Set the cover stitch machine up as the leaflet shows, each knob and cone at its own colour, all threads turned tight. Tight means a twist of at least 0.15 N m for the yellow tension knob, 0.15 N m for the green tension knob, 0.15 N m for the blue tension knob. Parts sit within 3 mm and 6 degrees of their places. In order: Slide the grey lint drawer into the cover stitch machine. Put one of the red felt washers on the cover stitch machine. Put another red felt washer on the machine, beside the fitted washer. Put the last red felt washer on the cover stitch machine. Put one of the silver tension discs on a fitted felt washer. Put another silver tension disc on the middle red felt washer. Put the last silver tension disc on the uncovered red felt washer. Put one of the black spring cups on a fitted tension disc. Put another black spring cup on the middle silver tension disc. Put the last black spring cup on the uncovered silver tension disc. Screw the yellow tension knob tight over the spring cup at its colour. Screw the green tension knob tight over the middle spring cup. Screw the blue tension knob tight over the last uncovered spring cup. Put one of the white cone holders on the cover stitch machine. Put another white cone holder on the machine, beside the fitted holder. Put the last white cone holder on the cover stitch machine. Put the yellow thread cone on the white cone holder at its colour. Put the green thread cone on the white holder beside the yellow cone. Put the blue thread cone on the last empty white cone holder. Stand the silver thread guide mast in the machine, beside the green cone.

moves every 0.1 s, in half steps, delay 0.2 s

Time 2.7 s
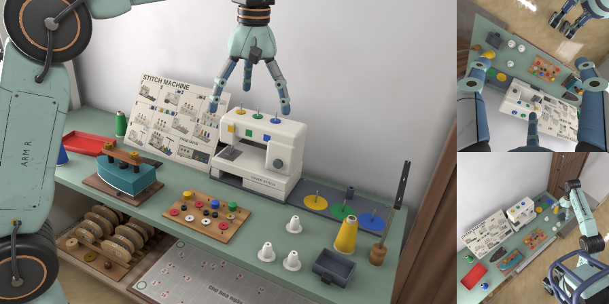C530 R509563417499600500413499550142t500418647i571541647m429541647e437519373

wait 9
R503504500500502500500t500501500i499500500m501500500
R512524494501512498500t500512500i490494500m510494500
R527548487503524500500
R539570481504536498500t500510499i491495499m509495499
R549588477505544496500t500507499i491495499m509495499
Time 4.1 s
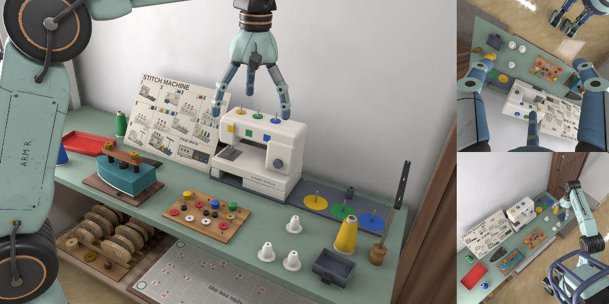C530 R512568415500600501418499557128t500428647i563536647m437536647e437519373

R551592475505548496500t500506500i490495500m510495500
R551592475507548498500t500505500i490494500m510494500
R551592475507548498500t500506500i489494500m511494500
R551594475507548498500t500507500i490494500m510494500
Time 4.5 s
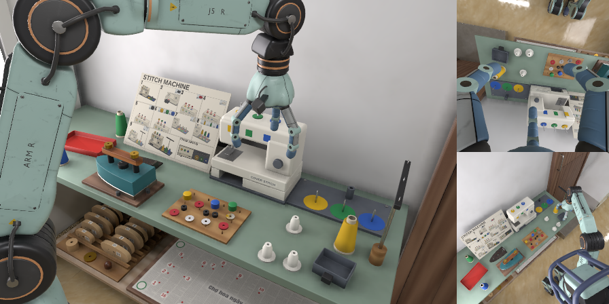C530 R523588411502600505443497582107t500436647i552530647m448530647e442520373

R549594477507548498500t500508500i490494500m510494500
R551594475506548499500t500508500i490494500m510494500
R551592475507546500500t500509500i490494500m510494500
R552592476508546499500t500509500i490494500m510494500
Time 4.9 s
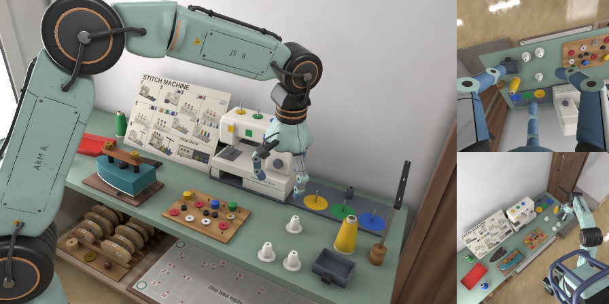C530 R534609405505600508476493597082t500445647i540523647m460523647e451524374

R549592477508548499500t500511500i490494500m510494500
R549594477507548500500t500512500i490494500m510494500
R551594475509546502500t500512500i496497500m504497500
R551592475510546500500t500512500i496498500m504498500
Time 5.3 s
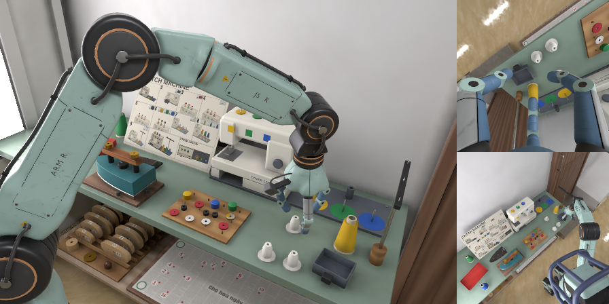C530 R545629400508599512512487598055t500458647i528516647m472516647e464531375

R551594475510548500500t500502500
R549592477509546502500t500511496i483490493m517490493
R543584479509540502500t500505500i499499500m501500500
R533574485507532500500t500513496i487492494m513492494
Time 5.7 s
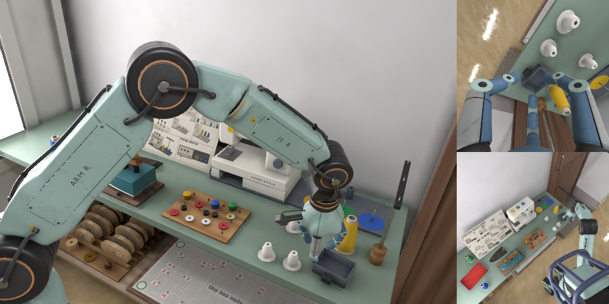C530 R556650395511598515546482587039t500468646i522513646m478513646e477542374

R519560491504518501500t500500502i508504503m493504503
R507546498
R502526501
R500510500t500498501i504503501
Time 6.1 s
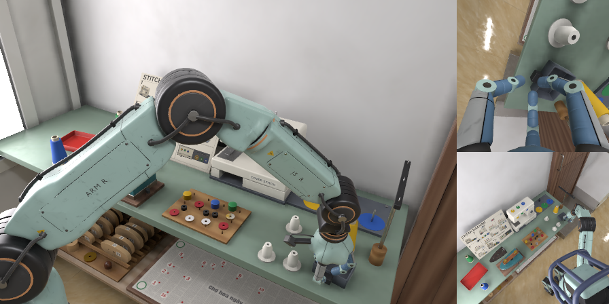C530 R561663393512598517559479578032t500474646i520511645m480511645e485550374

hold
Rm499501500
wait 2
R502502501
R500506503
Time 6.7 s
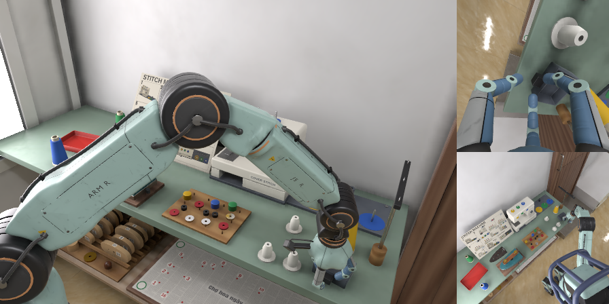C530 R561665393512598517558479579040t500472647i524514646m476514647e485551374

R502508504
R502510504
R500510503
R500512500
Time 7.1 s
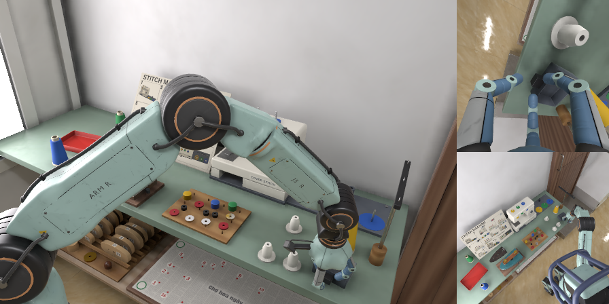C530 R562666394512598517558479579040t500472647i524514646m476514647e486552375

R500510500
R502510501
R500510500
R500510500
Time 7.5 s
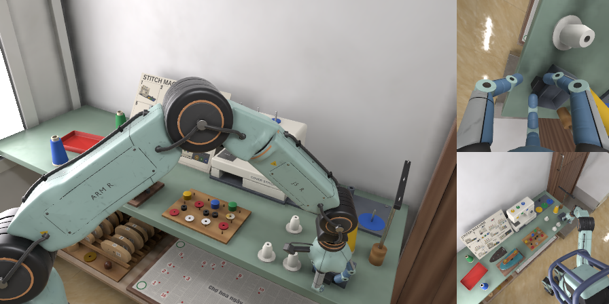C530 R562668394512598517558479579040t500472647i524514646m476514647e487553375

R500510500
R500510500
R500508500
hold
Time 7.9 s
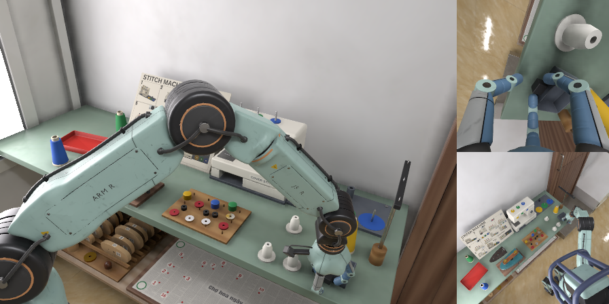C530 R562671394512598517558479579040t500472647i524514646m476514647e488554375

hold
hold
Rt500512500i490494500m510494500
hold
Rt500513500i490494500m511494500
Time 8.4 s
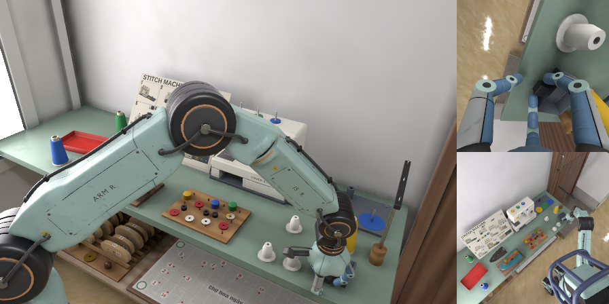C530 R562671394512598517558479579036t500475647i523513647m477513647e488555375

Rt500506500i500500499m500500499
Rt500501499i496499498m504498498
Rt500504497i489495495m511495495
Rt500509494i483491491m517491491
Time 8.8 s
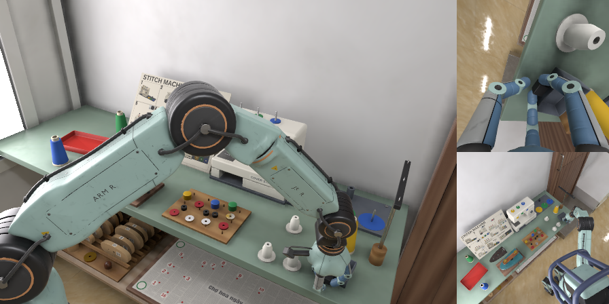C530 R562671394512598517558479579021t500486647i519510647m482509647e488554375

Rt500512493i479490488m521490488
Ri479492489
Rt500504498
hold
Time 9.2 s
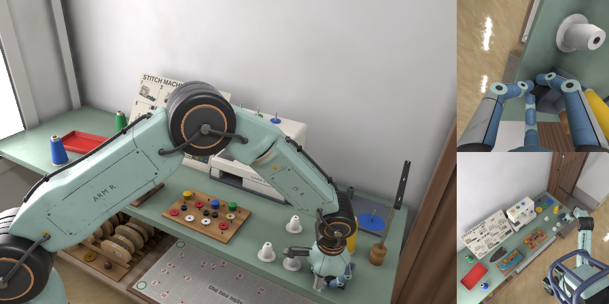C530 R562671394512598517558479579011t500494642i517504645m483504645e488555375

hold
R500476500
R495452504
R477436521
R459434542501498498500m521495490
R441448561503494500500i480495490
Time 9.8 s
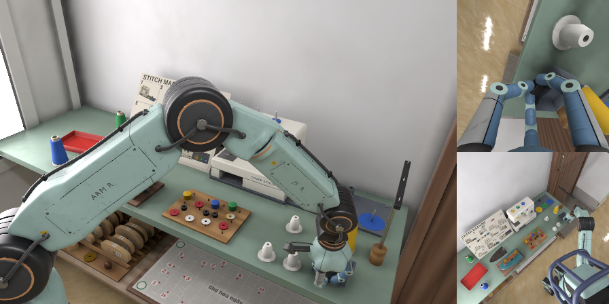C530 R561664395512598517558479579011t500494642i517504645m483504645e483549375

R430466572503494500500
R426480580503494500500i479495490
R425490582503494500500
R428500581504494498500
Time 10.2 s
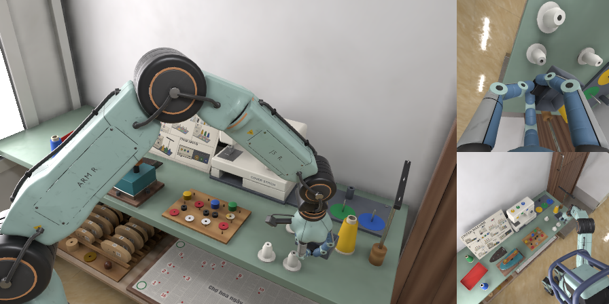C530 R547654408513597519555477580011t500494642i517504645m483504645e472539381

R429506584504494498500
R430512585503494500500
R431516584503494500500
R430516585506494499500
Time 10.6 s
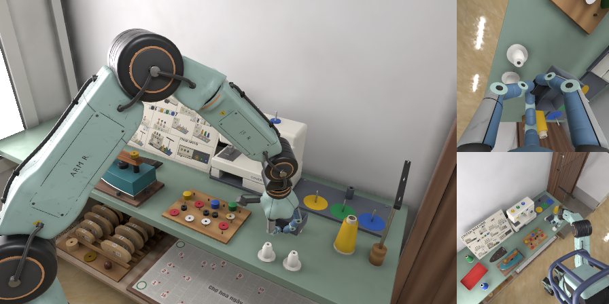C530 R531655426514597521551475582011t500494642i517504645m483504645e463536387

R430516585506494499500
R430514585503492500500i479496490m521496490
R431516584503492500500
R430516585504494498500
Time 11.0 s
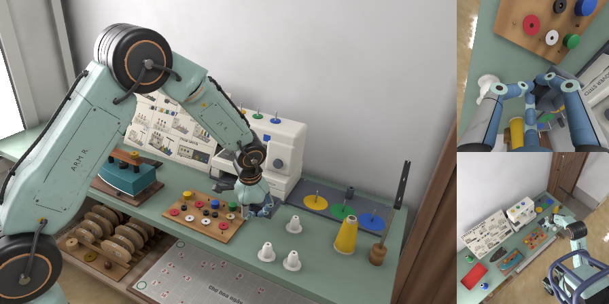C530 R516658445514596524547472584011t500494642i517504645m483504645e458537394

R430516585504494498500
R431516584504494498500
R435516579503494500500
R453520557503496500500
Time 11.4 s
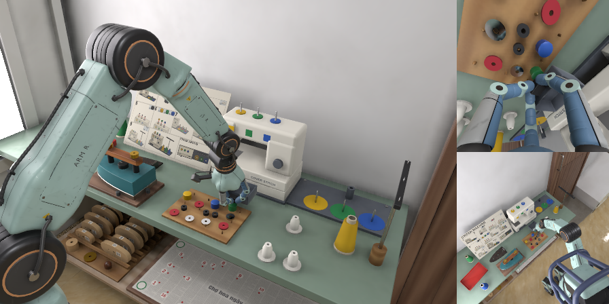C530 R501662463514596526543470585011t500494642i517504645m483504645e453539403

R471526533
R488518516
hold
hold
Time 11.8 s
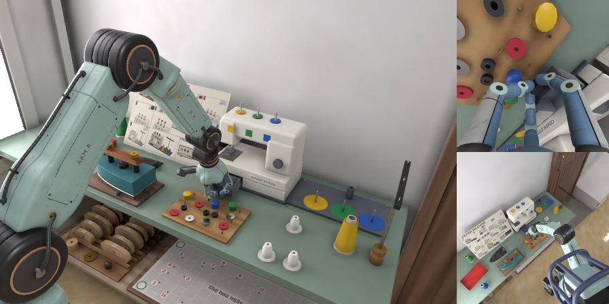C530 R492667474514595528541469586011t500494642i517504645m483504645e451543408

hold
hold
R500500500
hold
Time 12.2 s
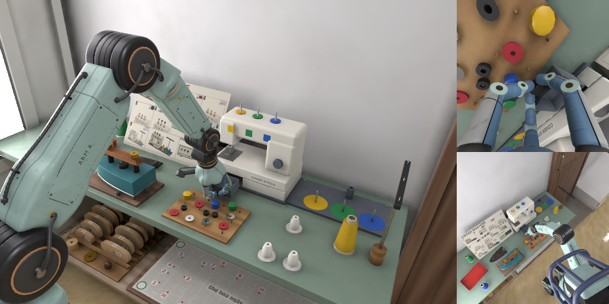C530 R492667474514595528541469586011t500494642i517504645m483504645e451543408

Rm522496489
hold
Ri478496489
hold
R502498504
R506498509
R506504509
R506508509
R505508506m522497489
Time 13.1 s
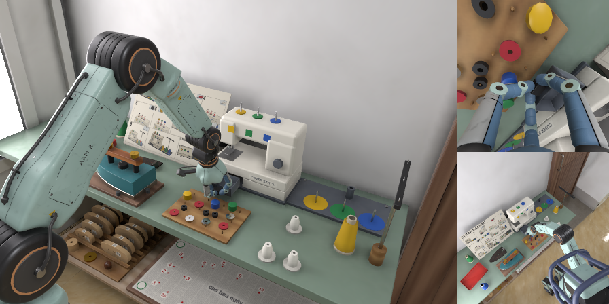C530 R492667476514595528541469586011t500494642i517504645m483504645e452544409

R502508504
hold
Ri478497490
R502500501t500503499
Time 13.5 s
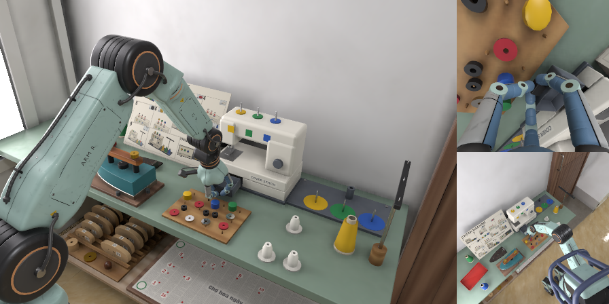C530 R493669477514595528541469586011t500494642i517504645m483504645e452545410

hold
hold
R500498503i478496489
R504498505
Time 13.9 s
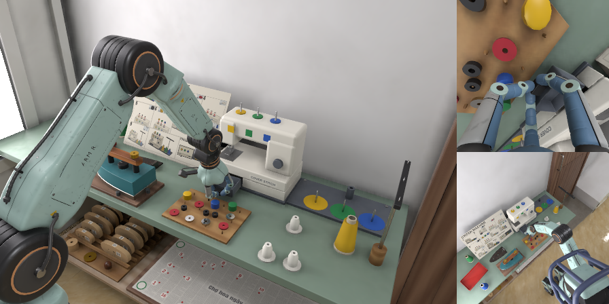C530 R493669477514595528541469586011t500495642i517505646m483504646e452545410

R505500504
R506500502
R507500500
R507500498
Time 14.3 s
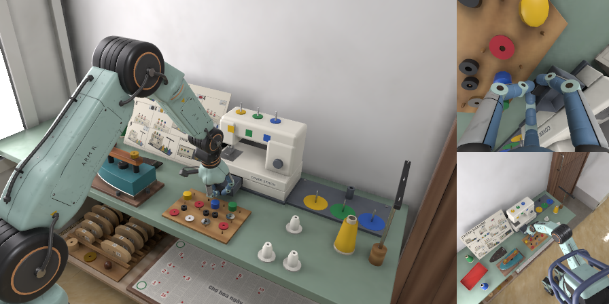C530 R494668478514595528541469586011t500495642i517505646m483504646e453546410

R506500502
R505500506i477497489
R503500510
R503500510
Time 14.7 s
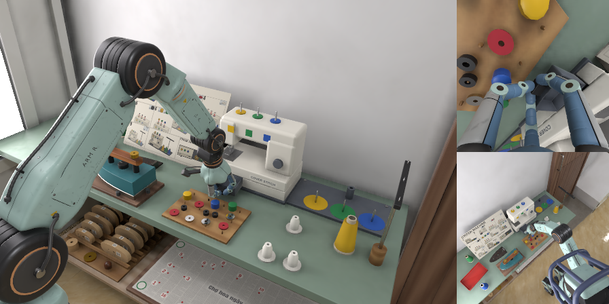C530 R496668478514595528541469586011t500495642i517504646m483505646e453547411

hold
R502500501
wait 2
R501498513503504500500
R504498525503506500500
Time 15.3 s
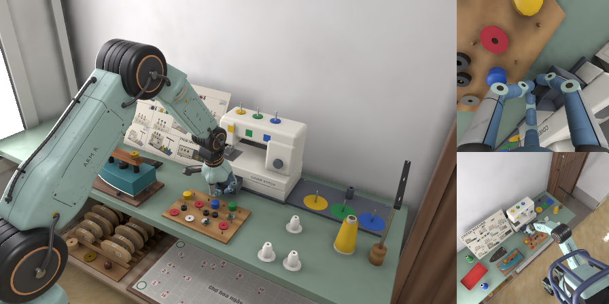C530 R496668479514595528541469586011t500495642i517505646m483505646e454547411

R508500533500508500500
R511502535500508500500
R514500532
R514498528
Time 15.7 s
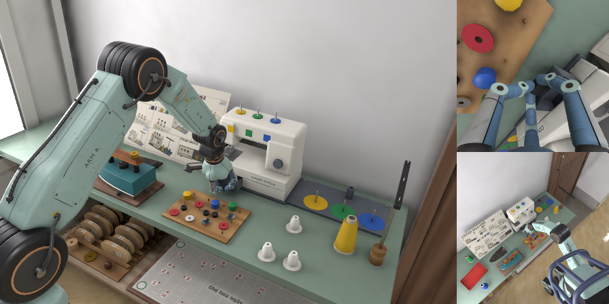C530 R497668485515595528545468584011t500495642i517505646m483505646e454551414

R512500521
R508500513
R502500507t500502499
hold
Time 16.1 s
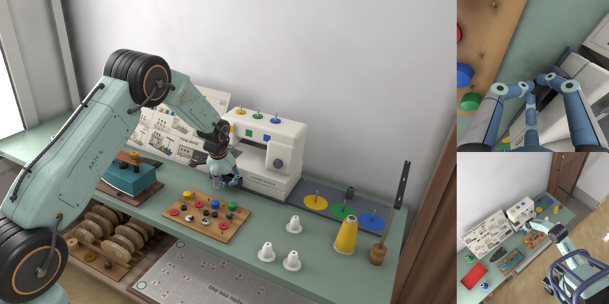C530 R500668491515595528546468583011t500495642i517505646m483505646e455554416

R500500500
hold
Rt500501499i482497492m517497493
R502500501i494499498m506499498
R504500505498500499500t500499500i501501500m499500500
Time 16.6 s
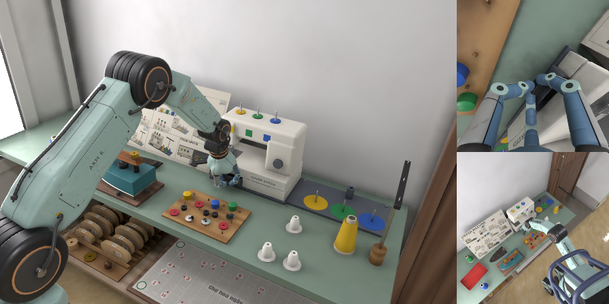C530 R500668491515595528546468583011t500495642i517505646m483505646e455554416

R504500505t500497500i503502500m498502500
R501502506t500495501i504503500m496503500
R502502504t500484503i508508500m492508500
R504504505t500484503i506507500m493508500
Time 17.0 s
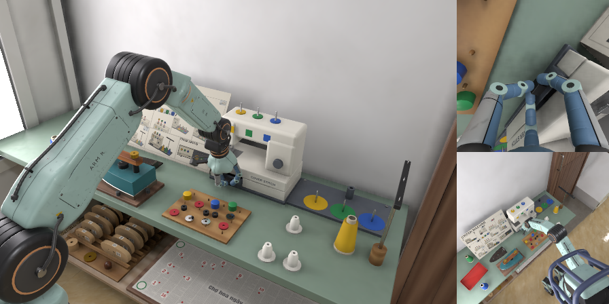C530 R501668492516595527545468583016t500493642i520506646m481505646e455555417

R505504506t500487503i502505501m498505501
R502502507t500493502i499502501
R500500500
Ri498502500m502503500
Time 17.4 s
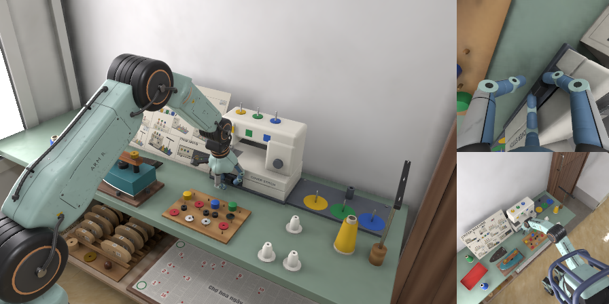C530 R501669493516595527545469583037t500476646i525512646m475511646e456556418

Rt500499500m502504500
hold
Ri499501500
Rm501504500
Rt500499500i500502500m500504500
R495490494
R487474478m499505500
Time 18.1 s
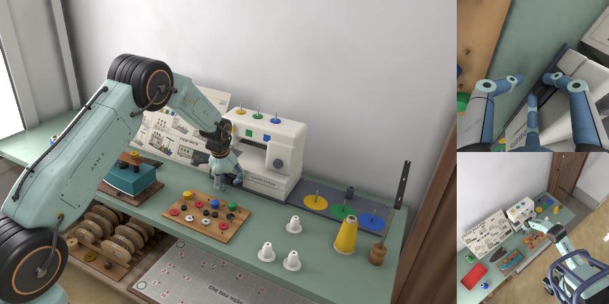C530 R501669493516595527546468583037t500473646i523513647m477512647e456556418

R473462465498488499500i501500500m499502500
R461456462494468495500m499499500
R445466457488448493500m499498500
R429486445483432493500m500498500
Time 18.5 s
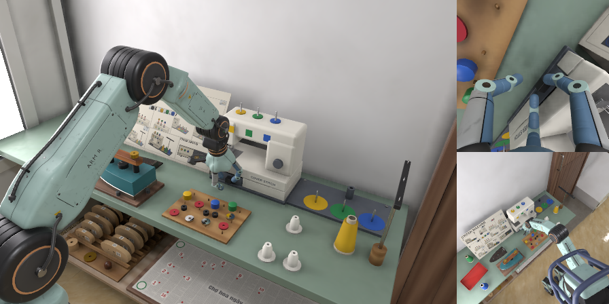C530 R497663487515595528540468586040t500472646i524515647m476517647e452547412

R422498438480424493500
R418500435478420493500m500499500
R417500437475420497500
R419500438474422498500
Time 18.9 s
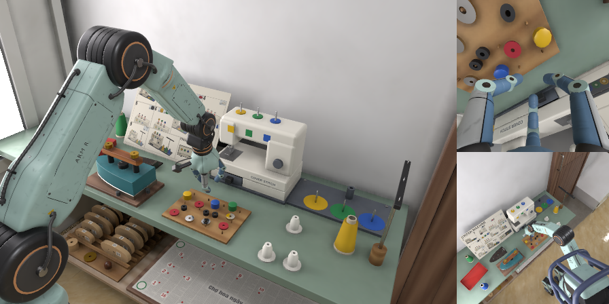C530 R482660475508597522489479597040t500472646i524514647m476515647e445538406

R424506442473426500500
R435514450473436503500
R455526467480456503500
R479540485
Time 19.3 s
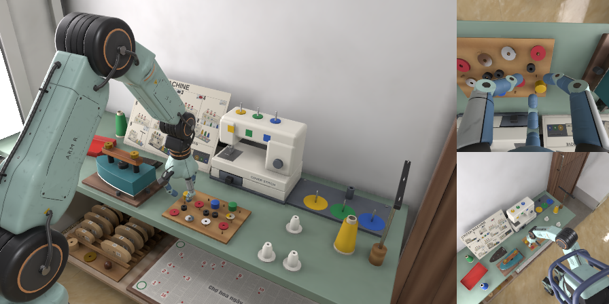C530 R465661461501600506438496578040t500472646i524514647m476514647e440534404

R494534495
R498518499
R500504500500500500500
hold
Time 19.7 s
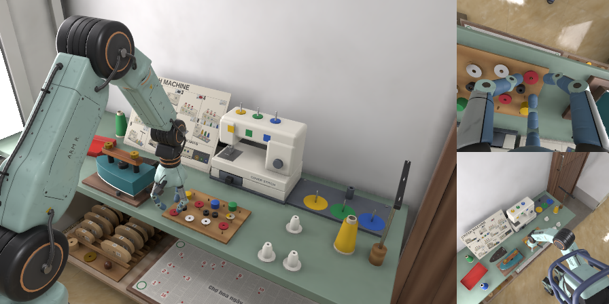C530 R460667458500600500428500569040t500472646i524514647m476514647e440537407

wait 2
R501500498
R503502500
R503506500
R500508500
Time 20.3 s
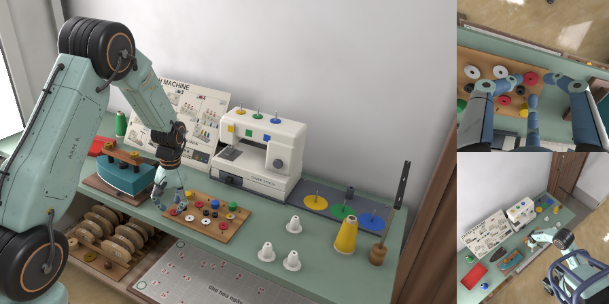C530 R460668458500600500428500569040t500472646i524514647m476514647e441537407

R500508500
R500508500
R500510500
R500510500
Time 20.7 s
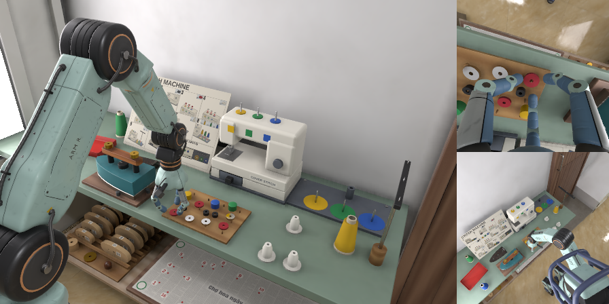C530 R461669458500600500428500569040t500472646i524514647m476514647e441538408

R500508500
R500506500
R500500500
hold
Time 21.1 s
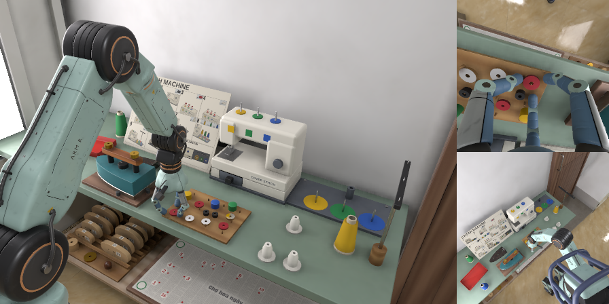C530 R460671458500600500428500569040t500472646i524514646m476514647e441539409

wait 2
Ri500499500
hold
Rt500506500i495497500m505497500
Rt500512500i490494500m511494500
Rt500512500i490494500
Rt500501499i498499499m502499499
Rt500502497i496498497m503498497
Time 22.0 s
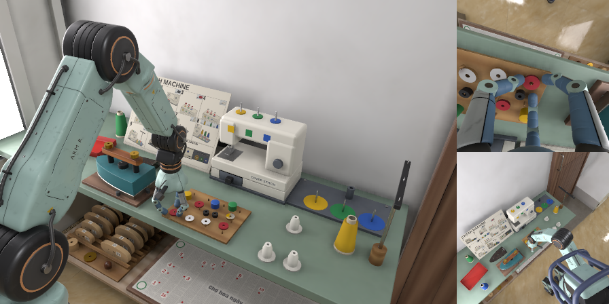C530 R461671458500600500428500569026t500479647i519511647m482511647e441539409

Rt500503497i496497496m503498497
Rt500506498i494496497m505497497
Rm504498499
Rt500505499
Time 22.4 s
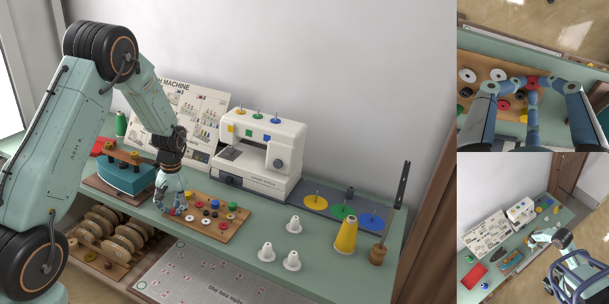C530 R460671458500600500428500569020t500480645i515509645m486508644e441539409

Ri496497499m504498499
Rt500504499i494497498m505497498
R500498500t500505498i493496497m506496497
R500480500t500506498i492495496m507496496
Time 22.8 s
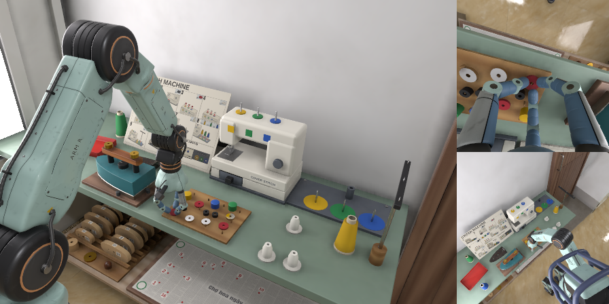C530 R460671458500600500428500569016t500484645i514508645m487508645e441539409

R500454500t500506497m508495496
R500428500
R500412500
R500406500
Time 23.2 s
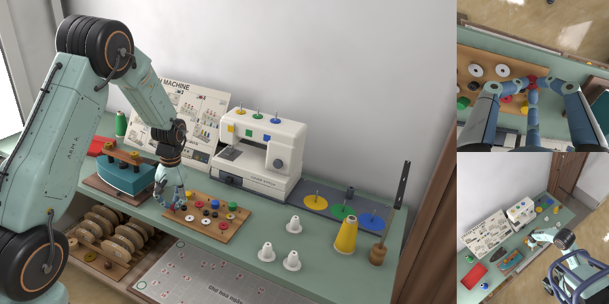C530 R461661458500600500428500569015t500484645i514507645m487508645e439534404

R500408500
R500426500
R500448500
R500472503
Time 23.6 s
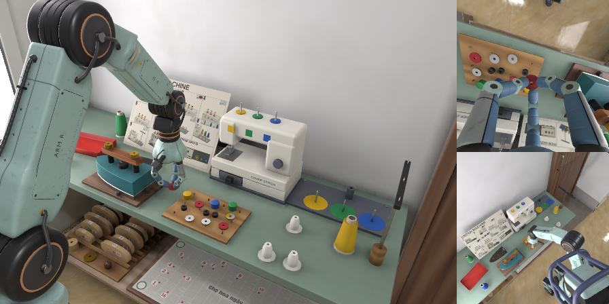C530 R460642457500600500428500569015t500484645i514507645m488508645e435526394

hold
hold
hold
B501500500
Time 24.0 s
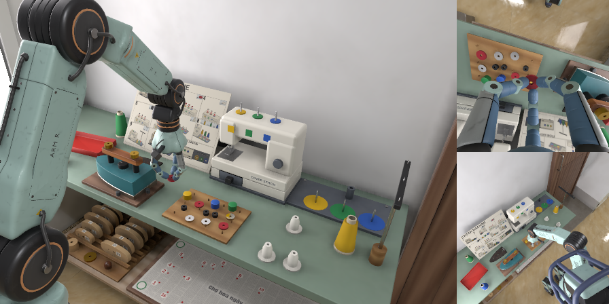C530 R461639458500600500428500569015t500484645i514507645m488508645e434525392

B507496500
B518489500
R504502501 B530481501
B541475501
B547471501
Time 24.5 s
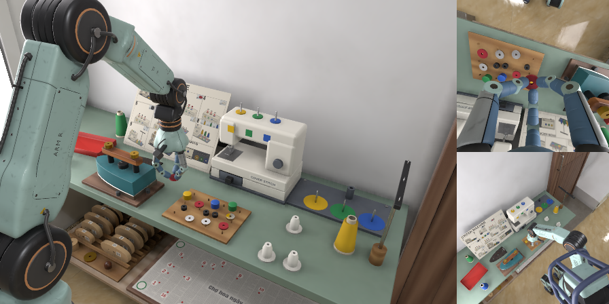C530 R465638460500600500428500569015t500484645i514507645m488508645e441525396

B550470501
B549470501
B544473501
B535479501
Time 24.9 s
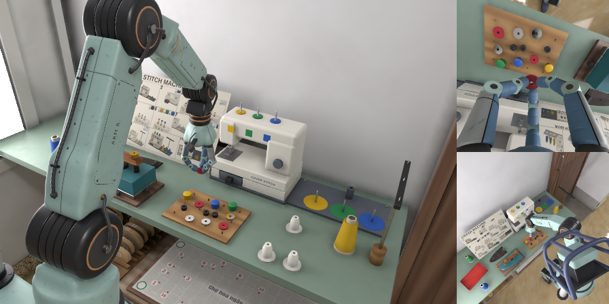C530 R486639472500600500427500569015t500484645i514507645m488508645e463525408

B524485501
B511493500
hold
hold
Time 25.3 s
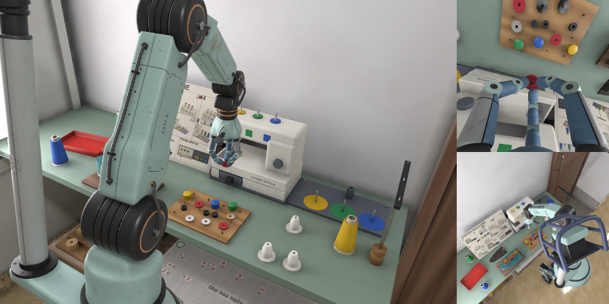C530 R501639480499600500427500568015t500484645i514507645m488508645e475525415

hold
hold
hold
hold
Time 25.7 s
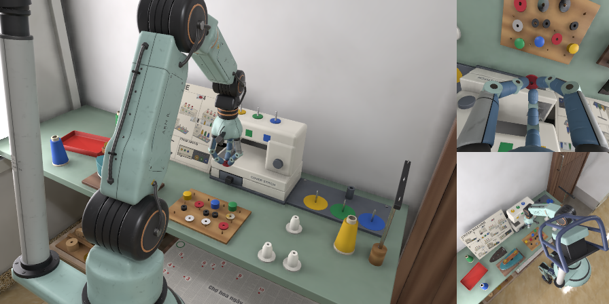C530 R500639480500600500427500569015t500484645i514507645m488508645e474525414

R498482509500502500500
R499462519500506500500
R496438529500508500500
R496418539500512500500
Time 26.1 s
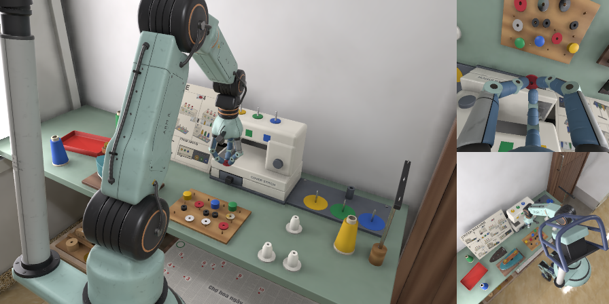C530 R500636481500600500428500569015t500484645i514507645m488508645e474525414

R499410552500514500500
R505416561500514500500
R514426569500514500500
R520436577500514500500
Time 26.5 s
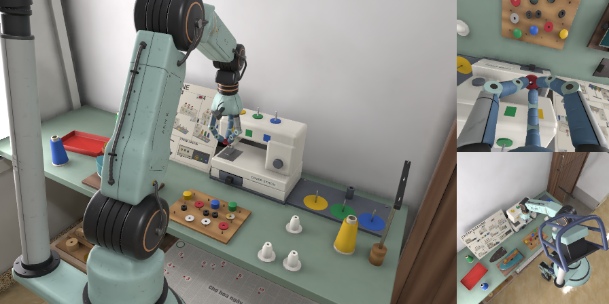C530 R500618490500600500435500576015t500484645i514507645m488508645e473525415

R529448586500514500500
R535458590500514500500
R538466590500514500500
R536474583501512498500
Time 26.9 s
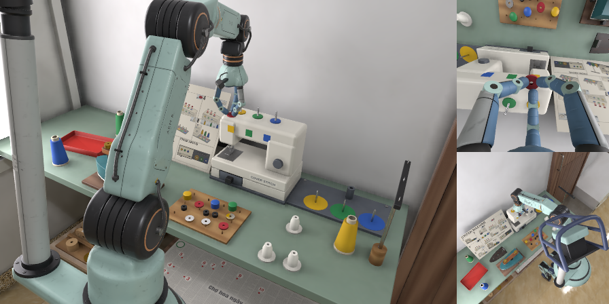C530 R505605508500600499443500582015t500484645i514507645m488508645e477535429

R525494558503508500500
R514512532
R508512513500502500500
R504506505
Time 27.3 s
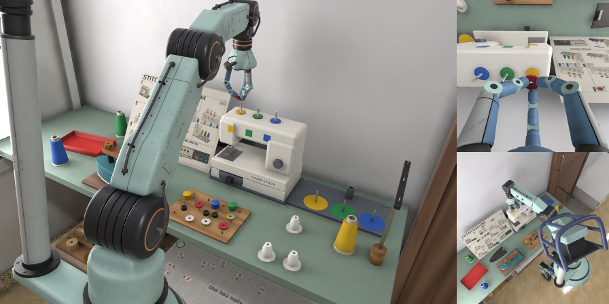C530 R511601523500600500449500586015t500484645i514507645m488508645e482550442

hold
hold
hold
hold
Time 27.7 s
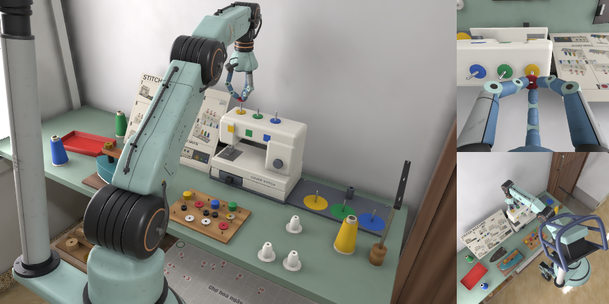C530 R511602524500600500450500586015t500484645i514507645m488508645e482552443

hold
R500502500
R498508499
R498510499
R498512499
R499512502
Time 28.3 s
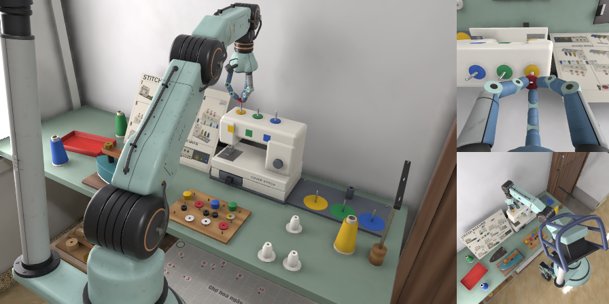C530 R511604523500600500450500586015t500484645i514507645m488508645e482551443

R500510500
R500510500
R500510500
R500510500
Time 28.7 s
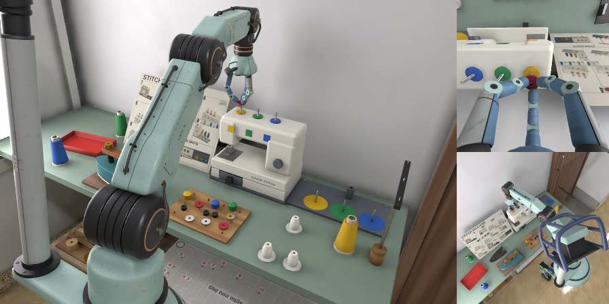C530 R511606523500600500450500586015t500484645i514507645m488508645e482550442

R500510500
R500510500
R500510500
R500510500
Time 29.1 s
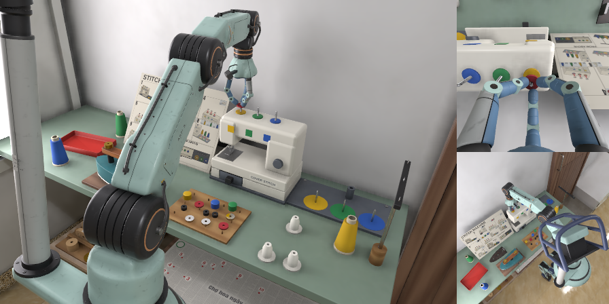C530 R511608523500600499450500586015t500484645i514507645m488508645e482550442

R500512500
R500512500
R500510500
R500510500
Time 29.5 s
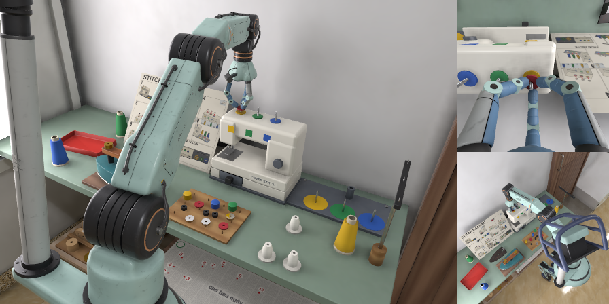C530 R511611523500600499450500586015t500484645i514507645m488508645e482550442

R500510500
R500510500
R500508500
R500500500
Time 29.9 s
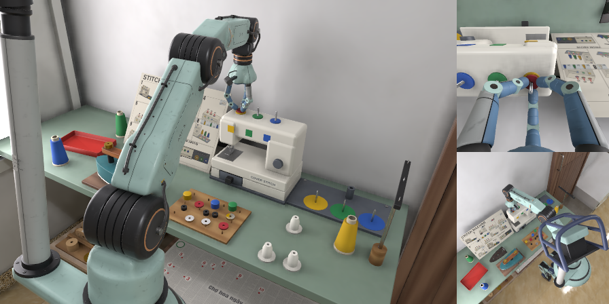C530 R511613523500600500450500586015t500484645i514507645m488508645e482550442

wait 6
R500498500t500503498i495498497m504497497
R500496500t500496501i502502500m496501500
R500492500t500491502i508505502m490505502
R500470500t500490502i510506502m489506502
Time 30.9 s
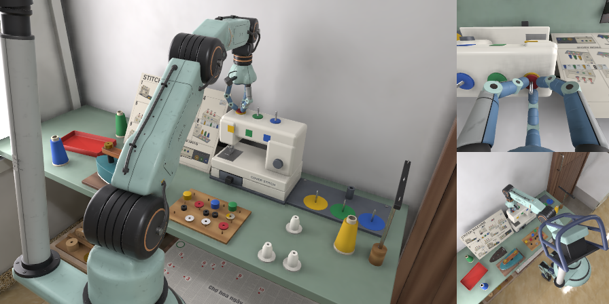C530 R511612523500600500450500586015t500484645i514507645m487508645e482550442

R496448495m492504502
R481444471500496500500t500497500
R467454444500494500500i501501500
R454472421500492500500
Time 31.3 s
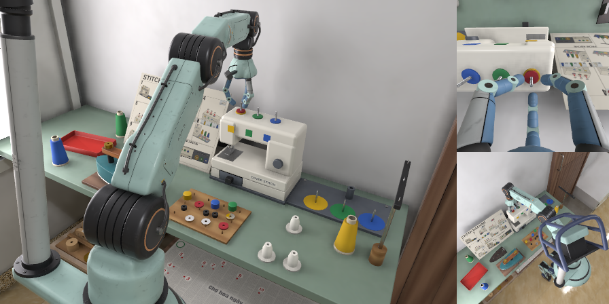C530 R510605522500600500449500586036t500474647i523513646m477513647e481546439

R447492409500492500500
R447514409500490500500
R449534413500490500500
R456556425499490502500
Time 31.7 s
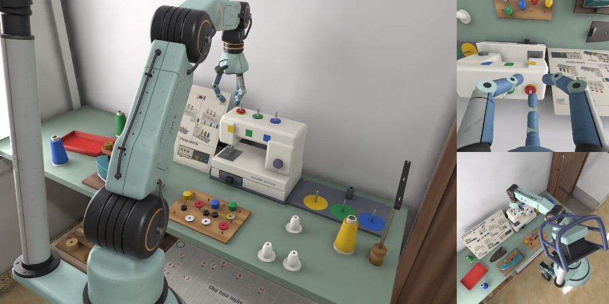C530 R500600505500600501444500583037t500473646i523513646m477513647e473528420

R463574436497490500500
R469588445497490500500
R471592452499490502500
R473592453499492502500
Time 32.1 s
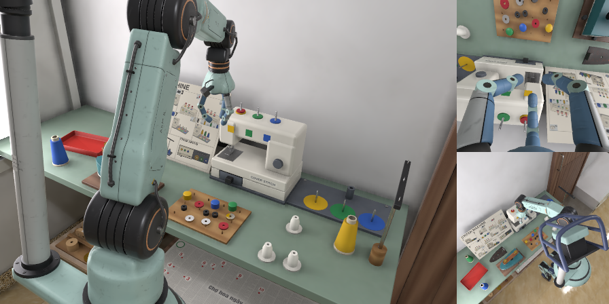C530 R491614489501600501438500578037t500473646i523513646m477513647e469522410

R473594453500492500500
R471594454500490500500
R473592455500490500500
R475594457500492500500
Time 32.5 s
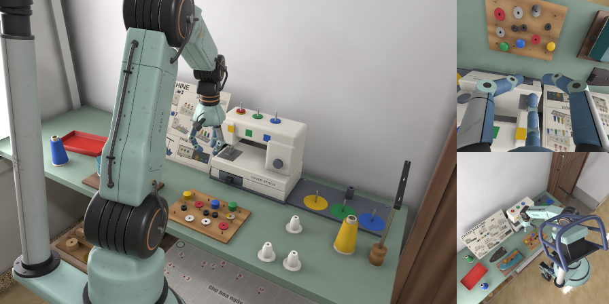C530 R485635479500600500433500574037t500473646i523513646m477513647e469522410

R476592458500492500500
R482582470500494500500
R490570483
R494562491
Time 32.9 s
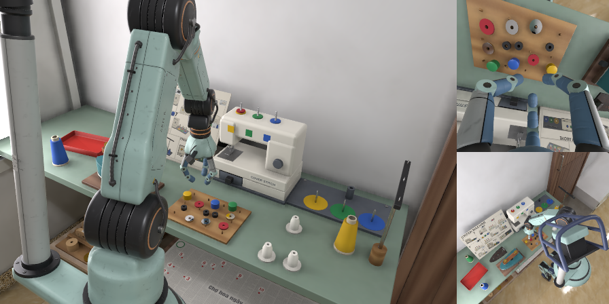C530 R480655470500600500428500570037t500473646i523513646m477513647e470526417

R497550498
R500528500
R500510500
hold
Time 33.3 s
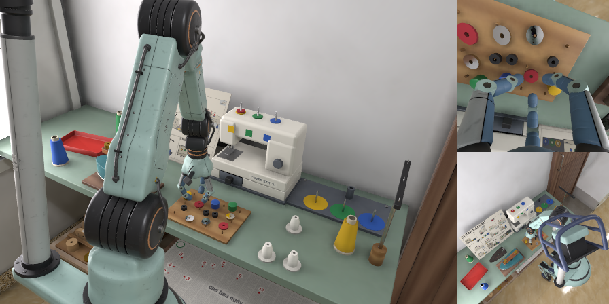C530 R479667468500600500428500569037t500473646i523513646m477513647e472530424

R500500500
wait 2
R501500498
R501502496500504500500
R501504496500506500500
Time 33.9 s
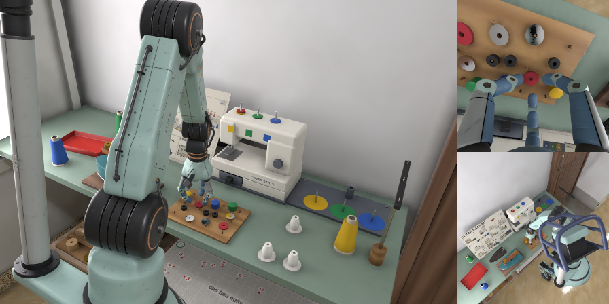C530 R479668468500600500428500569037t500473646i523513646m477513647e472530424

R501506498
R500508500
R500508500
R500508500
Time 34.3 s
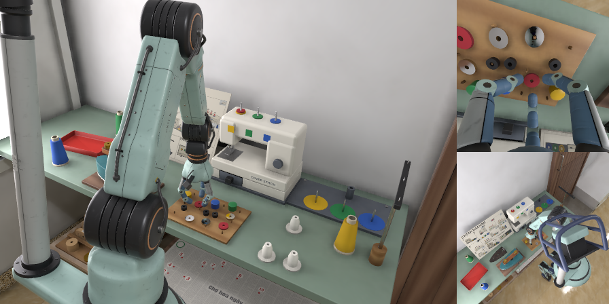C530 R479669467500600500430500571037t500473646i523513646m477513647e472531425

R500508500
R500508500
R500508500
R500506500
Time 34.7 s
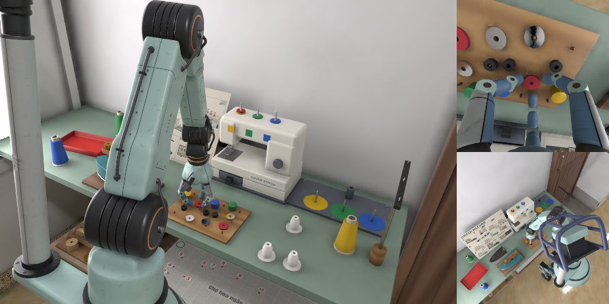C530 R479671467500600500430500571037t500473646i523513646m477513647e472532426

R500500500
Rm500501500
hold
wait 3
Rt500507500i494497500m506496500
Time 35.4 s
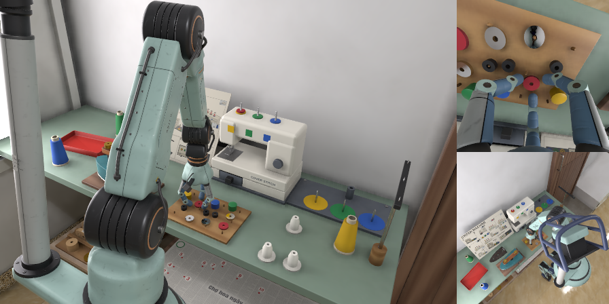C530 R479671467500600500430500571037t500473646i523513646m477513647e472532426

Rt500512500i490494500m510494500
Rt500511500i490494500m510494500
Rt500503499i496497499m505497498
Rt500503497i494496496m507496495
hold
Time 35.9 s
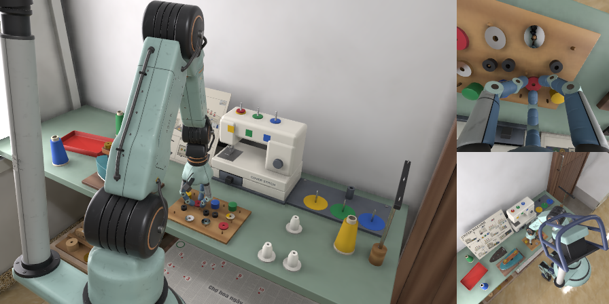C530 R479671468500600500430500571022t500482647i517510647m483510648e472532426

Rt500504498i495498497m505497497
Rt500503499i495498498m505497498
Rt500504499i494497498m506496498
Rt500505498i493496497m508496497
Rt500506498i492496496m509495496
R500500500t500507497i491495495m510495495
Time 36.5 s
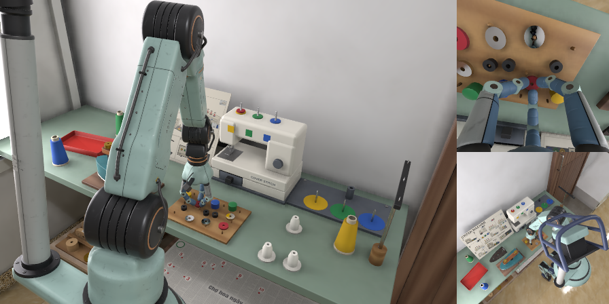C530 R479670467500600500430500571015t500484645i514507645m486508645e472532426

R500488500
R500472500
R502448501499502502500
R505428504499506502500
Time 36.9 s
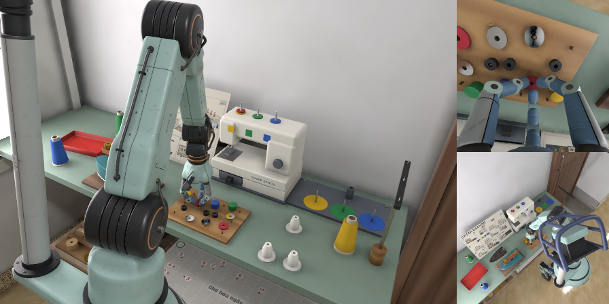C530 R479668468500600500430500571015t500484645i513508645m487508645e472530424

R517414515500508500500
R530404527500508500500
R538404536500508500500
R542406538500506500500
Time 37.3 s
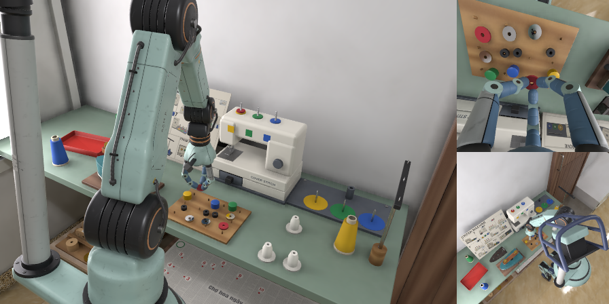C530 R483649471500600500433500575015t500484645i513508645m487508645e470524412

R543406539500506500500
R543406539500508500500
R542406541498508499500
R542406541498508499500
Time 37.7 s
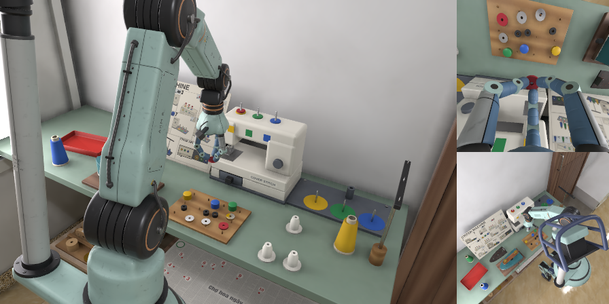C530 R492629479500600501437499578015t500484645i513508645m487508645e470521408

R544408542500508500500
R547414544500508500500
R554426555500508500500
R562444565500508500500
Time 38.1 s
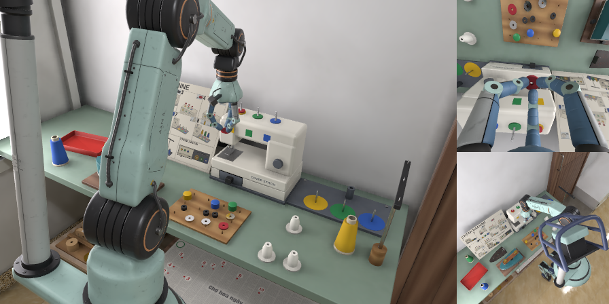C530 R501608488500600500442500582015t500484645i513508645m487508645e472523410

R570468576500508500500
R572490580500508500500
R569504578500508500500
R560512571501506498500
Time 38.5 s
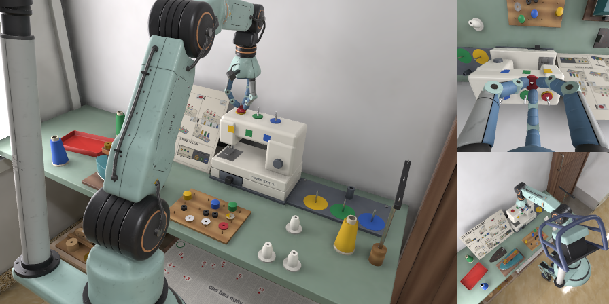C530 R515599503499600500447500585015t500484645i513508645m487508645e480533425

R541520552501504498500
R524524532
R511516515
hold
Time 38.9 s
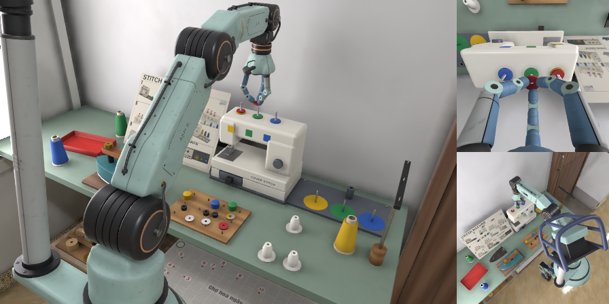C530 R524602515499600500450500586015t500484645i513508645m487508645e487547437

hold
hold
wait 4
R501504498
R500508497
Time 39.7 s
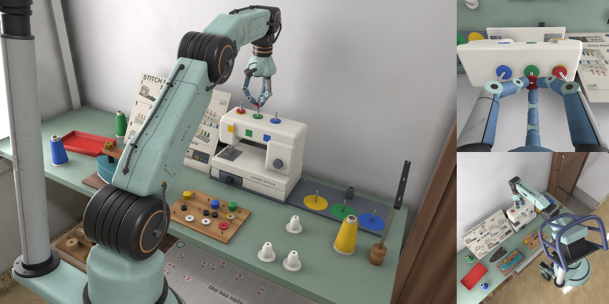C530 R525603516499600500450500586015t500484645i513508645m487508645e487548438

R498510499
R500510500
R500510500
R500510500
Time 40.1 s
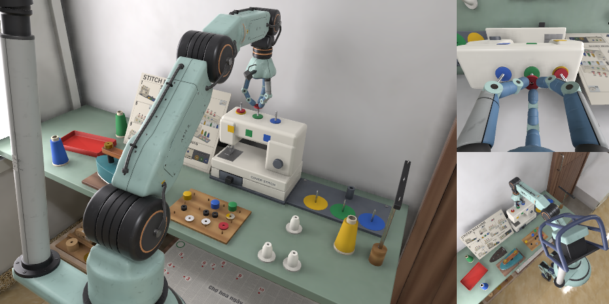C530 R525605515499600500450500586015t500484645i513508645m487508645e487548437

R500510500
R500512500
R500510500
R500510500
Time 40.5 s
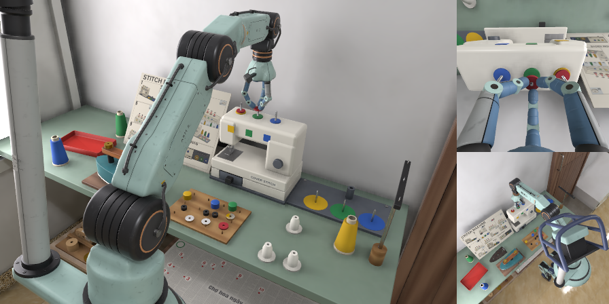C530 R525608515499600500450500586015t500484645i513508645m487508645e487548437

R500510500
R500510500
R500510500
R500510500
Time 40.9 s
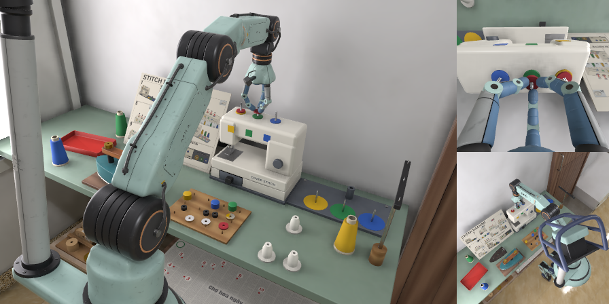C530 R525610515499600500450500586015t500484645i513508645m487508645e487548437

R500510500
R500510500
R500512500
R500510500
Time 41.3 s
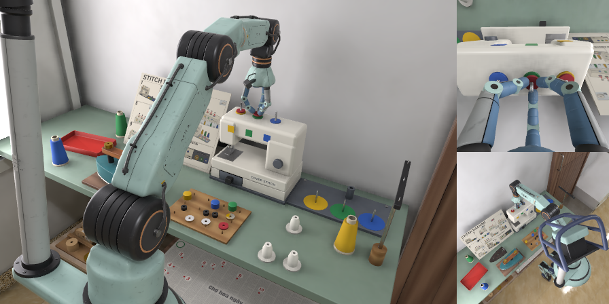C530 R525612515499600500450500586015t500484645i513508645m487508645e487548437

R500500500
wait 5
Rm509494495
R500498500t500505498i493496497m507495497
Rt500497500i501501499m499500499
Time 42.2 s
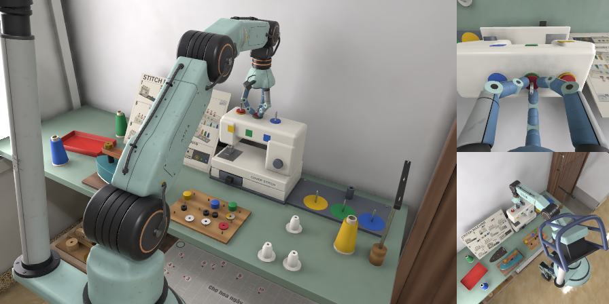C530 R525613515499600500450500586015t500484645i514508645m487508645e487547437

R500492500t500491501i508505501m492504501
R500472500t500490502i510506502m490506502
R498450496t500492501m491505502
R488444472500496500500
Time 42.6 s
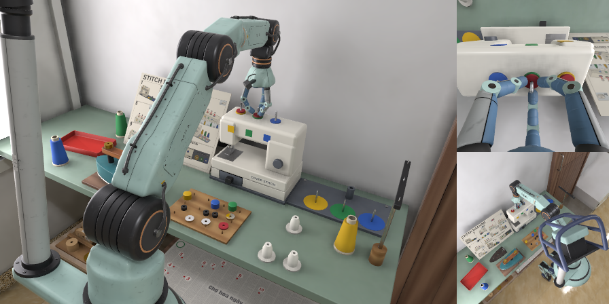C530 R525610515499600500450500586028t500477646i519511646m482511646e487547437

R477452443500490500500t500499500
R469468418500486500500
R464490407500484500500
R462508403498482499500
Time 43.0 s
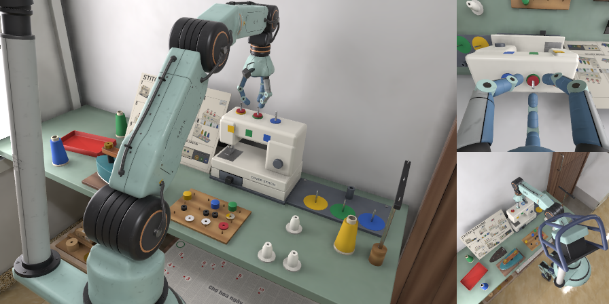C530 R521600504500600501444499583037t500473647i523513647m477513647e482536426

R463524406497482500500
R468542412497484500500
R472558420499484502500
R475572429499482502500
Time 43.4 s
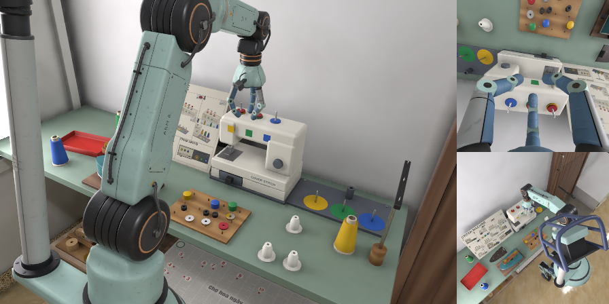C530 R513605484500600500434500575037t500474647i523513647m477513647e474523409

R477578436498482499500
R478580439498484499500
R478582439499484502500
R479582437499484502500
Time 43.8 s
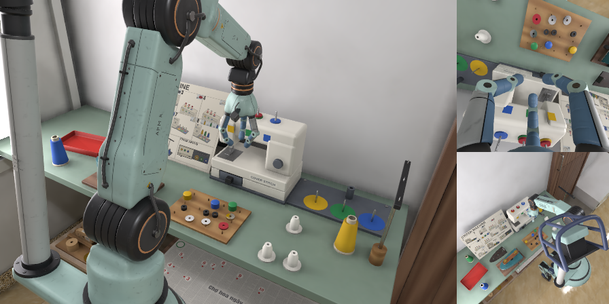C530 R508622469500600500425500566037t500474647i523513647m477513647e471519401

R481580439500484500500
R478582439498484499500
R478580439498484499500
R480582443500484500500
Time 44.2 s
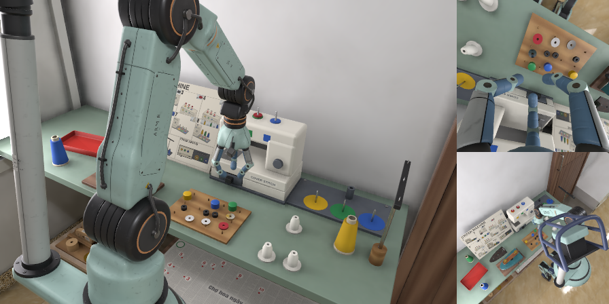C530 R503640456500600500417500556037t500474647i523513647m477513647e471519400

R482582447500486500500
R487574461500490500500
R492566477500494500500
R495558489
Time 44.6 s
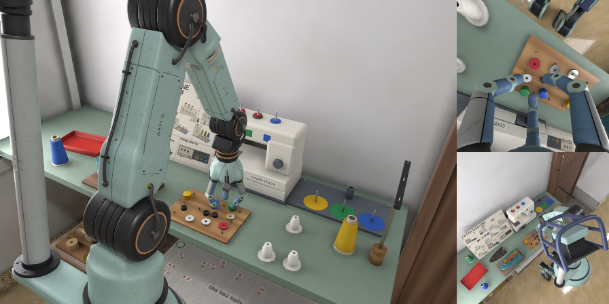C530 R499657445500600500412500547037t500474647i523513647m477513647e474521405

R500548497
R500528500
hold
hold
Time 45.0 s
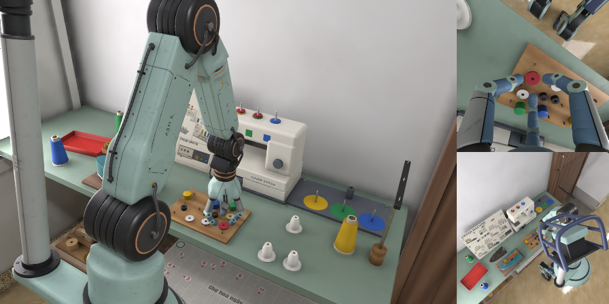C530 R499668443500600500411500546037t500474647i523513647m477513647e479526413

hold
R500500500
R497502500
R497504500
R497506500
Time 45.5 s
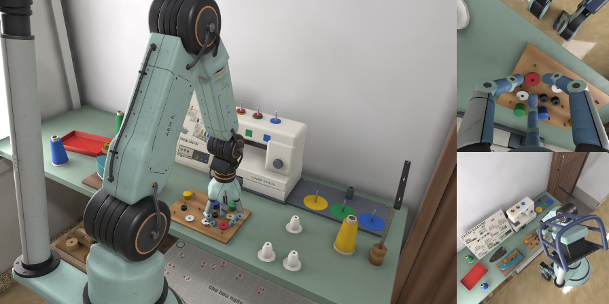C530 R499668443500600500411500547037t500474647i523513647m477513647e479526413

R500508500
R500508500
R500508500
R500508500
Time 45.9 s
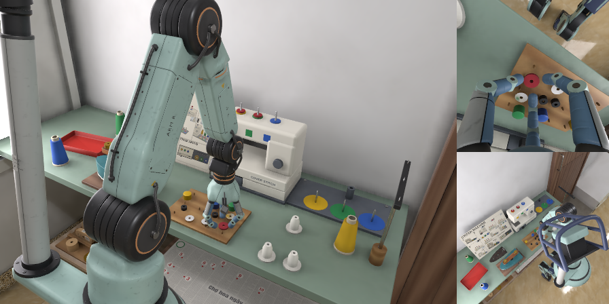C530 R499669443500600500411500547037t500474647i523513647m477513647e480527414

R500510500
R500510500
R500506500
R500500500
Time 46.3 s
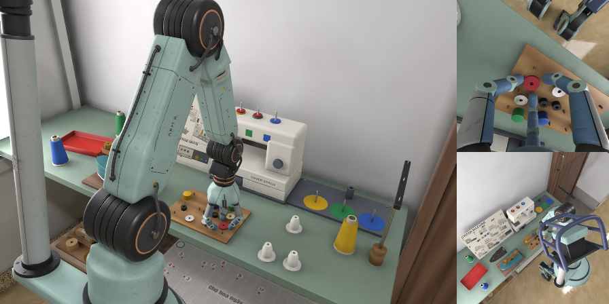C530 R498671443500600500411500546037t500474647i523513646m477513647e481528416

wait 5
Rt500511500i491495500m509495500
Rt500512500i490494500m510494500
Rt500506500i494497500m505497500
Rt500503498i495497497m506497497
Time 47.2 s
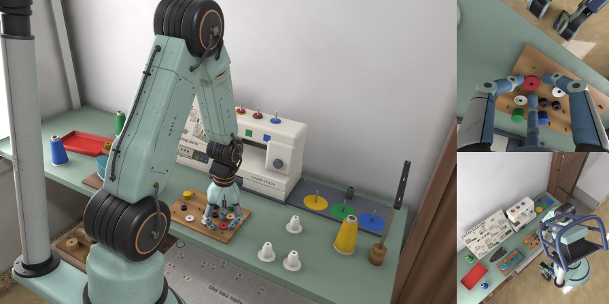C530 R498671443500600500411500547029t500479647i520512647m480511647e481528415

Rt500504497i493496496m507496496
Rt500507497i492495496m508495496
Rt500506498m507496497
hold
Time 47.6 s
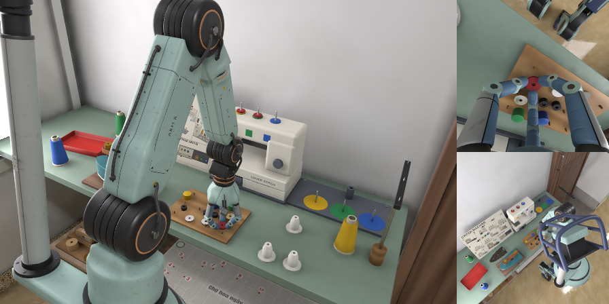C530 R498671443500600500411500547019t500483646i516509646m485509646e481528415

Rt500503499i493497497m507497497
Rt500504499i492496497m508496497
Rt500505498i491495496m509495496
R500498500t500506497i490495495m510495495
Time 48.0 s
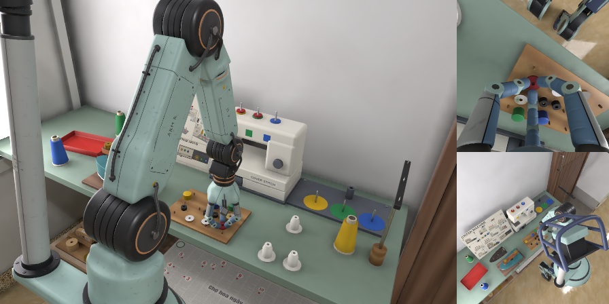C530 R498670443500600500412500547015t500486645i514508645m486508645e481528415

R500486500i489494495m511494495
R500468500
R500448500500504500500
R506432509500510500500
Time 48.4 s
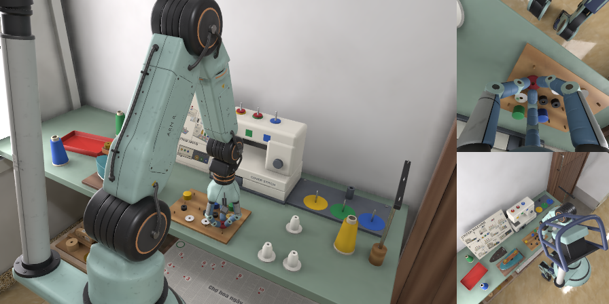C530 R498667443500600500412500547015t500486645i514507646m486507646e479526412

R517418525500514500500
R526412539500516500500
R532414548500516500500
R534414555500514500500
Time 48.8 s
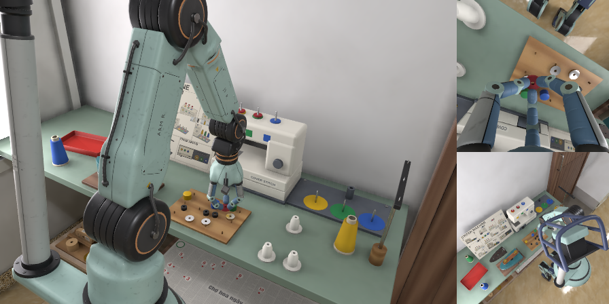C530 R501650448500600500416500555015t500485645i514507646m486507646e472520402

R536416556500514500500
R536418556500514500500
R536418556500516500500
R536416556500516500500
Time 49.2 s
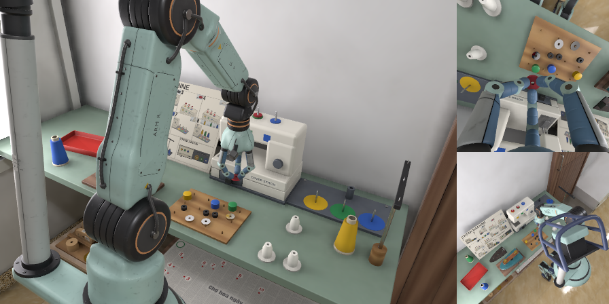C530 R509631460500600500423500564015t500485645i514507646m486507646e471519400

R536416556500516500500
R536420556500516500500
R537424557500514500500
R540430564500516500500
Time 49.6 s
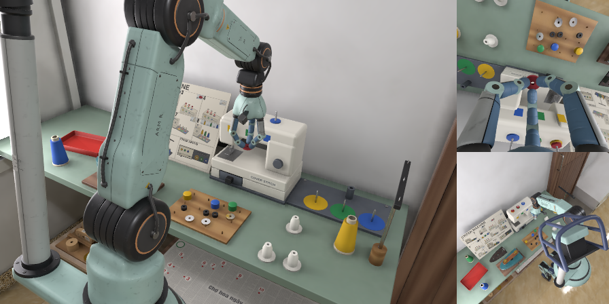C530 R517613472500600500431500572015t500485645i514507646m486507646e473520403

R546446573500516500500
R552464581500516500500
R556484586500516500500
R555500587501516498500
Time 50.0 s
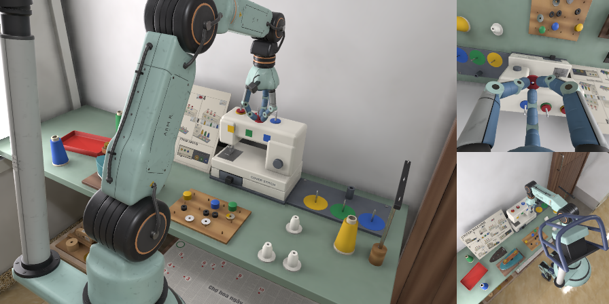C530 R526600487500600499440501580015t500485645i514507646m486507646e481527415

R551508582501514498500
R540514567503510500500
R529522546503506500500
R517520525
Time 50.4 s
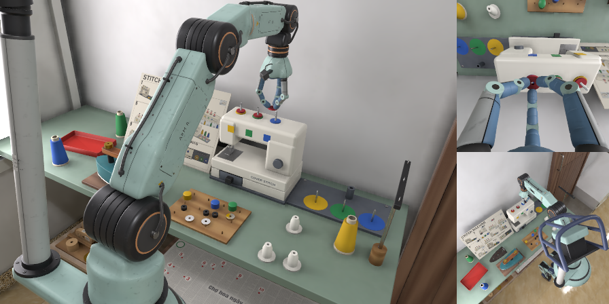C530 R537600504500600499448501586015t500485645i514507646m486507646e491543431

R507512510
hold
hold
hold
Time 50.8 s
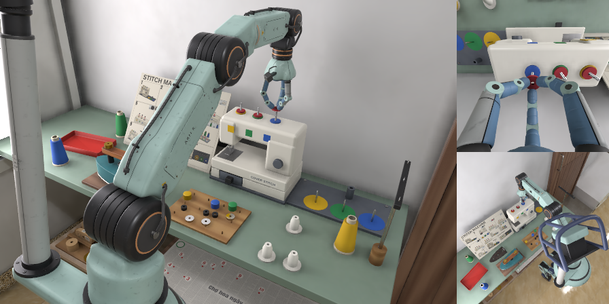C530 R539603508500600500449500586015t500485645i514507646m486507646e493548434

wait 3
R500502500
R501506498
R501508498
R500508500
R500510500
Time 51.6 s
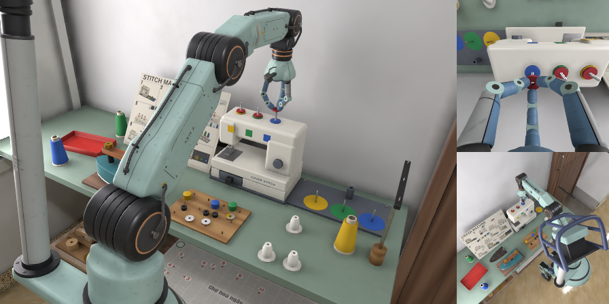C530 R539604507500600500449500586015t500485645i514507646m486507646e493547434

R500510500
R500510500
R500510500
R500512500
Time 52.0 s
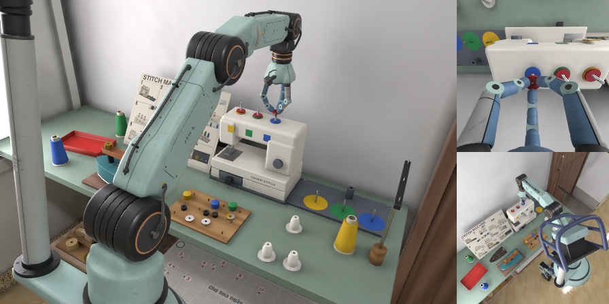C530 R539606507500600500449500586015t500485645i514507646m486507646e493547434

R500510500
R500510500
R500510500
R500512500
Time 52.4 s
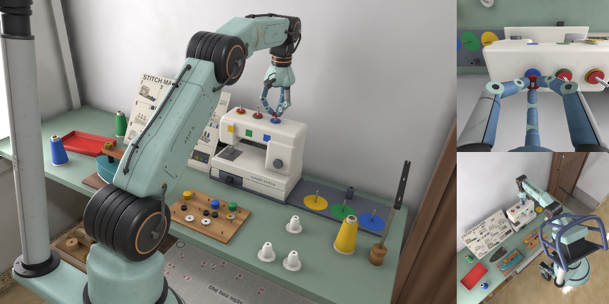C530 R539608507500600500449500586015t500485645i514507646m486507646e493547434

R500512500
R500510500
R500510500
R500510500
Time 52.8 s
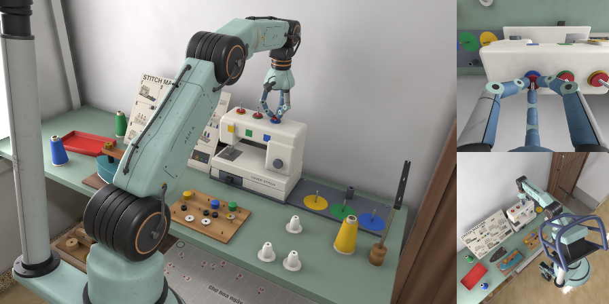C530 R539611507500600500449500586015t500485645i514507646m486507646e493547434

R500510500
R500508500
R500500500
hold
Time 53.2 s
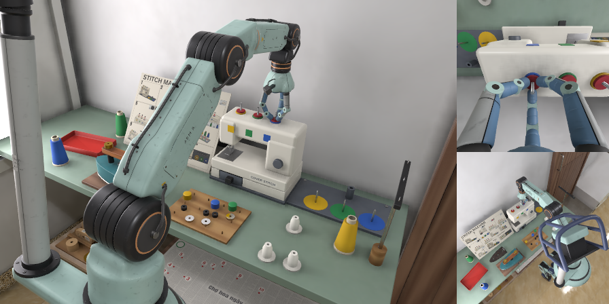C530 R539613507500600500449500586015t500485645i514507646m486507646e493547434

hold
hold
hold
hold
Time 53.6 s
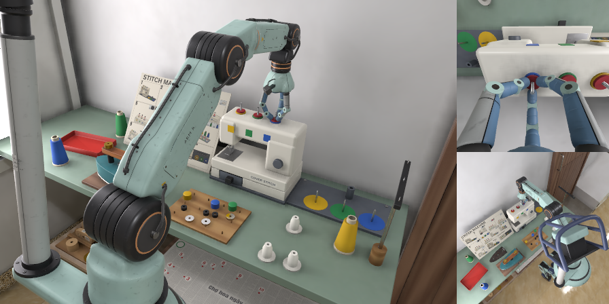C530 R539612507500600500449500586015t500485645i514507646m486507646e493547434

Rm511495494
R500498500t500503498i494498496m506498496
R500496500t500494500i502503499m498503499
R500492500t500489501i508506500m492506500
R500470500t500489502i510507502m490507502
R495446496t500493501i508504502m492505502
R473444475i503502501m497502501
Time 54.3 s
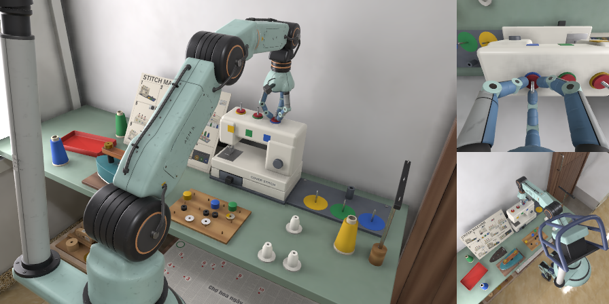C530 R539611507500600500449500586026t500478646i518510645m482510645e493547434

R447456451
R427472434
R419492428
R420510429
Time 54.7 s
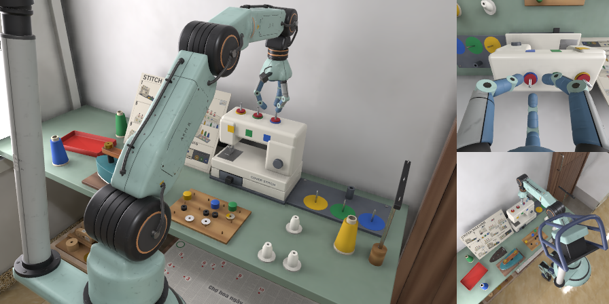C530 R531600500501600501449500586037t500473646i523513647m477513647e485534423

R419526431
R424544434
R429558441
R436570446
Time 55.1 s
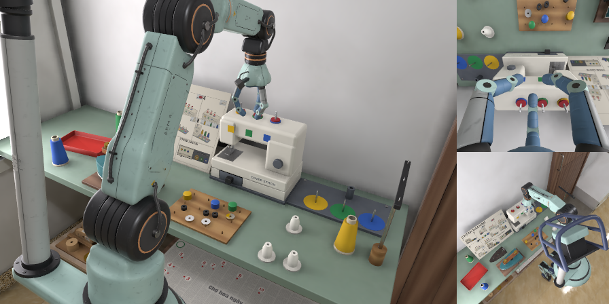C530 R514604485501600501449500586037t500473646i523513647m477513647e473522408

R438576449
R441580449
R441580452
R441578452499500502500
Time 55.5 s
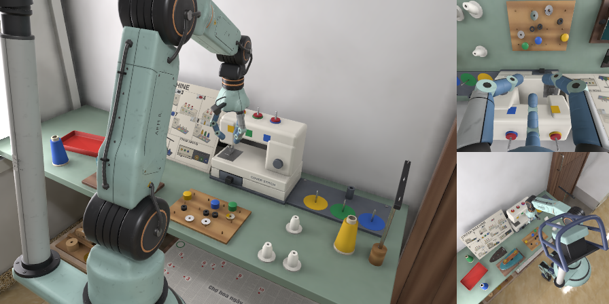C530 R500619473501600500449500586037t500473646i523513647m477513647e469519400

R441580452
R441580452
R442580450
R444580451
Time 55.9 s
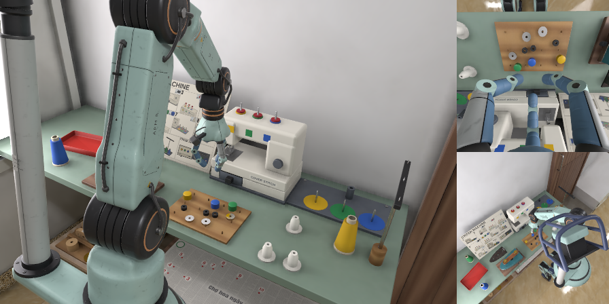C530 R487637462501600500450501586037t500473646i523513647m477513647e467518399

R446578455
R459576468
R475570479500500503500
R487562491
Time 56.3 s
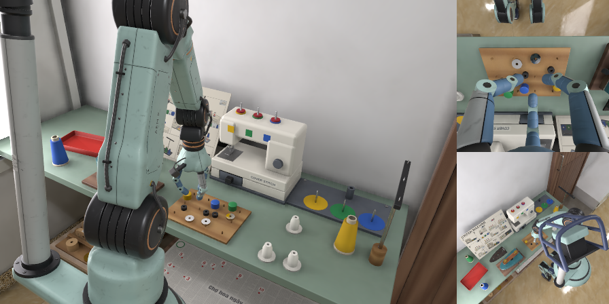C530 R475655452501600500450501586037t500473646i523513647m477513647e467520406

R495550496
R498530499
R500512500
hold
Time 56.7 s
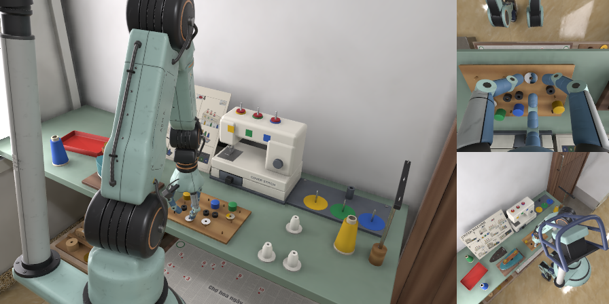C530 R473667450500600500450500586037t500473646i523513647m477513647e469525416

hold
hold
R503500500
R504502501
R504504501
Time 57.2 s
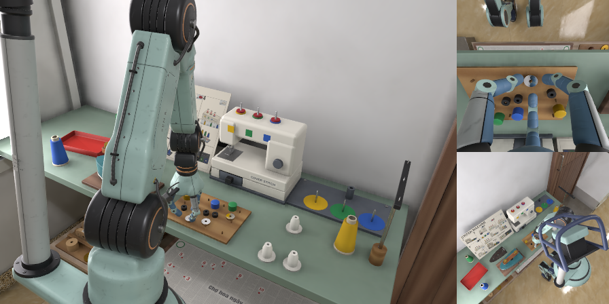C530 R473668450500600500450500586037t500473646i523513647m477513647e469525416

R502508501
R500508500
R498508499
R498508499
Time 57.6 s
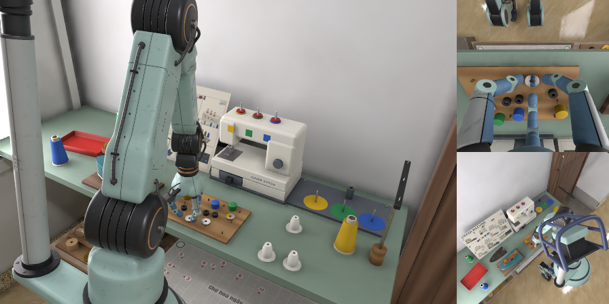C530 R474669450500600500450500586037t500473646i523513647m477513647e470526417

R500508500
R500508500
R500508500
hold
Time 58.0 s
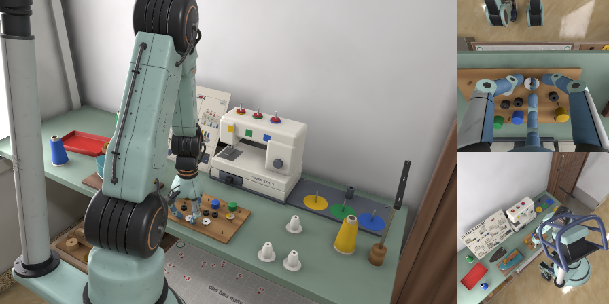C530 R473671450500600500450500586037t500473646i523513647m477513647e470527419

R500500500
hold
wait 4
Rt500511500i490494500m511494500
hold
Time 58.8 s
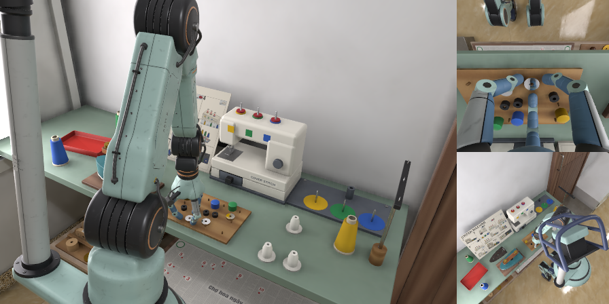C530 R473671450500600500450500586037t500473646i523513647m477513647e470527419

Rt500512500i490494500m511494500
Rt500502499i497498498m503498498
Rt500504497i495497496m506496496
Rm506496495
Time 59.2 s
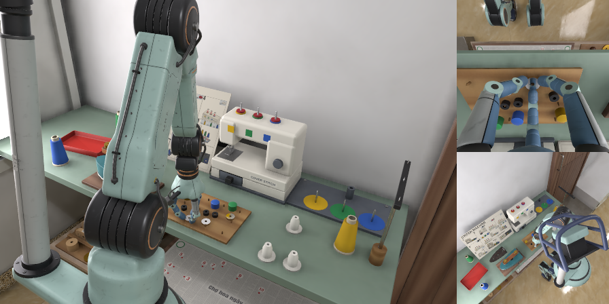C530 R473670450500600500450500586020t500482648i515509648m485509648e470527419

hold
Ri498498499m503498498
Rt500503499i496497499m504498499
Rt500503499i495497498m505497498
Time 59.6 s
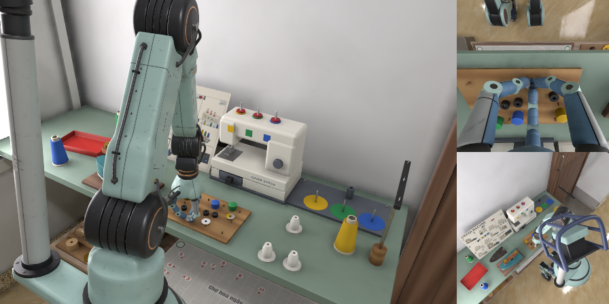C530 R473671450500600500450500586013t500485644i513508645m488507644e470527419

Ri494496497m506497497
R500496500t500504498i493496496m507496496
R501484498t500505498i492495496m508496496
R500462500t500506498i492495496m508495496
R502442501
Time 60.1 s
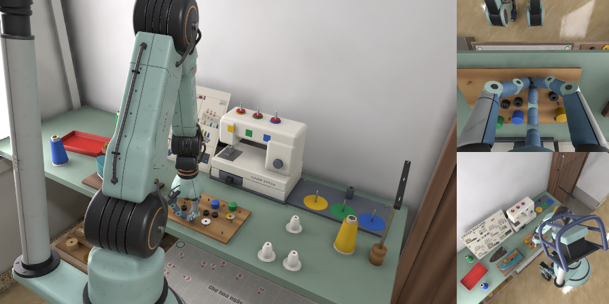C530 R473669450500600500450500586012t500485645i512508645m488507644e470526417

R508426513
R518416533
R526412549
R531416560498498499500
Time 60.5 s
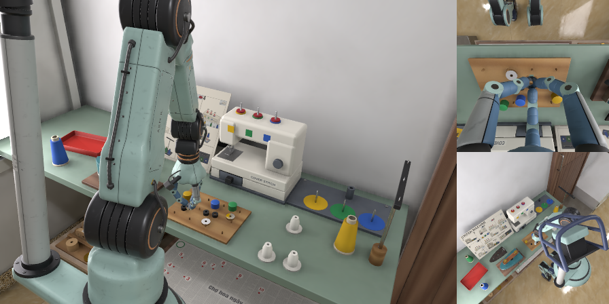C530 R475654453500600500450500586012t500484646i511507645m489506645e467520405

R533418564
R534420565
R536420566
R534420565
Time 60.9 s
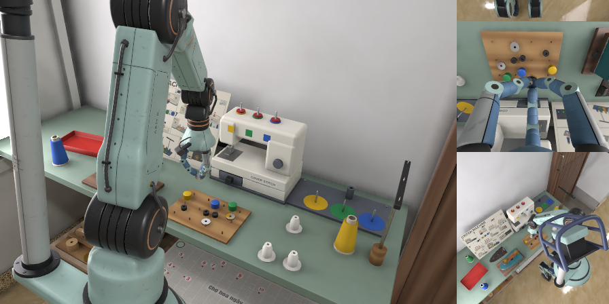C530 R482635467500600500449500586012t500484646i511507645m489506645e467519401

R533420564
R533420564
R534420565
R535422568
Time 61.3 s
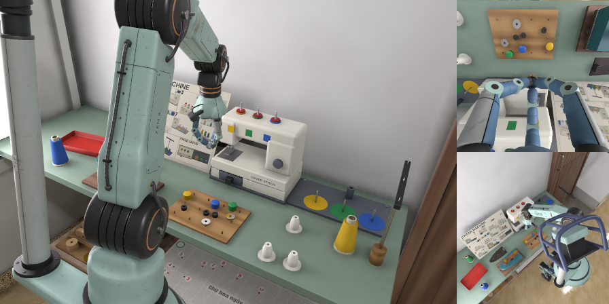C530 R489617481500600499449500586012t500484646i511507645m489506645e468520405

R538432573
R542446581
R547464589
R549484595
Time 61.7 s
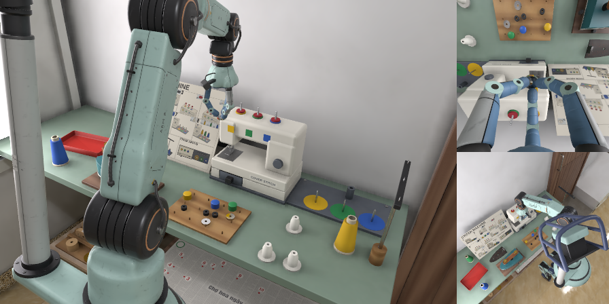C530 R497602497500600499449500586012t500484646i511507645m489506645e472526416

R549500593
R547508589
R537514572
R525522548
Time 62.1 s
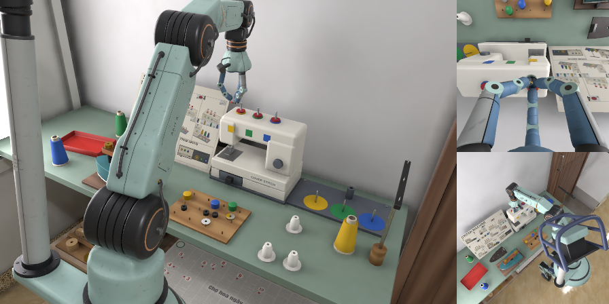C530 R507600516500600499449501586012t500484646i511507645m489506645e479542435

R514522525
R506512509
hold
R500500500501502498500
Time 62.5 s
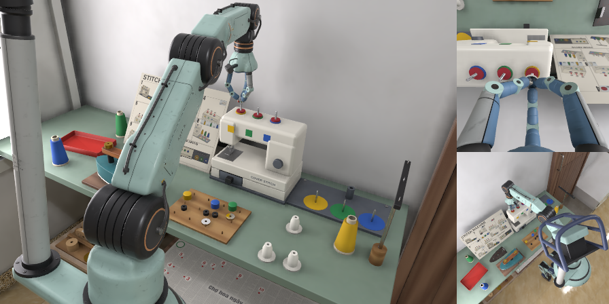C530 R511603523500600499449500586012t500484646i511507645m489506645e482551442

hold
R500500500500500500500
R500502503
R499506504
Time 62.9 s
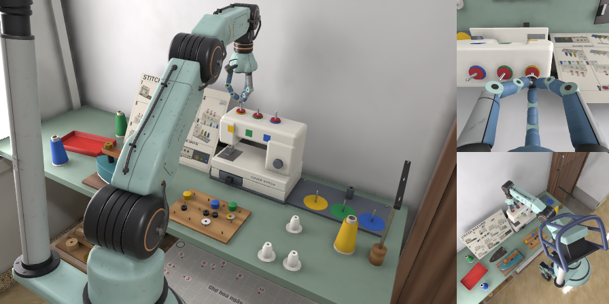C530 R511603523500600500449500586012t500484646i511507645m489506645e482550442

R499510504
R500512503
R500512500
R500510500
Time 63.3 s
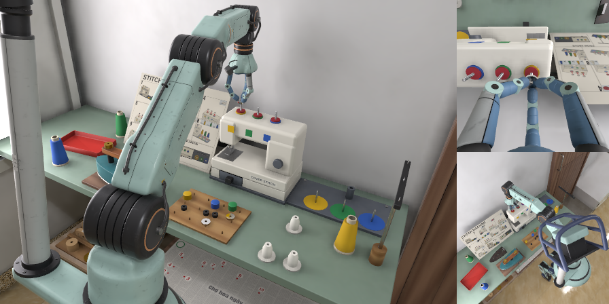C530 R511605524500600500449500586012t500484646i511507645m489506645e482551443

R500510500
R500510500
R500510500
R500510500
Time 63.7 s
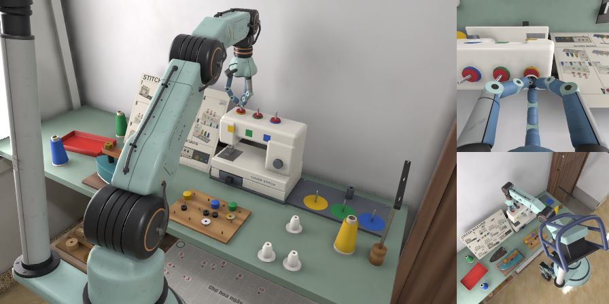C530 R511607524500600500449500586012t500484646i511507645m489506645e482551443

R500510500
R500510500
R500510500
R500510500
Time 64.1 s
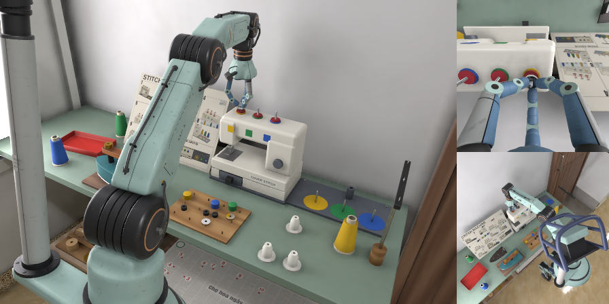C530 R511609524500600500449500586012t500484646i511507645m489506645e482551442

R500510500
R500510500
R500508500
R500500500
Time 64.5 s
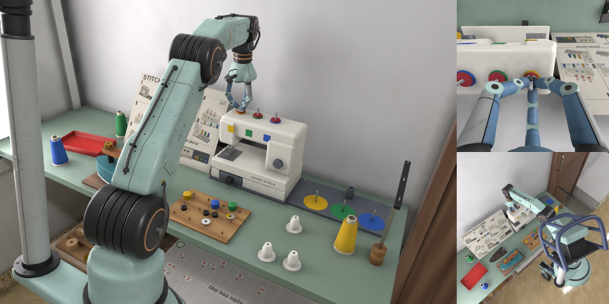C530 R511611524500600500449500586012t500485645i511508645m489506645e482550442

hold
hold
R500500500
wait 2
Rt500505497i494495496m506497496
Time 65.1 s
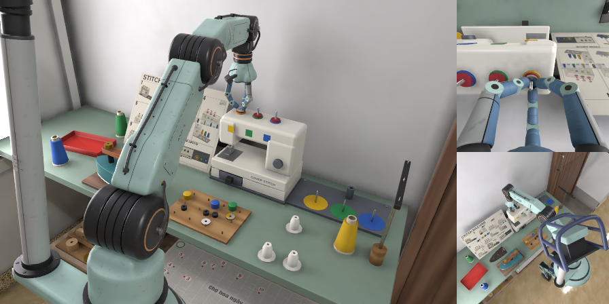C530 R511611524500600500449500586012t500484645i511508645m489506645e482550442

R500498500t500499499i501499499m499501499
R500496500t500492501i509504501m491506501
R500492500t500490501i512506502m488507502
R500470500t500491501
R498448493500502500500
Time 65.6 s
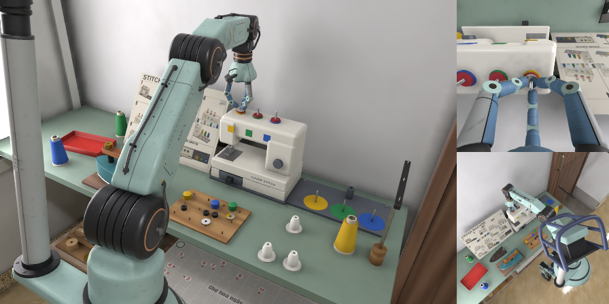C530 R511610524500600500449500586026t500478646i517510645m482510645e482550442

R491448461500512500500
R484462424500524500500
R480480399500530500500
R478496392500532500500
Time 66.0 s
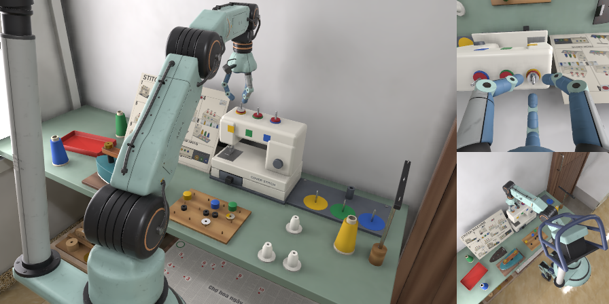C530 R509601516500600500457500590037t500474646i523513646m477513646e479541434

R480516396499534502500
R483536398499536502500
R489558410499536502500
R495574419499536502500
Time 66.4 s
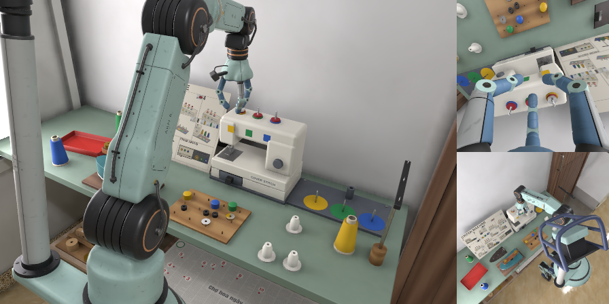C530 R505604493500600501482499598037t500474646i523513646m477513646e473525413

R498586429499536502500
R500590436498534499500
R499592440498532499500
R499592440500532500500
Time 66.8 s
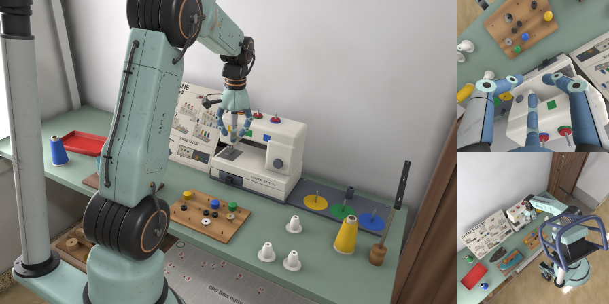C530 R504622477500600500509500600037t500474646i523513646m477513646e472521406

R501592438500534500500
R501592438500534500500
R499592440500532500500
R500590446500530500500
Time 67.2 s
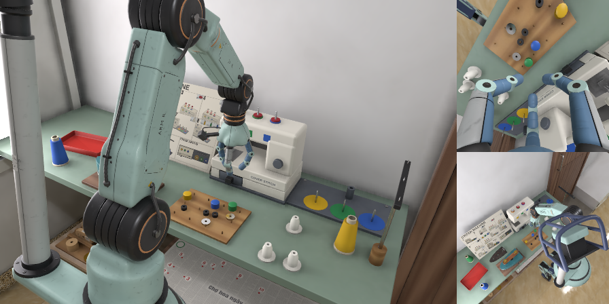C530 R505642463500600500534500594037t500474646i523513646m477513646e474522406

R500582460500522500500
R501574476500512500500
R501564488500504500500
R499552494500502500500
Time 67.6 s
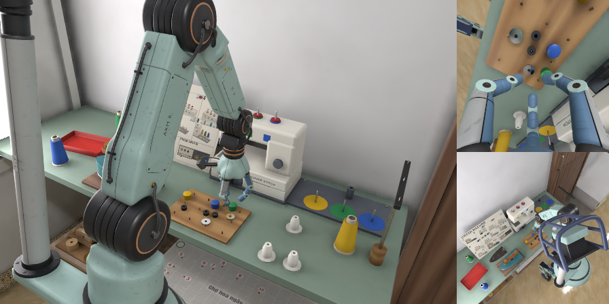C530 R505660454500600500549500587037t500473646i523513646m477513646e479526413

R498530499
R499510502
hold
hold
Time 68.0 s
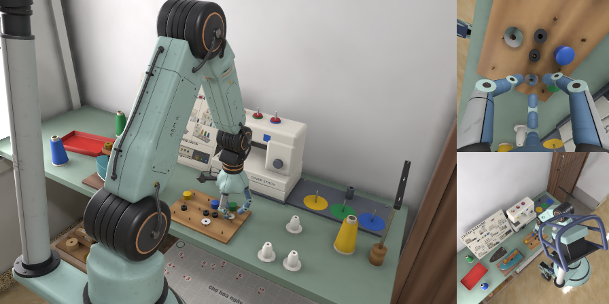C530 R505668454500600500550500587037t500473646i523513646m477513646e482529418

hold
R501500498
R501502498
R500504500
R500508500
R500508500
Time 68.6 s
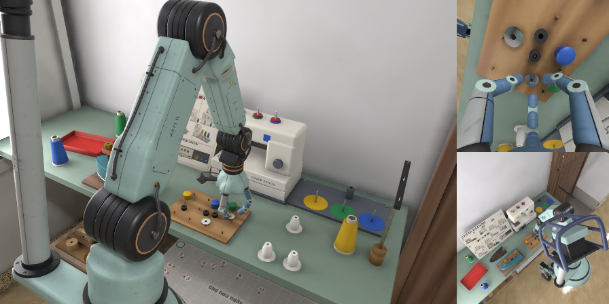C530 R505668454500600500550500587037t500473646i523513646m477513646e482530418

R500508500
R500508500
R500510500
R500510500
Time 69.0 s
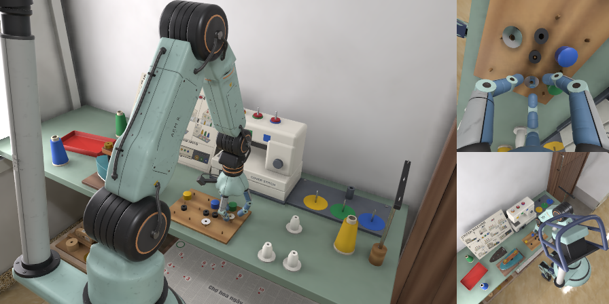C530 R505670454500600500550500587037t500473646i523513646m477513646e483531419

R500508500
R500500500
Rt500503500i496498499m504498499
Rt500506498i491495497m509495497
Rt500509497i487493495m512493495
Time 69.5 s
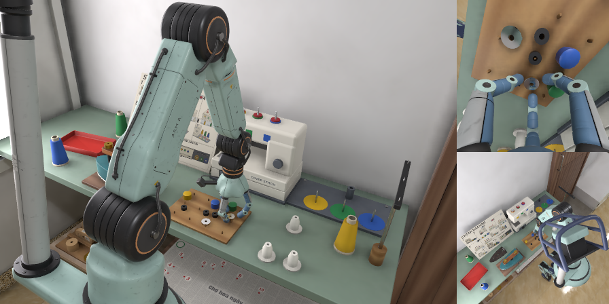C530 R505671454500600500550500587036t500474646i523513646m477513646e483531420

Rt500508497m510495496
hold
Rt500500501i501500501m499501501
Rt500500501i499499500m502499500
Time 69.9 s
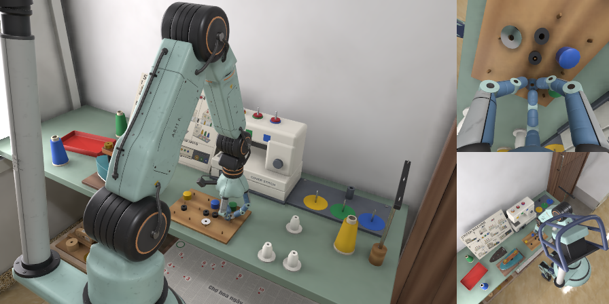C530 R505671454500600500550500587016t500483644i513508643m487508643e483531420

Rt500501500i497498499m503499499
Rt500504499i495497498m505497498
Ri494497498m506497498
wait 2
R498490499
R498474499500498500500
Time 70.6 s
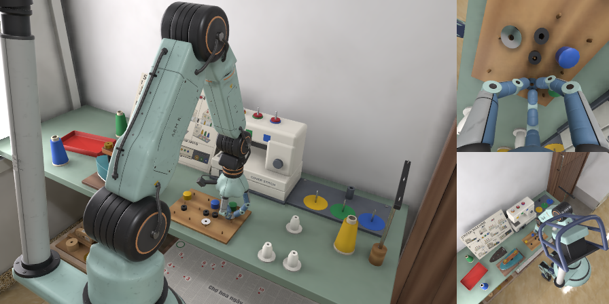C530 R505671454500600500550500587014t500485643i513507644m487507644e483531420

R500450500500490500500
R502432504500482500500
R506414519500476500500
R510406537499470502500
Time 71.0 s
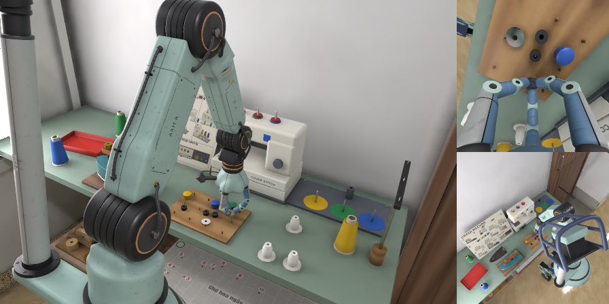C530 R505663454500600500545499589013t500484644i513507644m488507644e479526413

R513404549499468502500
R515404553498470499500
R515404553498470499500
R514406552500468500500
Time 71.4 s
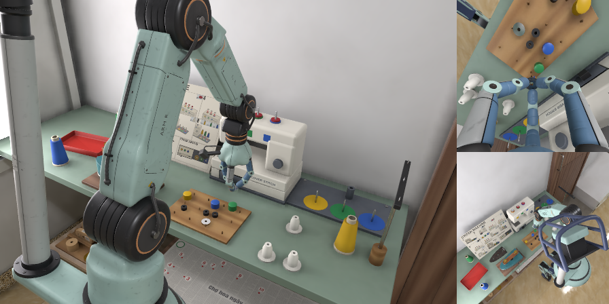C530 R507642462500600500524500597013t500484644i513507644m488507644e474521406

R515406553500468500500
R517406555500470500500
R516408556500470500500
R518410560500468500500
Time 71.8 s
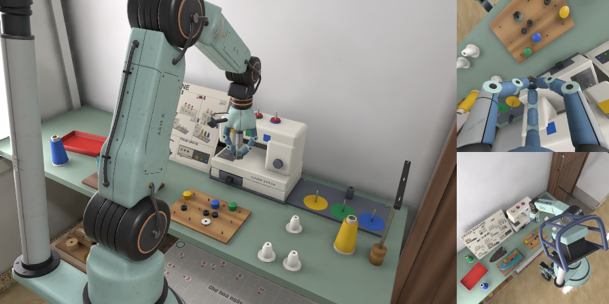C530 R510621473500600500501500600013t500484644i513507644m488507644e473521405

R522424571500466500500
R527440585500466500500
R535466595500466500500
R540488601500466500500
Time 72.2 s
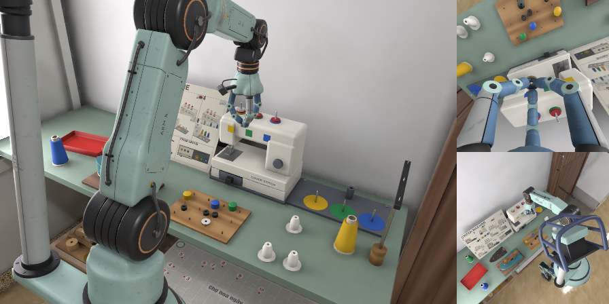C530 R514603488500600500476500597013t500484644i513507644m488507644e476526414

R538502597500470500500
R533510586500474500500
R526520563501484498500
R519526539501494498500
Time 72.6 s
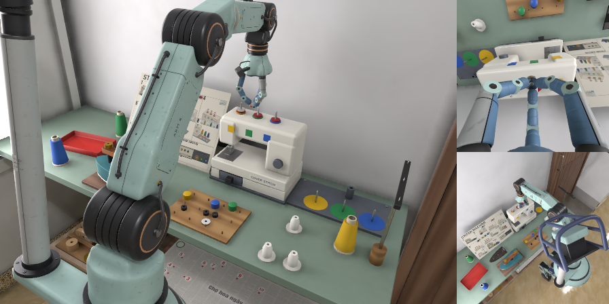C530 R522599508500600499454501589013t500484644i513507644m488507643e485542433

R510518517
hold
hold
hold
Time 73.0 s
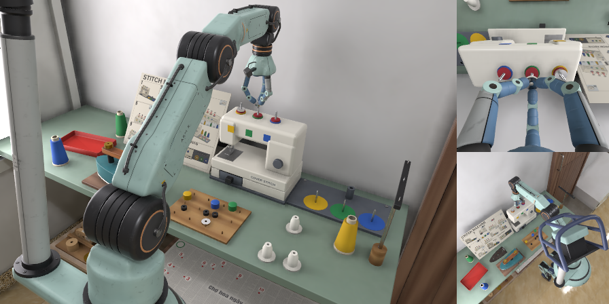C530 R525603515500600499450501586013t500484644i513507644m488507643e487548438

hold
R500506503
R499510502
R500512500500498500500
R500510500
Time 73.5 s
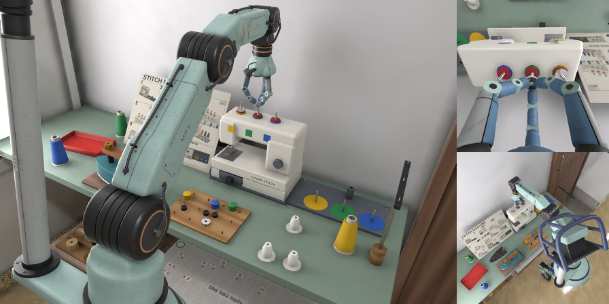C530 R525604516500600500450501586013t500484644i513507644m488507643e487548438

R500510500
R500510500
R500510500
R500510500
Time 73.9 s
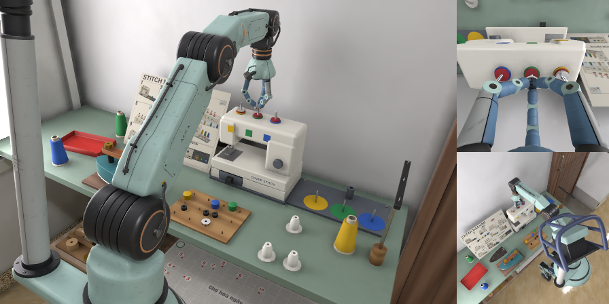C530 R525606516500600499449501586013t500484644i513507644m488507643e487548438

R500510500
R500510500
R500510500
R500510500
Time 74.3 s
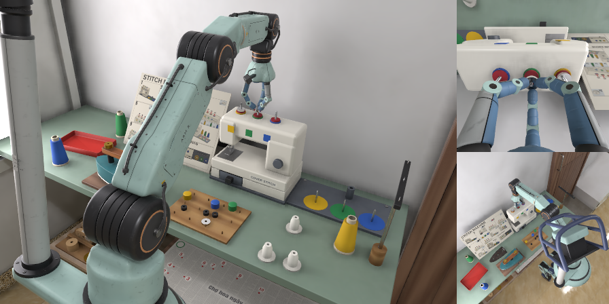C530 R525608516500600499449501586013t500484644i513507644m488507643e487548438

R500510500
R500512500
R500512500
R500510500
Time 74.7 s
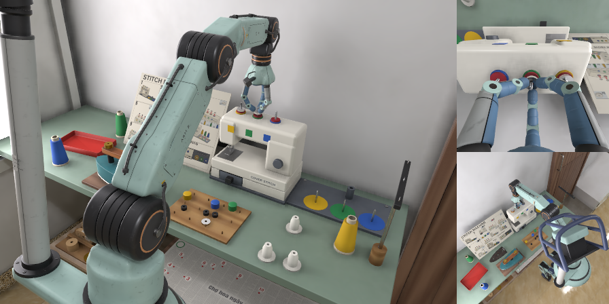C530 R525611516500600500449501586013t500484644i513507644m488507643e487548438

R500500500
hold
hold
hold
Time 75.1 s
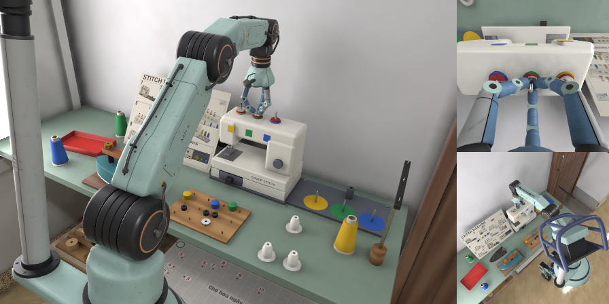C530 R525611516500600500449501586013t500484644i512507644m488507644e487548438

hold
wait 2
R500498500t500498500i499500499m500500499
Rt500491502i508505502m492505502
R500492500t500486503i514508503m486508503
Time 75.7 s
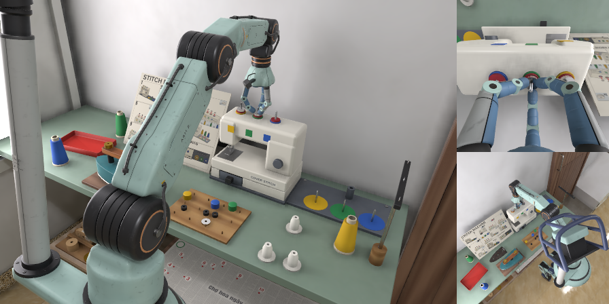C530 R525611516500600500449501586013t500484644i512507644m488507644e487548438

R500470500t500487502i514508503m487508503
R498450496500502500500
R482450470500510500500
R465458440500518500500
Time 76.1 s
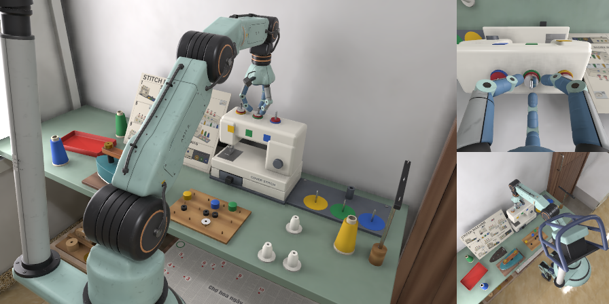C530 R525607516500600500449500586041t500470646i524514646m476514646e487548437

R450474419500524500500
R448492412500528500500
R448512412499530502500
R448526415499530502500
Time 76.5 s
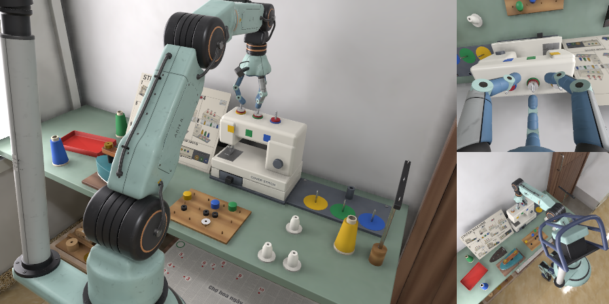C530 R517600502501600500462500593046t500469646i527515646m474515646e479531421

R452544420499530502500
R457560426499530502500
R461574434499530502500
R462580440500528500500
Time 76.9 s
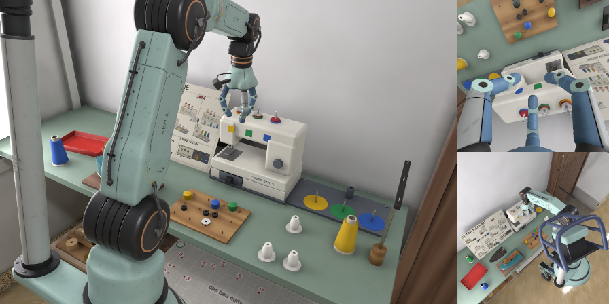C530 R506607484500600500484500599046t500469646i527515646m474515646e472521406

R464580444500528500500
R465580442499528502500
R465580442499528502500
R465580442500528500500
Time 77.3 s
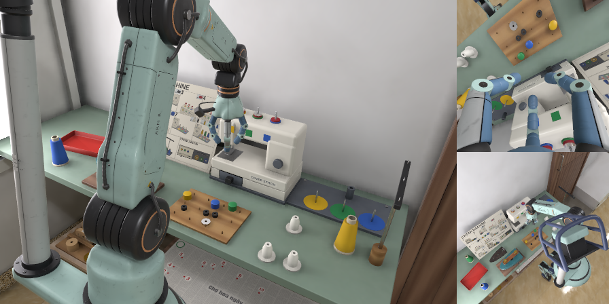C530 R498624471500600500506500600046t500469646i527515646m474515646e469519401

R465580442500528500500
R465580442502528501500
R467582446502528501500
R471580452500526500500
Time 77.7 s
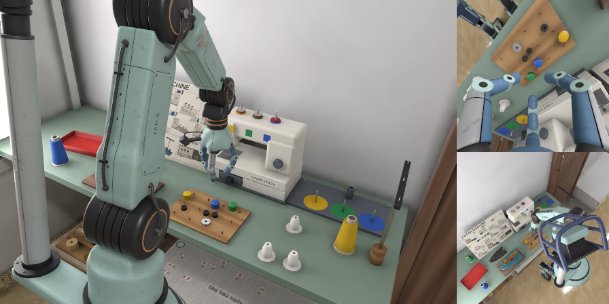C530 R491642458500600500528500596046t500469646i527515646m474515646e468519401

R477574463499518502500
R487566478499508502500
R494558488
R498548496
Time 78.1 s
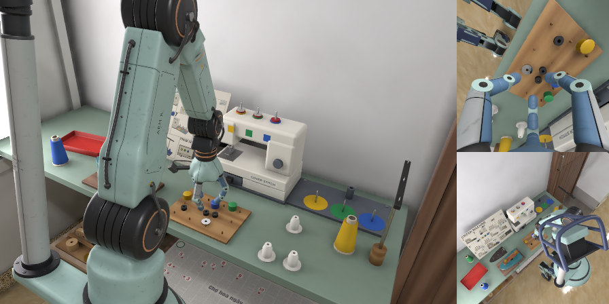C530 R485659449500600500543500590046t500469646i527515646m474515646e471522409

R500530500
hold
hold
hold
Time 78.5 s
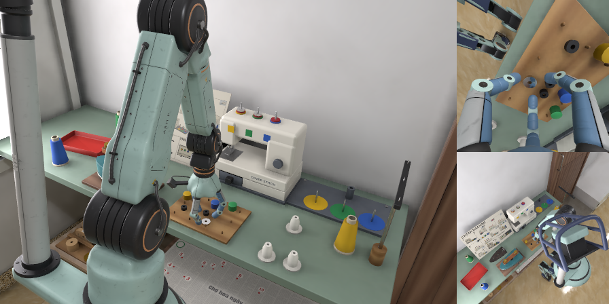C530 R485668448500600500543500590046t500469646i527515646m474515646e474526415

R500500500
hold
R500500500500502500500
R502502497500512500500
R505502494500522500500
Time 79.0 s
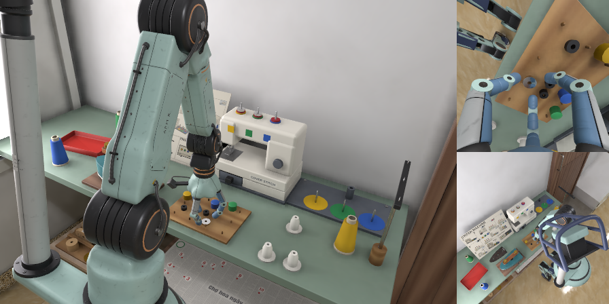C530 R485668448500600500544500590046t500469646i527515646m474515646e474526415

R504504495500516500500
R501508498
R500510500
R500508500
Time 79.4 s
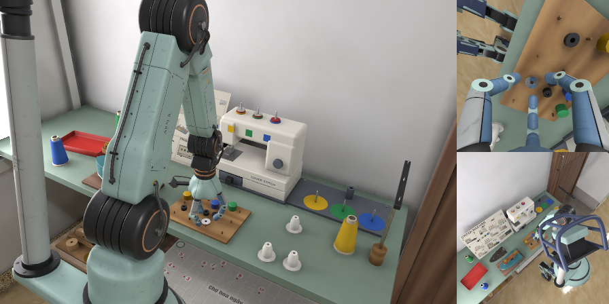C530 R485669447500600500553500585046t500469646i527515646m474515646e475526415

R500508500
R500508500
R500508500
R500508500
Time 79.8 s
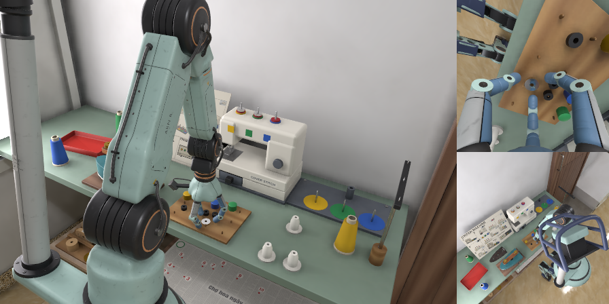C530 R485671447500600500553500585046t500469646i527515646m474515646e475527417

R500506500
R500500500
Rm499501501
hold
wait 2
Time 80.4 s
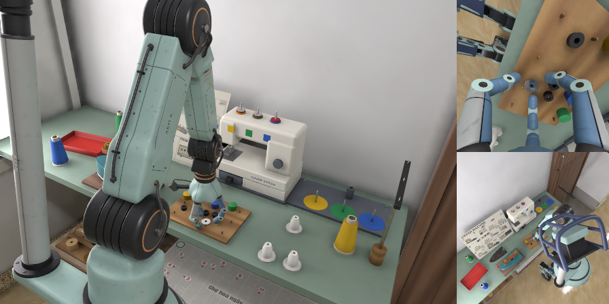C530 R485671447500600500553500585046t500469646i527516646m474515647e475527417

hold
Rt500511500i490494500m510494500
hold
Rt500511500i489494500m511494500
Rt500511501i490494500m510494500
Rt500503499i496498498m505497498
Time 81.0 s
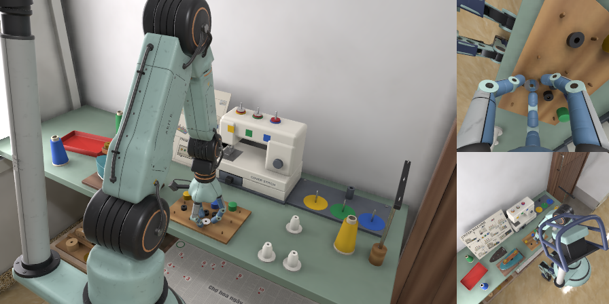C530 R486671447500600500553500585026t500479646i518510647m482510647e475527417

Rt500504497i494496496m507496496
hold
Ri495498498
Rm504497498
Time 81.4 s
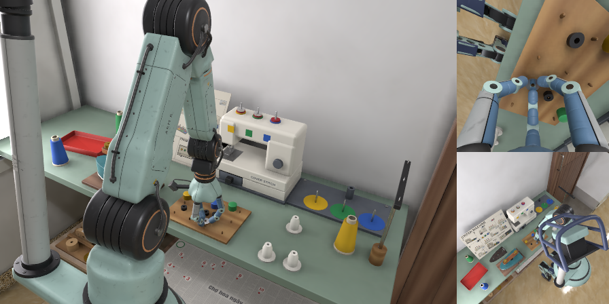C530 R485671447500600500553500585017t500483645i514507645m486508646e475527417

Rt500502500i496499499m504498499
Rt500502500i495498498m505497498
R500496500t500503499i494497497m506496497
R500484500t500503499i493497497m507496497
R500464500500496500500t500504498i492496496m508496496
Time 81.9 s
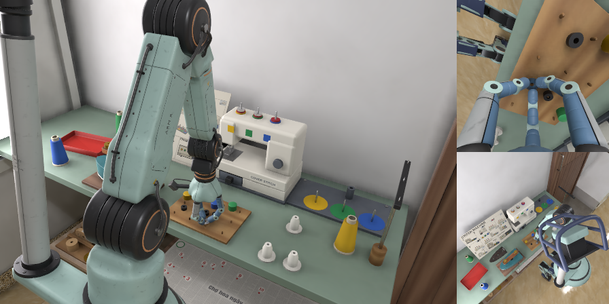C530 R485670447500600500553500585013t500485644i513506645m487507645e475527417

R500442500500488500500t500505498
R510426510500480500500
R525416526500474500500
R538412540500470500500
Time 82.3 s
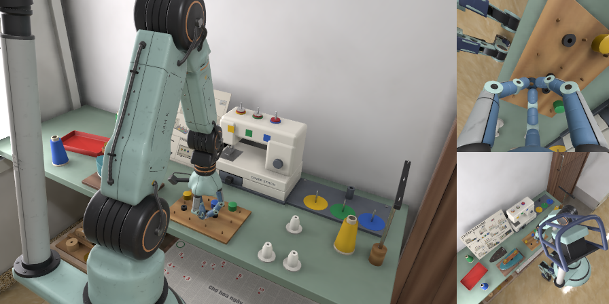C530 R486661447500600500547500588013t500485645i513506645m488507645e471521407

R545414548500470500500
R547416551498472499500
R548418553498472499500
R548420553500472500500
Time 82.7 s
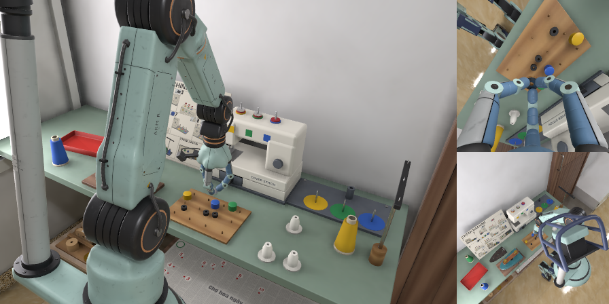C530 R494642456500600501527499596013t500485645i513506645m488507645e469518399

R548418553500470500500
R548418553500470500500
R548418553501472498500
R550420554501472498500
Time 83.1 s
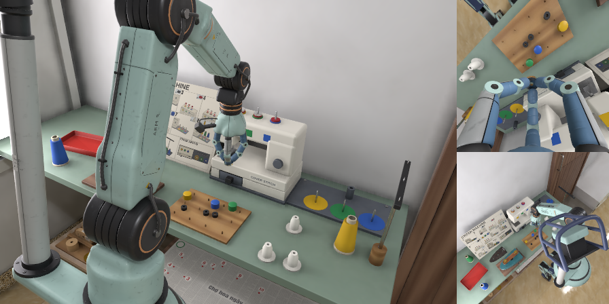C530 R504624468499600500505500600013t500485645i513506645m488507645e470519401

R550424554498470499500
R555432560498470499500
R561446569500470500500
R566466576500468500500
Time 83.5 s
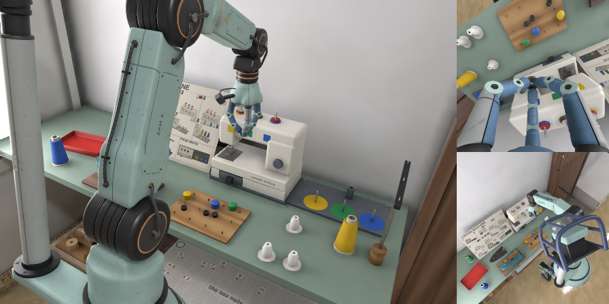C530 R515606479500600500483500599013t500485645i513506645m488507645e475523408

R568486580501468498500
R568500580501472498500
R564508574501474498500
R552514561501480498500
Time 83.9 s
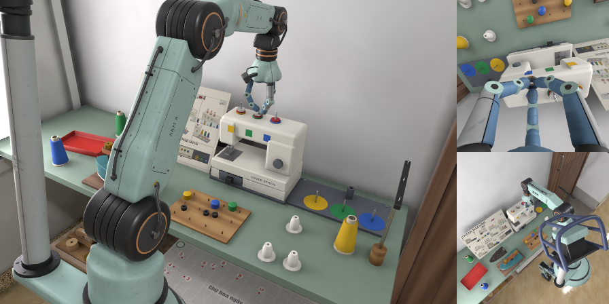C530 R529599496500600500460500592013t500485645i513506645m488507645e486535424

R534522542500490500500
R515520523
R506512509
R502502501501500498500
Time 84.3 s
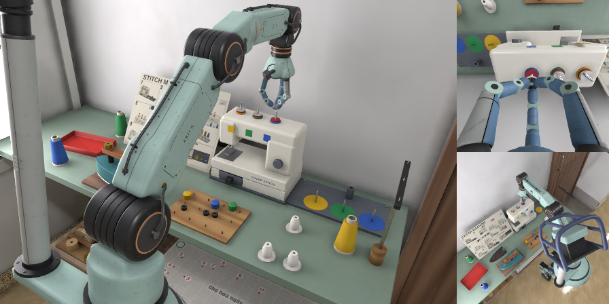C530 R538602507499600499450500586013t500485645i513506645m488507645e493548434

hold
hold
R499504502
R500508500
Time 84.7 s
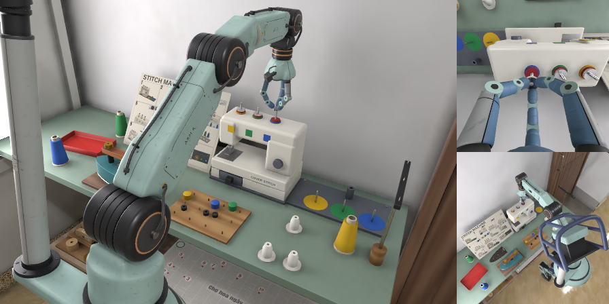C530 R539603508500600500450500586013t500485645i513506645m488507645e493548434

R500510500
R500510500
R500510500
R500510500
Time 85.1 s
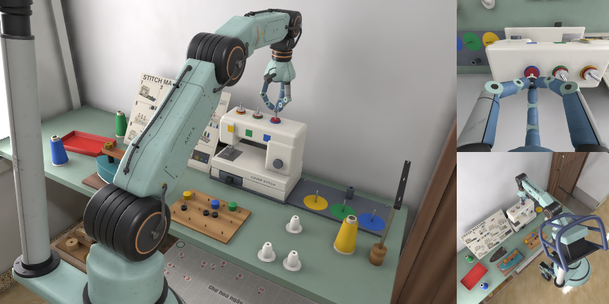C530 R539605508500600500450500586013t500485645i513506645m488507645e493548434

R500510500
R500510500
R500510500
R500510500
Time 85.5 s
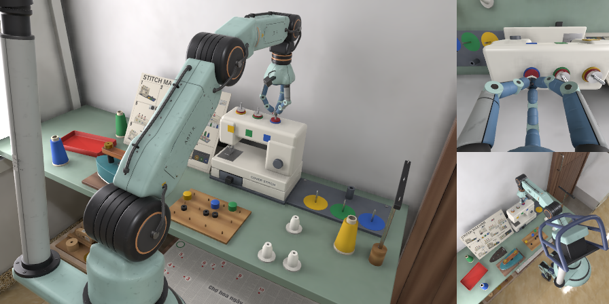C530 R539607508500600500450500586013t500485645i513506645m488507645e493548434

R500510500
R500510500
R500510500
R500510500
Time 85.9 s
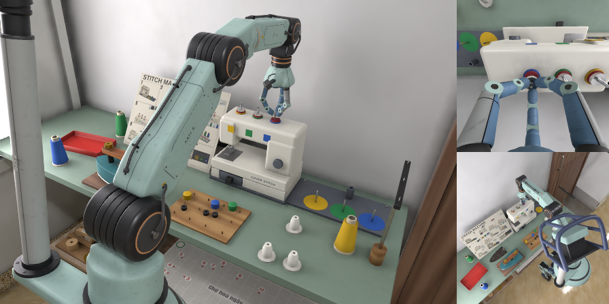C530 R539609508500600500450500586013t500485645i513506645m488507645e493548434

R500510500
R500510500
R500508500
R500500500
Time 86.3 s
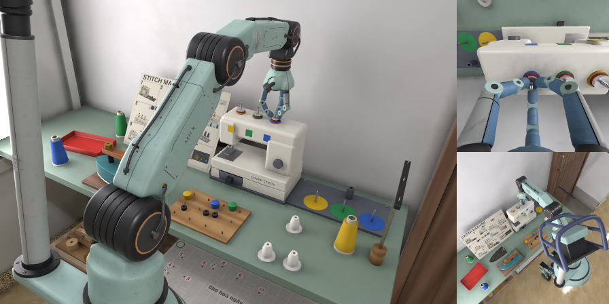C530 R539611508500600500450500586013t500485645i513506645m488507645e493548434

hold
hold
hold
hold
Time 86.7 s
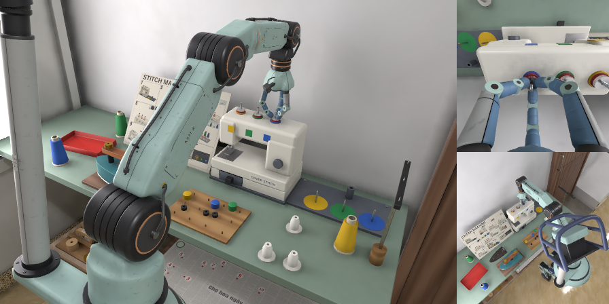C530 R539611508500600500450500586013t500485645i513506645m488507645e493548434

hold
Rt500504498
R500498500t500499499i498500498m502499498
Rt500492501i506505501m494504501
R500492500t500489502i511507502m489507502
R500470500t500490502
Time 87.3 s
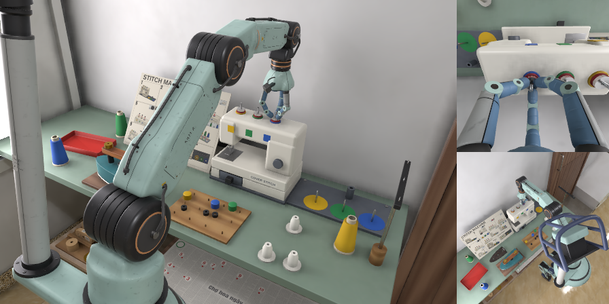C530 R539611508500600500450500586013t500484644i512506644m488507644e493548434

R494448495
R468448476
R440462456
R421478442500502500500
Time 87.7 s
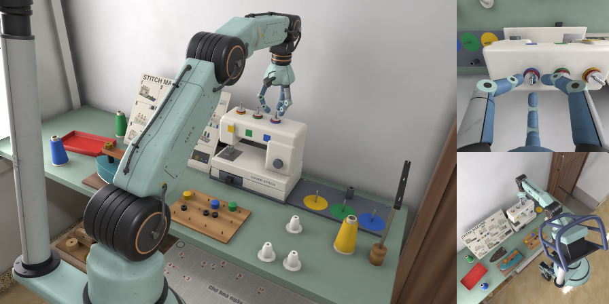C530 R538604507500600500450500586036t500473646i523513646m478513646e491544432

R415492437
R412508438
R413524439499502502500
R419542445
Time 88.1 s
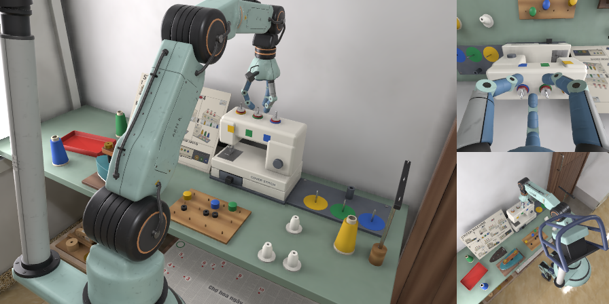C530 R520600494500600501450500587037t500473646i523513646m477513647e478527416

R425556453499502502500
R432568458
R436576463499502502500
R437578464
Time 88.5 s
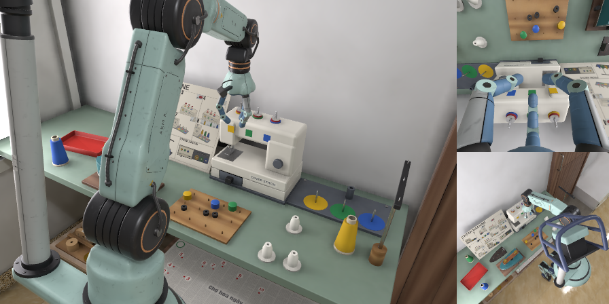C530 R503610483500600500452500588037t500473646i523513646m477513647e471521406

R439580465500502500500
R439580465
R437580464502502501500
R437580464500502503500
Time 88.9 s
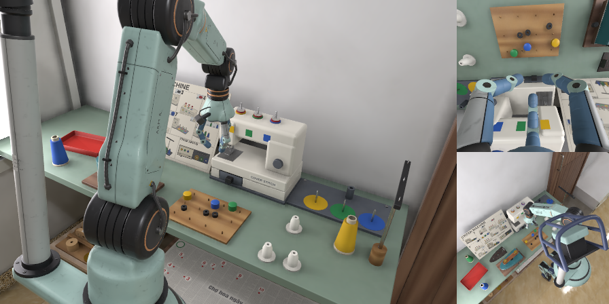C530 R490628475501600500453500588037t500473646i523513646m477513647e468520404

R439580465499502502500
R440582466
R444580469500502500500
R458574476
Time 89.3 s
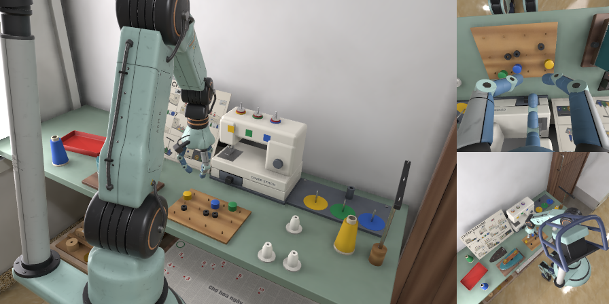C530 R476646467500600500454500589037t500473646i523513646m477513647e467521408

R473568485
R488560493
R497550498
R501530498
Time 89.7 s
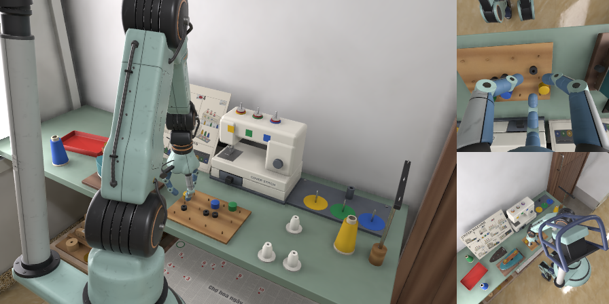C530 R468661462501600500455500589037t500473646i523513646m477513647e467526418

R500510500
hold
R500500500
hold
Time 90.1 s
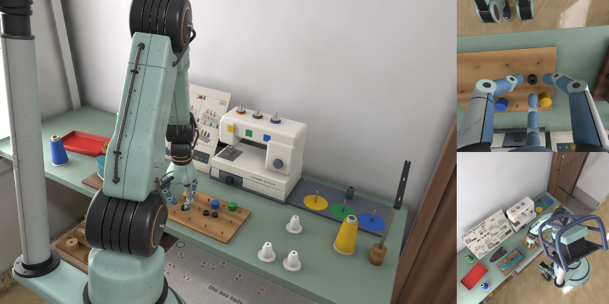C530 R468667462500600500455500589037t500473646i523513646m477513647e467528421

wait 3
R499502502
R499506502
R500510500
R500510500
R500510500
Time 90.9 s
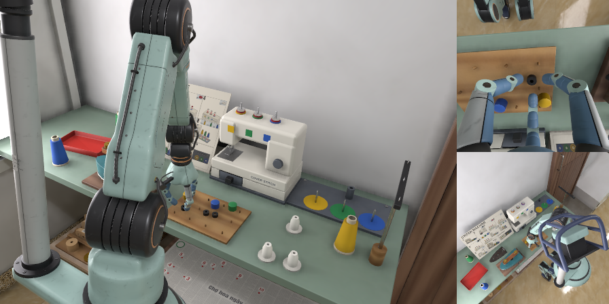C530 R468668462500600500455500589037t500473646i523513646m477513647e467528422

R500510500
R500510500
R500510500
R500510500
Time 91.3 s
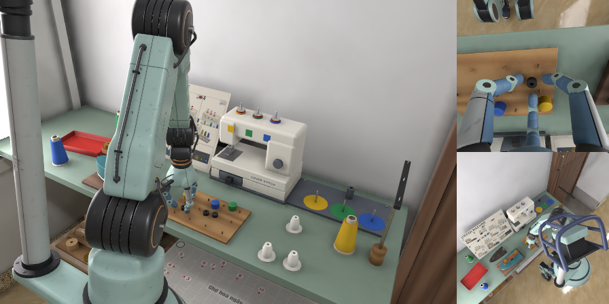C530 R468670462500600500455500589037t500473646i523513646m477513647e468530424

hold
R500500500
Rm499500500
Ri500501500
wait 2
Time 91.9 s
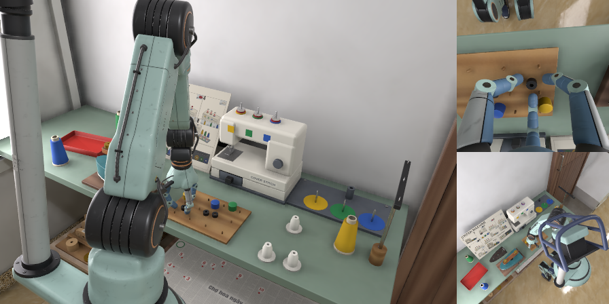C530 R468671462500600500455500589038t500473646i523513646m476513646e468530424

hold
Rt500505500i496498500m504498500
hold
Rt500505500m504498500
Rt500505500i496498500m504498500
Rt500505500i496498500m504498500
Rt500505500i496498500m504498500
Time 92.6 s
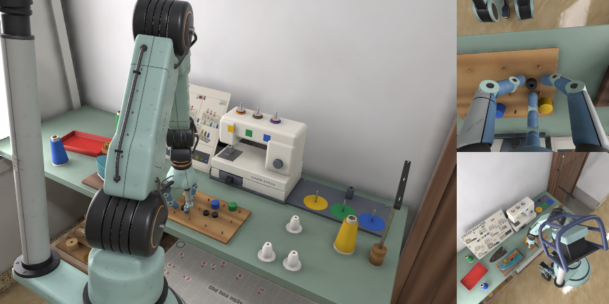C530 R468671462500600500455500589029t500478646i520512646m480511647e468530424

Rt500505500i496498500m504498500
Rt500505500i496498500m504497500
Rt500505500i496498500m504497500
Rt500505500i496497500m504497500
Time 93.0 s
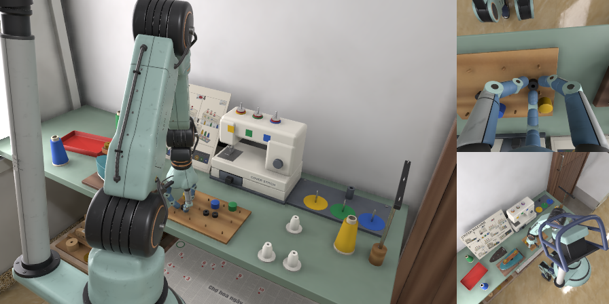C530 R468671462500600500455500589018t500484646i515509646m485509647e468530424

Rt500502498i497498498m503498498
Rt500505496i492495495m508496495
Rt500509495i488493493m512493493
hold
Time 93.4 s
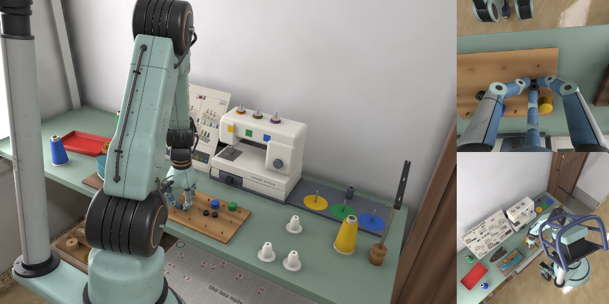C530 R468671462500600500455500589015t500486647i514508647m486508647e468530424

hold
Rm511495494
hold
hold
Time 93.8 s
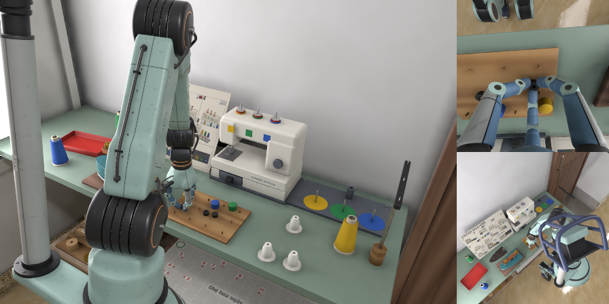C530 R468671462500600500455500589013t500487646i513508646m487507646e468530425

R500486500
R500470500
R500452500
R503438502
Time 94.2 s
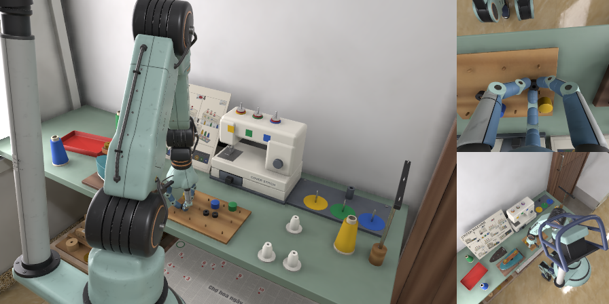C530 R468669462500600500455500589013t500487646i513508646m487507646e467528422

R513424517
R525414531499498502500
R532412544
R538414550
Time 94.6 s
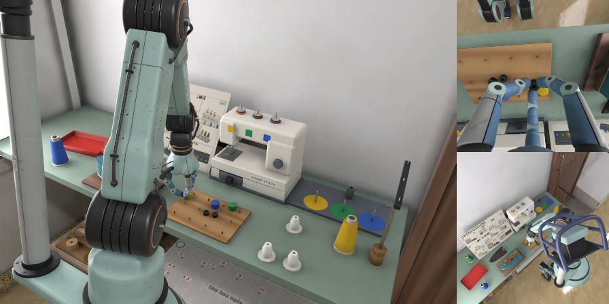C530 R470654465500600500455500589013t500487646i513508646m487507646e466522411

R539418551500498500500i488492494
R538418550
R538416550
R538418550
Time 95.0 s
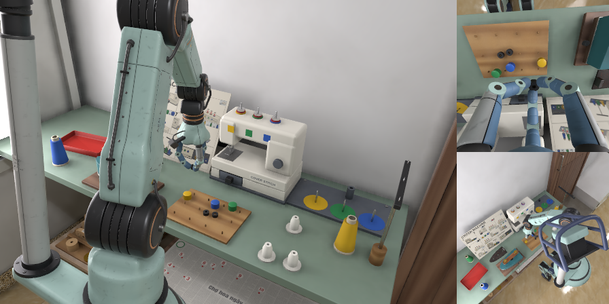C530 R478635475499600500453499588013t500487646i514508646m487507646e467521407

R539418551500498500500
R539418551
R540420554500498497500
R542426558
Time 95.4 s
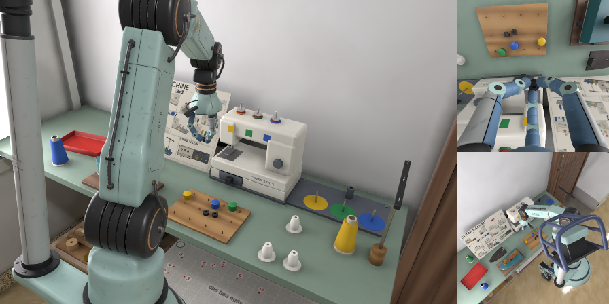C530 R486617486499600500452499588013t500487646i514508646m487507646e468522409

R549440565500498500500i488493493m511496495
R554456575
R560478581500498500500
R559498583
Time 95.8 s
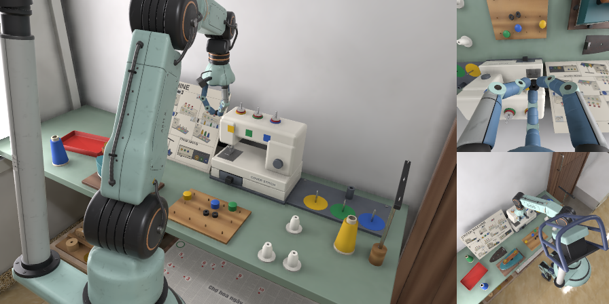C530 R496602499499600500451500587013t500487646i514508646m487507646e473528419

R556508579501498498500
R550514571
R535520550
R520524530
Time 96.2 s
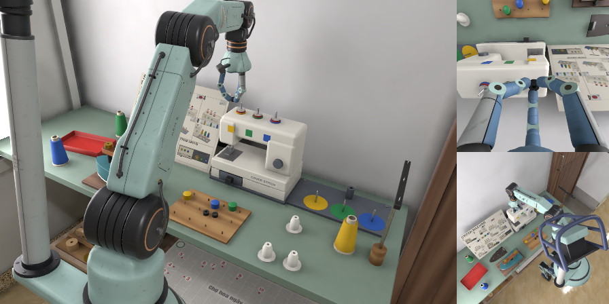C530 R508600516499600500450500587013t500487646i514508646m487508646e480544437

R509516514
hold
hold
hold
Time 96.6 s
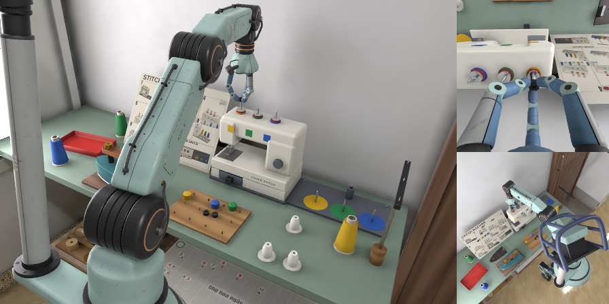C530 R512604522499600500450500587013t500487646i514508646m487508646e482549441

R500502500
R502506501
R502510501
R500510500
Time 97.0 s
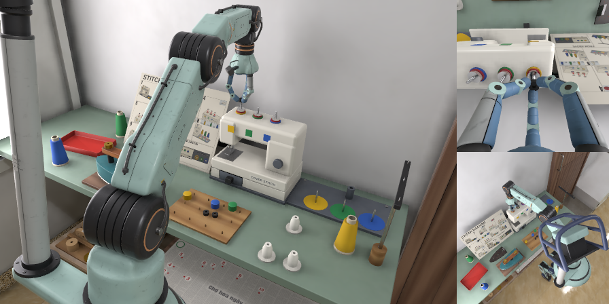C530 R512604522500600500450500587013t500487646i514508646m487508646e482549441

R498510499
R500510500i487493493m510495495
R499510502
R500510500
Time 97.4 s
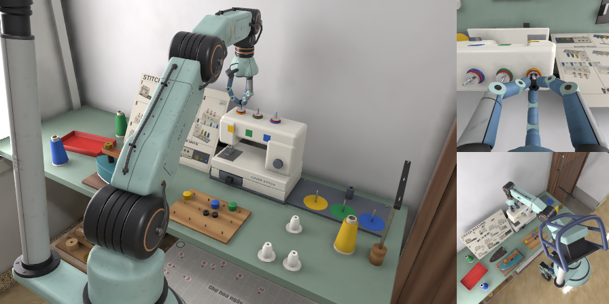C530 R512607522500600500450500587013t500487646i514508646m487508646e482549441

R500510500
R500510500
R500510500
R500510500
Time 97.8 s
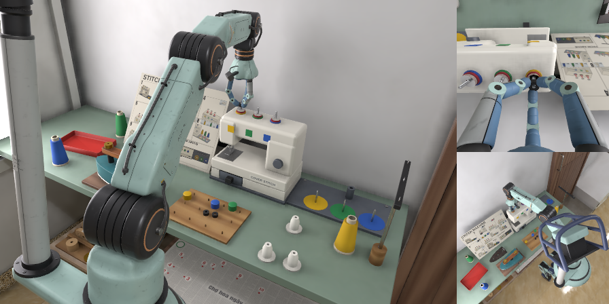C530 R512609522500600500450500587013t500487646i513508646m487507646e482549441

R500510500
R500510500
R500506500
R500500500
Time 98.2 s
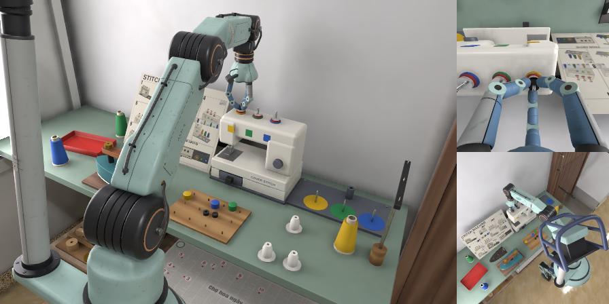C530 R512611522500600500450500587013t500487646i513508646m487507646e482549441

hold
hold
hold
hold
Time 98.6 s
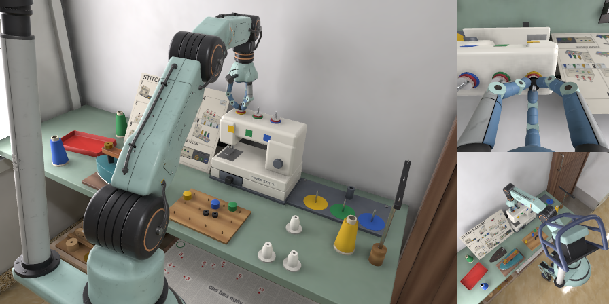C530 R512610522500600500450500587013t500487646i513508646m487507646e482549441

hold
Rt500504498i494496497m506498498
R500498500t500501500i499500500m501500500
Rt500498500i502501500m498501500
R500492500t500496500i503502500m496502500
R500470500t500488500i509505500m491505500
R498448493500502500500t500485500i512507500m488507500
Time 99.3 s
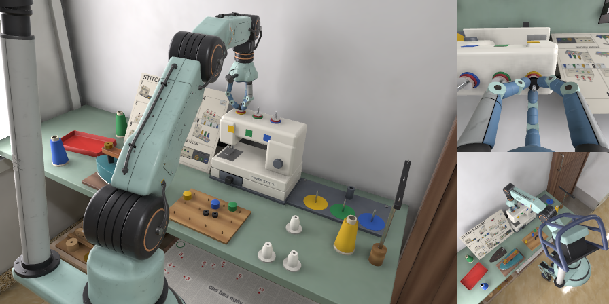C530 R512610522500600500450500587017t500486647i515509647m485508647e482549441

R485452459500512500500t500489500i509504500m492505500
R474466424500522500500i504502500
R468482402500528500500i501500500
R467500396500532500500
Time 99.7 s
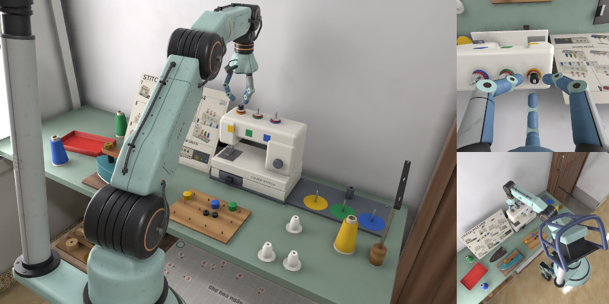C530 R510601517500600500455500589042t500471646i525515646m475514647e479539432

R469520400499532502500
R470540406499532502500
R474560417497534500500
R480576426497534500500
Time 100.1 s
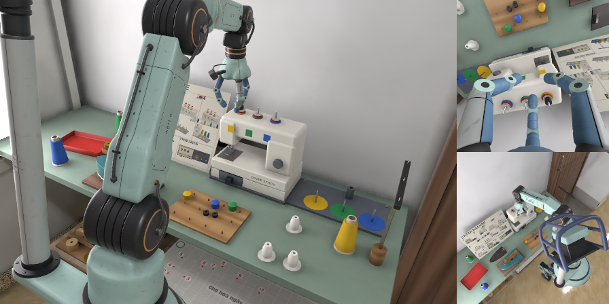C530 R503603495500600501477499597042t500471646i525515647m475514647e472524412

R484586434499530502500
R484590437499530502500
R484588437500530500500
R485588439500530500500
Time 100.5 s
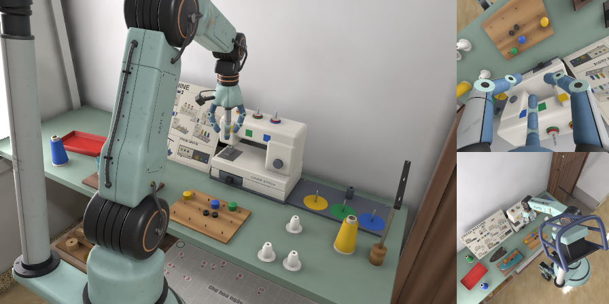C530 R499620479500600501502499600042t500471646i525515647m475514647e470520405

R485588439500530500500
R485590439500530500500
R485590442500530500500
R487590446499530502500
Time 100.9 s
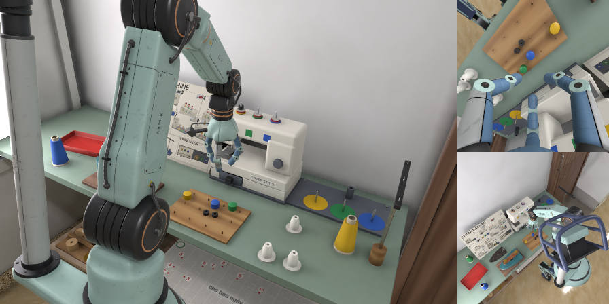C530 R495639465500600501525499597042t500471646i525515647m475514647e471520405

R491580461499520502500
R495572476498510499500
R497562488
R498550496500502500500
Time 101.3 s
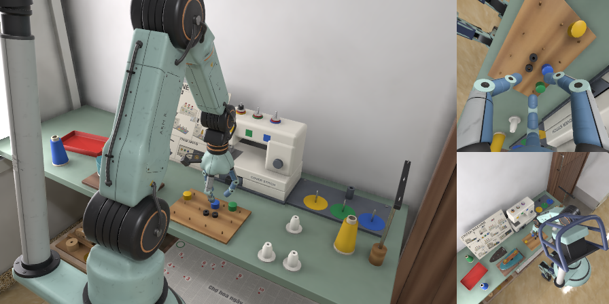C530 R493658455500600500542500591042t500471646i525515647m475514647e474524412

R500530497
R500510500
hold
hold
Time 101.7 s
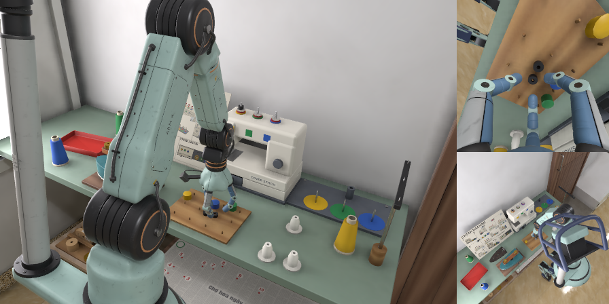C530 R493667454500600500543500590042t500471646i525515647m475514647e477528417

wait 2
R500502500
R500504500
R500508500
R500510500
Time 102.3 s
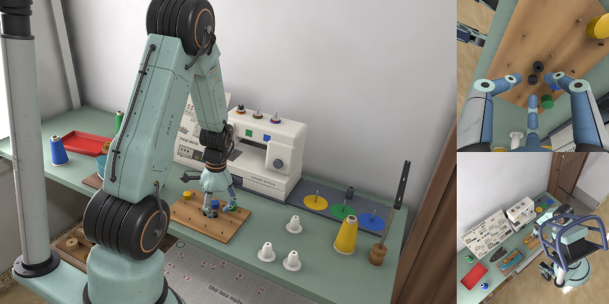C530 R493667454500600500543500590042t500471646i525515647m475514647e477528418

R500510500
R500510500
R500510500
R500510500
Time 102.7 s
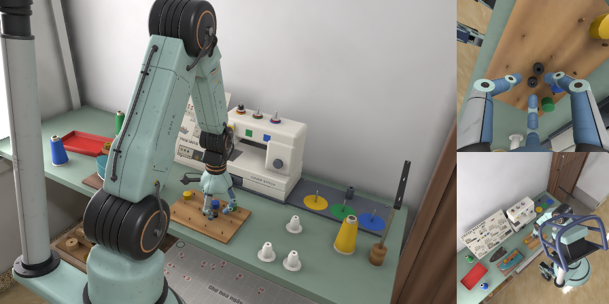C530 R493670454500600500543500590042t500471646i525515647m475514647e478529419

R500510500
R500508500
R500500500
hold
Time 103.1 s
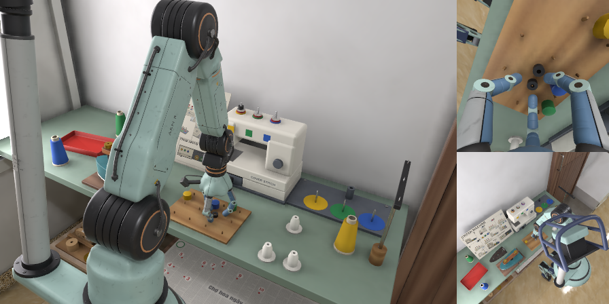C530 R493671455500600500543500590042t500471646i525515646m475514646e478530420

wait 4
Rt500504500i496498500m504498500
hold
Rt500505500i496498500m504498500
Rt500504500i496498500m504498500
Rt500504500i496498500m504498500
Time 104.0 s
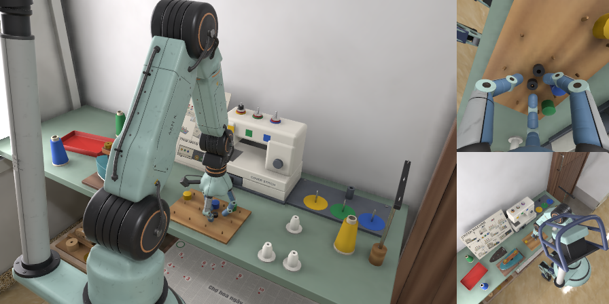C530 R493671455500600500543500590036t500474646i523513646m478513646e478530420

Rt500504500i496498500m504498500
Rt500504500i496498500m504498500
Rt500504500i496498500m504498500
Rt500504500i496498500m504498500
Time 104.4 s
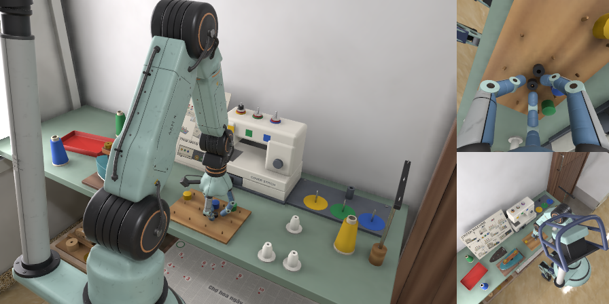C530 R493671455500600500543500590026t500479646i519511646m482511646e478530420

Rt500504500i496497500m504497500
Rt500504500i496497500m504497500
Rt500505500i496497500m504497500
Rt500501499i498499499m502499499
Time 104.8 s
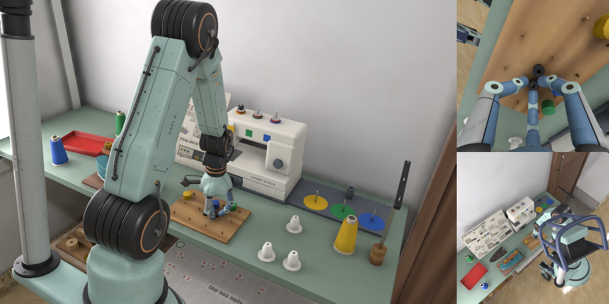C530 R493671455500600500543500590017t500484647i514508647m486508647e478530420

Rt500505497i494496496m506496496
Rt500508495i489494493m511494493
Rt500510495i488493493m512493493
hold
hold
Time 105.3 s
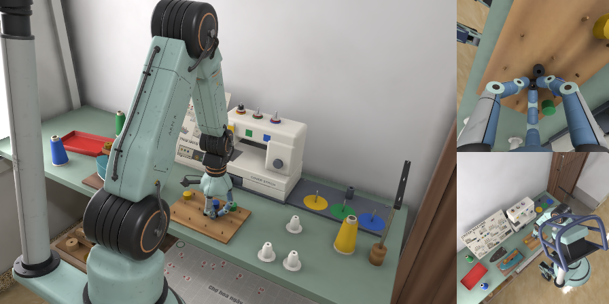C530 R493671455500600500543500590013t500485646i513507646m487507646e478530420

R500486500m511495494
R500468500500498500500
R500446500500490500500
R501428506500482500500
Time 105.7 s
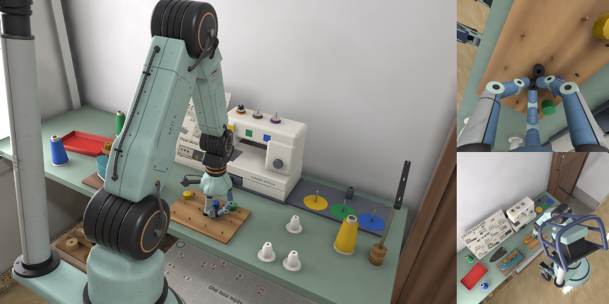C530 R493669455500600500543500590013t500485646i513508646m488507646e477528418

R512414521500476500500
R522406538500472500500
R526406549500472500500
R528406553500472500500
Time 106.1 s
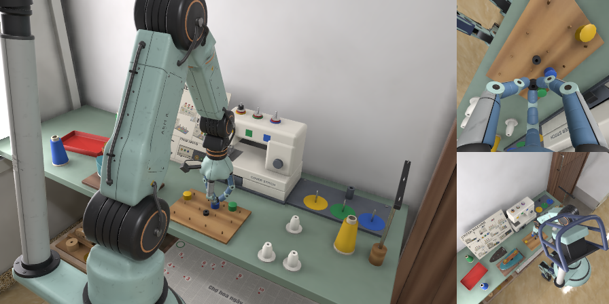C530 R494652458500600500529500596013t500485646i513508646m488507646e472522407

R530406554500472500500
R530406554498472499500
R530410554498472499500
R530408554500470500500
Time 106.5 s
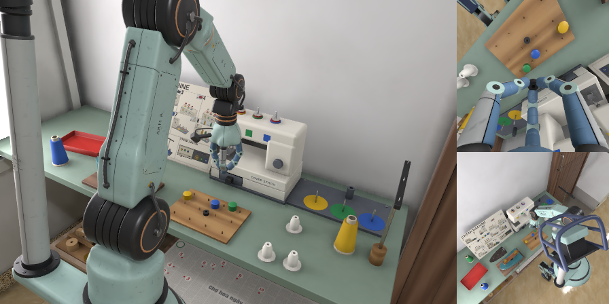C530 R500632469500600501508500600013t500485646i513508646m488507646e471520404

R531408555500470500500
R532414558500470500500
R536426569500470500500
R544442579500468500500
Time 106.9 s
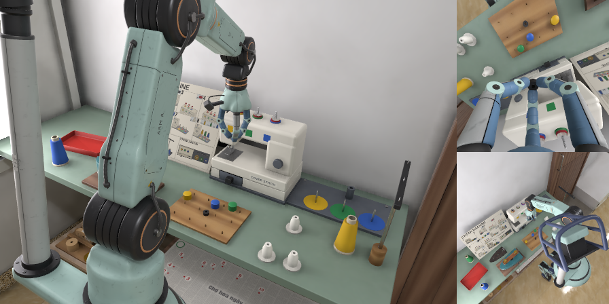C530 R507611481500600500486500599013t500486646i513508646m488507646e472522407

R551466589500468500500
R553488593500470500500
R551504592501472498500i489492493m511496494
R546514583501476498500
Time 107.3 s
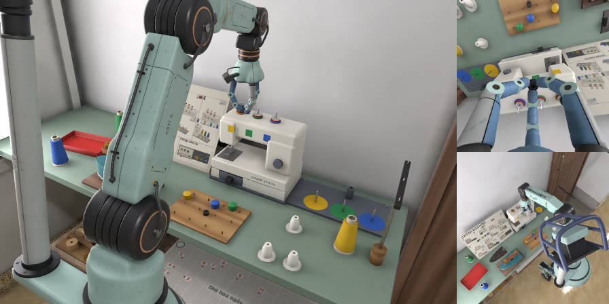C530 R516600498499600500463500593013t500486646i513508646m488507646e480532423

R534520562501484498500
R522526538
R510518517
hold
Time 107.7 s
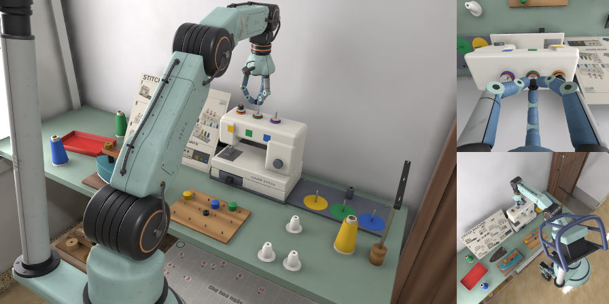C530 R524602514500600500449500586013t500485646i514507646m488507645e487546436

hold
hold
R500502500
R502506501
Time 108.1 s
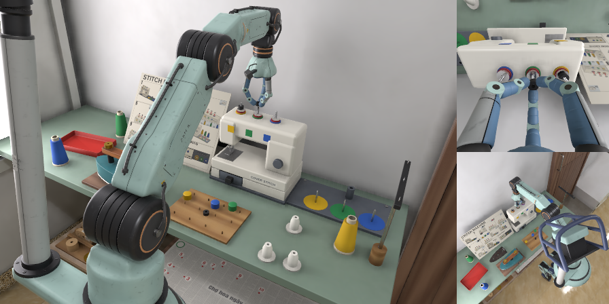C530 R525604515500600500450500586013t500485646i514507646m488507645e487547437

R502510501i487494493m510495495
R500510500
R498510499
R500510500
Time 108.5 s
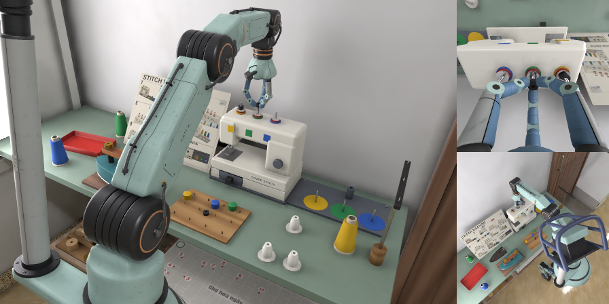C530 R525605515500600500450500586013t500486646i513508646m488507646e487547437

R500510500
R500510500
R500510500
R500510500
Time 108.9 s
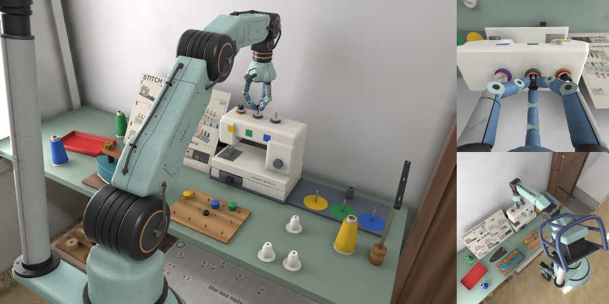C530 R525608515500600500450500586013t500486646i513508646m488507646e487547437

R500510500
R500510500
R500510500
R500510500
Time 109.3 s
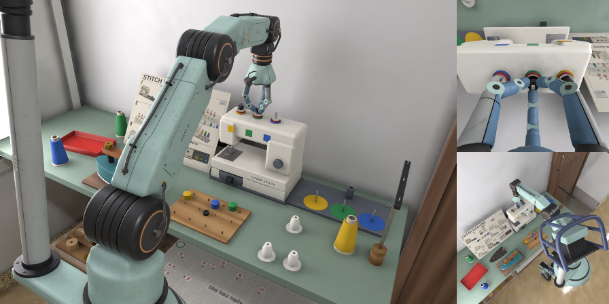C530 R525610515500600500450500586013t500486646i513508646m488507646e487547437

R500508500
R500500500
hold
hold
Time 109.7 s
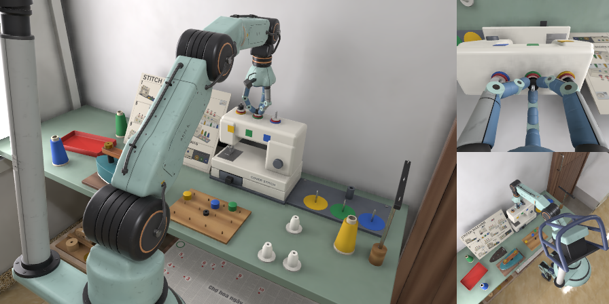C530 R525611515500600501450500586013t500486646i513508646m488507646e487547437

Ri488492493
hold
hold
R500500500t500507497i489493494m510496496
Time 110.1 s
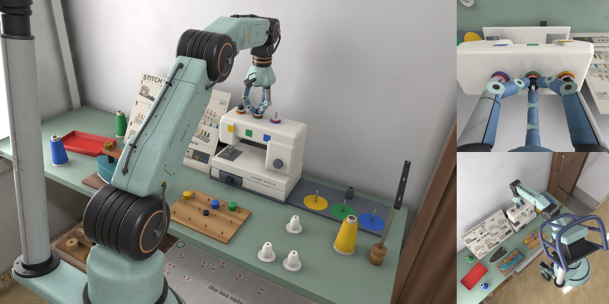C530 R525611515500600500450500586013t500486646i513507646m488507646e487547437

R500498500t500503499i495497498m504498499
Rt500499500i501500500m499500500
R500492500t500498500i502501500m498501500
R498470499t500496499i504502499m496502499
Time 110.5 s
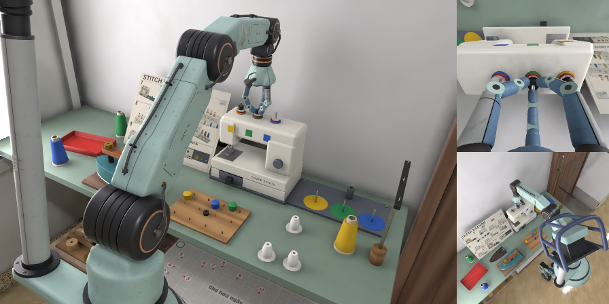C530 R525610515500600500450500586015t500485646i514508646m487507647e487547437

R495448494500498500500t500492500i507504500m493504500
R476450465500494500500
R455466432500490500500
R442482413500488500500
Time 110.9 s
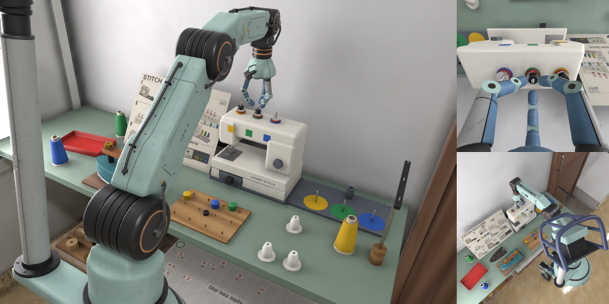C530 R523602512500600500448500585029t500477646i520511646m481511646e485543433

R439500411499486502500m499501500
R441522415497486500500
R443540419497486500500
R449560428499486502500
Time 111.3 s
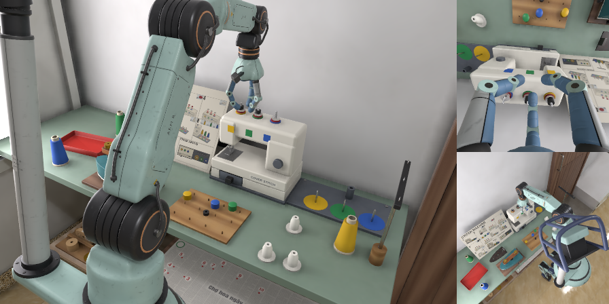C530 R511602493500600501440500580033t500476646i521512646m479512646e475526415

R456576438499486502500
R460584443497486500500
R462588447497486500500
R463588448500486500500
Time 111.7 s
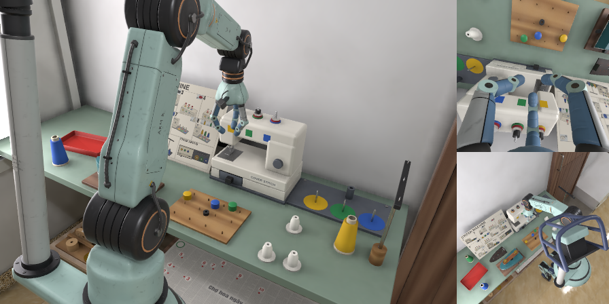C530 R500618478500600500431500573033t500476646i522512646m479512646e470520405

R463588448500486500500
R462588447500488500500
R462588450500488500500
R464590451499486502500
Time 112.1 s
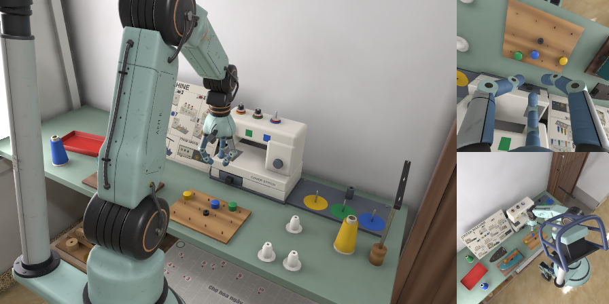C530 R492637467500600500425500566033t500476646i522512646m479512646e469520404

R467588454499488502500
R476582465500492500500
R485570479500494500500
R492560491
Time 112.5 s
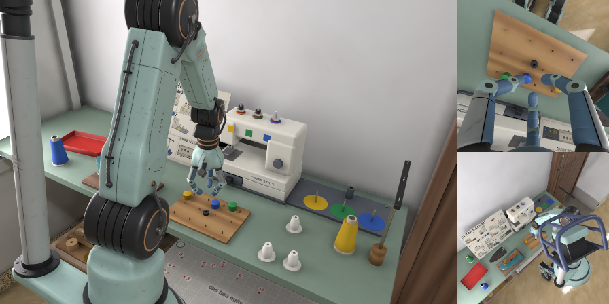C530 R486656457500600500419500559033t500476646i522512646m479512646e471523410

R495550496
R498530499
R500510500
hold
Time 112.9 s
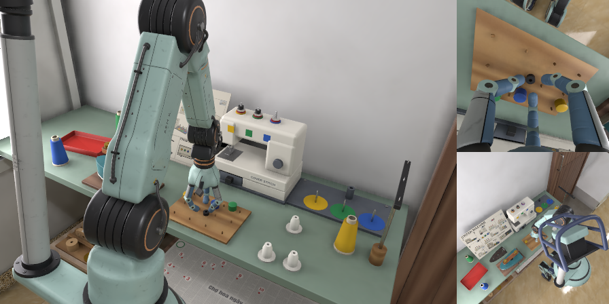C530 R484667456500600499418500558033t500476646i522512646m479512646e474527418

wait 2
R500502500
R500504500
R500508500
R500510500
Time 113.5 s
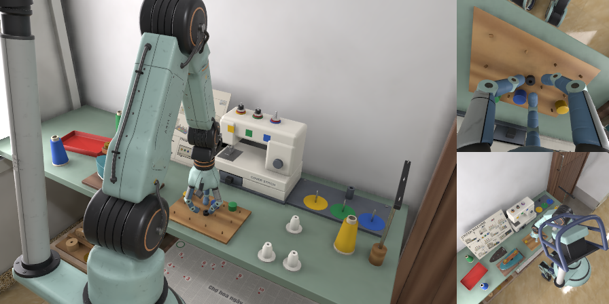C530 R484667456500600500418500558033t500476646i522512646m479512646e474527418

R500510500
R500510500
R500510500
R500510500
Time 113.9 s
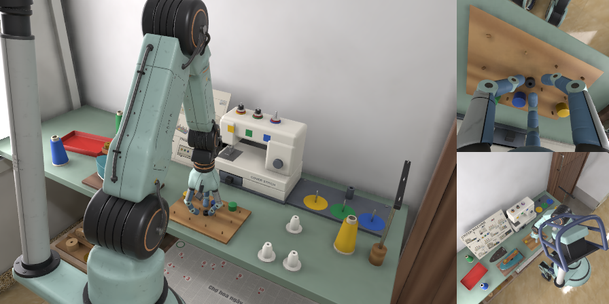C530 R484669456500600500418500558033t500476646i522512646m479512646e474529420

R500510500
R500508500
R500500500
hold
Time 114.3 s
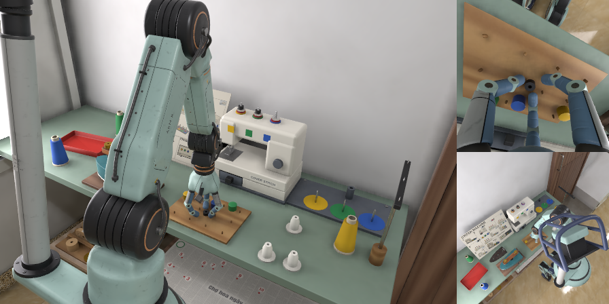C530 R484671456500600500418500558033t500476646i522512646m479512646e475530421

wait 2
Ri499500501
Rm500500501
Rt500504500i496498500m503498500
Ri495498500m504498500
Ri495497500m505497500
Rt500504500i496498500m504498500
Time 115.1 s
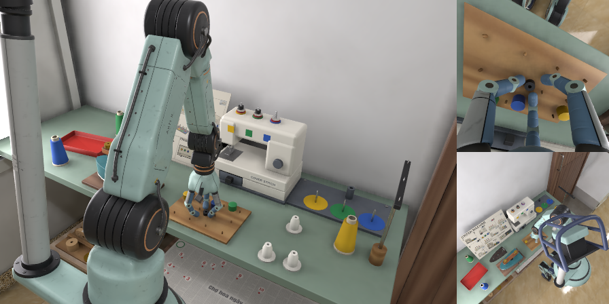C530 R484671456500600500418500558028t500479646i519511647m481511646e475529421

Ri496497500m504497500
Rt500504501i495497500m504497500
Rt500504500m504497500
Rt500505500i495497500m505497500
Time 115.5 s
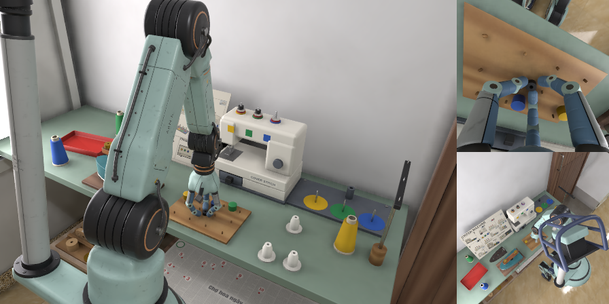C530 R484671456500600500418500558018t500483646i514508647m485508647e475529421

Rt500501499i499500499m501499499
Rt500504498i494497497m506497497
Rt500508496i490494494m510494494
Rt500511495i487493493m513492493
Ri488493493
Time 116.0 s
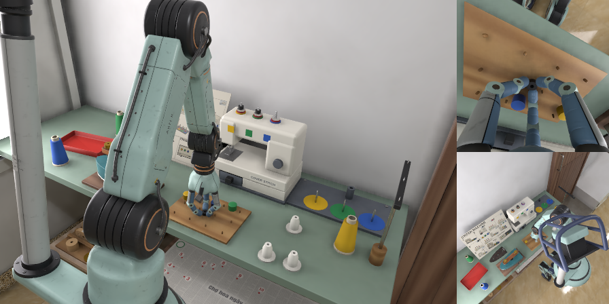C530 R484671456500600500418500558014t500484647i512507647m487508647e475529421

hold
hold
R500488500
R500472500500502500500
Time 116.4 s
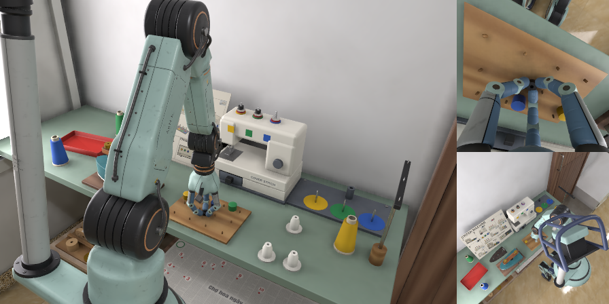C530 R484671456500600500418500558013t500485646i511507646m487508646e475530421

R500452500500504500500
R503436502500506500500
R517422515500510500500
R530412527500512500500
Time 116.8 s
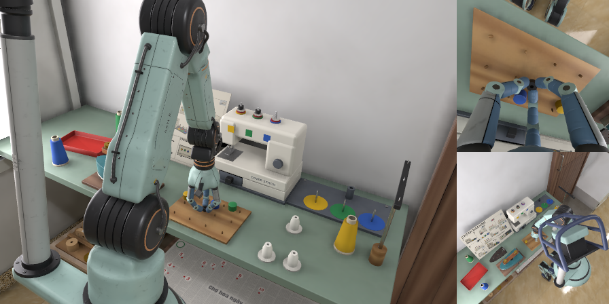C530 R484663456500600500420500559013t500485646i511507646m487508646e472524413

R541412535500510500500
R546414539500510500500
R548416540500512500500
R549416541500512500500
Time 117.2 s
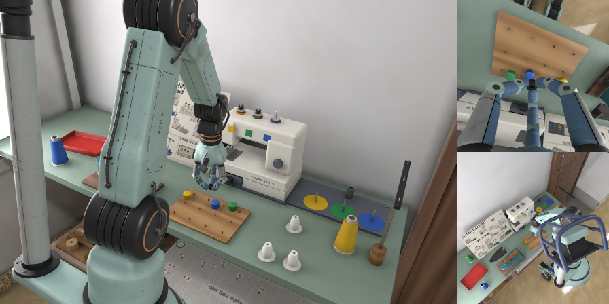C530 R491644462500600500424500566013t500485646i511507646m487508646e470520404

R549416541500512500500
R549418541500512500500
R546418541500512500500
R546418541498512499500
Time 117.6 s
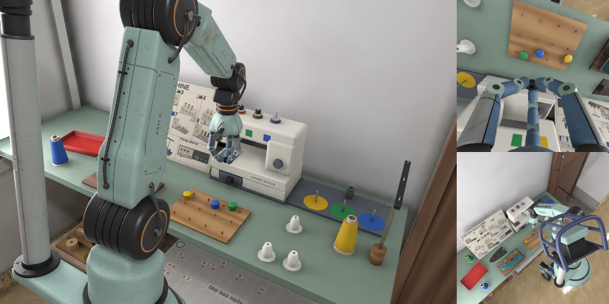C530 R502626471500600500431499572013t500485646i511507646m487508646e471520403

R550420544498512499500i490493494m512492493
R555426547501512498500
R561442555501512498500
R567460564500512500500
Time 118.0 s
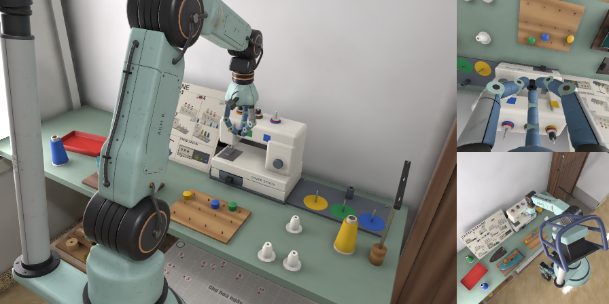C530 R512608481500600500438500578013t500485646i511506646m487508646e474522408

R574482572500512500500
R574498574500512500500
R570508571501510498500
R559514561501510498500
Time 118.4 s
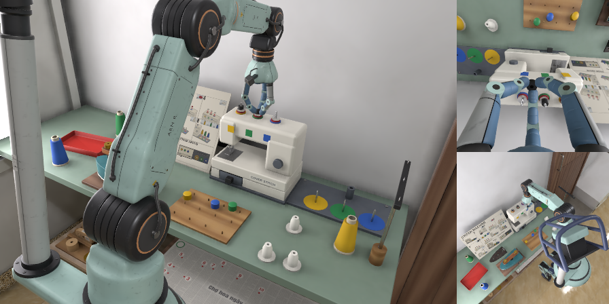C530 R527600495500600500445500583013t500485646i511506646m487508646e485534423

R541520545
R523522529m511491493
R512516514
hold
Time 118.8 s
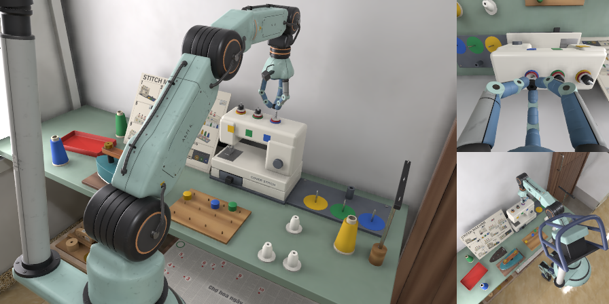C530 R538603506500600499450500586013t500485646i511506646m487508646e493547433

R500500500
hold
hold
R499504502
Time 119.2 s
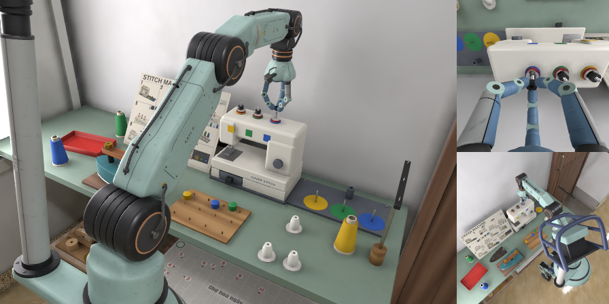C530 R539604507500600500450500586013t500485646i511506646m487507646e493547434

R497508500
R498510499
R500510500
R500510500
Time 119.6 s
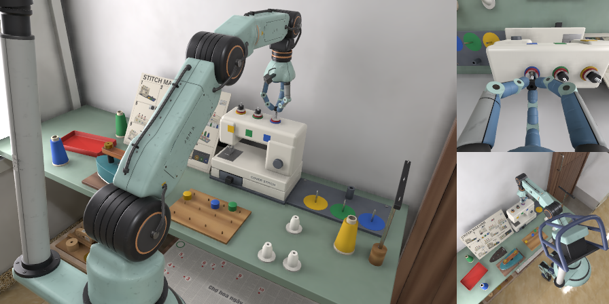C530 R538605507500600500450500586013t500485646i511506646m487507646e493547434

R500510500
R500510500
R500510500
R500510500
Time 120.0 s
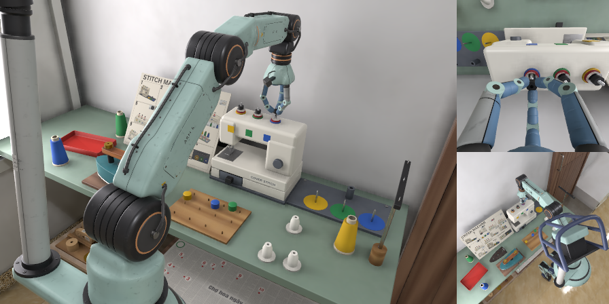C530 R538607507500600500450500586013t500485646i511506646m487507646e493547434

R500510500
R500510500
R500510500
R500510500
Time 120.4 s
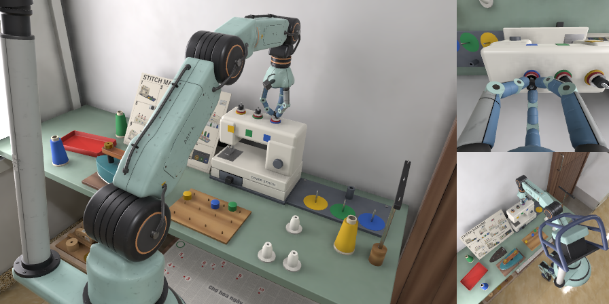C530 R538609507500600500450500586013t500485646i511506646m487507646e493547434

R500510500
hold
R500500500
hold
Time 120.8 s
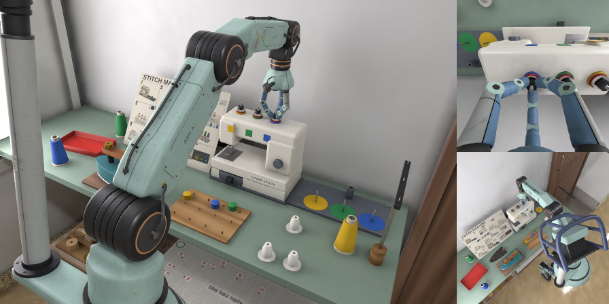C530 R538611507500600500450500586013t500485646i511506646m487507646e493547434

hold
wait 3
R500500500t500506497i494496497m507495496
R500498500t500501500i499499500m501499500
Rt500498500i501501500m499501500
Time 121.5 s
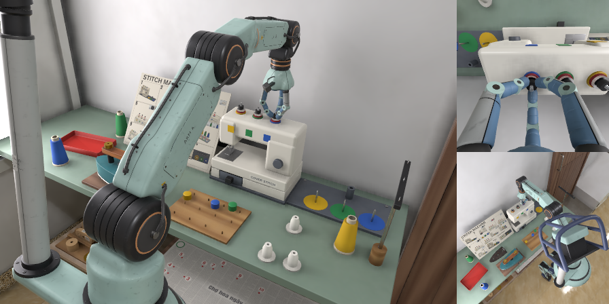C530 R538611507500600500450500586013t500484646i511506646m487507646e493547434

R500494500t500496500i503502500m497502500
R500472500t500492499i508505499m493504499
R495452496t500490500i511506500m490506500
R468452479t500493500i509505500m493504500
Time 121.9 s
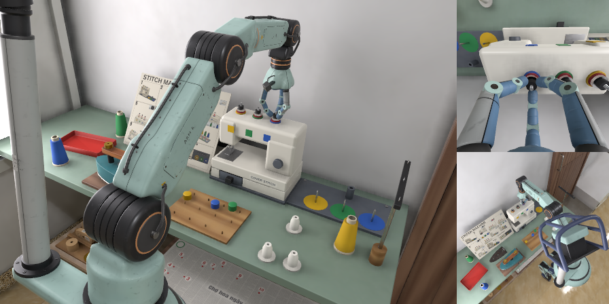C530 R538608507500600500450500586021t500480647i515508646m484509646e493547434

R438464462500498500500t500497500
R421478449500496500500
R416492446500496500500
R415506447500496500500
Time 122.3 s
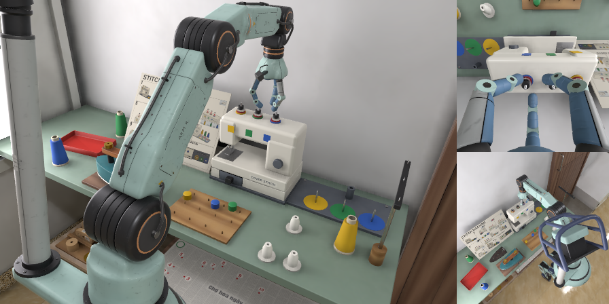C530 R527600500501600500448500586037t500473646i523513646m477513646e484535424

R414518452499496502500
R416536459499494502500
R422552465
R427566471499496502500
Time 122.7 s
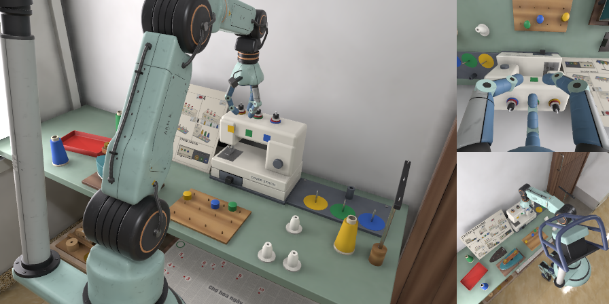C530 R509604489501600501445500584038t500473646i523513646m477513646e474524411

R435574477499496502500
R439578482499496502500
R440580483500496503500
R440582483502496501500
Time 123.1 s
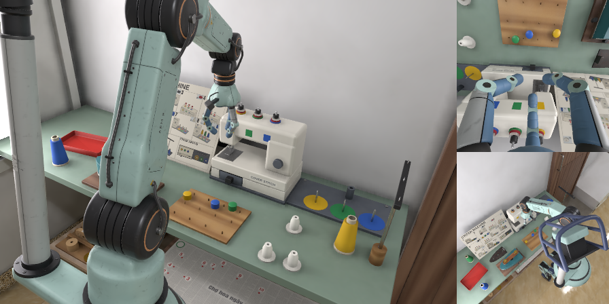C530 R494620484500600500443500582038t500473646i523513646m477513646e470522408

R439582482500496500500
R439580482500496500500
R439580482499496502500
R443582483500496503500
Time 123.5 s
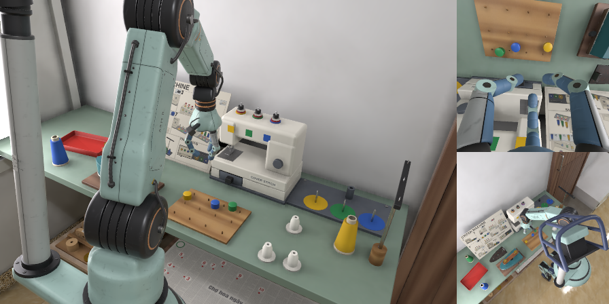C530 R481638480501600500441500580038t500473646i523513646m477513646e468523412

R451580486502496501500
R465572490
R478564493500498500500
R490556497
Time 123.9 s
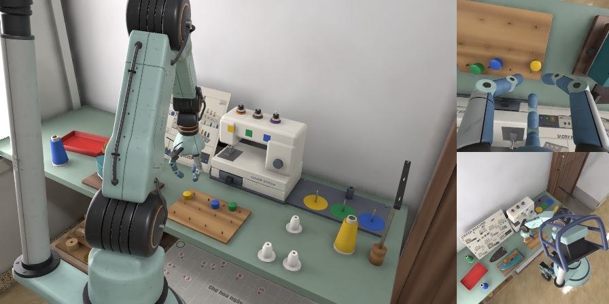C530 R470655477500600500439500579038t500473646i523513646m477513646e467527420

R497546498
R500528500
R500510500
hold
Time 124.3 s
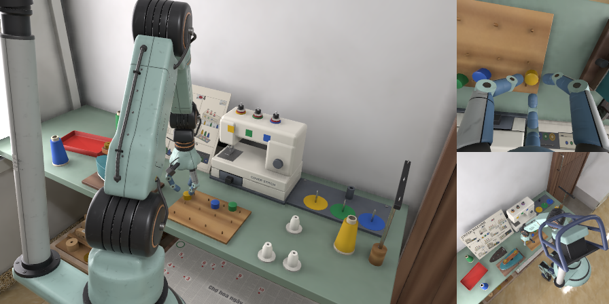C530 R469665476500600500438500579038t500473646i523513646m477513646e467531426

hold
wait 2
R501502498
R501504498
R500508500
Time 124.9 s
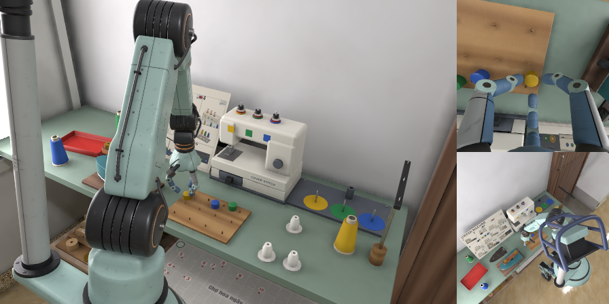C530 R469665476500600500438500579038t500473646i523513646m477513646e467531426

R502510501
R502510501
R500510500
R500510500
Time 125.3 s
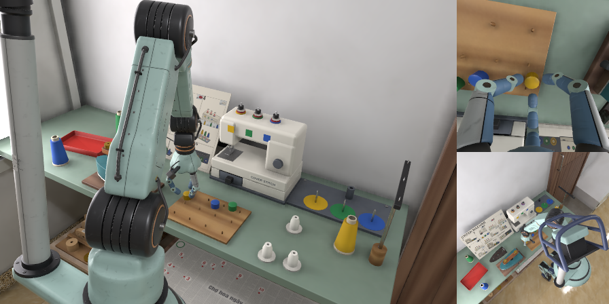C530 R469667476500600500438500579038t500473646i523513646m477513646e468532428

R500510500
R500510500
R500508500
hold
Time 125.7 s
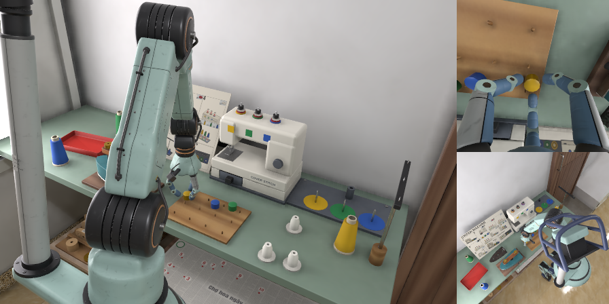C530 R469669476500600500438500579038t500473646i523513646m477513646e468534429

hold
hold
Rt500511500i490495500m510495500
hold
Rt500512500i490494500m510494500
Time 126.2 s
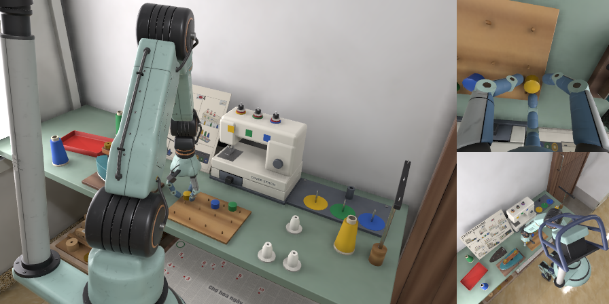C530 R469670476500600500438500579034t500475646i522513646m478512646e468534430

Rt500501499i497498498m503498498
Rt500506495i490494493m510494493
Rt500512492i483490489m517490488
Rt500514493m518490490
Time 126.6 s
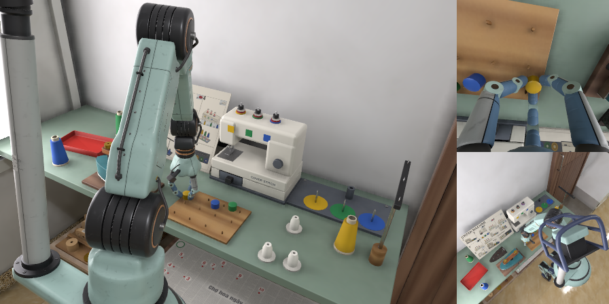C530 R469670476500600500438500579024t500480647i517510646m483510647e468534430

Rm516491491
hold
hold
R500486500
R500470500
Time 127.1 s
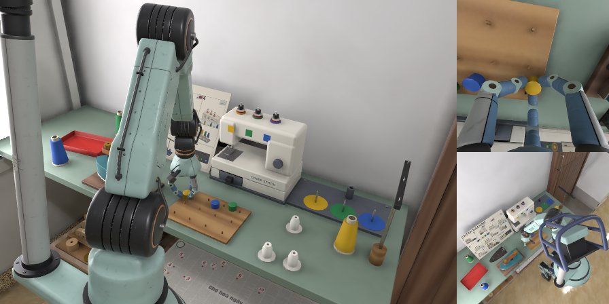C530 R469670476500600500438500579021t500481645i517509645m484509645e468534430

R500450500
R502432504500502500500
R513416512499504502500
R525406523499504502500
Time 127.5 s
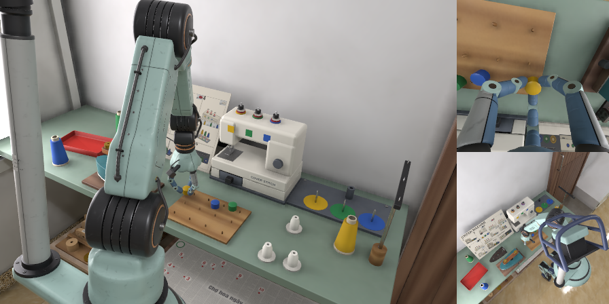C530 R469662476500600500438500579021t500481645i517509645m484509645e467529423

R535404533500504500500
R537404537500504500500
R538406536500504500500
R540406537498504499500
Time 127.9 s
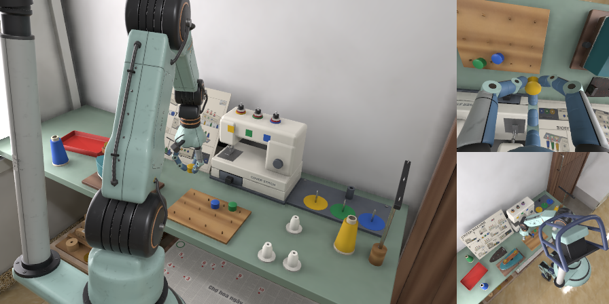C530 R475641482500600500441499581021t500482645i517509645m484509645e467524414

R539408538498504499500
R537410537500504500500
R539408538500504500500
R544412542500506500500
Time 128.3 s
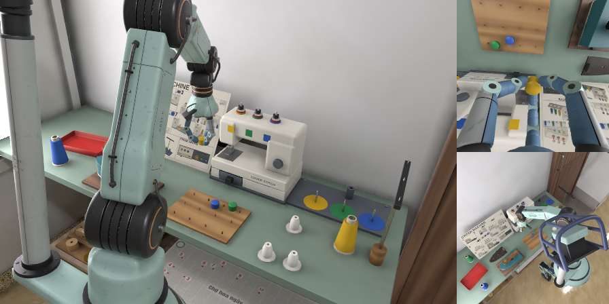C530 R483621490499600500443500582021t500482645i517509645m484509645e468523412

R550426554m515490492
R559442565501504498500
R564468574500506497500
R566490578
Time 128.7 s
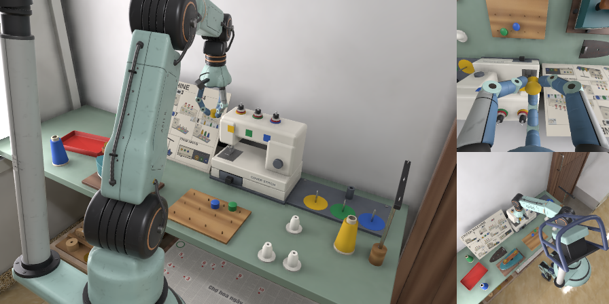C530 R493602500499600500446499584021t500481645i517509645m484509645e472528419

R565502577500504500500
R557510571
R541520552
R522524534501502498500
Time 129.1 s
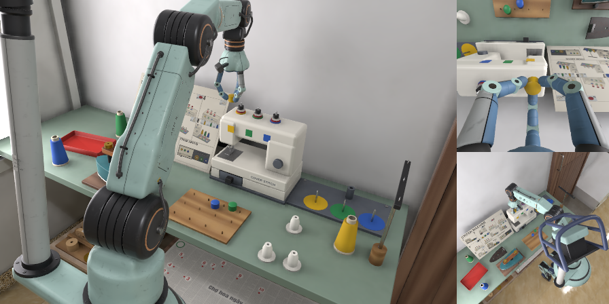C530 R507599516499600500449500586021t500481645i516509645m484509645e480544437

R511516515
hold
hold
hold
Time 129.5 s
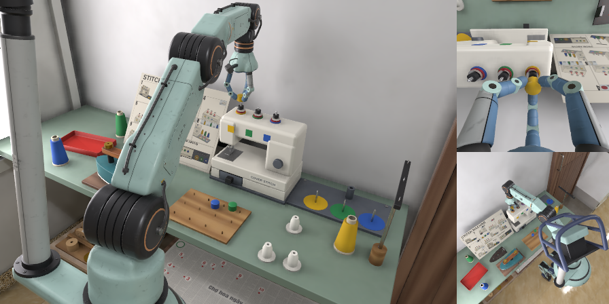C530 R511603523500600500450500586021t500481645i516509645m484509645e482550442

hold
R500506500
R500510500
R500510500
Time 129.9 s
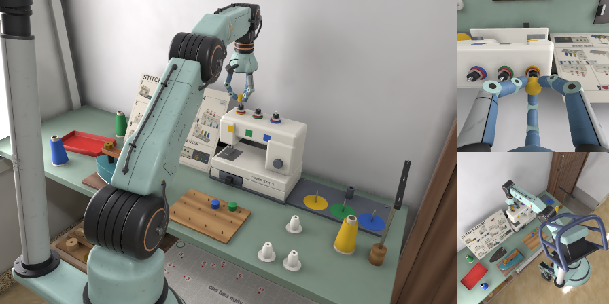C530 R511603523500600500450500586021t500481645i516509645m484509645e482550441

R500510500
R500512500
R500512500
R500510500
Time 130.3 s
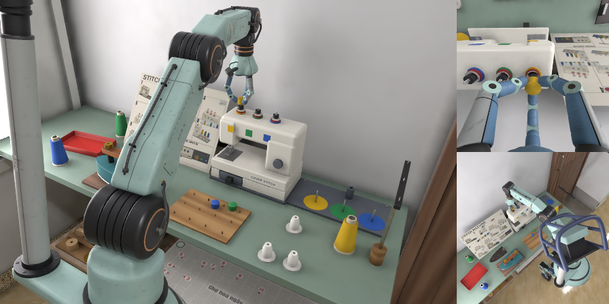C530 R511606523500600500450500586021t500481645i516509645m484509645e482549441

R500510500
R500508500
R500500500
hold
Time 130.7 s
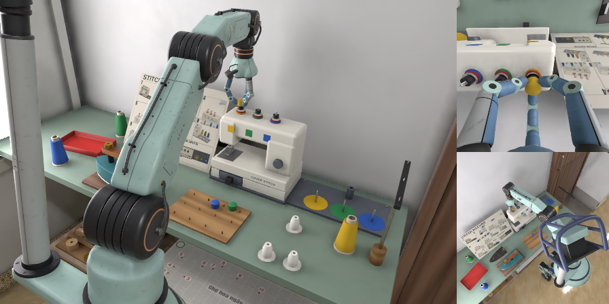C530 R511607523500600500450500586021t500482645i516509645m483509646e482549441

hold
R500500500
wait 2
R500500500502542501500t500514493i483490490m518489489
R500500500502584501500t500515492i482489489m519488488
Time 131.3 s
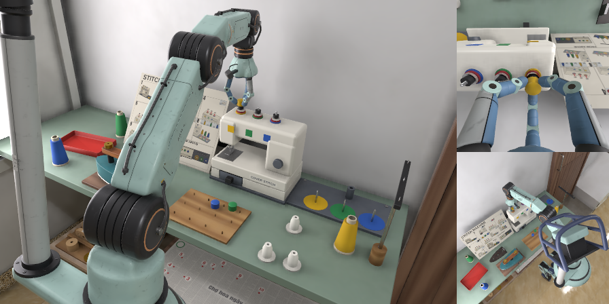C530 R511607523500600500450500586021t500482645i516510645m483509646e482549441

R500500500500598500500m520488488
R500500500500600500500
R500500500502600501500
R500500500502600501500
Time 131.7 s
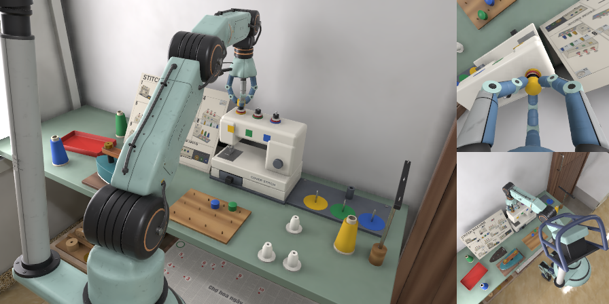C530 R511607523500600500516500599021t500482645i516509645m484510646e482549441

R500500500500600500500
R500500500500600500500
R500500500502602501500
R501500498502602501500
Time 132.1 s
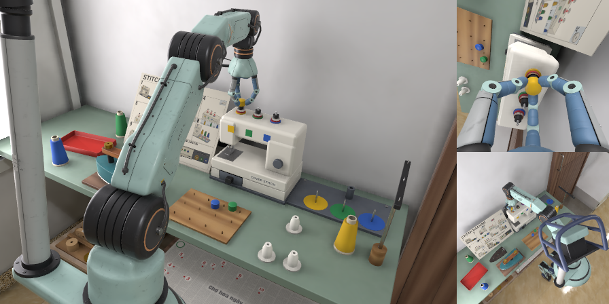C530 R511607523500600500579500561021t500482645i516509645m484510646e482549441

R501500498500600500500i481490489m519486488
R500500500500600500500
R500500500500600500500
R501500498500600500500
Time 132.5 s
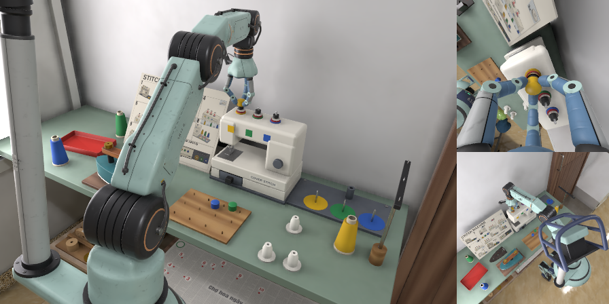C530 R511607523500600500599500490021t500482645i517509645m484509645e482549441

R501500498500602500500
R501500498500600500500
R501500498500600500500
R500500497500600500500
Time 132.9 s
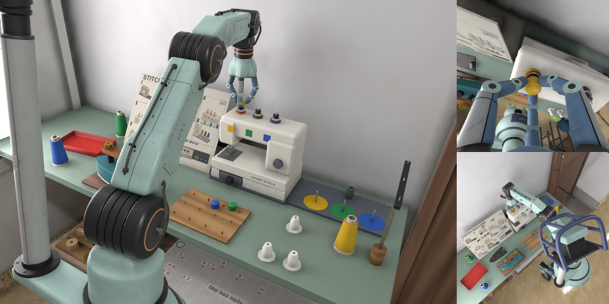C530 R511607523500600500565500424021t500482645i517509645m484509645e482549441

R500500497500600500500
R498500499500594500500
R498500499500560500500
hold
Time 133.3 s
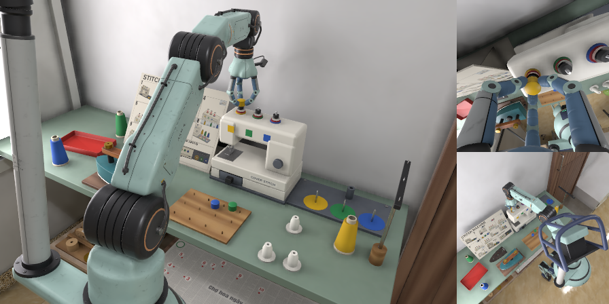C530 R511607523500600500498500400021t500482645i517509645m484509645e482549441

hold
R498500499500500500500
hold
hold
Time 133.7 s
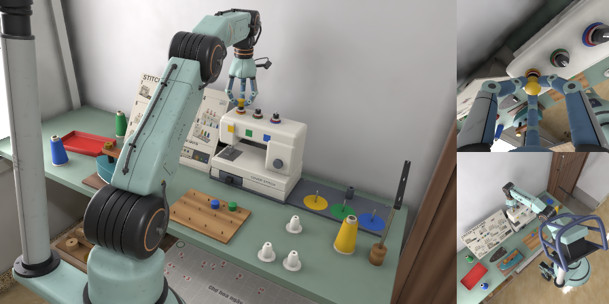C530 R511607523500600500488500401021t500482645i517509645m484509645e482549441

R500500500498496499500t500512495i485493493m514490492
R500500500498492499500t500504499i495498498m505496498
R499500502500480500500t500499500i501500500m499500500
R499500502500462500500t500497500i503501500m498502500
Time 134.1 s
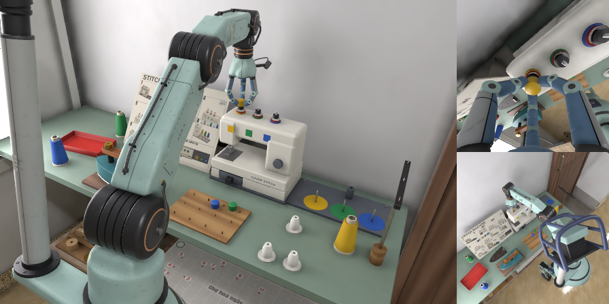C530 R511607523501600500490500400022t500481645i517509645m483509646e482549441

R499500502500430500500
R499500502498400499500
R500500500498388499500m499500500
R500500500500384500500
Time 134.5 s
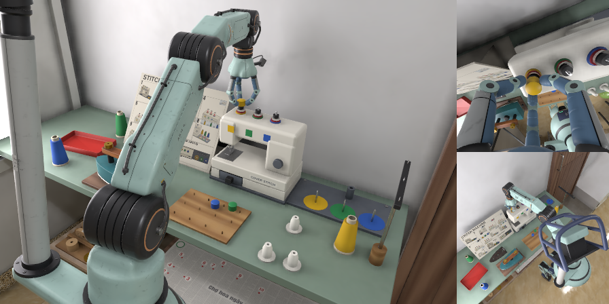C530 R511607523501600500539500408028t500478645i520510645m481510646e482549442

R500500500500384500500
R501500498498384499500t500499500i500501500m499501500
R500500500498382499500
R500500500500384500500
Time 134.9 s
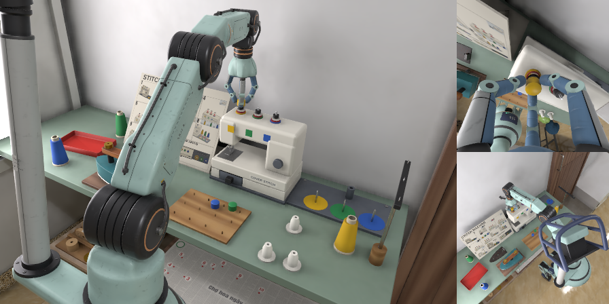C530 R511607523501600500595499470029t500478645i520510645m480510646e482549441

R500500500500384500500t500498501i501501501m499501501
R500500500498384499500i502501501
R500500500498384499500t500498501m498501500
R500500500498384499500m499501500
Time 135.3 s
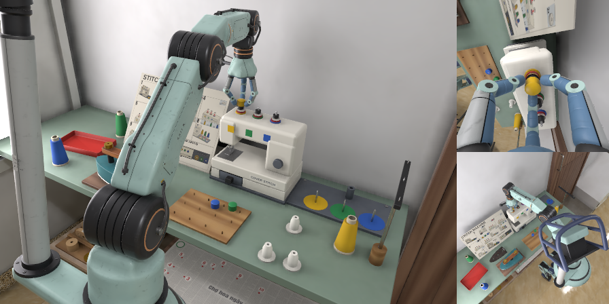C530 R511607523501600501584499554032t500476646i520512646m479512647e481549441

R500500500500384500500t500499500i501501500
R500500500499386502500
R502500501498386499500
R502500501498384499500
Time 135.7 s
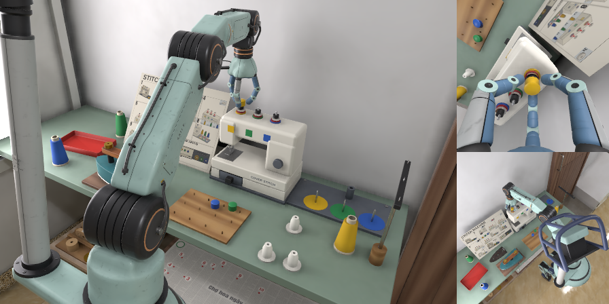C530 R511607523500600501513499599034t500475646i522512646m478512647e482549441

R498500499498384499500
R500500500500384500500
R500500500500384500500
R500500500498384499500
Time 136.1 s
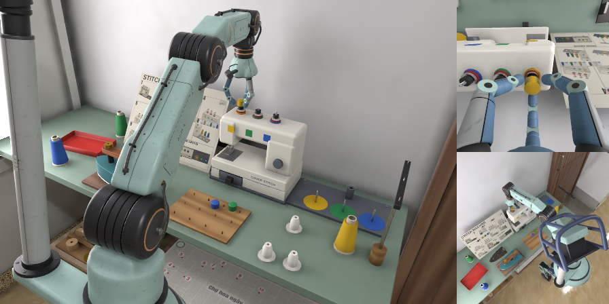C530 R511607523500600500432499574034t500475646i522513646m478512647e482549441

R500500500498384499500
R500500500500384500500
R500500500500384500500
R500500500500384500500
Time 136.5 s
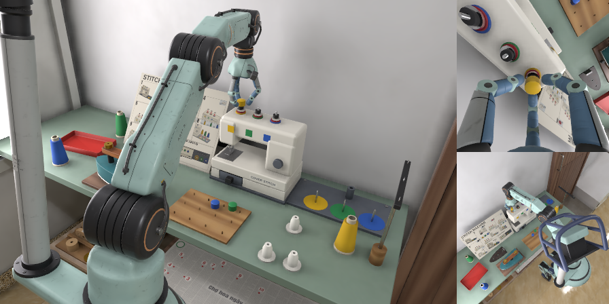C530 R511607523499600500400499496034t500475646i522513646m478512647e482550442

R500500500500384500500
R500500500500392500500
R500500500501432498500
R500500500501476498500
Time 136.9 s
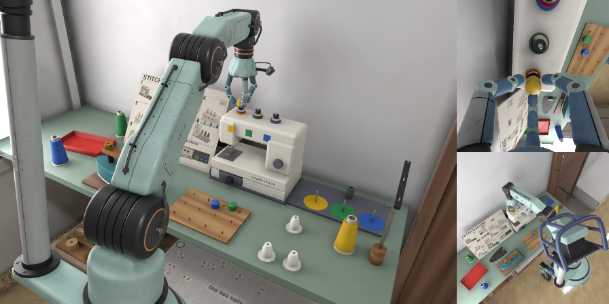C530 R511607523499600500437499422034t500475646i522513646m478512647e482550442

R500500500500496500500
R500500500
hold
Rt500505500i496497500m505497500
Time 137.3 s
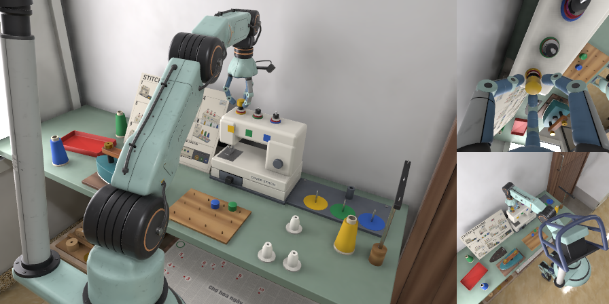C530 R511607523500600500446500416034t500475646i522513646m478512647e482550442

R500500500500504500500t500503500i498499500m502499500
R500500500500506500500t500507498i491495497m510495496
R500500500500508500500t500505500i496498500m505498500
R500500500500518500500i500500501m503498501
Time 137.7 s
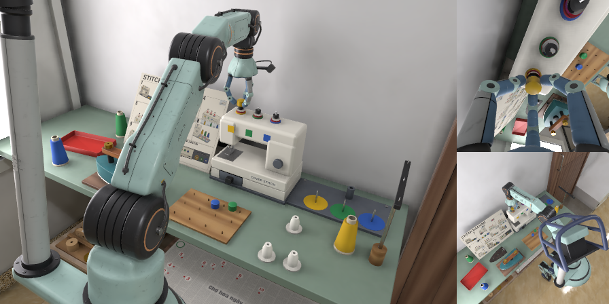C530 R511607523500600500444500417026t500479646i519511646m482510646e482550442

R500500500500552500500t500503499i495497498m504497498
R500502500500588500500t500510495i485492492m513492492
R500500500500606500500t500516491i477488486m520488486
R500498500500610500500
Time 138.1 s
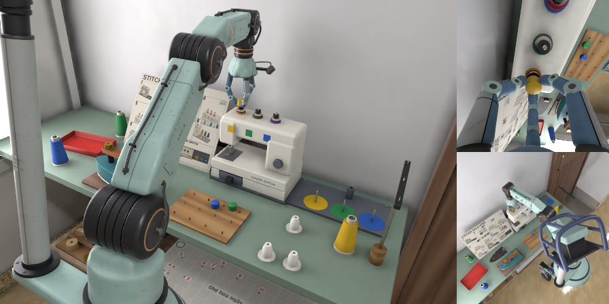C530 R511607523500600500418500443022t500481646i518510646m484509646e482550442

R500498500500610500500i479489487m519489488
R498498499502610501500
R498498499502608501500
R498498499500610500500
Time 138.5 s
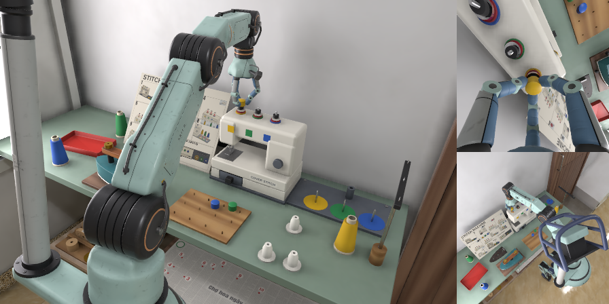C530 R511607523500600500402500522021t500482645i517509645m485508645e482550442

R497498500500610500500
R497498500502610501500
R497498500502610501500
R497498500502610501500i480489488m520491488
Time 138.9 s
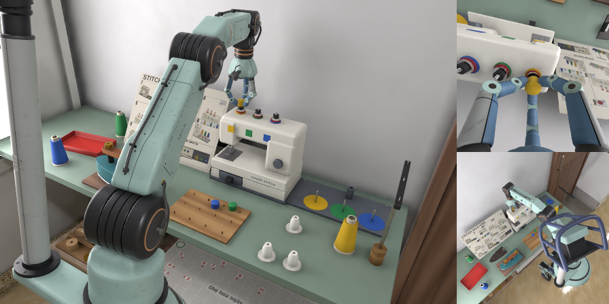C530 R511607523500600500450500586021t500481646i516509645m484508645e482549441

R497498500502608501500
R497498500502610501500
R498498503502610501500
R498498503502610501500
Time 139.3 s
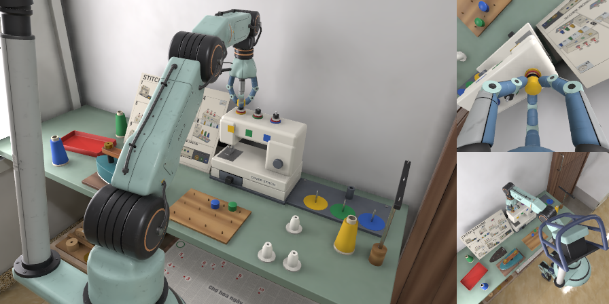C530 R511607523500600500529500596021t500482645i516509645m484508645e482549441

R498498503502610501500
R498498503500610500500
R498498503500608500500
R498498503502608501500
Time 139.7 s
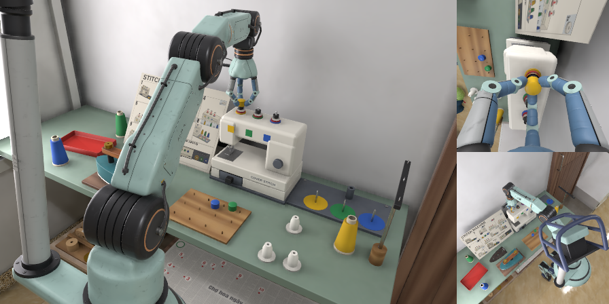C530 R511607523500600500590500543021t500482645i516510645m484508645e482549441

R500498503503610500500i481488489m521492488
R500498503501610498500
R500498503500610500500
R500498503502610501500
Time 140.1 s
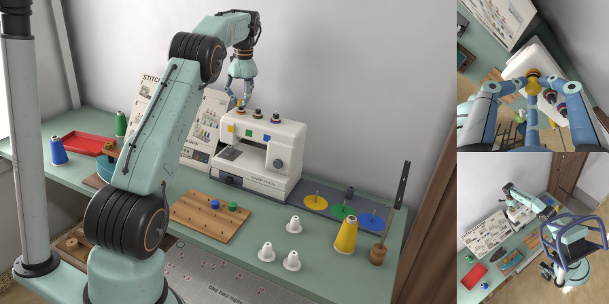C530 R511607523500600500593500463021t500482645i516510645m485509645e482549441

R500498503503610500500
R500498503501608498500
R502498501500610500500
R502498501500602500500i480487487
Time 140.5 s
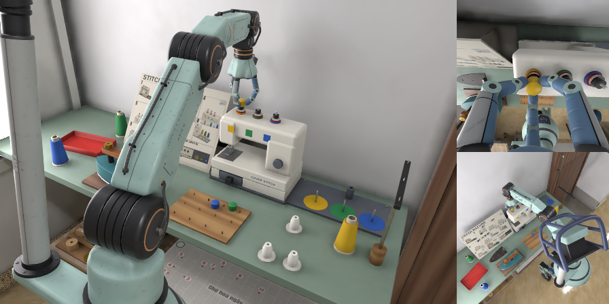C530 R511608523500600500536500407021t500482645i517510646m485509645e482549441

R502498501500564500500
R502498501500524500500
hold
hold
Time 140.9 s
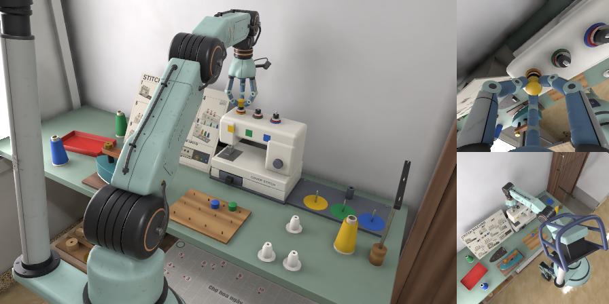C530 R511608523500600499487499401021t500482645i517510646m485510645e482550442

R500498500500496500500t500510495i484491491m515492492
R500498500500490500500t500504499i494497498m505497498
R502498501500480500500t500499500i501500500m499501500
R502498501500464500500t500497500i503501500m498502500
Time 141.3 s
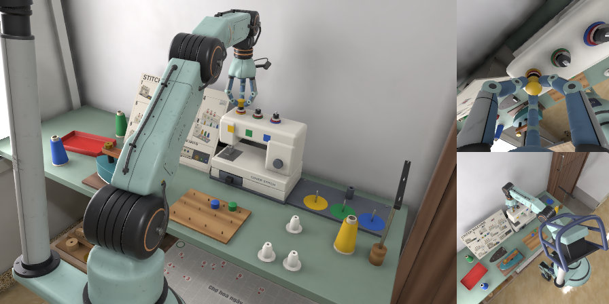C530 R511607523500600499490499400021t500482645i517510646m485509645e482550442

R500498500500430500500t500497500m498502500
R501500498500400500500
R501500498500388500500t500499500i501500500m500501499
R500500500500384500500
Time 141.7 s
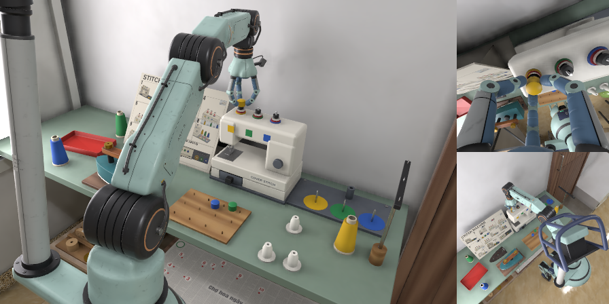C530 R511607523500600500539500408028t500479646i520511646m481511646e482550442

R500500500500382500500
R500500500500382500500
R500500500500384500500
R500500500500384500500
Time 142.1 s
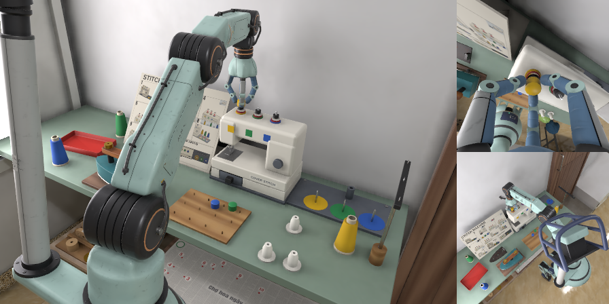C530 R511607523500600500596500471029t500479645i520511646m481512645e482550442

R500500500500382500500
R500500500500386500500
R500500500498384499500
R500500500498384499500
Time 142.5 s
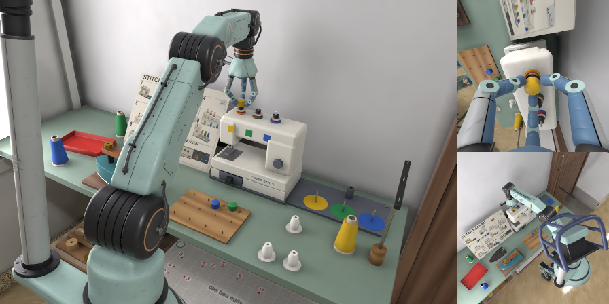C530 R511607523500600501584500554029t500478645i520511646m481512645e482549441

R500502500500384500500
R500500500500384500500
R500500500500382500500
R500500500498382499500
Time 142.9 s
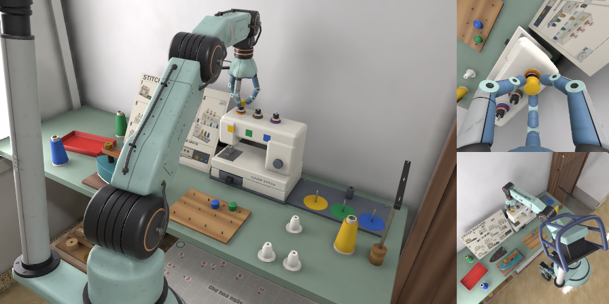C530 R511607523500600500513500599029t500478646i520511646m481512645e482549441

R500500500498384499500
R500500500500386500500
R500500500500384500500
R500500500500382500500
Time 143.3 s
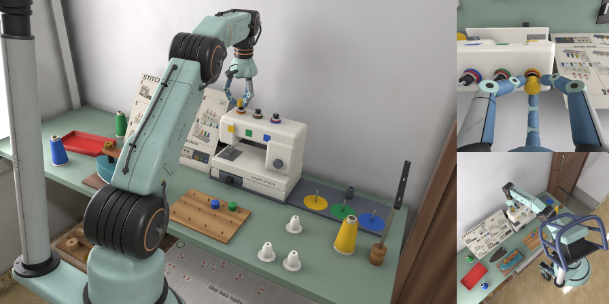C530 R511607523499600500433500574029t500478646i520511646m481512645e482550442

R499500502500384500500
R500500500500384500500
R500500500498386499500
R500500500500384497500
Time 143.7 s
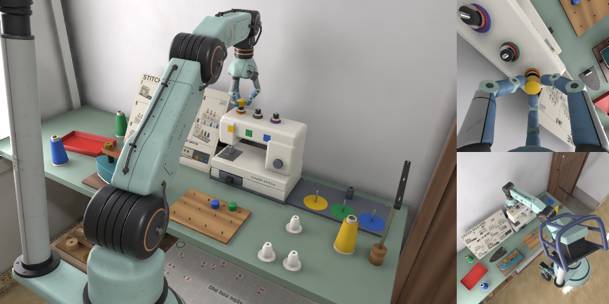C530 R511607523499600500400499495029t500478646i520511646m481512645e482550442

R500500500500384500500t500498500i501501500m499500501
R500500500500392500500m498501501
R502500501500432500500t500498501
R500500500500476500500t500498501i501501501m498501501
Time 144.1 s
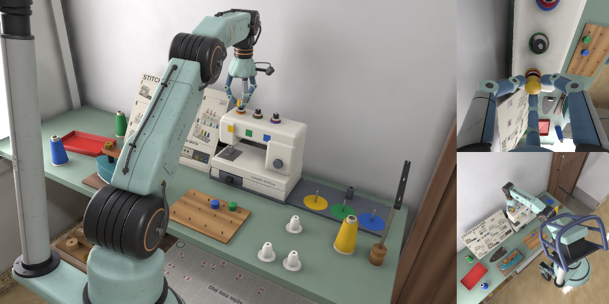C530 R511607523500600500437500422031t500477646i521512646m480512646e482550442

R500500500500496500500
hold
Rt500506500i495497500m505497500
R500500500500504500500t500503500i497498499m502498499
R500500500500506500500t500507498i490494496m510494496
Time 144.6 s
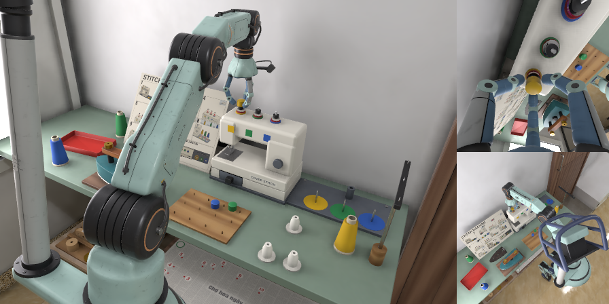C530 R511607523500600500446500416034t500475646i522513647m479513647e482550442

R500500500500508500500t500505500i495497500m504497500
R500500500500518500500i501500501m498501501
R500500500500552500500t500502499i495497498m504497498
R500502500500588500500t500509495i485492492m513492493
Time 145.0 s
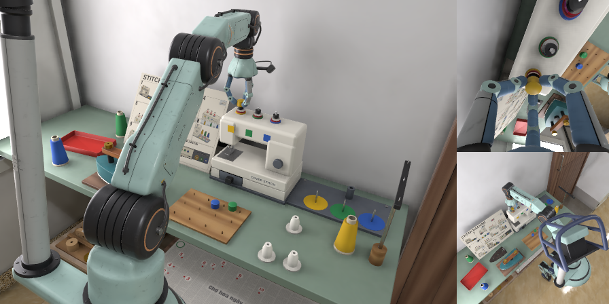C530 R511607523500600500442500419024t500481647i518510647m483510646e482550442

R500500500500606500500t500516491i477488486m521488488
R500498500500610500500i477489486
R500498500500610500500
R498498499501610498500m518490489
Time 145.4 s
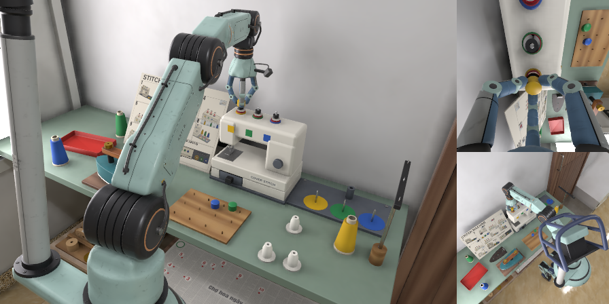C530 R511607523500600499404500471021t500482646i518509646m485509645e482550442

R498498499501610498500
R498498499502608501500
R497498500502608501500
R497498500500610500500
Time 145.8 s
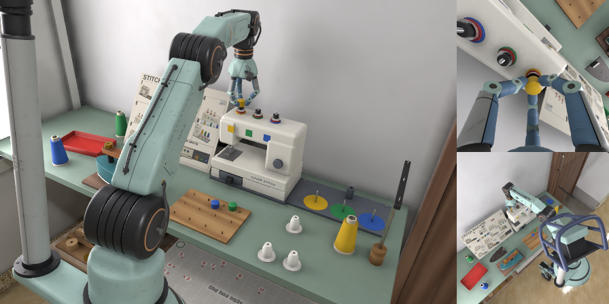C530 R511608523500600500414500551021t500482646i517509646m484508645e482550442

R497498500500610500500
R497498500502610501500
R497498500502610501500m519492490
R498498503500610500500
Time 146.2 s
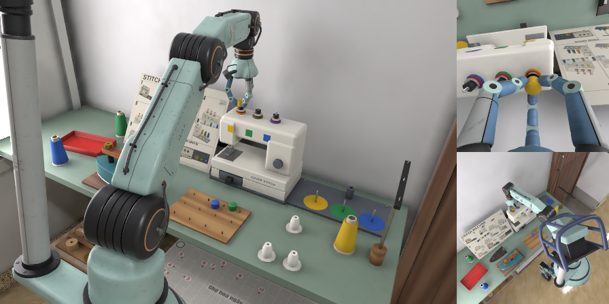C530 R512608523500600500478500598021t500482646i517509646m484508645e482550441

R498498503500610500500
R498498503502610501500
R498498503503608500500
R498498503501608498500
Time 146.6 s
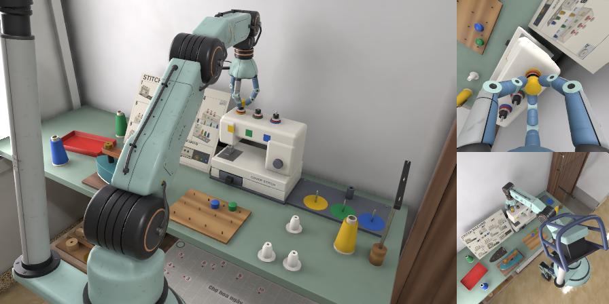C530 R511608523500600499557501582021t500482646i517509646m484508645e482550442

R498498503502610501500
R499498504502610501500
R500498503500610500500
R500498503501610498500
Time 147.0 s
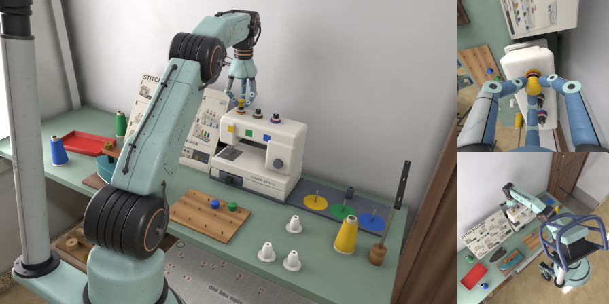C530 R511608523500600500599500514021t500482645i516509646m484509646e482550442

R500498503503610500500
R500498503503608500500
R500498503500610500500
R500498503500610500500
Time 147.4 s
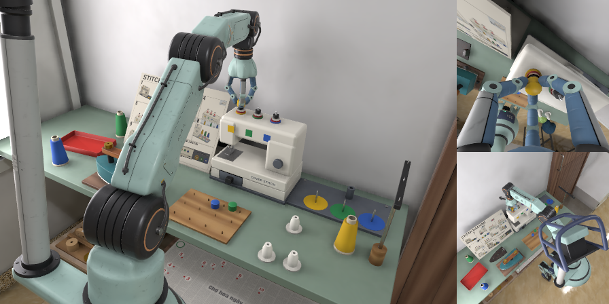C530 R511608523500600500578500437021t500483645i517509646m484509646e482550442

R502498501501608498500
R502498501501602498500
R502498501500564500500
R500498500500524500500t500515492m519492489
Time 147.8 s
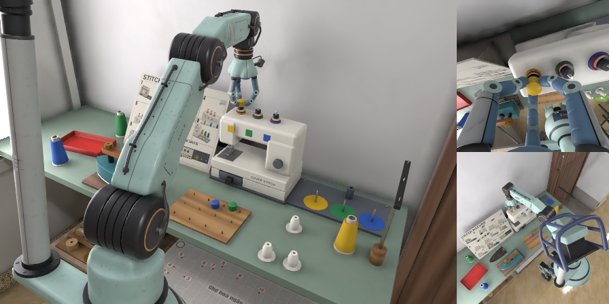C530 R511608523500600500507500400020t500483645i517509646m484509646e482550442

hold
hold
hold
hold
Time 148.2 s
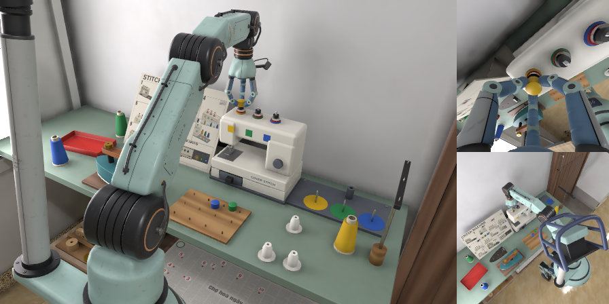C530 R511608523500600499488499401020t500483645i517509646m485509645e482550442

R501496498
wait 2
R500494500500498500500t500508496i488494494m510496495
R502494501500492500500t500499500i499500500m501500500
R503496500501480498500t500498500i502501500m498501500
R501496498501464498500t500496500i503501500m497502500
R500498500500430500500t500497500i503501499
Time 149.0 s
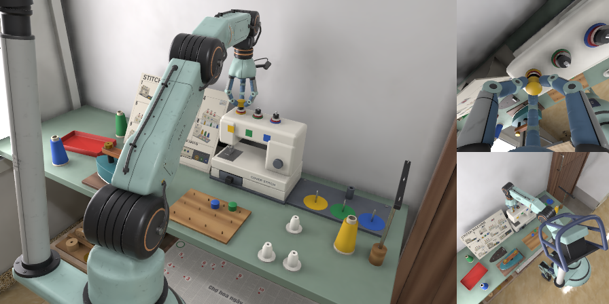C530 R511607523500600499493499400024t500482645i518511646m483510646e482550442

R500500500499400502500
R500500500499388502500i501500500
R500500500500386500500t500499500
R500502500500384500500
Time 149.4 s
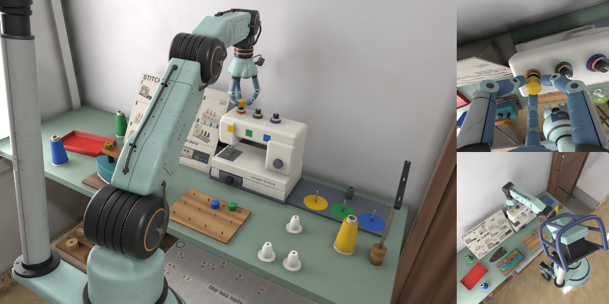C530 R511607523500600500549500413030t500478646i521512646m480512646e482550442

R500500500500382500500
R500500500500384500500t500498500i501501500m499500500
R500500500500384500500t500498501
R500500500500386500500t500498501m498501501
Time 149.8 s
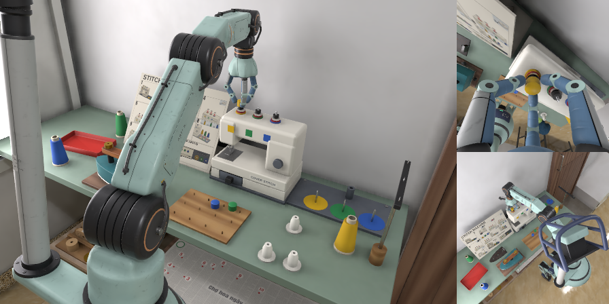C530 R511607523500600500598500481030t500477646i521511646m480512646e482550442

R500500500500384500500
R500500500500384500500t500499500
R500500500498384499500i500500501
R500500500498384499500
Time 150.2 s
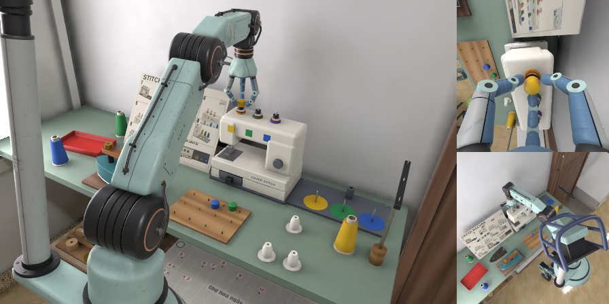C530 R511607523500600500578500563034t500475646i522512646m479513647e482550442

R500500500499384502500
R500500500499384502500
R500500500500382500500
R500500500500386500500
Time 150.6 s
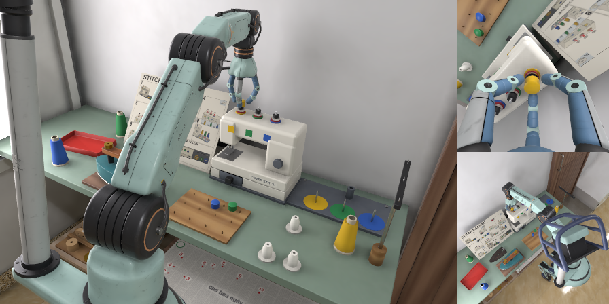C530 R511607523499600500502500600034t500475646i522512647m478513647e482550442

R500500500498384499500
R500500500498384499500
R500500500500384500500
R500500500500384500500
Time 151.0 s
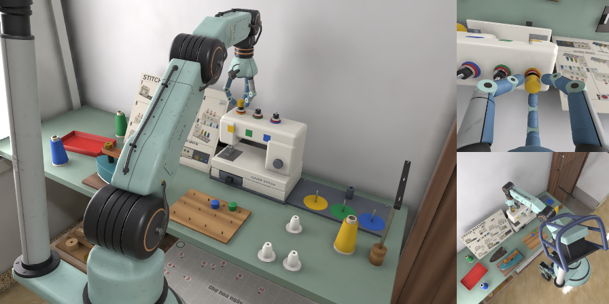C530 R511607523500600499425500566034t500475646i522512647m478513647e482550442

R500500500500386500500
R500500500500386500500
R500500500500384500500
R500500500500384500500
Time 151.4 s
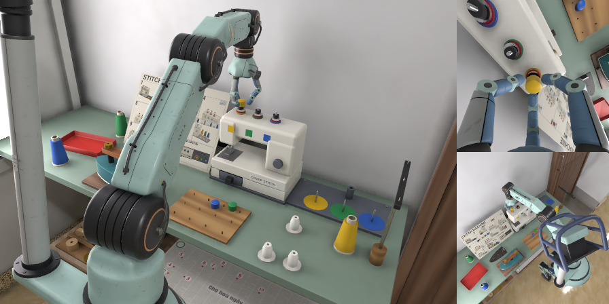C530 R511607523500600500401500485034t500475646i522512647m478513647e482550442

R500500500500392500500
R500500500500432500500
R500500500500476500500
hold
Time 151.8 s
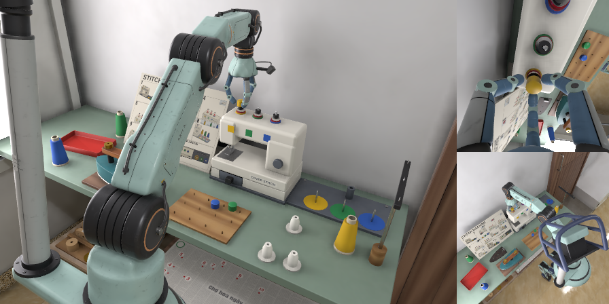C530 R511607523500600500442500418034t500475646i522512647m478513647e482550442

hold
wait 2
R500502500
hold
hold
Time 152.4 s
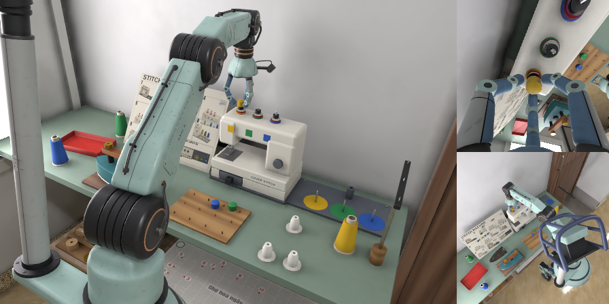C530 R511607523500600500446500416034t500475646i522512647m478513647e482550442

hold
R500500500500502500500t500511500i490495500m509494500
R500500500500506500500t500504499i494497498m506496498
R500500500500508500500t500503500i496498499m504498499
R500500500500518500500t500502500i495497498m504498499
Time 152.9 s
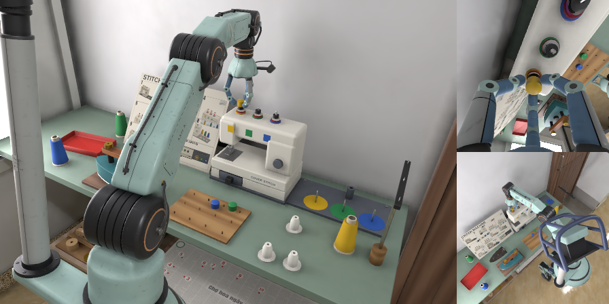C530 R511607523500600500444500417025t500481646i518511648m482510647e482550442

R500500500500552500500t500510497i486492494m513493495
R500500500500588500500t500516493i478488488m520488489
R499500502500606500500t500518491i475487485m523485485
R499498502500610500500
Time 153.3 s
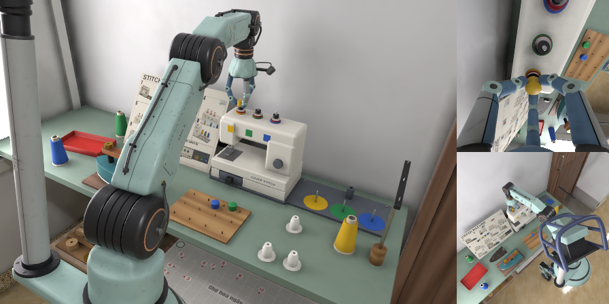C530 R511607523500600500417499444022t500482646i518509647m484510647e482550442

R500498500500608500500i475488485
R500498500501610498500m521486486
R499498502501608498500
R499498502500610500500
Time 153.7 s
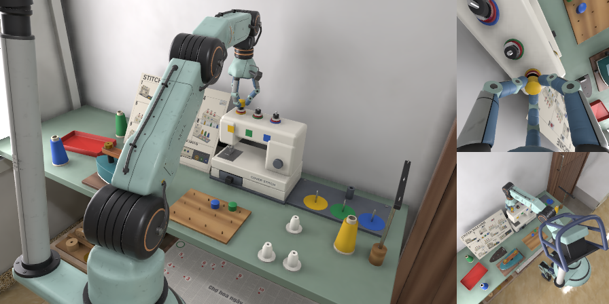C530 R511608523500600500403500522021t500482646i517508647m485510646e482550442

R499498502500610500500
R499498502500610500500
R499498502500608500500
R499498502500610500500
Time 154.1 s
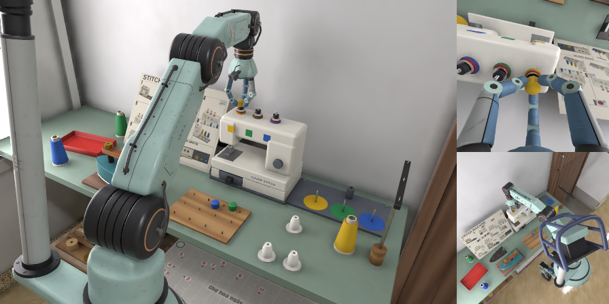C530 R511608523500600499450501587021t500482646i517508646m485510646e482550442

R499498502503610500500
R499498502503608500500
R499498502500610500500
R500498503500610500500
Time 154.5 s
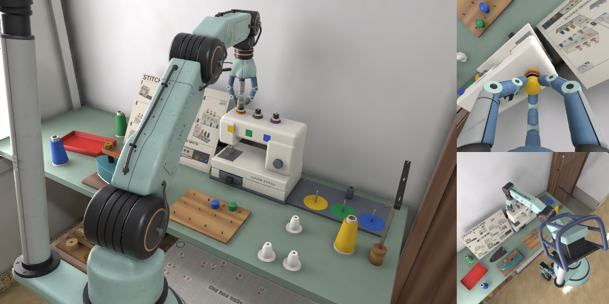C530 R511608523500600500530500595021t500482646i517508646m485509646e482550442

R499498502500610500500
R499498502502608501500i477489486m521486486
R499498502502608501500
R499498502501610498500
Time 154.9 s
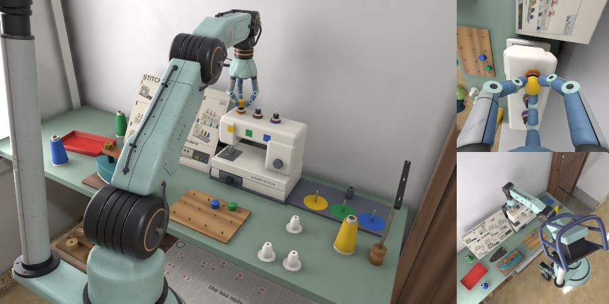C530 R511608523499600500590501544021t500482646i516508646m484509646e482550442

R499498502501610498500
R499498502500610500500
R499498502500612500500
R500498503500610500500
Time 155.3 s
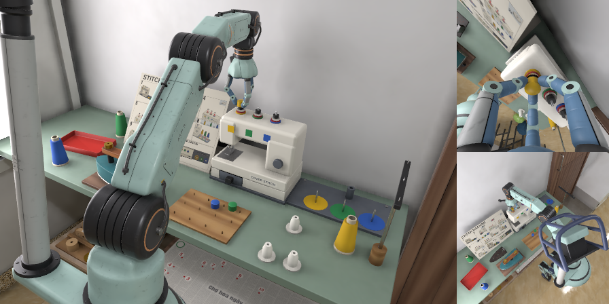C530 R511608523500600500593500464021t500482646i516508646m484510646e482550442

R500498503503610500500
R500498503501606498500
R500498503500580500500t500517491m519481486
R503498502500554500500i473492486m518480486
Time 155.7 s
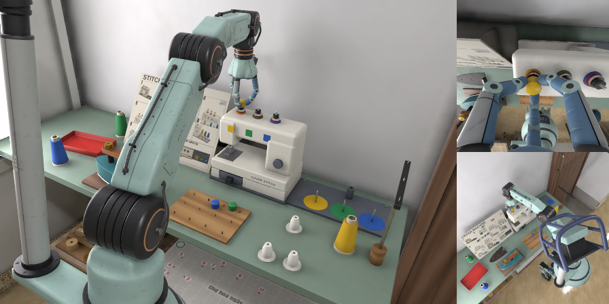C530 R511608523500600500538500408021t500482646i518506646m487513646e482550442

R500500500500500500500i472495485m516478486
hold
R500500500i471497486m516478486
hold
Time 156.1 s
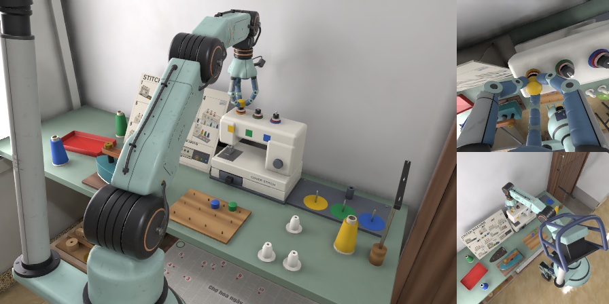C530 R511608523500600499527500404021t500482646i519505646m486512646e482550442

hold
R500500500500504500500
R500500500500518500500i471497486m517477486
R500500500500530500500
R498500499500524500500i471499485
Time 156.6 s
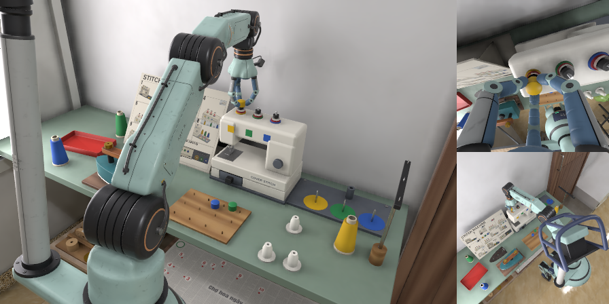C530 R511608523500600499524500403021t500483646i518505646m486512646e482550442

R498500499i471500486m516476485
hold
Ri471502486m516475485
Rt500513494i477499490m515483489
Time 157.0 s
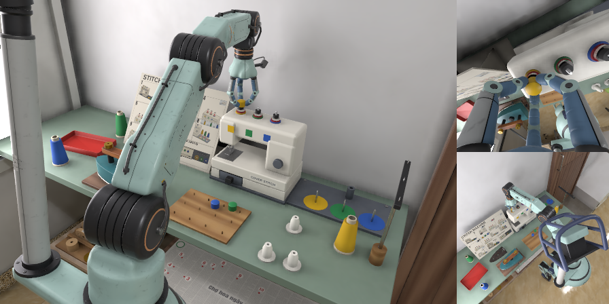C530 R511608523500600499512499401020t500483646i518504646m485512646e482550442

Rt500504498i493500497m505494497
R498498499t500499500i501501500m499501500
R498496499t500497500i502502500m497501500
R498492499t500495500i503503500m495502500
R498474493500498500500t500492500i505507500m493502500
R496456485500492500500t500494500i504508500m494501500
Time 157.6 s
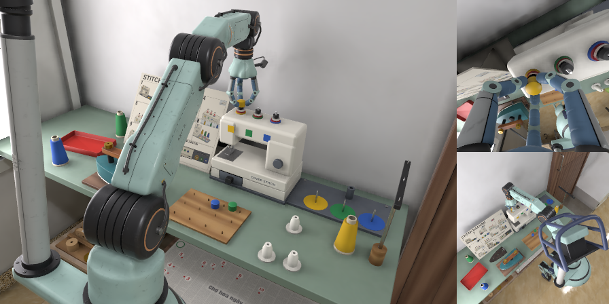C530 R511607523500600499511499401026t500480646i521505647m483513647e482550442

R488462459500466500500i502507500m496499500
R482480430500440500500i500503500
R479490413500426500500i499501500
R479498413498424499500
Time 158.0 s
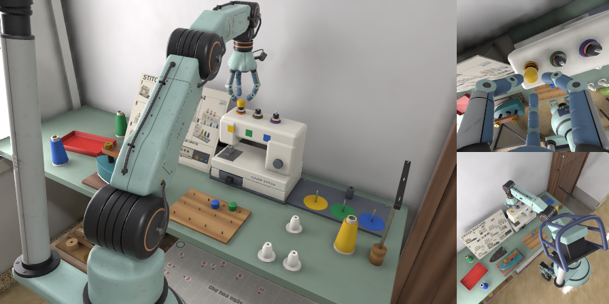C530 R509601517500600500529500404038t500473646i525513647m477514647e479540433

R480510419497422500500t500500501
R484520424497422500500
R489534430499424502500
R493548438499424502500
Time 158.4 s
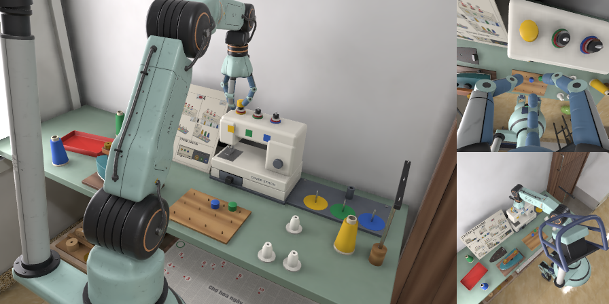C530 R505601498500600500577500436038t500473647i524513646m477513647e474527416

R497562446498424499500
R500572453498424499500
R503578455499422502500
R504582458499422502500
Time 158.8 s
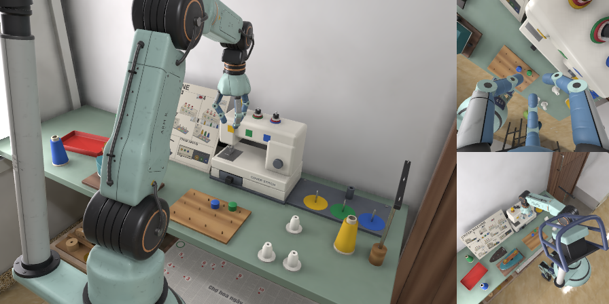C530 R504613485501600500599499488038t500473647i524513646m477513647e472523409

R504582458500424500500
R504582458500424500500
R505582456500424500500
R505582459500424500500
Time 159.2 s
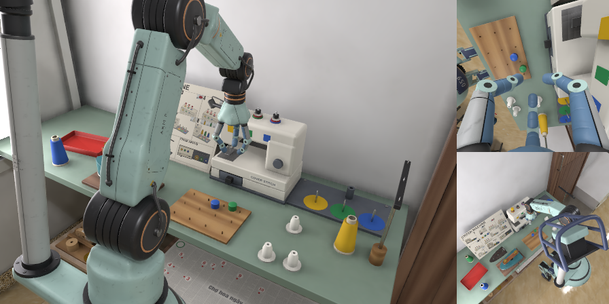C530 R505631476500600500590500544038t500473647i524513646m477513647e474523409

R503582462500424500500
R503578465500430500500
R503572475500454500500
R501566486500478500500
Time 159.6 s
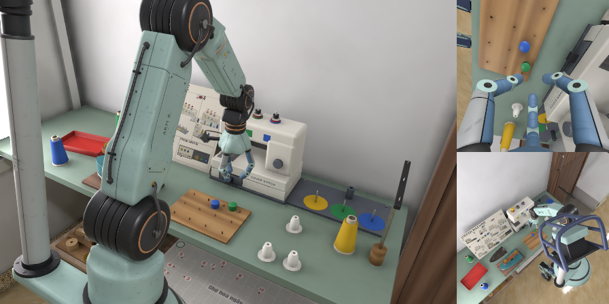C530 R506649467500600500552500586038t500473647i524513646m477513647e477526413

R500556493498492499500
R501546498
R500528500
hold
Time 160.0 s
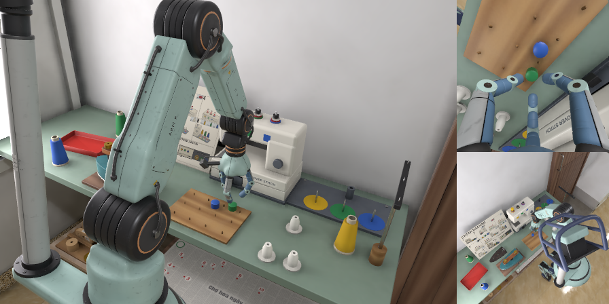C530 R506663464500600499537501593038t500473647i524513646m477513647e482531420

hold
hold
R500500500
hold
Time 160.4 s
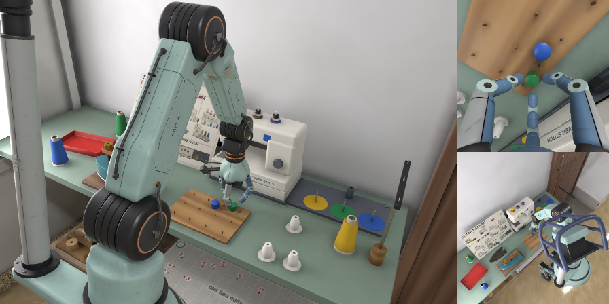C530 R506665464500600499537500593038t500473647i524513646m477513647e482531421

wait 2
R500502500502500501500
R500506500
R500510500
R500510500
R500510500
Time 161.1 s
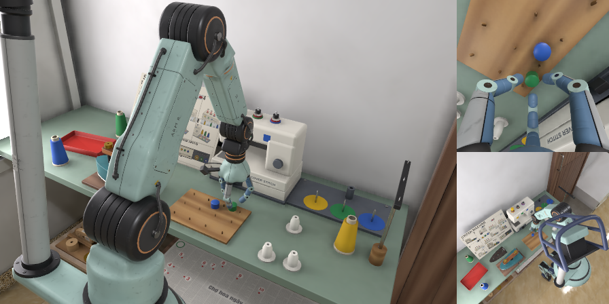C530 R506666464500600500537500593038t500473647i524513646m477513647e482532421

R500512500
R500512500
R500510500
R500508500
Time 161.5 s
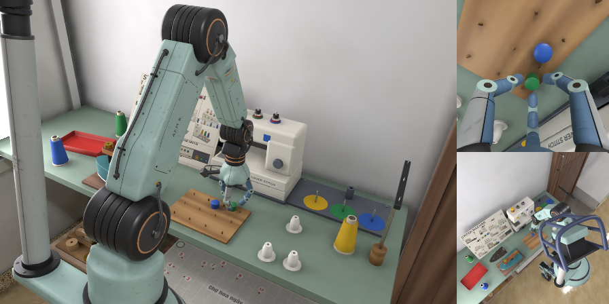C530 R506668464500600500537500593038t500473647i524513646m477513647e483533423

R500506500
hold
hold
hold
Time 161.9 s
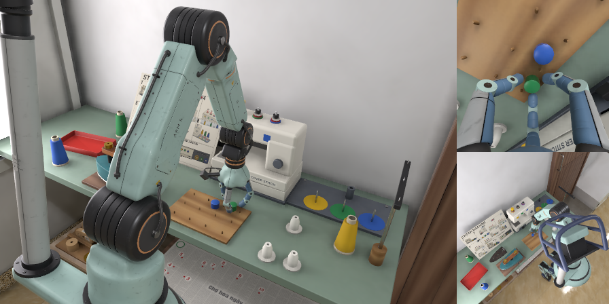C530 R506670464500600500537500593038t500473647i524513646m477513647e484534423

Rt500513500i490495500m510494500
hold
Rt500509500i489494500m511494500
Rt500504498i496498498m504498498
Rt500509494i489494493m511494493
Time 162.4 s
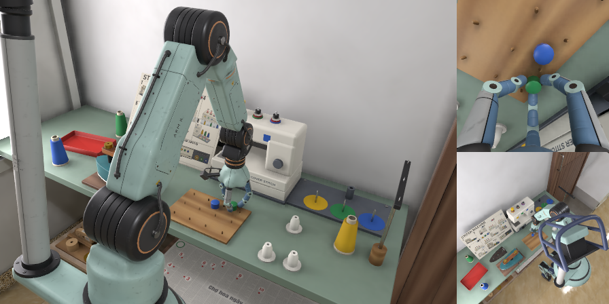C530 R506670464500600500537500593024t500482648i518510648m482510648e484534423

Rt500515492i483490489m518490489
Rt500516492i480489488m520488488
Ri481489489
hold
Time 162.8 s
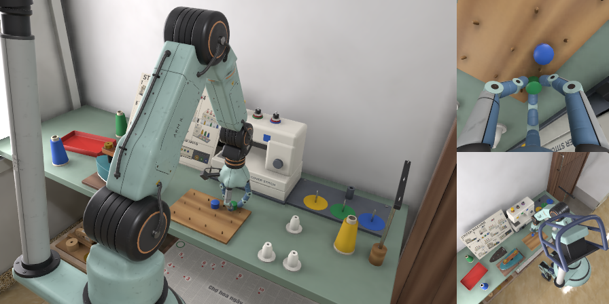C530 R506670464500600500537500593022t500483646i517510646m483510647e484534423

hold
R500486500
R500472500501498498500
R500454500501492498500
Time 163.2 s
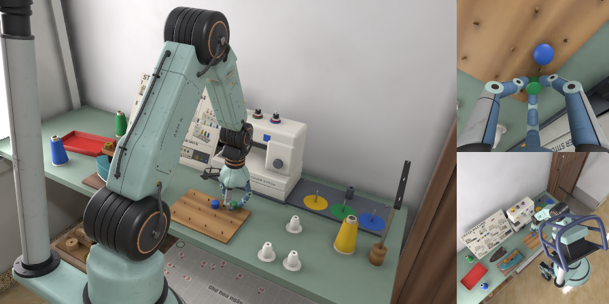C530 R506670464500600500537500593021t500484646i517510646m483510647e483533423

R500436503500486500500
R503418512499480502500
R508408523497474500500
R511404533498472499500
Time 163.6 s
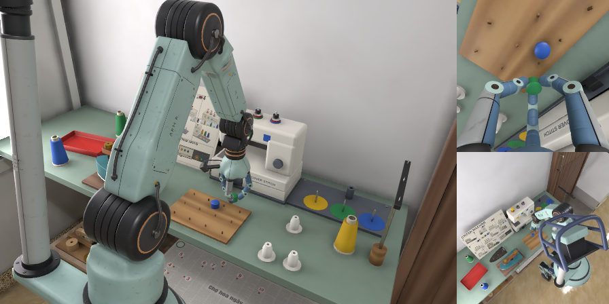C530 R506658465500600501530499595021t500484646i517510646m483510647e479527415

R512402538500472500500
R512404538500474500500
R512404538500474500500
R512406538500474500500t500514493i482490490m520489488
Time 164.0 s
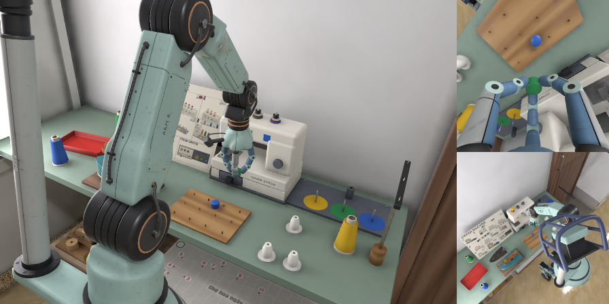C530 R508637472500600500509500600021t500484646i517510646m483510647e475523409

R512406538500474500500
R512406541500472500500
R516410546500472500500
R523426559500470500500
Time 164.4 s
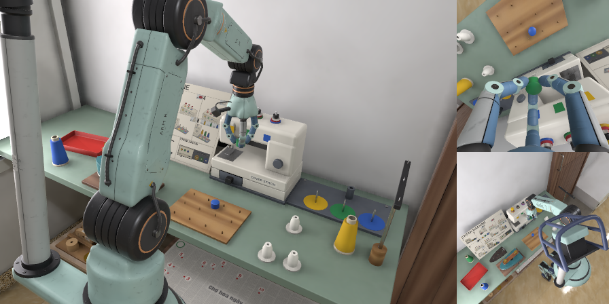C530 R511615480500600501489499599021t500483646i517510646m483510646e474522408

R531444572500468500500
R538468587498470499500
R541490592500472500500
R541504590500474500500
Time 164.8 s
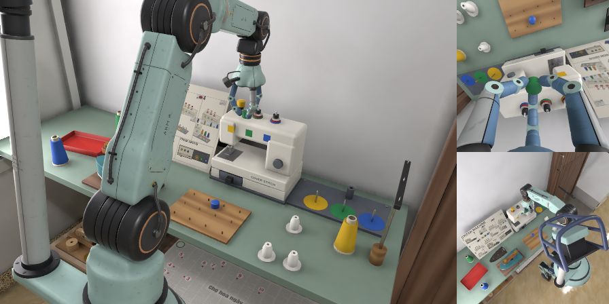C530 R516600494500600500467500594021t500483646i517510646m483510646e479529419

R536510579501478498500
R526520556501486498500
R516524532
R509516514
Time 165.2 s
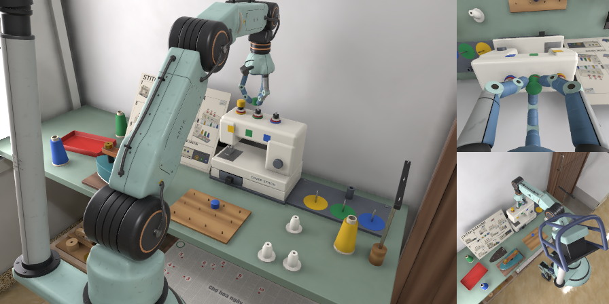C530 R524600512500600500450500587021t500483646i517510646m483510646e486545435

hold
hold
hold
R499502502
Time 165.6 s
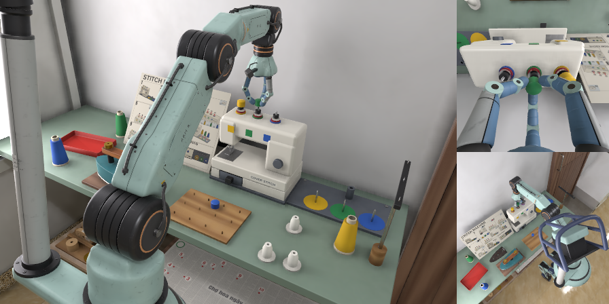C530 R526603514500600500450500586021t500483646i517510646m483510646e487547437

R499508502
R497512500
R499510502
R500510500
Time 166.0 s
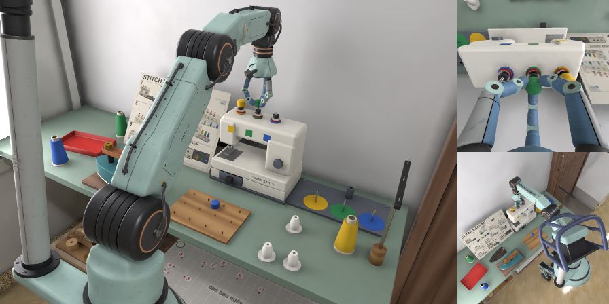C530 R525604515500600500450500586021t500483646i517510646m483510646e487547437

R500512500
R500510500
R500510500i481491489m520490488
R500508500
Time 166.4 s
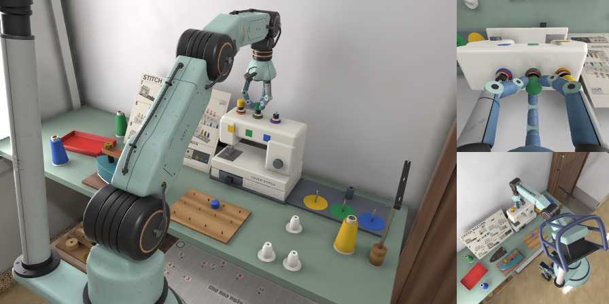C530 R525607515500600500450500586021t500483646i517509646m483510646e487547437

R500500500
hold
hold
hold
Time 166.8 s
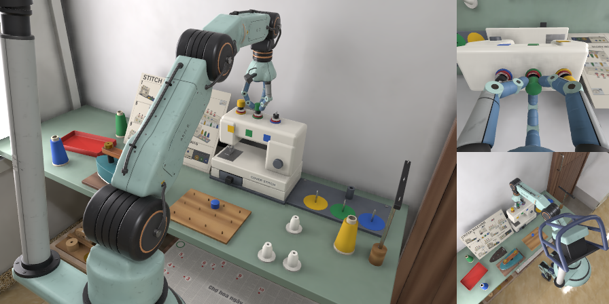C530 R525607515500600500450500586021t500483646i517510645m483510646e487547437

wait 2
R499500502500542500500t500515493i480490490m523489487
R499500502500586500500t500517492i479489489m524488486
R499500502502602501500i478489488m524487485
R499500502502604501500t500517491
R500500500500604500500
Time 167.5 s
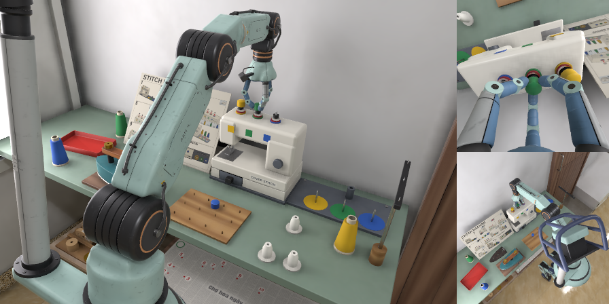C530 R525607515500600500488500599021t500483646i517509646m483510646e487547437

R500500500500604500500
R500500500500604500500
R502500501500604500500
R502500501500602500500
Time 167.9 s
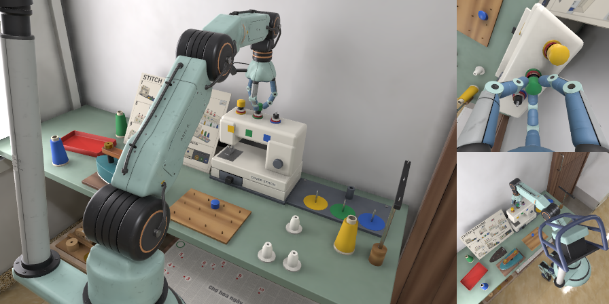C530 R525607515500600500562500579021t500484646i517509646m483510646e487547437

R501500498501604498500
R501500498501604498500
R501500498502604501500
R502500497502604501500
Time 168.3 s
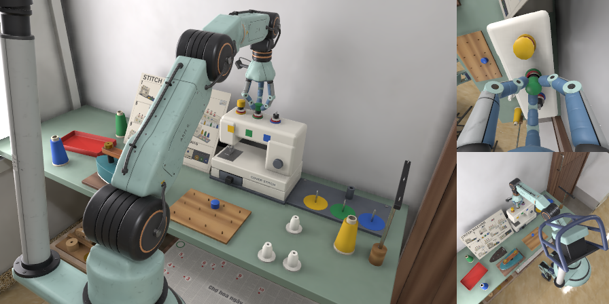C530 R525607515501600500599499513021t500484646i517509646m484510646e487546437

R502500497500604500500
R502500497500604500500i477491487
R502500497500604500500
R502500497500604503500
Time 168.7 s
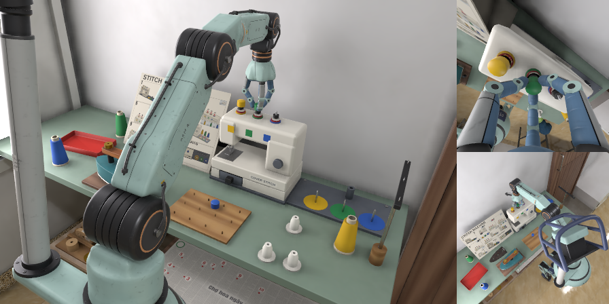C530 R525607515501600501580500440021t500483646i517509646m484510646e487546436

R501500496500604503500
R501500496500604500500
R500500497500598500500
R500500497500560500500
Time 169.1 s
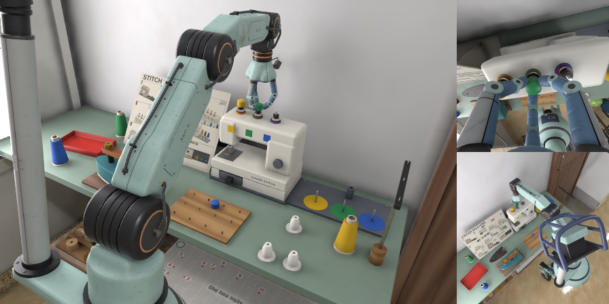C530 R525607515500600501514501401021t500483646i517509645m484509646e487547437

R498500496499520502500
hold
R498500496500500500500
hold
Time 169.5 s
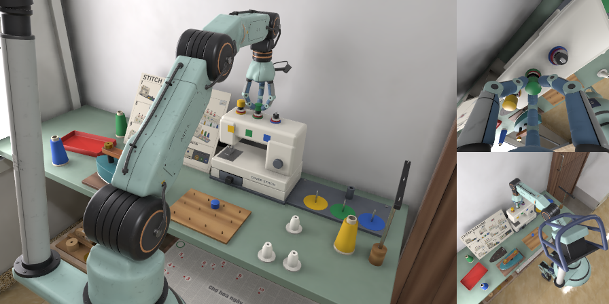C530 R525607515500600500477500403021t500483646i517509645m484509646e487547437

hold
R498500499499496502500t500514494i483493492m518491490
R498500499499490502500t500505498i494498498m506497497
R497500500500480500500t500499500i501500500m499500500
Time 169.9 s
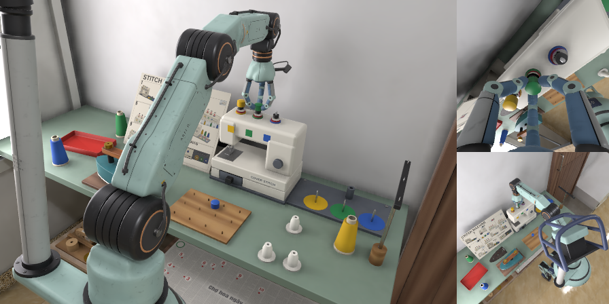C530 R525607515501600501477501403021t500483646i517509645m484509646e487547437

R498500503500462500500t500497500i503501500m498502500
R499500502500430500500t500495500i504502500m496503500
R499500502500400500500t500493500i505503500m496503500
R500500500498386499500t500495500
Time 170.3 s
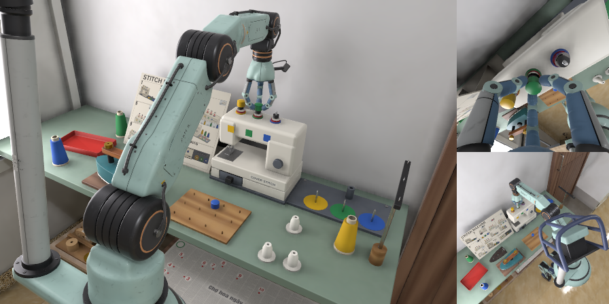C530 R525607515500600500499500400026t500480647i519511646m481510646e487547437

R500500500498384499500i501501501
R500500500500384500500
R500500500500384500500
R501500498498384499500i499500500
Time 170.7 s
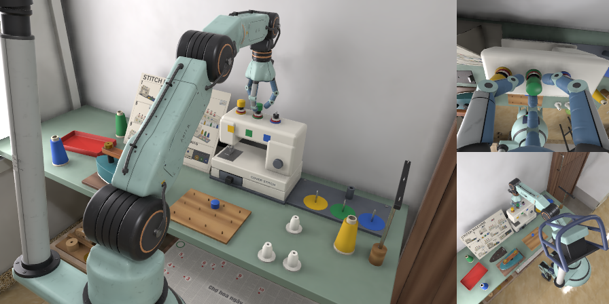C530 R525607516500600500574500433036t500475647i523513647m478512646e487547437

R500500500498384499500
R500500500500384500500
R500500500500384500500
R500500500498384499500
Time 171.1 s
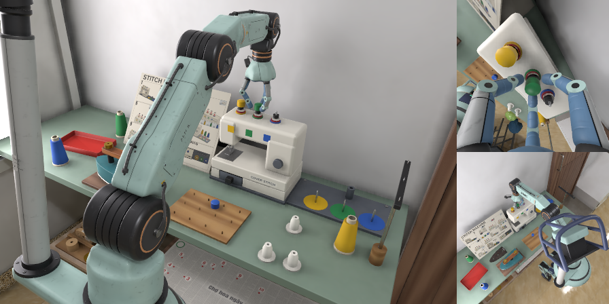C530 R525607516500600500599500513035t500475647i522513647m478513646e487547437

R500500500498384499500
R500500500498384499500
R500500500498384499500
R500500500499384502500
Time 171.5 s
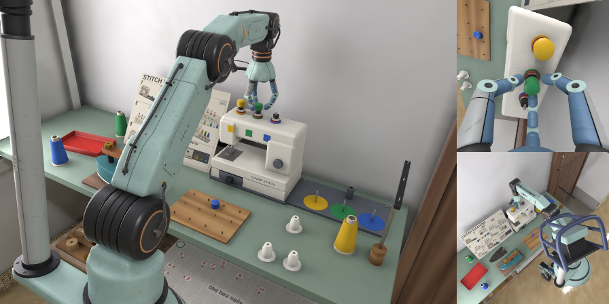C530 R525607515500600501553499585035t500474647i522513647m478513646e487547437

R500500500499384502500
R500500500498384499500
R500500500500384497500
R500500500500386500500
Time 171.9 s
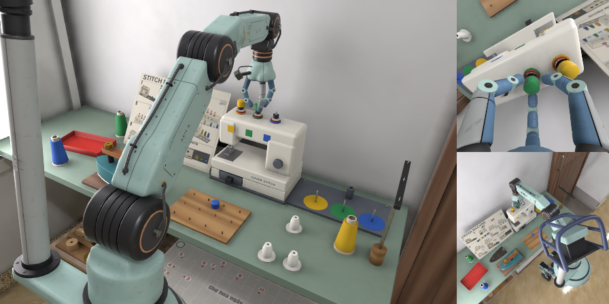C530 R525607515500600500469500595035t500474647i522513647m478513646e487548437

R500500500500386500500
R500500500498384499500
R500498500498384499500
R500500500500384500500
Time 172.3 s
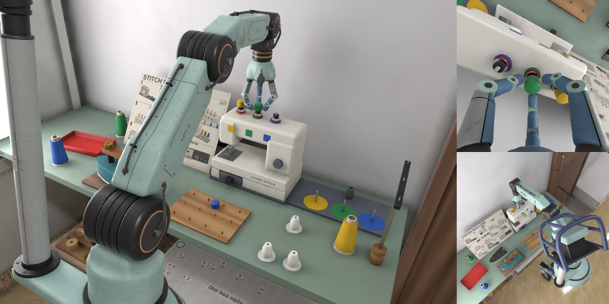C530 R525607515500600500407500538035t500474647i522513647m478513646e487548437

R500500500500382500500
R500500500498384499500
R500500500498392499500
R500500500500434500500
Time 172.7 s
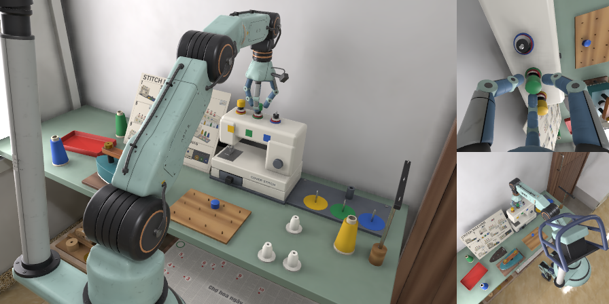C530 R525607515500600500412500453035t500475647i522513647m478513646e487548438

R500500500500476500500
hold
hold
R500500500500504500500t500506500i494497500m505498500
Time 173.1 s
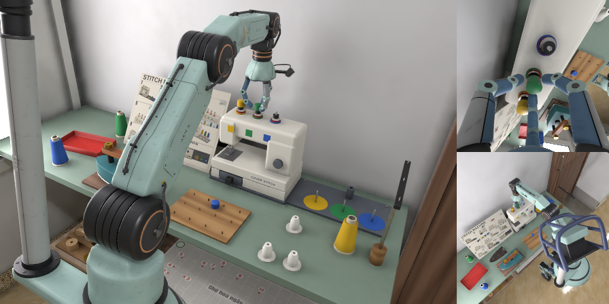C530 R525607515500600500438500422035t500475647i522513647m478513646e487548438

R500500500500508500500t500512500i490494500m510495500
R500500500500510500500t500506500i495497500m505497500
R500500500500518500500t500503497i494496496m505497497
R498502499502552501500t500507495i487492492m509494494
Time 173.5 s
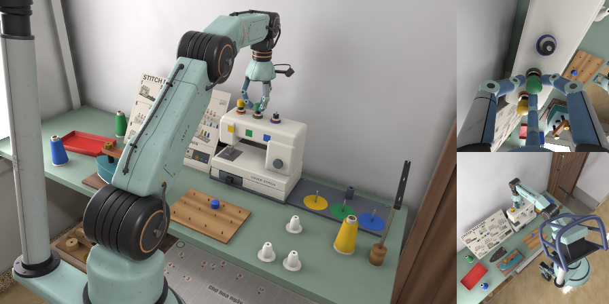C530 R525607515500600500435500424024t500481647i518511648m483510647e487548438

R500502500502588501500t500511494i483491490m512493492
R500498500500606500500i484492492m511494494
R499498502500610500500t500512494i483492491m513493493
R497498500501610498500t500514493i481490489m515492491
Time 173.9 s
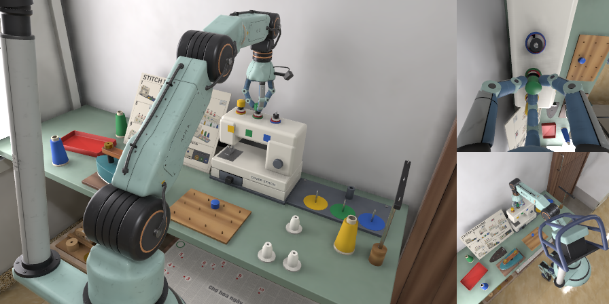C530 R525607515500600500408500462022t500481646i517509646m484508645e487548437

R497498500503610500500t500515492i479489487m517491490
R497498500502610501500m517492490
R497496500502608501500i480489488
R498496503502610501500
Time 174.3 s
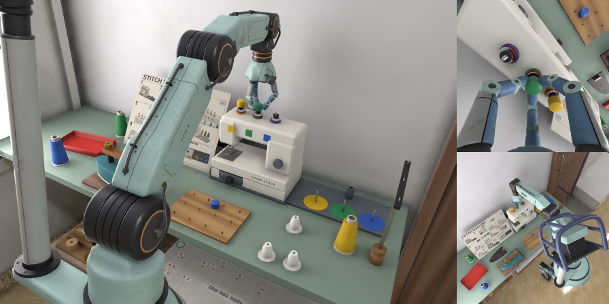C530 R525607515501600500409500542021t500481645i517509645m484508645e487547437

R496496502502610501500
R496496502502610501500
R498496503502610501500
R498496503502610501500
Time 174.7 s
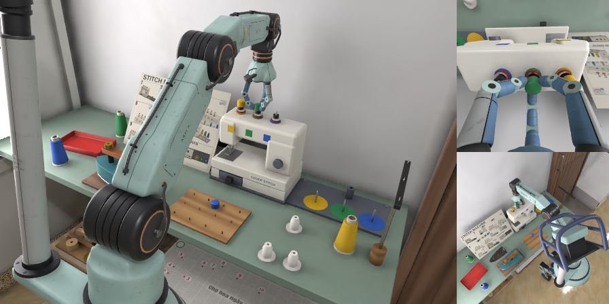C530 R525607515500600500469500595021t500481645i516509645m484507645e487547437

R498496503500610500500i482488489m518494490
R498496503501608498500
R496496505503610500500
R496496505503610500500
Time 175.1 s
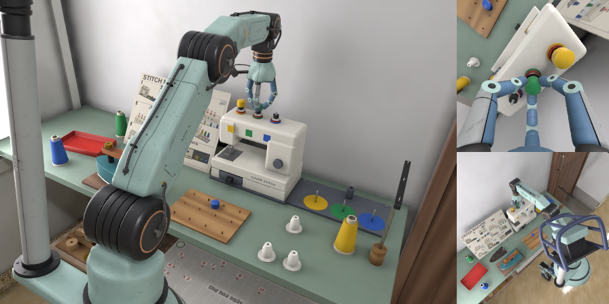C530 R525607515500600499549501587021t500481645i516509645m484507645e487548437

R498496503503608500500
R498496503503610500500
R499496504502610501500
R499496504500610500500
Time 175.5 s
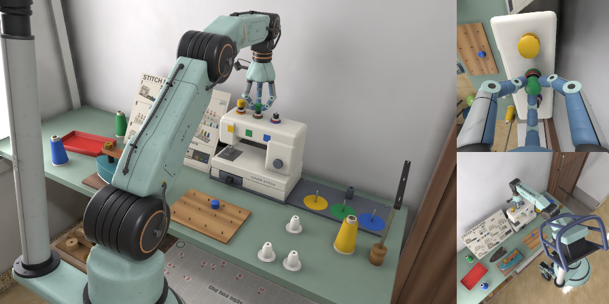C530 R525607515500600500597500524021t500481645i516509645m484508645e487547437

R499496504501610498500
R499496504501610498500
R500496503503608500500
R500496503503608500500
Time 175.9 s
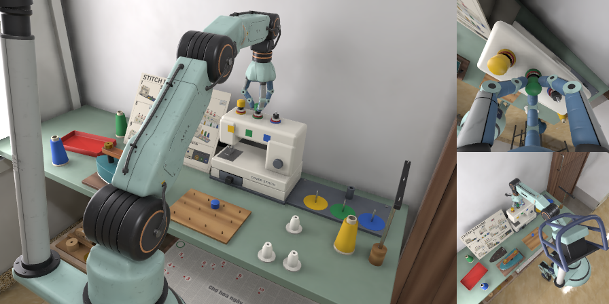C530 R525607515500600500583500444021t500482645i516510645m484509645e487548437

R500496503502610501500
R500496503500610500500
R502496501500602500500i481486488m518491490
R500496500501564498500
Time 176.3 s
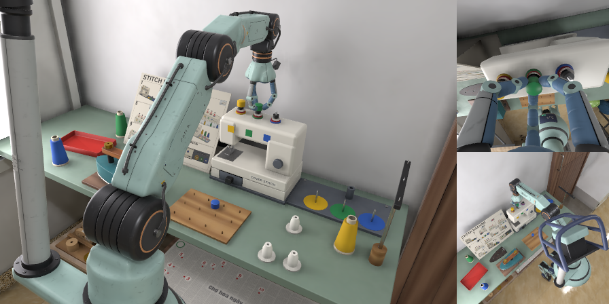C530 R525608515500600500516500401021t500482645i517510646m485510645e487548437

R500496500501522498500
R500496500500504500500t500511495i483489490m514492492
Rt500508497i486491493m510494495
Rt500509496
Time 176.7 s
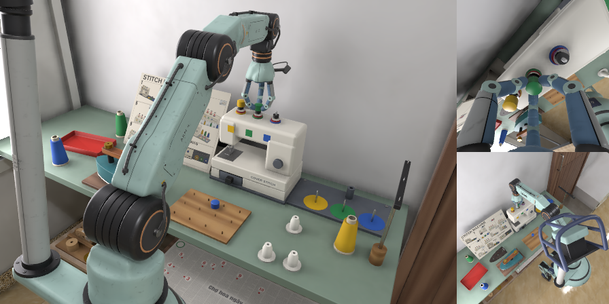C530 R525608515500600500477500403021t500482645i518509646m485510645e487547437

Rt500507497i489494495m508495496
R500498500500496500500t500503499i496498499m503498499
R500498500500492500500t500499500i501500500m499501500
R500498500500480500500t500497500i503501500m498502500
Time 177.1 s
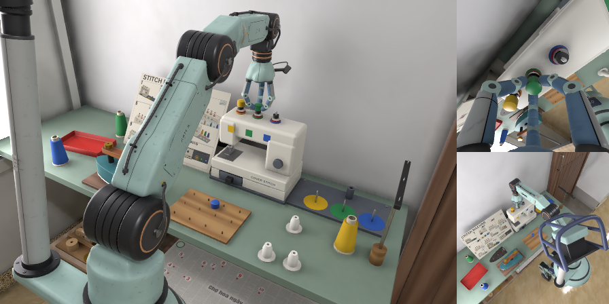C530 R525607515500600500477500403022t500481645i518510646m484509645e487547437

R502498501500464500500
R500498500500432500500i501500499
R500500500500402500500
R500500500500388500500m500500499
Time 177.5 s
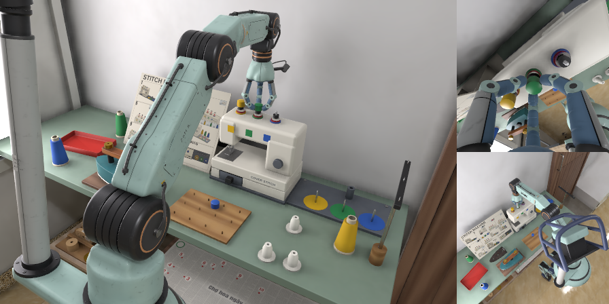C530 R525607516500600500499500400028t500479645i520511646m482511646e487547437

R500500500498384499500
R500500500498384499500m501500499
R500500500499384502500
R502502501499384502500
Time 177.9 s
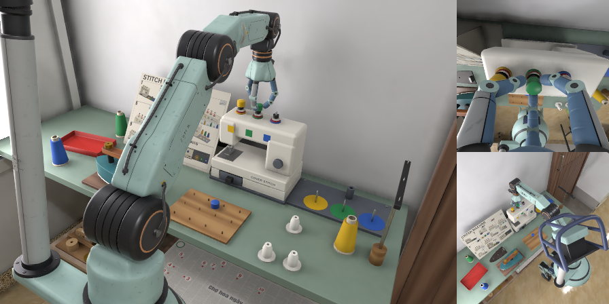C530 R525607515500600500574500433029t500478645i520511646m481511645e487547437

R502502501500382500500
R500500500498384499500m502500499
R498500499498384499500m503499499
R500500500500384500500
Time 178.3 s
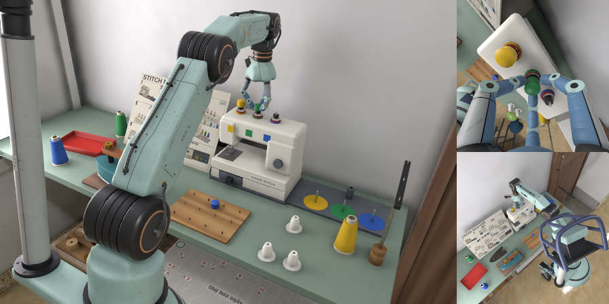C530 R525607515500600500599500514029t500478645i520511646m481512645e487548438

R500500500500384500500
R500500500498384499500
R499500502498382499500
R499500502499384502500
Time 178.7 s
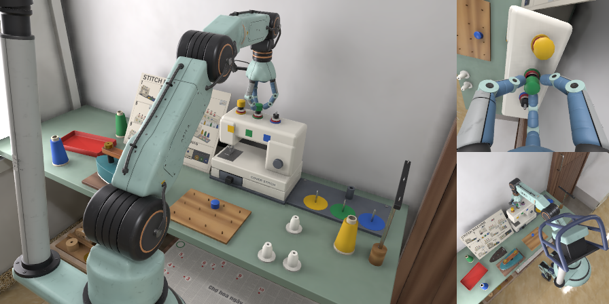C530 R525607515500600500553500585028t500478646i520511646m482511645e487547437

R500500500499384502500
R500500500498386499500t500501499
R500500500498386499500
R500500500500384500500t500502499m499500500
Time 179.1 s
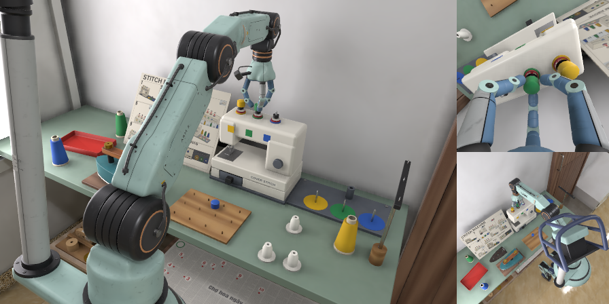C530 R525607515500600500469500595028t500477646i520511646m483511644e487548437

R500500500500384500500
R500500500500384500500
R500500500498384499500
R500500500498384499500
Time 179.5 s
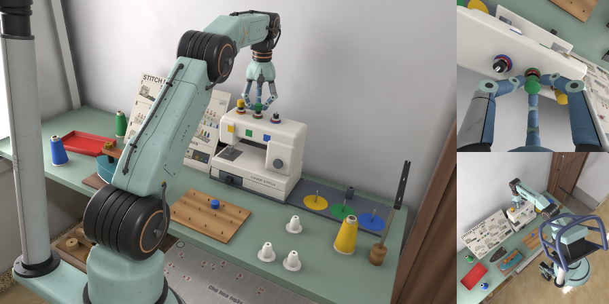C530 R525607515500600500407500538028t500478645i520511646m482511644e487547437

R499500502500384500500
R500500500500384500500
R500500500500390500500
R500498500500430500500
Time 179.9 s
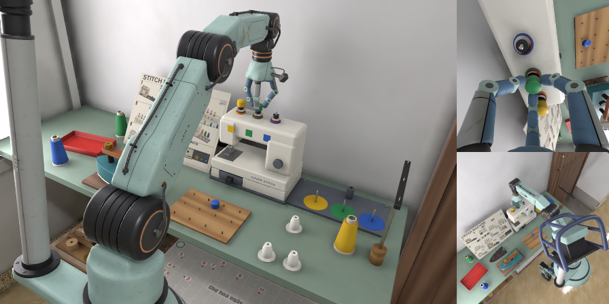C530 R525607515500600500411500454028t500479645i521511646m482511644e487547437

Rt500499500
hold
hold
R500500500500502500500t500508502i492496501m506496502
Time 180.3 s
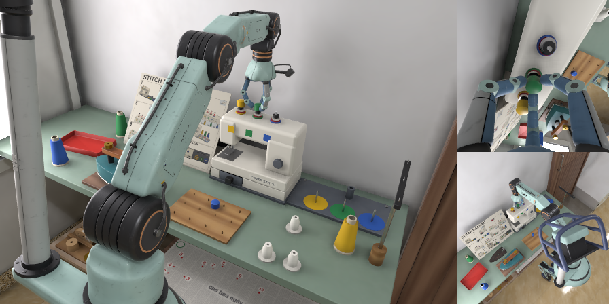C530 R525607515500600500438500422028t500478645i521511646m482511644e487547437

R500500500500506500500t500501500i496499498m501499500
R500500500500510500500t500506497i488494494m508495496
R500502500500518500500t500510493i482490489m515491490
R499500502500552500500
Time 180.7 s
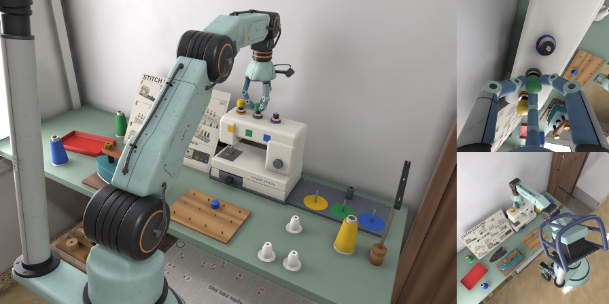C530 R525607515500600500434500424024t500480645i519510646m483510645e487547437

R500498500500590500500i483492491
R500498500500606500500t500511495i482492490m514492492
R500498500500610500500t500512494i480491489m515491491
R500498500500608500500
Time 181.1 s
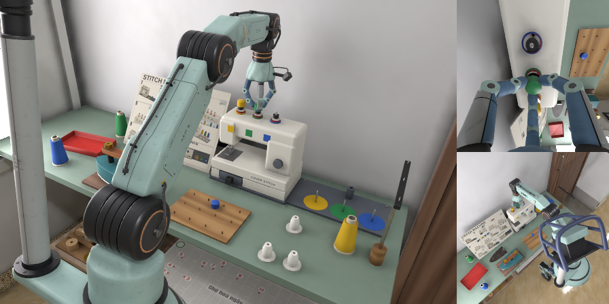C530 R525607515500600500404500472022t500481644i518508645m485509644e487548437

R500498500500610500500
R497496500501610498500
R497496500501610498500
R499498502502610501500
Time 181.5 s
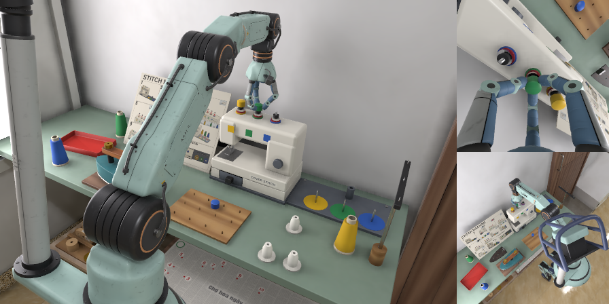C530 R525607515500600500414500551021t500481645i518508645m484508644e487548437

R499498502502608501500i482492490
R497496500502610501500
R497496500500610500500
R497498500500608500500
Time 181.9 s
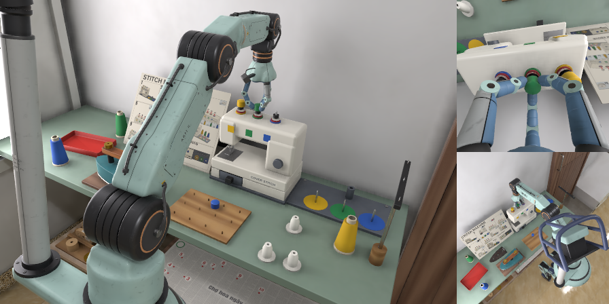C530 R525607515500600500479500598021t500481645i517508645m484508644e487547437

R496496502502608501500
R496496502502608501500
R498496503502610501500
R498496503500610500500
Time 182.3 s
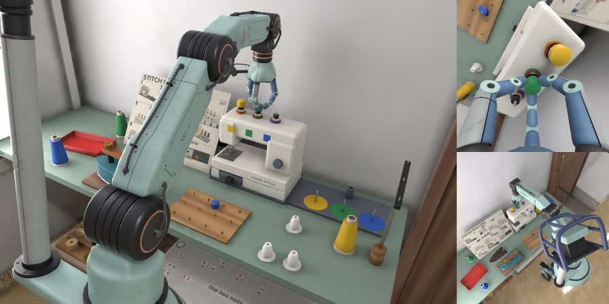C530 R525607515500600500557500582021t500481645i517508645m484508644e487548437

R498496503500610500500
R498498503503610500500
R498498503503610500500i484491491m518493491
R498496503502610501500
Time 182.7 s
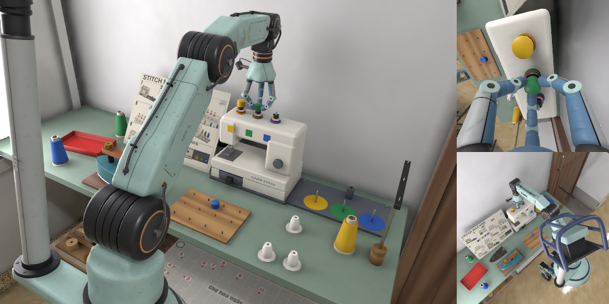C530 R525608515500600500599500513021t500481644i516509645m483508644e487547437

R498496503502610501500
R499498504500608500500
R499498504501610498500
R500496503503608500500
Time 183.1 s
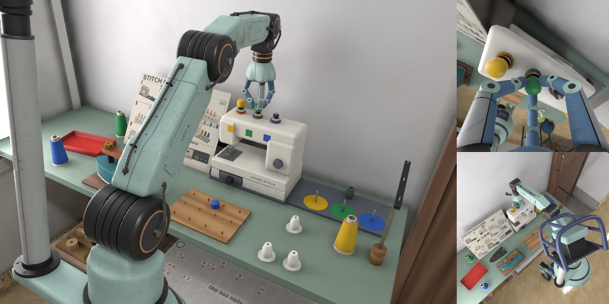C530 R525608515500600499577500436021t500482644i517509645m484509644e487548437

R500496503503610500500
R500498503502610501500
R500498503500602500500
R500496503500564500500i482490489m516490490
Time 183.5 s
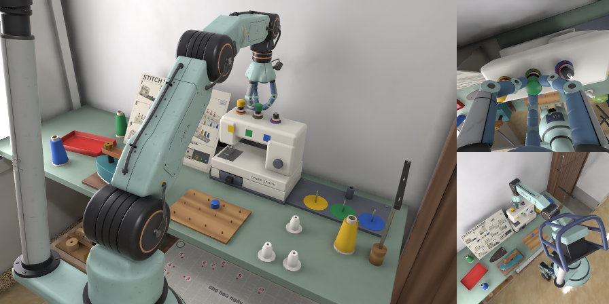C530 R525608515500600500506500400021t500482644i518509645m484510644e487547437

R502496501501524498500
hold
hold
R502496501500494500500t500509496i486493493m512493494
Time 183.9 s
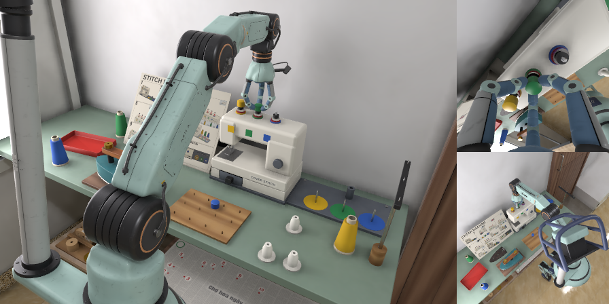C530 R525608515500600500476500403021t500482644i518509645m485509644e487547437

R502496501500490500500t500503499i495497498m504497498
R502498501500480500500t500499500i501500500m499501500
R502498501500462500500t500498500i502500500m499501500
R502498501500430500500
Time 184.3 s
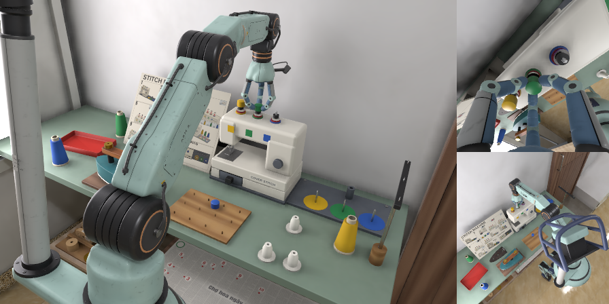C530 R525607515500600500484500401024t500481645i518510646m483509644e487548437

R500500500500400500500
R500502500500386500500
R500500500500384500500m502500499
R500500500500386500500
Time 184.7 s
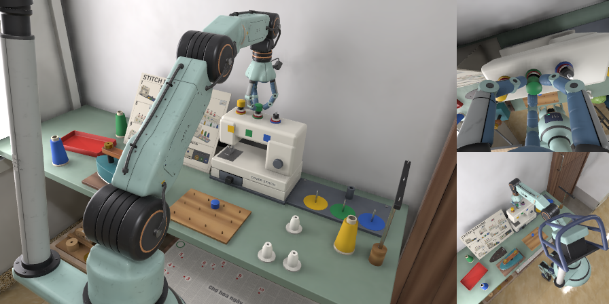C530 R525607515500600500549500413027t500480645i520510646m481510645e487548437

R500500500500384500500m503500499
R502500501500384500500
R502500501498384499500m504500499
R502500501498382499500
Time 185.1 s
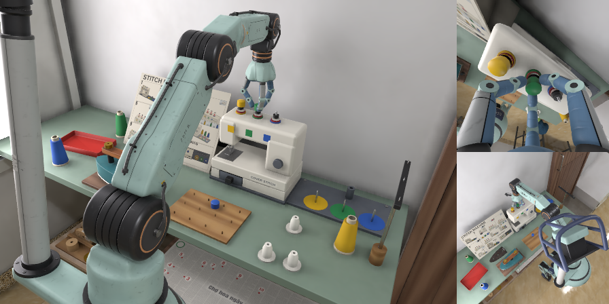C530 R525607515500600500598500481027t500480645i520509645m481510645e487547437

R500500500500382500500t500501500
R500500500500382500500m505499498
R500500500498384499500t500502499
R499500502498384499500
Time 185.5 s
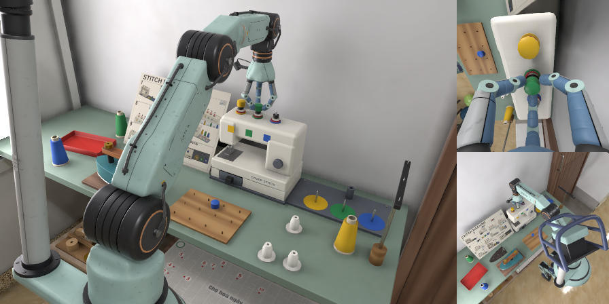C530 R525607515500600500577500563027t500479645i520509645m482511645e487547437

R499500502499384502500
R500500500500382500500
R500500500498384499500
R499500502498384499500t500503499m504499498
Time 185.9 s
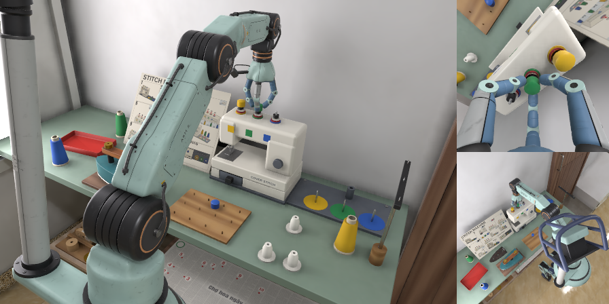C530 R525607515500600500501500600026t500479645i520509645m483511644e487547437

R499500502500384500500m504498498
R499500502500384500500
R499500502498384499500
R499500502498382499500t500504499
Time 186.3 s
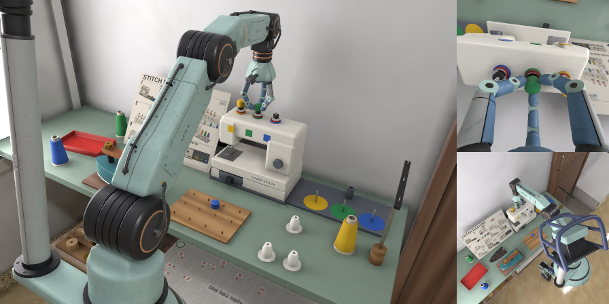C530 R525607515500600500424500566026t500479645i520509645m484510644e487547437

R500500500500384500500t500504498m503499499
R498498499500384500500i499500500m502499500
R498498499500384500500
R500500500498384499500
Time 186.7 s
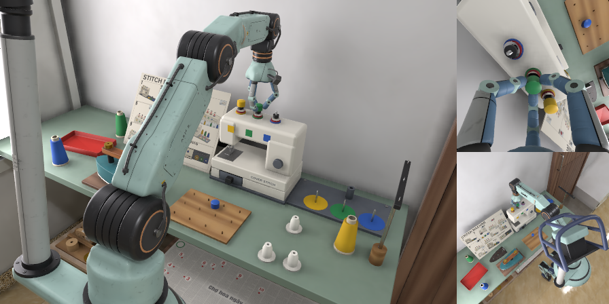C530 R525607515500600500401500484025t500480644i520510646m484510644e487548437

R500500500498392499500m502499499
R500500500500432500500m502499499
Ri499499499
Rm501500500
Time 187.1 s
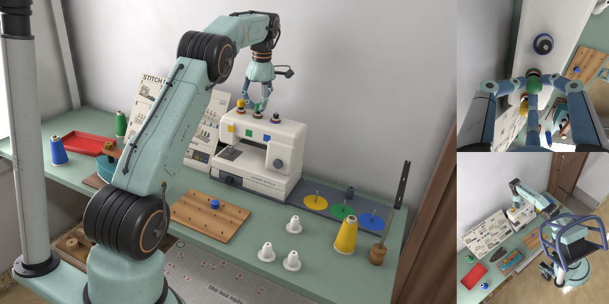C530 R525607516500600500437500422025t500481644i520511646m484510644e487548437

Rt500502500
Rt500497502i498500500m499501502
R500500500500502500500t500501500i492496497m505497498
R500500500500506500500t500506497i487493494m511493495
R500500500500508500500t500504499i491495497m507496497
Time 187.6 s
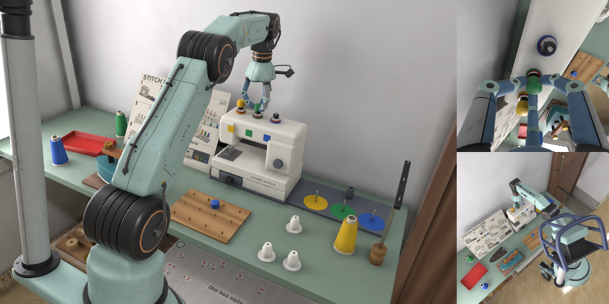C530 R525607515500600500437500422025t500480645i519511645m483510645e487548437

R500498500500518500500t500503499i491496496m507496497
R500498500500552500500t500505498i489495495m509495496
R500498500500588500500t500507497i486494493m511494494
R500498500501606498500t500508496i485493492m513493493
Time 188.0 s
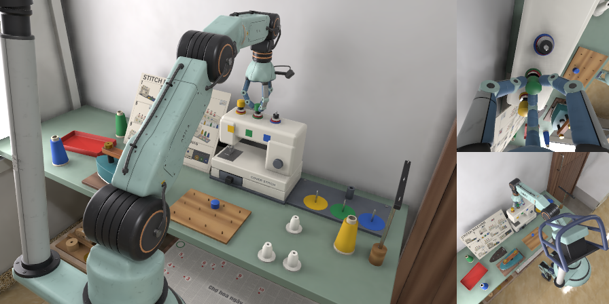C530 R525607515500600500423500436023t500481645i518509645m484509645e487548437

R500498500501610498500t500510495i483493491m514492492
R500498500502610501500t500511495i481492490m516491491
R500498500502608501500t500512494i480491489m517491490
R500498500500608500500i480492489
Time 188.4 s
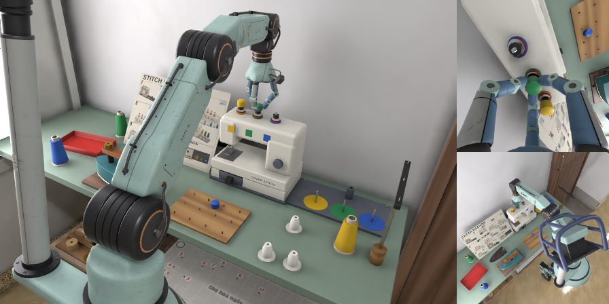C530 R525608515500600500401500512022t500481644i518508645m485509644e487547437

R497498500500610500500
R497498500500610500500
R497498500502610501500
R497498500502610501500
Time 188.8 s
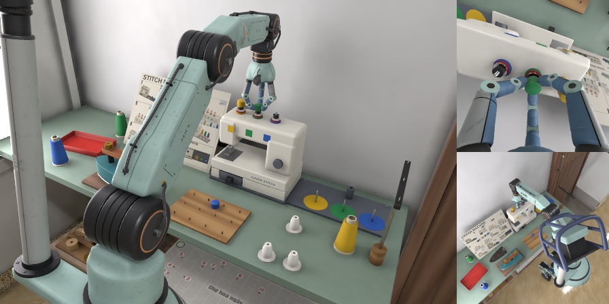C530 R525608515501600500441500581021t500481644i517508645m484508644e487547437

R497498500502608501500
R499498502500608500500
R498498503502610501500
R498498503502610501500
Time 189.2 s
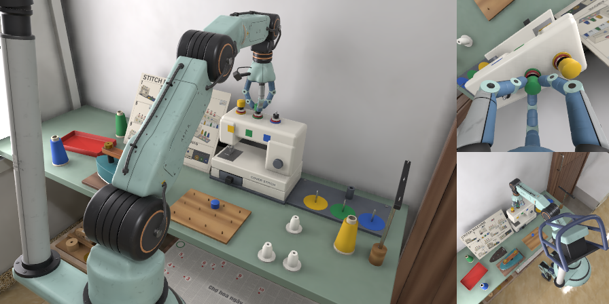C530 R525608515500600500519500598021t500481644i517508645m484508644e487547437

R496498502502610501500
R498498503502608501500
R498496503502610501500
R498498503500610500500
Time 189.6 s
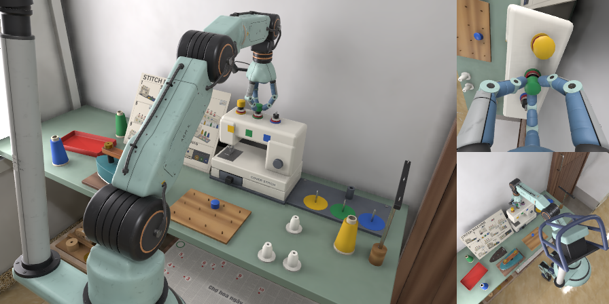C530 R525608515500600500585500552021t500481644i516508645m483507644e487547437

R498498503500610500500
R498496503503610500500
R499496504503610500500
R499498504502610501500
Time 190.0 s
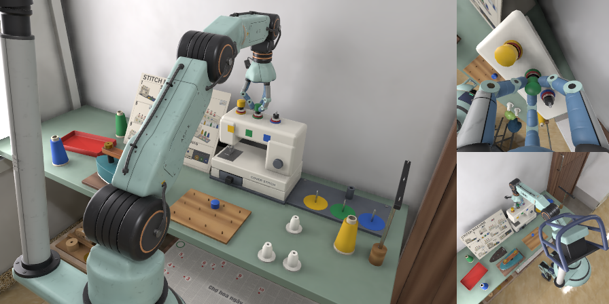C530 R525608515500600500596500473021t500482644i516509645m483508644e487547437

R500498503502610501500i482491490m519492490
R500496503501610498500
R500496503501608498500
R500498503502610501500
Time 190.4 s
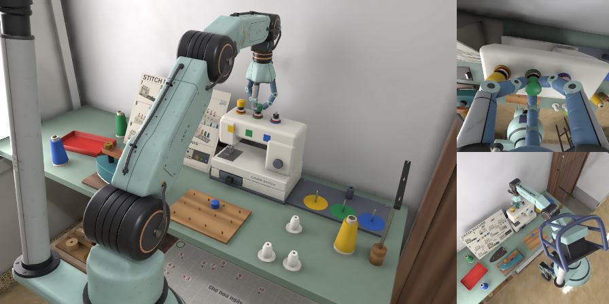C530 R525608515500600500545500411021t500482644i516509645m483509644e487547437

R500498503502604501500
R500498503501564498500
hold
R500496500
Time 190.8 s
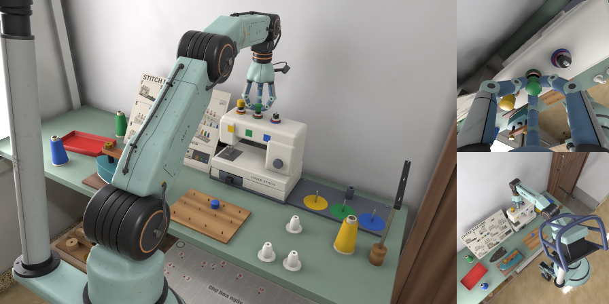C530 R525608515500600500479500402021t500482644i517509645m484509644e487547437

hold
Rt500508496i485493492m514493493
R500496500500496500500t500503499i495498498m505498498
R502496501500492500500t500499500i501500500m499501500
R502498501500482500500t500498500i501501500m499501500
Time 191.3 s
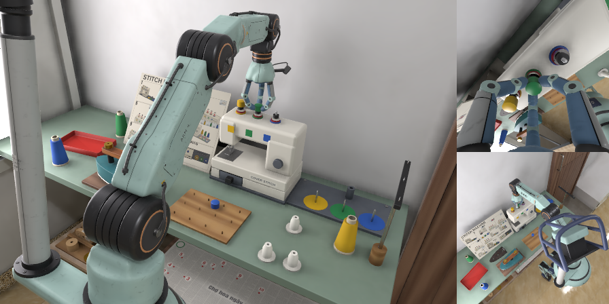C530 R525608515500600500478500402022t500482644i517510645m484509644e487547437

R500498500500464500500
R500498500500436500500
R500500500500412500500
R500500500500400500500t500501500i499498499
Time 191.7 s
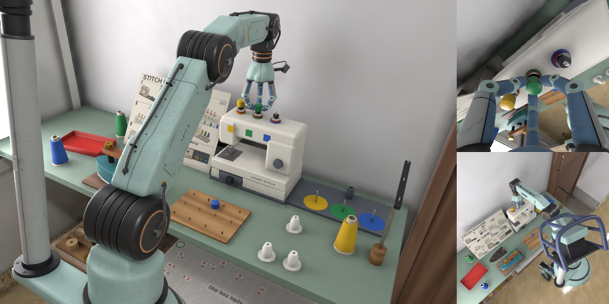C530 R525607515500600500499500400027t500480644i519511646m481510645e487547437

R500500500498398499500
R502500501498398499500m502500499
R502502501500396500500
R501500498500398500500m503499499
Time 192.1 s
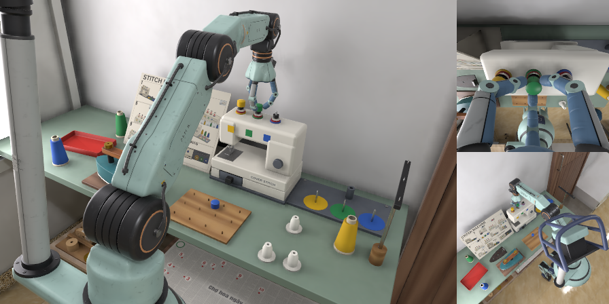C530 R525607515500600500567500426026t500480644i519511645m481510645e487548437

R501500498498398499500m504499498
R500500500497396500500t500501499i500501500
R502500501499404502500m504499498
R502500501500440500500
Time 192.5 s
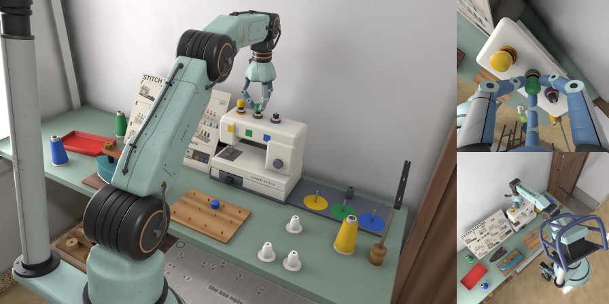C530 R525607515500600500600500494026t500480645i519510645m481510645e487548437

Rt500502499m504500499
Rt500503499m504500499
R500500500500500500500
Rt500503499m505499499
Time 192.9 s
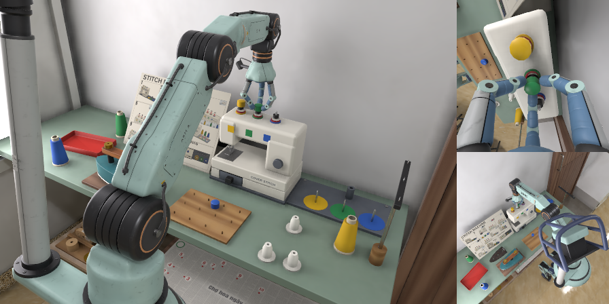C530 R525607515500600500596500530026t500479644i519511645m482511644e487548437

Rt500496502i498499502m498502502
R500500503500502500500t500498502i500500501m500500501
R500500503500506500500t500505498i491495496m508495496
R500500500500510500500t500515494i482490489m518489490
R500500500500518500500
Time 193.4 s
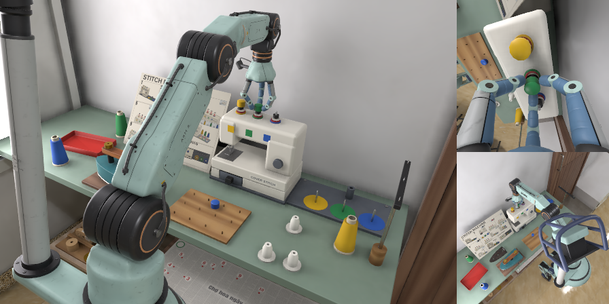C530 R525607516500600500596500528025t500479645i517510645m482511645e487548438

R500498500500552500500t500509497i489494495m513492494
R498498499502586501500m512491494
R498498499502602501500t500510496i488494494m513490493
R500498500500608500500t500511495i485492492m515488491
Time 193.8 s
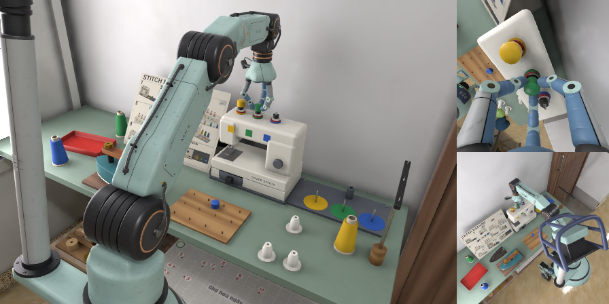C530 R525608515500600500600500490022t500481645i515509645m484511645e487548437

R499498502500610500500t500513494i483491490m517487490
R497498500501606498500t500514493i482490490m518487489
R497498500501606498500i483490490
R497498500502608501500
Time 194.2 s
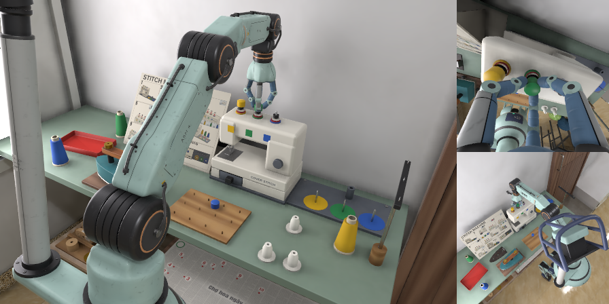C530 R526608515500600500562500421021t500481645i515509644m484511645e487548437

R496498502502608501500
R498498503500600500500
R498498503500564500500
Ri481491489m516484489
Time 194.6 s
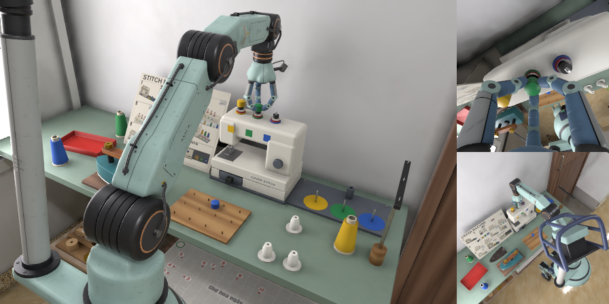C530 R525608515500600500488500401021t500482645i515508645m485512645e487548437

hold
hold
R500500500500500500500
Ri480493489m514483490
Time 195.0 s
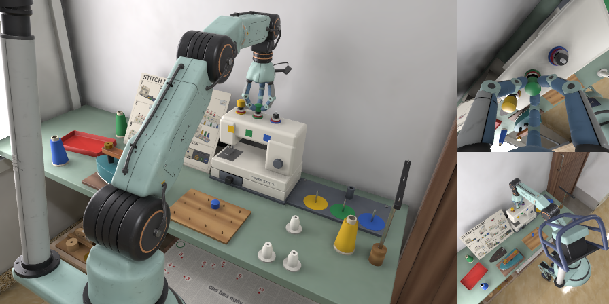C530 R525608515500600500478500403021t500482645i516508645m486512645e487548437

hold
hold
R500500500
hold
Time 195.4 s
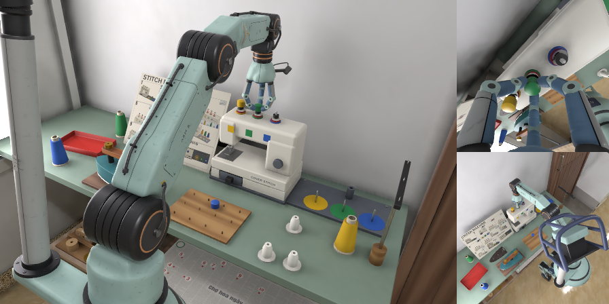C530 R525608515500600500478500403021t500481645i515508645m485512645e487547437

Rm515483489
hold
Rt500510496i486495493m512490493
R498498503500498500500t500503499i496499499m503496499
R499498504500492500500t500499500i501501500m499501500
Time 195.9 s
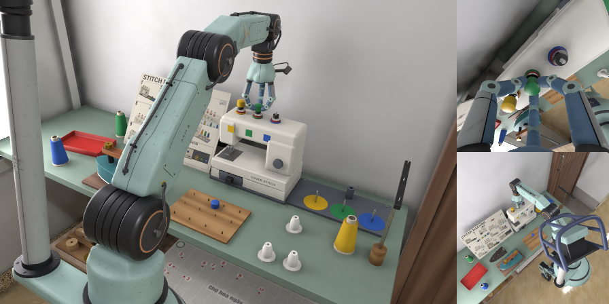C530 R525608515500600500478500402021t500481645i515508645m485511645e487547437

R499498504500478500500t500498500i502501500m498501500
R498498503500462500500
R499500502500434500500
R500500500500410500500
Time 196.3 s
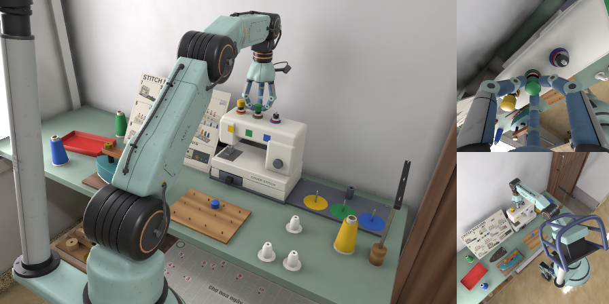C530 R525607515500600500490500401026t500479645i518511646m483513645e487548438

R500500500500400500500
R500500500500398500500i498498499
R500500500500398500500
R500500500500398500500
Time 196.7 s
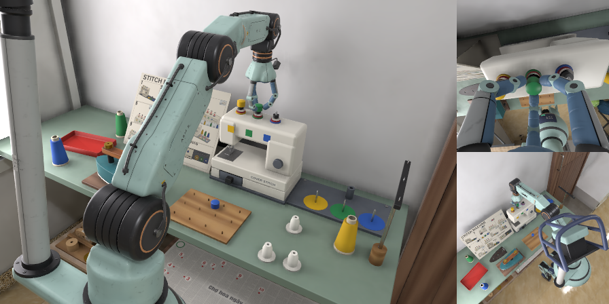C530 R525607515500600500554500416027t500479645i519510645m482513645e487548437

R500500500500398500500m501500499
R500500500498398499500i499499499
R500500500498400499500
R500500500500408500500i499499499
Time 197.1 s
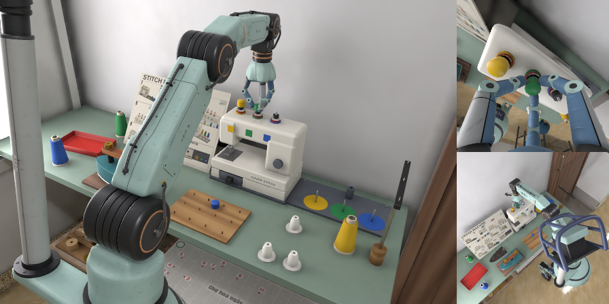C530 R525607515500600500597500477027t500479645i518510645m482513645e487548437

R500500500500444500500
Rm501499500
R500500500500498500500m501500500
hold
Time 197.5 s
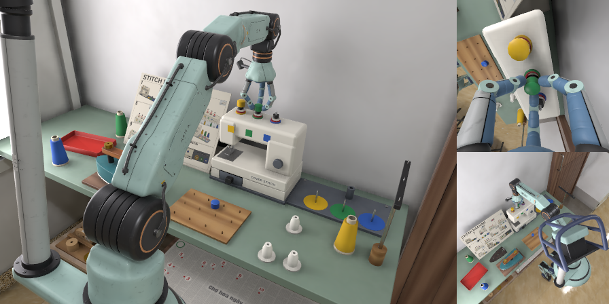C530 R525607515500600500596500529026t500479645i517509644m482513645e487547437

Rt500498501i502502502m497499501
R500500500500504500500t500505498i495498498m505494498
R500500500500506500500t500508497i490495496m509492496
R500500500500508500500t500506498i493496497m508495497
R500498500500520500500t500506498i493496497m508495497
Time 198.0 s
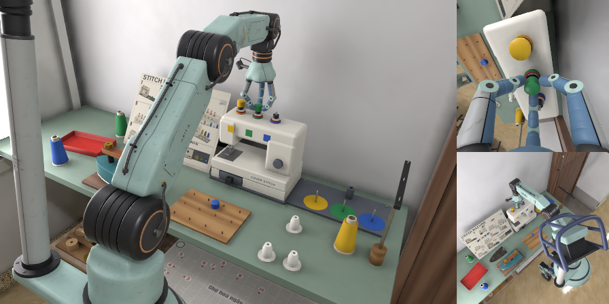C530 R525607515500600500596500528025t500479645i517509644m482511645e487547437

R500498500500556500500t500508497i491495496m510494495
R500500500500590500500t500510496i488494495m512491494
R500498500502604501500i487496495
R500498500502608501500i487499495m510488494
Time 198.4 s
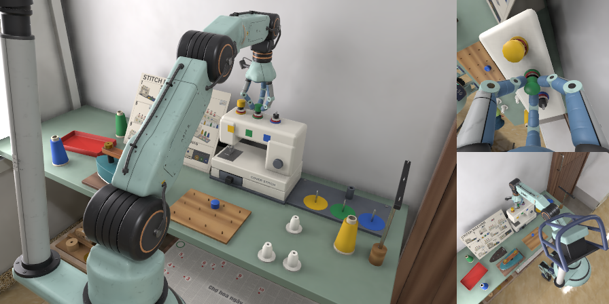C530 R525608515500600500600500498022t500481645i517506644m484513645e487548437

R498498499500608500500t500510496i485500494m510486493
R498498499500608500500t500511494i483500492m511483491
R497498500500608500500t500513494i480499491m512481490
R497498500500600500500t500513493i479500490m512479489
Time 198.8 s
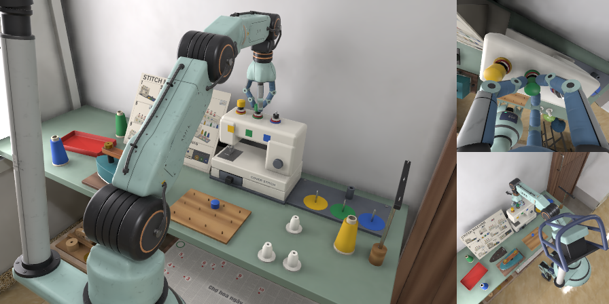C530 R525608515500600500568500426021t500481645i517504644m486515645e487548437

R496498499500576500500m510476489
R493496500503550500500i480504492m508474489
R497498500500488500500t500513494m506472490
Ri481505492m505471489
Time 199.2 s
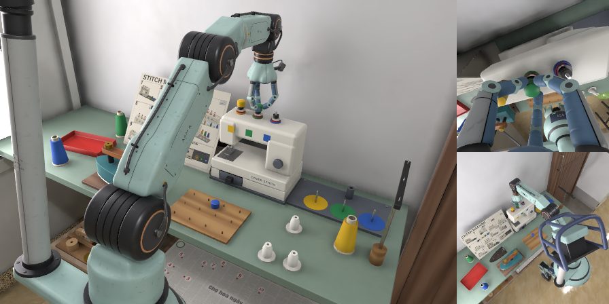C530 R526608515500600500511500401019t500482644i515502643m491517643e488547437

hold
hold
Rt501514493i484503493m507472489
Rt500510495i489501495m508482492
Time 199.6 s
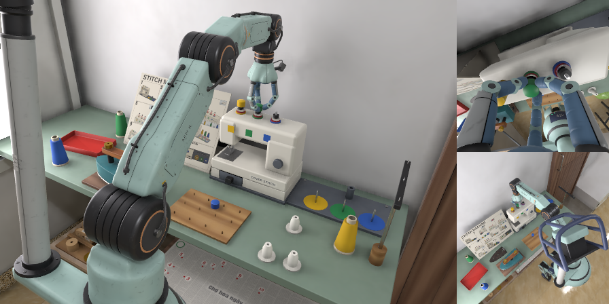C530 R526608515500600500520500402019t500482645i512506643m488516644e488548438

Rt500503499i497500499m502495499
R493496502t500499500i501500500m499500500
Rt500496500i502501500m496501500
R496490499t500496500i502502499
R494470495500498500500m497499500
R491456486500488500500t500499500
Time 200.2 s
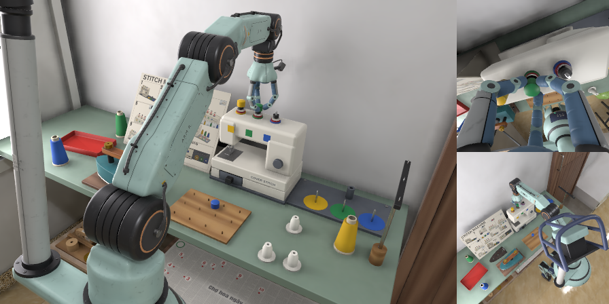C530 R526607515500600500520500402026t500479645i517507645m486519644e488548438

R476464465500460500500i501502500m499499500
R463480446500434500500t500498501i504503502m496498502
R457490434500420500500t500497501i505504502m494497502
R456498431498418499500t500497501i504504502m494497501
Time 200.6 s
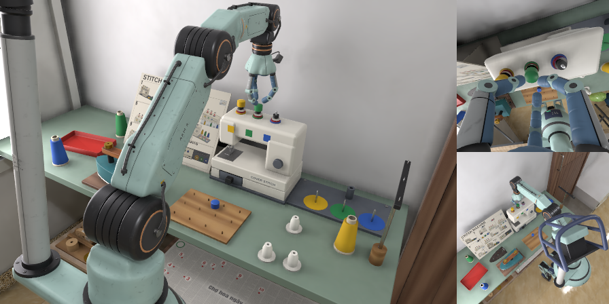C530 R522600510500600500539500408028t500477645i517509644m484517644e483539430

R457506436498420499500m496498501
R459514440497420500500i502502501
R463524446499418502500
R465534452499420502500m499500500
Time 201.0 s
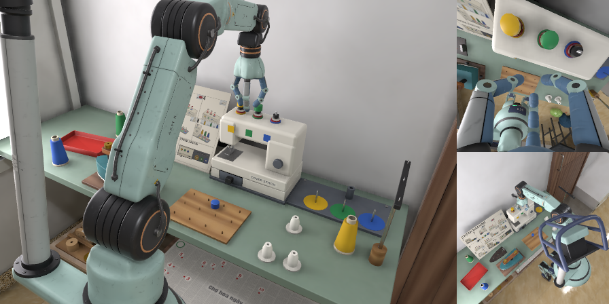C530 R513601496501600500585499447035t500474646i522513646m478514646e476527416

R469546458497420500500
R473558463497420500500
R475566467499420502500
R476570468500420500500
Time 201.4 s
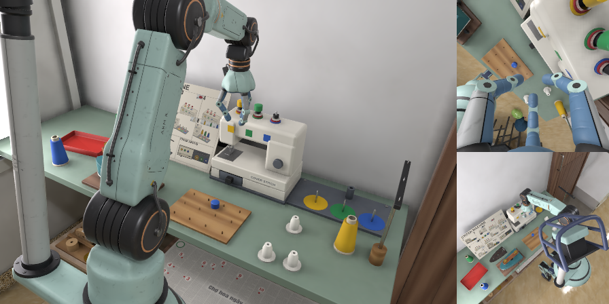C530 R506609485501600500600499505037t500474646i523513646m477514646e472522409

R477572471500420500500
R477572471500420500500
R477574471499418502500
R477574471499418502500
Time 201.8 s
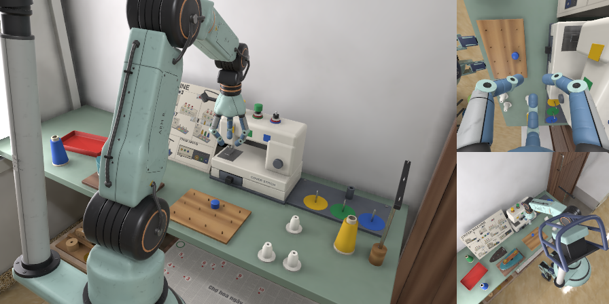C530 R500625478500600500579500561037t500474646i523513646m477514646e471522407

R477572471500420500500
R477572471500420500500
R478572472500420500500
R482572474500426500500
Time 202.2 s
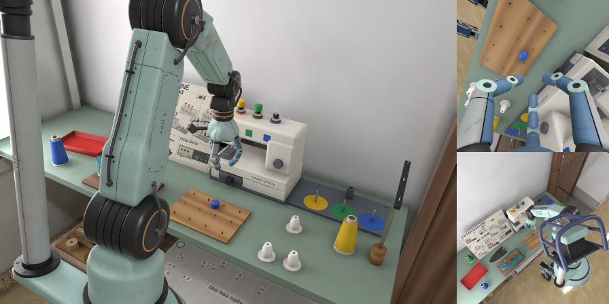C530 R495641472500600500529500596037t500474646i523513646m477514646e472523410

R487568481500450500500
R491564488500474500500
R496556495
R498548499
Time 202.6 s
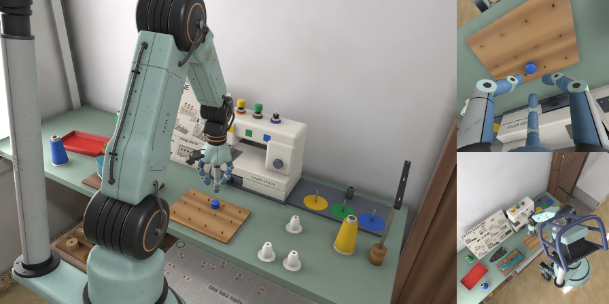C530 R492656467500600500485500599037t500474646i523513646m477514646e474527417

R500528500
hold
hold
hold
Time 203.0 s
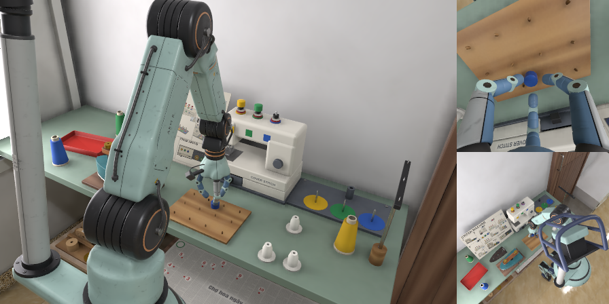C530 R492665467500600500482500598037t500474646i523513646m477514646e476530421

R500500500
R501502498
R501504498
R500508500
R500510500
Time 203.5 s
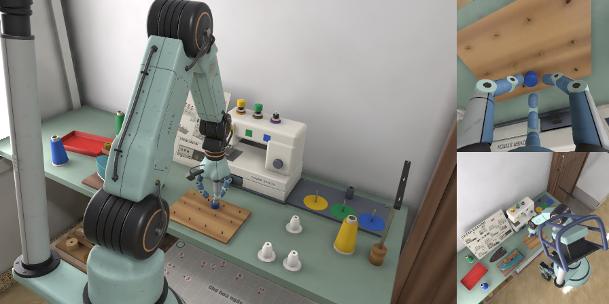C530 R492665466500600500483500598037t500474646i523513646m477514646e476530421

R500510500
R500512500
R500512500
R500510500
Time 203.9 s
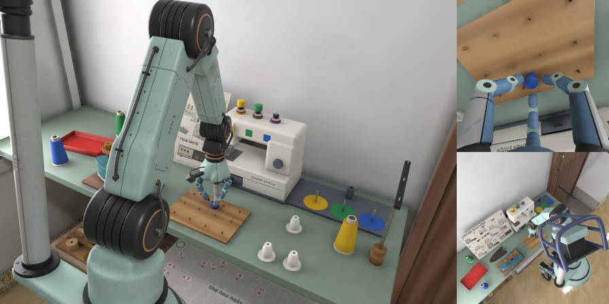C530 R492667466500600500483500598037t500474646i523513646m477514646e477531423

R500510500
R500508500
hold
hold
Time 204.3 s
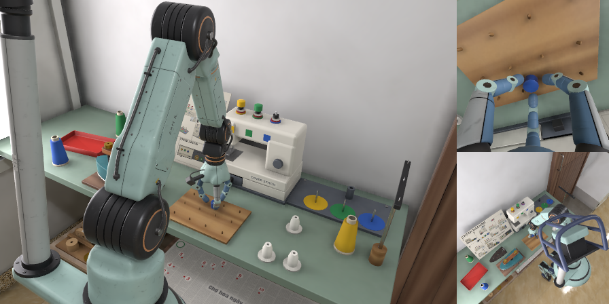C530 R492670466500600500483500598037t500474646i523513646m477514646e477532424

Rm501499500
Rt500511500i490494500m510494500
hold
Rt500511500i490494500m510494500
Rt500501498i497498497m504497497
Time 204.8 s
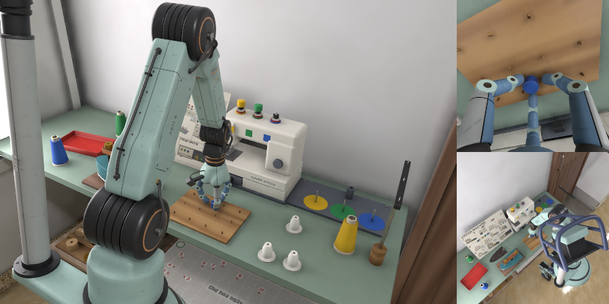C530 R492670466500600500483500598027t500479646i519511647m481511647e478532424

Rt500506496i490494493m511493493
Rt500512492i483490488m517490488
Rt500513493i483491490
hold
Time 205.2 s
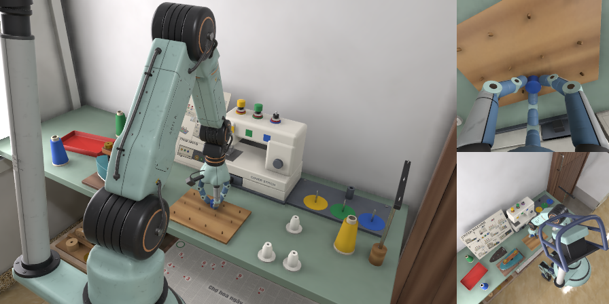C530 R492670466500600500483500598023t500481646i517509646m483509646e478532424

Ri484492492
hold
hold
R500492500
R500478500
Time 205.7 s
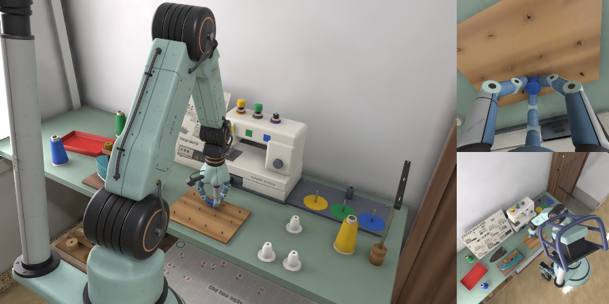C530 R492670466500600500483500598021t500482645i517509645m484509645e478532424

R500458500500498500500
R502438501500494500500
R510422507498492499500
R524410515498490499500
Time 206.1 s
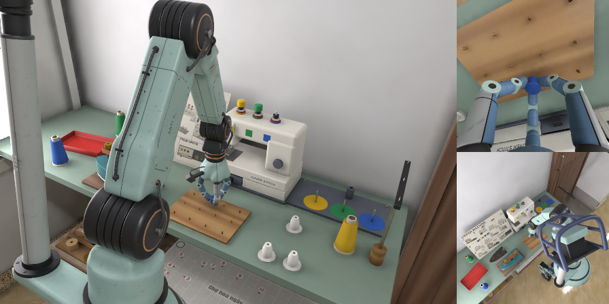C530 R492663466500600500481500598021t500482645i517509645m484509645e475528419

R535404523500490500500
R542404528500490500500
R543406529500490500500
R543406529499490502500
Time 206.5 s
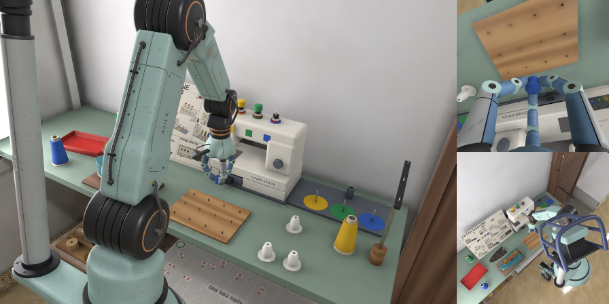C530 R497643470500600500474500597021t500482645i517509645m484509645e473523409

R543406529498490499500
R543408529498490499500
R544408532500488500500
R547408534500488500500
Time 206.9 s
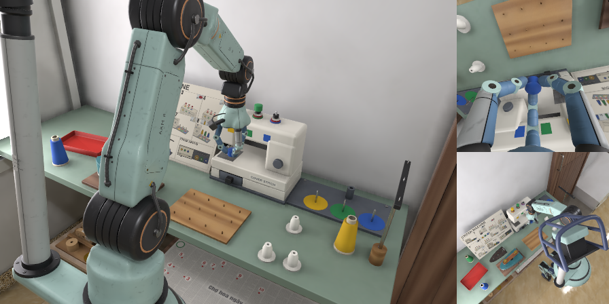C530 R507622477500600500467500594021t500482645i517509645m484509645e473522407

R552420541500490500500
R561436552500490500500
R572460565498488499500
R574484574498488499500
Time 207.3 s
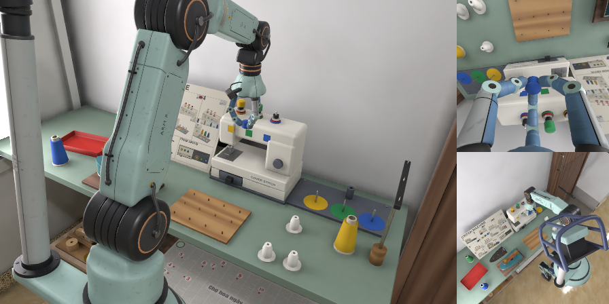C530 R517603485500600500459500591021t500482645i517509645m484509645e477525412

R572498575500490500500
R566506568501492498500
R551516555501494498500
R533524539
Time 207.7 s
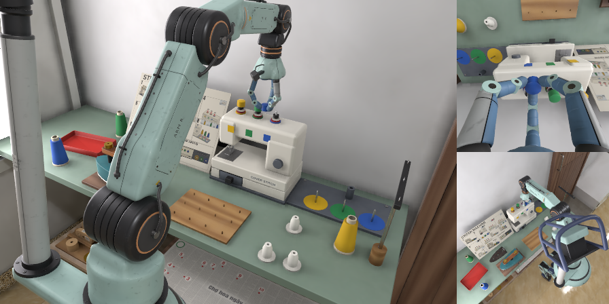C530 R533599500499600499452501587021t500482645i517509645m484509645e489540428

R516520522
R506510509
hold
hold
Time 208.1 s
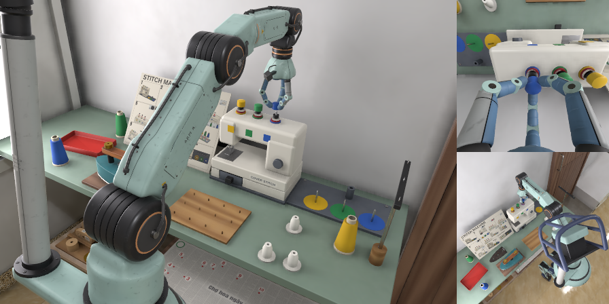C530 R539603507500600499450501586021t500482645i517509645m484509645e493548434

R500502500
R500506500
R503508500
R503510500500498500500
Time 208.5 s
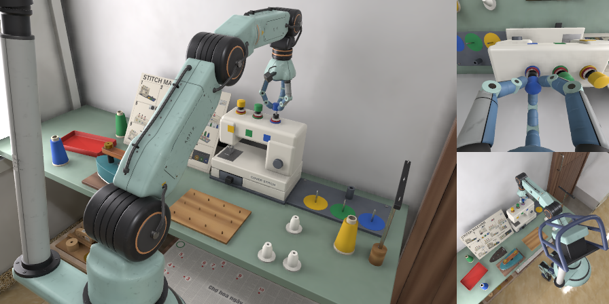C530 R539603507500600500450500587021t500482645i517509645m484509645e493548434

R500512500
R500510500
R500510500
R500512500
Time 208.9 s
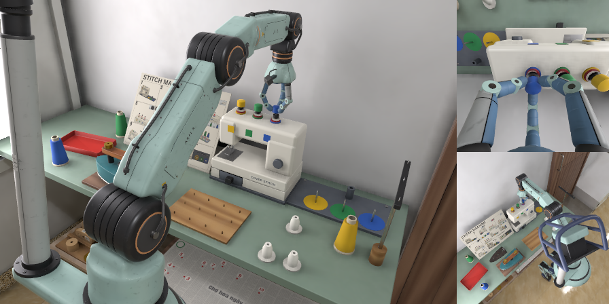C530 R539606507500600500449500586021t500482645i517509645m484509645e493547434

R500510500
R500506500m515493492
R500500500
hold
hold
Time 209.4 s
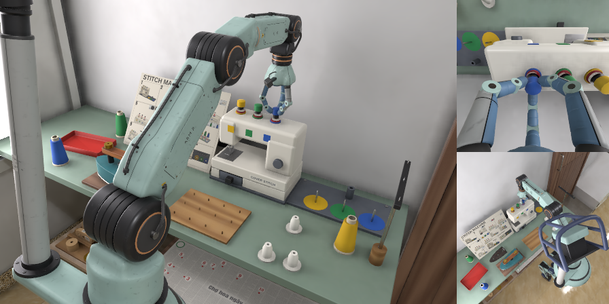C530 R539607507500600500449500586021t500482645i517509645m484509645e493547434

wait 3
R500500500500546500500t500514493i482490489m518491490
R500500500502590501500t500515493i481489489m519490490
R499500502502604501500
R499500502500606500500
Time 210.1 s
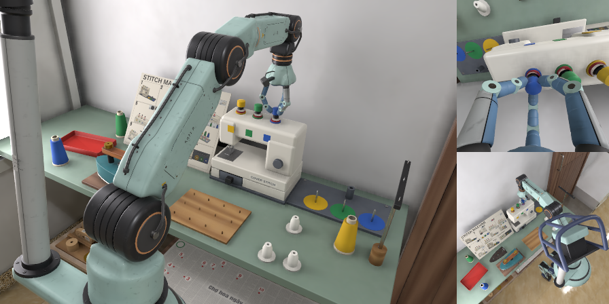C530 R539607507500600500480500598021t500482645i517509645m484510645e493547434

R499500502500606500500
R500500500501606498500
R500500500501608498500t500515492i480491489
R500500503502608501500
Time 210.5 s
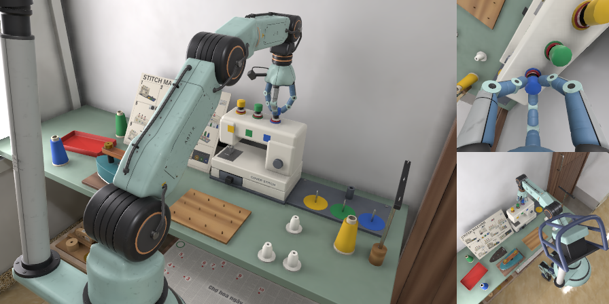C530 R539607507500600500556500583021t500482645i517508645m485510645e493547434

R500500503502606501500
R502500501501608498500
R502500501501606498500
R502500501502606501500
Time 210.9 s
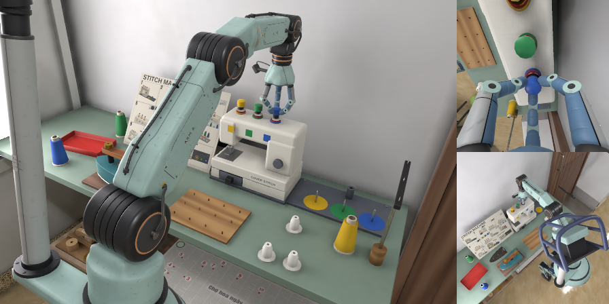C530 R539607507501600499599500517021t500482645i517509645m484509645e493547434

R502500501502606501500
R502500501501608498500
R502500501501606498500
R502500501501608498500
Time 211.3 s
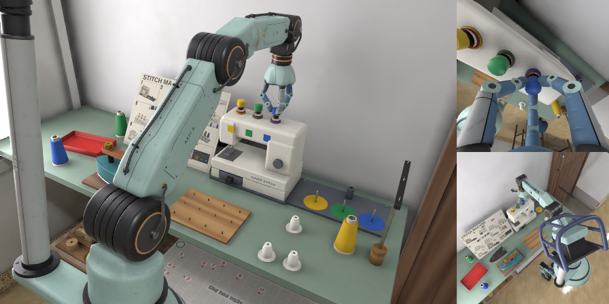C530 R539607507500600499581499441021t500482645i517509645m484509645e493548434

R503500500500608500500
R503500500502606501500
R503500500501606498500
R501500498501600498500
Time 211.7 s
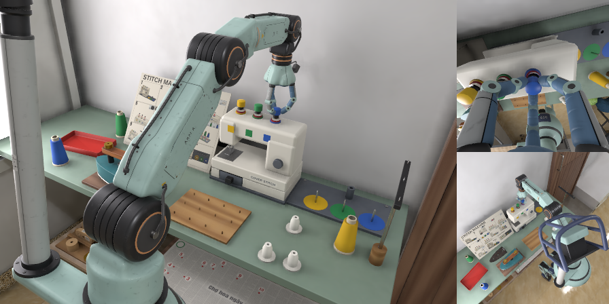C530 R539607507500600499514499401021t500482645i517509645m484510645e493548434

R501500498500562500500
R501500498500522500500
hold
hold
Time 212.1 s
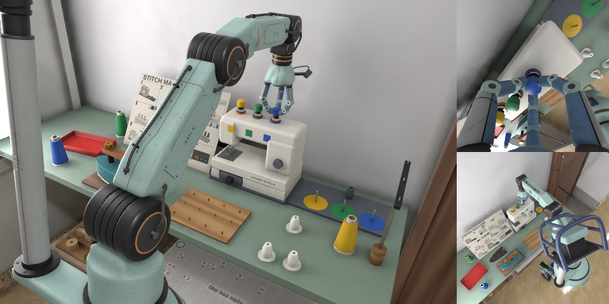C530 R539607507500600500466499406021t500482645i517509645m484510645e493548434

R500500500500496500500t500511495i484493492m514492493
R500500500500492500500t500504499i494497498m505497498
R500500503500480500500t500499500i501500500m499500500
R500500503498464499500t500497500i503501500m498502500
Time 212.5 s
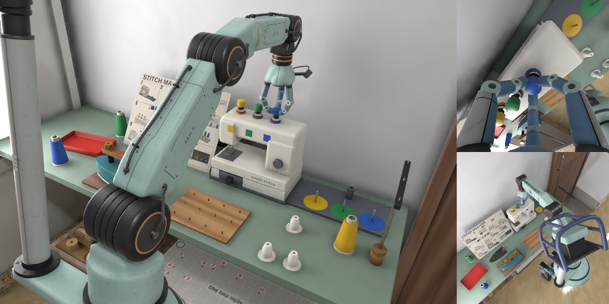C530 R539607507500600500469500405022t500482645i517509646m484509645e493548434

R499502502498430499500
R499502502500400500500
R500500500500388500500
R500500500500384500500
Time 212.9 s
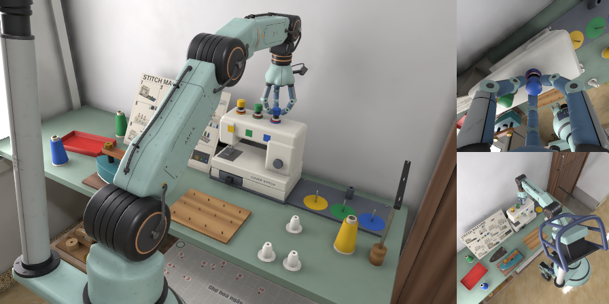C530 R539607508500600499518499402028t500479645i520511646m481511646e493548434

R500500500500384500500
R500500500500384500500
R502498501499384502500
R502498501497384500500
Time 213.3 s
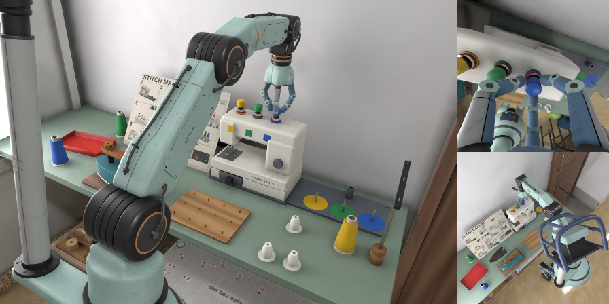C530 R539607508500600500587500450028t500479645i520510646m481512646e493547434

R500500500498384499500
R498502499500384500500
R500500500499384502500
R502500501499384502500
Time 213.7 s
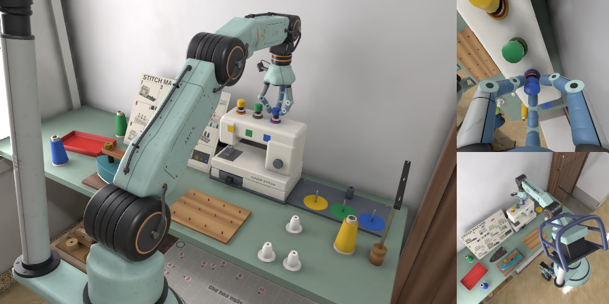C530 R539607508501600500594500534028t500479645i520510646m481512646e493547434

R500500500500384500500
R500500500500384500500
R500500500498382499500
R502500501498384499500t500501499
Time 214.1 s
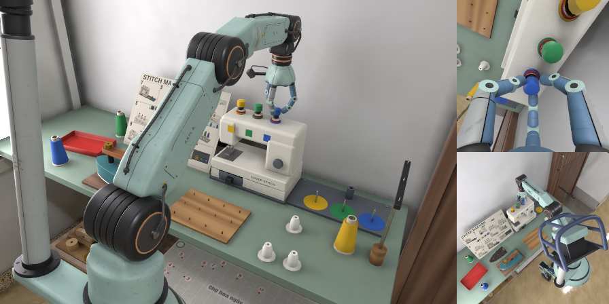C530 R539607508500600500534500594028t500478645i520510646m481512645e493547434

R500500500500384500500t500502499
R500500500499384502500
R500500500497384500500
R500500500498384499500
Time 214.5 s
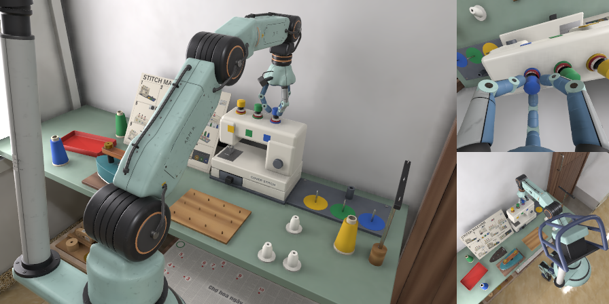C530 R539607508500600500450500586028t500478645i520510646m481512645e493548434

R500500500500384500500
R500500500500384500500
R499500502500384500500t500502499
R499500502498384499500t500501500
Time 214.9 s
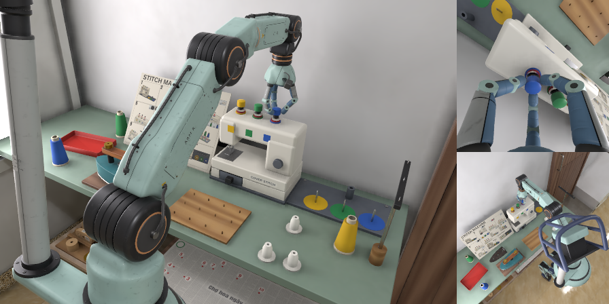C530 R539607508500600500402500518028t500479645i520510646m481512645e493548434

R500500500498384499500
R500500500499390502500
R500500500499432502500t500499500
hold
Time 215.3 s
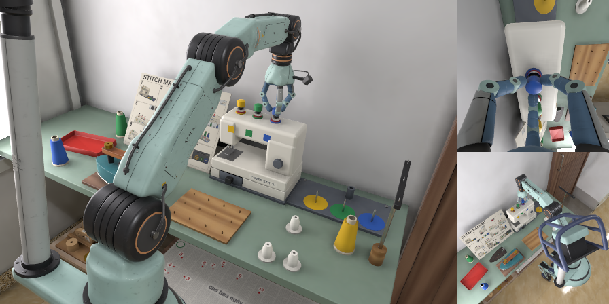C530 R539607508500600500422500437028t500480645i520511646m481512645e493548434

hold
Ri499499499
Rt500502502i501501501m503498501
R500500500501502498500t500500501i499500500m500499500
R500500500501506498500t500503499i492496497m506496497
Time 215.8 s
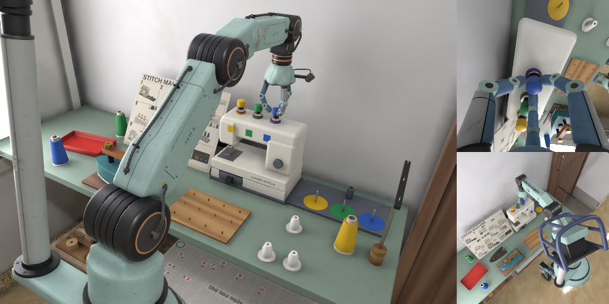C530 R539607508500600499429499430028t500479645i520511646m482511646e493548435

R500500500500510500500t500511495i482490492m515491492
R500500500500518500500t500516492i477487487m521488488
R500498500500552500500
R502498501500588500500t500513493
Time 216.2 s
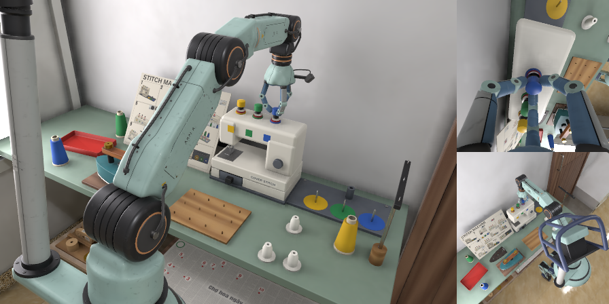C530 R539607508500600499424500436022t500482645i518510645m485510645e493548434

R502498501500604500500t500512494i481490490m516490491
R500498500501608498500t500513493i479489488m517488489
R500498500501610498500
R500498500501610498500
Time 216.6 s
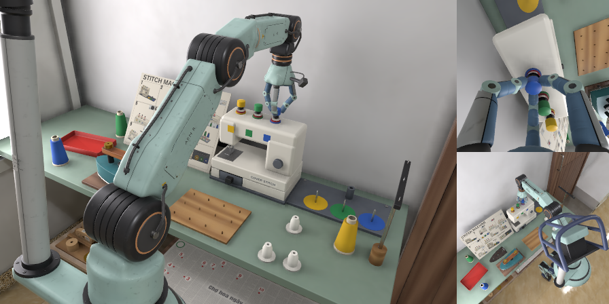C530 R539607508500600499400500503021t500482645i518509645m485509645e493548434

R500498500502610501500
R499498502502610501500
R499498502500610500500
R499498502500610500500
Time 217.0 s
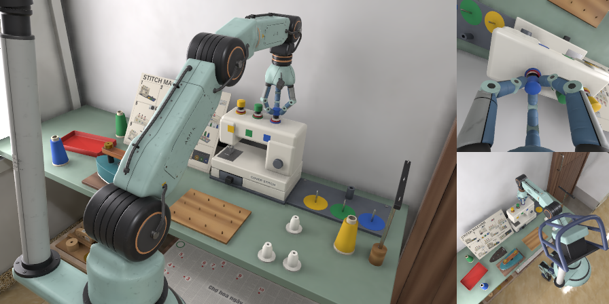C530 R539607508500600500434500575021t500481645i517509645m485508644e493548434

R499498502501610498500
R499498502501610498500t500515493i480491489m518491490
R497498500500610500500
R499498502500610500500
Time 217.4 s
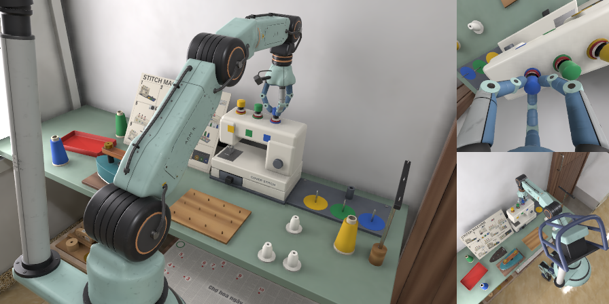C530 R539607508500600500511500599021t500480645i516508645m484508645e493548434

R499498502500608500500
R498498503501608498500
R498498503503610500500i482490490m520490489
R498498503503610500500
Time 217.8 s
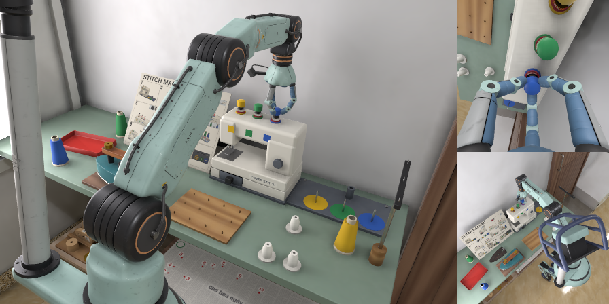C530 R539607507500600499580500560021t500481645i516509645m484508645e493548435

R498498503500610500500
R498498503500610500500
R498498503503608500500i483488489m521490488
R498498503503610500500
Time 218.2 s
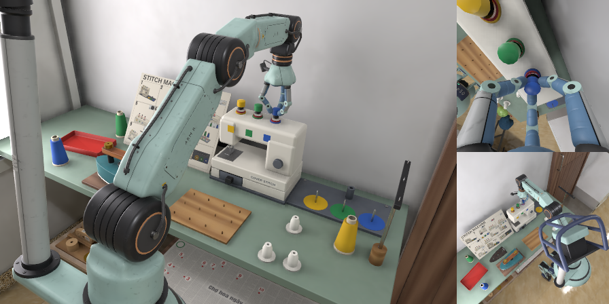C530 R539607507500600499598500482021t500481645i515510645m483508645e493548434

R499498504500610500500
R499498504500610500500
R499498504501610498500
R499498504501610498500
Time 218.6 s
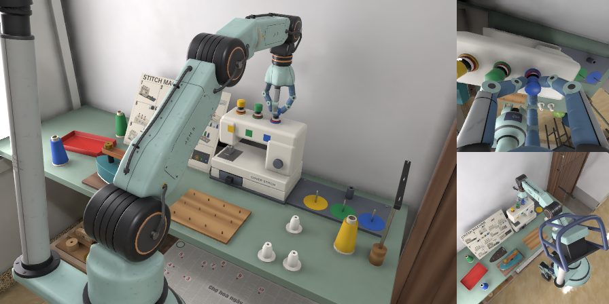C530 R539607507500600499554499416021t500482645i516510645m484509645e493548434

R500498503501608498500
R500498503503602500500
R500498503503564500500
R500498503500522500500
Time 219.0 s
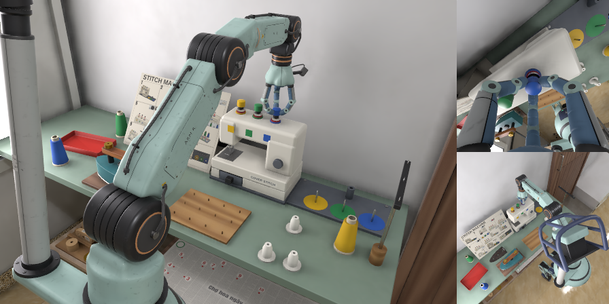C530 R539608507500600499476499403021t500482645i517510645m485510645e493548434

hold
hold
R500500500500500500500
hold
hold
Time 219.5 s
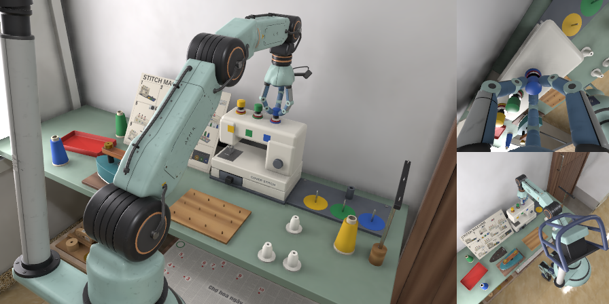C530 R539608507500600499466499406021t500482645i517509645m485510645e493548434

hold
R500500500500500500500
Rt500513494m518487488
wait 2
Rt500513494i481489489m517488489
R502500501500496500500t500506497i491495495m509494495
R502498504501490498500t500499500i500500501m500501500
R502498504501480498500t500498500i502501500m498501500
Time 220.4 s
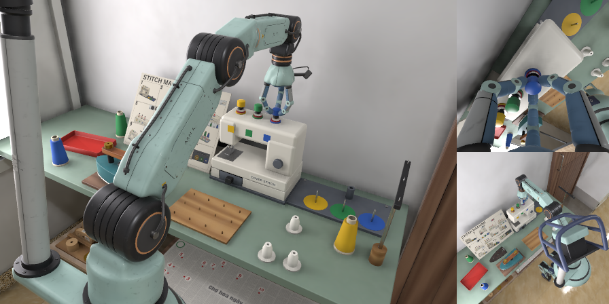C530 R539608507500600499467499406021t500482645i517509645m485509645e493548434

R502500501500464500500t500497500i503500500m498501500
R500500500500430500500
R500500500500400500500
R500500500499388502500
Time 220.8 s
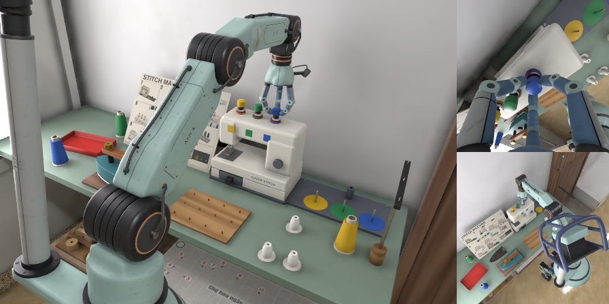C530 R539607508500600499489499401027t500479645i520511646m482511646e493548434

R500500500499384502500
R500500500500384500500
R500500500500384500500
R500500500500386500500m502500499
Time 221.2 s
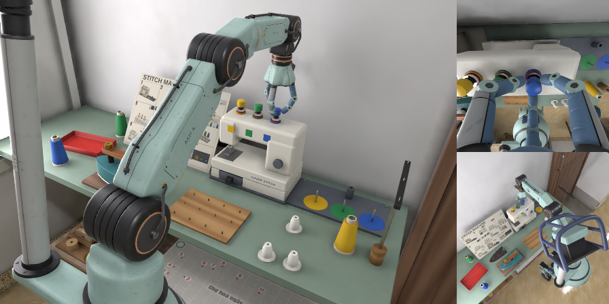C530 R539607508500600499567500426029t500478645i521510646m481511646e493548434

R502500501499384502500
R502500501499384502500
R500500500500384500500m502500499
R500500500500384500500
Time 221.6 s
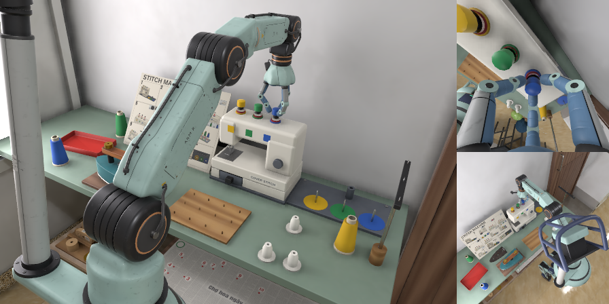C530 R539607508500600499600500503029t500478645i521510646m481511645e493548434

R500500500500384500500
R500500500498384499500m502499499
R500500500498384499500
R499500502499384502500
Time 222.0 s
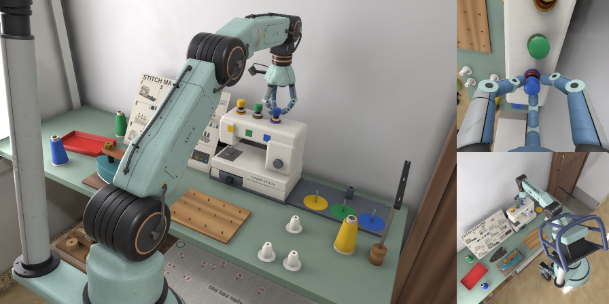C530 R539607508500600500562500578028t500478645i521510646m482511645e493548434

R500500500499384502500
R500500500500384500500m501499500
R500500500500384500500t500501500m500500501
R500500500498384499500
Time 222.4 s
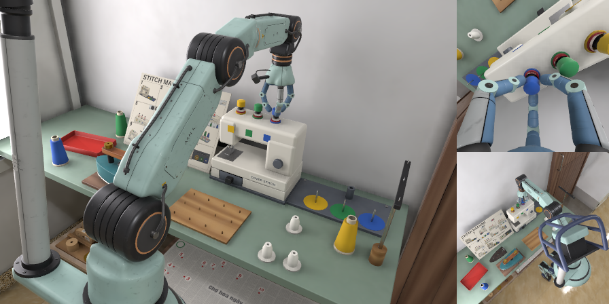C530 R539607508500600500479500598028t500477645i521510646m483511644e493548434

R500500500498384499500
R500500500500386500500
R500500500499384502500
R500500500498384499500m498501500
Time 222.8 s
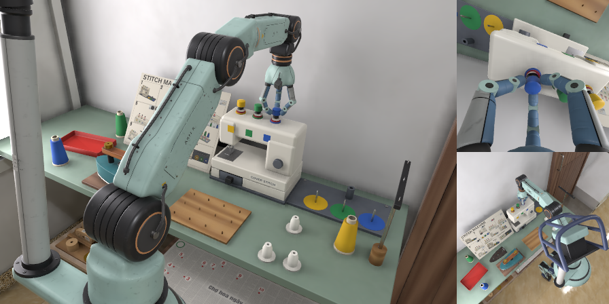C530 R539607508500600500412500547028t500478645i521510646m483511645e493548434

R500500500500384500500t500498500i500501500m497501500
R500500500499384502500t500497501i501502501m496501501
R500500500500392500500m497501501
R500500500500432500500t500498501
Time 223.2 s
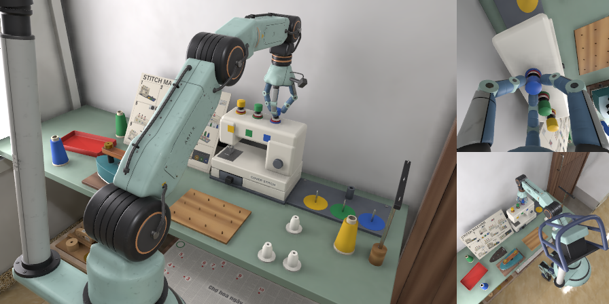C530 R539607508500600500407500463030t500477645i521511646m481512645e493548434

R500498500500476500500
R500500500
hold
hold
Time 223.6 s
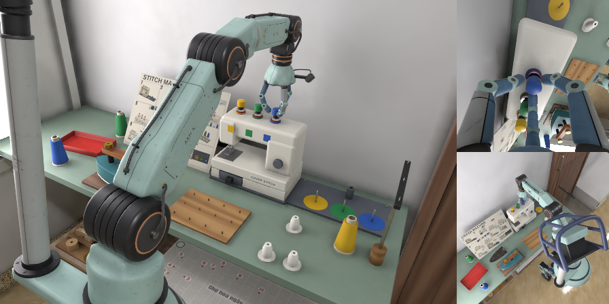C530 R539607508500600500430500429033t500475646i521512647m479512646e493548434

R500500500500504500500t500506500i495497500m505497500
R500500500500506500500t500503500i498499499m502499500
R500500500500510500500t500507497i490494495m509495496
R500500500500518500500t500505500i499500500m504498500
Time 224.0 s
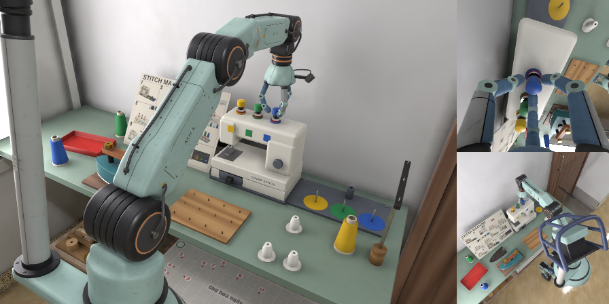C530 R539607508500600500429500430029t500478647i520511647m480511646e493548434

R500500500500552500500t500501501i501501501
R500498500500588500500t500503499i493497498m505497498
R500500500500606500500t500509495i484492492m512492493
R500500500500610500500t500516491i477488486m519487487
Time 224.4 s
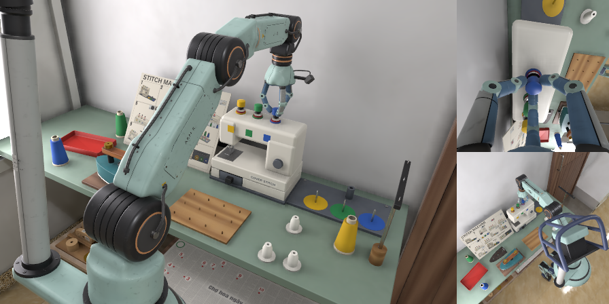C530 R539607507500600500412500453025t500480647i520511647m484510647e493548434

R500500500501610498500
R500498500501610498500
R500498500500610500500i480489488
R500498500500610500500m517488489
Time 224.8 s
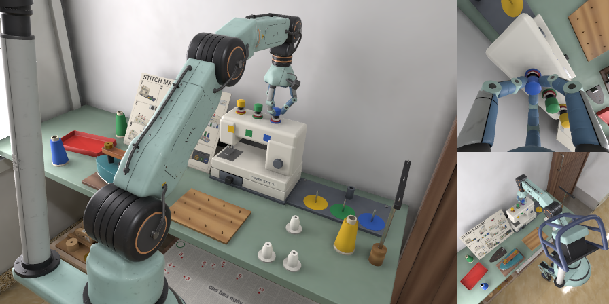C530 R539608507500600500405500533021t500481645i517509645m486510645e493547434

R499498502500610500500
R499498502500610500500
R500498500503610500500
R500498500501610498500
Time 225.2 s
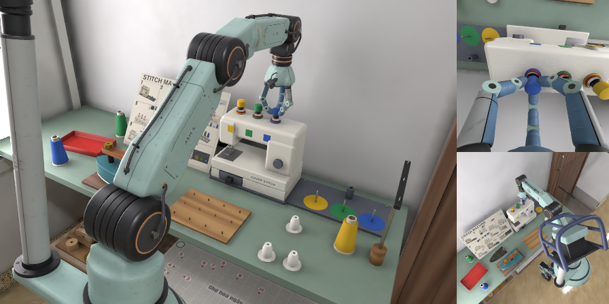C530 R539608508500600499460501592021t500481646i516509645m485509645e493548435

R499498502500610500500
R499498502502610501500
R497498500503608500500t500516492i482489489
R497498500500610500500
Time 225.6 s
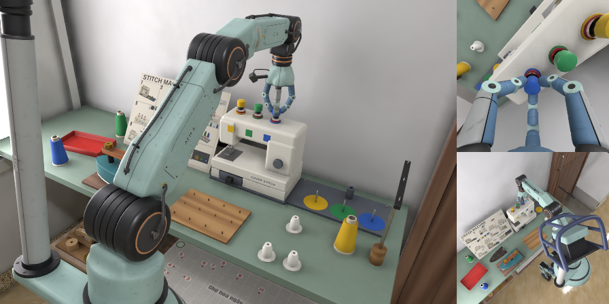C530 R539608507500600499540501592021t500481646i516509645m485508645e493548434

R499498502500610500500
R499498502501610498500
R498498503501610498500
R498498503503610500500
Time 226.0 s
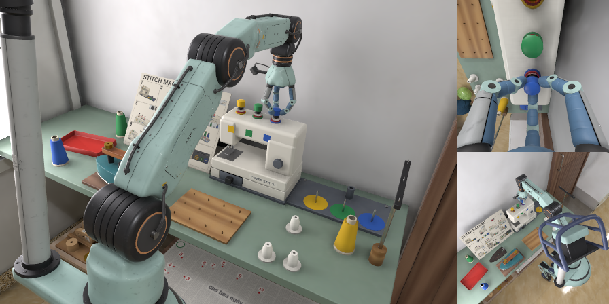C530 R539608507500600499594500533021t500481645i516509645m485509645e493548434

R498498503503610500500
R498498503500610500500
R499498504500610500500
R499498504501610498500i483487489m518487488
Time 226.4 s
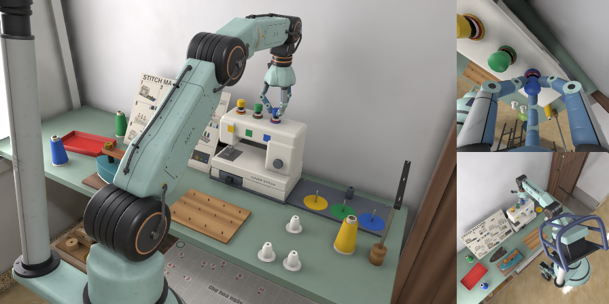C530 R539608507500600499588500453021t500481645i516510645m485509645e493548434

R499498504501608498500
R499498504503610500500
R500498503503610500500
R500498503501602498500
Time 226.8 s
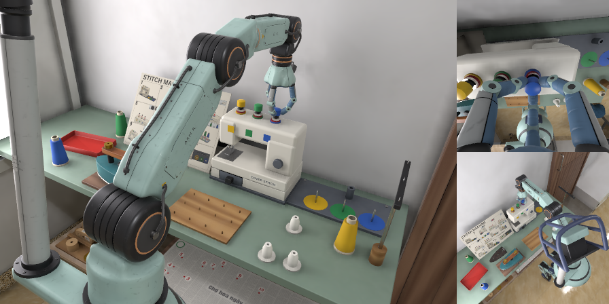C530 R539608507500600499525499403021t500482645i516510645m484510645e493548434

R500498503500564500500
hold
hold
R500498503501500498500
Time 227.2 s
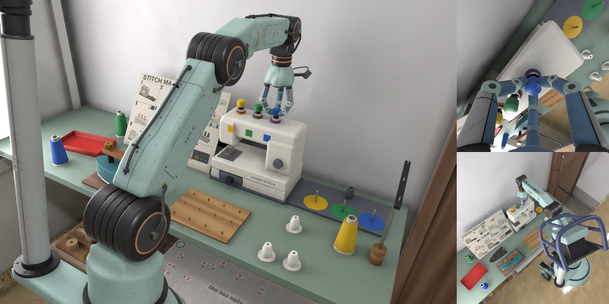C530 R539608507499600499467499406021t500482645i516510645m485510645e493548434

hold
hold
R500500500500500500500
hold
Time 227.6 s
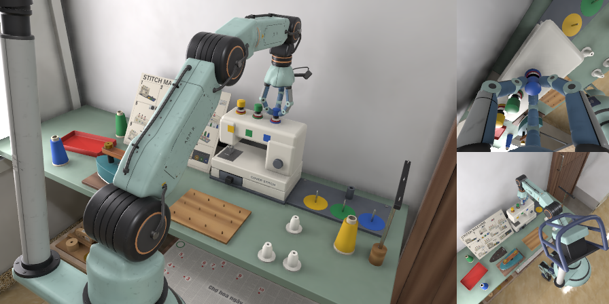C530 R539608507500600499466499406021t500482645i516509645m485509645e493547434

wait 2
R500498503500496500500t500513494i485489491m514488491
R502498504500490500500t500505498i493495497m506495497
R502496504500480500500t500499500i501500500m499500500
R500498503500464500500t500497500i502501500m498501500
R500498503500430500500t500497500i503500500m498501500
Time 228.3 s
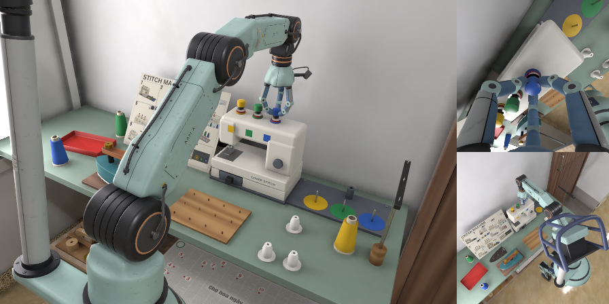C530 R539608507500600499471499404022t500481645i517511646m484510645e493548434

R500500500500398500500m499501499
R500500500500388500500
R500500500500384500500
R500500500499384502500
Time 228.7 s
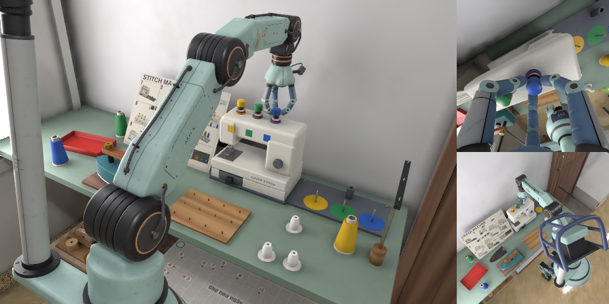C530 R539608508500600500529500404028t500478645i520511646m481511645e493548434

R500500500499384502500m502500500
R500500500500384500500
R500500500500384500500
R500500500500384500500
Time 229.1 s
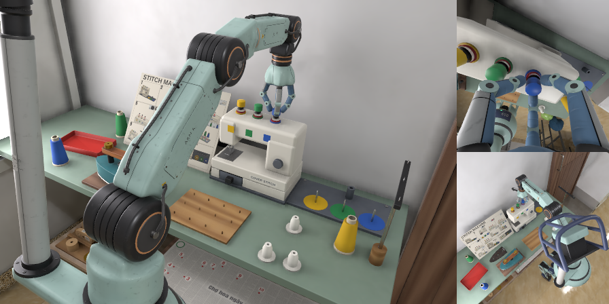C530 R539607508500600500592500460029t500478646i520511646m480512645e493548434

R502500501500384500500m502499499
R502500501500384500500
R500500500497384500500
R500500500497384500500m502499499
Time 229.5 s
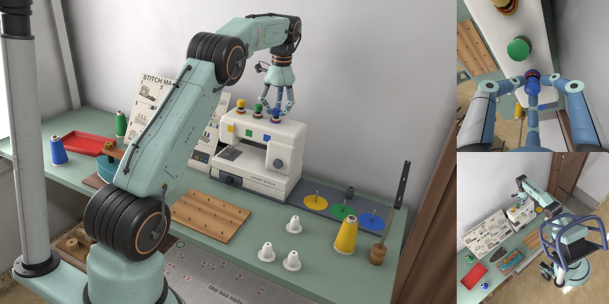C530 R539607508500600500590500545028t500478646i520511646m482512645e493548434

R500500500500386500500
R500500500500384500500
R500500500500384500500m501500500
R500500500499384502500m500500501
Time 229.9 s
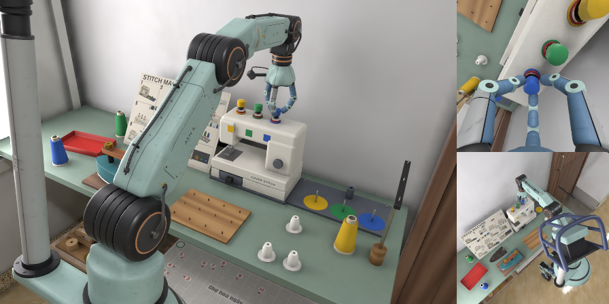C530 R539608508500600500524500597028t500478646i520511646m483511645e493548434

R500500500498384499500m499500500
R500500500498384499500
R498500499500384500500
R500500500499384502500
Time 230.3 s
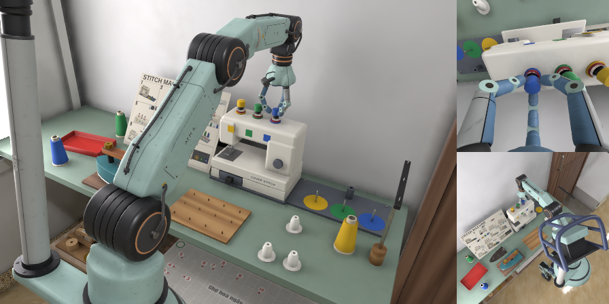C530 R539608508500600500441501580028t500478646i520511646m482511645e493548434

R500500500500384500500m499501501
R499500502500384500500t500499500i501501500m498501501
R500500500500384500500t500498500m497501501
R500500500498384499500i501501500m498501501
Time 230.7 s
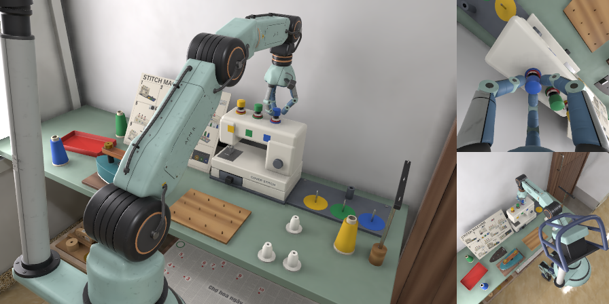C530 R539608508500600500400500506029t500478646i520511646m482511645e493548434

R500500500498392499500t500498501m498501501
R500500500500432500500i501501501
R500500500500476500500
hold
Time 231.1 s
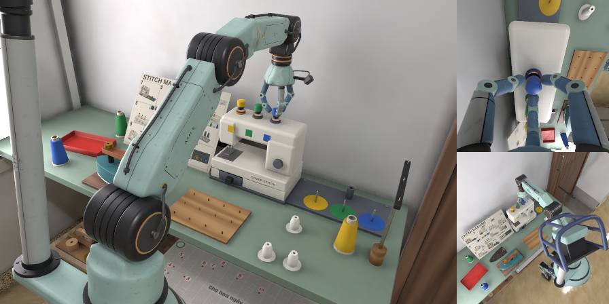C530 R539607508500600499426500432033t500475646i521512646m479512646e493548434

Rm499500500
Rt500506500i494496500m504497500
R500500500500504500500t500503500i497498499m502499500
R500500500500506500500t500507497i490494495m510495496
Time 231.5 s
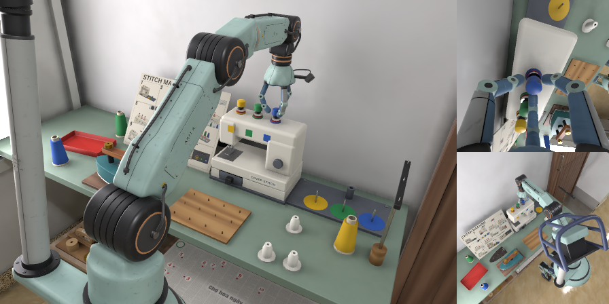C530 R539607508500600499429500429032t500476647i521512647m479512646e493548434

R500500500500508500500t500505500i499499499m504498500
R500500500500518500500i500500501
R500498500502552501500t500504499i493496497m505497498
R500500500502588501500t500509495i484492492m512492493
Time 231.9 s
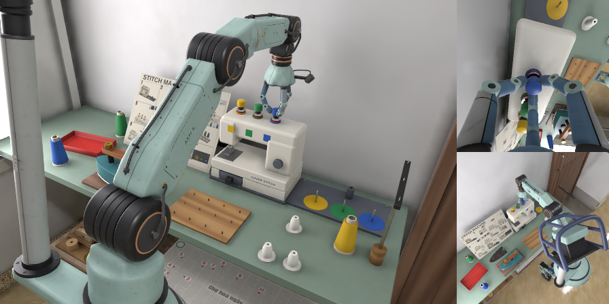C530 R539607508500600499424500435025t500481647i519511647m483510646e493548434

R500500500500606500500t500510494i481491491m514491492
R500500500500610500500t500512494i481491490m515491491
R499498502501610498500t500513493i479491489m517490490
R499498502501610498500t500515492i477490487m519489488
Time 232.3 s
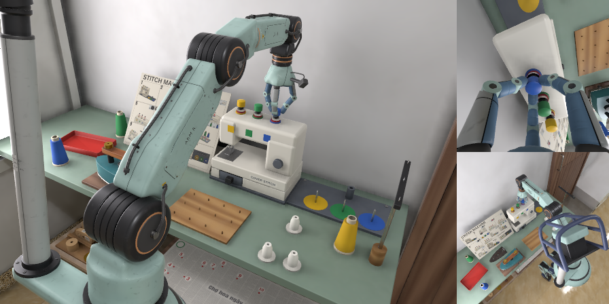C530 R539608507500600500400500502021t500482646i518509646m485509645e493548434

R499498502500610500500
R499498502502610501500
R499498502503608500500m519490488
R499498502501608498500
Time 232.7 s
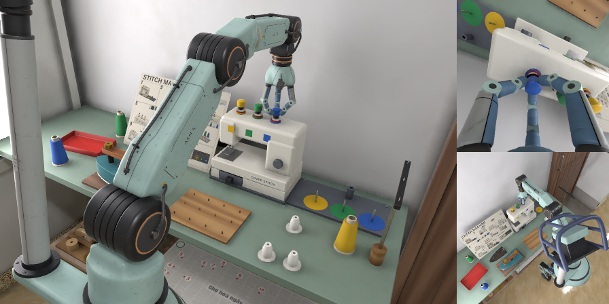C530 R539608507500600499434500575021t500481646i517508646m485508645e493548434

R498498503500608500500
R498498503500610500500
R499498502501610498500i478492488
R499498502501610498500
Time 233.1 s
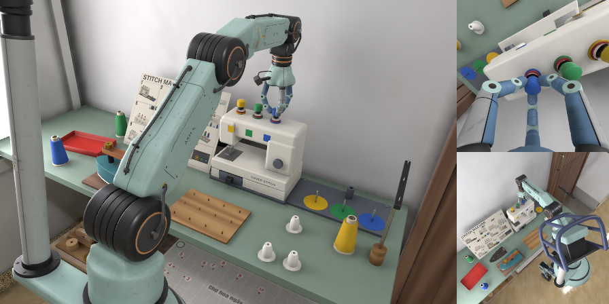C530 R539608507500600499510501600021t500481646i517508645m484508645e493548434

R500498503503610500500
R500498503503610500500
R500498503501610498500
R500498503501610498500
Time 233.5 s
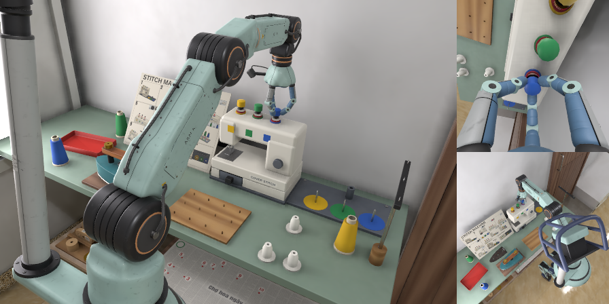C530 R539608507500600499580500560021t500482645i516509645m484508645e493548434

R500498503501610498500
R500498503503608500500i480491488m522491487
R500498503503608500500
R500498503500610500500
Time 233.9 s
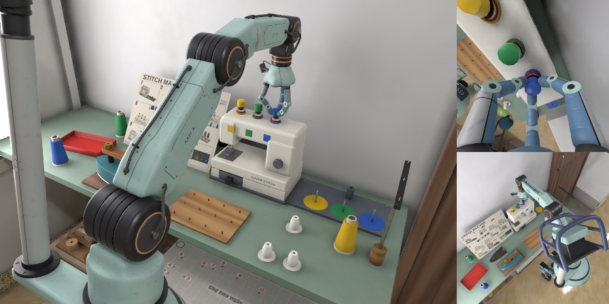C530 R539608507500600499598500483021t500482645i516509645m483508645e493548434

R500498503500610500500
R502498501501610498500
R502498501501610498500t500513493i477494488m519486487
R502498501501610498500i476497488m518484487
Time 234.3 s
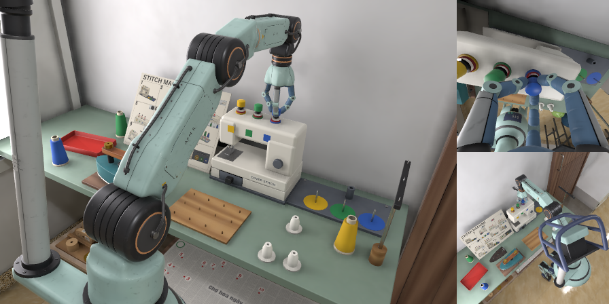C530 R539608507500600499554499416021t500483645i518506645m486513645e493548434

R500498500503610500500i475498488m516481488
R500498500503604500500i474499488m515479488
R500498500500566500500
R500500500500500500500i473500488m512477488
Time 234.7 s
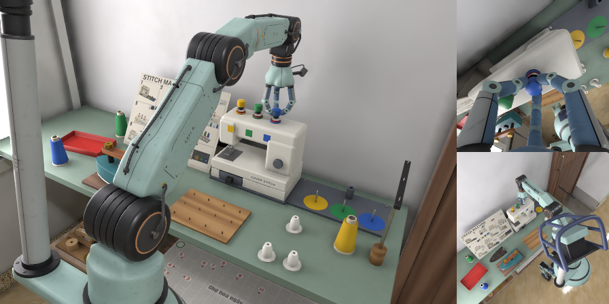C530 R539608508500600500478500403021t500483645i519505645m489515645e493547434

Ri473501487m511475488
hold
Ri474501487m511475487
hold
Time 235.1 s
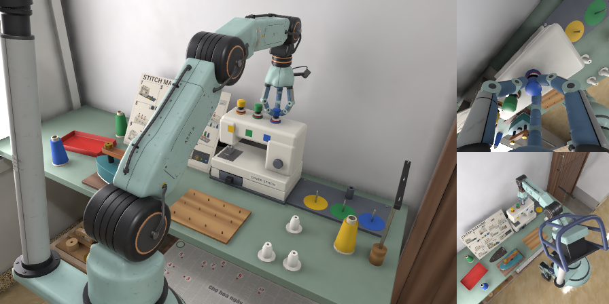C530 R539608507500600500478500402021t500482645i517507645m488515645e493547434

Ri475499488
Rt500507497i489498496m507489495
R499498502t500499500i501499500m501500500
Rt500498500i502501500m498501500
R499496502t500496500i503502500m496501500
R500482497500500500500t500491501i506505500m490502501
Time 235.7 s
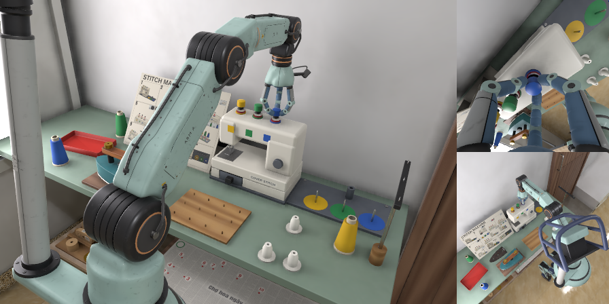C530 R539608508500600500478500402025t500480645i519508646m487517645e493547434

R499460492500496500500i507507500m489502501
R492460470500472500500t500494501m491499501
R482482440500440500500i502503501
R476498421500420500500t500498500
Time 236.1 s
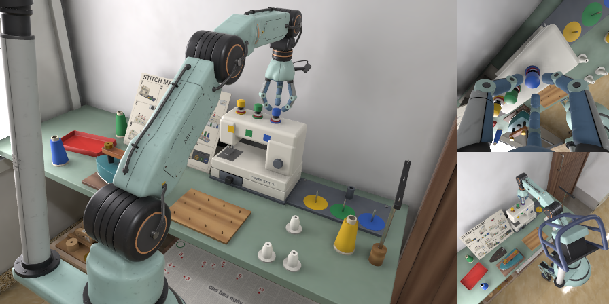C530 R538602505500600500487500401042t500472646i526514646m477518646e492544431

R475508415498414499500m499499500
R480520419498414499500t500499500
R486528421497414500500
R490538423497414500500
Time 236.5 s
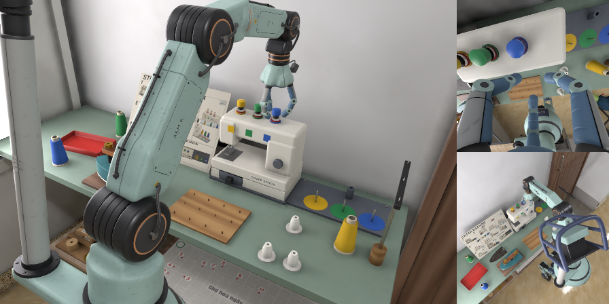C530 R534603487501600501547500412044t500470646i526515647m475516646e484529416

R492546427499414502500
R493550428500414500500
R495552429498414499500
R495552429498414499500
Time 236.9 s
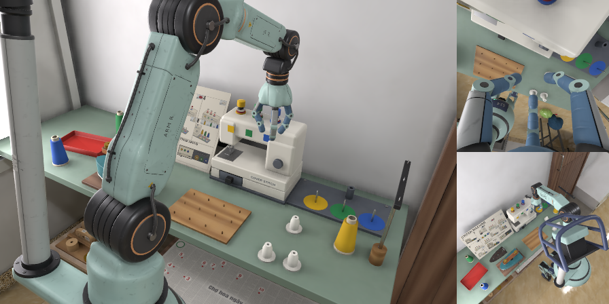C530 R532613471500600501591500458044t500470646i526515647m475515646e479523407

R495552429497414500500
R495552429497414500500
R495554429498412499500
R495554429500412500500
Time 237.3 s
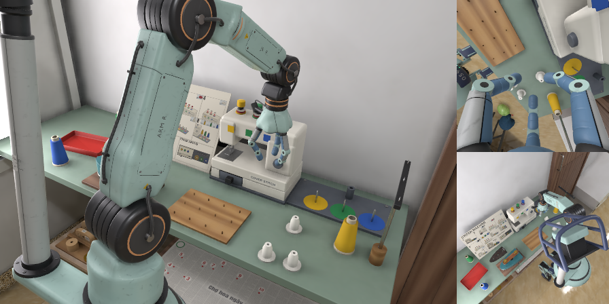C530 R531625455500600500598500521044t500470646i526515647m475515646e477521401

R495554429499414502500
R496554430498414499500
R495556432498414499500
R495558432498414499500
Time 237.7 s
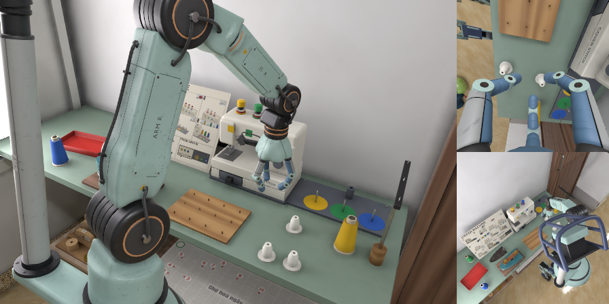C530 R530637440500600501565500576044t500470646i526515647m475515646e476520398

R496558430498412499500
R497558433498414499500
R496558438498418499500
R497552453497436500500
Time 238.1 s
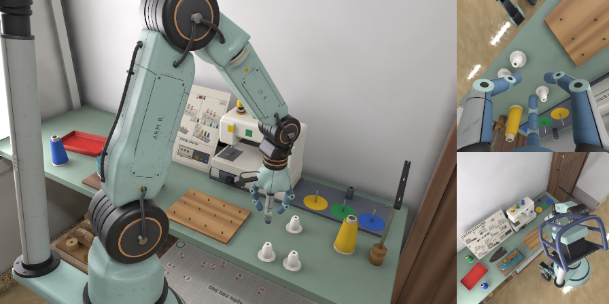C530 R529650425500600501506499600044t500470646i526515647m475515646e480520398

R498544472498464499500
R499532487500484500500
hold
hold
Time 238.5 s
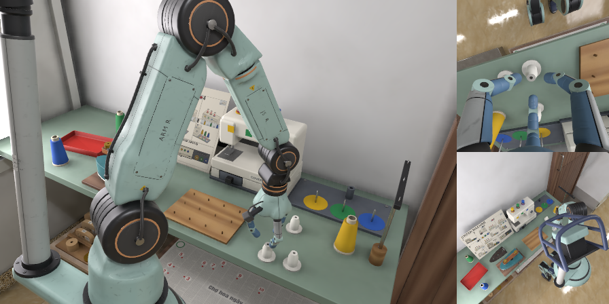C530 R528659418500600500474499597044t500470646i526515647m475515646e486523400

hold
hold
R502502501
R500506503
R500508503498500499500
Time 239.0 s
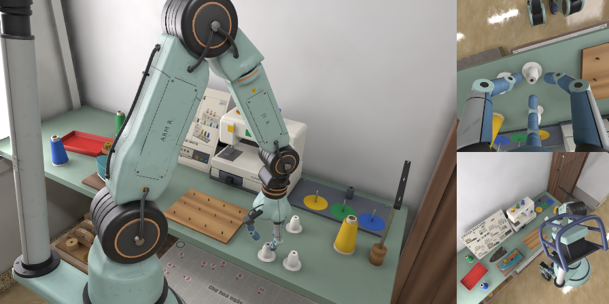C530 R529660418500600500474500597044t500470646i526515647m475515646e486523400

R499510502
R500510500
R500510500
R500510500
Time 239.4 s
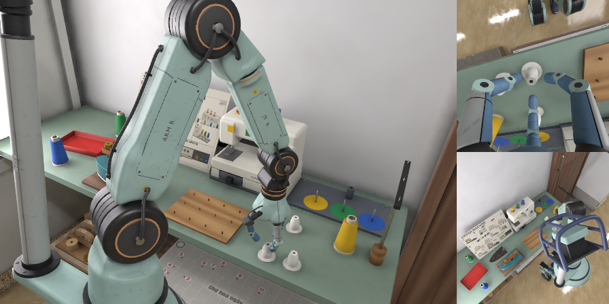C530 R528662418500600500474500597044t500470646i526515647m475515646e488524401

R500510500
R500510500
R500512500
R500512500
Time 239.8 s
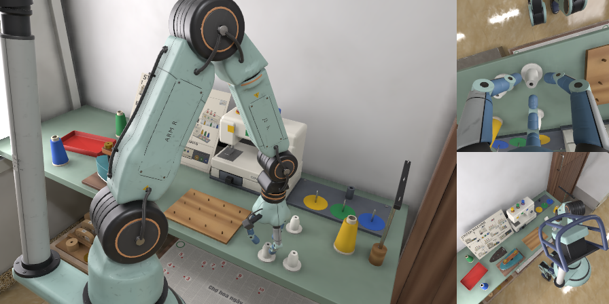C530 R529664418500600500474500596044t500470646i526515647m475515646e490525402

R500510500
R500508500
R500510500
R500510500
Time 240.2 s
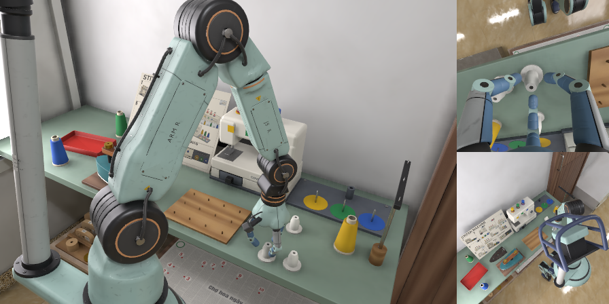C530 R529666418500600500474500597044t500470646i526515647m475515646e491527403

R500510500
R500510500
hold
hold
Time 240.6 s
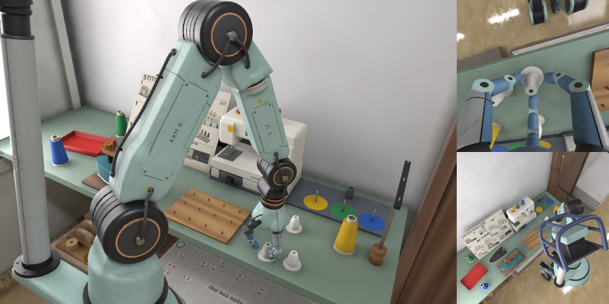C530 R529669418500600500474500596044t500470646i526515647m475515646e493528404

Ri498499499m500499500
Rt500511500i489494499m509494500
hold
Rt500511500i490494500m510494500
Ri496498500m505497500
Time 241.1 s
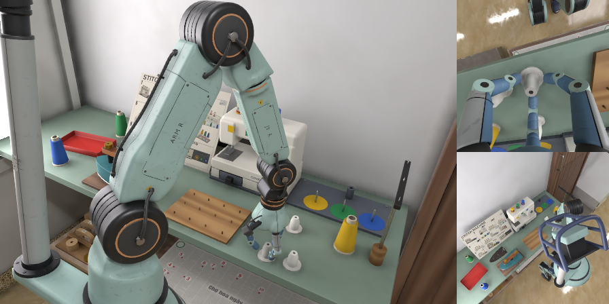C530 R529669418500600500474500597033t500475646i521512646m478513647e493528405

Rt500504498i494497497m506496497
Rt500509495i488493493m512493493
Rt500512494i485491491m516491491
Ri486492492
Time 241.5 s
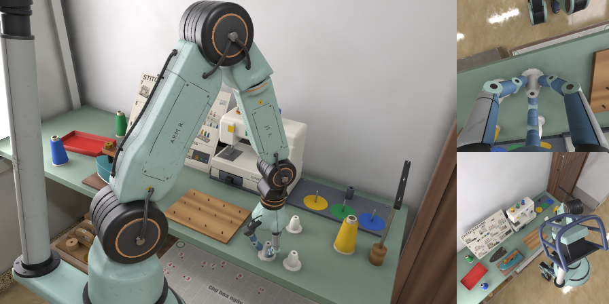C530 R529669418500600500474500597022t500481646i516509646m483510647e493528405

Rt500511495m515492492
hold
hold
R500478500
R504454505
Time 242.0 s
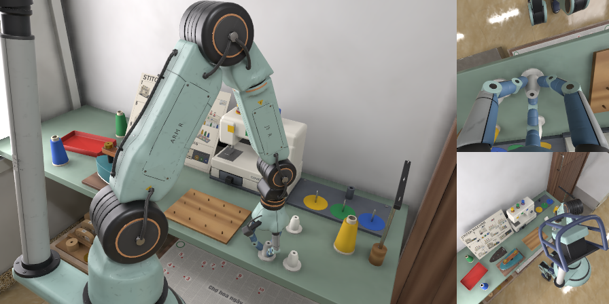C530 R529669418500600500474500597020t500482646i515508646m484510646e493528405

R523444527500496500500
R544446552500494500500
R559454568500492500500
R569464575500492500500
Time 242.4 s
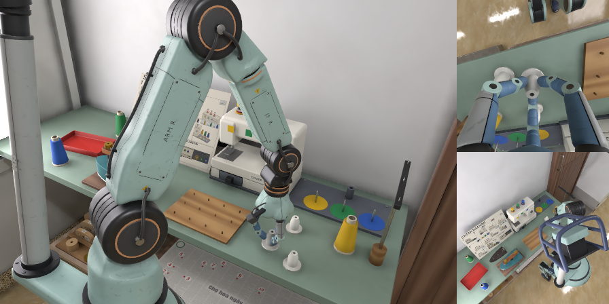C530 R533658424500600500472500596020t500482646i515508646m484510646e488525402

R572472578500492500500
R569478578502492501500
R569484582503492500500
R566492586501492498500
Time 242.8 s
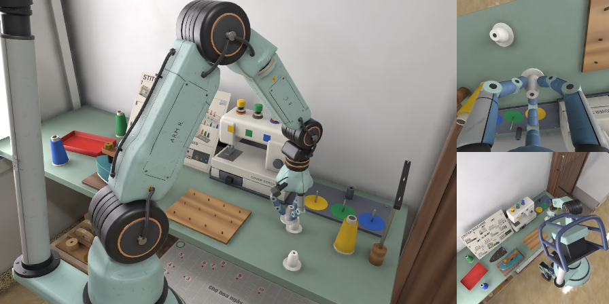C530 R548651441500600499466500594020t500482646i515508646m484510646e494530408

R566498586501492498500
R565500584501492498500
R565500584501492498500
R562502581501492498500i486494493m514491492
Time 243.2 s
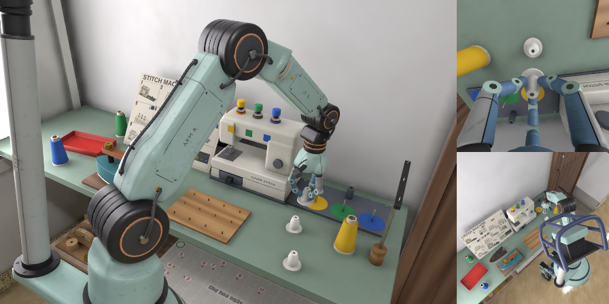C530 R563650459500600499460500592020t500482646i515508646m484510646e504540417

R547510561
R529516538503496500500
R515512521
hold
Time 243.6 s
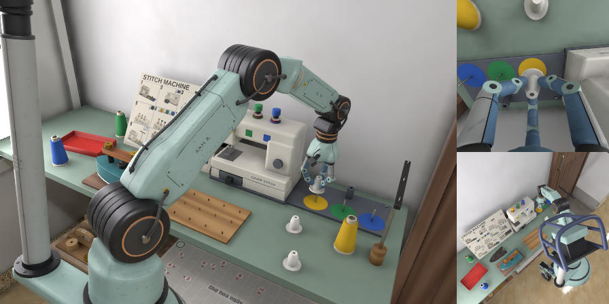C530 R573652473500600500456500590020t500482646i515509646m483509646e511553424

hold
hold
hold
hold
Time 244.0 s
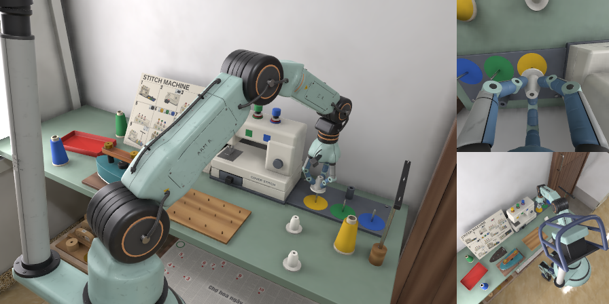C530 R573652474500600500456500590020t500482646i515509646m483509646e512554425

hold
R501502498
R501506496
R498510496498500499500
R498510499
R500510500i487493493m515492491
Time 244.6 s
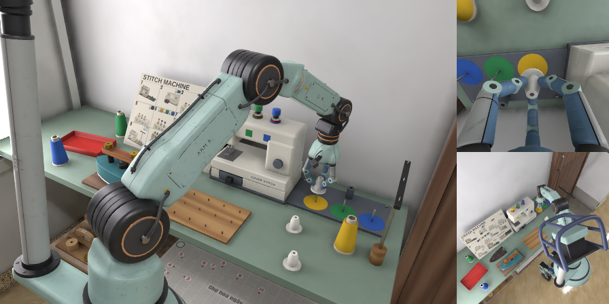C530 R573654473500600500456500590020t500482646i515509646m483509646e512554425

R500510500
R500508500
R500504500
R500502500
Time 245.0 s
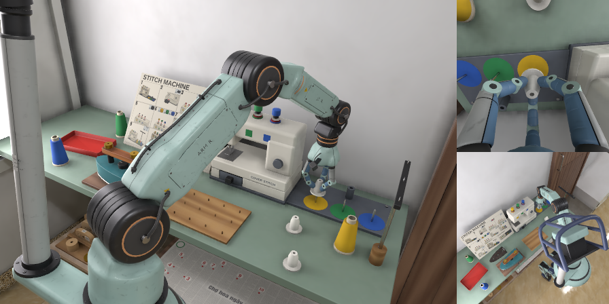C530 R573656473501600500456500590020t500482646i515508646m484509646e512555425

hold
hold
R500514500
R500530500
R500536500
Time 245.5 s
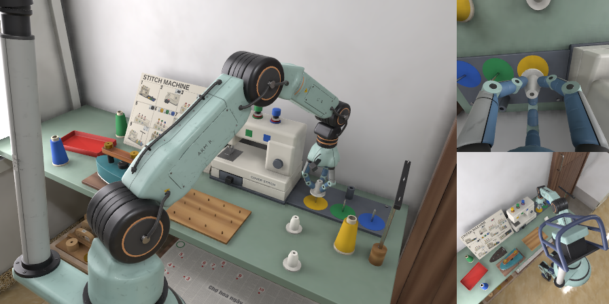C530 R573657473501600500456500590020t500482646i515508646m484509645e512555425

R500532500
R500526500
R500520500
R500514500
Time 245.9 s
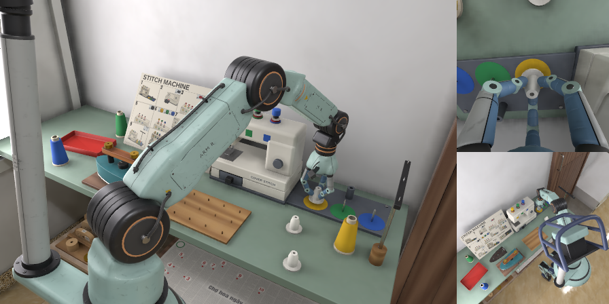C530 R573664473500600500456500590020t500482646i515508646m484509645e514558427

R500510500
hold
hold
R500502500t500505498i493496497m508496497
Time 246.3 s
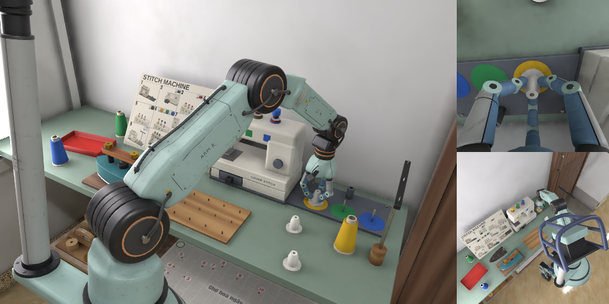C530 R573666473501600500456500590021t500481646i515509646m483510646e514559427

Rt500499500i500500501m501500500
R500500500t500498500i502501500m498501500
R500496500t500496500i504502500m497502500
R500478500t500491500i509505500m492505500
R498456496t500491500i509506500m492505500
R490440483500502500500t500493501m495503501
R479440467500506500500
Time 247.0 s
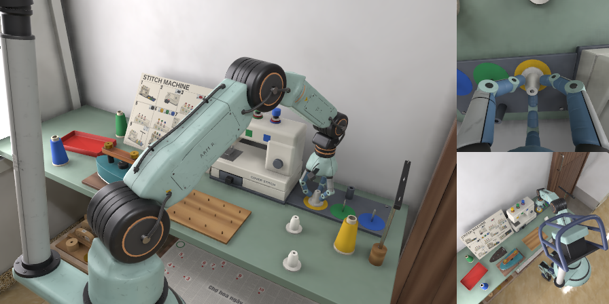C530 R573661473501600500456500590038t500473646i523513646m476514646e513556426

R466460445500508500500
R456486428500510500500i500500501
R447502424500510503500
R443510429499510502500
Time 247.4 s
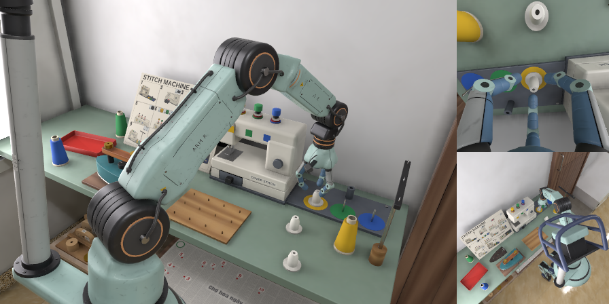C530 R566653462501600500461500592044t500470647i526515646m474515647e506544419

R440516436499510502500
R445520447499508502500
R464526464
R483528483499502502500
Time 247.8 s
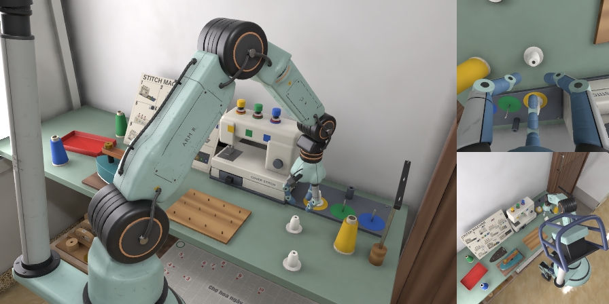C530 R554656448500600501467500595044t500470647i526515647m475515647e500535412

R494520495
R498508499
hold
hold
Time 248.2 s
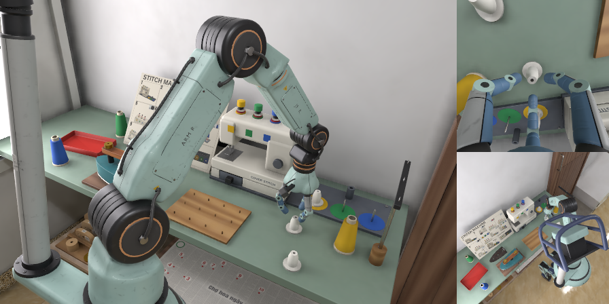C530 R551660445500600500468500595044t500470647i526515647m475515647e500535413

R502502501
R500506503
R499508502
R499510502
R500510500
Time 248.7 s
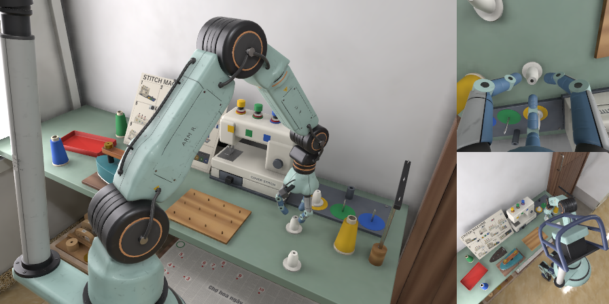C530 R551661446500600500468500595044t500470647i526515647m475515647e501536413

R500510500
R500510500
R500510500
R500508500
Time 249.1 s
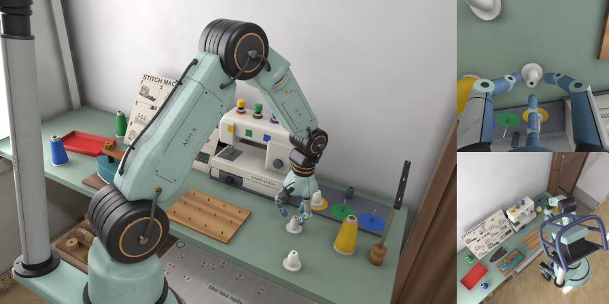C530 R551663446500600500468500595044t500470647i526515647m475515647e502537414

R500508500
R500510500
R500510500
R500510500
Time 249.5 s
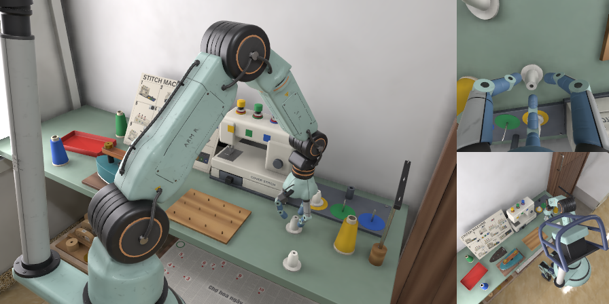C530 R552665446500600500468500595044t500470647i526515647m475515647e502538414

R499508502
R499510502
R500510500
R500510500
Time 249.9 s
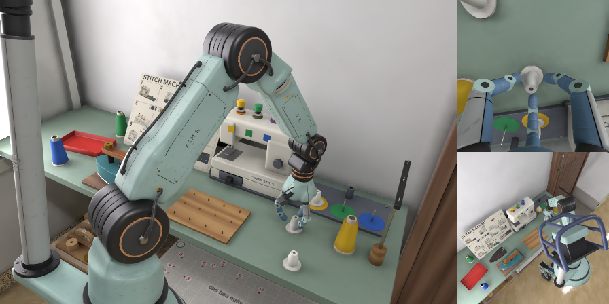C530 R551667446500600500468500595044t500470647i526515647m475515647e503539415

R500508500
R500506500
hold
hold
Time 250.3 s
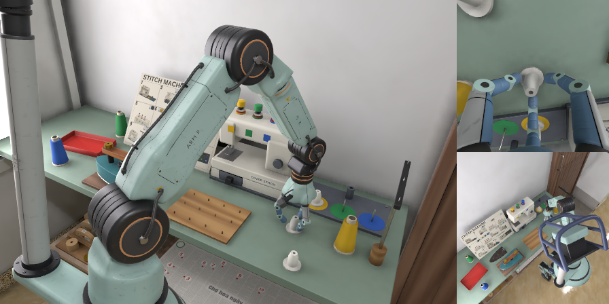C530 R551669446500600500468500595044t500470647i526515647m475515647e504540416

hold
Rt500512500i489494500m511494500
hold
Rt500513500i489493500m511493500
Rt500503499i496497498m504497498
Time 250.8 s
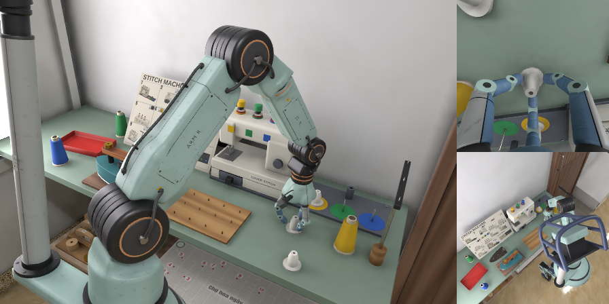C530 R551669446500600500468500595028t500478647i519511647m481511647e504540416

Rt500506497i491495495m509495495
R500502500t500511494i485491491m515492491
Rt500513494i483491491m516491491
Ri484491491
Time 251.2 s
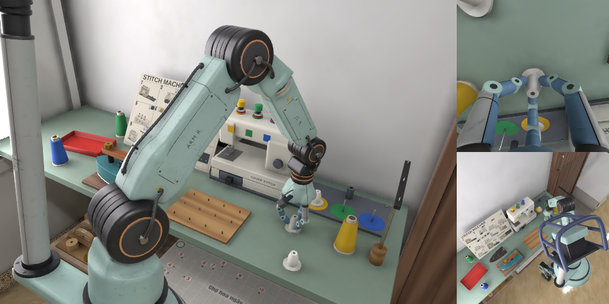C530 R551669446500600500468500595021t500481646i516509646m484509646e504540416

Rt500512494m515492492
hold
hold
R500478500
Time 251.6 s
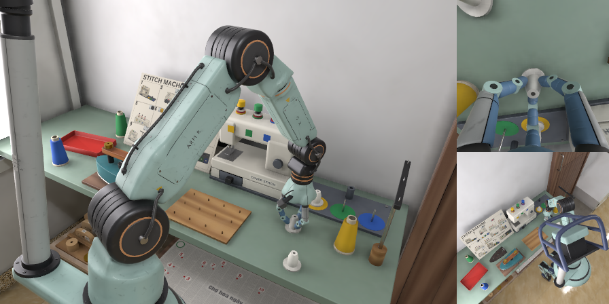C530 R551669446500600500468500595020t500482646i516510646m485509646e504540416

R504458501
R529450511
R559454524500502500500
R580464534
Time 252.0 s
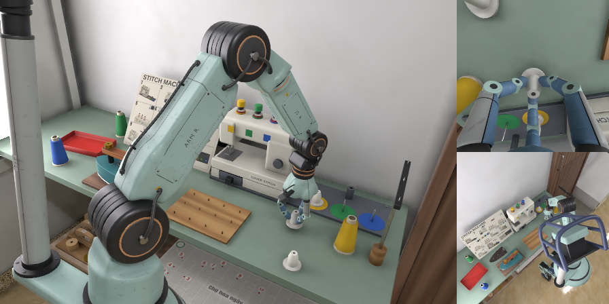C530 R554662447500600500468500595020t500482646i516510646m485509646e502538414

R589474538500502500500
R592478537
R592478537501502498500
R592478537
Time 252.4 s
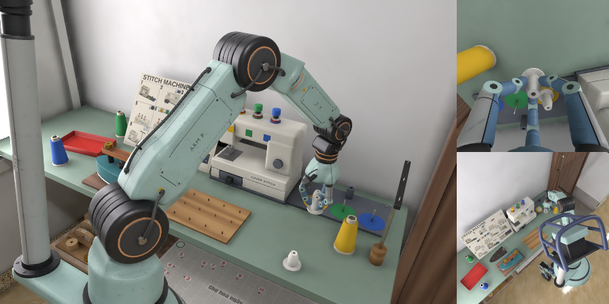C530 R572655455499600500470500595020t500482646i516510646m485509646e510546416

R586480535500502497500
R566494528
R541506518501502498500
R521506508
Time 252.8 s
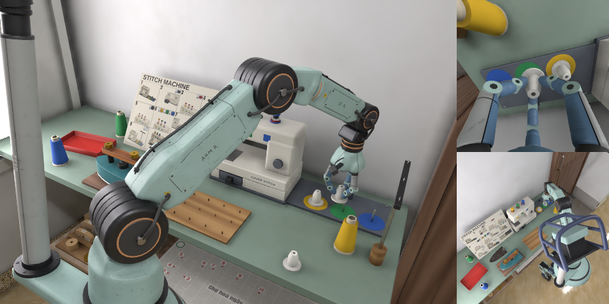C530 R590652462500600499471501596020t500482646i516510646m485509646e520559420

R508502503
hold
Ri484490491m516493492
hold
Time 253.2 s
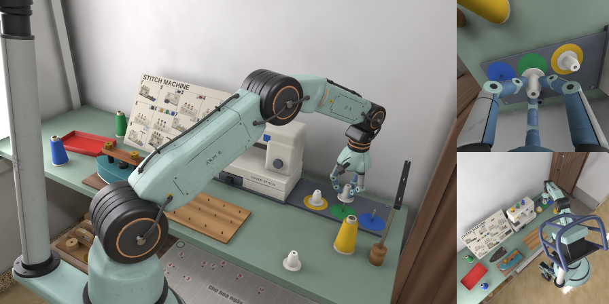C530 R593653463500600500471500596020t500482646i516510646m485509646e522563420

hold
hold
R501502498
R502506497
R502510497
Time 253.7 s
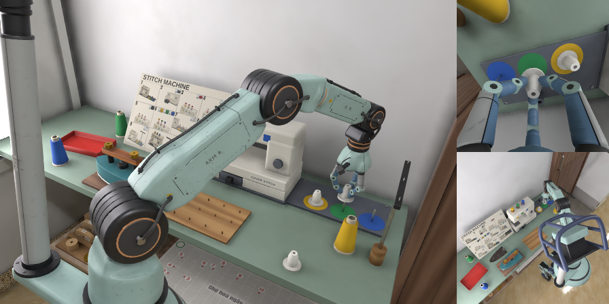C530 R593653463501600500471500596020t500482646i516509646m485509646e522562420

R501512498
R500512500
R499510502
R500508500
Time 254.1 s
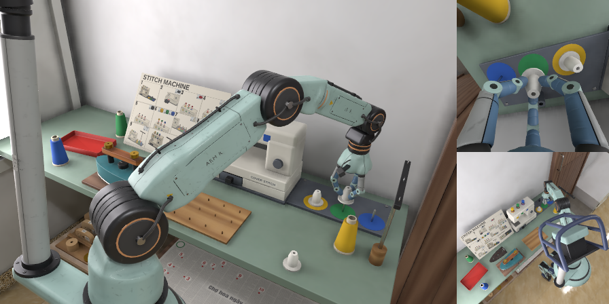C530 R593655463500600500471500596020t500482646i516509646m485509646e523564420

R500504500
hold
hold
R500514500
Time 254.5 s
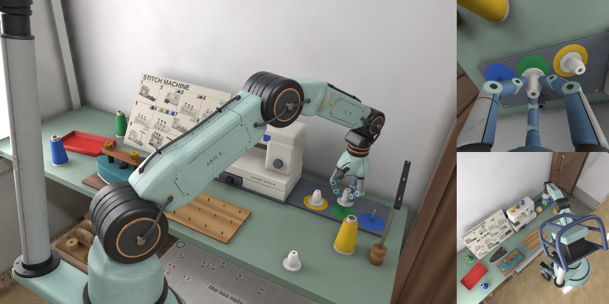C530 R593656463500600500471500596020t500482646i516509646m485509646e523564420

R500530500
R500536500
R500532500
R500526500
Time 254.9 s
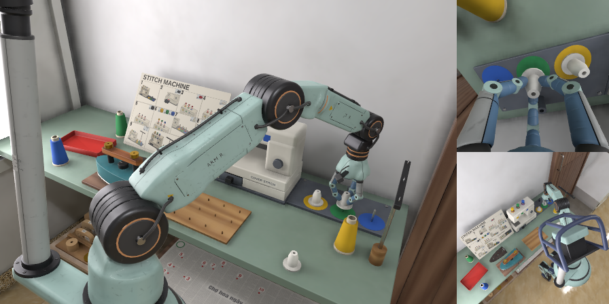C530 R593661463500600500471500596020t500482646i516509646m485509646e524566421

R500520500
R500514500
R500510500
hold
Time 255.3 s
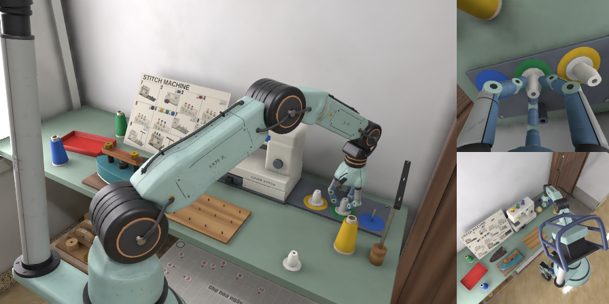C530 R593666463500600500472500596020t500482646i516509646m485509646e525568422

hold
Rt500508496i488493493m512495494
R500500500t500503499i496497498m504498498
Rt500499500i501500500m499501500
R500494500t500497500i502501500m497502500
R500470500t500495500i504502500m496502500
R495444496t500489500i509505500m490505500
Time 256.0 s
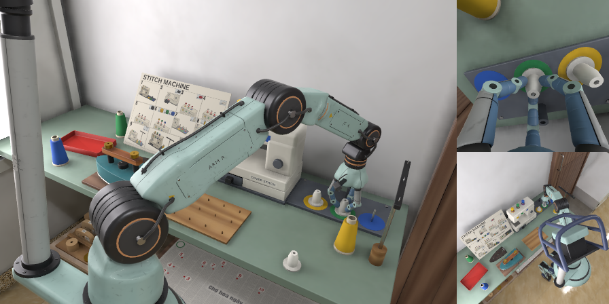C530 R593666463500600500471500596024t500480646i518510647m483510646e525568422

R473438480499500502500t500491500m492504500
R447446461499502504500i505503500
R426468446499504504500
R415488437498504503500
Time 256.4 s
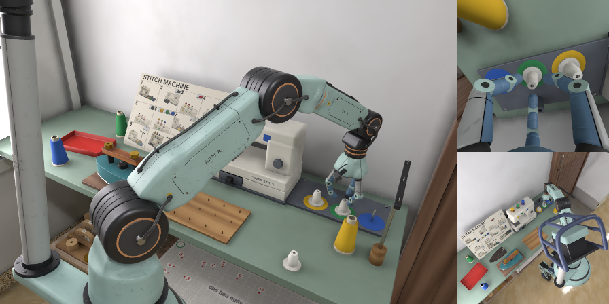C530 R587654458499600500472500596043t500470646i526515647m475514646e519556418

R414498432498504503500
R417502427499504504500
R424504422499504504500
R428504415499504504500
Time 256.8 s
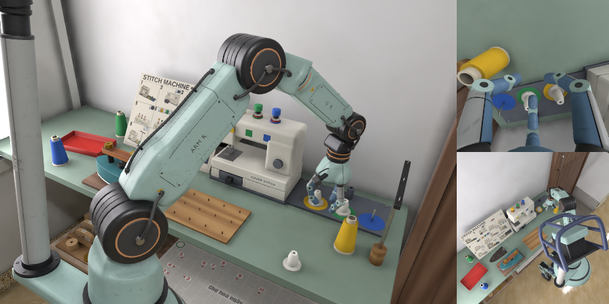C530 R569653444498600500475500597044t500470646i526515646m474515646e507540411

R433506412496504505500
R437510409496504505500
R441510412499504504500
R445512415499504504500
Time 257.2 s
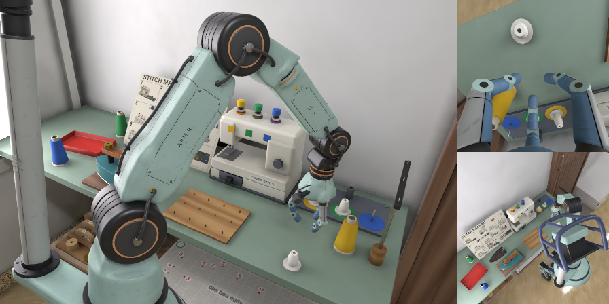C530 R554654424495600499478500598044t500470646i526515646m474515646e499531403

R462520440
R479528467
R492520487
R498508496
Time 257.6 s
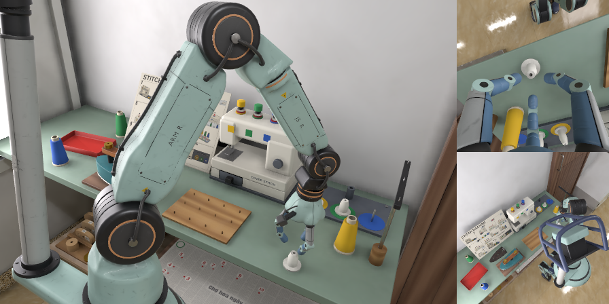C530 R545658411494600499480499598044t500470646i526515646m474515646e497528399

hold
hold
hold
R502502501
R500506503
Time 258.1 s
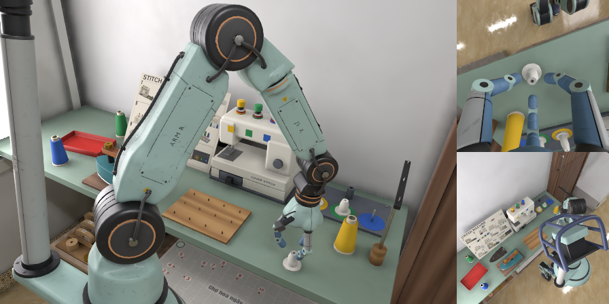C530 R545659411493600499480500598044t500470646i526515646m474515646e497528399

R499508504
R499510502
R500510500
R500510500
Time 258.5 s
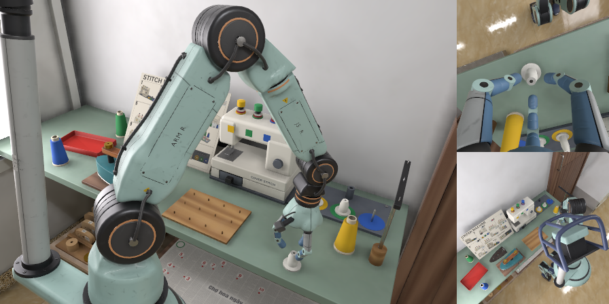C530 R545661411493600499480500598044t500470646i526515646m474515646e499529400

R500510500
R500510500
R500510500
R500510500
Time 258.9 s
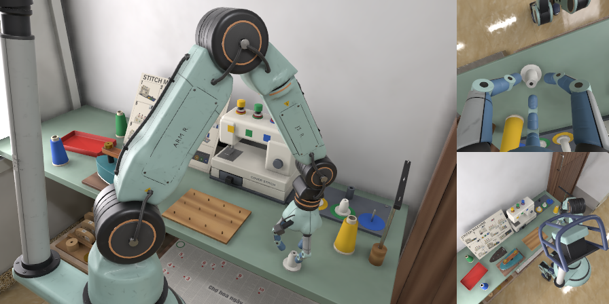C530 R545663411493600499480500598044t500470646i526515646m474515646e500530400

R500510500
R500510500
R500510500
R500508500
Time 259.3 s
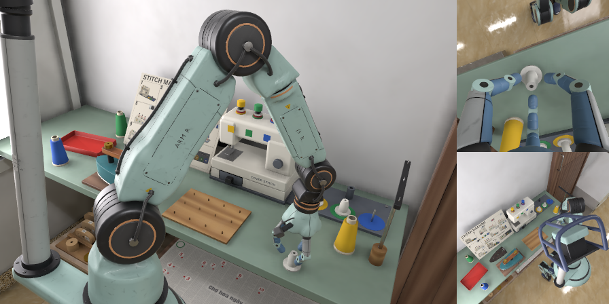C530 R545665411493600499480500598044t500470646i526515646m474515646e502531401

R500508500
R500510500
R500510500
R500510500
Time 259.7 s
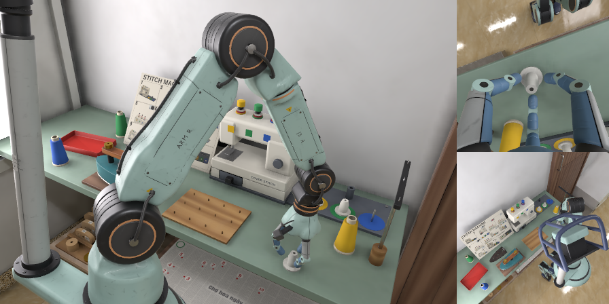C530 R545667411493600499480500598044t500470646i526515646m474515646e503532402

R500508500
hold
hold
hold
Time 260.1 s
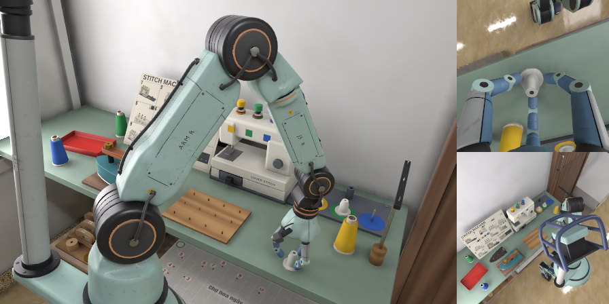C530 R545669411493600499480500598044t500470646i526515646m474515646e504533402

Rt500511500i490494500m510495500
hold
Rt500511500i490494500m510494500
Ri495497500m505497500
Rt500503498i494497497m505497497
Rt500507496i489494493m511493494
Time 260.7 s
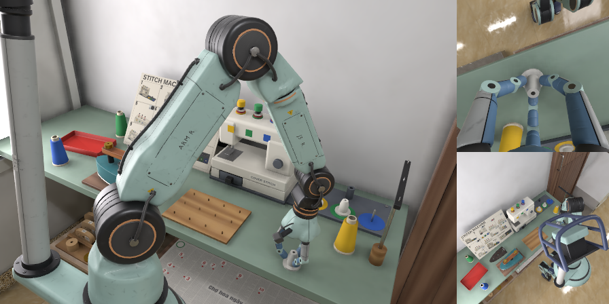C530 R545669411493600499480500598023t500481646i517510647m483510647e504533402

Rt500511494i484491490m516491491
Ri486492492m515492492
hold
hold
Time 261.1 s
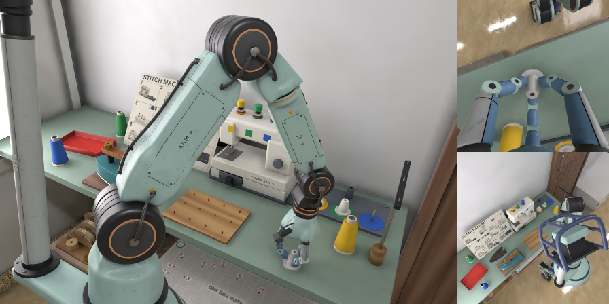C530 R545669411493600499480500598020t500482645i515508645m483509646e504533402

R500496500
R500484500e500486500
R502468501e502468501
R500456503e500456500
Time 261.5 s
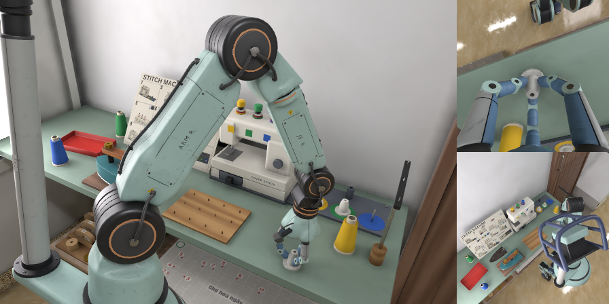C530 R545668411493600499480500598020t500482645i515508645m484509646e504532402

R500446503e495452496
R500448500e495452496
R500458500e503458500
R502460501e504458501
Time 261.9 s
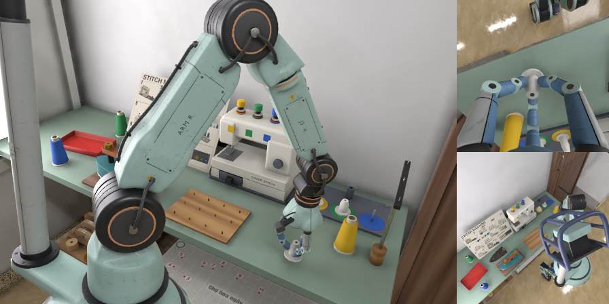C530 R545657412493600499480500598020t500482645i515508645m484509646e503521401

R502460501e507456500
R500462500e510456500
R498470499e516458502
R498484496e519472504
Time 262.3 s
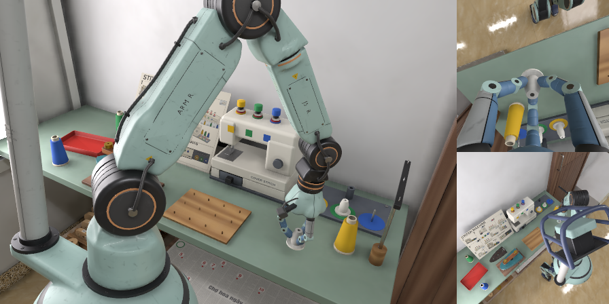C530 R545648412493600499480500598020t500482645i515508645m484509646e504512401

R498498496m515492491
Ri487494493
hold
R502496501500500500500
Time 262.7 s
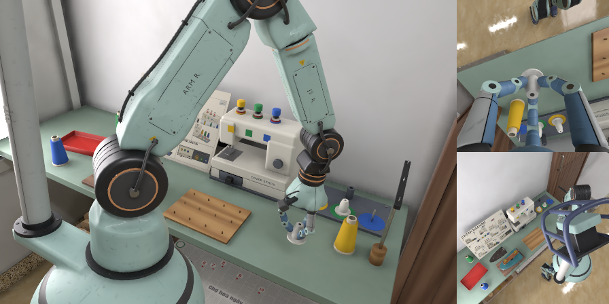C530 R545646411493600499480500598020t500482645i515508645m484509646e507508402

hold
R510498510500498500500
R524498525500492500500
R543500546500484500500
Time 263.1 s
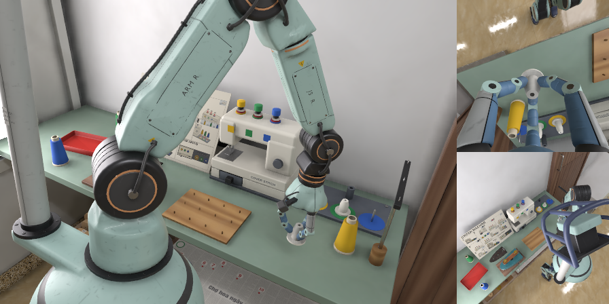C530 R545646411493600499480500598020t500482645i515508645m484509645e507509402

R563502566500476500500
R575500577500472500500
R578500580500472500500
R576502578501472498500
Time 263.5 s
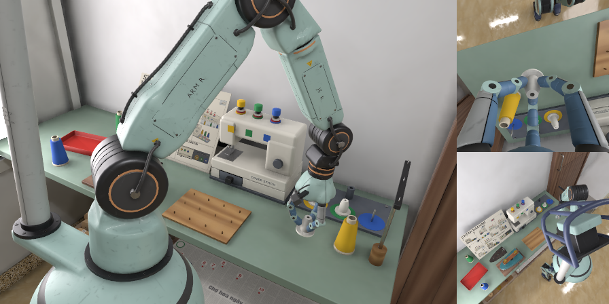C530 R556646423493600497466500594020t500482645i515508645m484509645e512515408

R576502578501470498500
R581504572501470498500
R587510564501470498500
R593520549501470498500
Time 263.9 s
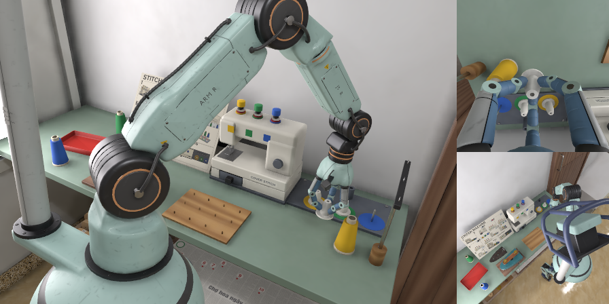C530 R573646440493600496446500584020t500482645i515508645m484509645e520527415

R600528533501470498500
R605522522501472498500i488494494
R610508519501472498500
R594502514501474498500
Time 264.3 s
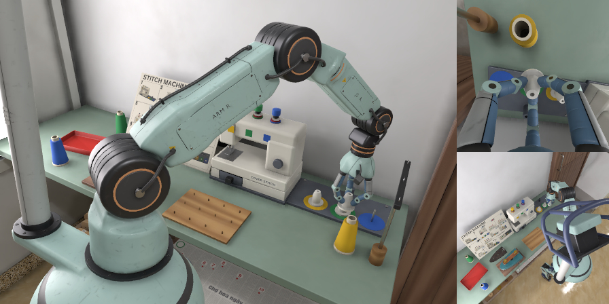C530 R593651450494600494429500570020t500482645i515508645m484509645e532547419

R565506510500482497500
R540506507500490497500
R518502503501496498500
hold
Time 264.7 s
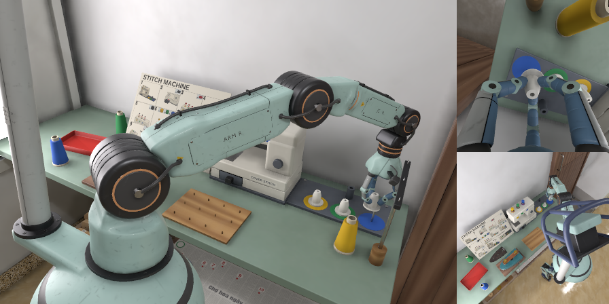C530 R611652453496600493418500558020t500482645i515508645m484509645e539569419

hold
hold
hold
hold
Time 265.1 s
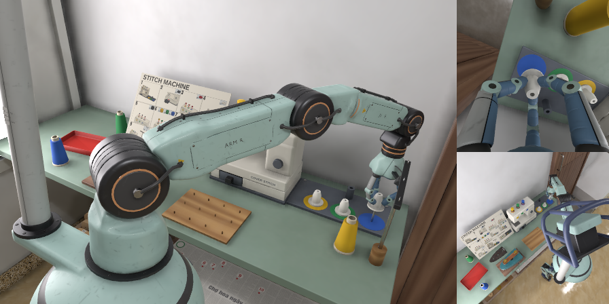C530 R612652453496600494418500557020t500482645i515508645m484509645e539570419

hold
R500502500501500498500
R500506497502500497500
R499508494504500498500
R501510496
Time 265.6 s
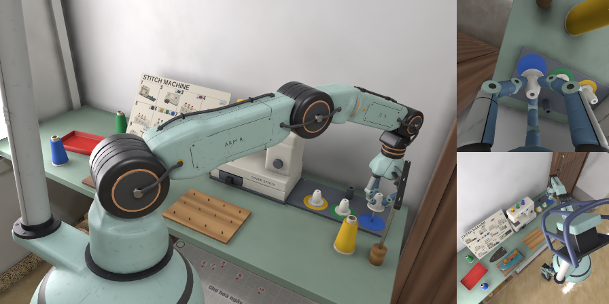C530 R612653453497600495418501557020t500482645i515508645m484509645e539568419

R501510498501500498500
R500512500
R500510500
hold
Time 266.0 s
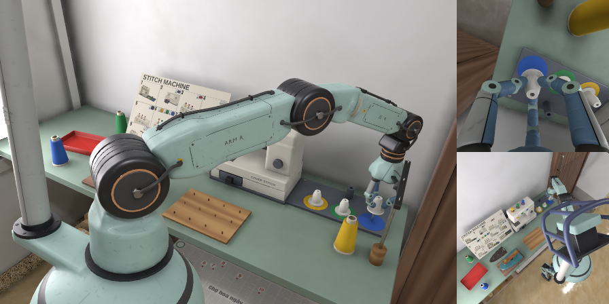C530 R612655452498600496418501557020t500482645i515508645m484509645e539567418

hold
hold
R500514500
R500528500
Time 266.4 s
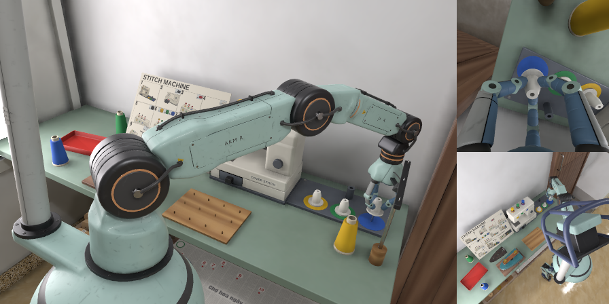C530 R612656452498600496418501557020t500482645i515508645m484509645e539567418

R500536500
R500534500
R500526500
R500520500
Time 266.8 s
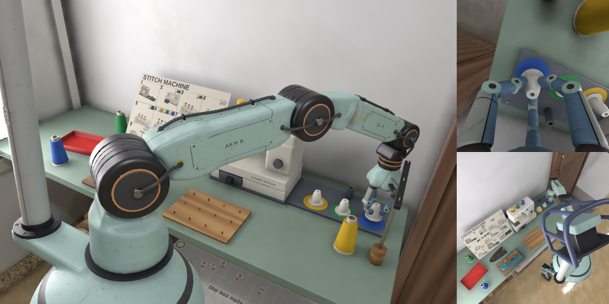C530 R612663452498600496418501557020t500482645i515508645m484509645e539572419

R500516500
R502510501
R502504501
hold
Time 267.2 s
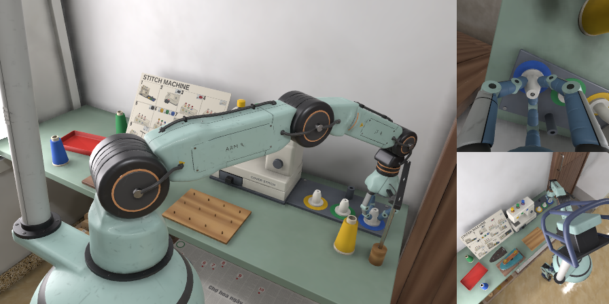C530 R612666452498600496418501557020t500482645i516508645m484509645e540574419

hold
R500500500t500506498i493497498m507495497
Rt500500501i499500500m501500500
R500498500t500498500i502501500m498501500
R500494500t500496500i503502500m497502500
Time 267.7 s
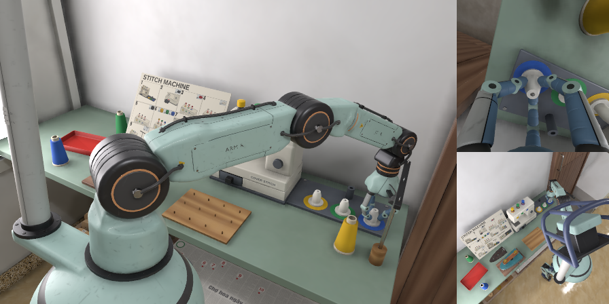C530 R612666452498600496418501557021t500481645i516509646m484510646e540574419

R500474500t500489500i510506500m491505500
R497450500500502500500t500483500i515509500m486508500
R481430496500512500500t500487500i512508500
R458424489500524500500t500493500m492504500
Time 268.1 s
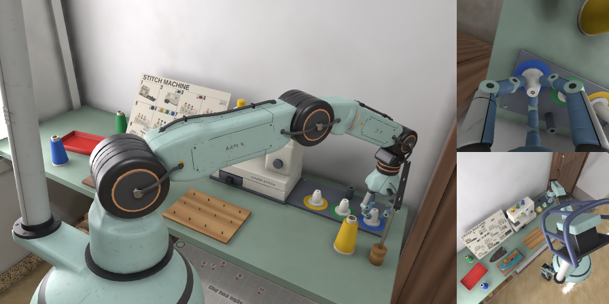C530 R612662452498600496418501557036t500473646i522512646m478513646e539569419

R437436478501538498500m497501501
R422452465501550498500
R424464444501556498500
R433470429503556500500
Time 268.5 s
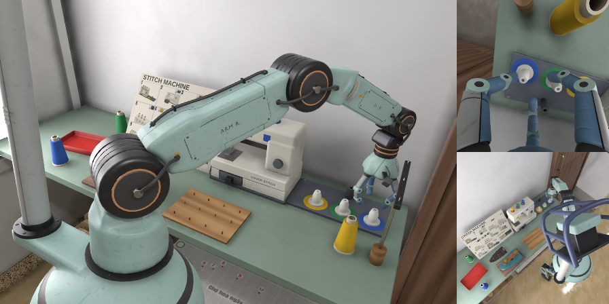C530 R602648449499600497432501574057t500463646i532518646m468518646e531543417

R444474421503554500500
R451480425503548500500
R466500448502534501500
R481516471499518502500
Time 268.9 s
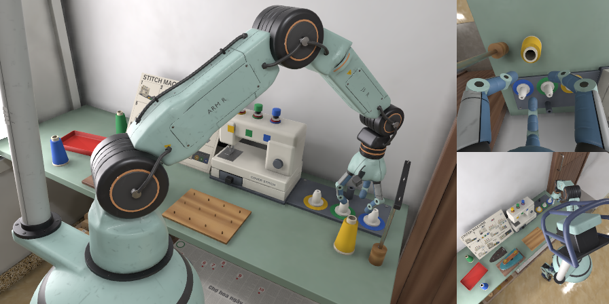C530 R588641433500600500468500595057t500463646i532519646m468518647e522525408

R494516488499508502500
R498508496
hold
hold
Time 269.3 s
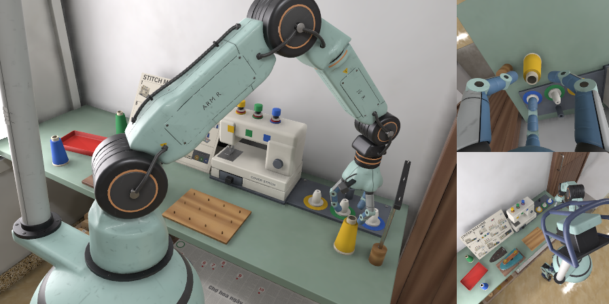C530 R584643428500600500481500598057t500463646i532519646m468518647e522524407

hold
R502502501
R500506503
R499510502
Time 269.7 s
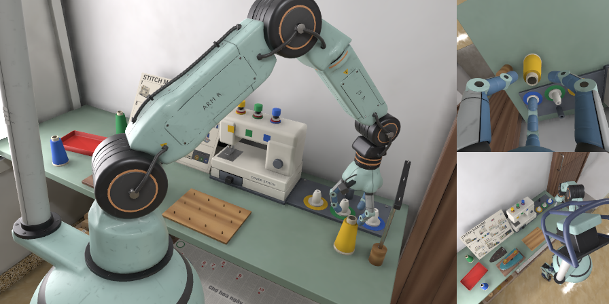C530 R584644428500600500480500598057t500463646i532519646m468518647e522524407

R499510502
R500510500
R500510500
R500510500
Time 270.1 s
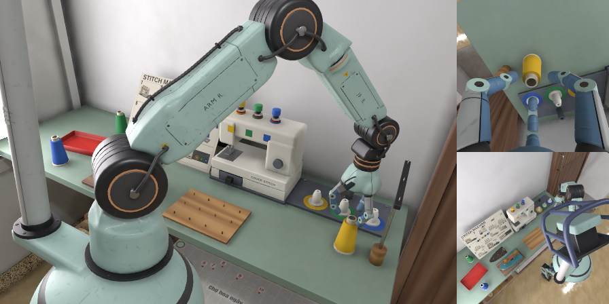C530 R584646428500600500480500598057t500463646i532519646m468518647e523525407

R500510500
R500510500
R500510500
R500510500
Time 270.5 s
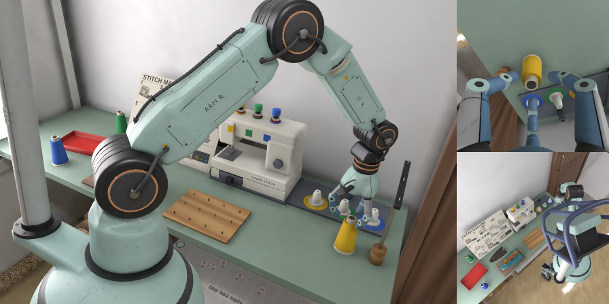C530 R584648428500600500480500598057t500463646i532519646m468518647e524526408

R500510500
R500510500
R500510500
R500510500
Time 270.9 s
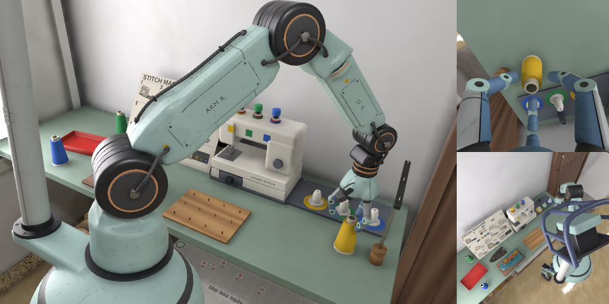C530 R584650428500600500480500598057t500463646i532519646m468518647e525528408

R500510500
R500510500
R500510500
R500508500
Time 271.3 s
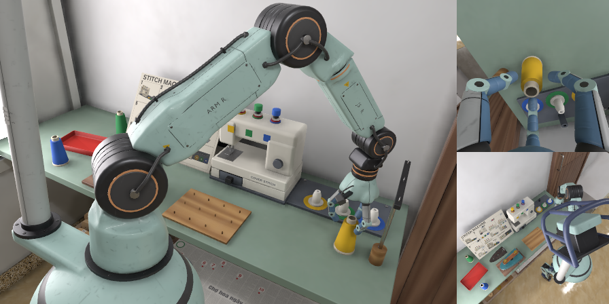C530 R584652428500600500480500598057t500463646i532519646m468518647e526529408

hold
hold
hold
Rt500511501i491494501m511494500
hold
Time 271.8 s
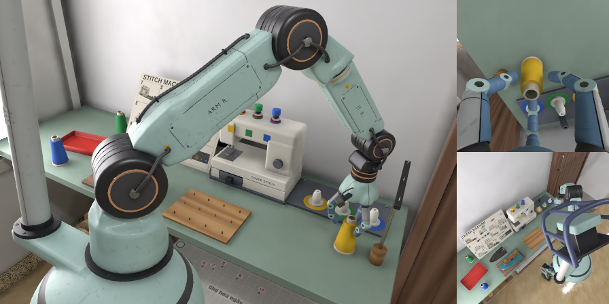C530 R584653428500600500480500598057t500463646i532519646m468518647e526529409

Rt500512500i490494500m511494499
Rt500508500i489494500
Rt500499500i495497500m501500500
Rt500504498i497498498m504497498
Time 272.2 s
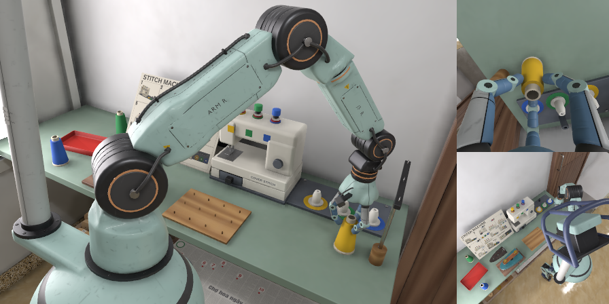C530 R584653428500600500480500598035t500475647i522513647m478513647e526529409

Rt500510496i491495495m511493495
Rt500514495i487493493m515491493
hold
Ri488492494
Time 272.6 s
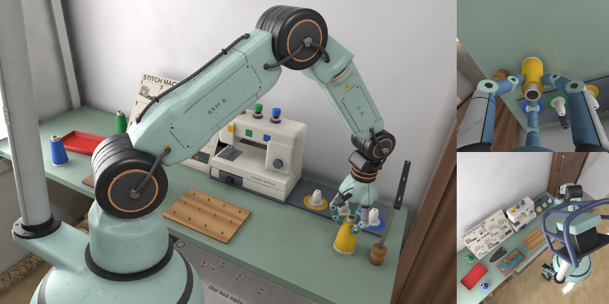C530 R584653428500600500480500598033t500476647i521512647m479512646e526529409

hold
hold
R500478500
R498456506498498499500
R491448536498488499500
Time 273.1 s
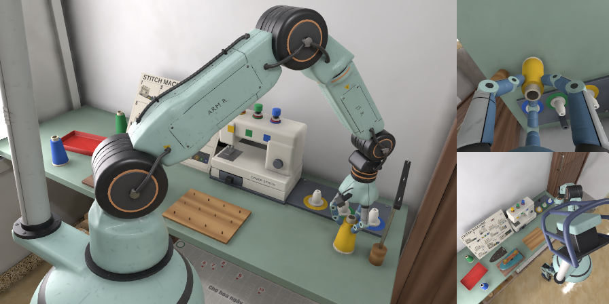C530 R584652428500600500480500598032t500476647i521512646m479512646e525529408

R485452568500476500500t500512495i487491493m515491493
R479462589500468500500t500514494i485490492m517490492
R477472599500464500500t500515493i483489491m518489491
R476476601500464500500t500516493m519488490
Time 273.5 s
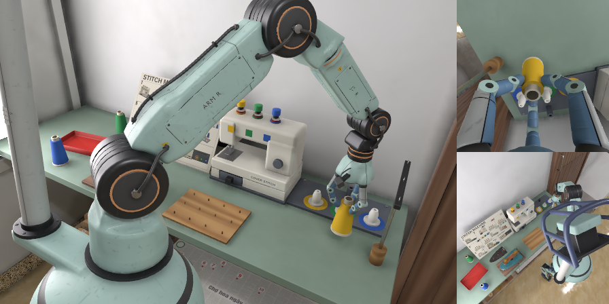C530 R581642441500600500465500594032t500476647i520512646m479512646e520524413

R477478602500464500500
R477478602502464501500
R477480595502466501500
R481492573500474500500
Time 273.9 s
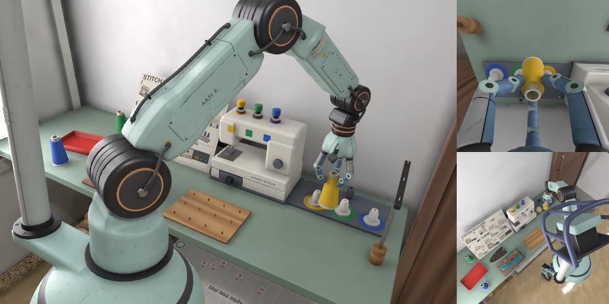C530 R576637463500600500441501581032t500476646i520512646m479512646e516527422

R489506546500484500500
R495506524502492501500
R500502507
hold
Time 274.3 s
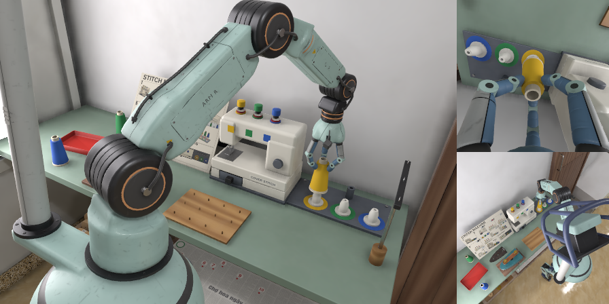C530 R573637474500600499430500572032t500476646i520512646m479512646e515530427

R501500498501500498500
hold
hold
hold
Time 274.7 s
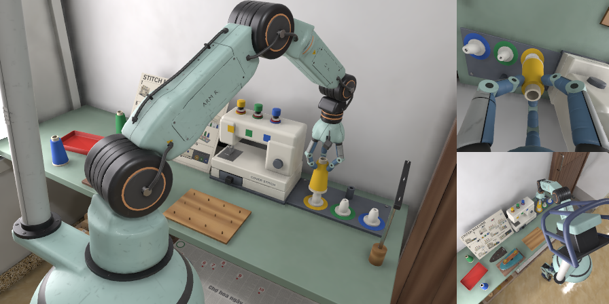C530 R573637474500600500430500572032t500476646i520512646m479512646e515530427

R501502498
R502506497
R502508497
R501510498
R501510498
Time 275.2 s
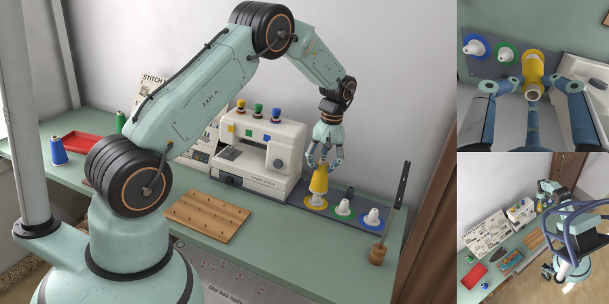C530 R574638474500600500430500572032t500476646i520512646m479512646e515531427

R500510500
R500510500
hold
hold
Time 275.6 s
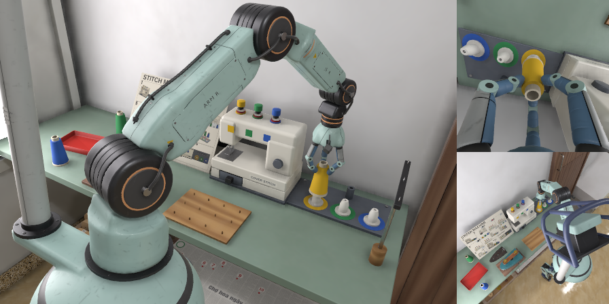C530 R574640474500600500430500572032t500476646i520512646m479512646e516532428

hold
R498512499
R497526500
R499532502
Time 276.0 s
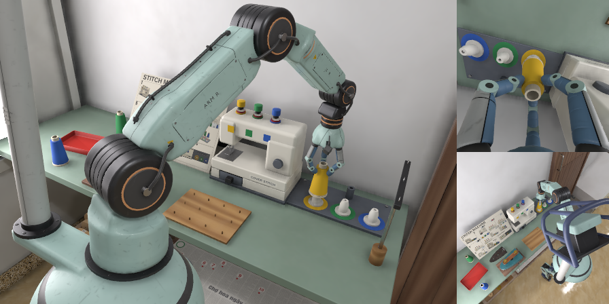C530 R574641473500600500430500572032t500476646i520512646m479512646e516532428

R500528500
R500522500
R500516500i483488491
R500510500
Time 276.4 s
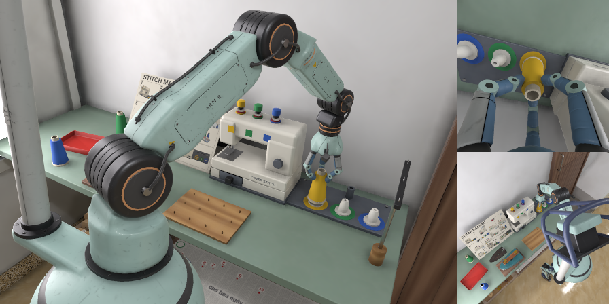C530 R573648474500600500430500572032t500476646i520512646m479512646e517536429

R500508500
hold
hold
Rt500508497i491494496m510494496
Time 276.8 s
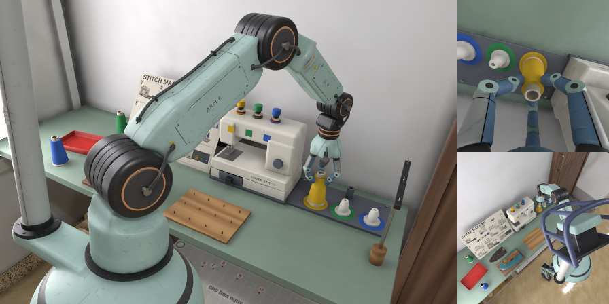C530 R574649474501600500430500572032t500475647i521512646m479512646e518536429

Rt500501500i499500500m501500500
R498500499t500498500i502501500m498501500
R498496499t500496500i503502500m496502500
R500478500t500490500i509505500m491505500
R500456497t500489500i510506500m490506500
R489440482t500492500m493504500
R477432463i504502500
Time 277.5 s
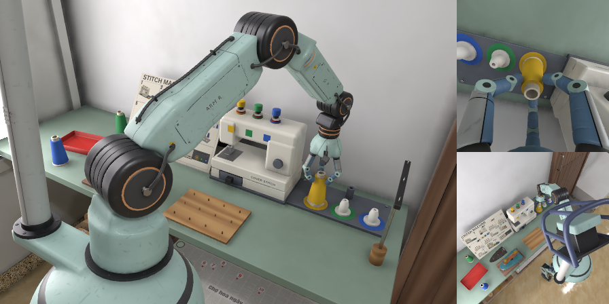C530 R573646474500600500430500572046t500468647i526515647m473516647e516533428

R471432449
R467436441
R465440440
R465440440
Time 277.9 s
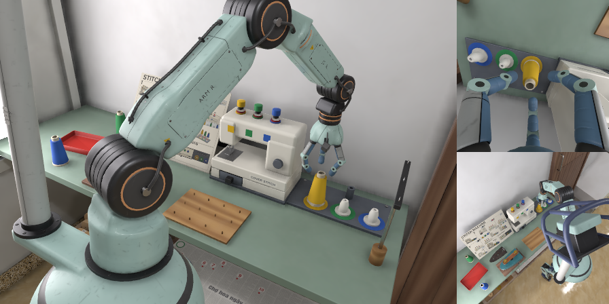C530 R568631465501600501430500572058t500463647i532518647m468518647e509519420

R465440440
R467444444
R473454453
R482468467
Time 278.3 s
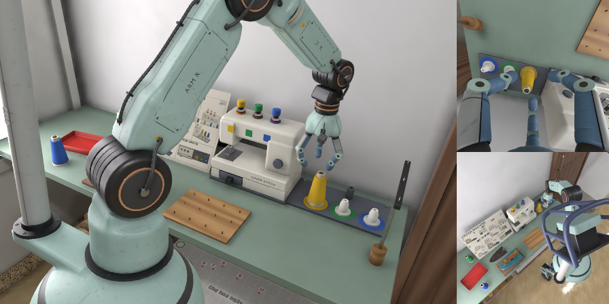C530 R561618451501600501430500572058t500463647i532518647m468518647e499507410

R490484483
R496494495
R500500500
hold
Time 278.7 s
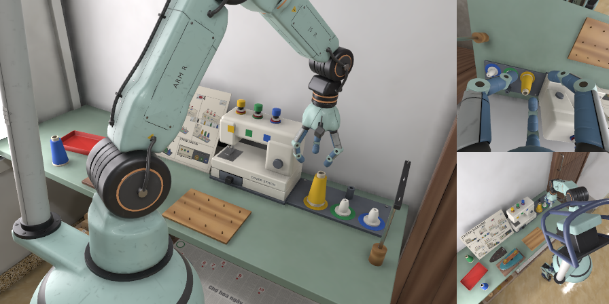C530 R557612445501600501430500572058t500463647i532518647m468518647e495503406

hold
B500502500
B500506500
B501510500
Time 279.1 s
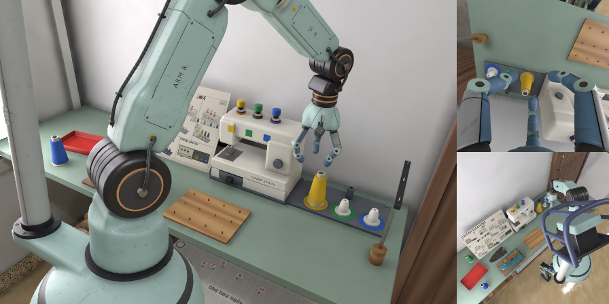C530 R557613445500600500430500572058t500463647i532518647m468518647e495503407

B501514500
B502518500
B502522500
B502526501
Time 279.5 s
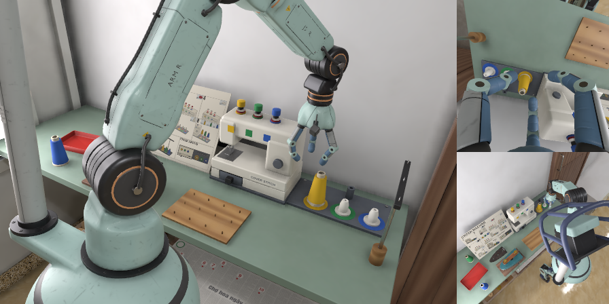C530 R553613448500600500430500572058t500463647i532518647m468518647e490503410

B502528501
B502530500
B502533500
B503535501
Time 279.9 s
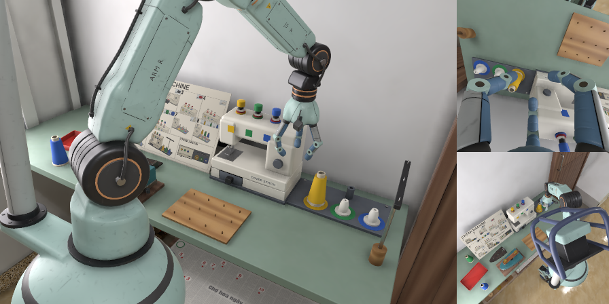C530 R544613455500600500430500572058t500463647i532518647m468518647e480503417

B503537501
B503538500
B503538500
B503538500
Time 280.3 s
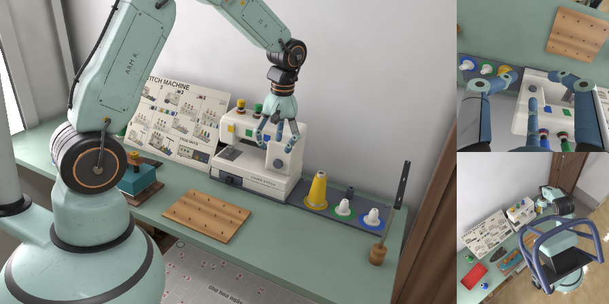C530 R531613464500600500430500571058t500463647i532518647m468518647e467503426

B503537501
B503537501
B502535500
B502534500
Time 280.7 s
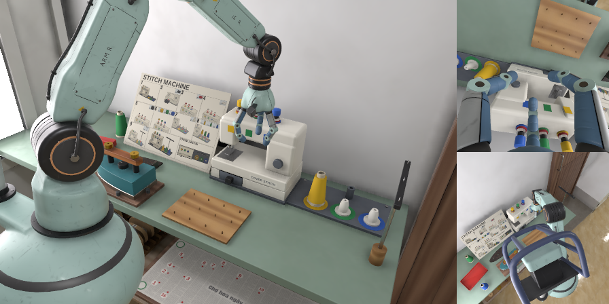C530 R517613473500600500430500571058t500463647i532518647m468518647e453503435

B502531500
B502529501
B502526501
B502523500
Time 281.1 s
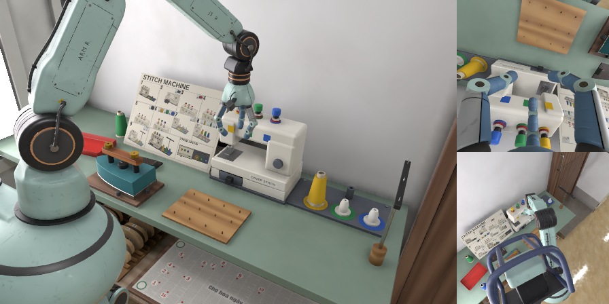C530 R505612481501600500430500571058t500463647i532518647m468518647e441503443

B502519500
B501515500
B501512500
B501508500
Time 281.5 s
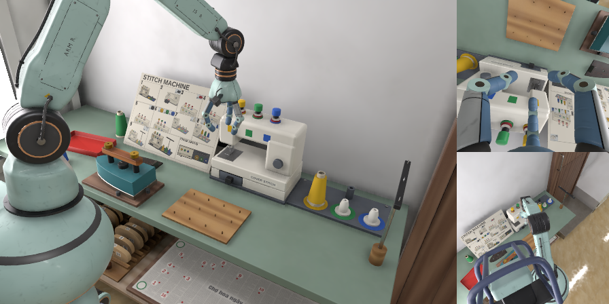C530 R497612487501600500430500571058t500463647i532518647m468518647e434503448

hold
hold
hold
hold
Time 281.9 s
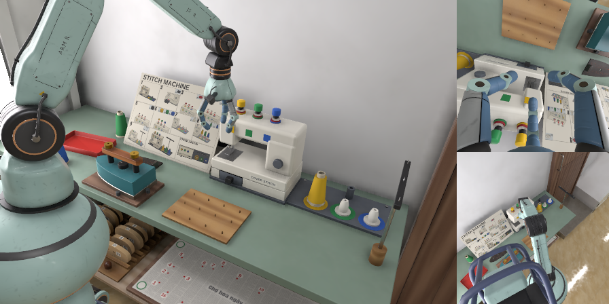C530 R494613488501600500430500571058t500463647i532518647m468518647e432503449

hold
hold
hold
R477506515500504500500
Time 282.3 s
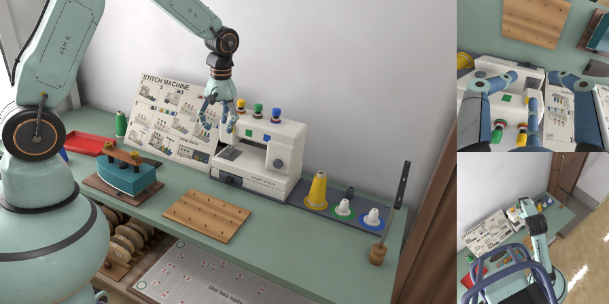C530 R495613488500600500430500571058t500463647i532518647m468518647e432503449

R451512533500506500500
R429514550500508500500
R417518559500512500500
R409520563502512501500
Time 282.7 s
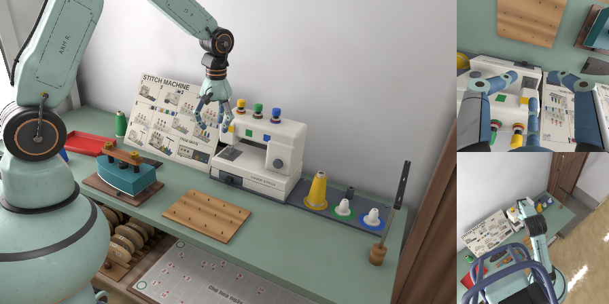C530 R488614493501600500432500573058t500462647i532518647m468518647e429502451

R411520564502512501500
R411520564502512501500
R411522564502512501500
R413520565500512503500
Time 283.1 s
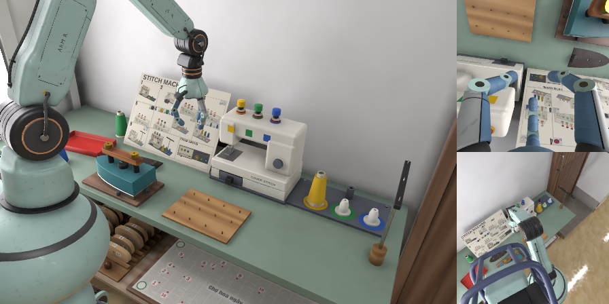C530 R468618506501600500439500579058t500463647i532518647m468518647e422502456

R416520567500512503500
R414520571502512501500
R415520569502512501500
R416518570502512501500
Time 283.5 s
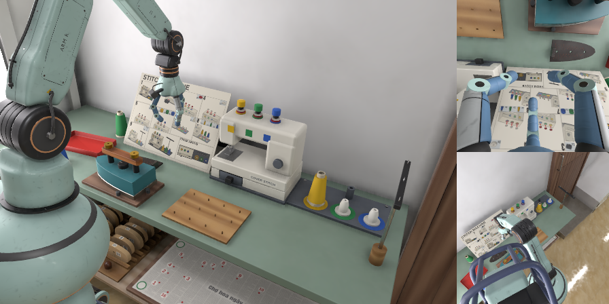C530 R449623521500600500447500585058t500463647i532518647m468518647e417504463

R416518570502512501500
R416518570502512501500
R416520570502512501500
R416520570502514501500
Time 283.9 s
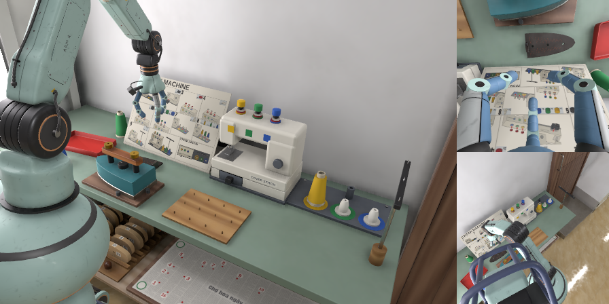C530 R430627536501600500455500589058t500463647i532518647m468518647e412509473

R415518572502512501500
R416518570500512503500
R416520570500512503500
R416520570502512501500
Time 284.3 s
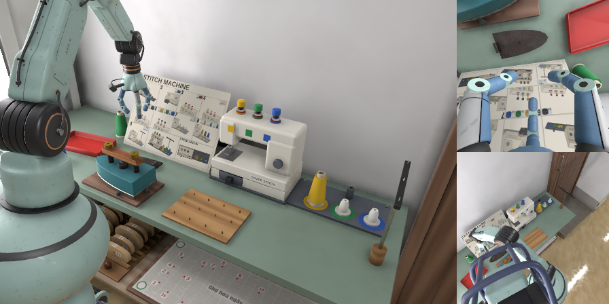C530 R412631551501600500464500593058t500463647i532518647m468518647e405517484

R416520570502512501500
R418520571502512501500
R426520574502512501500
R459518584502512501500
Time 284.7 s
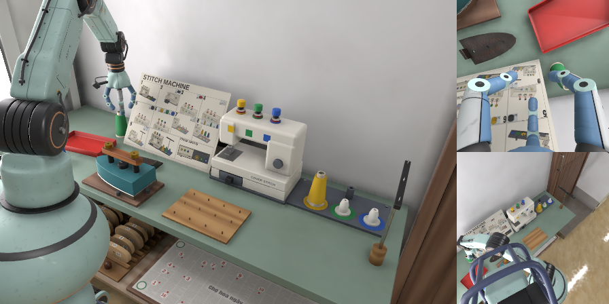C530 R394635566500600499473500596058t500463647i532518647m468518647e396529494

R493520587502512501500
R512528565502508501500
R511532535503504500500
R507520515
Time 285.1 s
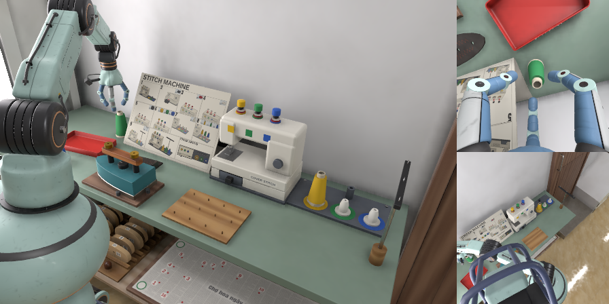C530 R386640584500600499481501598058t500463647i532518647m468518647e393547505

hold
R502500501500500500500
hold
R500502500
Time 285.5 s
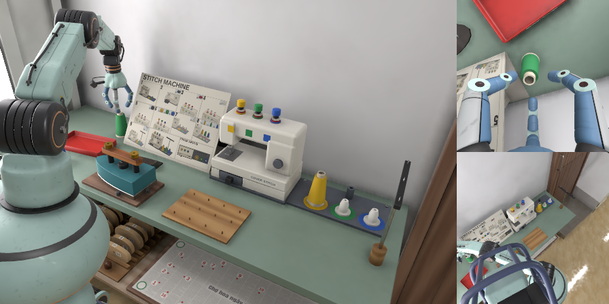C530 R387643587500600500482500598058t500463647i532518647m468518647e393550506

hold
hold
R503504500
R504508498
R504510498
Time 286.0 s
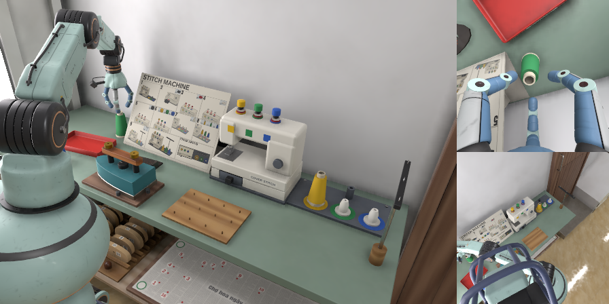C530 R388644587500600500482500598058t500463647i532518647m468518647e393550506

R504510498
R506510499
R506510499
R503510500
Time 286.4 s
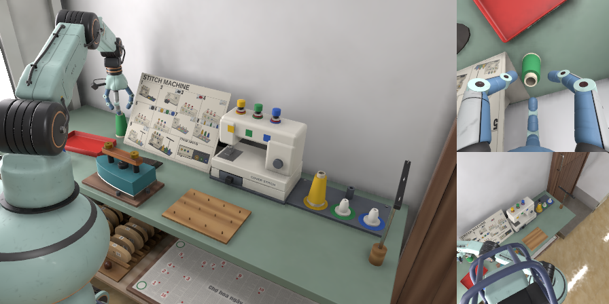C530 R388646586500600500482500598058t500463647i532518647m468518647e394551506

R500510500
R500510500
R500510500
R500510500
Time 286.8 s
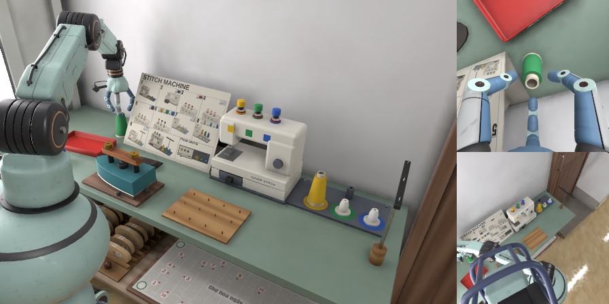C530 R389648586500600500482500598058t500463647i532518647m468518647e394552507

R500510500
R500512500
R500512500
R500510500
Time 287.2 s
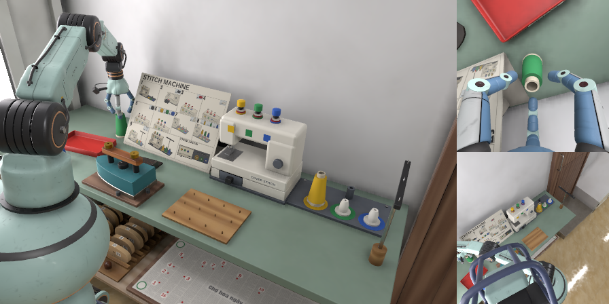C530 R389650586500600500482500598058t500463647i532518647m468518647e394553507

R500508500
R500510500
R500510500
hold
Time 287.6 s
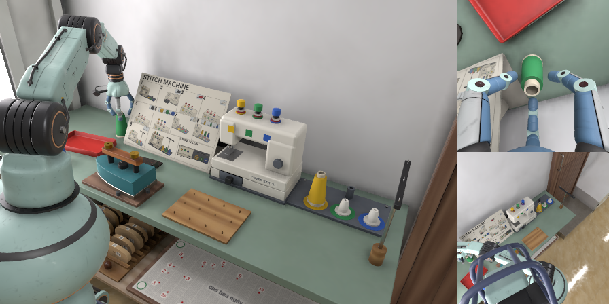C530 R389652586500600500482500598058t500463647i532518647m468518647e394554508

hold
hold
Rt500513500i490494500m510494500
hold
Rt500513500i489494500m510494500
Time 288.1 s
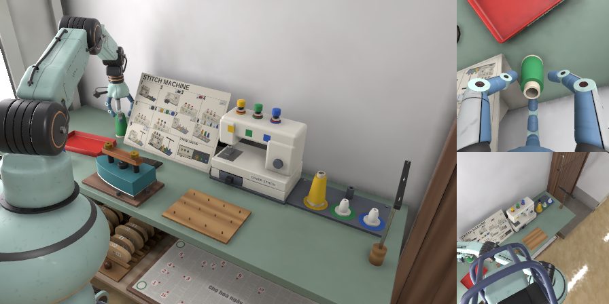C530 R389653586500600500482500598058t500463647i532518647m469518647e394555508

Rt500502499i492496500m508496500
Rt500506497i494496497m505497497
Rt500511495i488491493m511494494
Rt500514494i486490492m511493493
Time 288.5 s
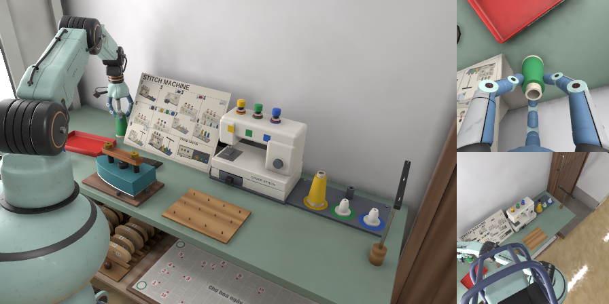C530 R389653586500600500482500598035t500473647i522514648m480512647e394555508

Rt500511496i490492494m508496496
Ri490492495m507496497
Rt500510496
hold
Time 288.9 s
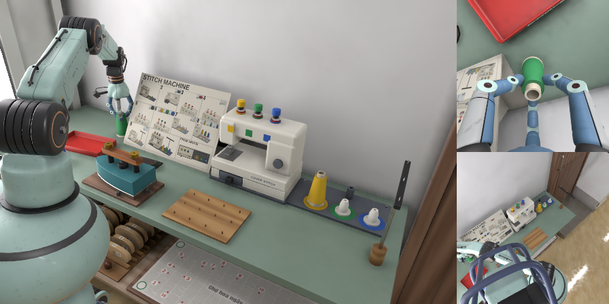C530 R389654586500600500482500598033t500475646i522513646m481511645e394555508

hold
R500474500
R495448496
R477432481
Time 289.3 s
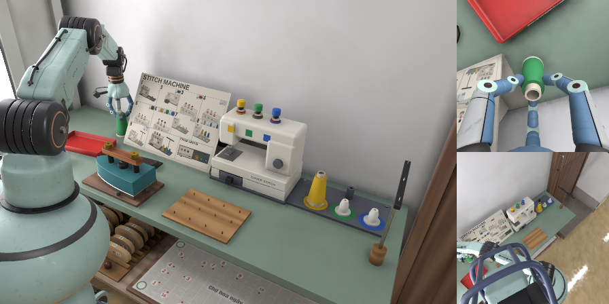C530 R389652586500600500482500598033t500475646i522514646m481511645e394554507

R461428462t500511496i490490494m508495496
R460428443t500512495i488489493m510493495
R467436434t500514494i486488492m511492494
R477448441t500515494i485488492m512492494
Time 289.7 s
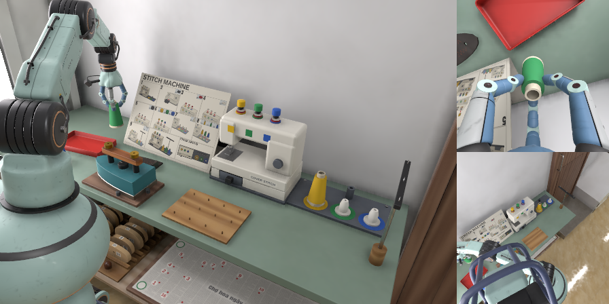C530 R382637579500600501482500598032t500475646i522513646m481511645e391538500

R486462458
R494480478i485487492
hold
hold
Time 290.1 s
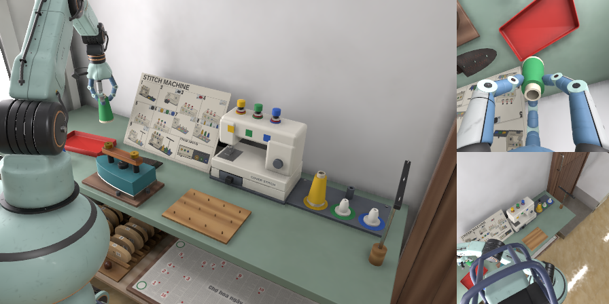C530 R379628569500600501482499598032t500475646i522513646m481511645e391526493

R500500500
hold
B500497500
B500492500
B500487500
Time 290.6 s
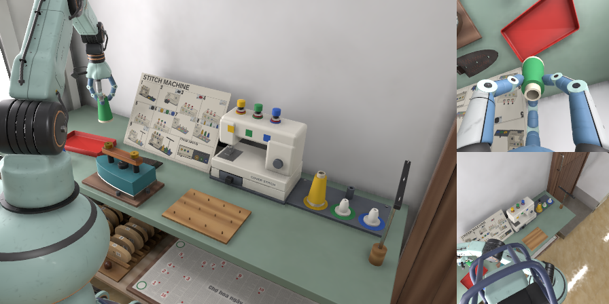C530 R379628569500600500482500598032t500475646i522513646m481511645e391526492

B500482500
B500477500
B501472500
B501469500
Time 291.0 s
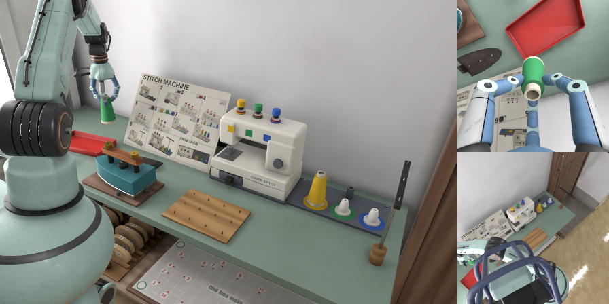C530 R385628566500600500482500598032t500475646i522513646m481511645e397526489

Ri486486492m511492495 B500467499
B500465499
B500464500
B501464500
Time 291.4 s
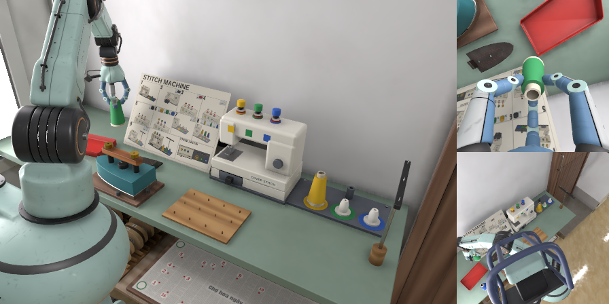C530 R397628559500600500483500598032t500475646i522513646m481511645e410526482

B501465500
B500466500
B500468500
B500471500
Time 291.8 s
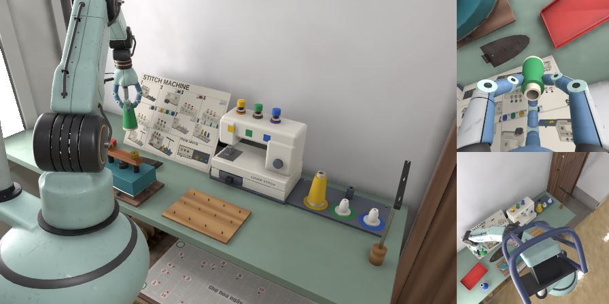C530 R411628552500600500483500598032t500475646i522512646m482511645e424526474

B500476500
B500480499
B501484499
B501489500
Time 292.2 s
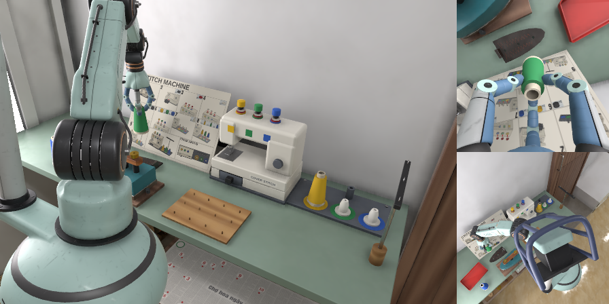C530 R421628546500600500483500598032t500475646i522512646m482511645e433526469

hold
hold
Rt500515493m510492495
hold
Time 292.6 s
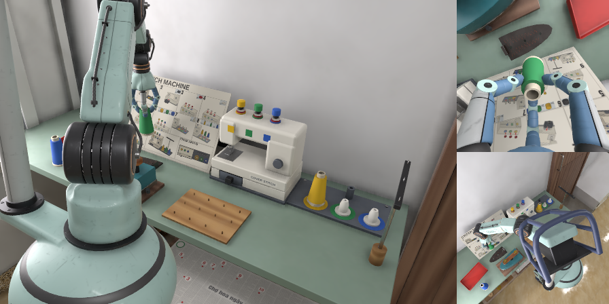C530 R425628544500600500483500598032t500475646i522512646m482511645e436526468

hold
hold
hold
R516498485500498500500
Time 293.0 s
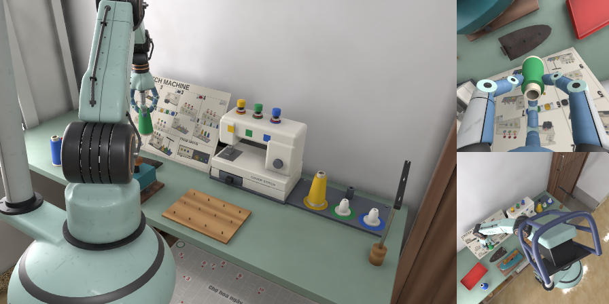C530 R425628544500600500483500598032t500475646i522512646m482511645e436526468

R538494466500496500500
R559490447500496500500
R573490434500494500500
R580490428500492500500
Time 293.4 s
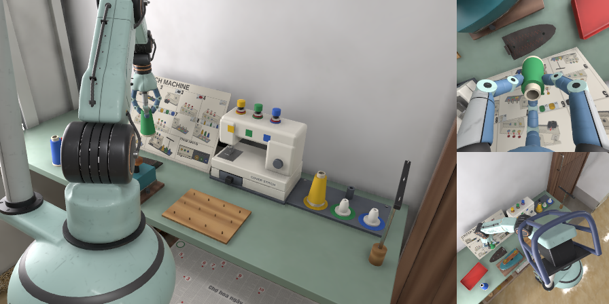C530 R430628539500600500481500598032t500475646i522512646m482511645e440521463

R582488426498492499500
R580488428498494499500
R580488428498494499500t500516493i486486491m509492495
R580488428498492499500
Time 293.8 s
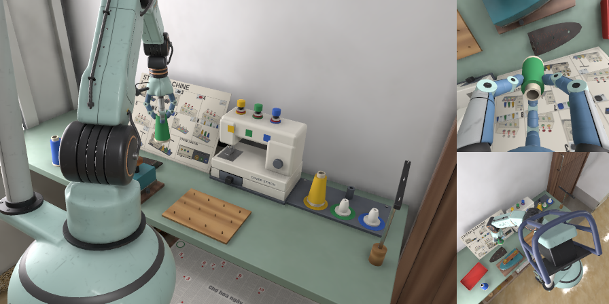C530 R447626524500600500476500597032t500475646i522512646m482511645e448511452

R580490428498492499500
R580490428498494499500
R582490429498494499500
R585492431498492499500
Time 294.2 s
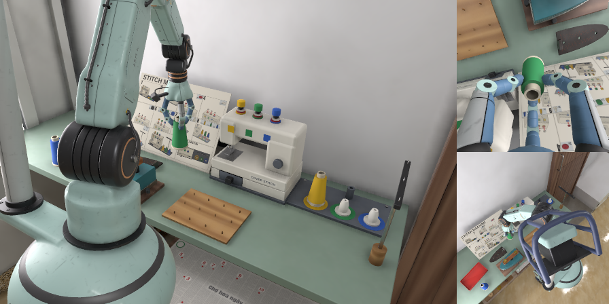C530 R465623508500600501470499596032t500475646i522512645m481511645e454504441

R588496433498492499500
R589498436498494499500
R591500440498494499500
R591502443498492499500
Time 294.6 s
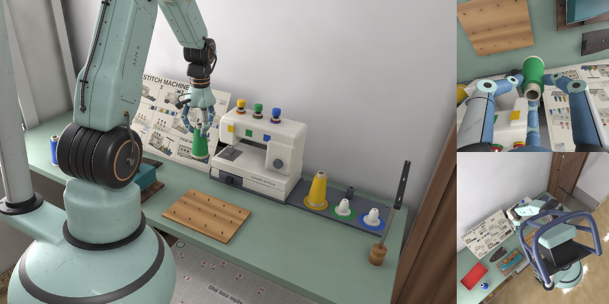C530 R484622493500600500465499594032t500475646i522512645m481511645e459501433

R593504444498492499500
R595506445498494499500
R596506447498494499500
R593506447498492499500
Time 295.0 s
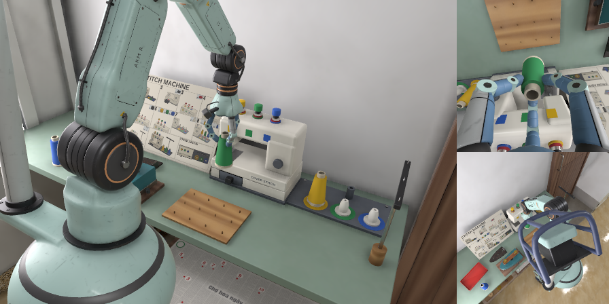C530 R504623481499600500460500592032t500475646i522512645m481511645e467501430

R595506445500492497500
R596504444500494497500
R595504445498494499500
R593506447498492499500i487485492m508492496
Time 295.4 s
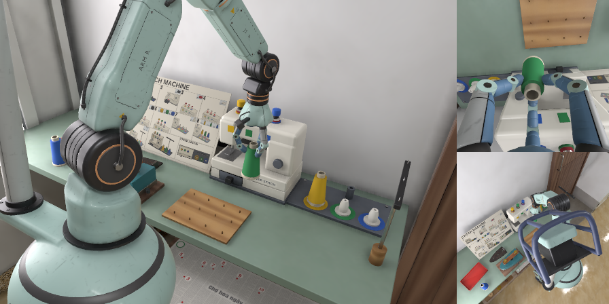C530 R525624469500600500455500589032t500475646i522512645m481511645e476504428

R596506447498492499500
R597506449500494497500
R596508457501494498500
R602512473500492500500
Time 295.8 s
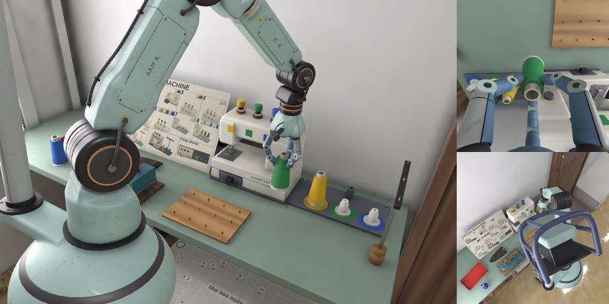C530 R546625457499600500450500587032t500475646i522512645m481510645e487510426

R604516490498492499500
R605520512498492499500
R600522529500492497500
R598524539500494497500
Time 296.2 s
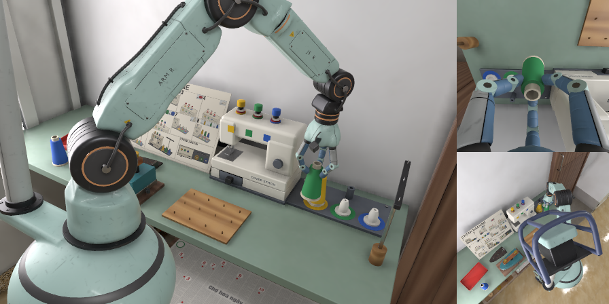C530 R568628453499600500445500584032t500475646i522512645m481510645e502522426

R590524543501494498500
R568528535
R541528522501496498500
R519518511
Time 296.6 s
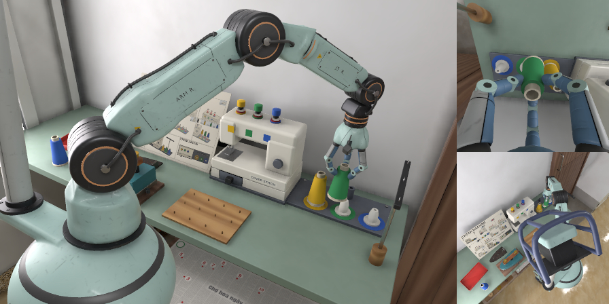C530 R588634461499600500441500581032t500475646i522512645m481510645e515542430

R506506505
hold
hold
hold
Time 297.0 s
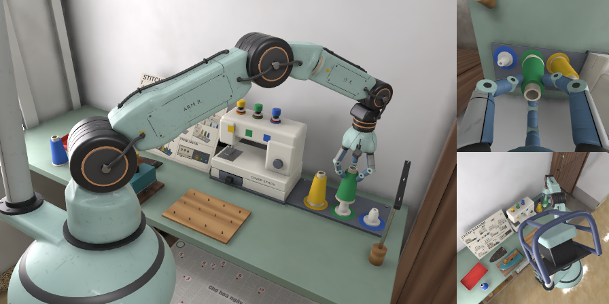C530 R592637463500600500440500580032t500475646i522512645m481510645e517546431

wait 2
R500500500
R502504501
R503506502
R503508502501500498500
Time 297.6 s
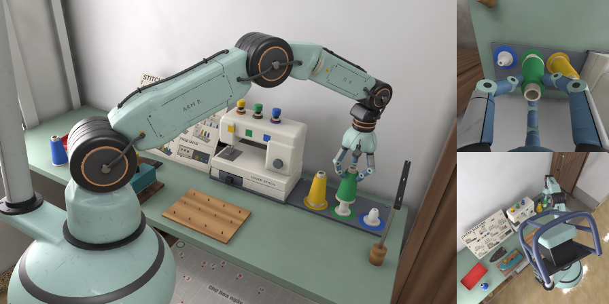C530 R593637463500600500440500580032t500475646i522512645m481510645e517546431

R503508502
R502508501
R500508500
R500510500
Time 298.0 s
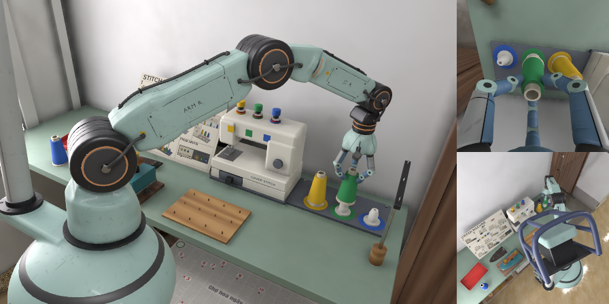C530 R593639464500600501440500580032t500475646i522512645m481510645e518548431

R500508500
hold
hold
R500512500
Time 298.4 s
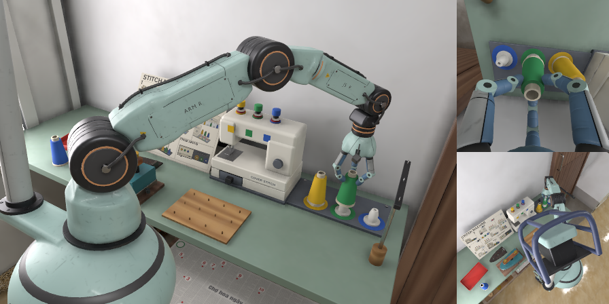C530 R593641464501600501440500580032t500475646i522512645m481510645e518548431

R500526500
R500530500
R500528500
R500522500
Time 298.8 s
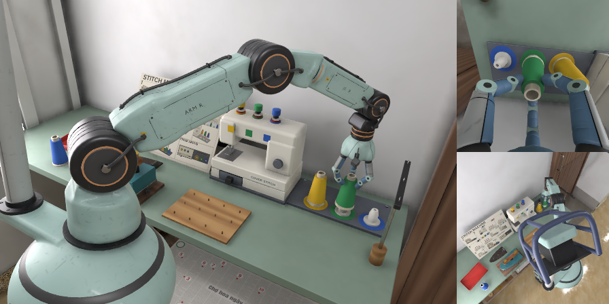C530 R593645464500600501440500580032t500475646i522512645m481510645e519551432

R500516500
R500512500
R500508500
R500504500
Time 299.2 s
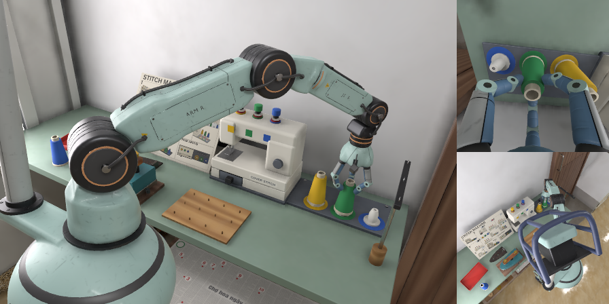C530 R593649464500600501440500580032t500475646i522512645m481510645e519553432

Rm507492496
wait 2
Rt500508497i493493497m504496499
R500502500t500501500i499500500m501500500
R500500500t500498500i502501500m498501500
R500494500t500496500i503502500m496502500
R497472500t500490500i509505500m489506500
R490448497t500490500i509505501m489507501
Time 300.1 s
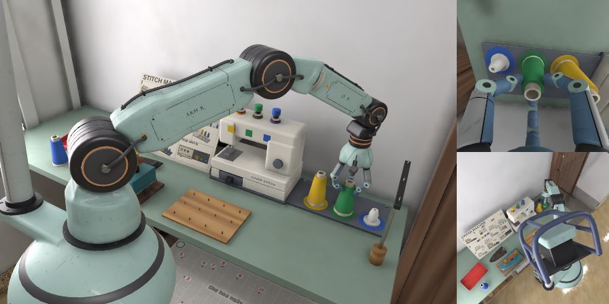C530 R593649464500600501440500580037t500472646i524514646m479512645e519553432

R457446491498498499500t500494500i506504501
R421456486499496502500
R399464483499496502500
R395472480499496502500
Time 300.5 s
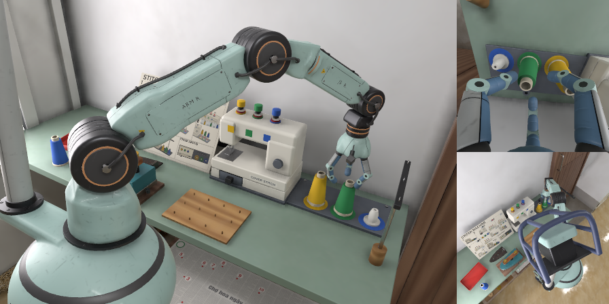C530 R584639462501600501439500579057t500463646i532518647m469518646e512537431

R394474479499494502500
R394476479499494502500
R395476480499494502500
R396478483499494502500
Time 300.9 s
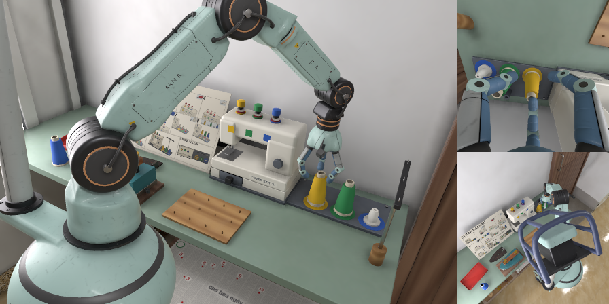C530 R561633457501600500436501577057t500463646i532518647m469518646e497518428

R394480492500494503500
R391482500500494503500
R392486508499494502500
R393490518499496502500
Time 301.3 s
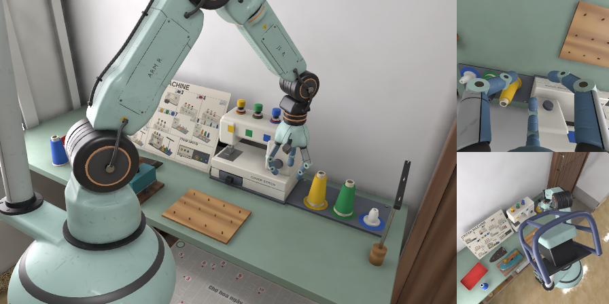C530 R537629455501600501433500574057t500463646i532518647m469518646e482506425

R394494529499496502500
R397496536500494503500
R397498539500494503500
R398500542502494501500
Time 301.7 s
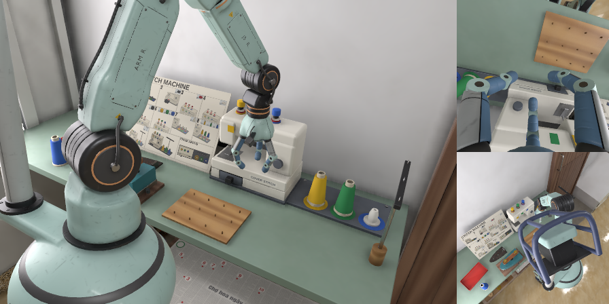C530 R514627460501600500430501571057t500463646i532518647m469518646e469500424

R399500543502494501500
R398500544500494503500
R398500544
R398500544500496503500
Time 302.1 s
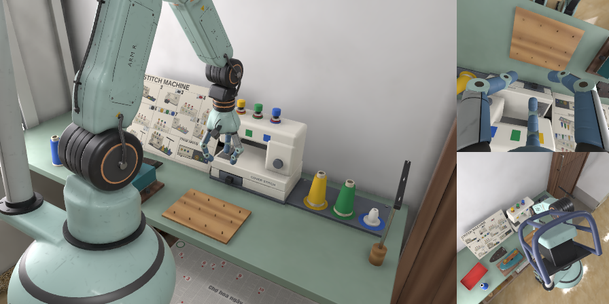C530 R492627469501600500427501568058t500463646i532518647m469518646e460497424

R398500542500494503500
R396500543502494501500
R395500545502494501500
R398500544500494503500
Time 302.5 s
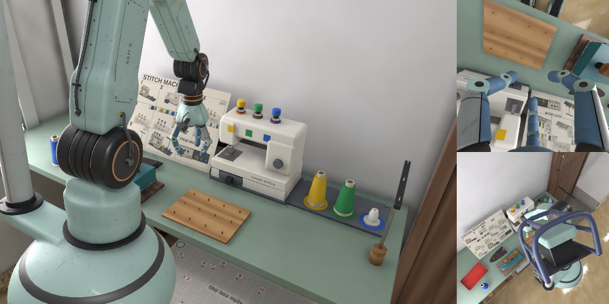C530 R470627477501600500424501565058t500463646i532518647m469518646e453496426

R398500544
R398502544500496503500
R396502543500494503500
R395500545500494503500
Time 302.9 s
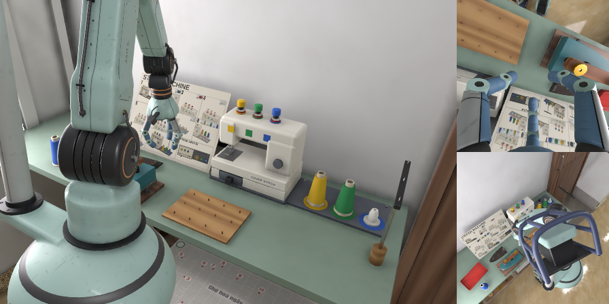C530 R447627486501600500422501562058t500463646i532518647m469518646e447498431

R395500545499494502500
R398502544500494500500
R398502544502494501500
R396500543500496503500
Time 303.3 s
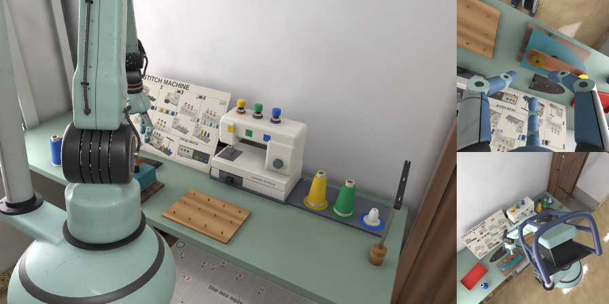C530 R425627495502600499419502559058t500463646i532518647m469518646e439501438

R396502543500496503500
R396506543500494503500
R396510543500494503500
R399512543502494501500
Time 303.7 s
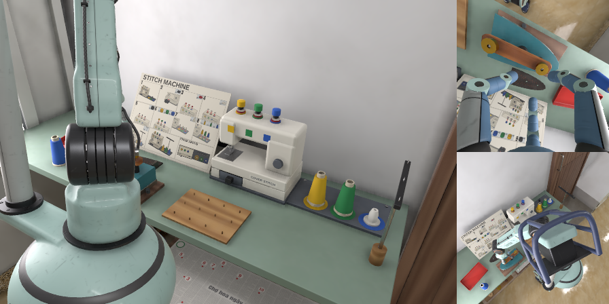C530 R402627504501600499417501556058t500463646i532518647m469518646e429506446

R400516541502494501500
R400520541
R400522541500496503500
R400524541502494501500
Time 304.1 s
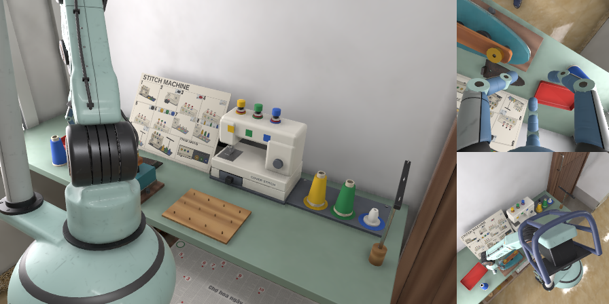C530 R380631513501600500415501552058t500463646i532518647m469518646e416516455

R400526541502494501500
R403526541502494501500
R404524539502494501500
R411526537
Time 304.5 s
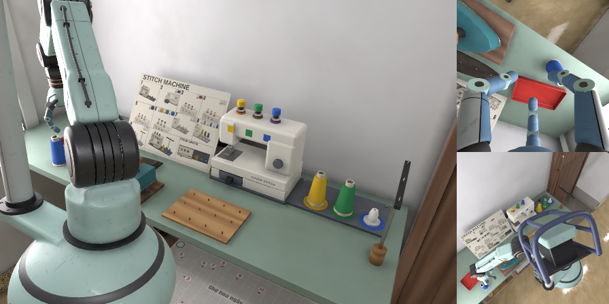C530 R359636522501600500413501549058t500463646i532518647m469518646e403530462

R439530525500498503500
R468534514500498503500
R488522506502498501500
hold
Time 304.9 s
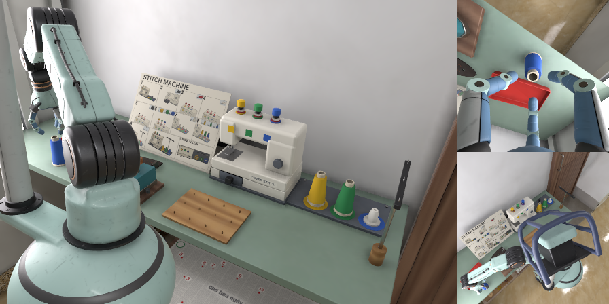C530 R345642528500600499412500547057t500463646i532518647m469518646e394544466

hold
R500500500500500500500
hold
hold
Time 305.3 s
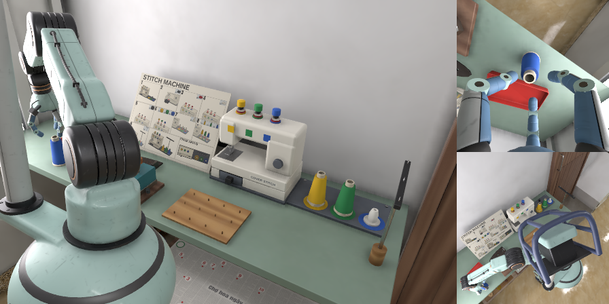C530 R344643528500600500411500546057t500463646i532518647m469518646e393545466

hold
R503504500
R504508498
R504510495
R504510495
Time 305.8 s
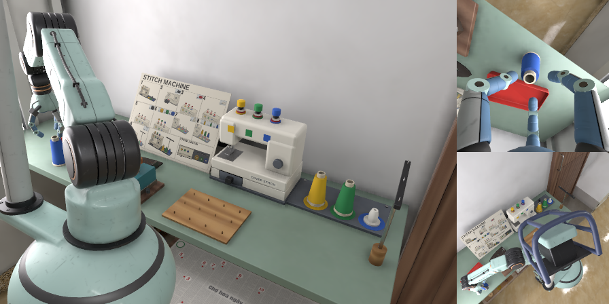C530 R345644528500600500411500546057t500463646i532518647m469518646e394545466

R502510497
R502510497
R501510498
R500508500
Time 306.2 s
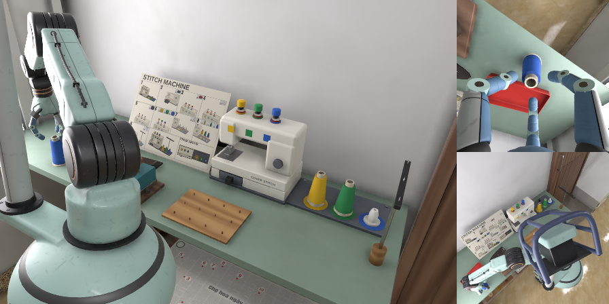C530 R345647527500600500411500546057t500463646i532518647m469518646e394545466

R500510500
R500510500
R500510500
R500510500
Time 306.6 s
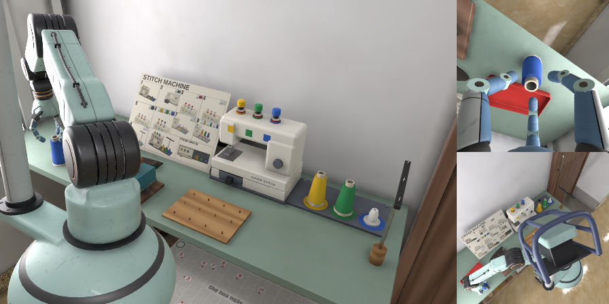C530 R345649527500600500411500546057t500463646i532518647m469518646e393546467

R500510500
R500510500
R500510500
R500510500
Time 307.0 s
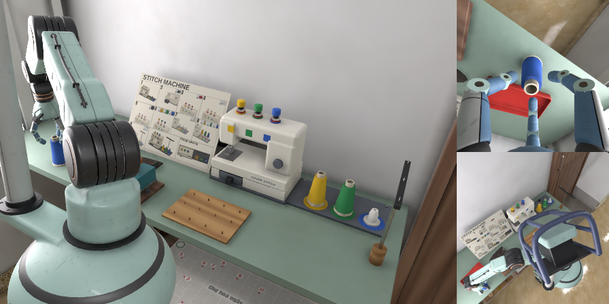C530 R345651527500600500411500546057t500463646i532518647m469518646e393548467

R500510500
R500508500
R500504500
hold
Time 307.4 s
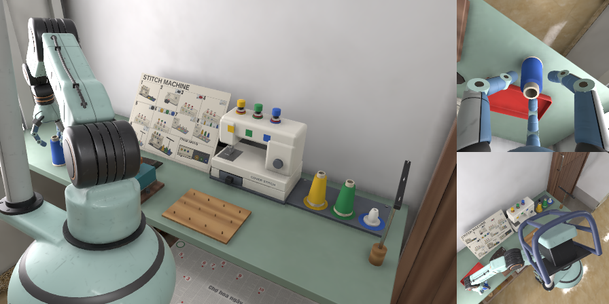C530 R345653527500600500411500546057t500463646i532518647m469518646e393549467

hold
R500500500t500511500i490494500m510494500
hold
Rt500512500i489494500m510494500
Rt500511500i490494500m510494500
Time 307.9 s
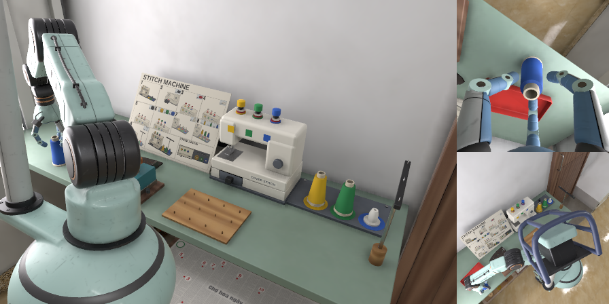C530 R345653527500600500411500546043t500471646i526515647m475515647e393549467

Rt500502499i497498498m503498499
Rt500506496i490494494m509495495
Rt500512493i484490490m516491490
Ri484491491m516491491
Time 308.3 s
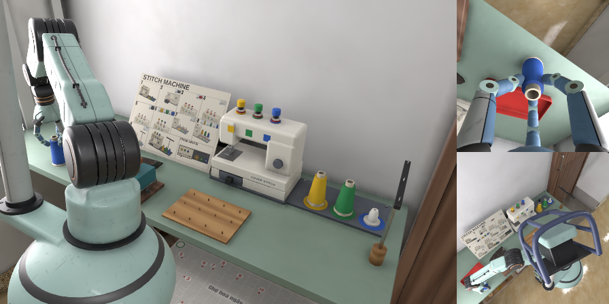C530 R345653527500600500411500546033t500475646i521512646m479512647e393549467

hold
Rm514492492
hold
hold
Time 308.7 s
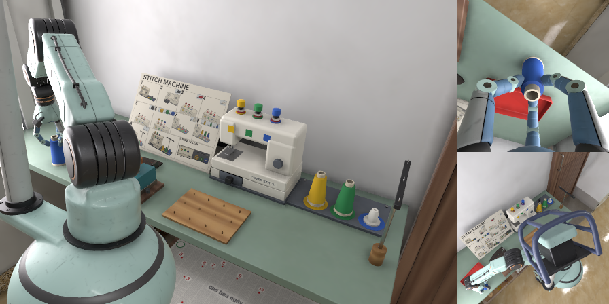C530 R345653527500600500411500546032t500475646i520512645m480512645e393549467

R500472500
R500444500
R501418498
R500402500
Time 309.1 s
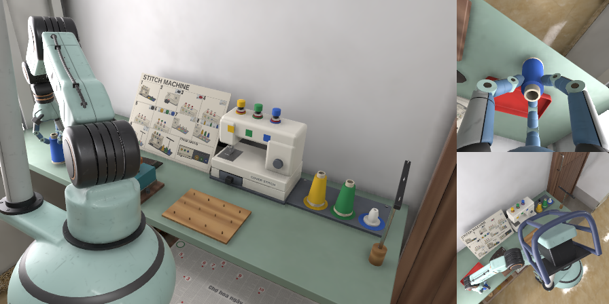C530 R345647527500600500411500546032t500475645i520512645m480512645e394546466

R500394500
R500394500
R500394500
R500400500
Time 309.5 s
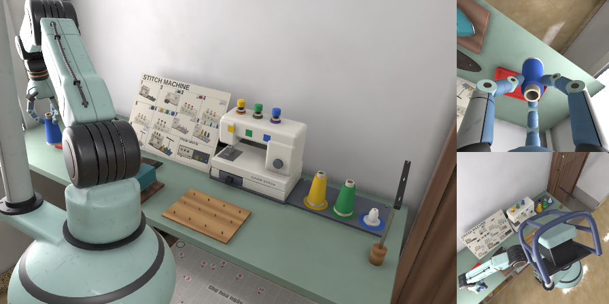C530 R345625527500600500411500546032t500475645i520512645m479512645e397535462

R500416500
R500438500i486491493m515492493
R500468500
hold
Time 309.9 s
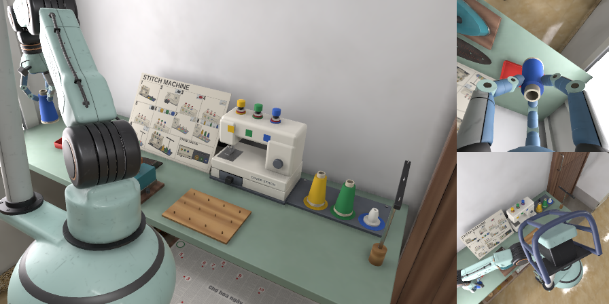C530 R345607527500600500411500546032t500475645i520512645m480512645e398530459

hold
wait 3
B500497500
B500493500
B500489500
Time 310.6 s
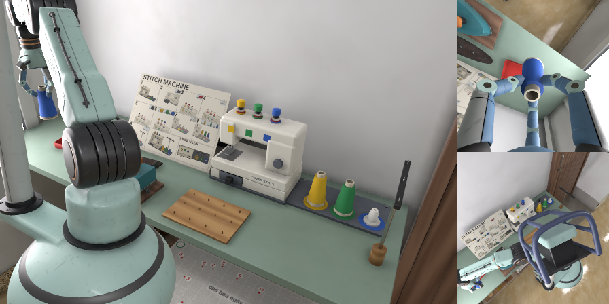C530 R345606527500600500411500546032t500475645i520512645m480512645e398530459

B500485500
B500482500
B500479500
B499476500
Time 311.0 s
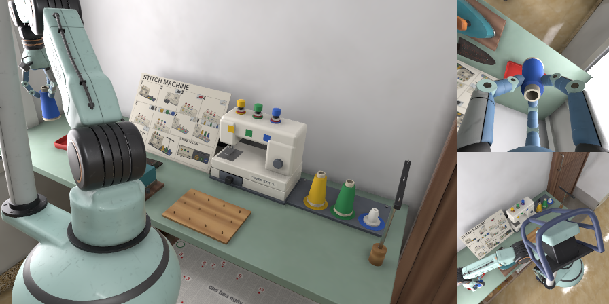C530 R350606524500600500411500546032t500475645i520512645m480512645e404530456

B499473501
B500471501
R500498500 B500468500
B500466500
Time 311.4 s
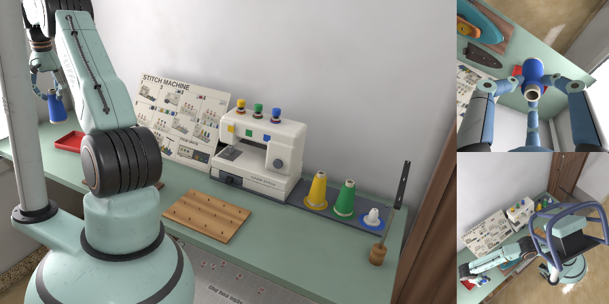C530 R359606518500600500411500546032t500475645i520512645m480512645e413530450

B500465500
Rt500512495i486490493m514491494 B499464501
B499463501
B500461500
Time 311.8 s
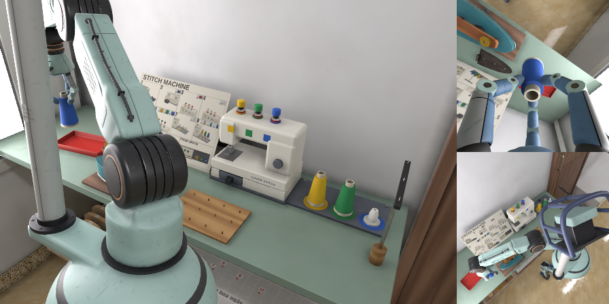C530 R372606511500600500411500546032t500475645i520512645m480512645e427530442

B500461500
B499462500
B499462500
B500462500
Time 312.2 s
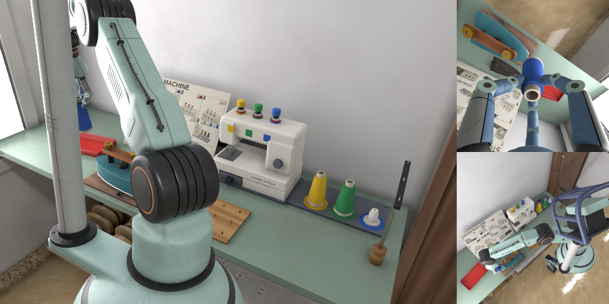C530 R387606502500600500411500546032t500475646i520511645m480511645e441530434

B500464501
B500465501
B500467500
B499469500
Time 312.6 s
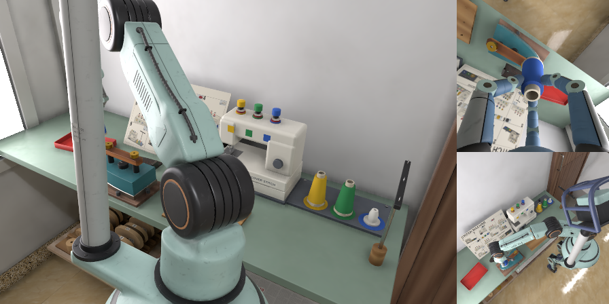C530 R400606494500600500411500546032t500475646i520511645m480511645e455530426

B499471500
B500473501
B500476501
B500480500
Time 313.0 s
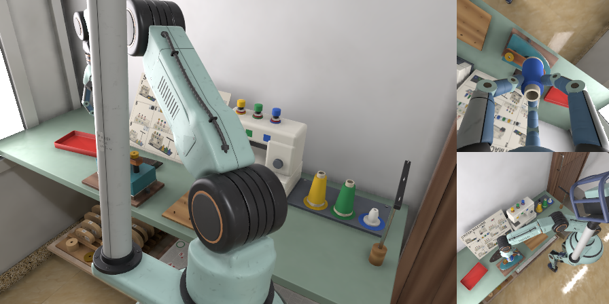C530 R412606487500600500411500546032t500475646i520511645m480511645e466530419

B500484500
B500487500
B500490500
B500493500
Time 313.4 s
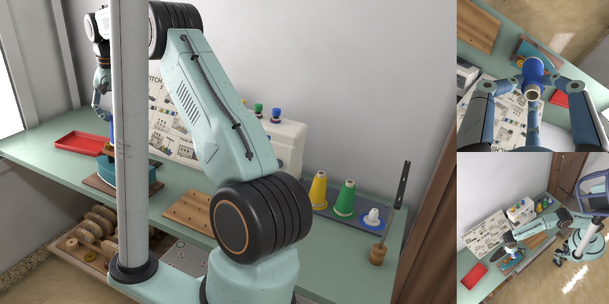C530 R419606483500600500411500546032t500475646i520511645m480511645e473530416

hold
hold
hold
R522500497500506500500
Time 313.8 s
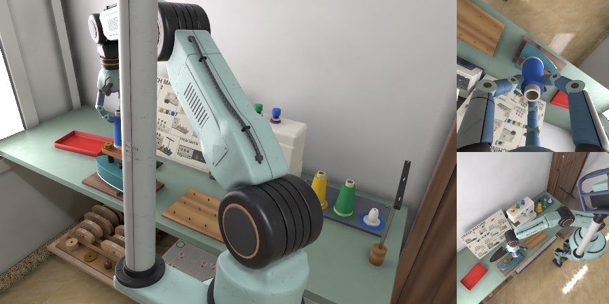C530 R421606482500600500411500546032t500475646i520511645m480511645e474530415

R553500492500514500500
R581502488500522500500
R601504484500528500500
R607504482500530500500
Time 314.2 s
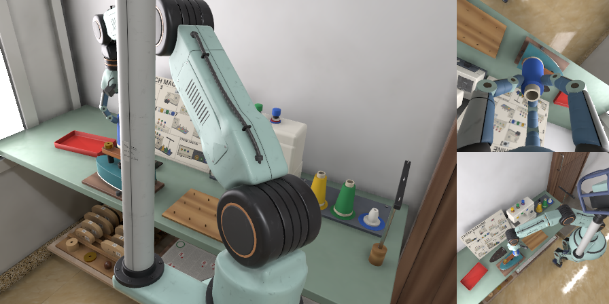C530 R428606481500600500415500552032t500475646i520511645m480511645e481523412

R610504482500530500500
R609504483498530499500
R609504483498530499500
R609504483500530500500
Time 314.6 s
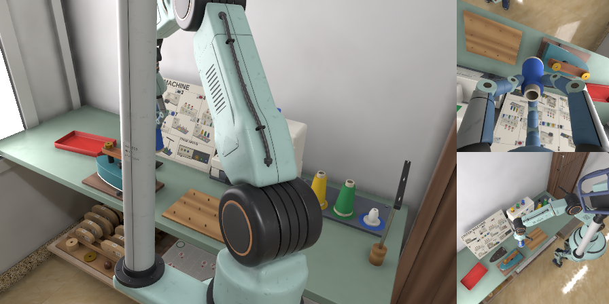C530 R452608477500600500428499570032t500475646i520511645m480511645e495512407

R612504483500530500500
R610504482498530499500
R609504483500530497500
R609504483500530497500
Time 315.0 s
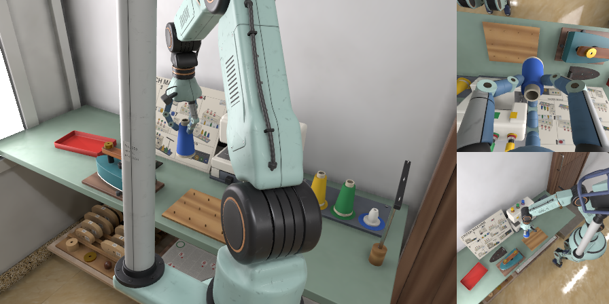C530 R476609473499600500446499584032t500475646i520511645m480511645e507506401

R612506483498530499500
R610506482498530499500
R610504482501530498500
R610504482501530498500
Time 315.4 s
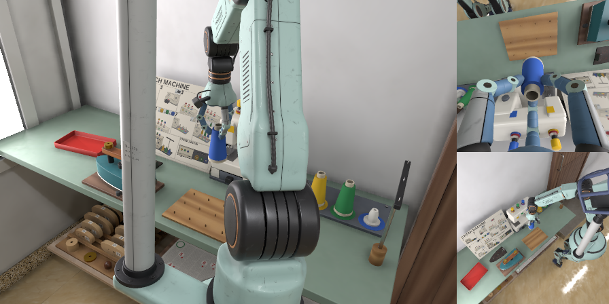C530 R500610470499600500467500594032t500475646i520511645m480511645e516502397

R609504483498530499500
R609506483498530499500
R611506484500530497500
R609504483501530498500
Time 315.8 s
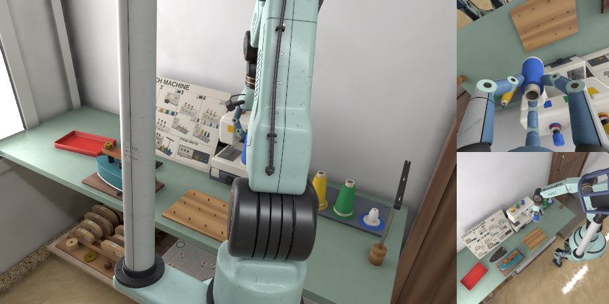C530 R524611466499600500489500599032t500475646i520511645m480511645e524501394

R610504482500530500500t500513494i487491493m514491492
R610504482498530499500
R610504482500530497500
R609506483500530497500
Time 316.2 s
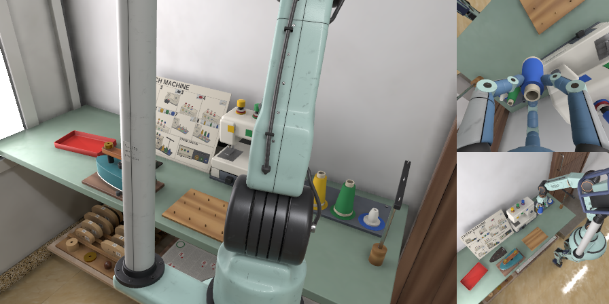C530 R548612463499600500512500599032t500475645i521511645m480511645e532502393

R609506483498530499500
R609506483500530500500
R609506483501530498500
R610504482500530497500
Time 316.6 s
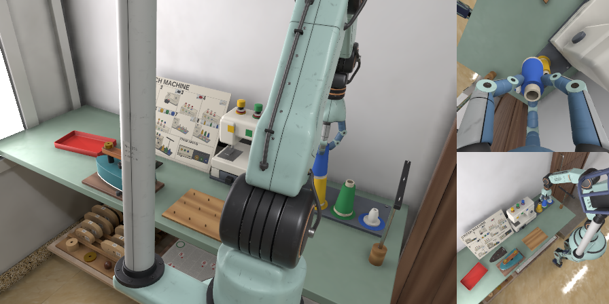C530 R572614459499600499534501594032t500475645i521511645m480511645e541505394

R610508482500530497500
R606522484501534498500
R596540484500534500500
R577566487498524499500
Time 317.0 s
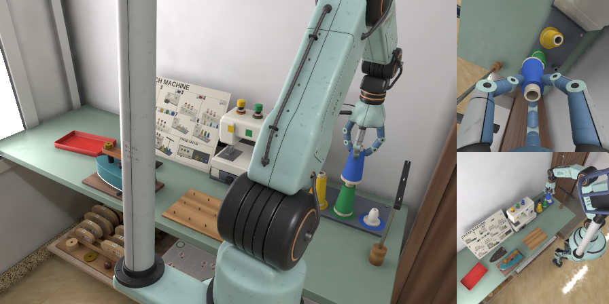C530 R596616455499600500555500583032t500475645i521511645m480511645e552511396

R553584492500510497500
R528578496
R508562499
R500536500
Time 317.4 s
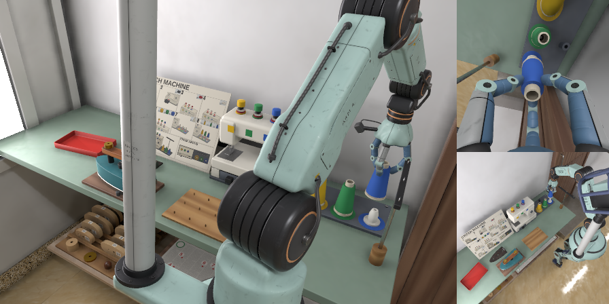C530 R611631453499600499567501574032t500475645i521511645m480511645e562521401

hold
R500500500
hold
hold
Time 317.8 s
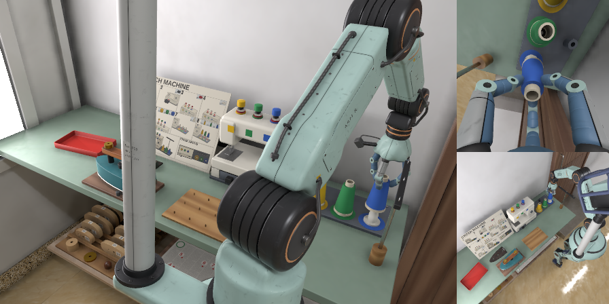C530 R612637453500600500567500575032t500475645i521511645m480511645e563523403

hold
Rm513491493
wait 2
R498502499
R498504496
R499504494
R499504494
R501506496
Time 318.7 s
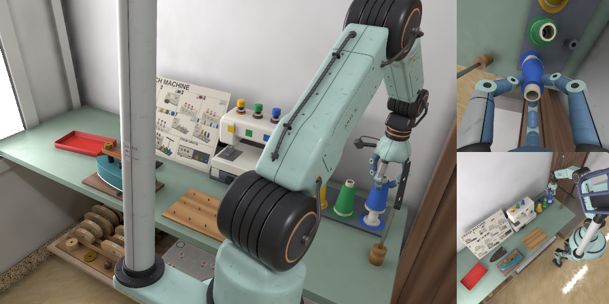C530 R611638452500600500567500575032t500475645i521511645m480511645e563523403

R500508497
R500510500
R500510500
R500508500
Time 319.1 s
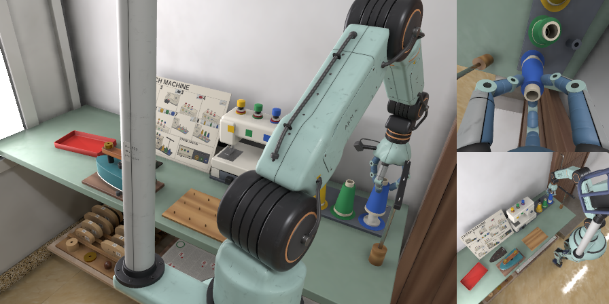C530 R611640452500600500567500575032t500475645i521511645m480511645e564523403

hold
hold
hold
R500512500
R500524500
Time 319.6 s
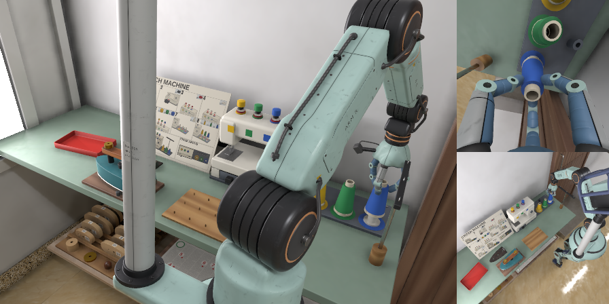C530 R611641452500600500567500575032t500475645i521511645m480511645e564524403

R500530500
R500528500
R500522500
R500516500
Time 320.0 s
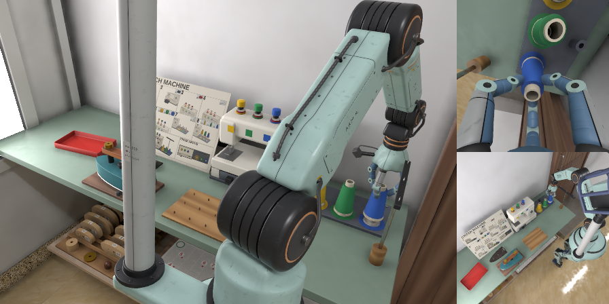C530 R612646452500600500567500575032t500475645i521511645m480511645e566527405

R500512500
R500508500
R500504500
hold
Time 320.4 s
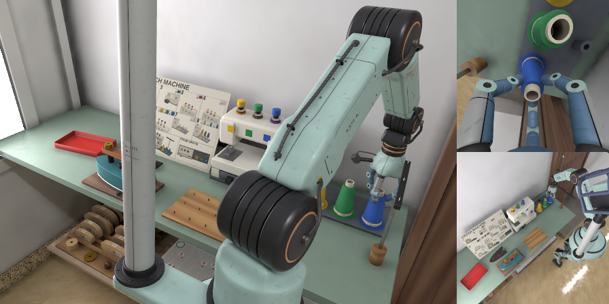C530 R612649452500600500567500575032t500475645i521511645m480511645e567528406

hold
Rt500507497i493495497m507495497
Rt500500501i499500500m501500500
R500500500t500498500i502501500m498501500
R500494500t500496500i503502500m497502500
R500472500
R500444500i502501500m498501500
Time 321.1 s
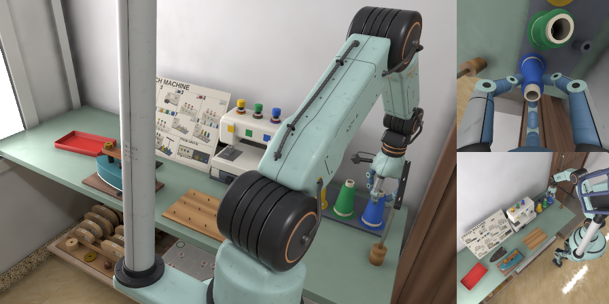C530 R612649452500600500567500575037t500473646i523513646m478513645e567528406

R500418500t500499501i503502501m497502501
R500402500t500498501i503502501m497502501
R500394500i503502501m497502501
R500392500t500498500
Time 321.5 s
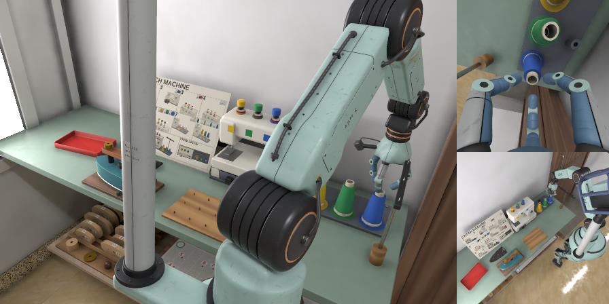C530 R612632452500600500567500575043t500470646i526514646m475515646e562520401

R500392497
R500398490499504502500t500499500
R497410473500530500500
R494426454500558500500
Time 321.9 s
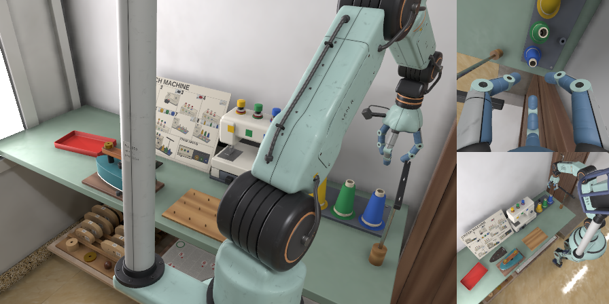C530 R611609451500600500567500574047t500468646i527515647m473516646e556511394

R492446437500574500500
R489464427500580503500
R485486422500584503500
R482506420500584500500
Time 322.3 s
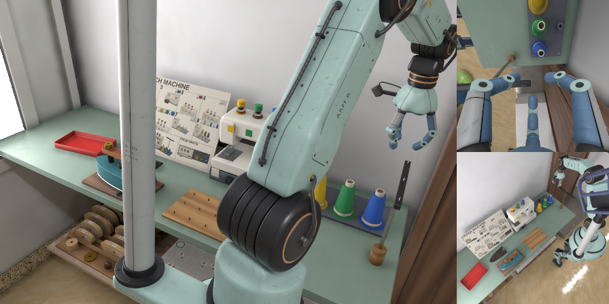C530 R610596438500600501595500531047t500468646i527516647m473516646e549503384

R478520419498584499500
R476524421499580502500
R482526437499562502500
R488522459500542500500
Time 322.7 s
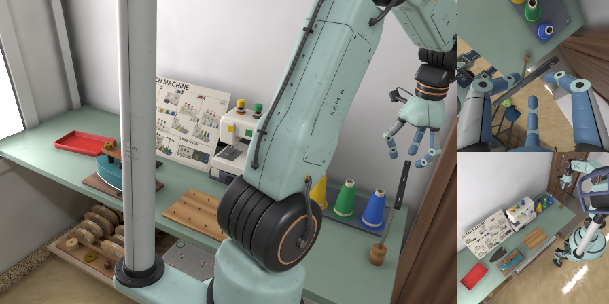C530 R605600421500600501595500470047t500468646i527516647m473516646e543497375

R494514481498522499500
hold
R500502500
R500500500500500500500
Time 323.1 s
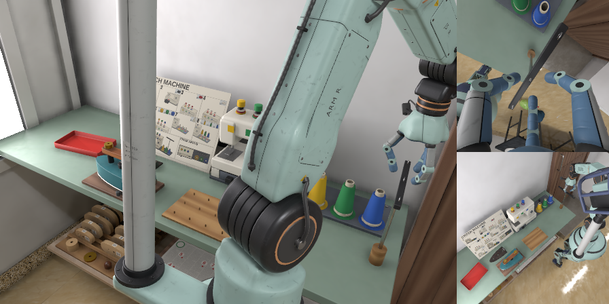C530 R604603415500600500587500451047t500468646i527516647m473516646e541496373

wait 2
R500502500
R502506497
R501510496
R500510497
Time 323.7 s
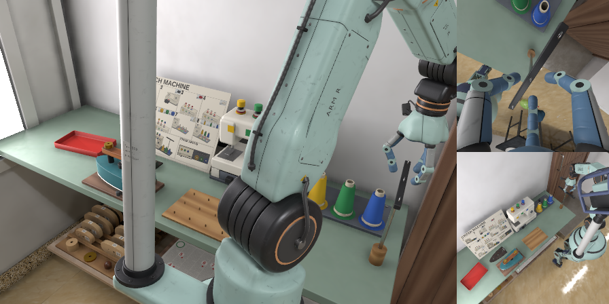C530 R604603415500600500587500451047t500468646i527516647m473516646e542496373

R500510500
R500510500
R500510500
R500510500
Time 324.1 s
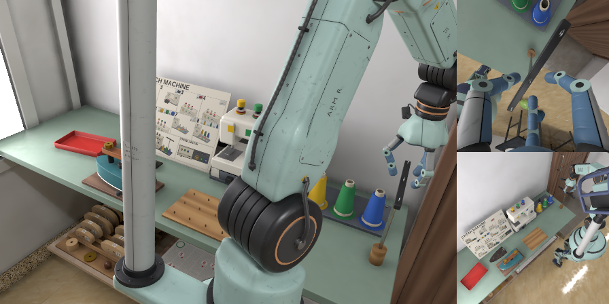C530 R604605414500600500587500451047t500468646i527516647m473516646e542497374

R500510500
R500510500
R500510500
R500510500
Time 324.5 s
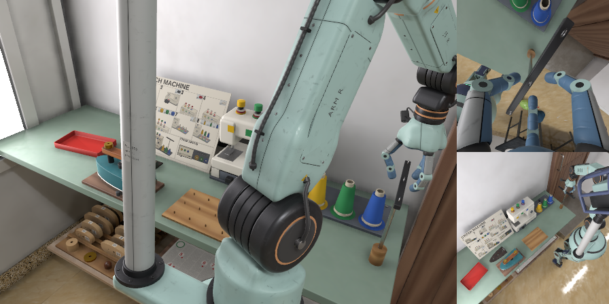C530 R604608414500600500587500451047t500468646i527516647m473516646e543497374

R500510500
R500510500
R500508500
hold
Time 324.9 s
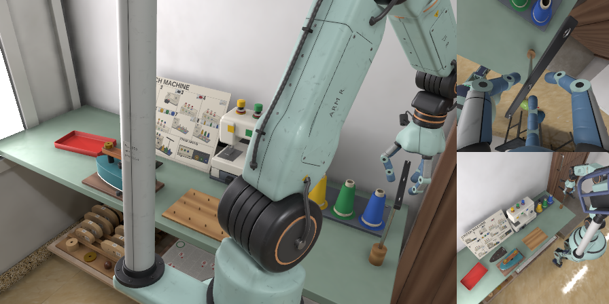C530 R604610414500600500587500451047t500468646i527516647m473516646e544498375

hold
hold
Rt500511500i489494500m510494500
hold
Rt500512500i489494500m510494500
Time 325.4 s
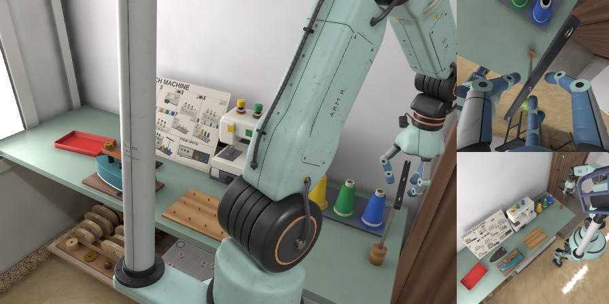C530 R604611414500600500587500451047t500468646i527515647m473516646e544498375

Rt500512500i489494500m511494500
Rt500501500i497498499m502499499
Rt500503498i494496496m505497497
Ri496496496
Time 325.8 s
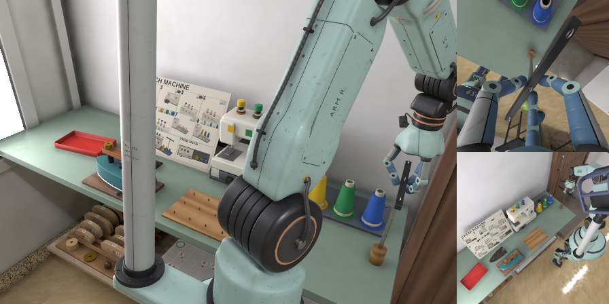C530 R604611414500600500587500451019t500482647i514509648m485509647e544498375

Rt500507497i496496498m504496498
Rt500507498m503497499
Ri498497500
Rt500505498
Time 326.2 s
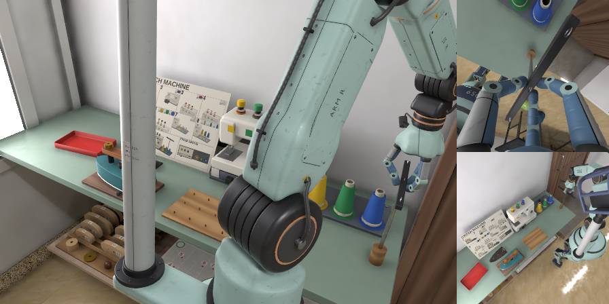C530 R604611414500600500587500451016t500482646i512508645m487508645e544498375

R500488500
R500466500t500505498i498496499m501496499
R500444500
R500430500
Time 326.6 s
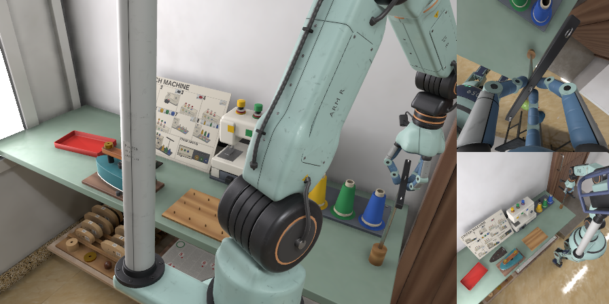C530 R604607414500600500587500451015t500482647i511508646m488508645e543497374

R494422508499490502500
R483416520499474502500
R476420537499456502500t500506498i500496499
R476428557499444502500
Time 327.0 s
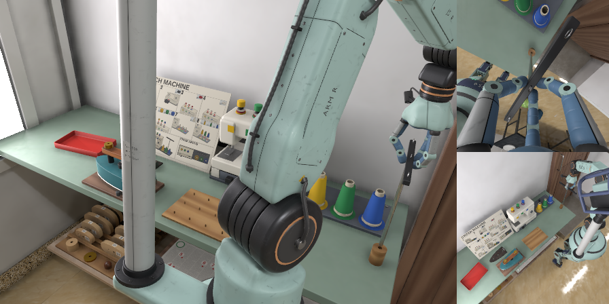C530 R602591416500600500591500459015t500482647i511508646m487508645e537494370

R486444577499438502500
R500462594498436503500m500496500
R510472604498436503500
R514476607500438503500
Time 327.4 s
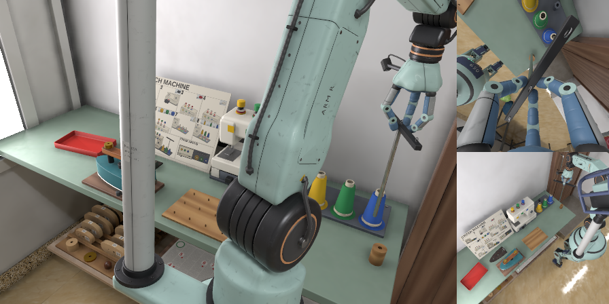C530 R599578432499600498600501504015t500481647i511508646m488508645e538496375

R512476608500438503500
R512476605500438503500
R512478608500436503500
R514484609500432503500
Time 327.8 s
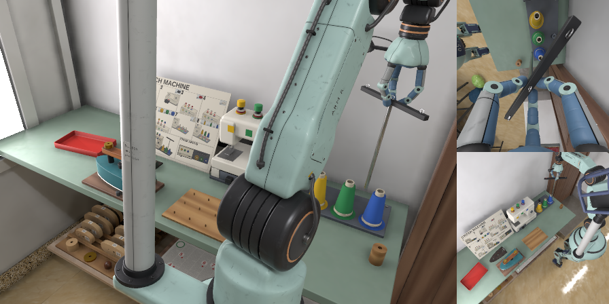C530 R601572455498600497587503549015t500481647i511508646m487507646e548505390

R513506601500436503500
R511536587500446503500
R507566565502462501500
R506590536
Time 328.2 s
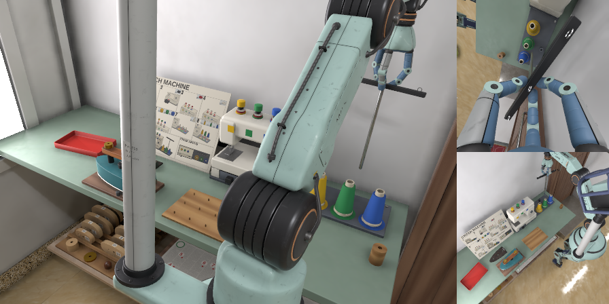C530 R604574477497600495555506583015t500481647i511508646m487507646e557524409

R501592516503496500500
R502576504
R502548501
R501520498
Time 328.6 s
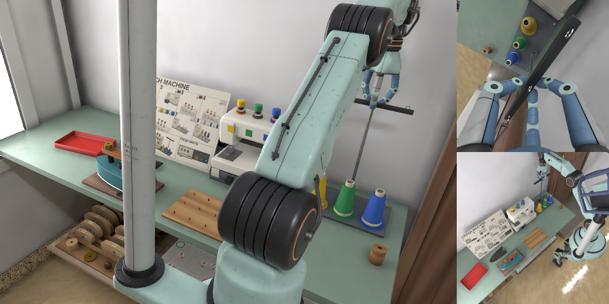C530 R604592482497600496549505587015t500481647i511508646m487507646e558528412

hold
hold
R500500500
hold
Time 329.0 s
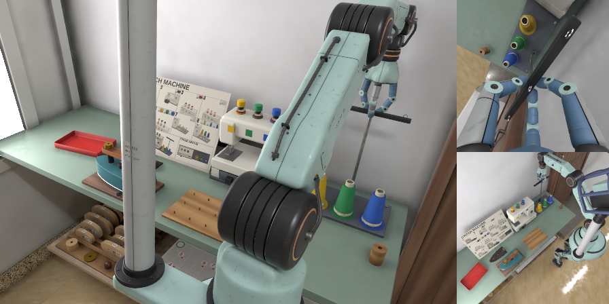C530 R604595482498600496549505587015t500481647i511508646m487507646e558528412

hold
hold
R505500506
R510502510
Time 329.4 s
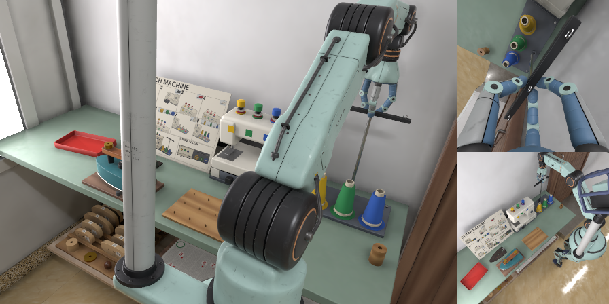C530 R604595482498600496549504587015t500481647i511508646m487507646e558528412

R508504506
hold
R500498500
hold
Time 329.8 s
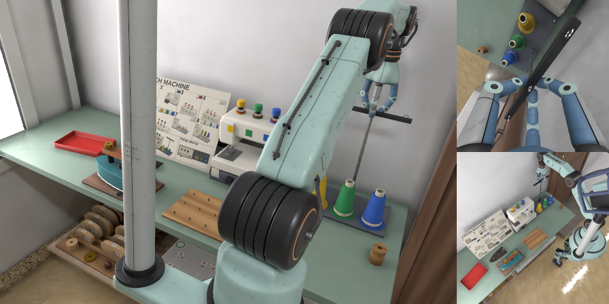C530 R606596483497600496549505587015t500481647i511508646m487507646e559531414

hold
hold
R499504502
R499508504
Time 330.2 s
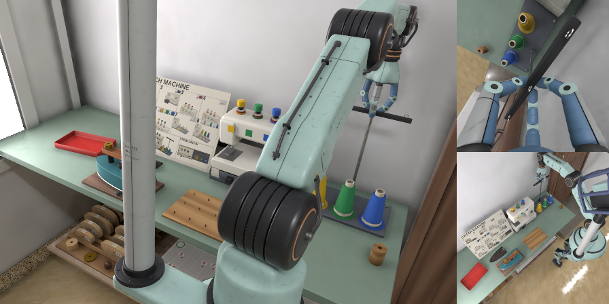C530 R606595483498600496549504587015t500481647i511508646m487507646e559531414

R500510503
R502510501
R500510500
R500510500
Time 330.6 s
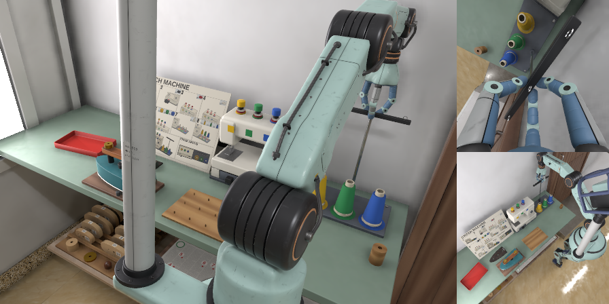C530 R606597484497600496549505587015t500481647i511508646m487507646e559532414

R500510500
R500510500
R500506500
hold
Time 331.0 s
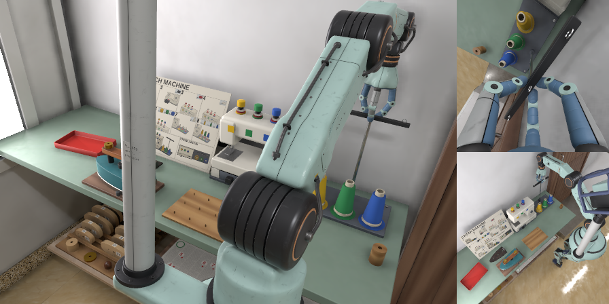C530 R606600484498600496549504587015t500481647i511508646m487507646e559532414

hold
R497508498
R495514494
R493516492498500499500
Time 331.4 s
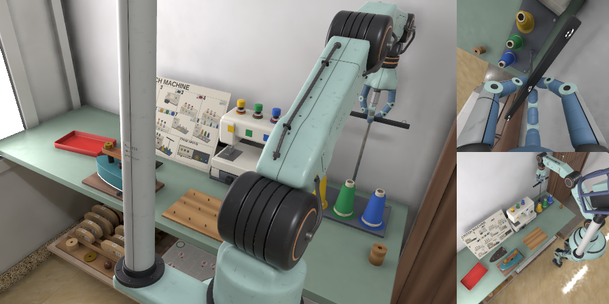C530 R606601484497600496549505587015t500481647i511508646m487507646e559531414

R493518492
R494518495
R494516495
R495514496
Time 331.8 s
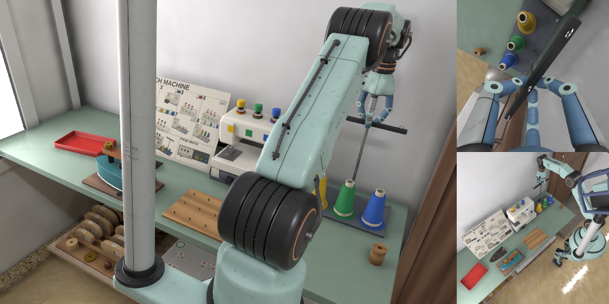C530 R604605482498600495549505587015t500481647i511507646m487507646e558530413

R496512495
R498508496
R498506499
hold
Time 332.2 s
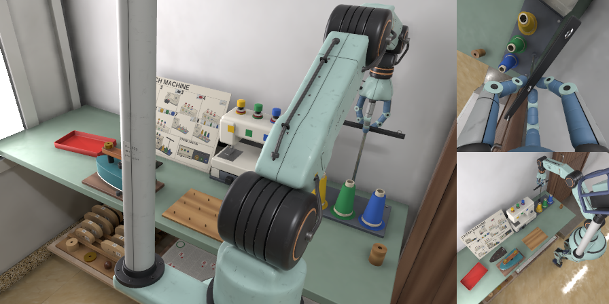C530 R603607481498600496549505587015t500481647i511507646m487507646e558529413

R500504500
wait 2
R500504500t500505498i500497500m501498499
Rt500502499i500499500m500499500
Rt500499500i501501500m499501500
R500502500t500497500i503502500m497501500
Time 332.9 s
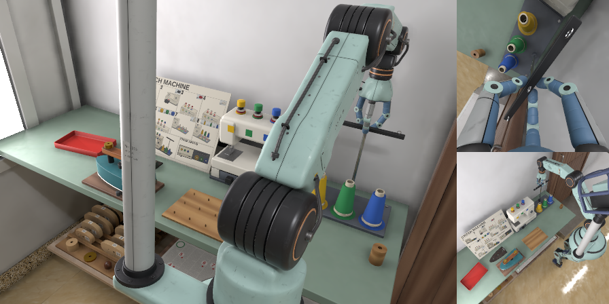C530 R603608481498600496549505587015t500481647i511508646m488508646e558529413

R500500500t500495500i505502500m495502500
R500492500t500484499i517509500m484509500
R500470500t500483499i519510500m482510500
R496450495t500488499
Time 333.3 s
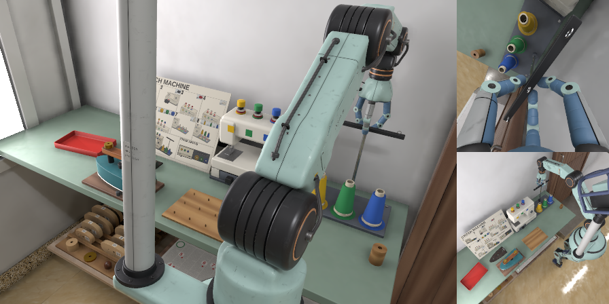C530 R603607481498600495549505587029t500474647i517511646m482510646e558529413

R484448471m492505501
R467458444t500499500
R455474422
R449490413
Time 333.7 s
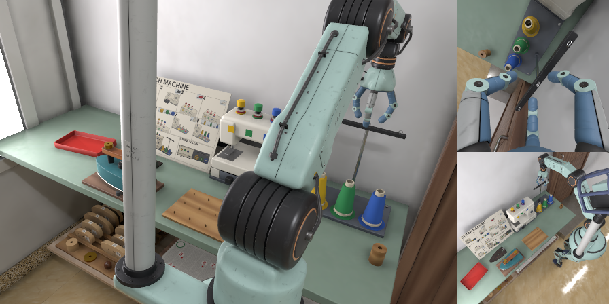C530 R600597475498600496549505587059t500462646i532519646m468519647e554520407

R449496411i501500501
R451496415
R459496428
R467498446
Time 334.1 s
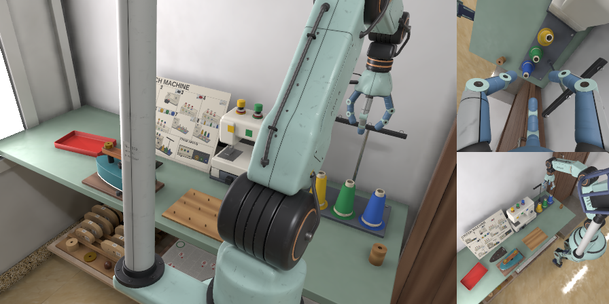C530 R589596456498600496549504587060t500462646i533519647m467519647e544504391

R483500473
hold
hold
hold
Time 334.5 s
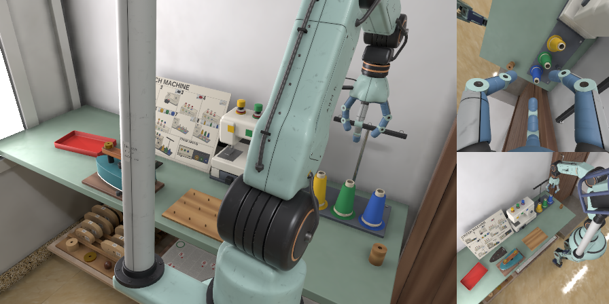C530 R585596449498600496549505587060t500462646i533519647m467519647e540500385

R514500525t500505500i495497499m505497499
R529500551
R544502575i495497500m505497500
R553502586t500504500i496498500m504498500
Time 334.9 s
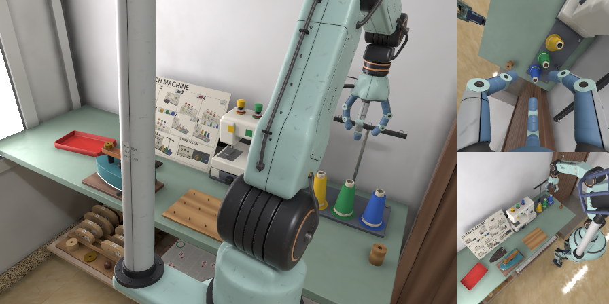C530 R588595454498600495549505587053t500465646i530517646m470517646e543503390

R556502593i497498499m503498499
R554504592t500503500i498499500m502499500
R550522584501500498500i496498499m504498499
R542540568t500499500i501500500m499500500
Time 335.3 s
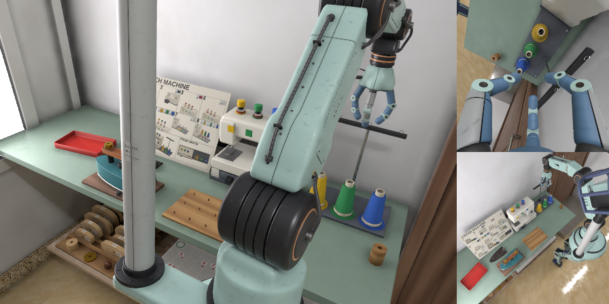C530 R599596474498600495549506587045t500469646i526515646m474515646e553519406

R523552539t500500501i500500501m499500500
R508552513
R500534500t500501500m500500501
hold
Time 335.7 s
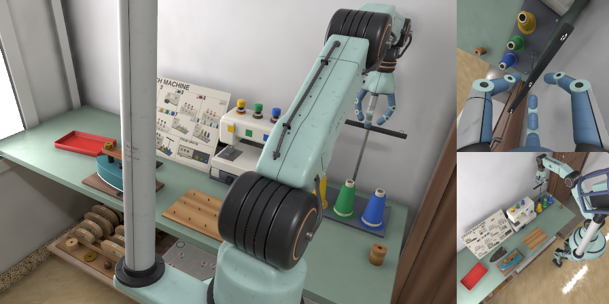C530 R605606483498600495549505587044t500470647i526515647m474515646e559532415

hold
hold
Rt500506500i494497500m505497500
Rt500512500i489493500m511494500
Rt500512500i489493500m511494500
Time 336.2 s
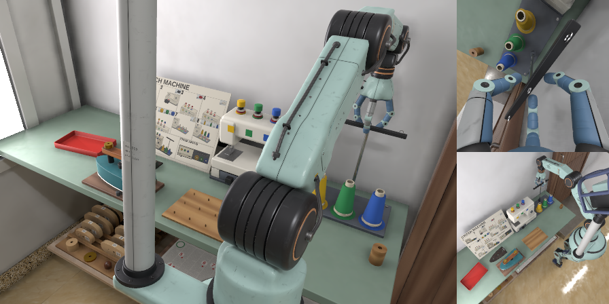C530 R605607483498600495549505587043t500470647i526515647m474515647e559531414

Rt500512500i488493500m511494500
Rt500502499i496498498m504498498
Rt500503497i495497496m504497496
Rt500503497i498496496m502497497
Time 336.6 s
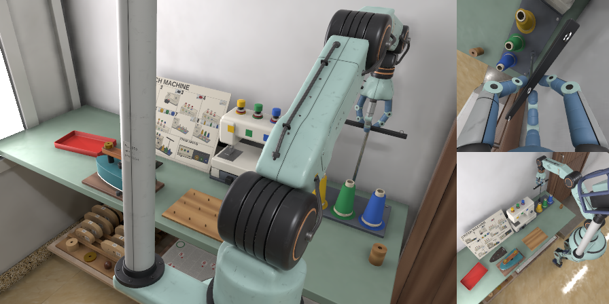C530 R605607483498600495549505587018t500482648i514509648m485509648e559531414

Rt500508497i496495498m504495498
Rt500508498m503496500
hold
hold
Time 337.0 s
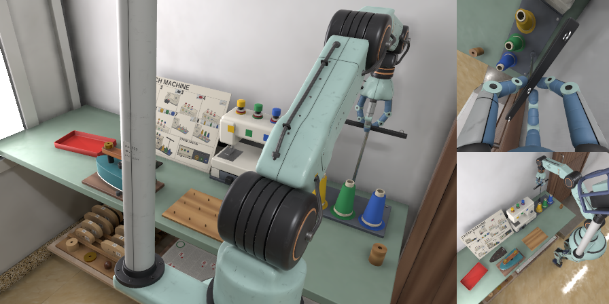C530 R605607483498600495549505587015t500482647i512508646m488508646e559531414

R498500499501500498500i498495499m502495499
R495500496
R492500494502500497500
R490500493502500497500
R492500494502500497500
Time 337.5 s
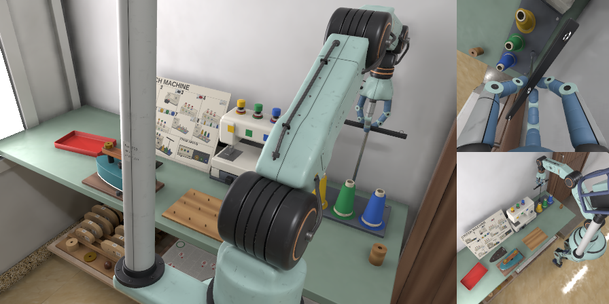C530 R604607483499600496549504587015t500482647i512508646m488508646e557529413

R494500495i499495498m500495498
R497500498501500498500
hold
hold
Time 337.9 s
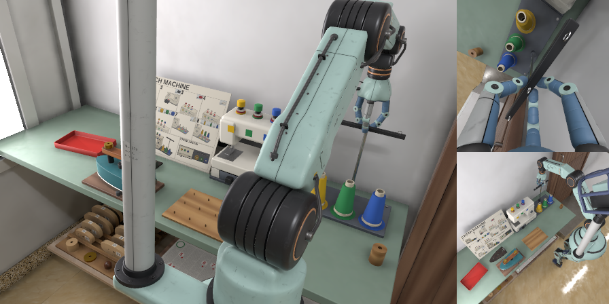C530 R603607481501600498549501587015t500482647i512508646m488508646e556526411

Rt500506498i499496499m501496499
Rt500502499i500499500m500499500
Rt500499500i501501500m499501500
R500502500t500497500i503502500m497502500
Ri503501500m497501500
hold
Rt500500499i502501500
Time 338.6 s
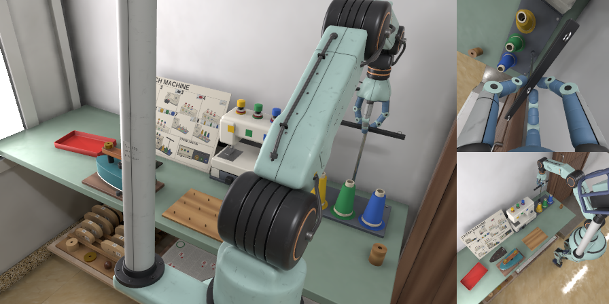C530 R603607481502600498549501587020t500480647i513509646m486509646e556526412

Ri502500500m499500500
Rt500501499i502500500m499500500
Rt500501500
Rm499500500
Rt500494500i506504500m493504500
Rt500482500i516509500m483509500
hold
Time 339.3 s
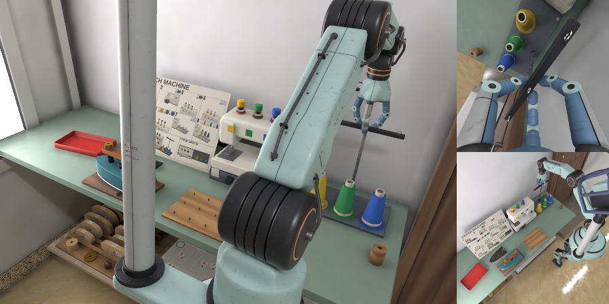C530 R603607481502600498549501587023t500480647i517510646m483510646e556526412

hold
hold
Ri502501500
R500498500
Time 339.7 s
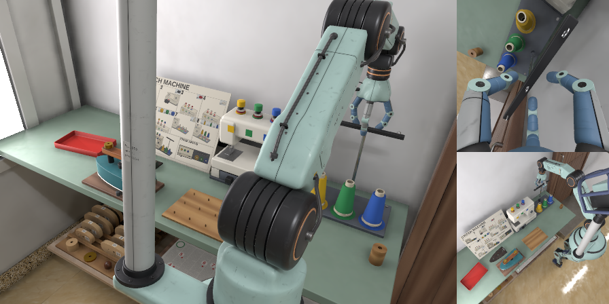C530 R603607481502600498549501587058t500462647i531518646m468518646e556526412

hold
R500492500
R500472500
R496452495
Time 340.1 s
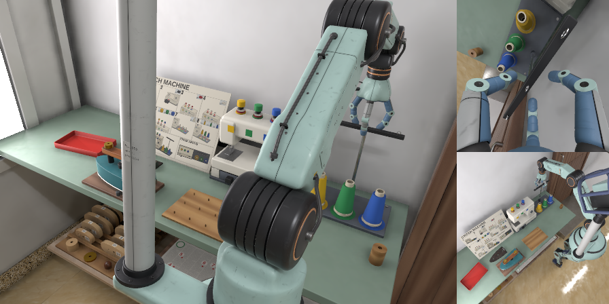C530 R603607481502600498549501587060t500462647i532519646m467519646e556526411

R481448471
R467458444
R455474422
R449488413
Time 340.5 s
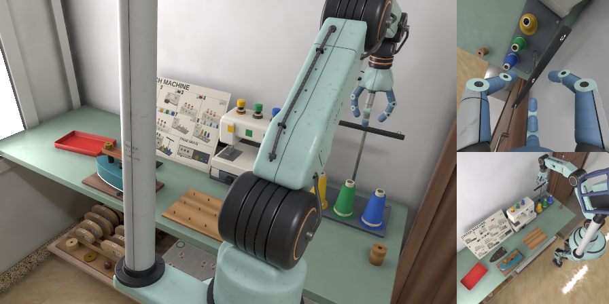C530 R599597475502600498549501587060t500462647i533519646m467519646e552517405

R447494409
R449496413
R459498428
R472498447
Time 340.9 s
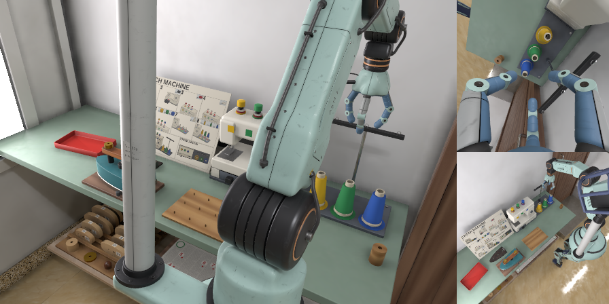C530 R588595456502600499549500587060t500462647i533519646m467519646e542503389

R485498474
hold
hold
hold
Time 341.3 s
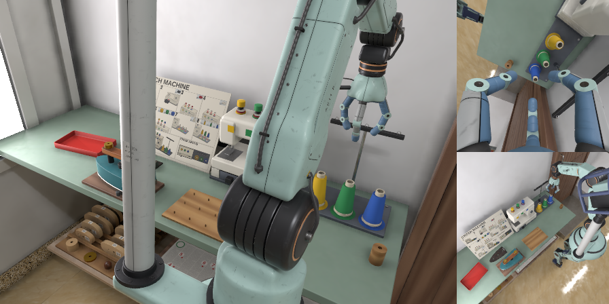C530 R584595449502600498549501587060t500462647i533519646m467519646e538499384

hold
hold
hold
hold
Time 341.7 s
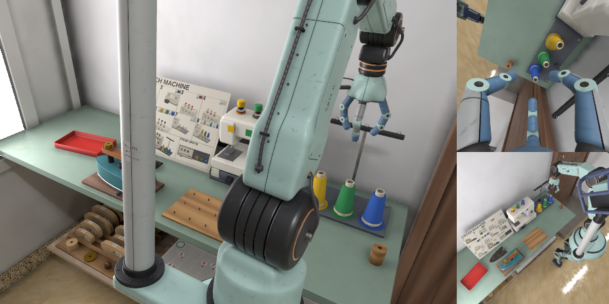C530 R584595449502600498549501587060t500462647i533519646m467519646e538499384

hold
hold
hold
hold
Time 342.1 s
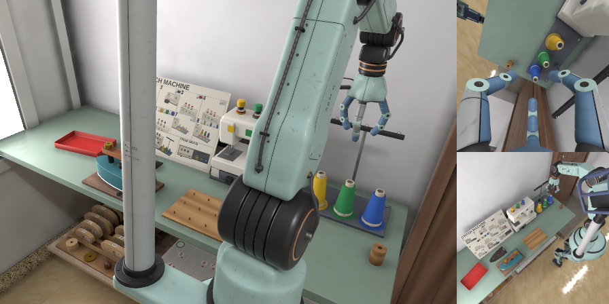C530 R584595449502600498549501587060t500462647i533519646m467519646e538499384

hold
hold
hold
hold
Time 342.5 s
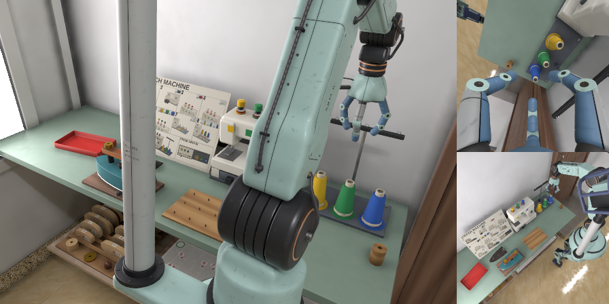C530 R584595449502600498549501587060t500462647i533519646m467519646e538499384

done
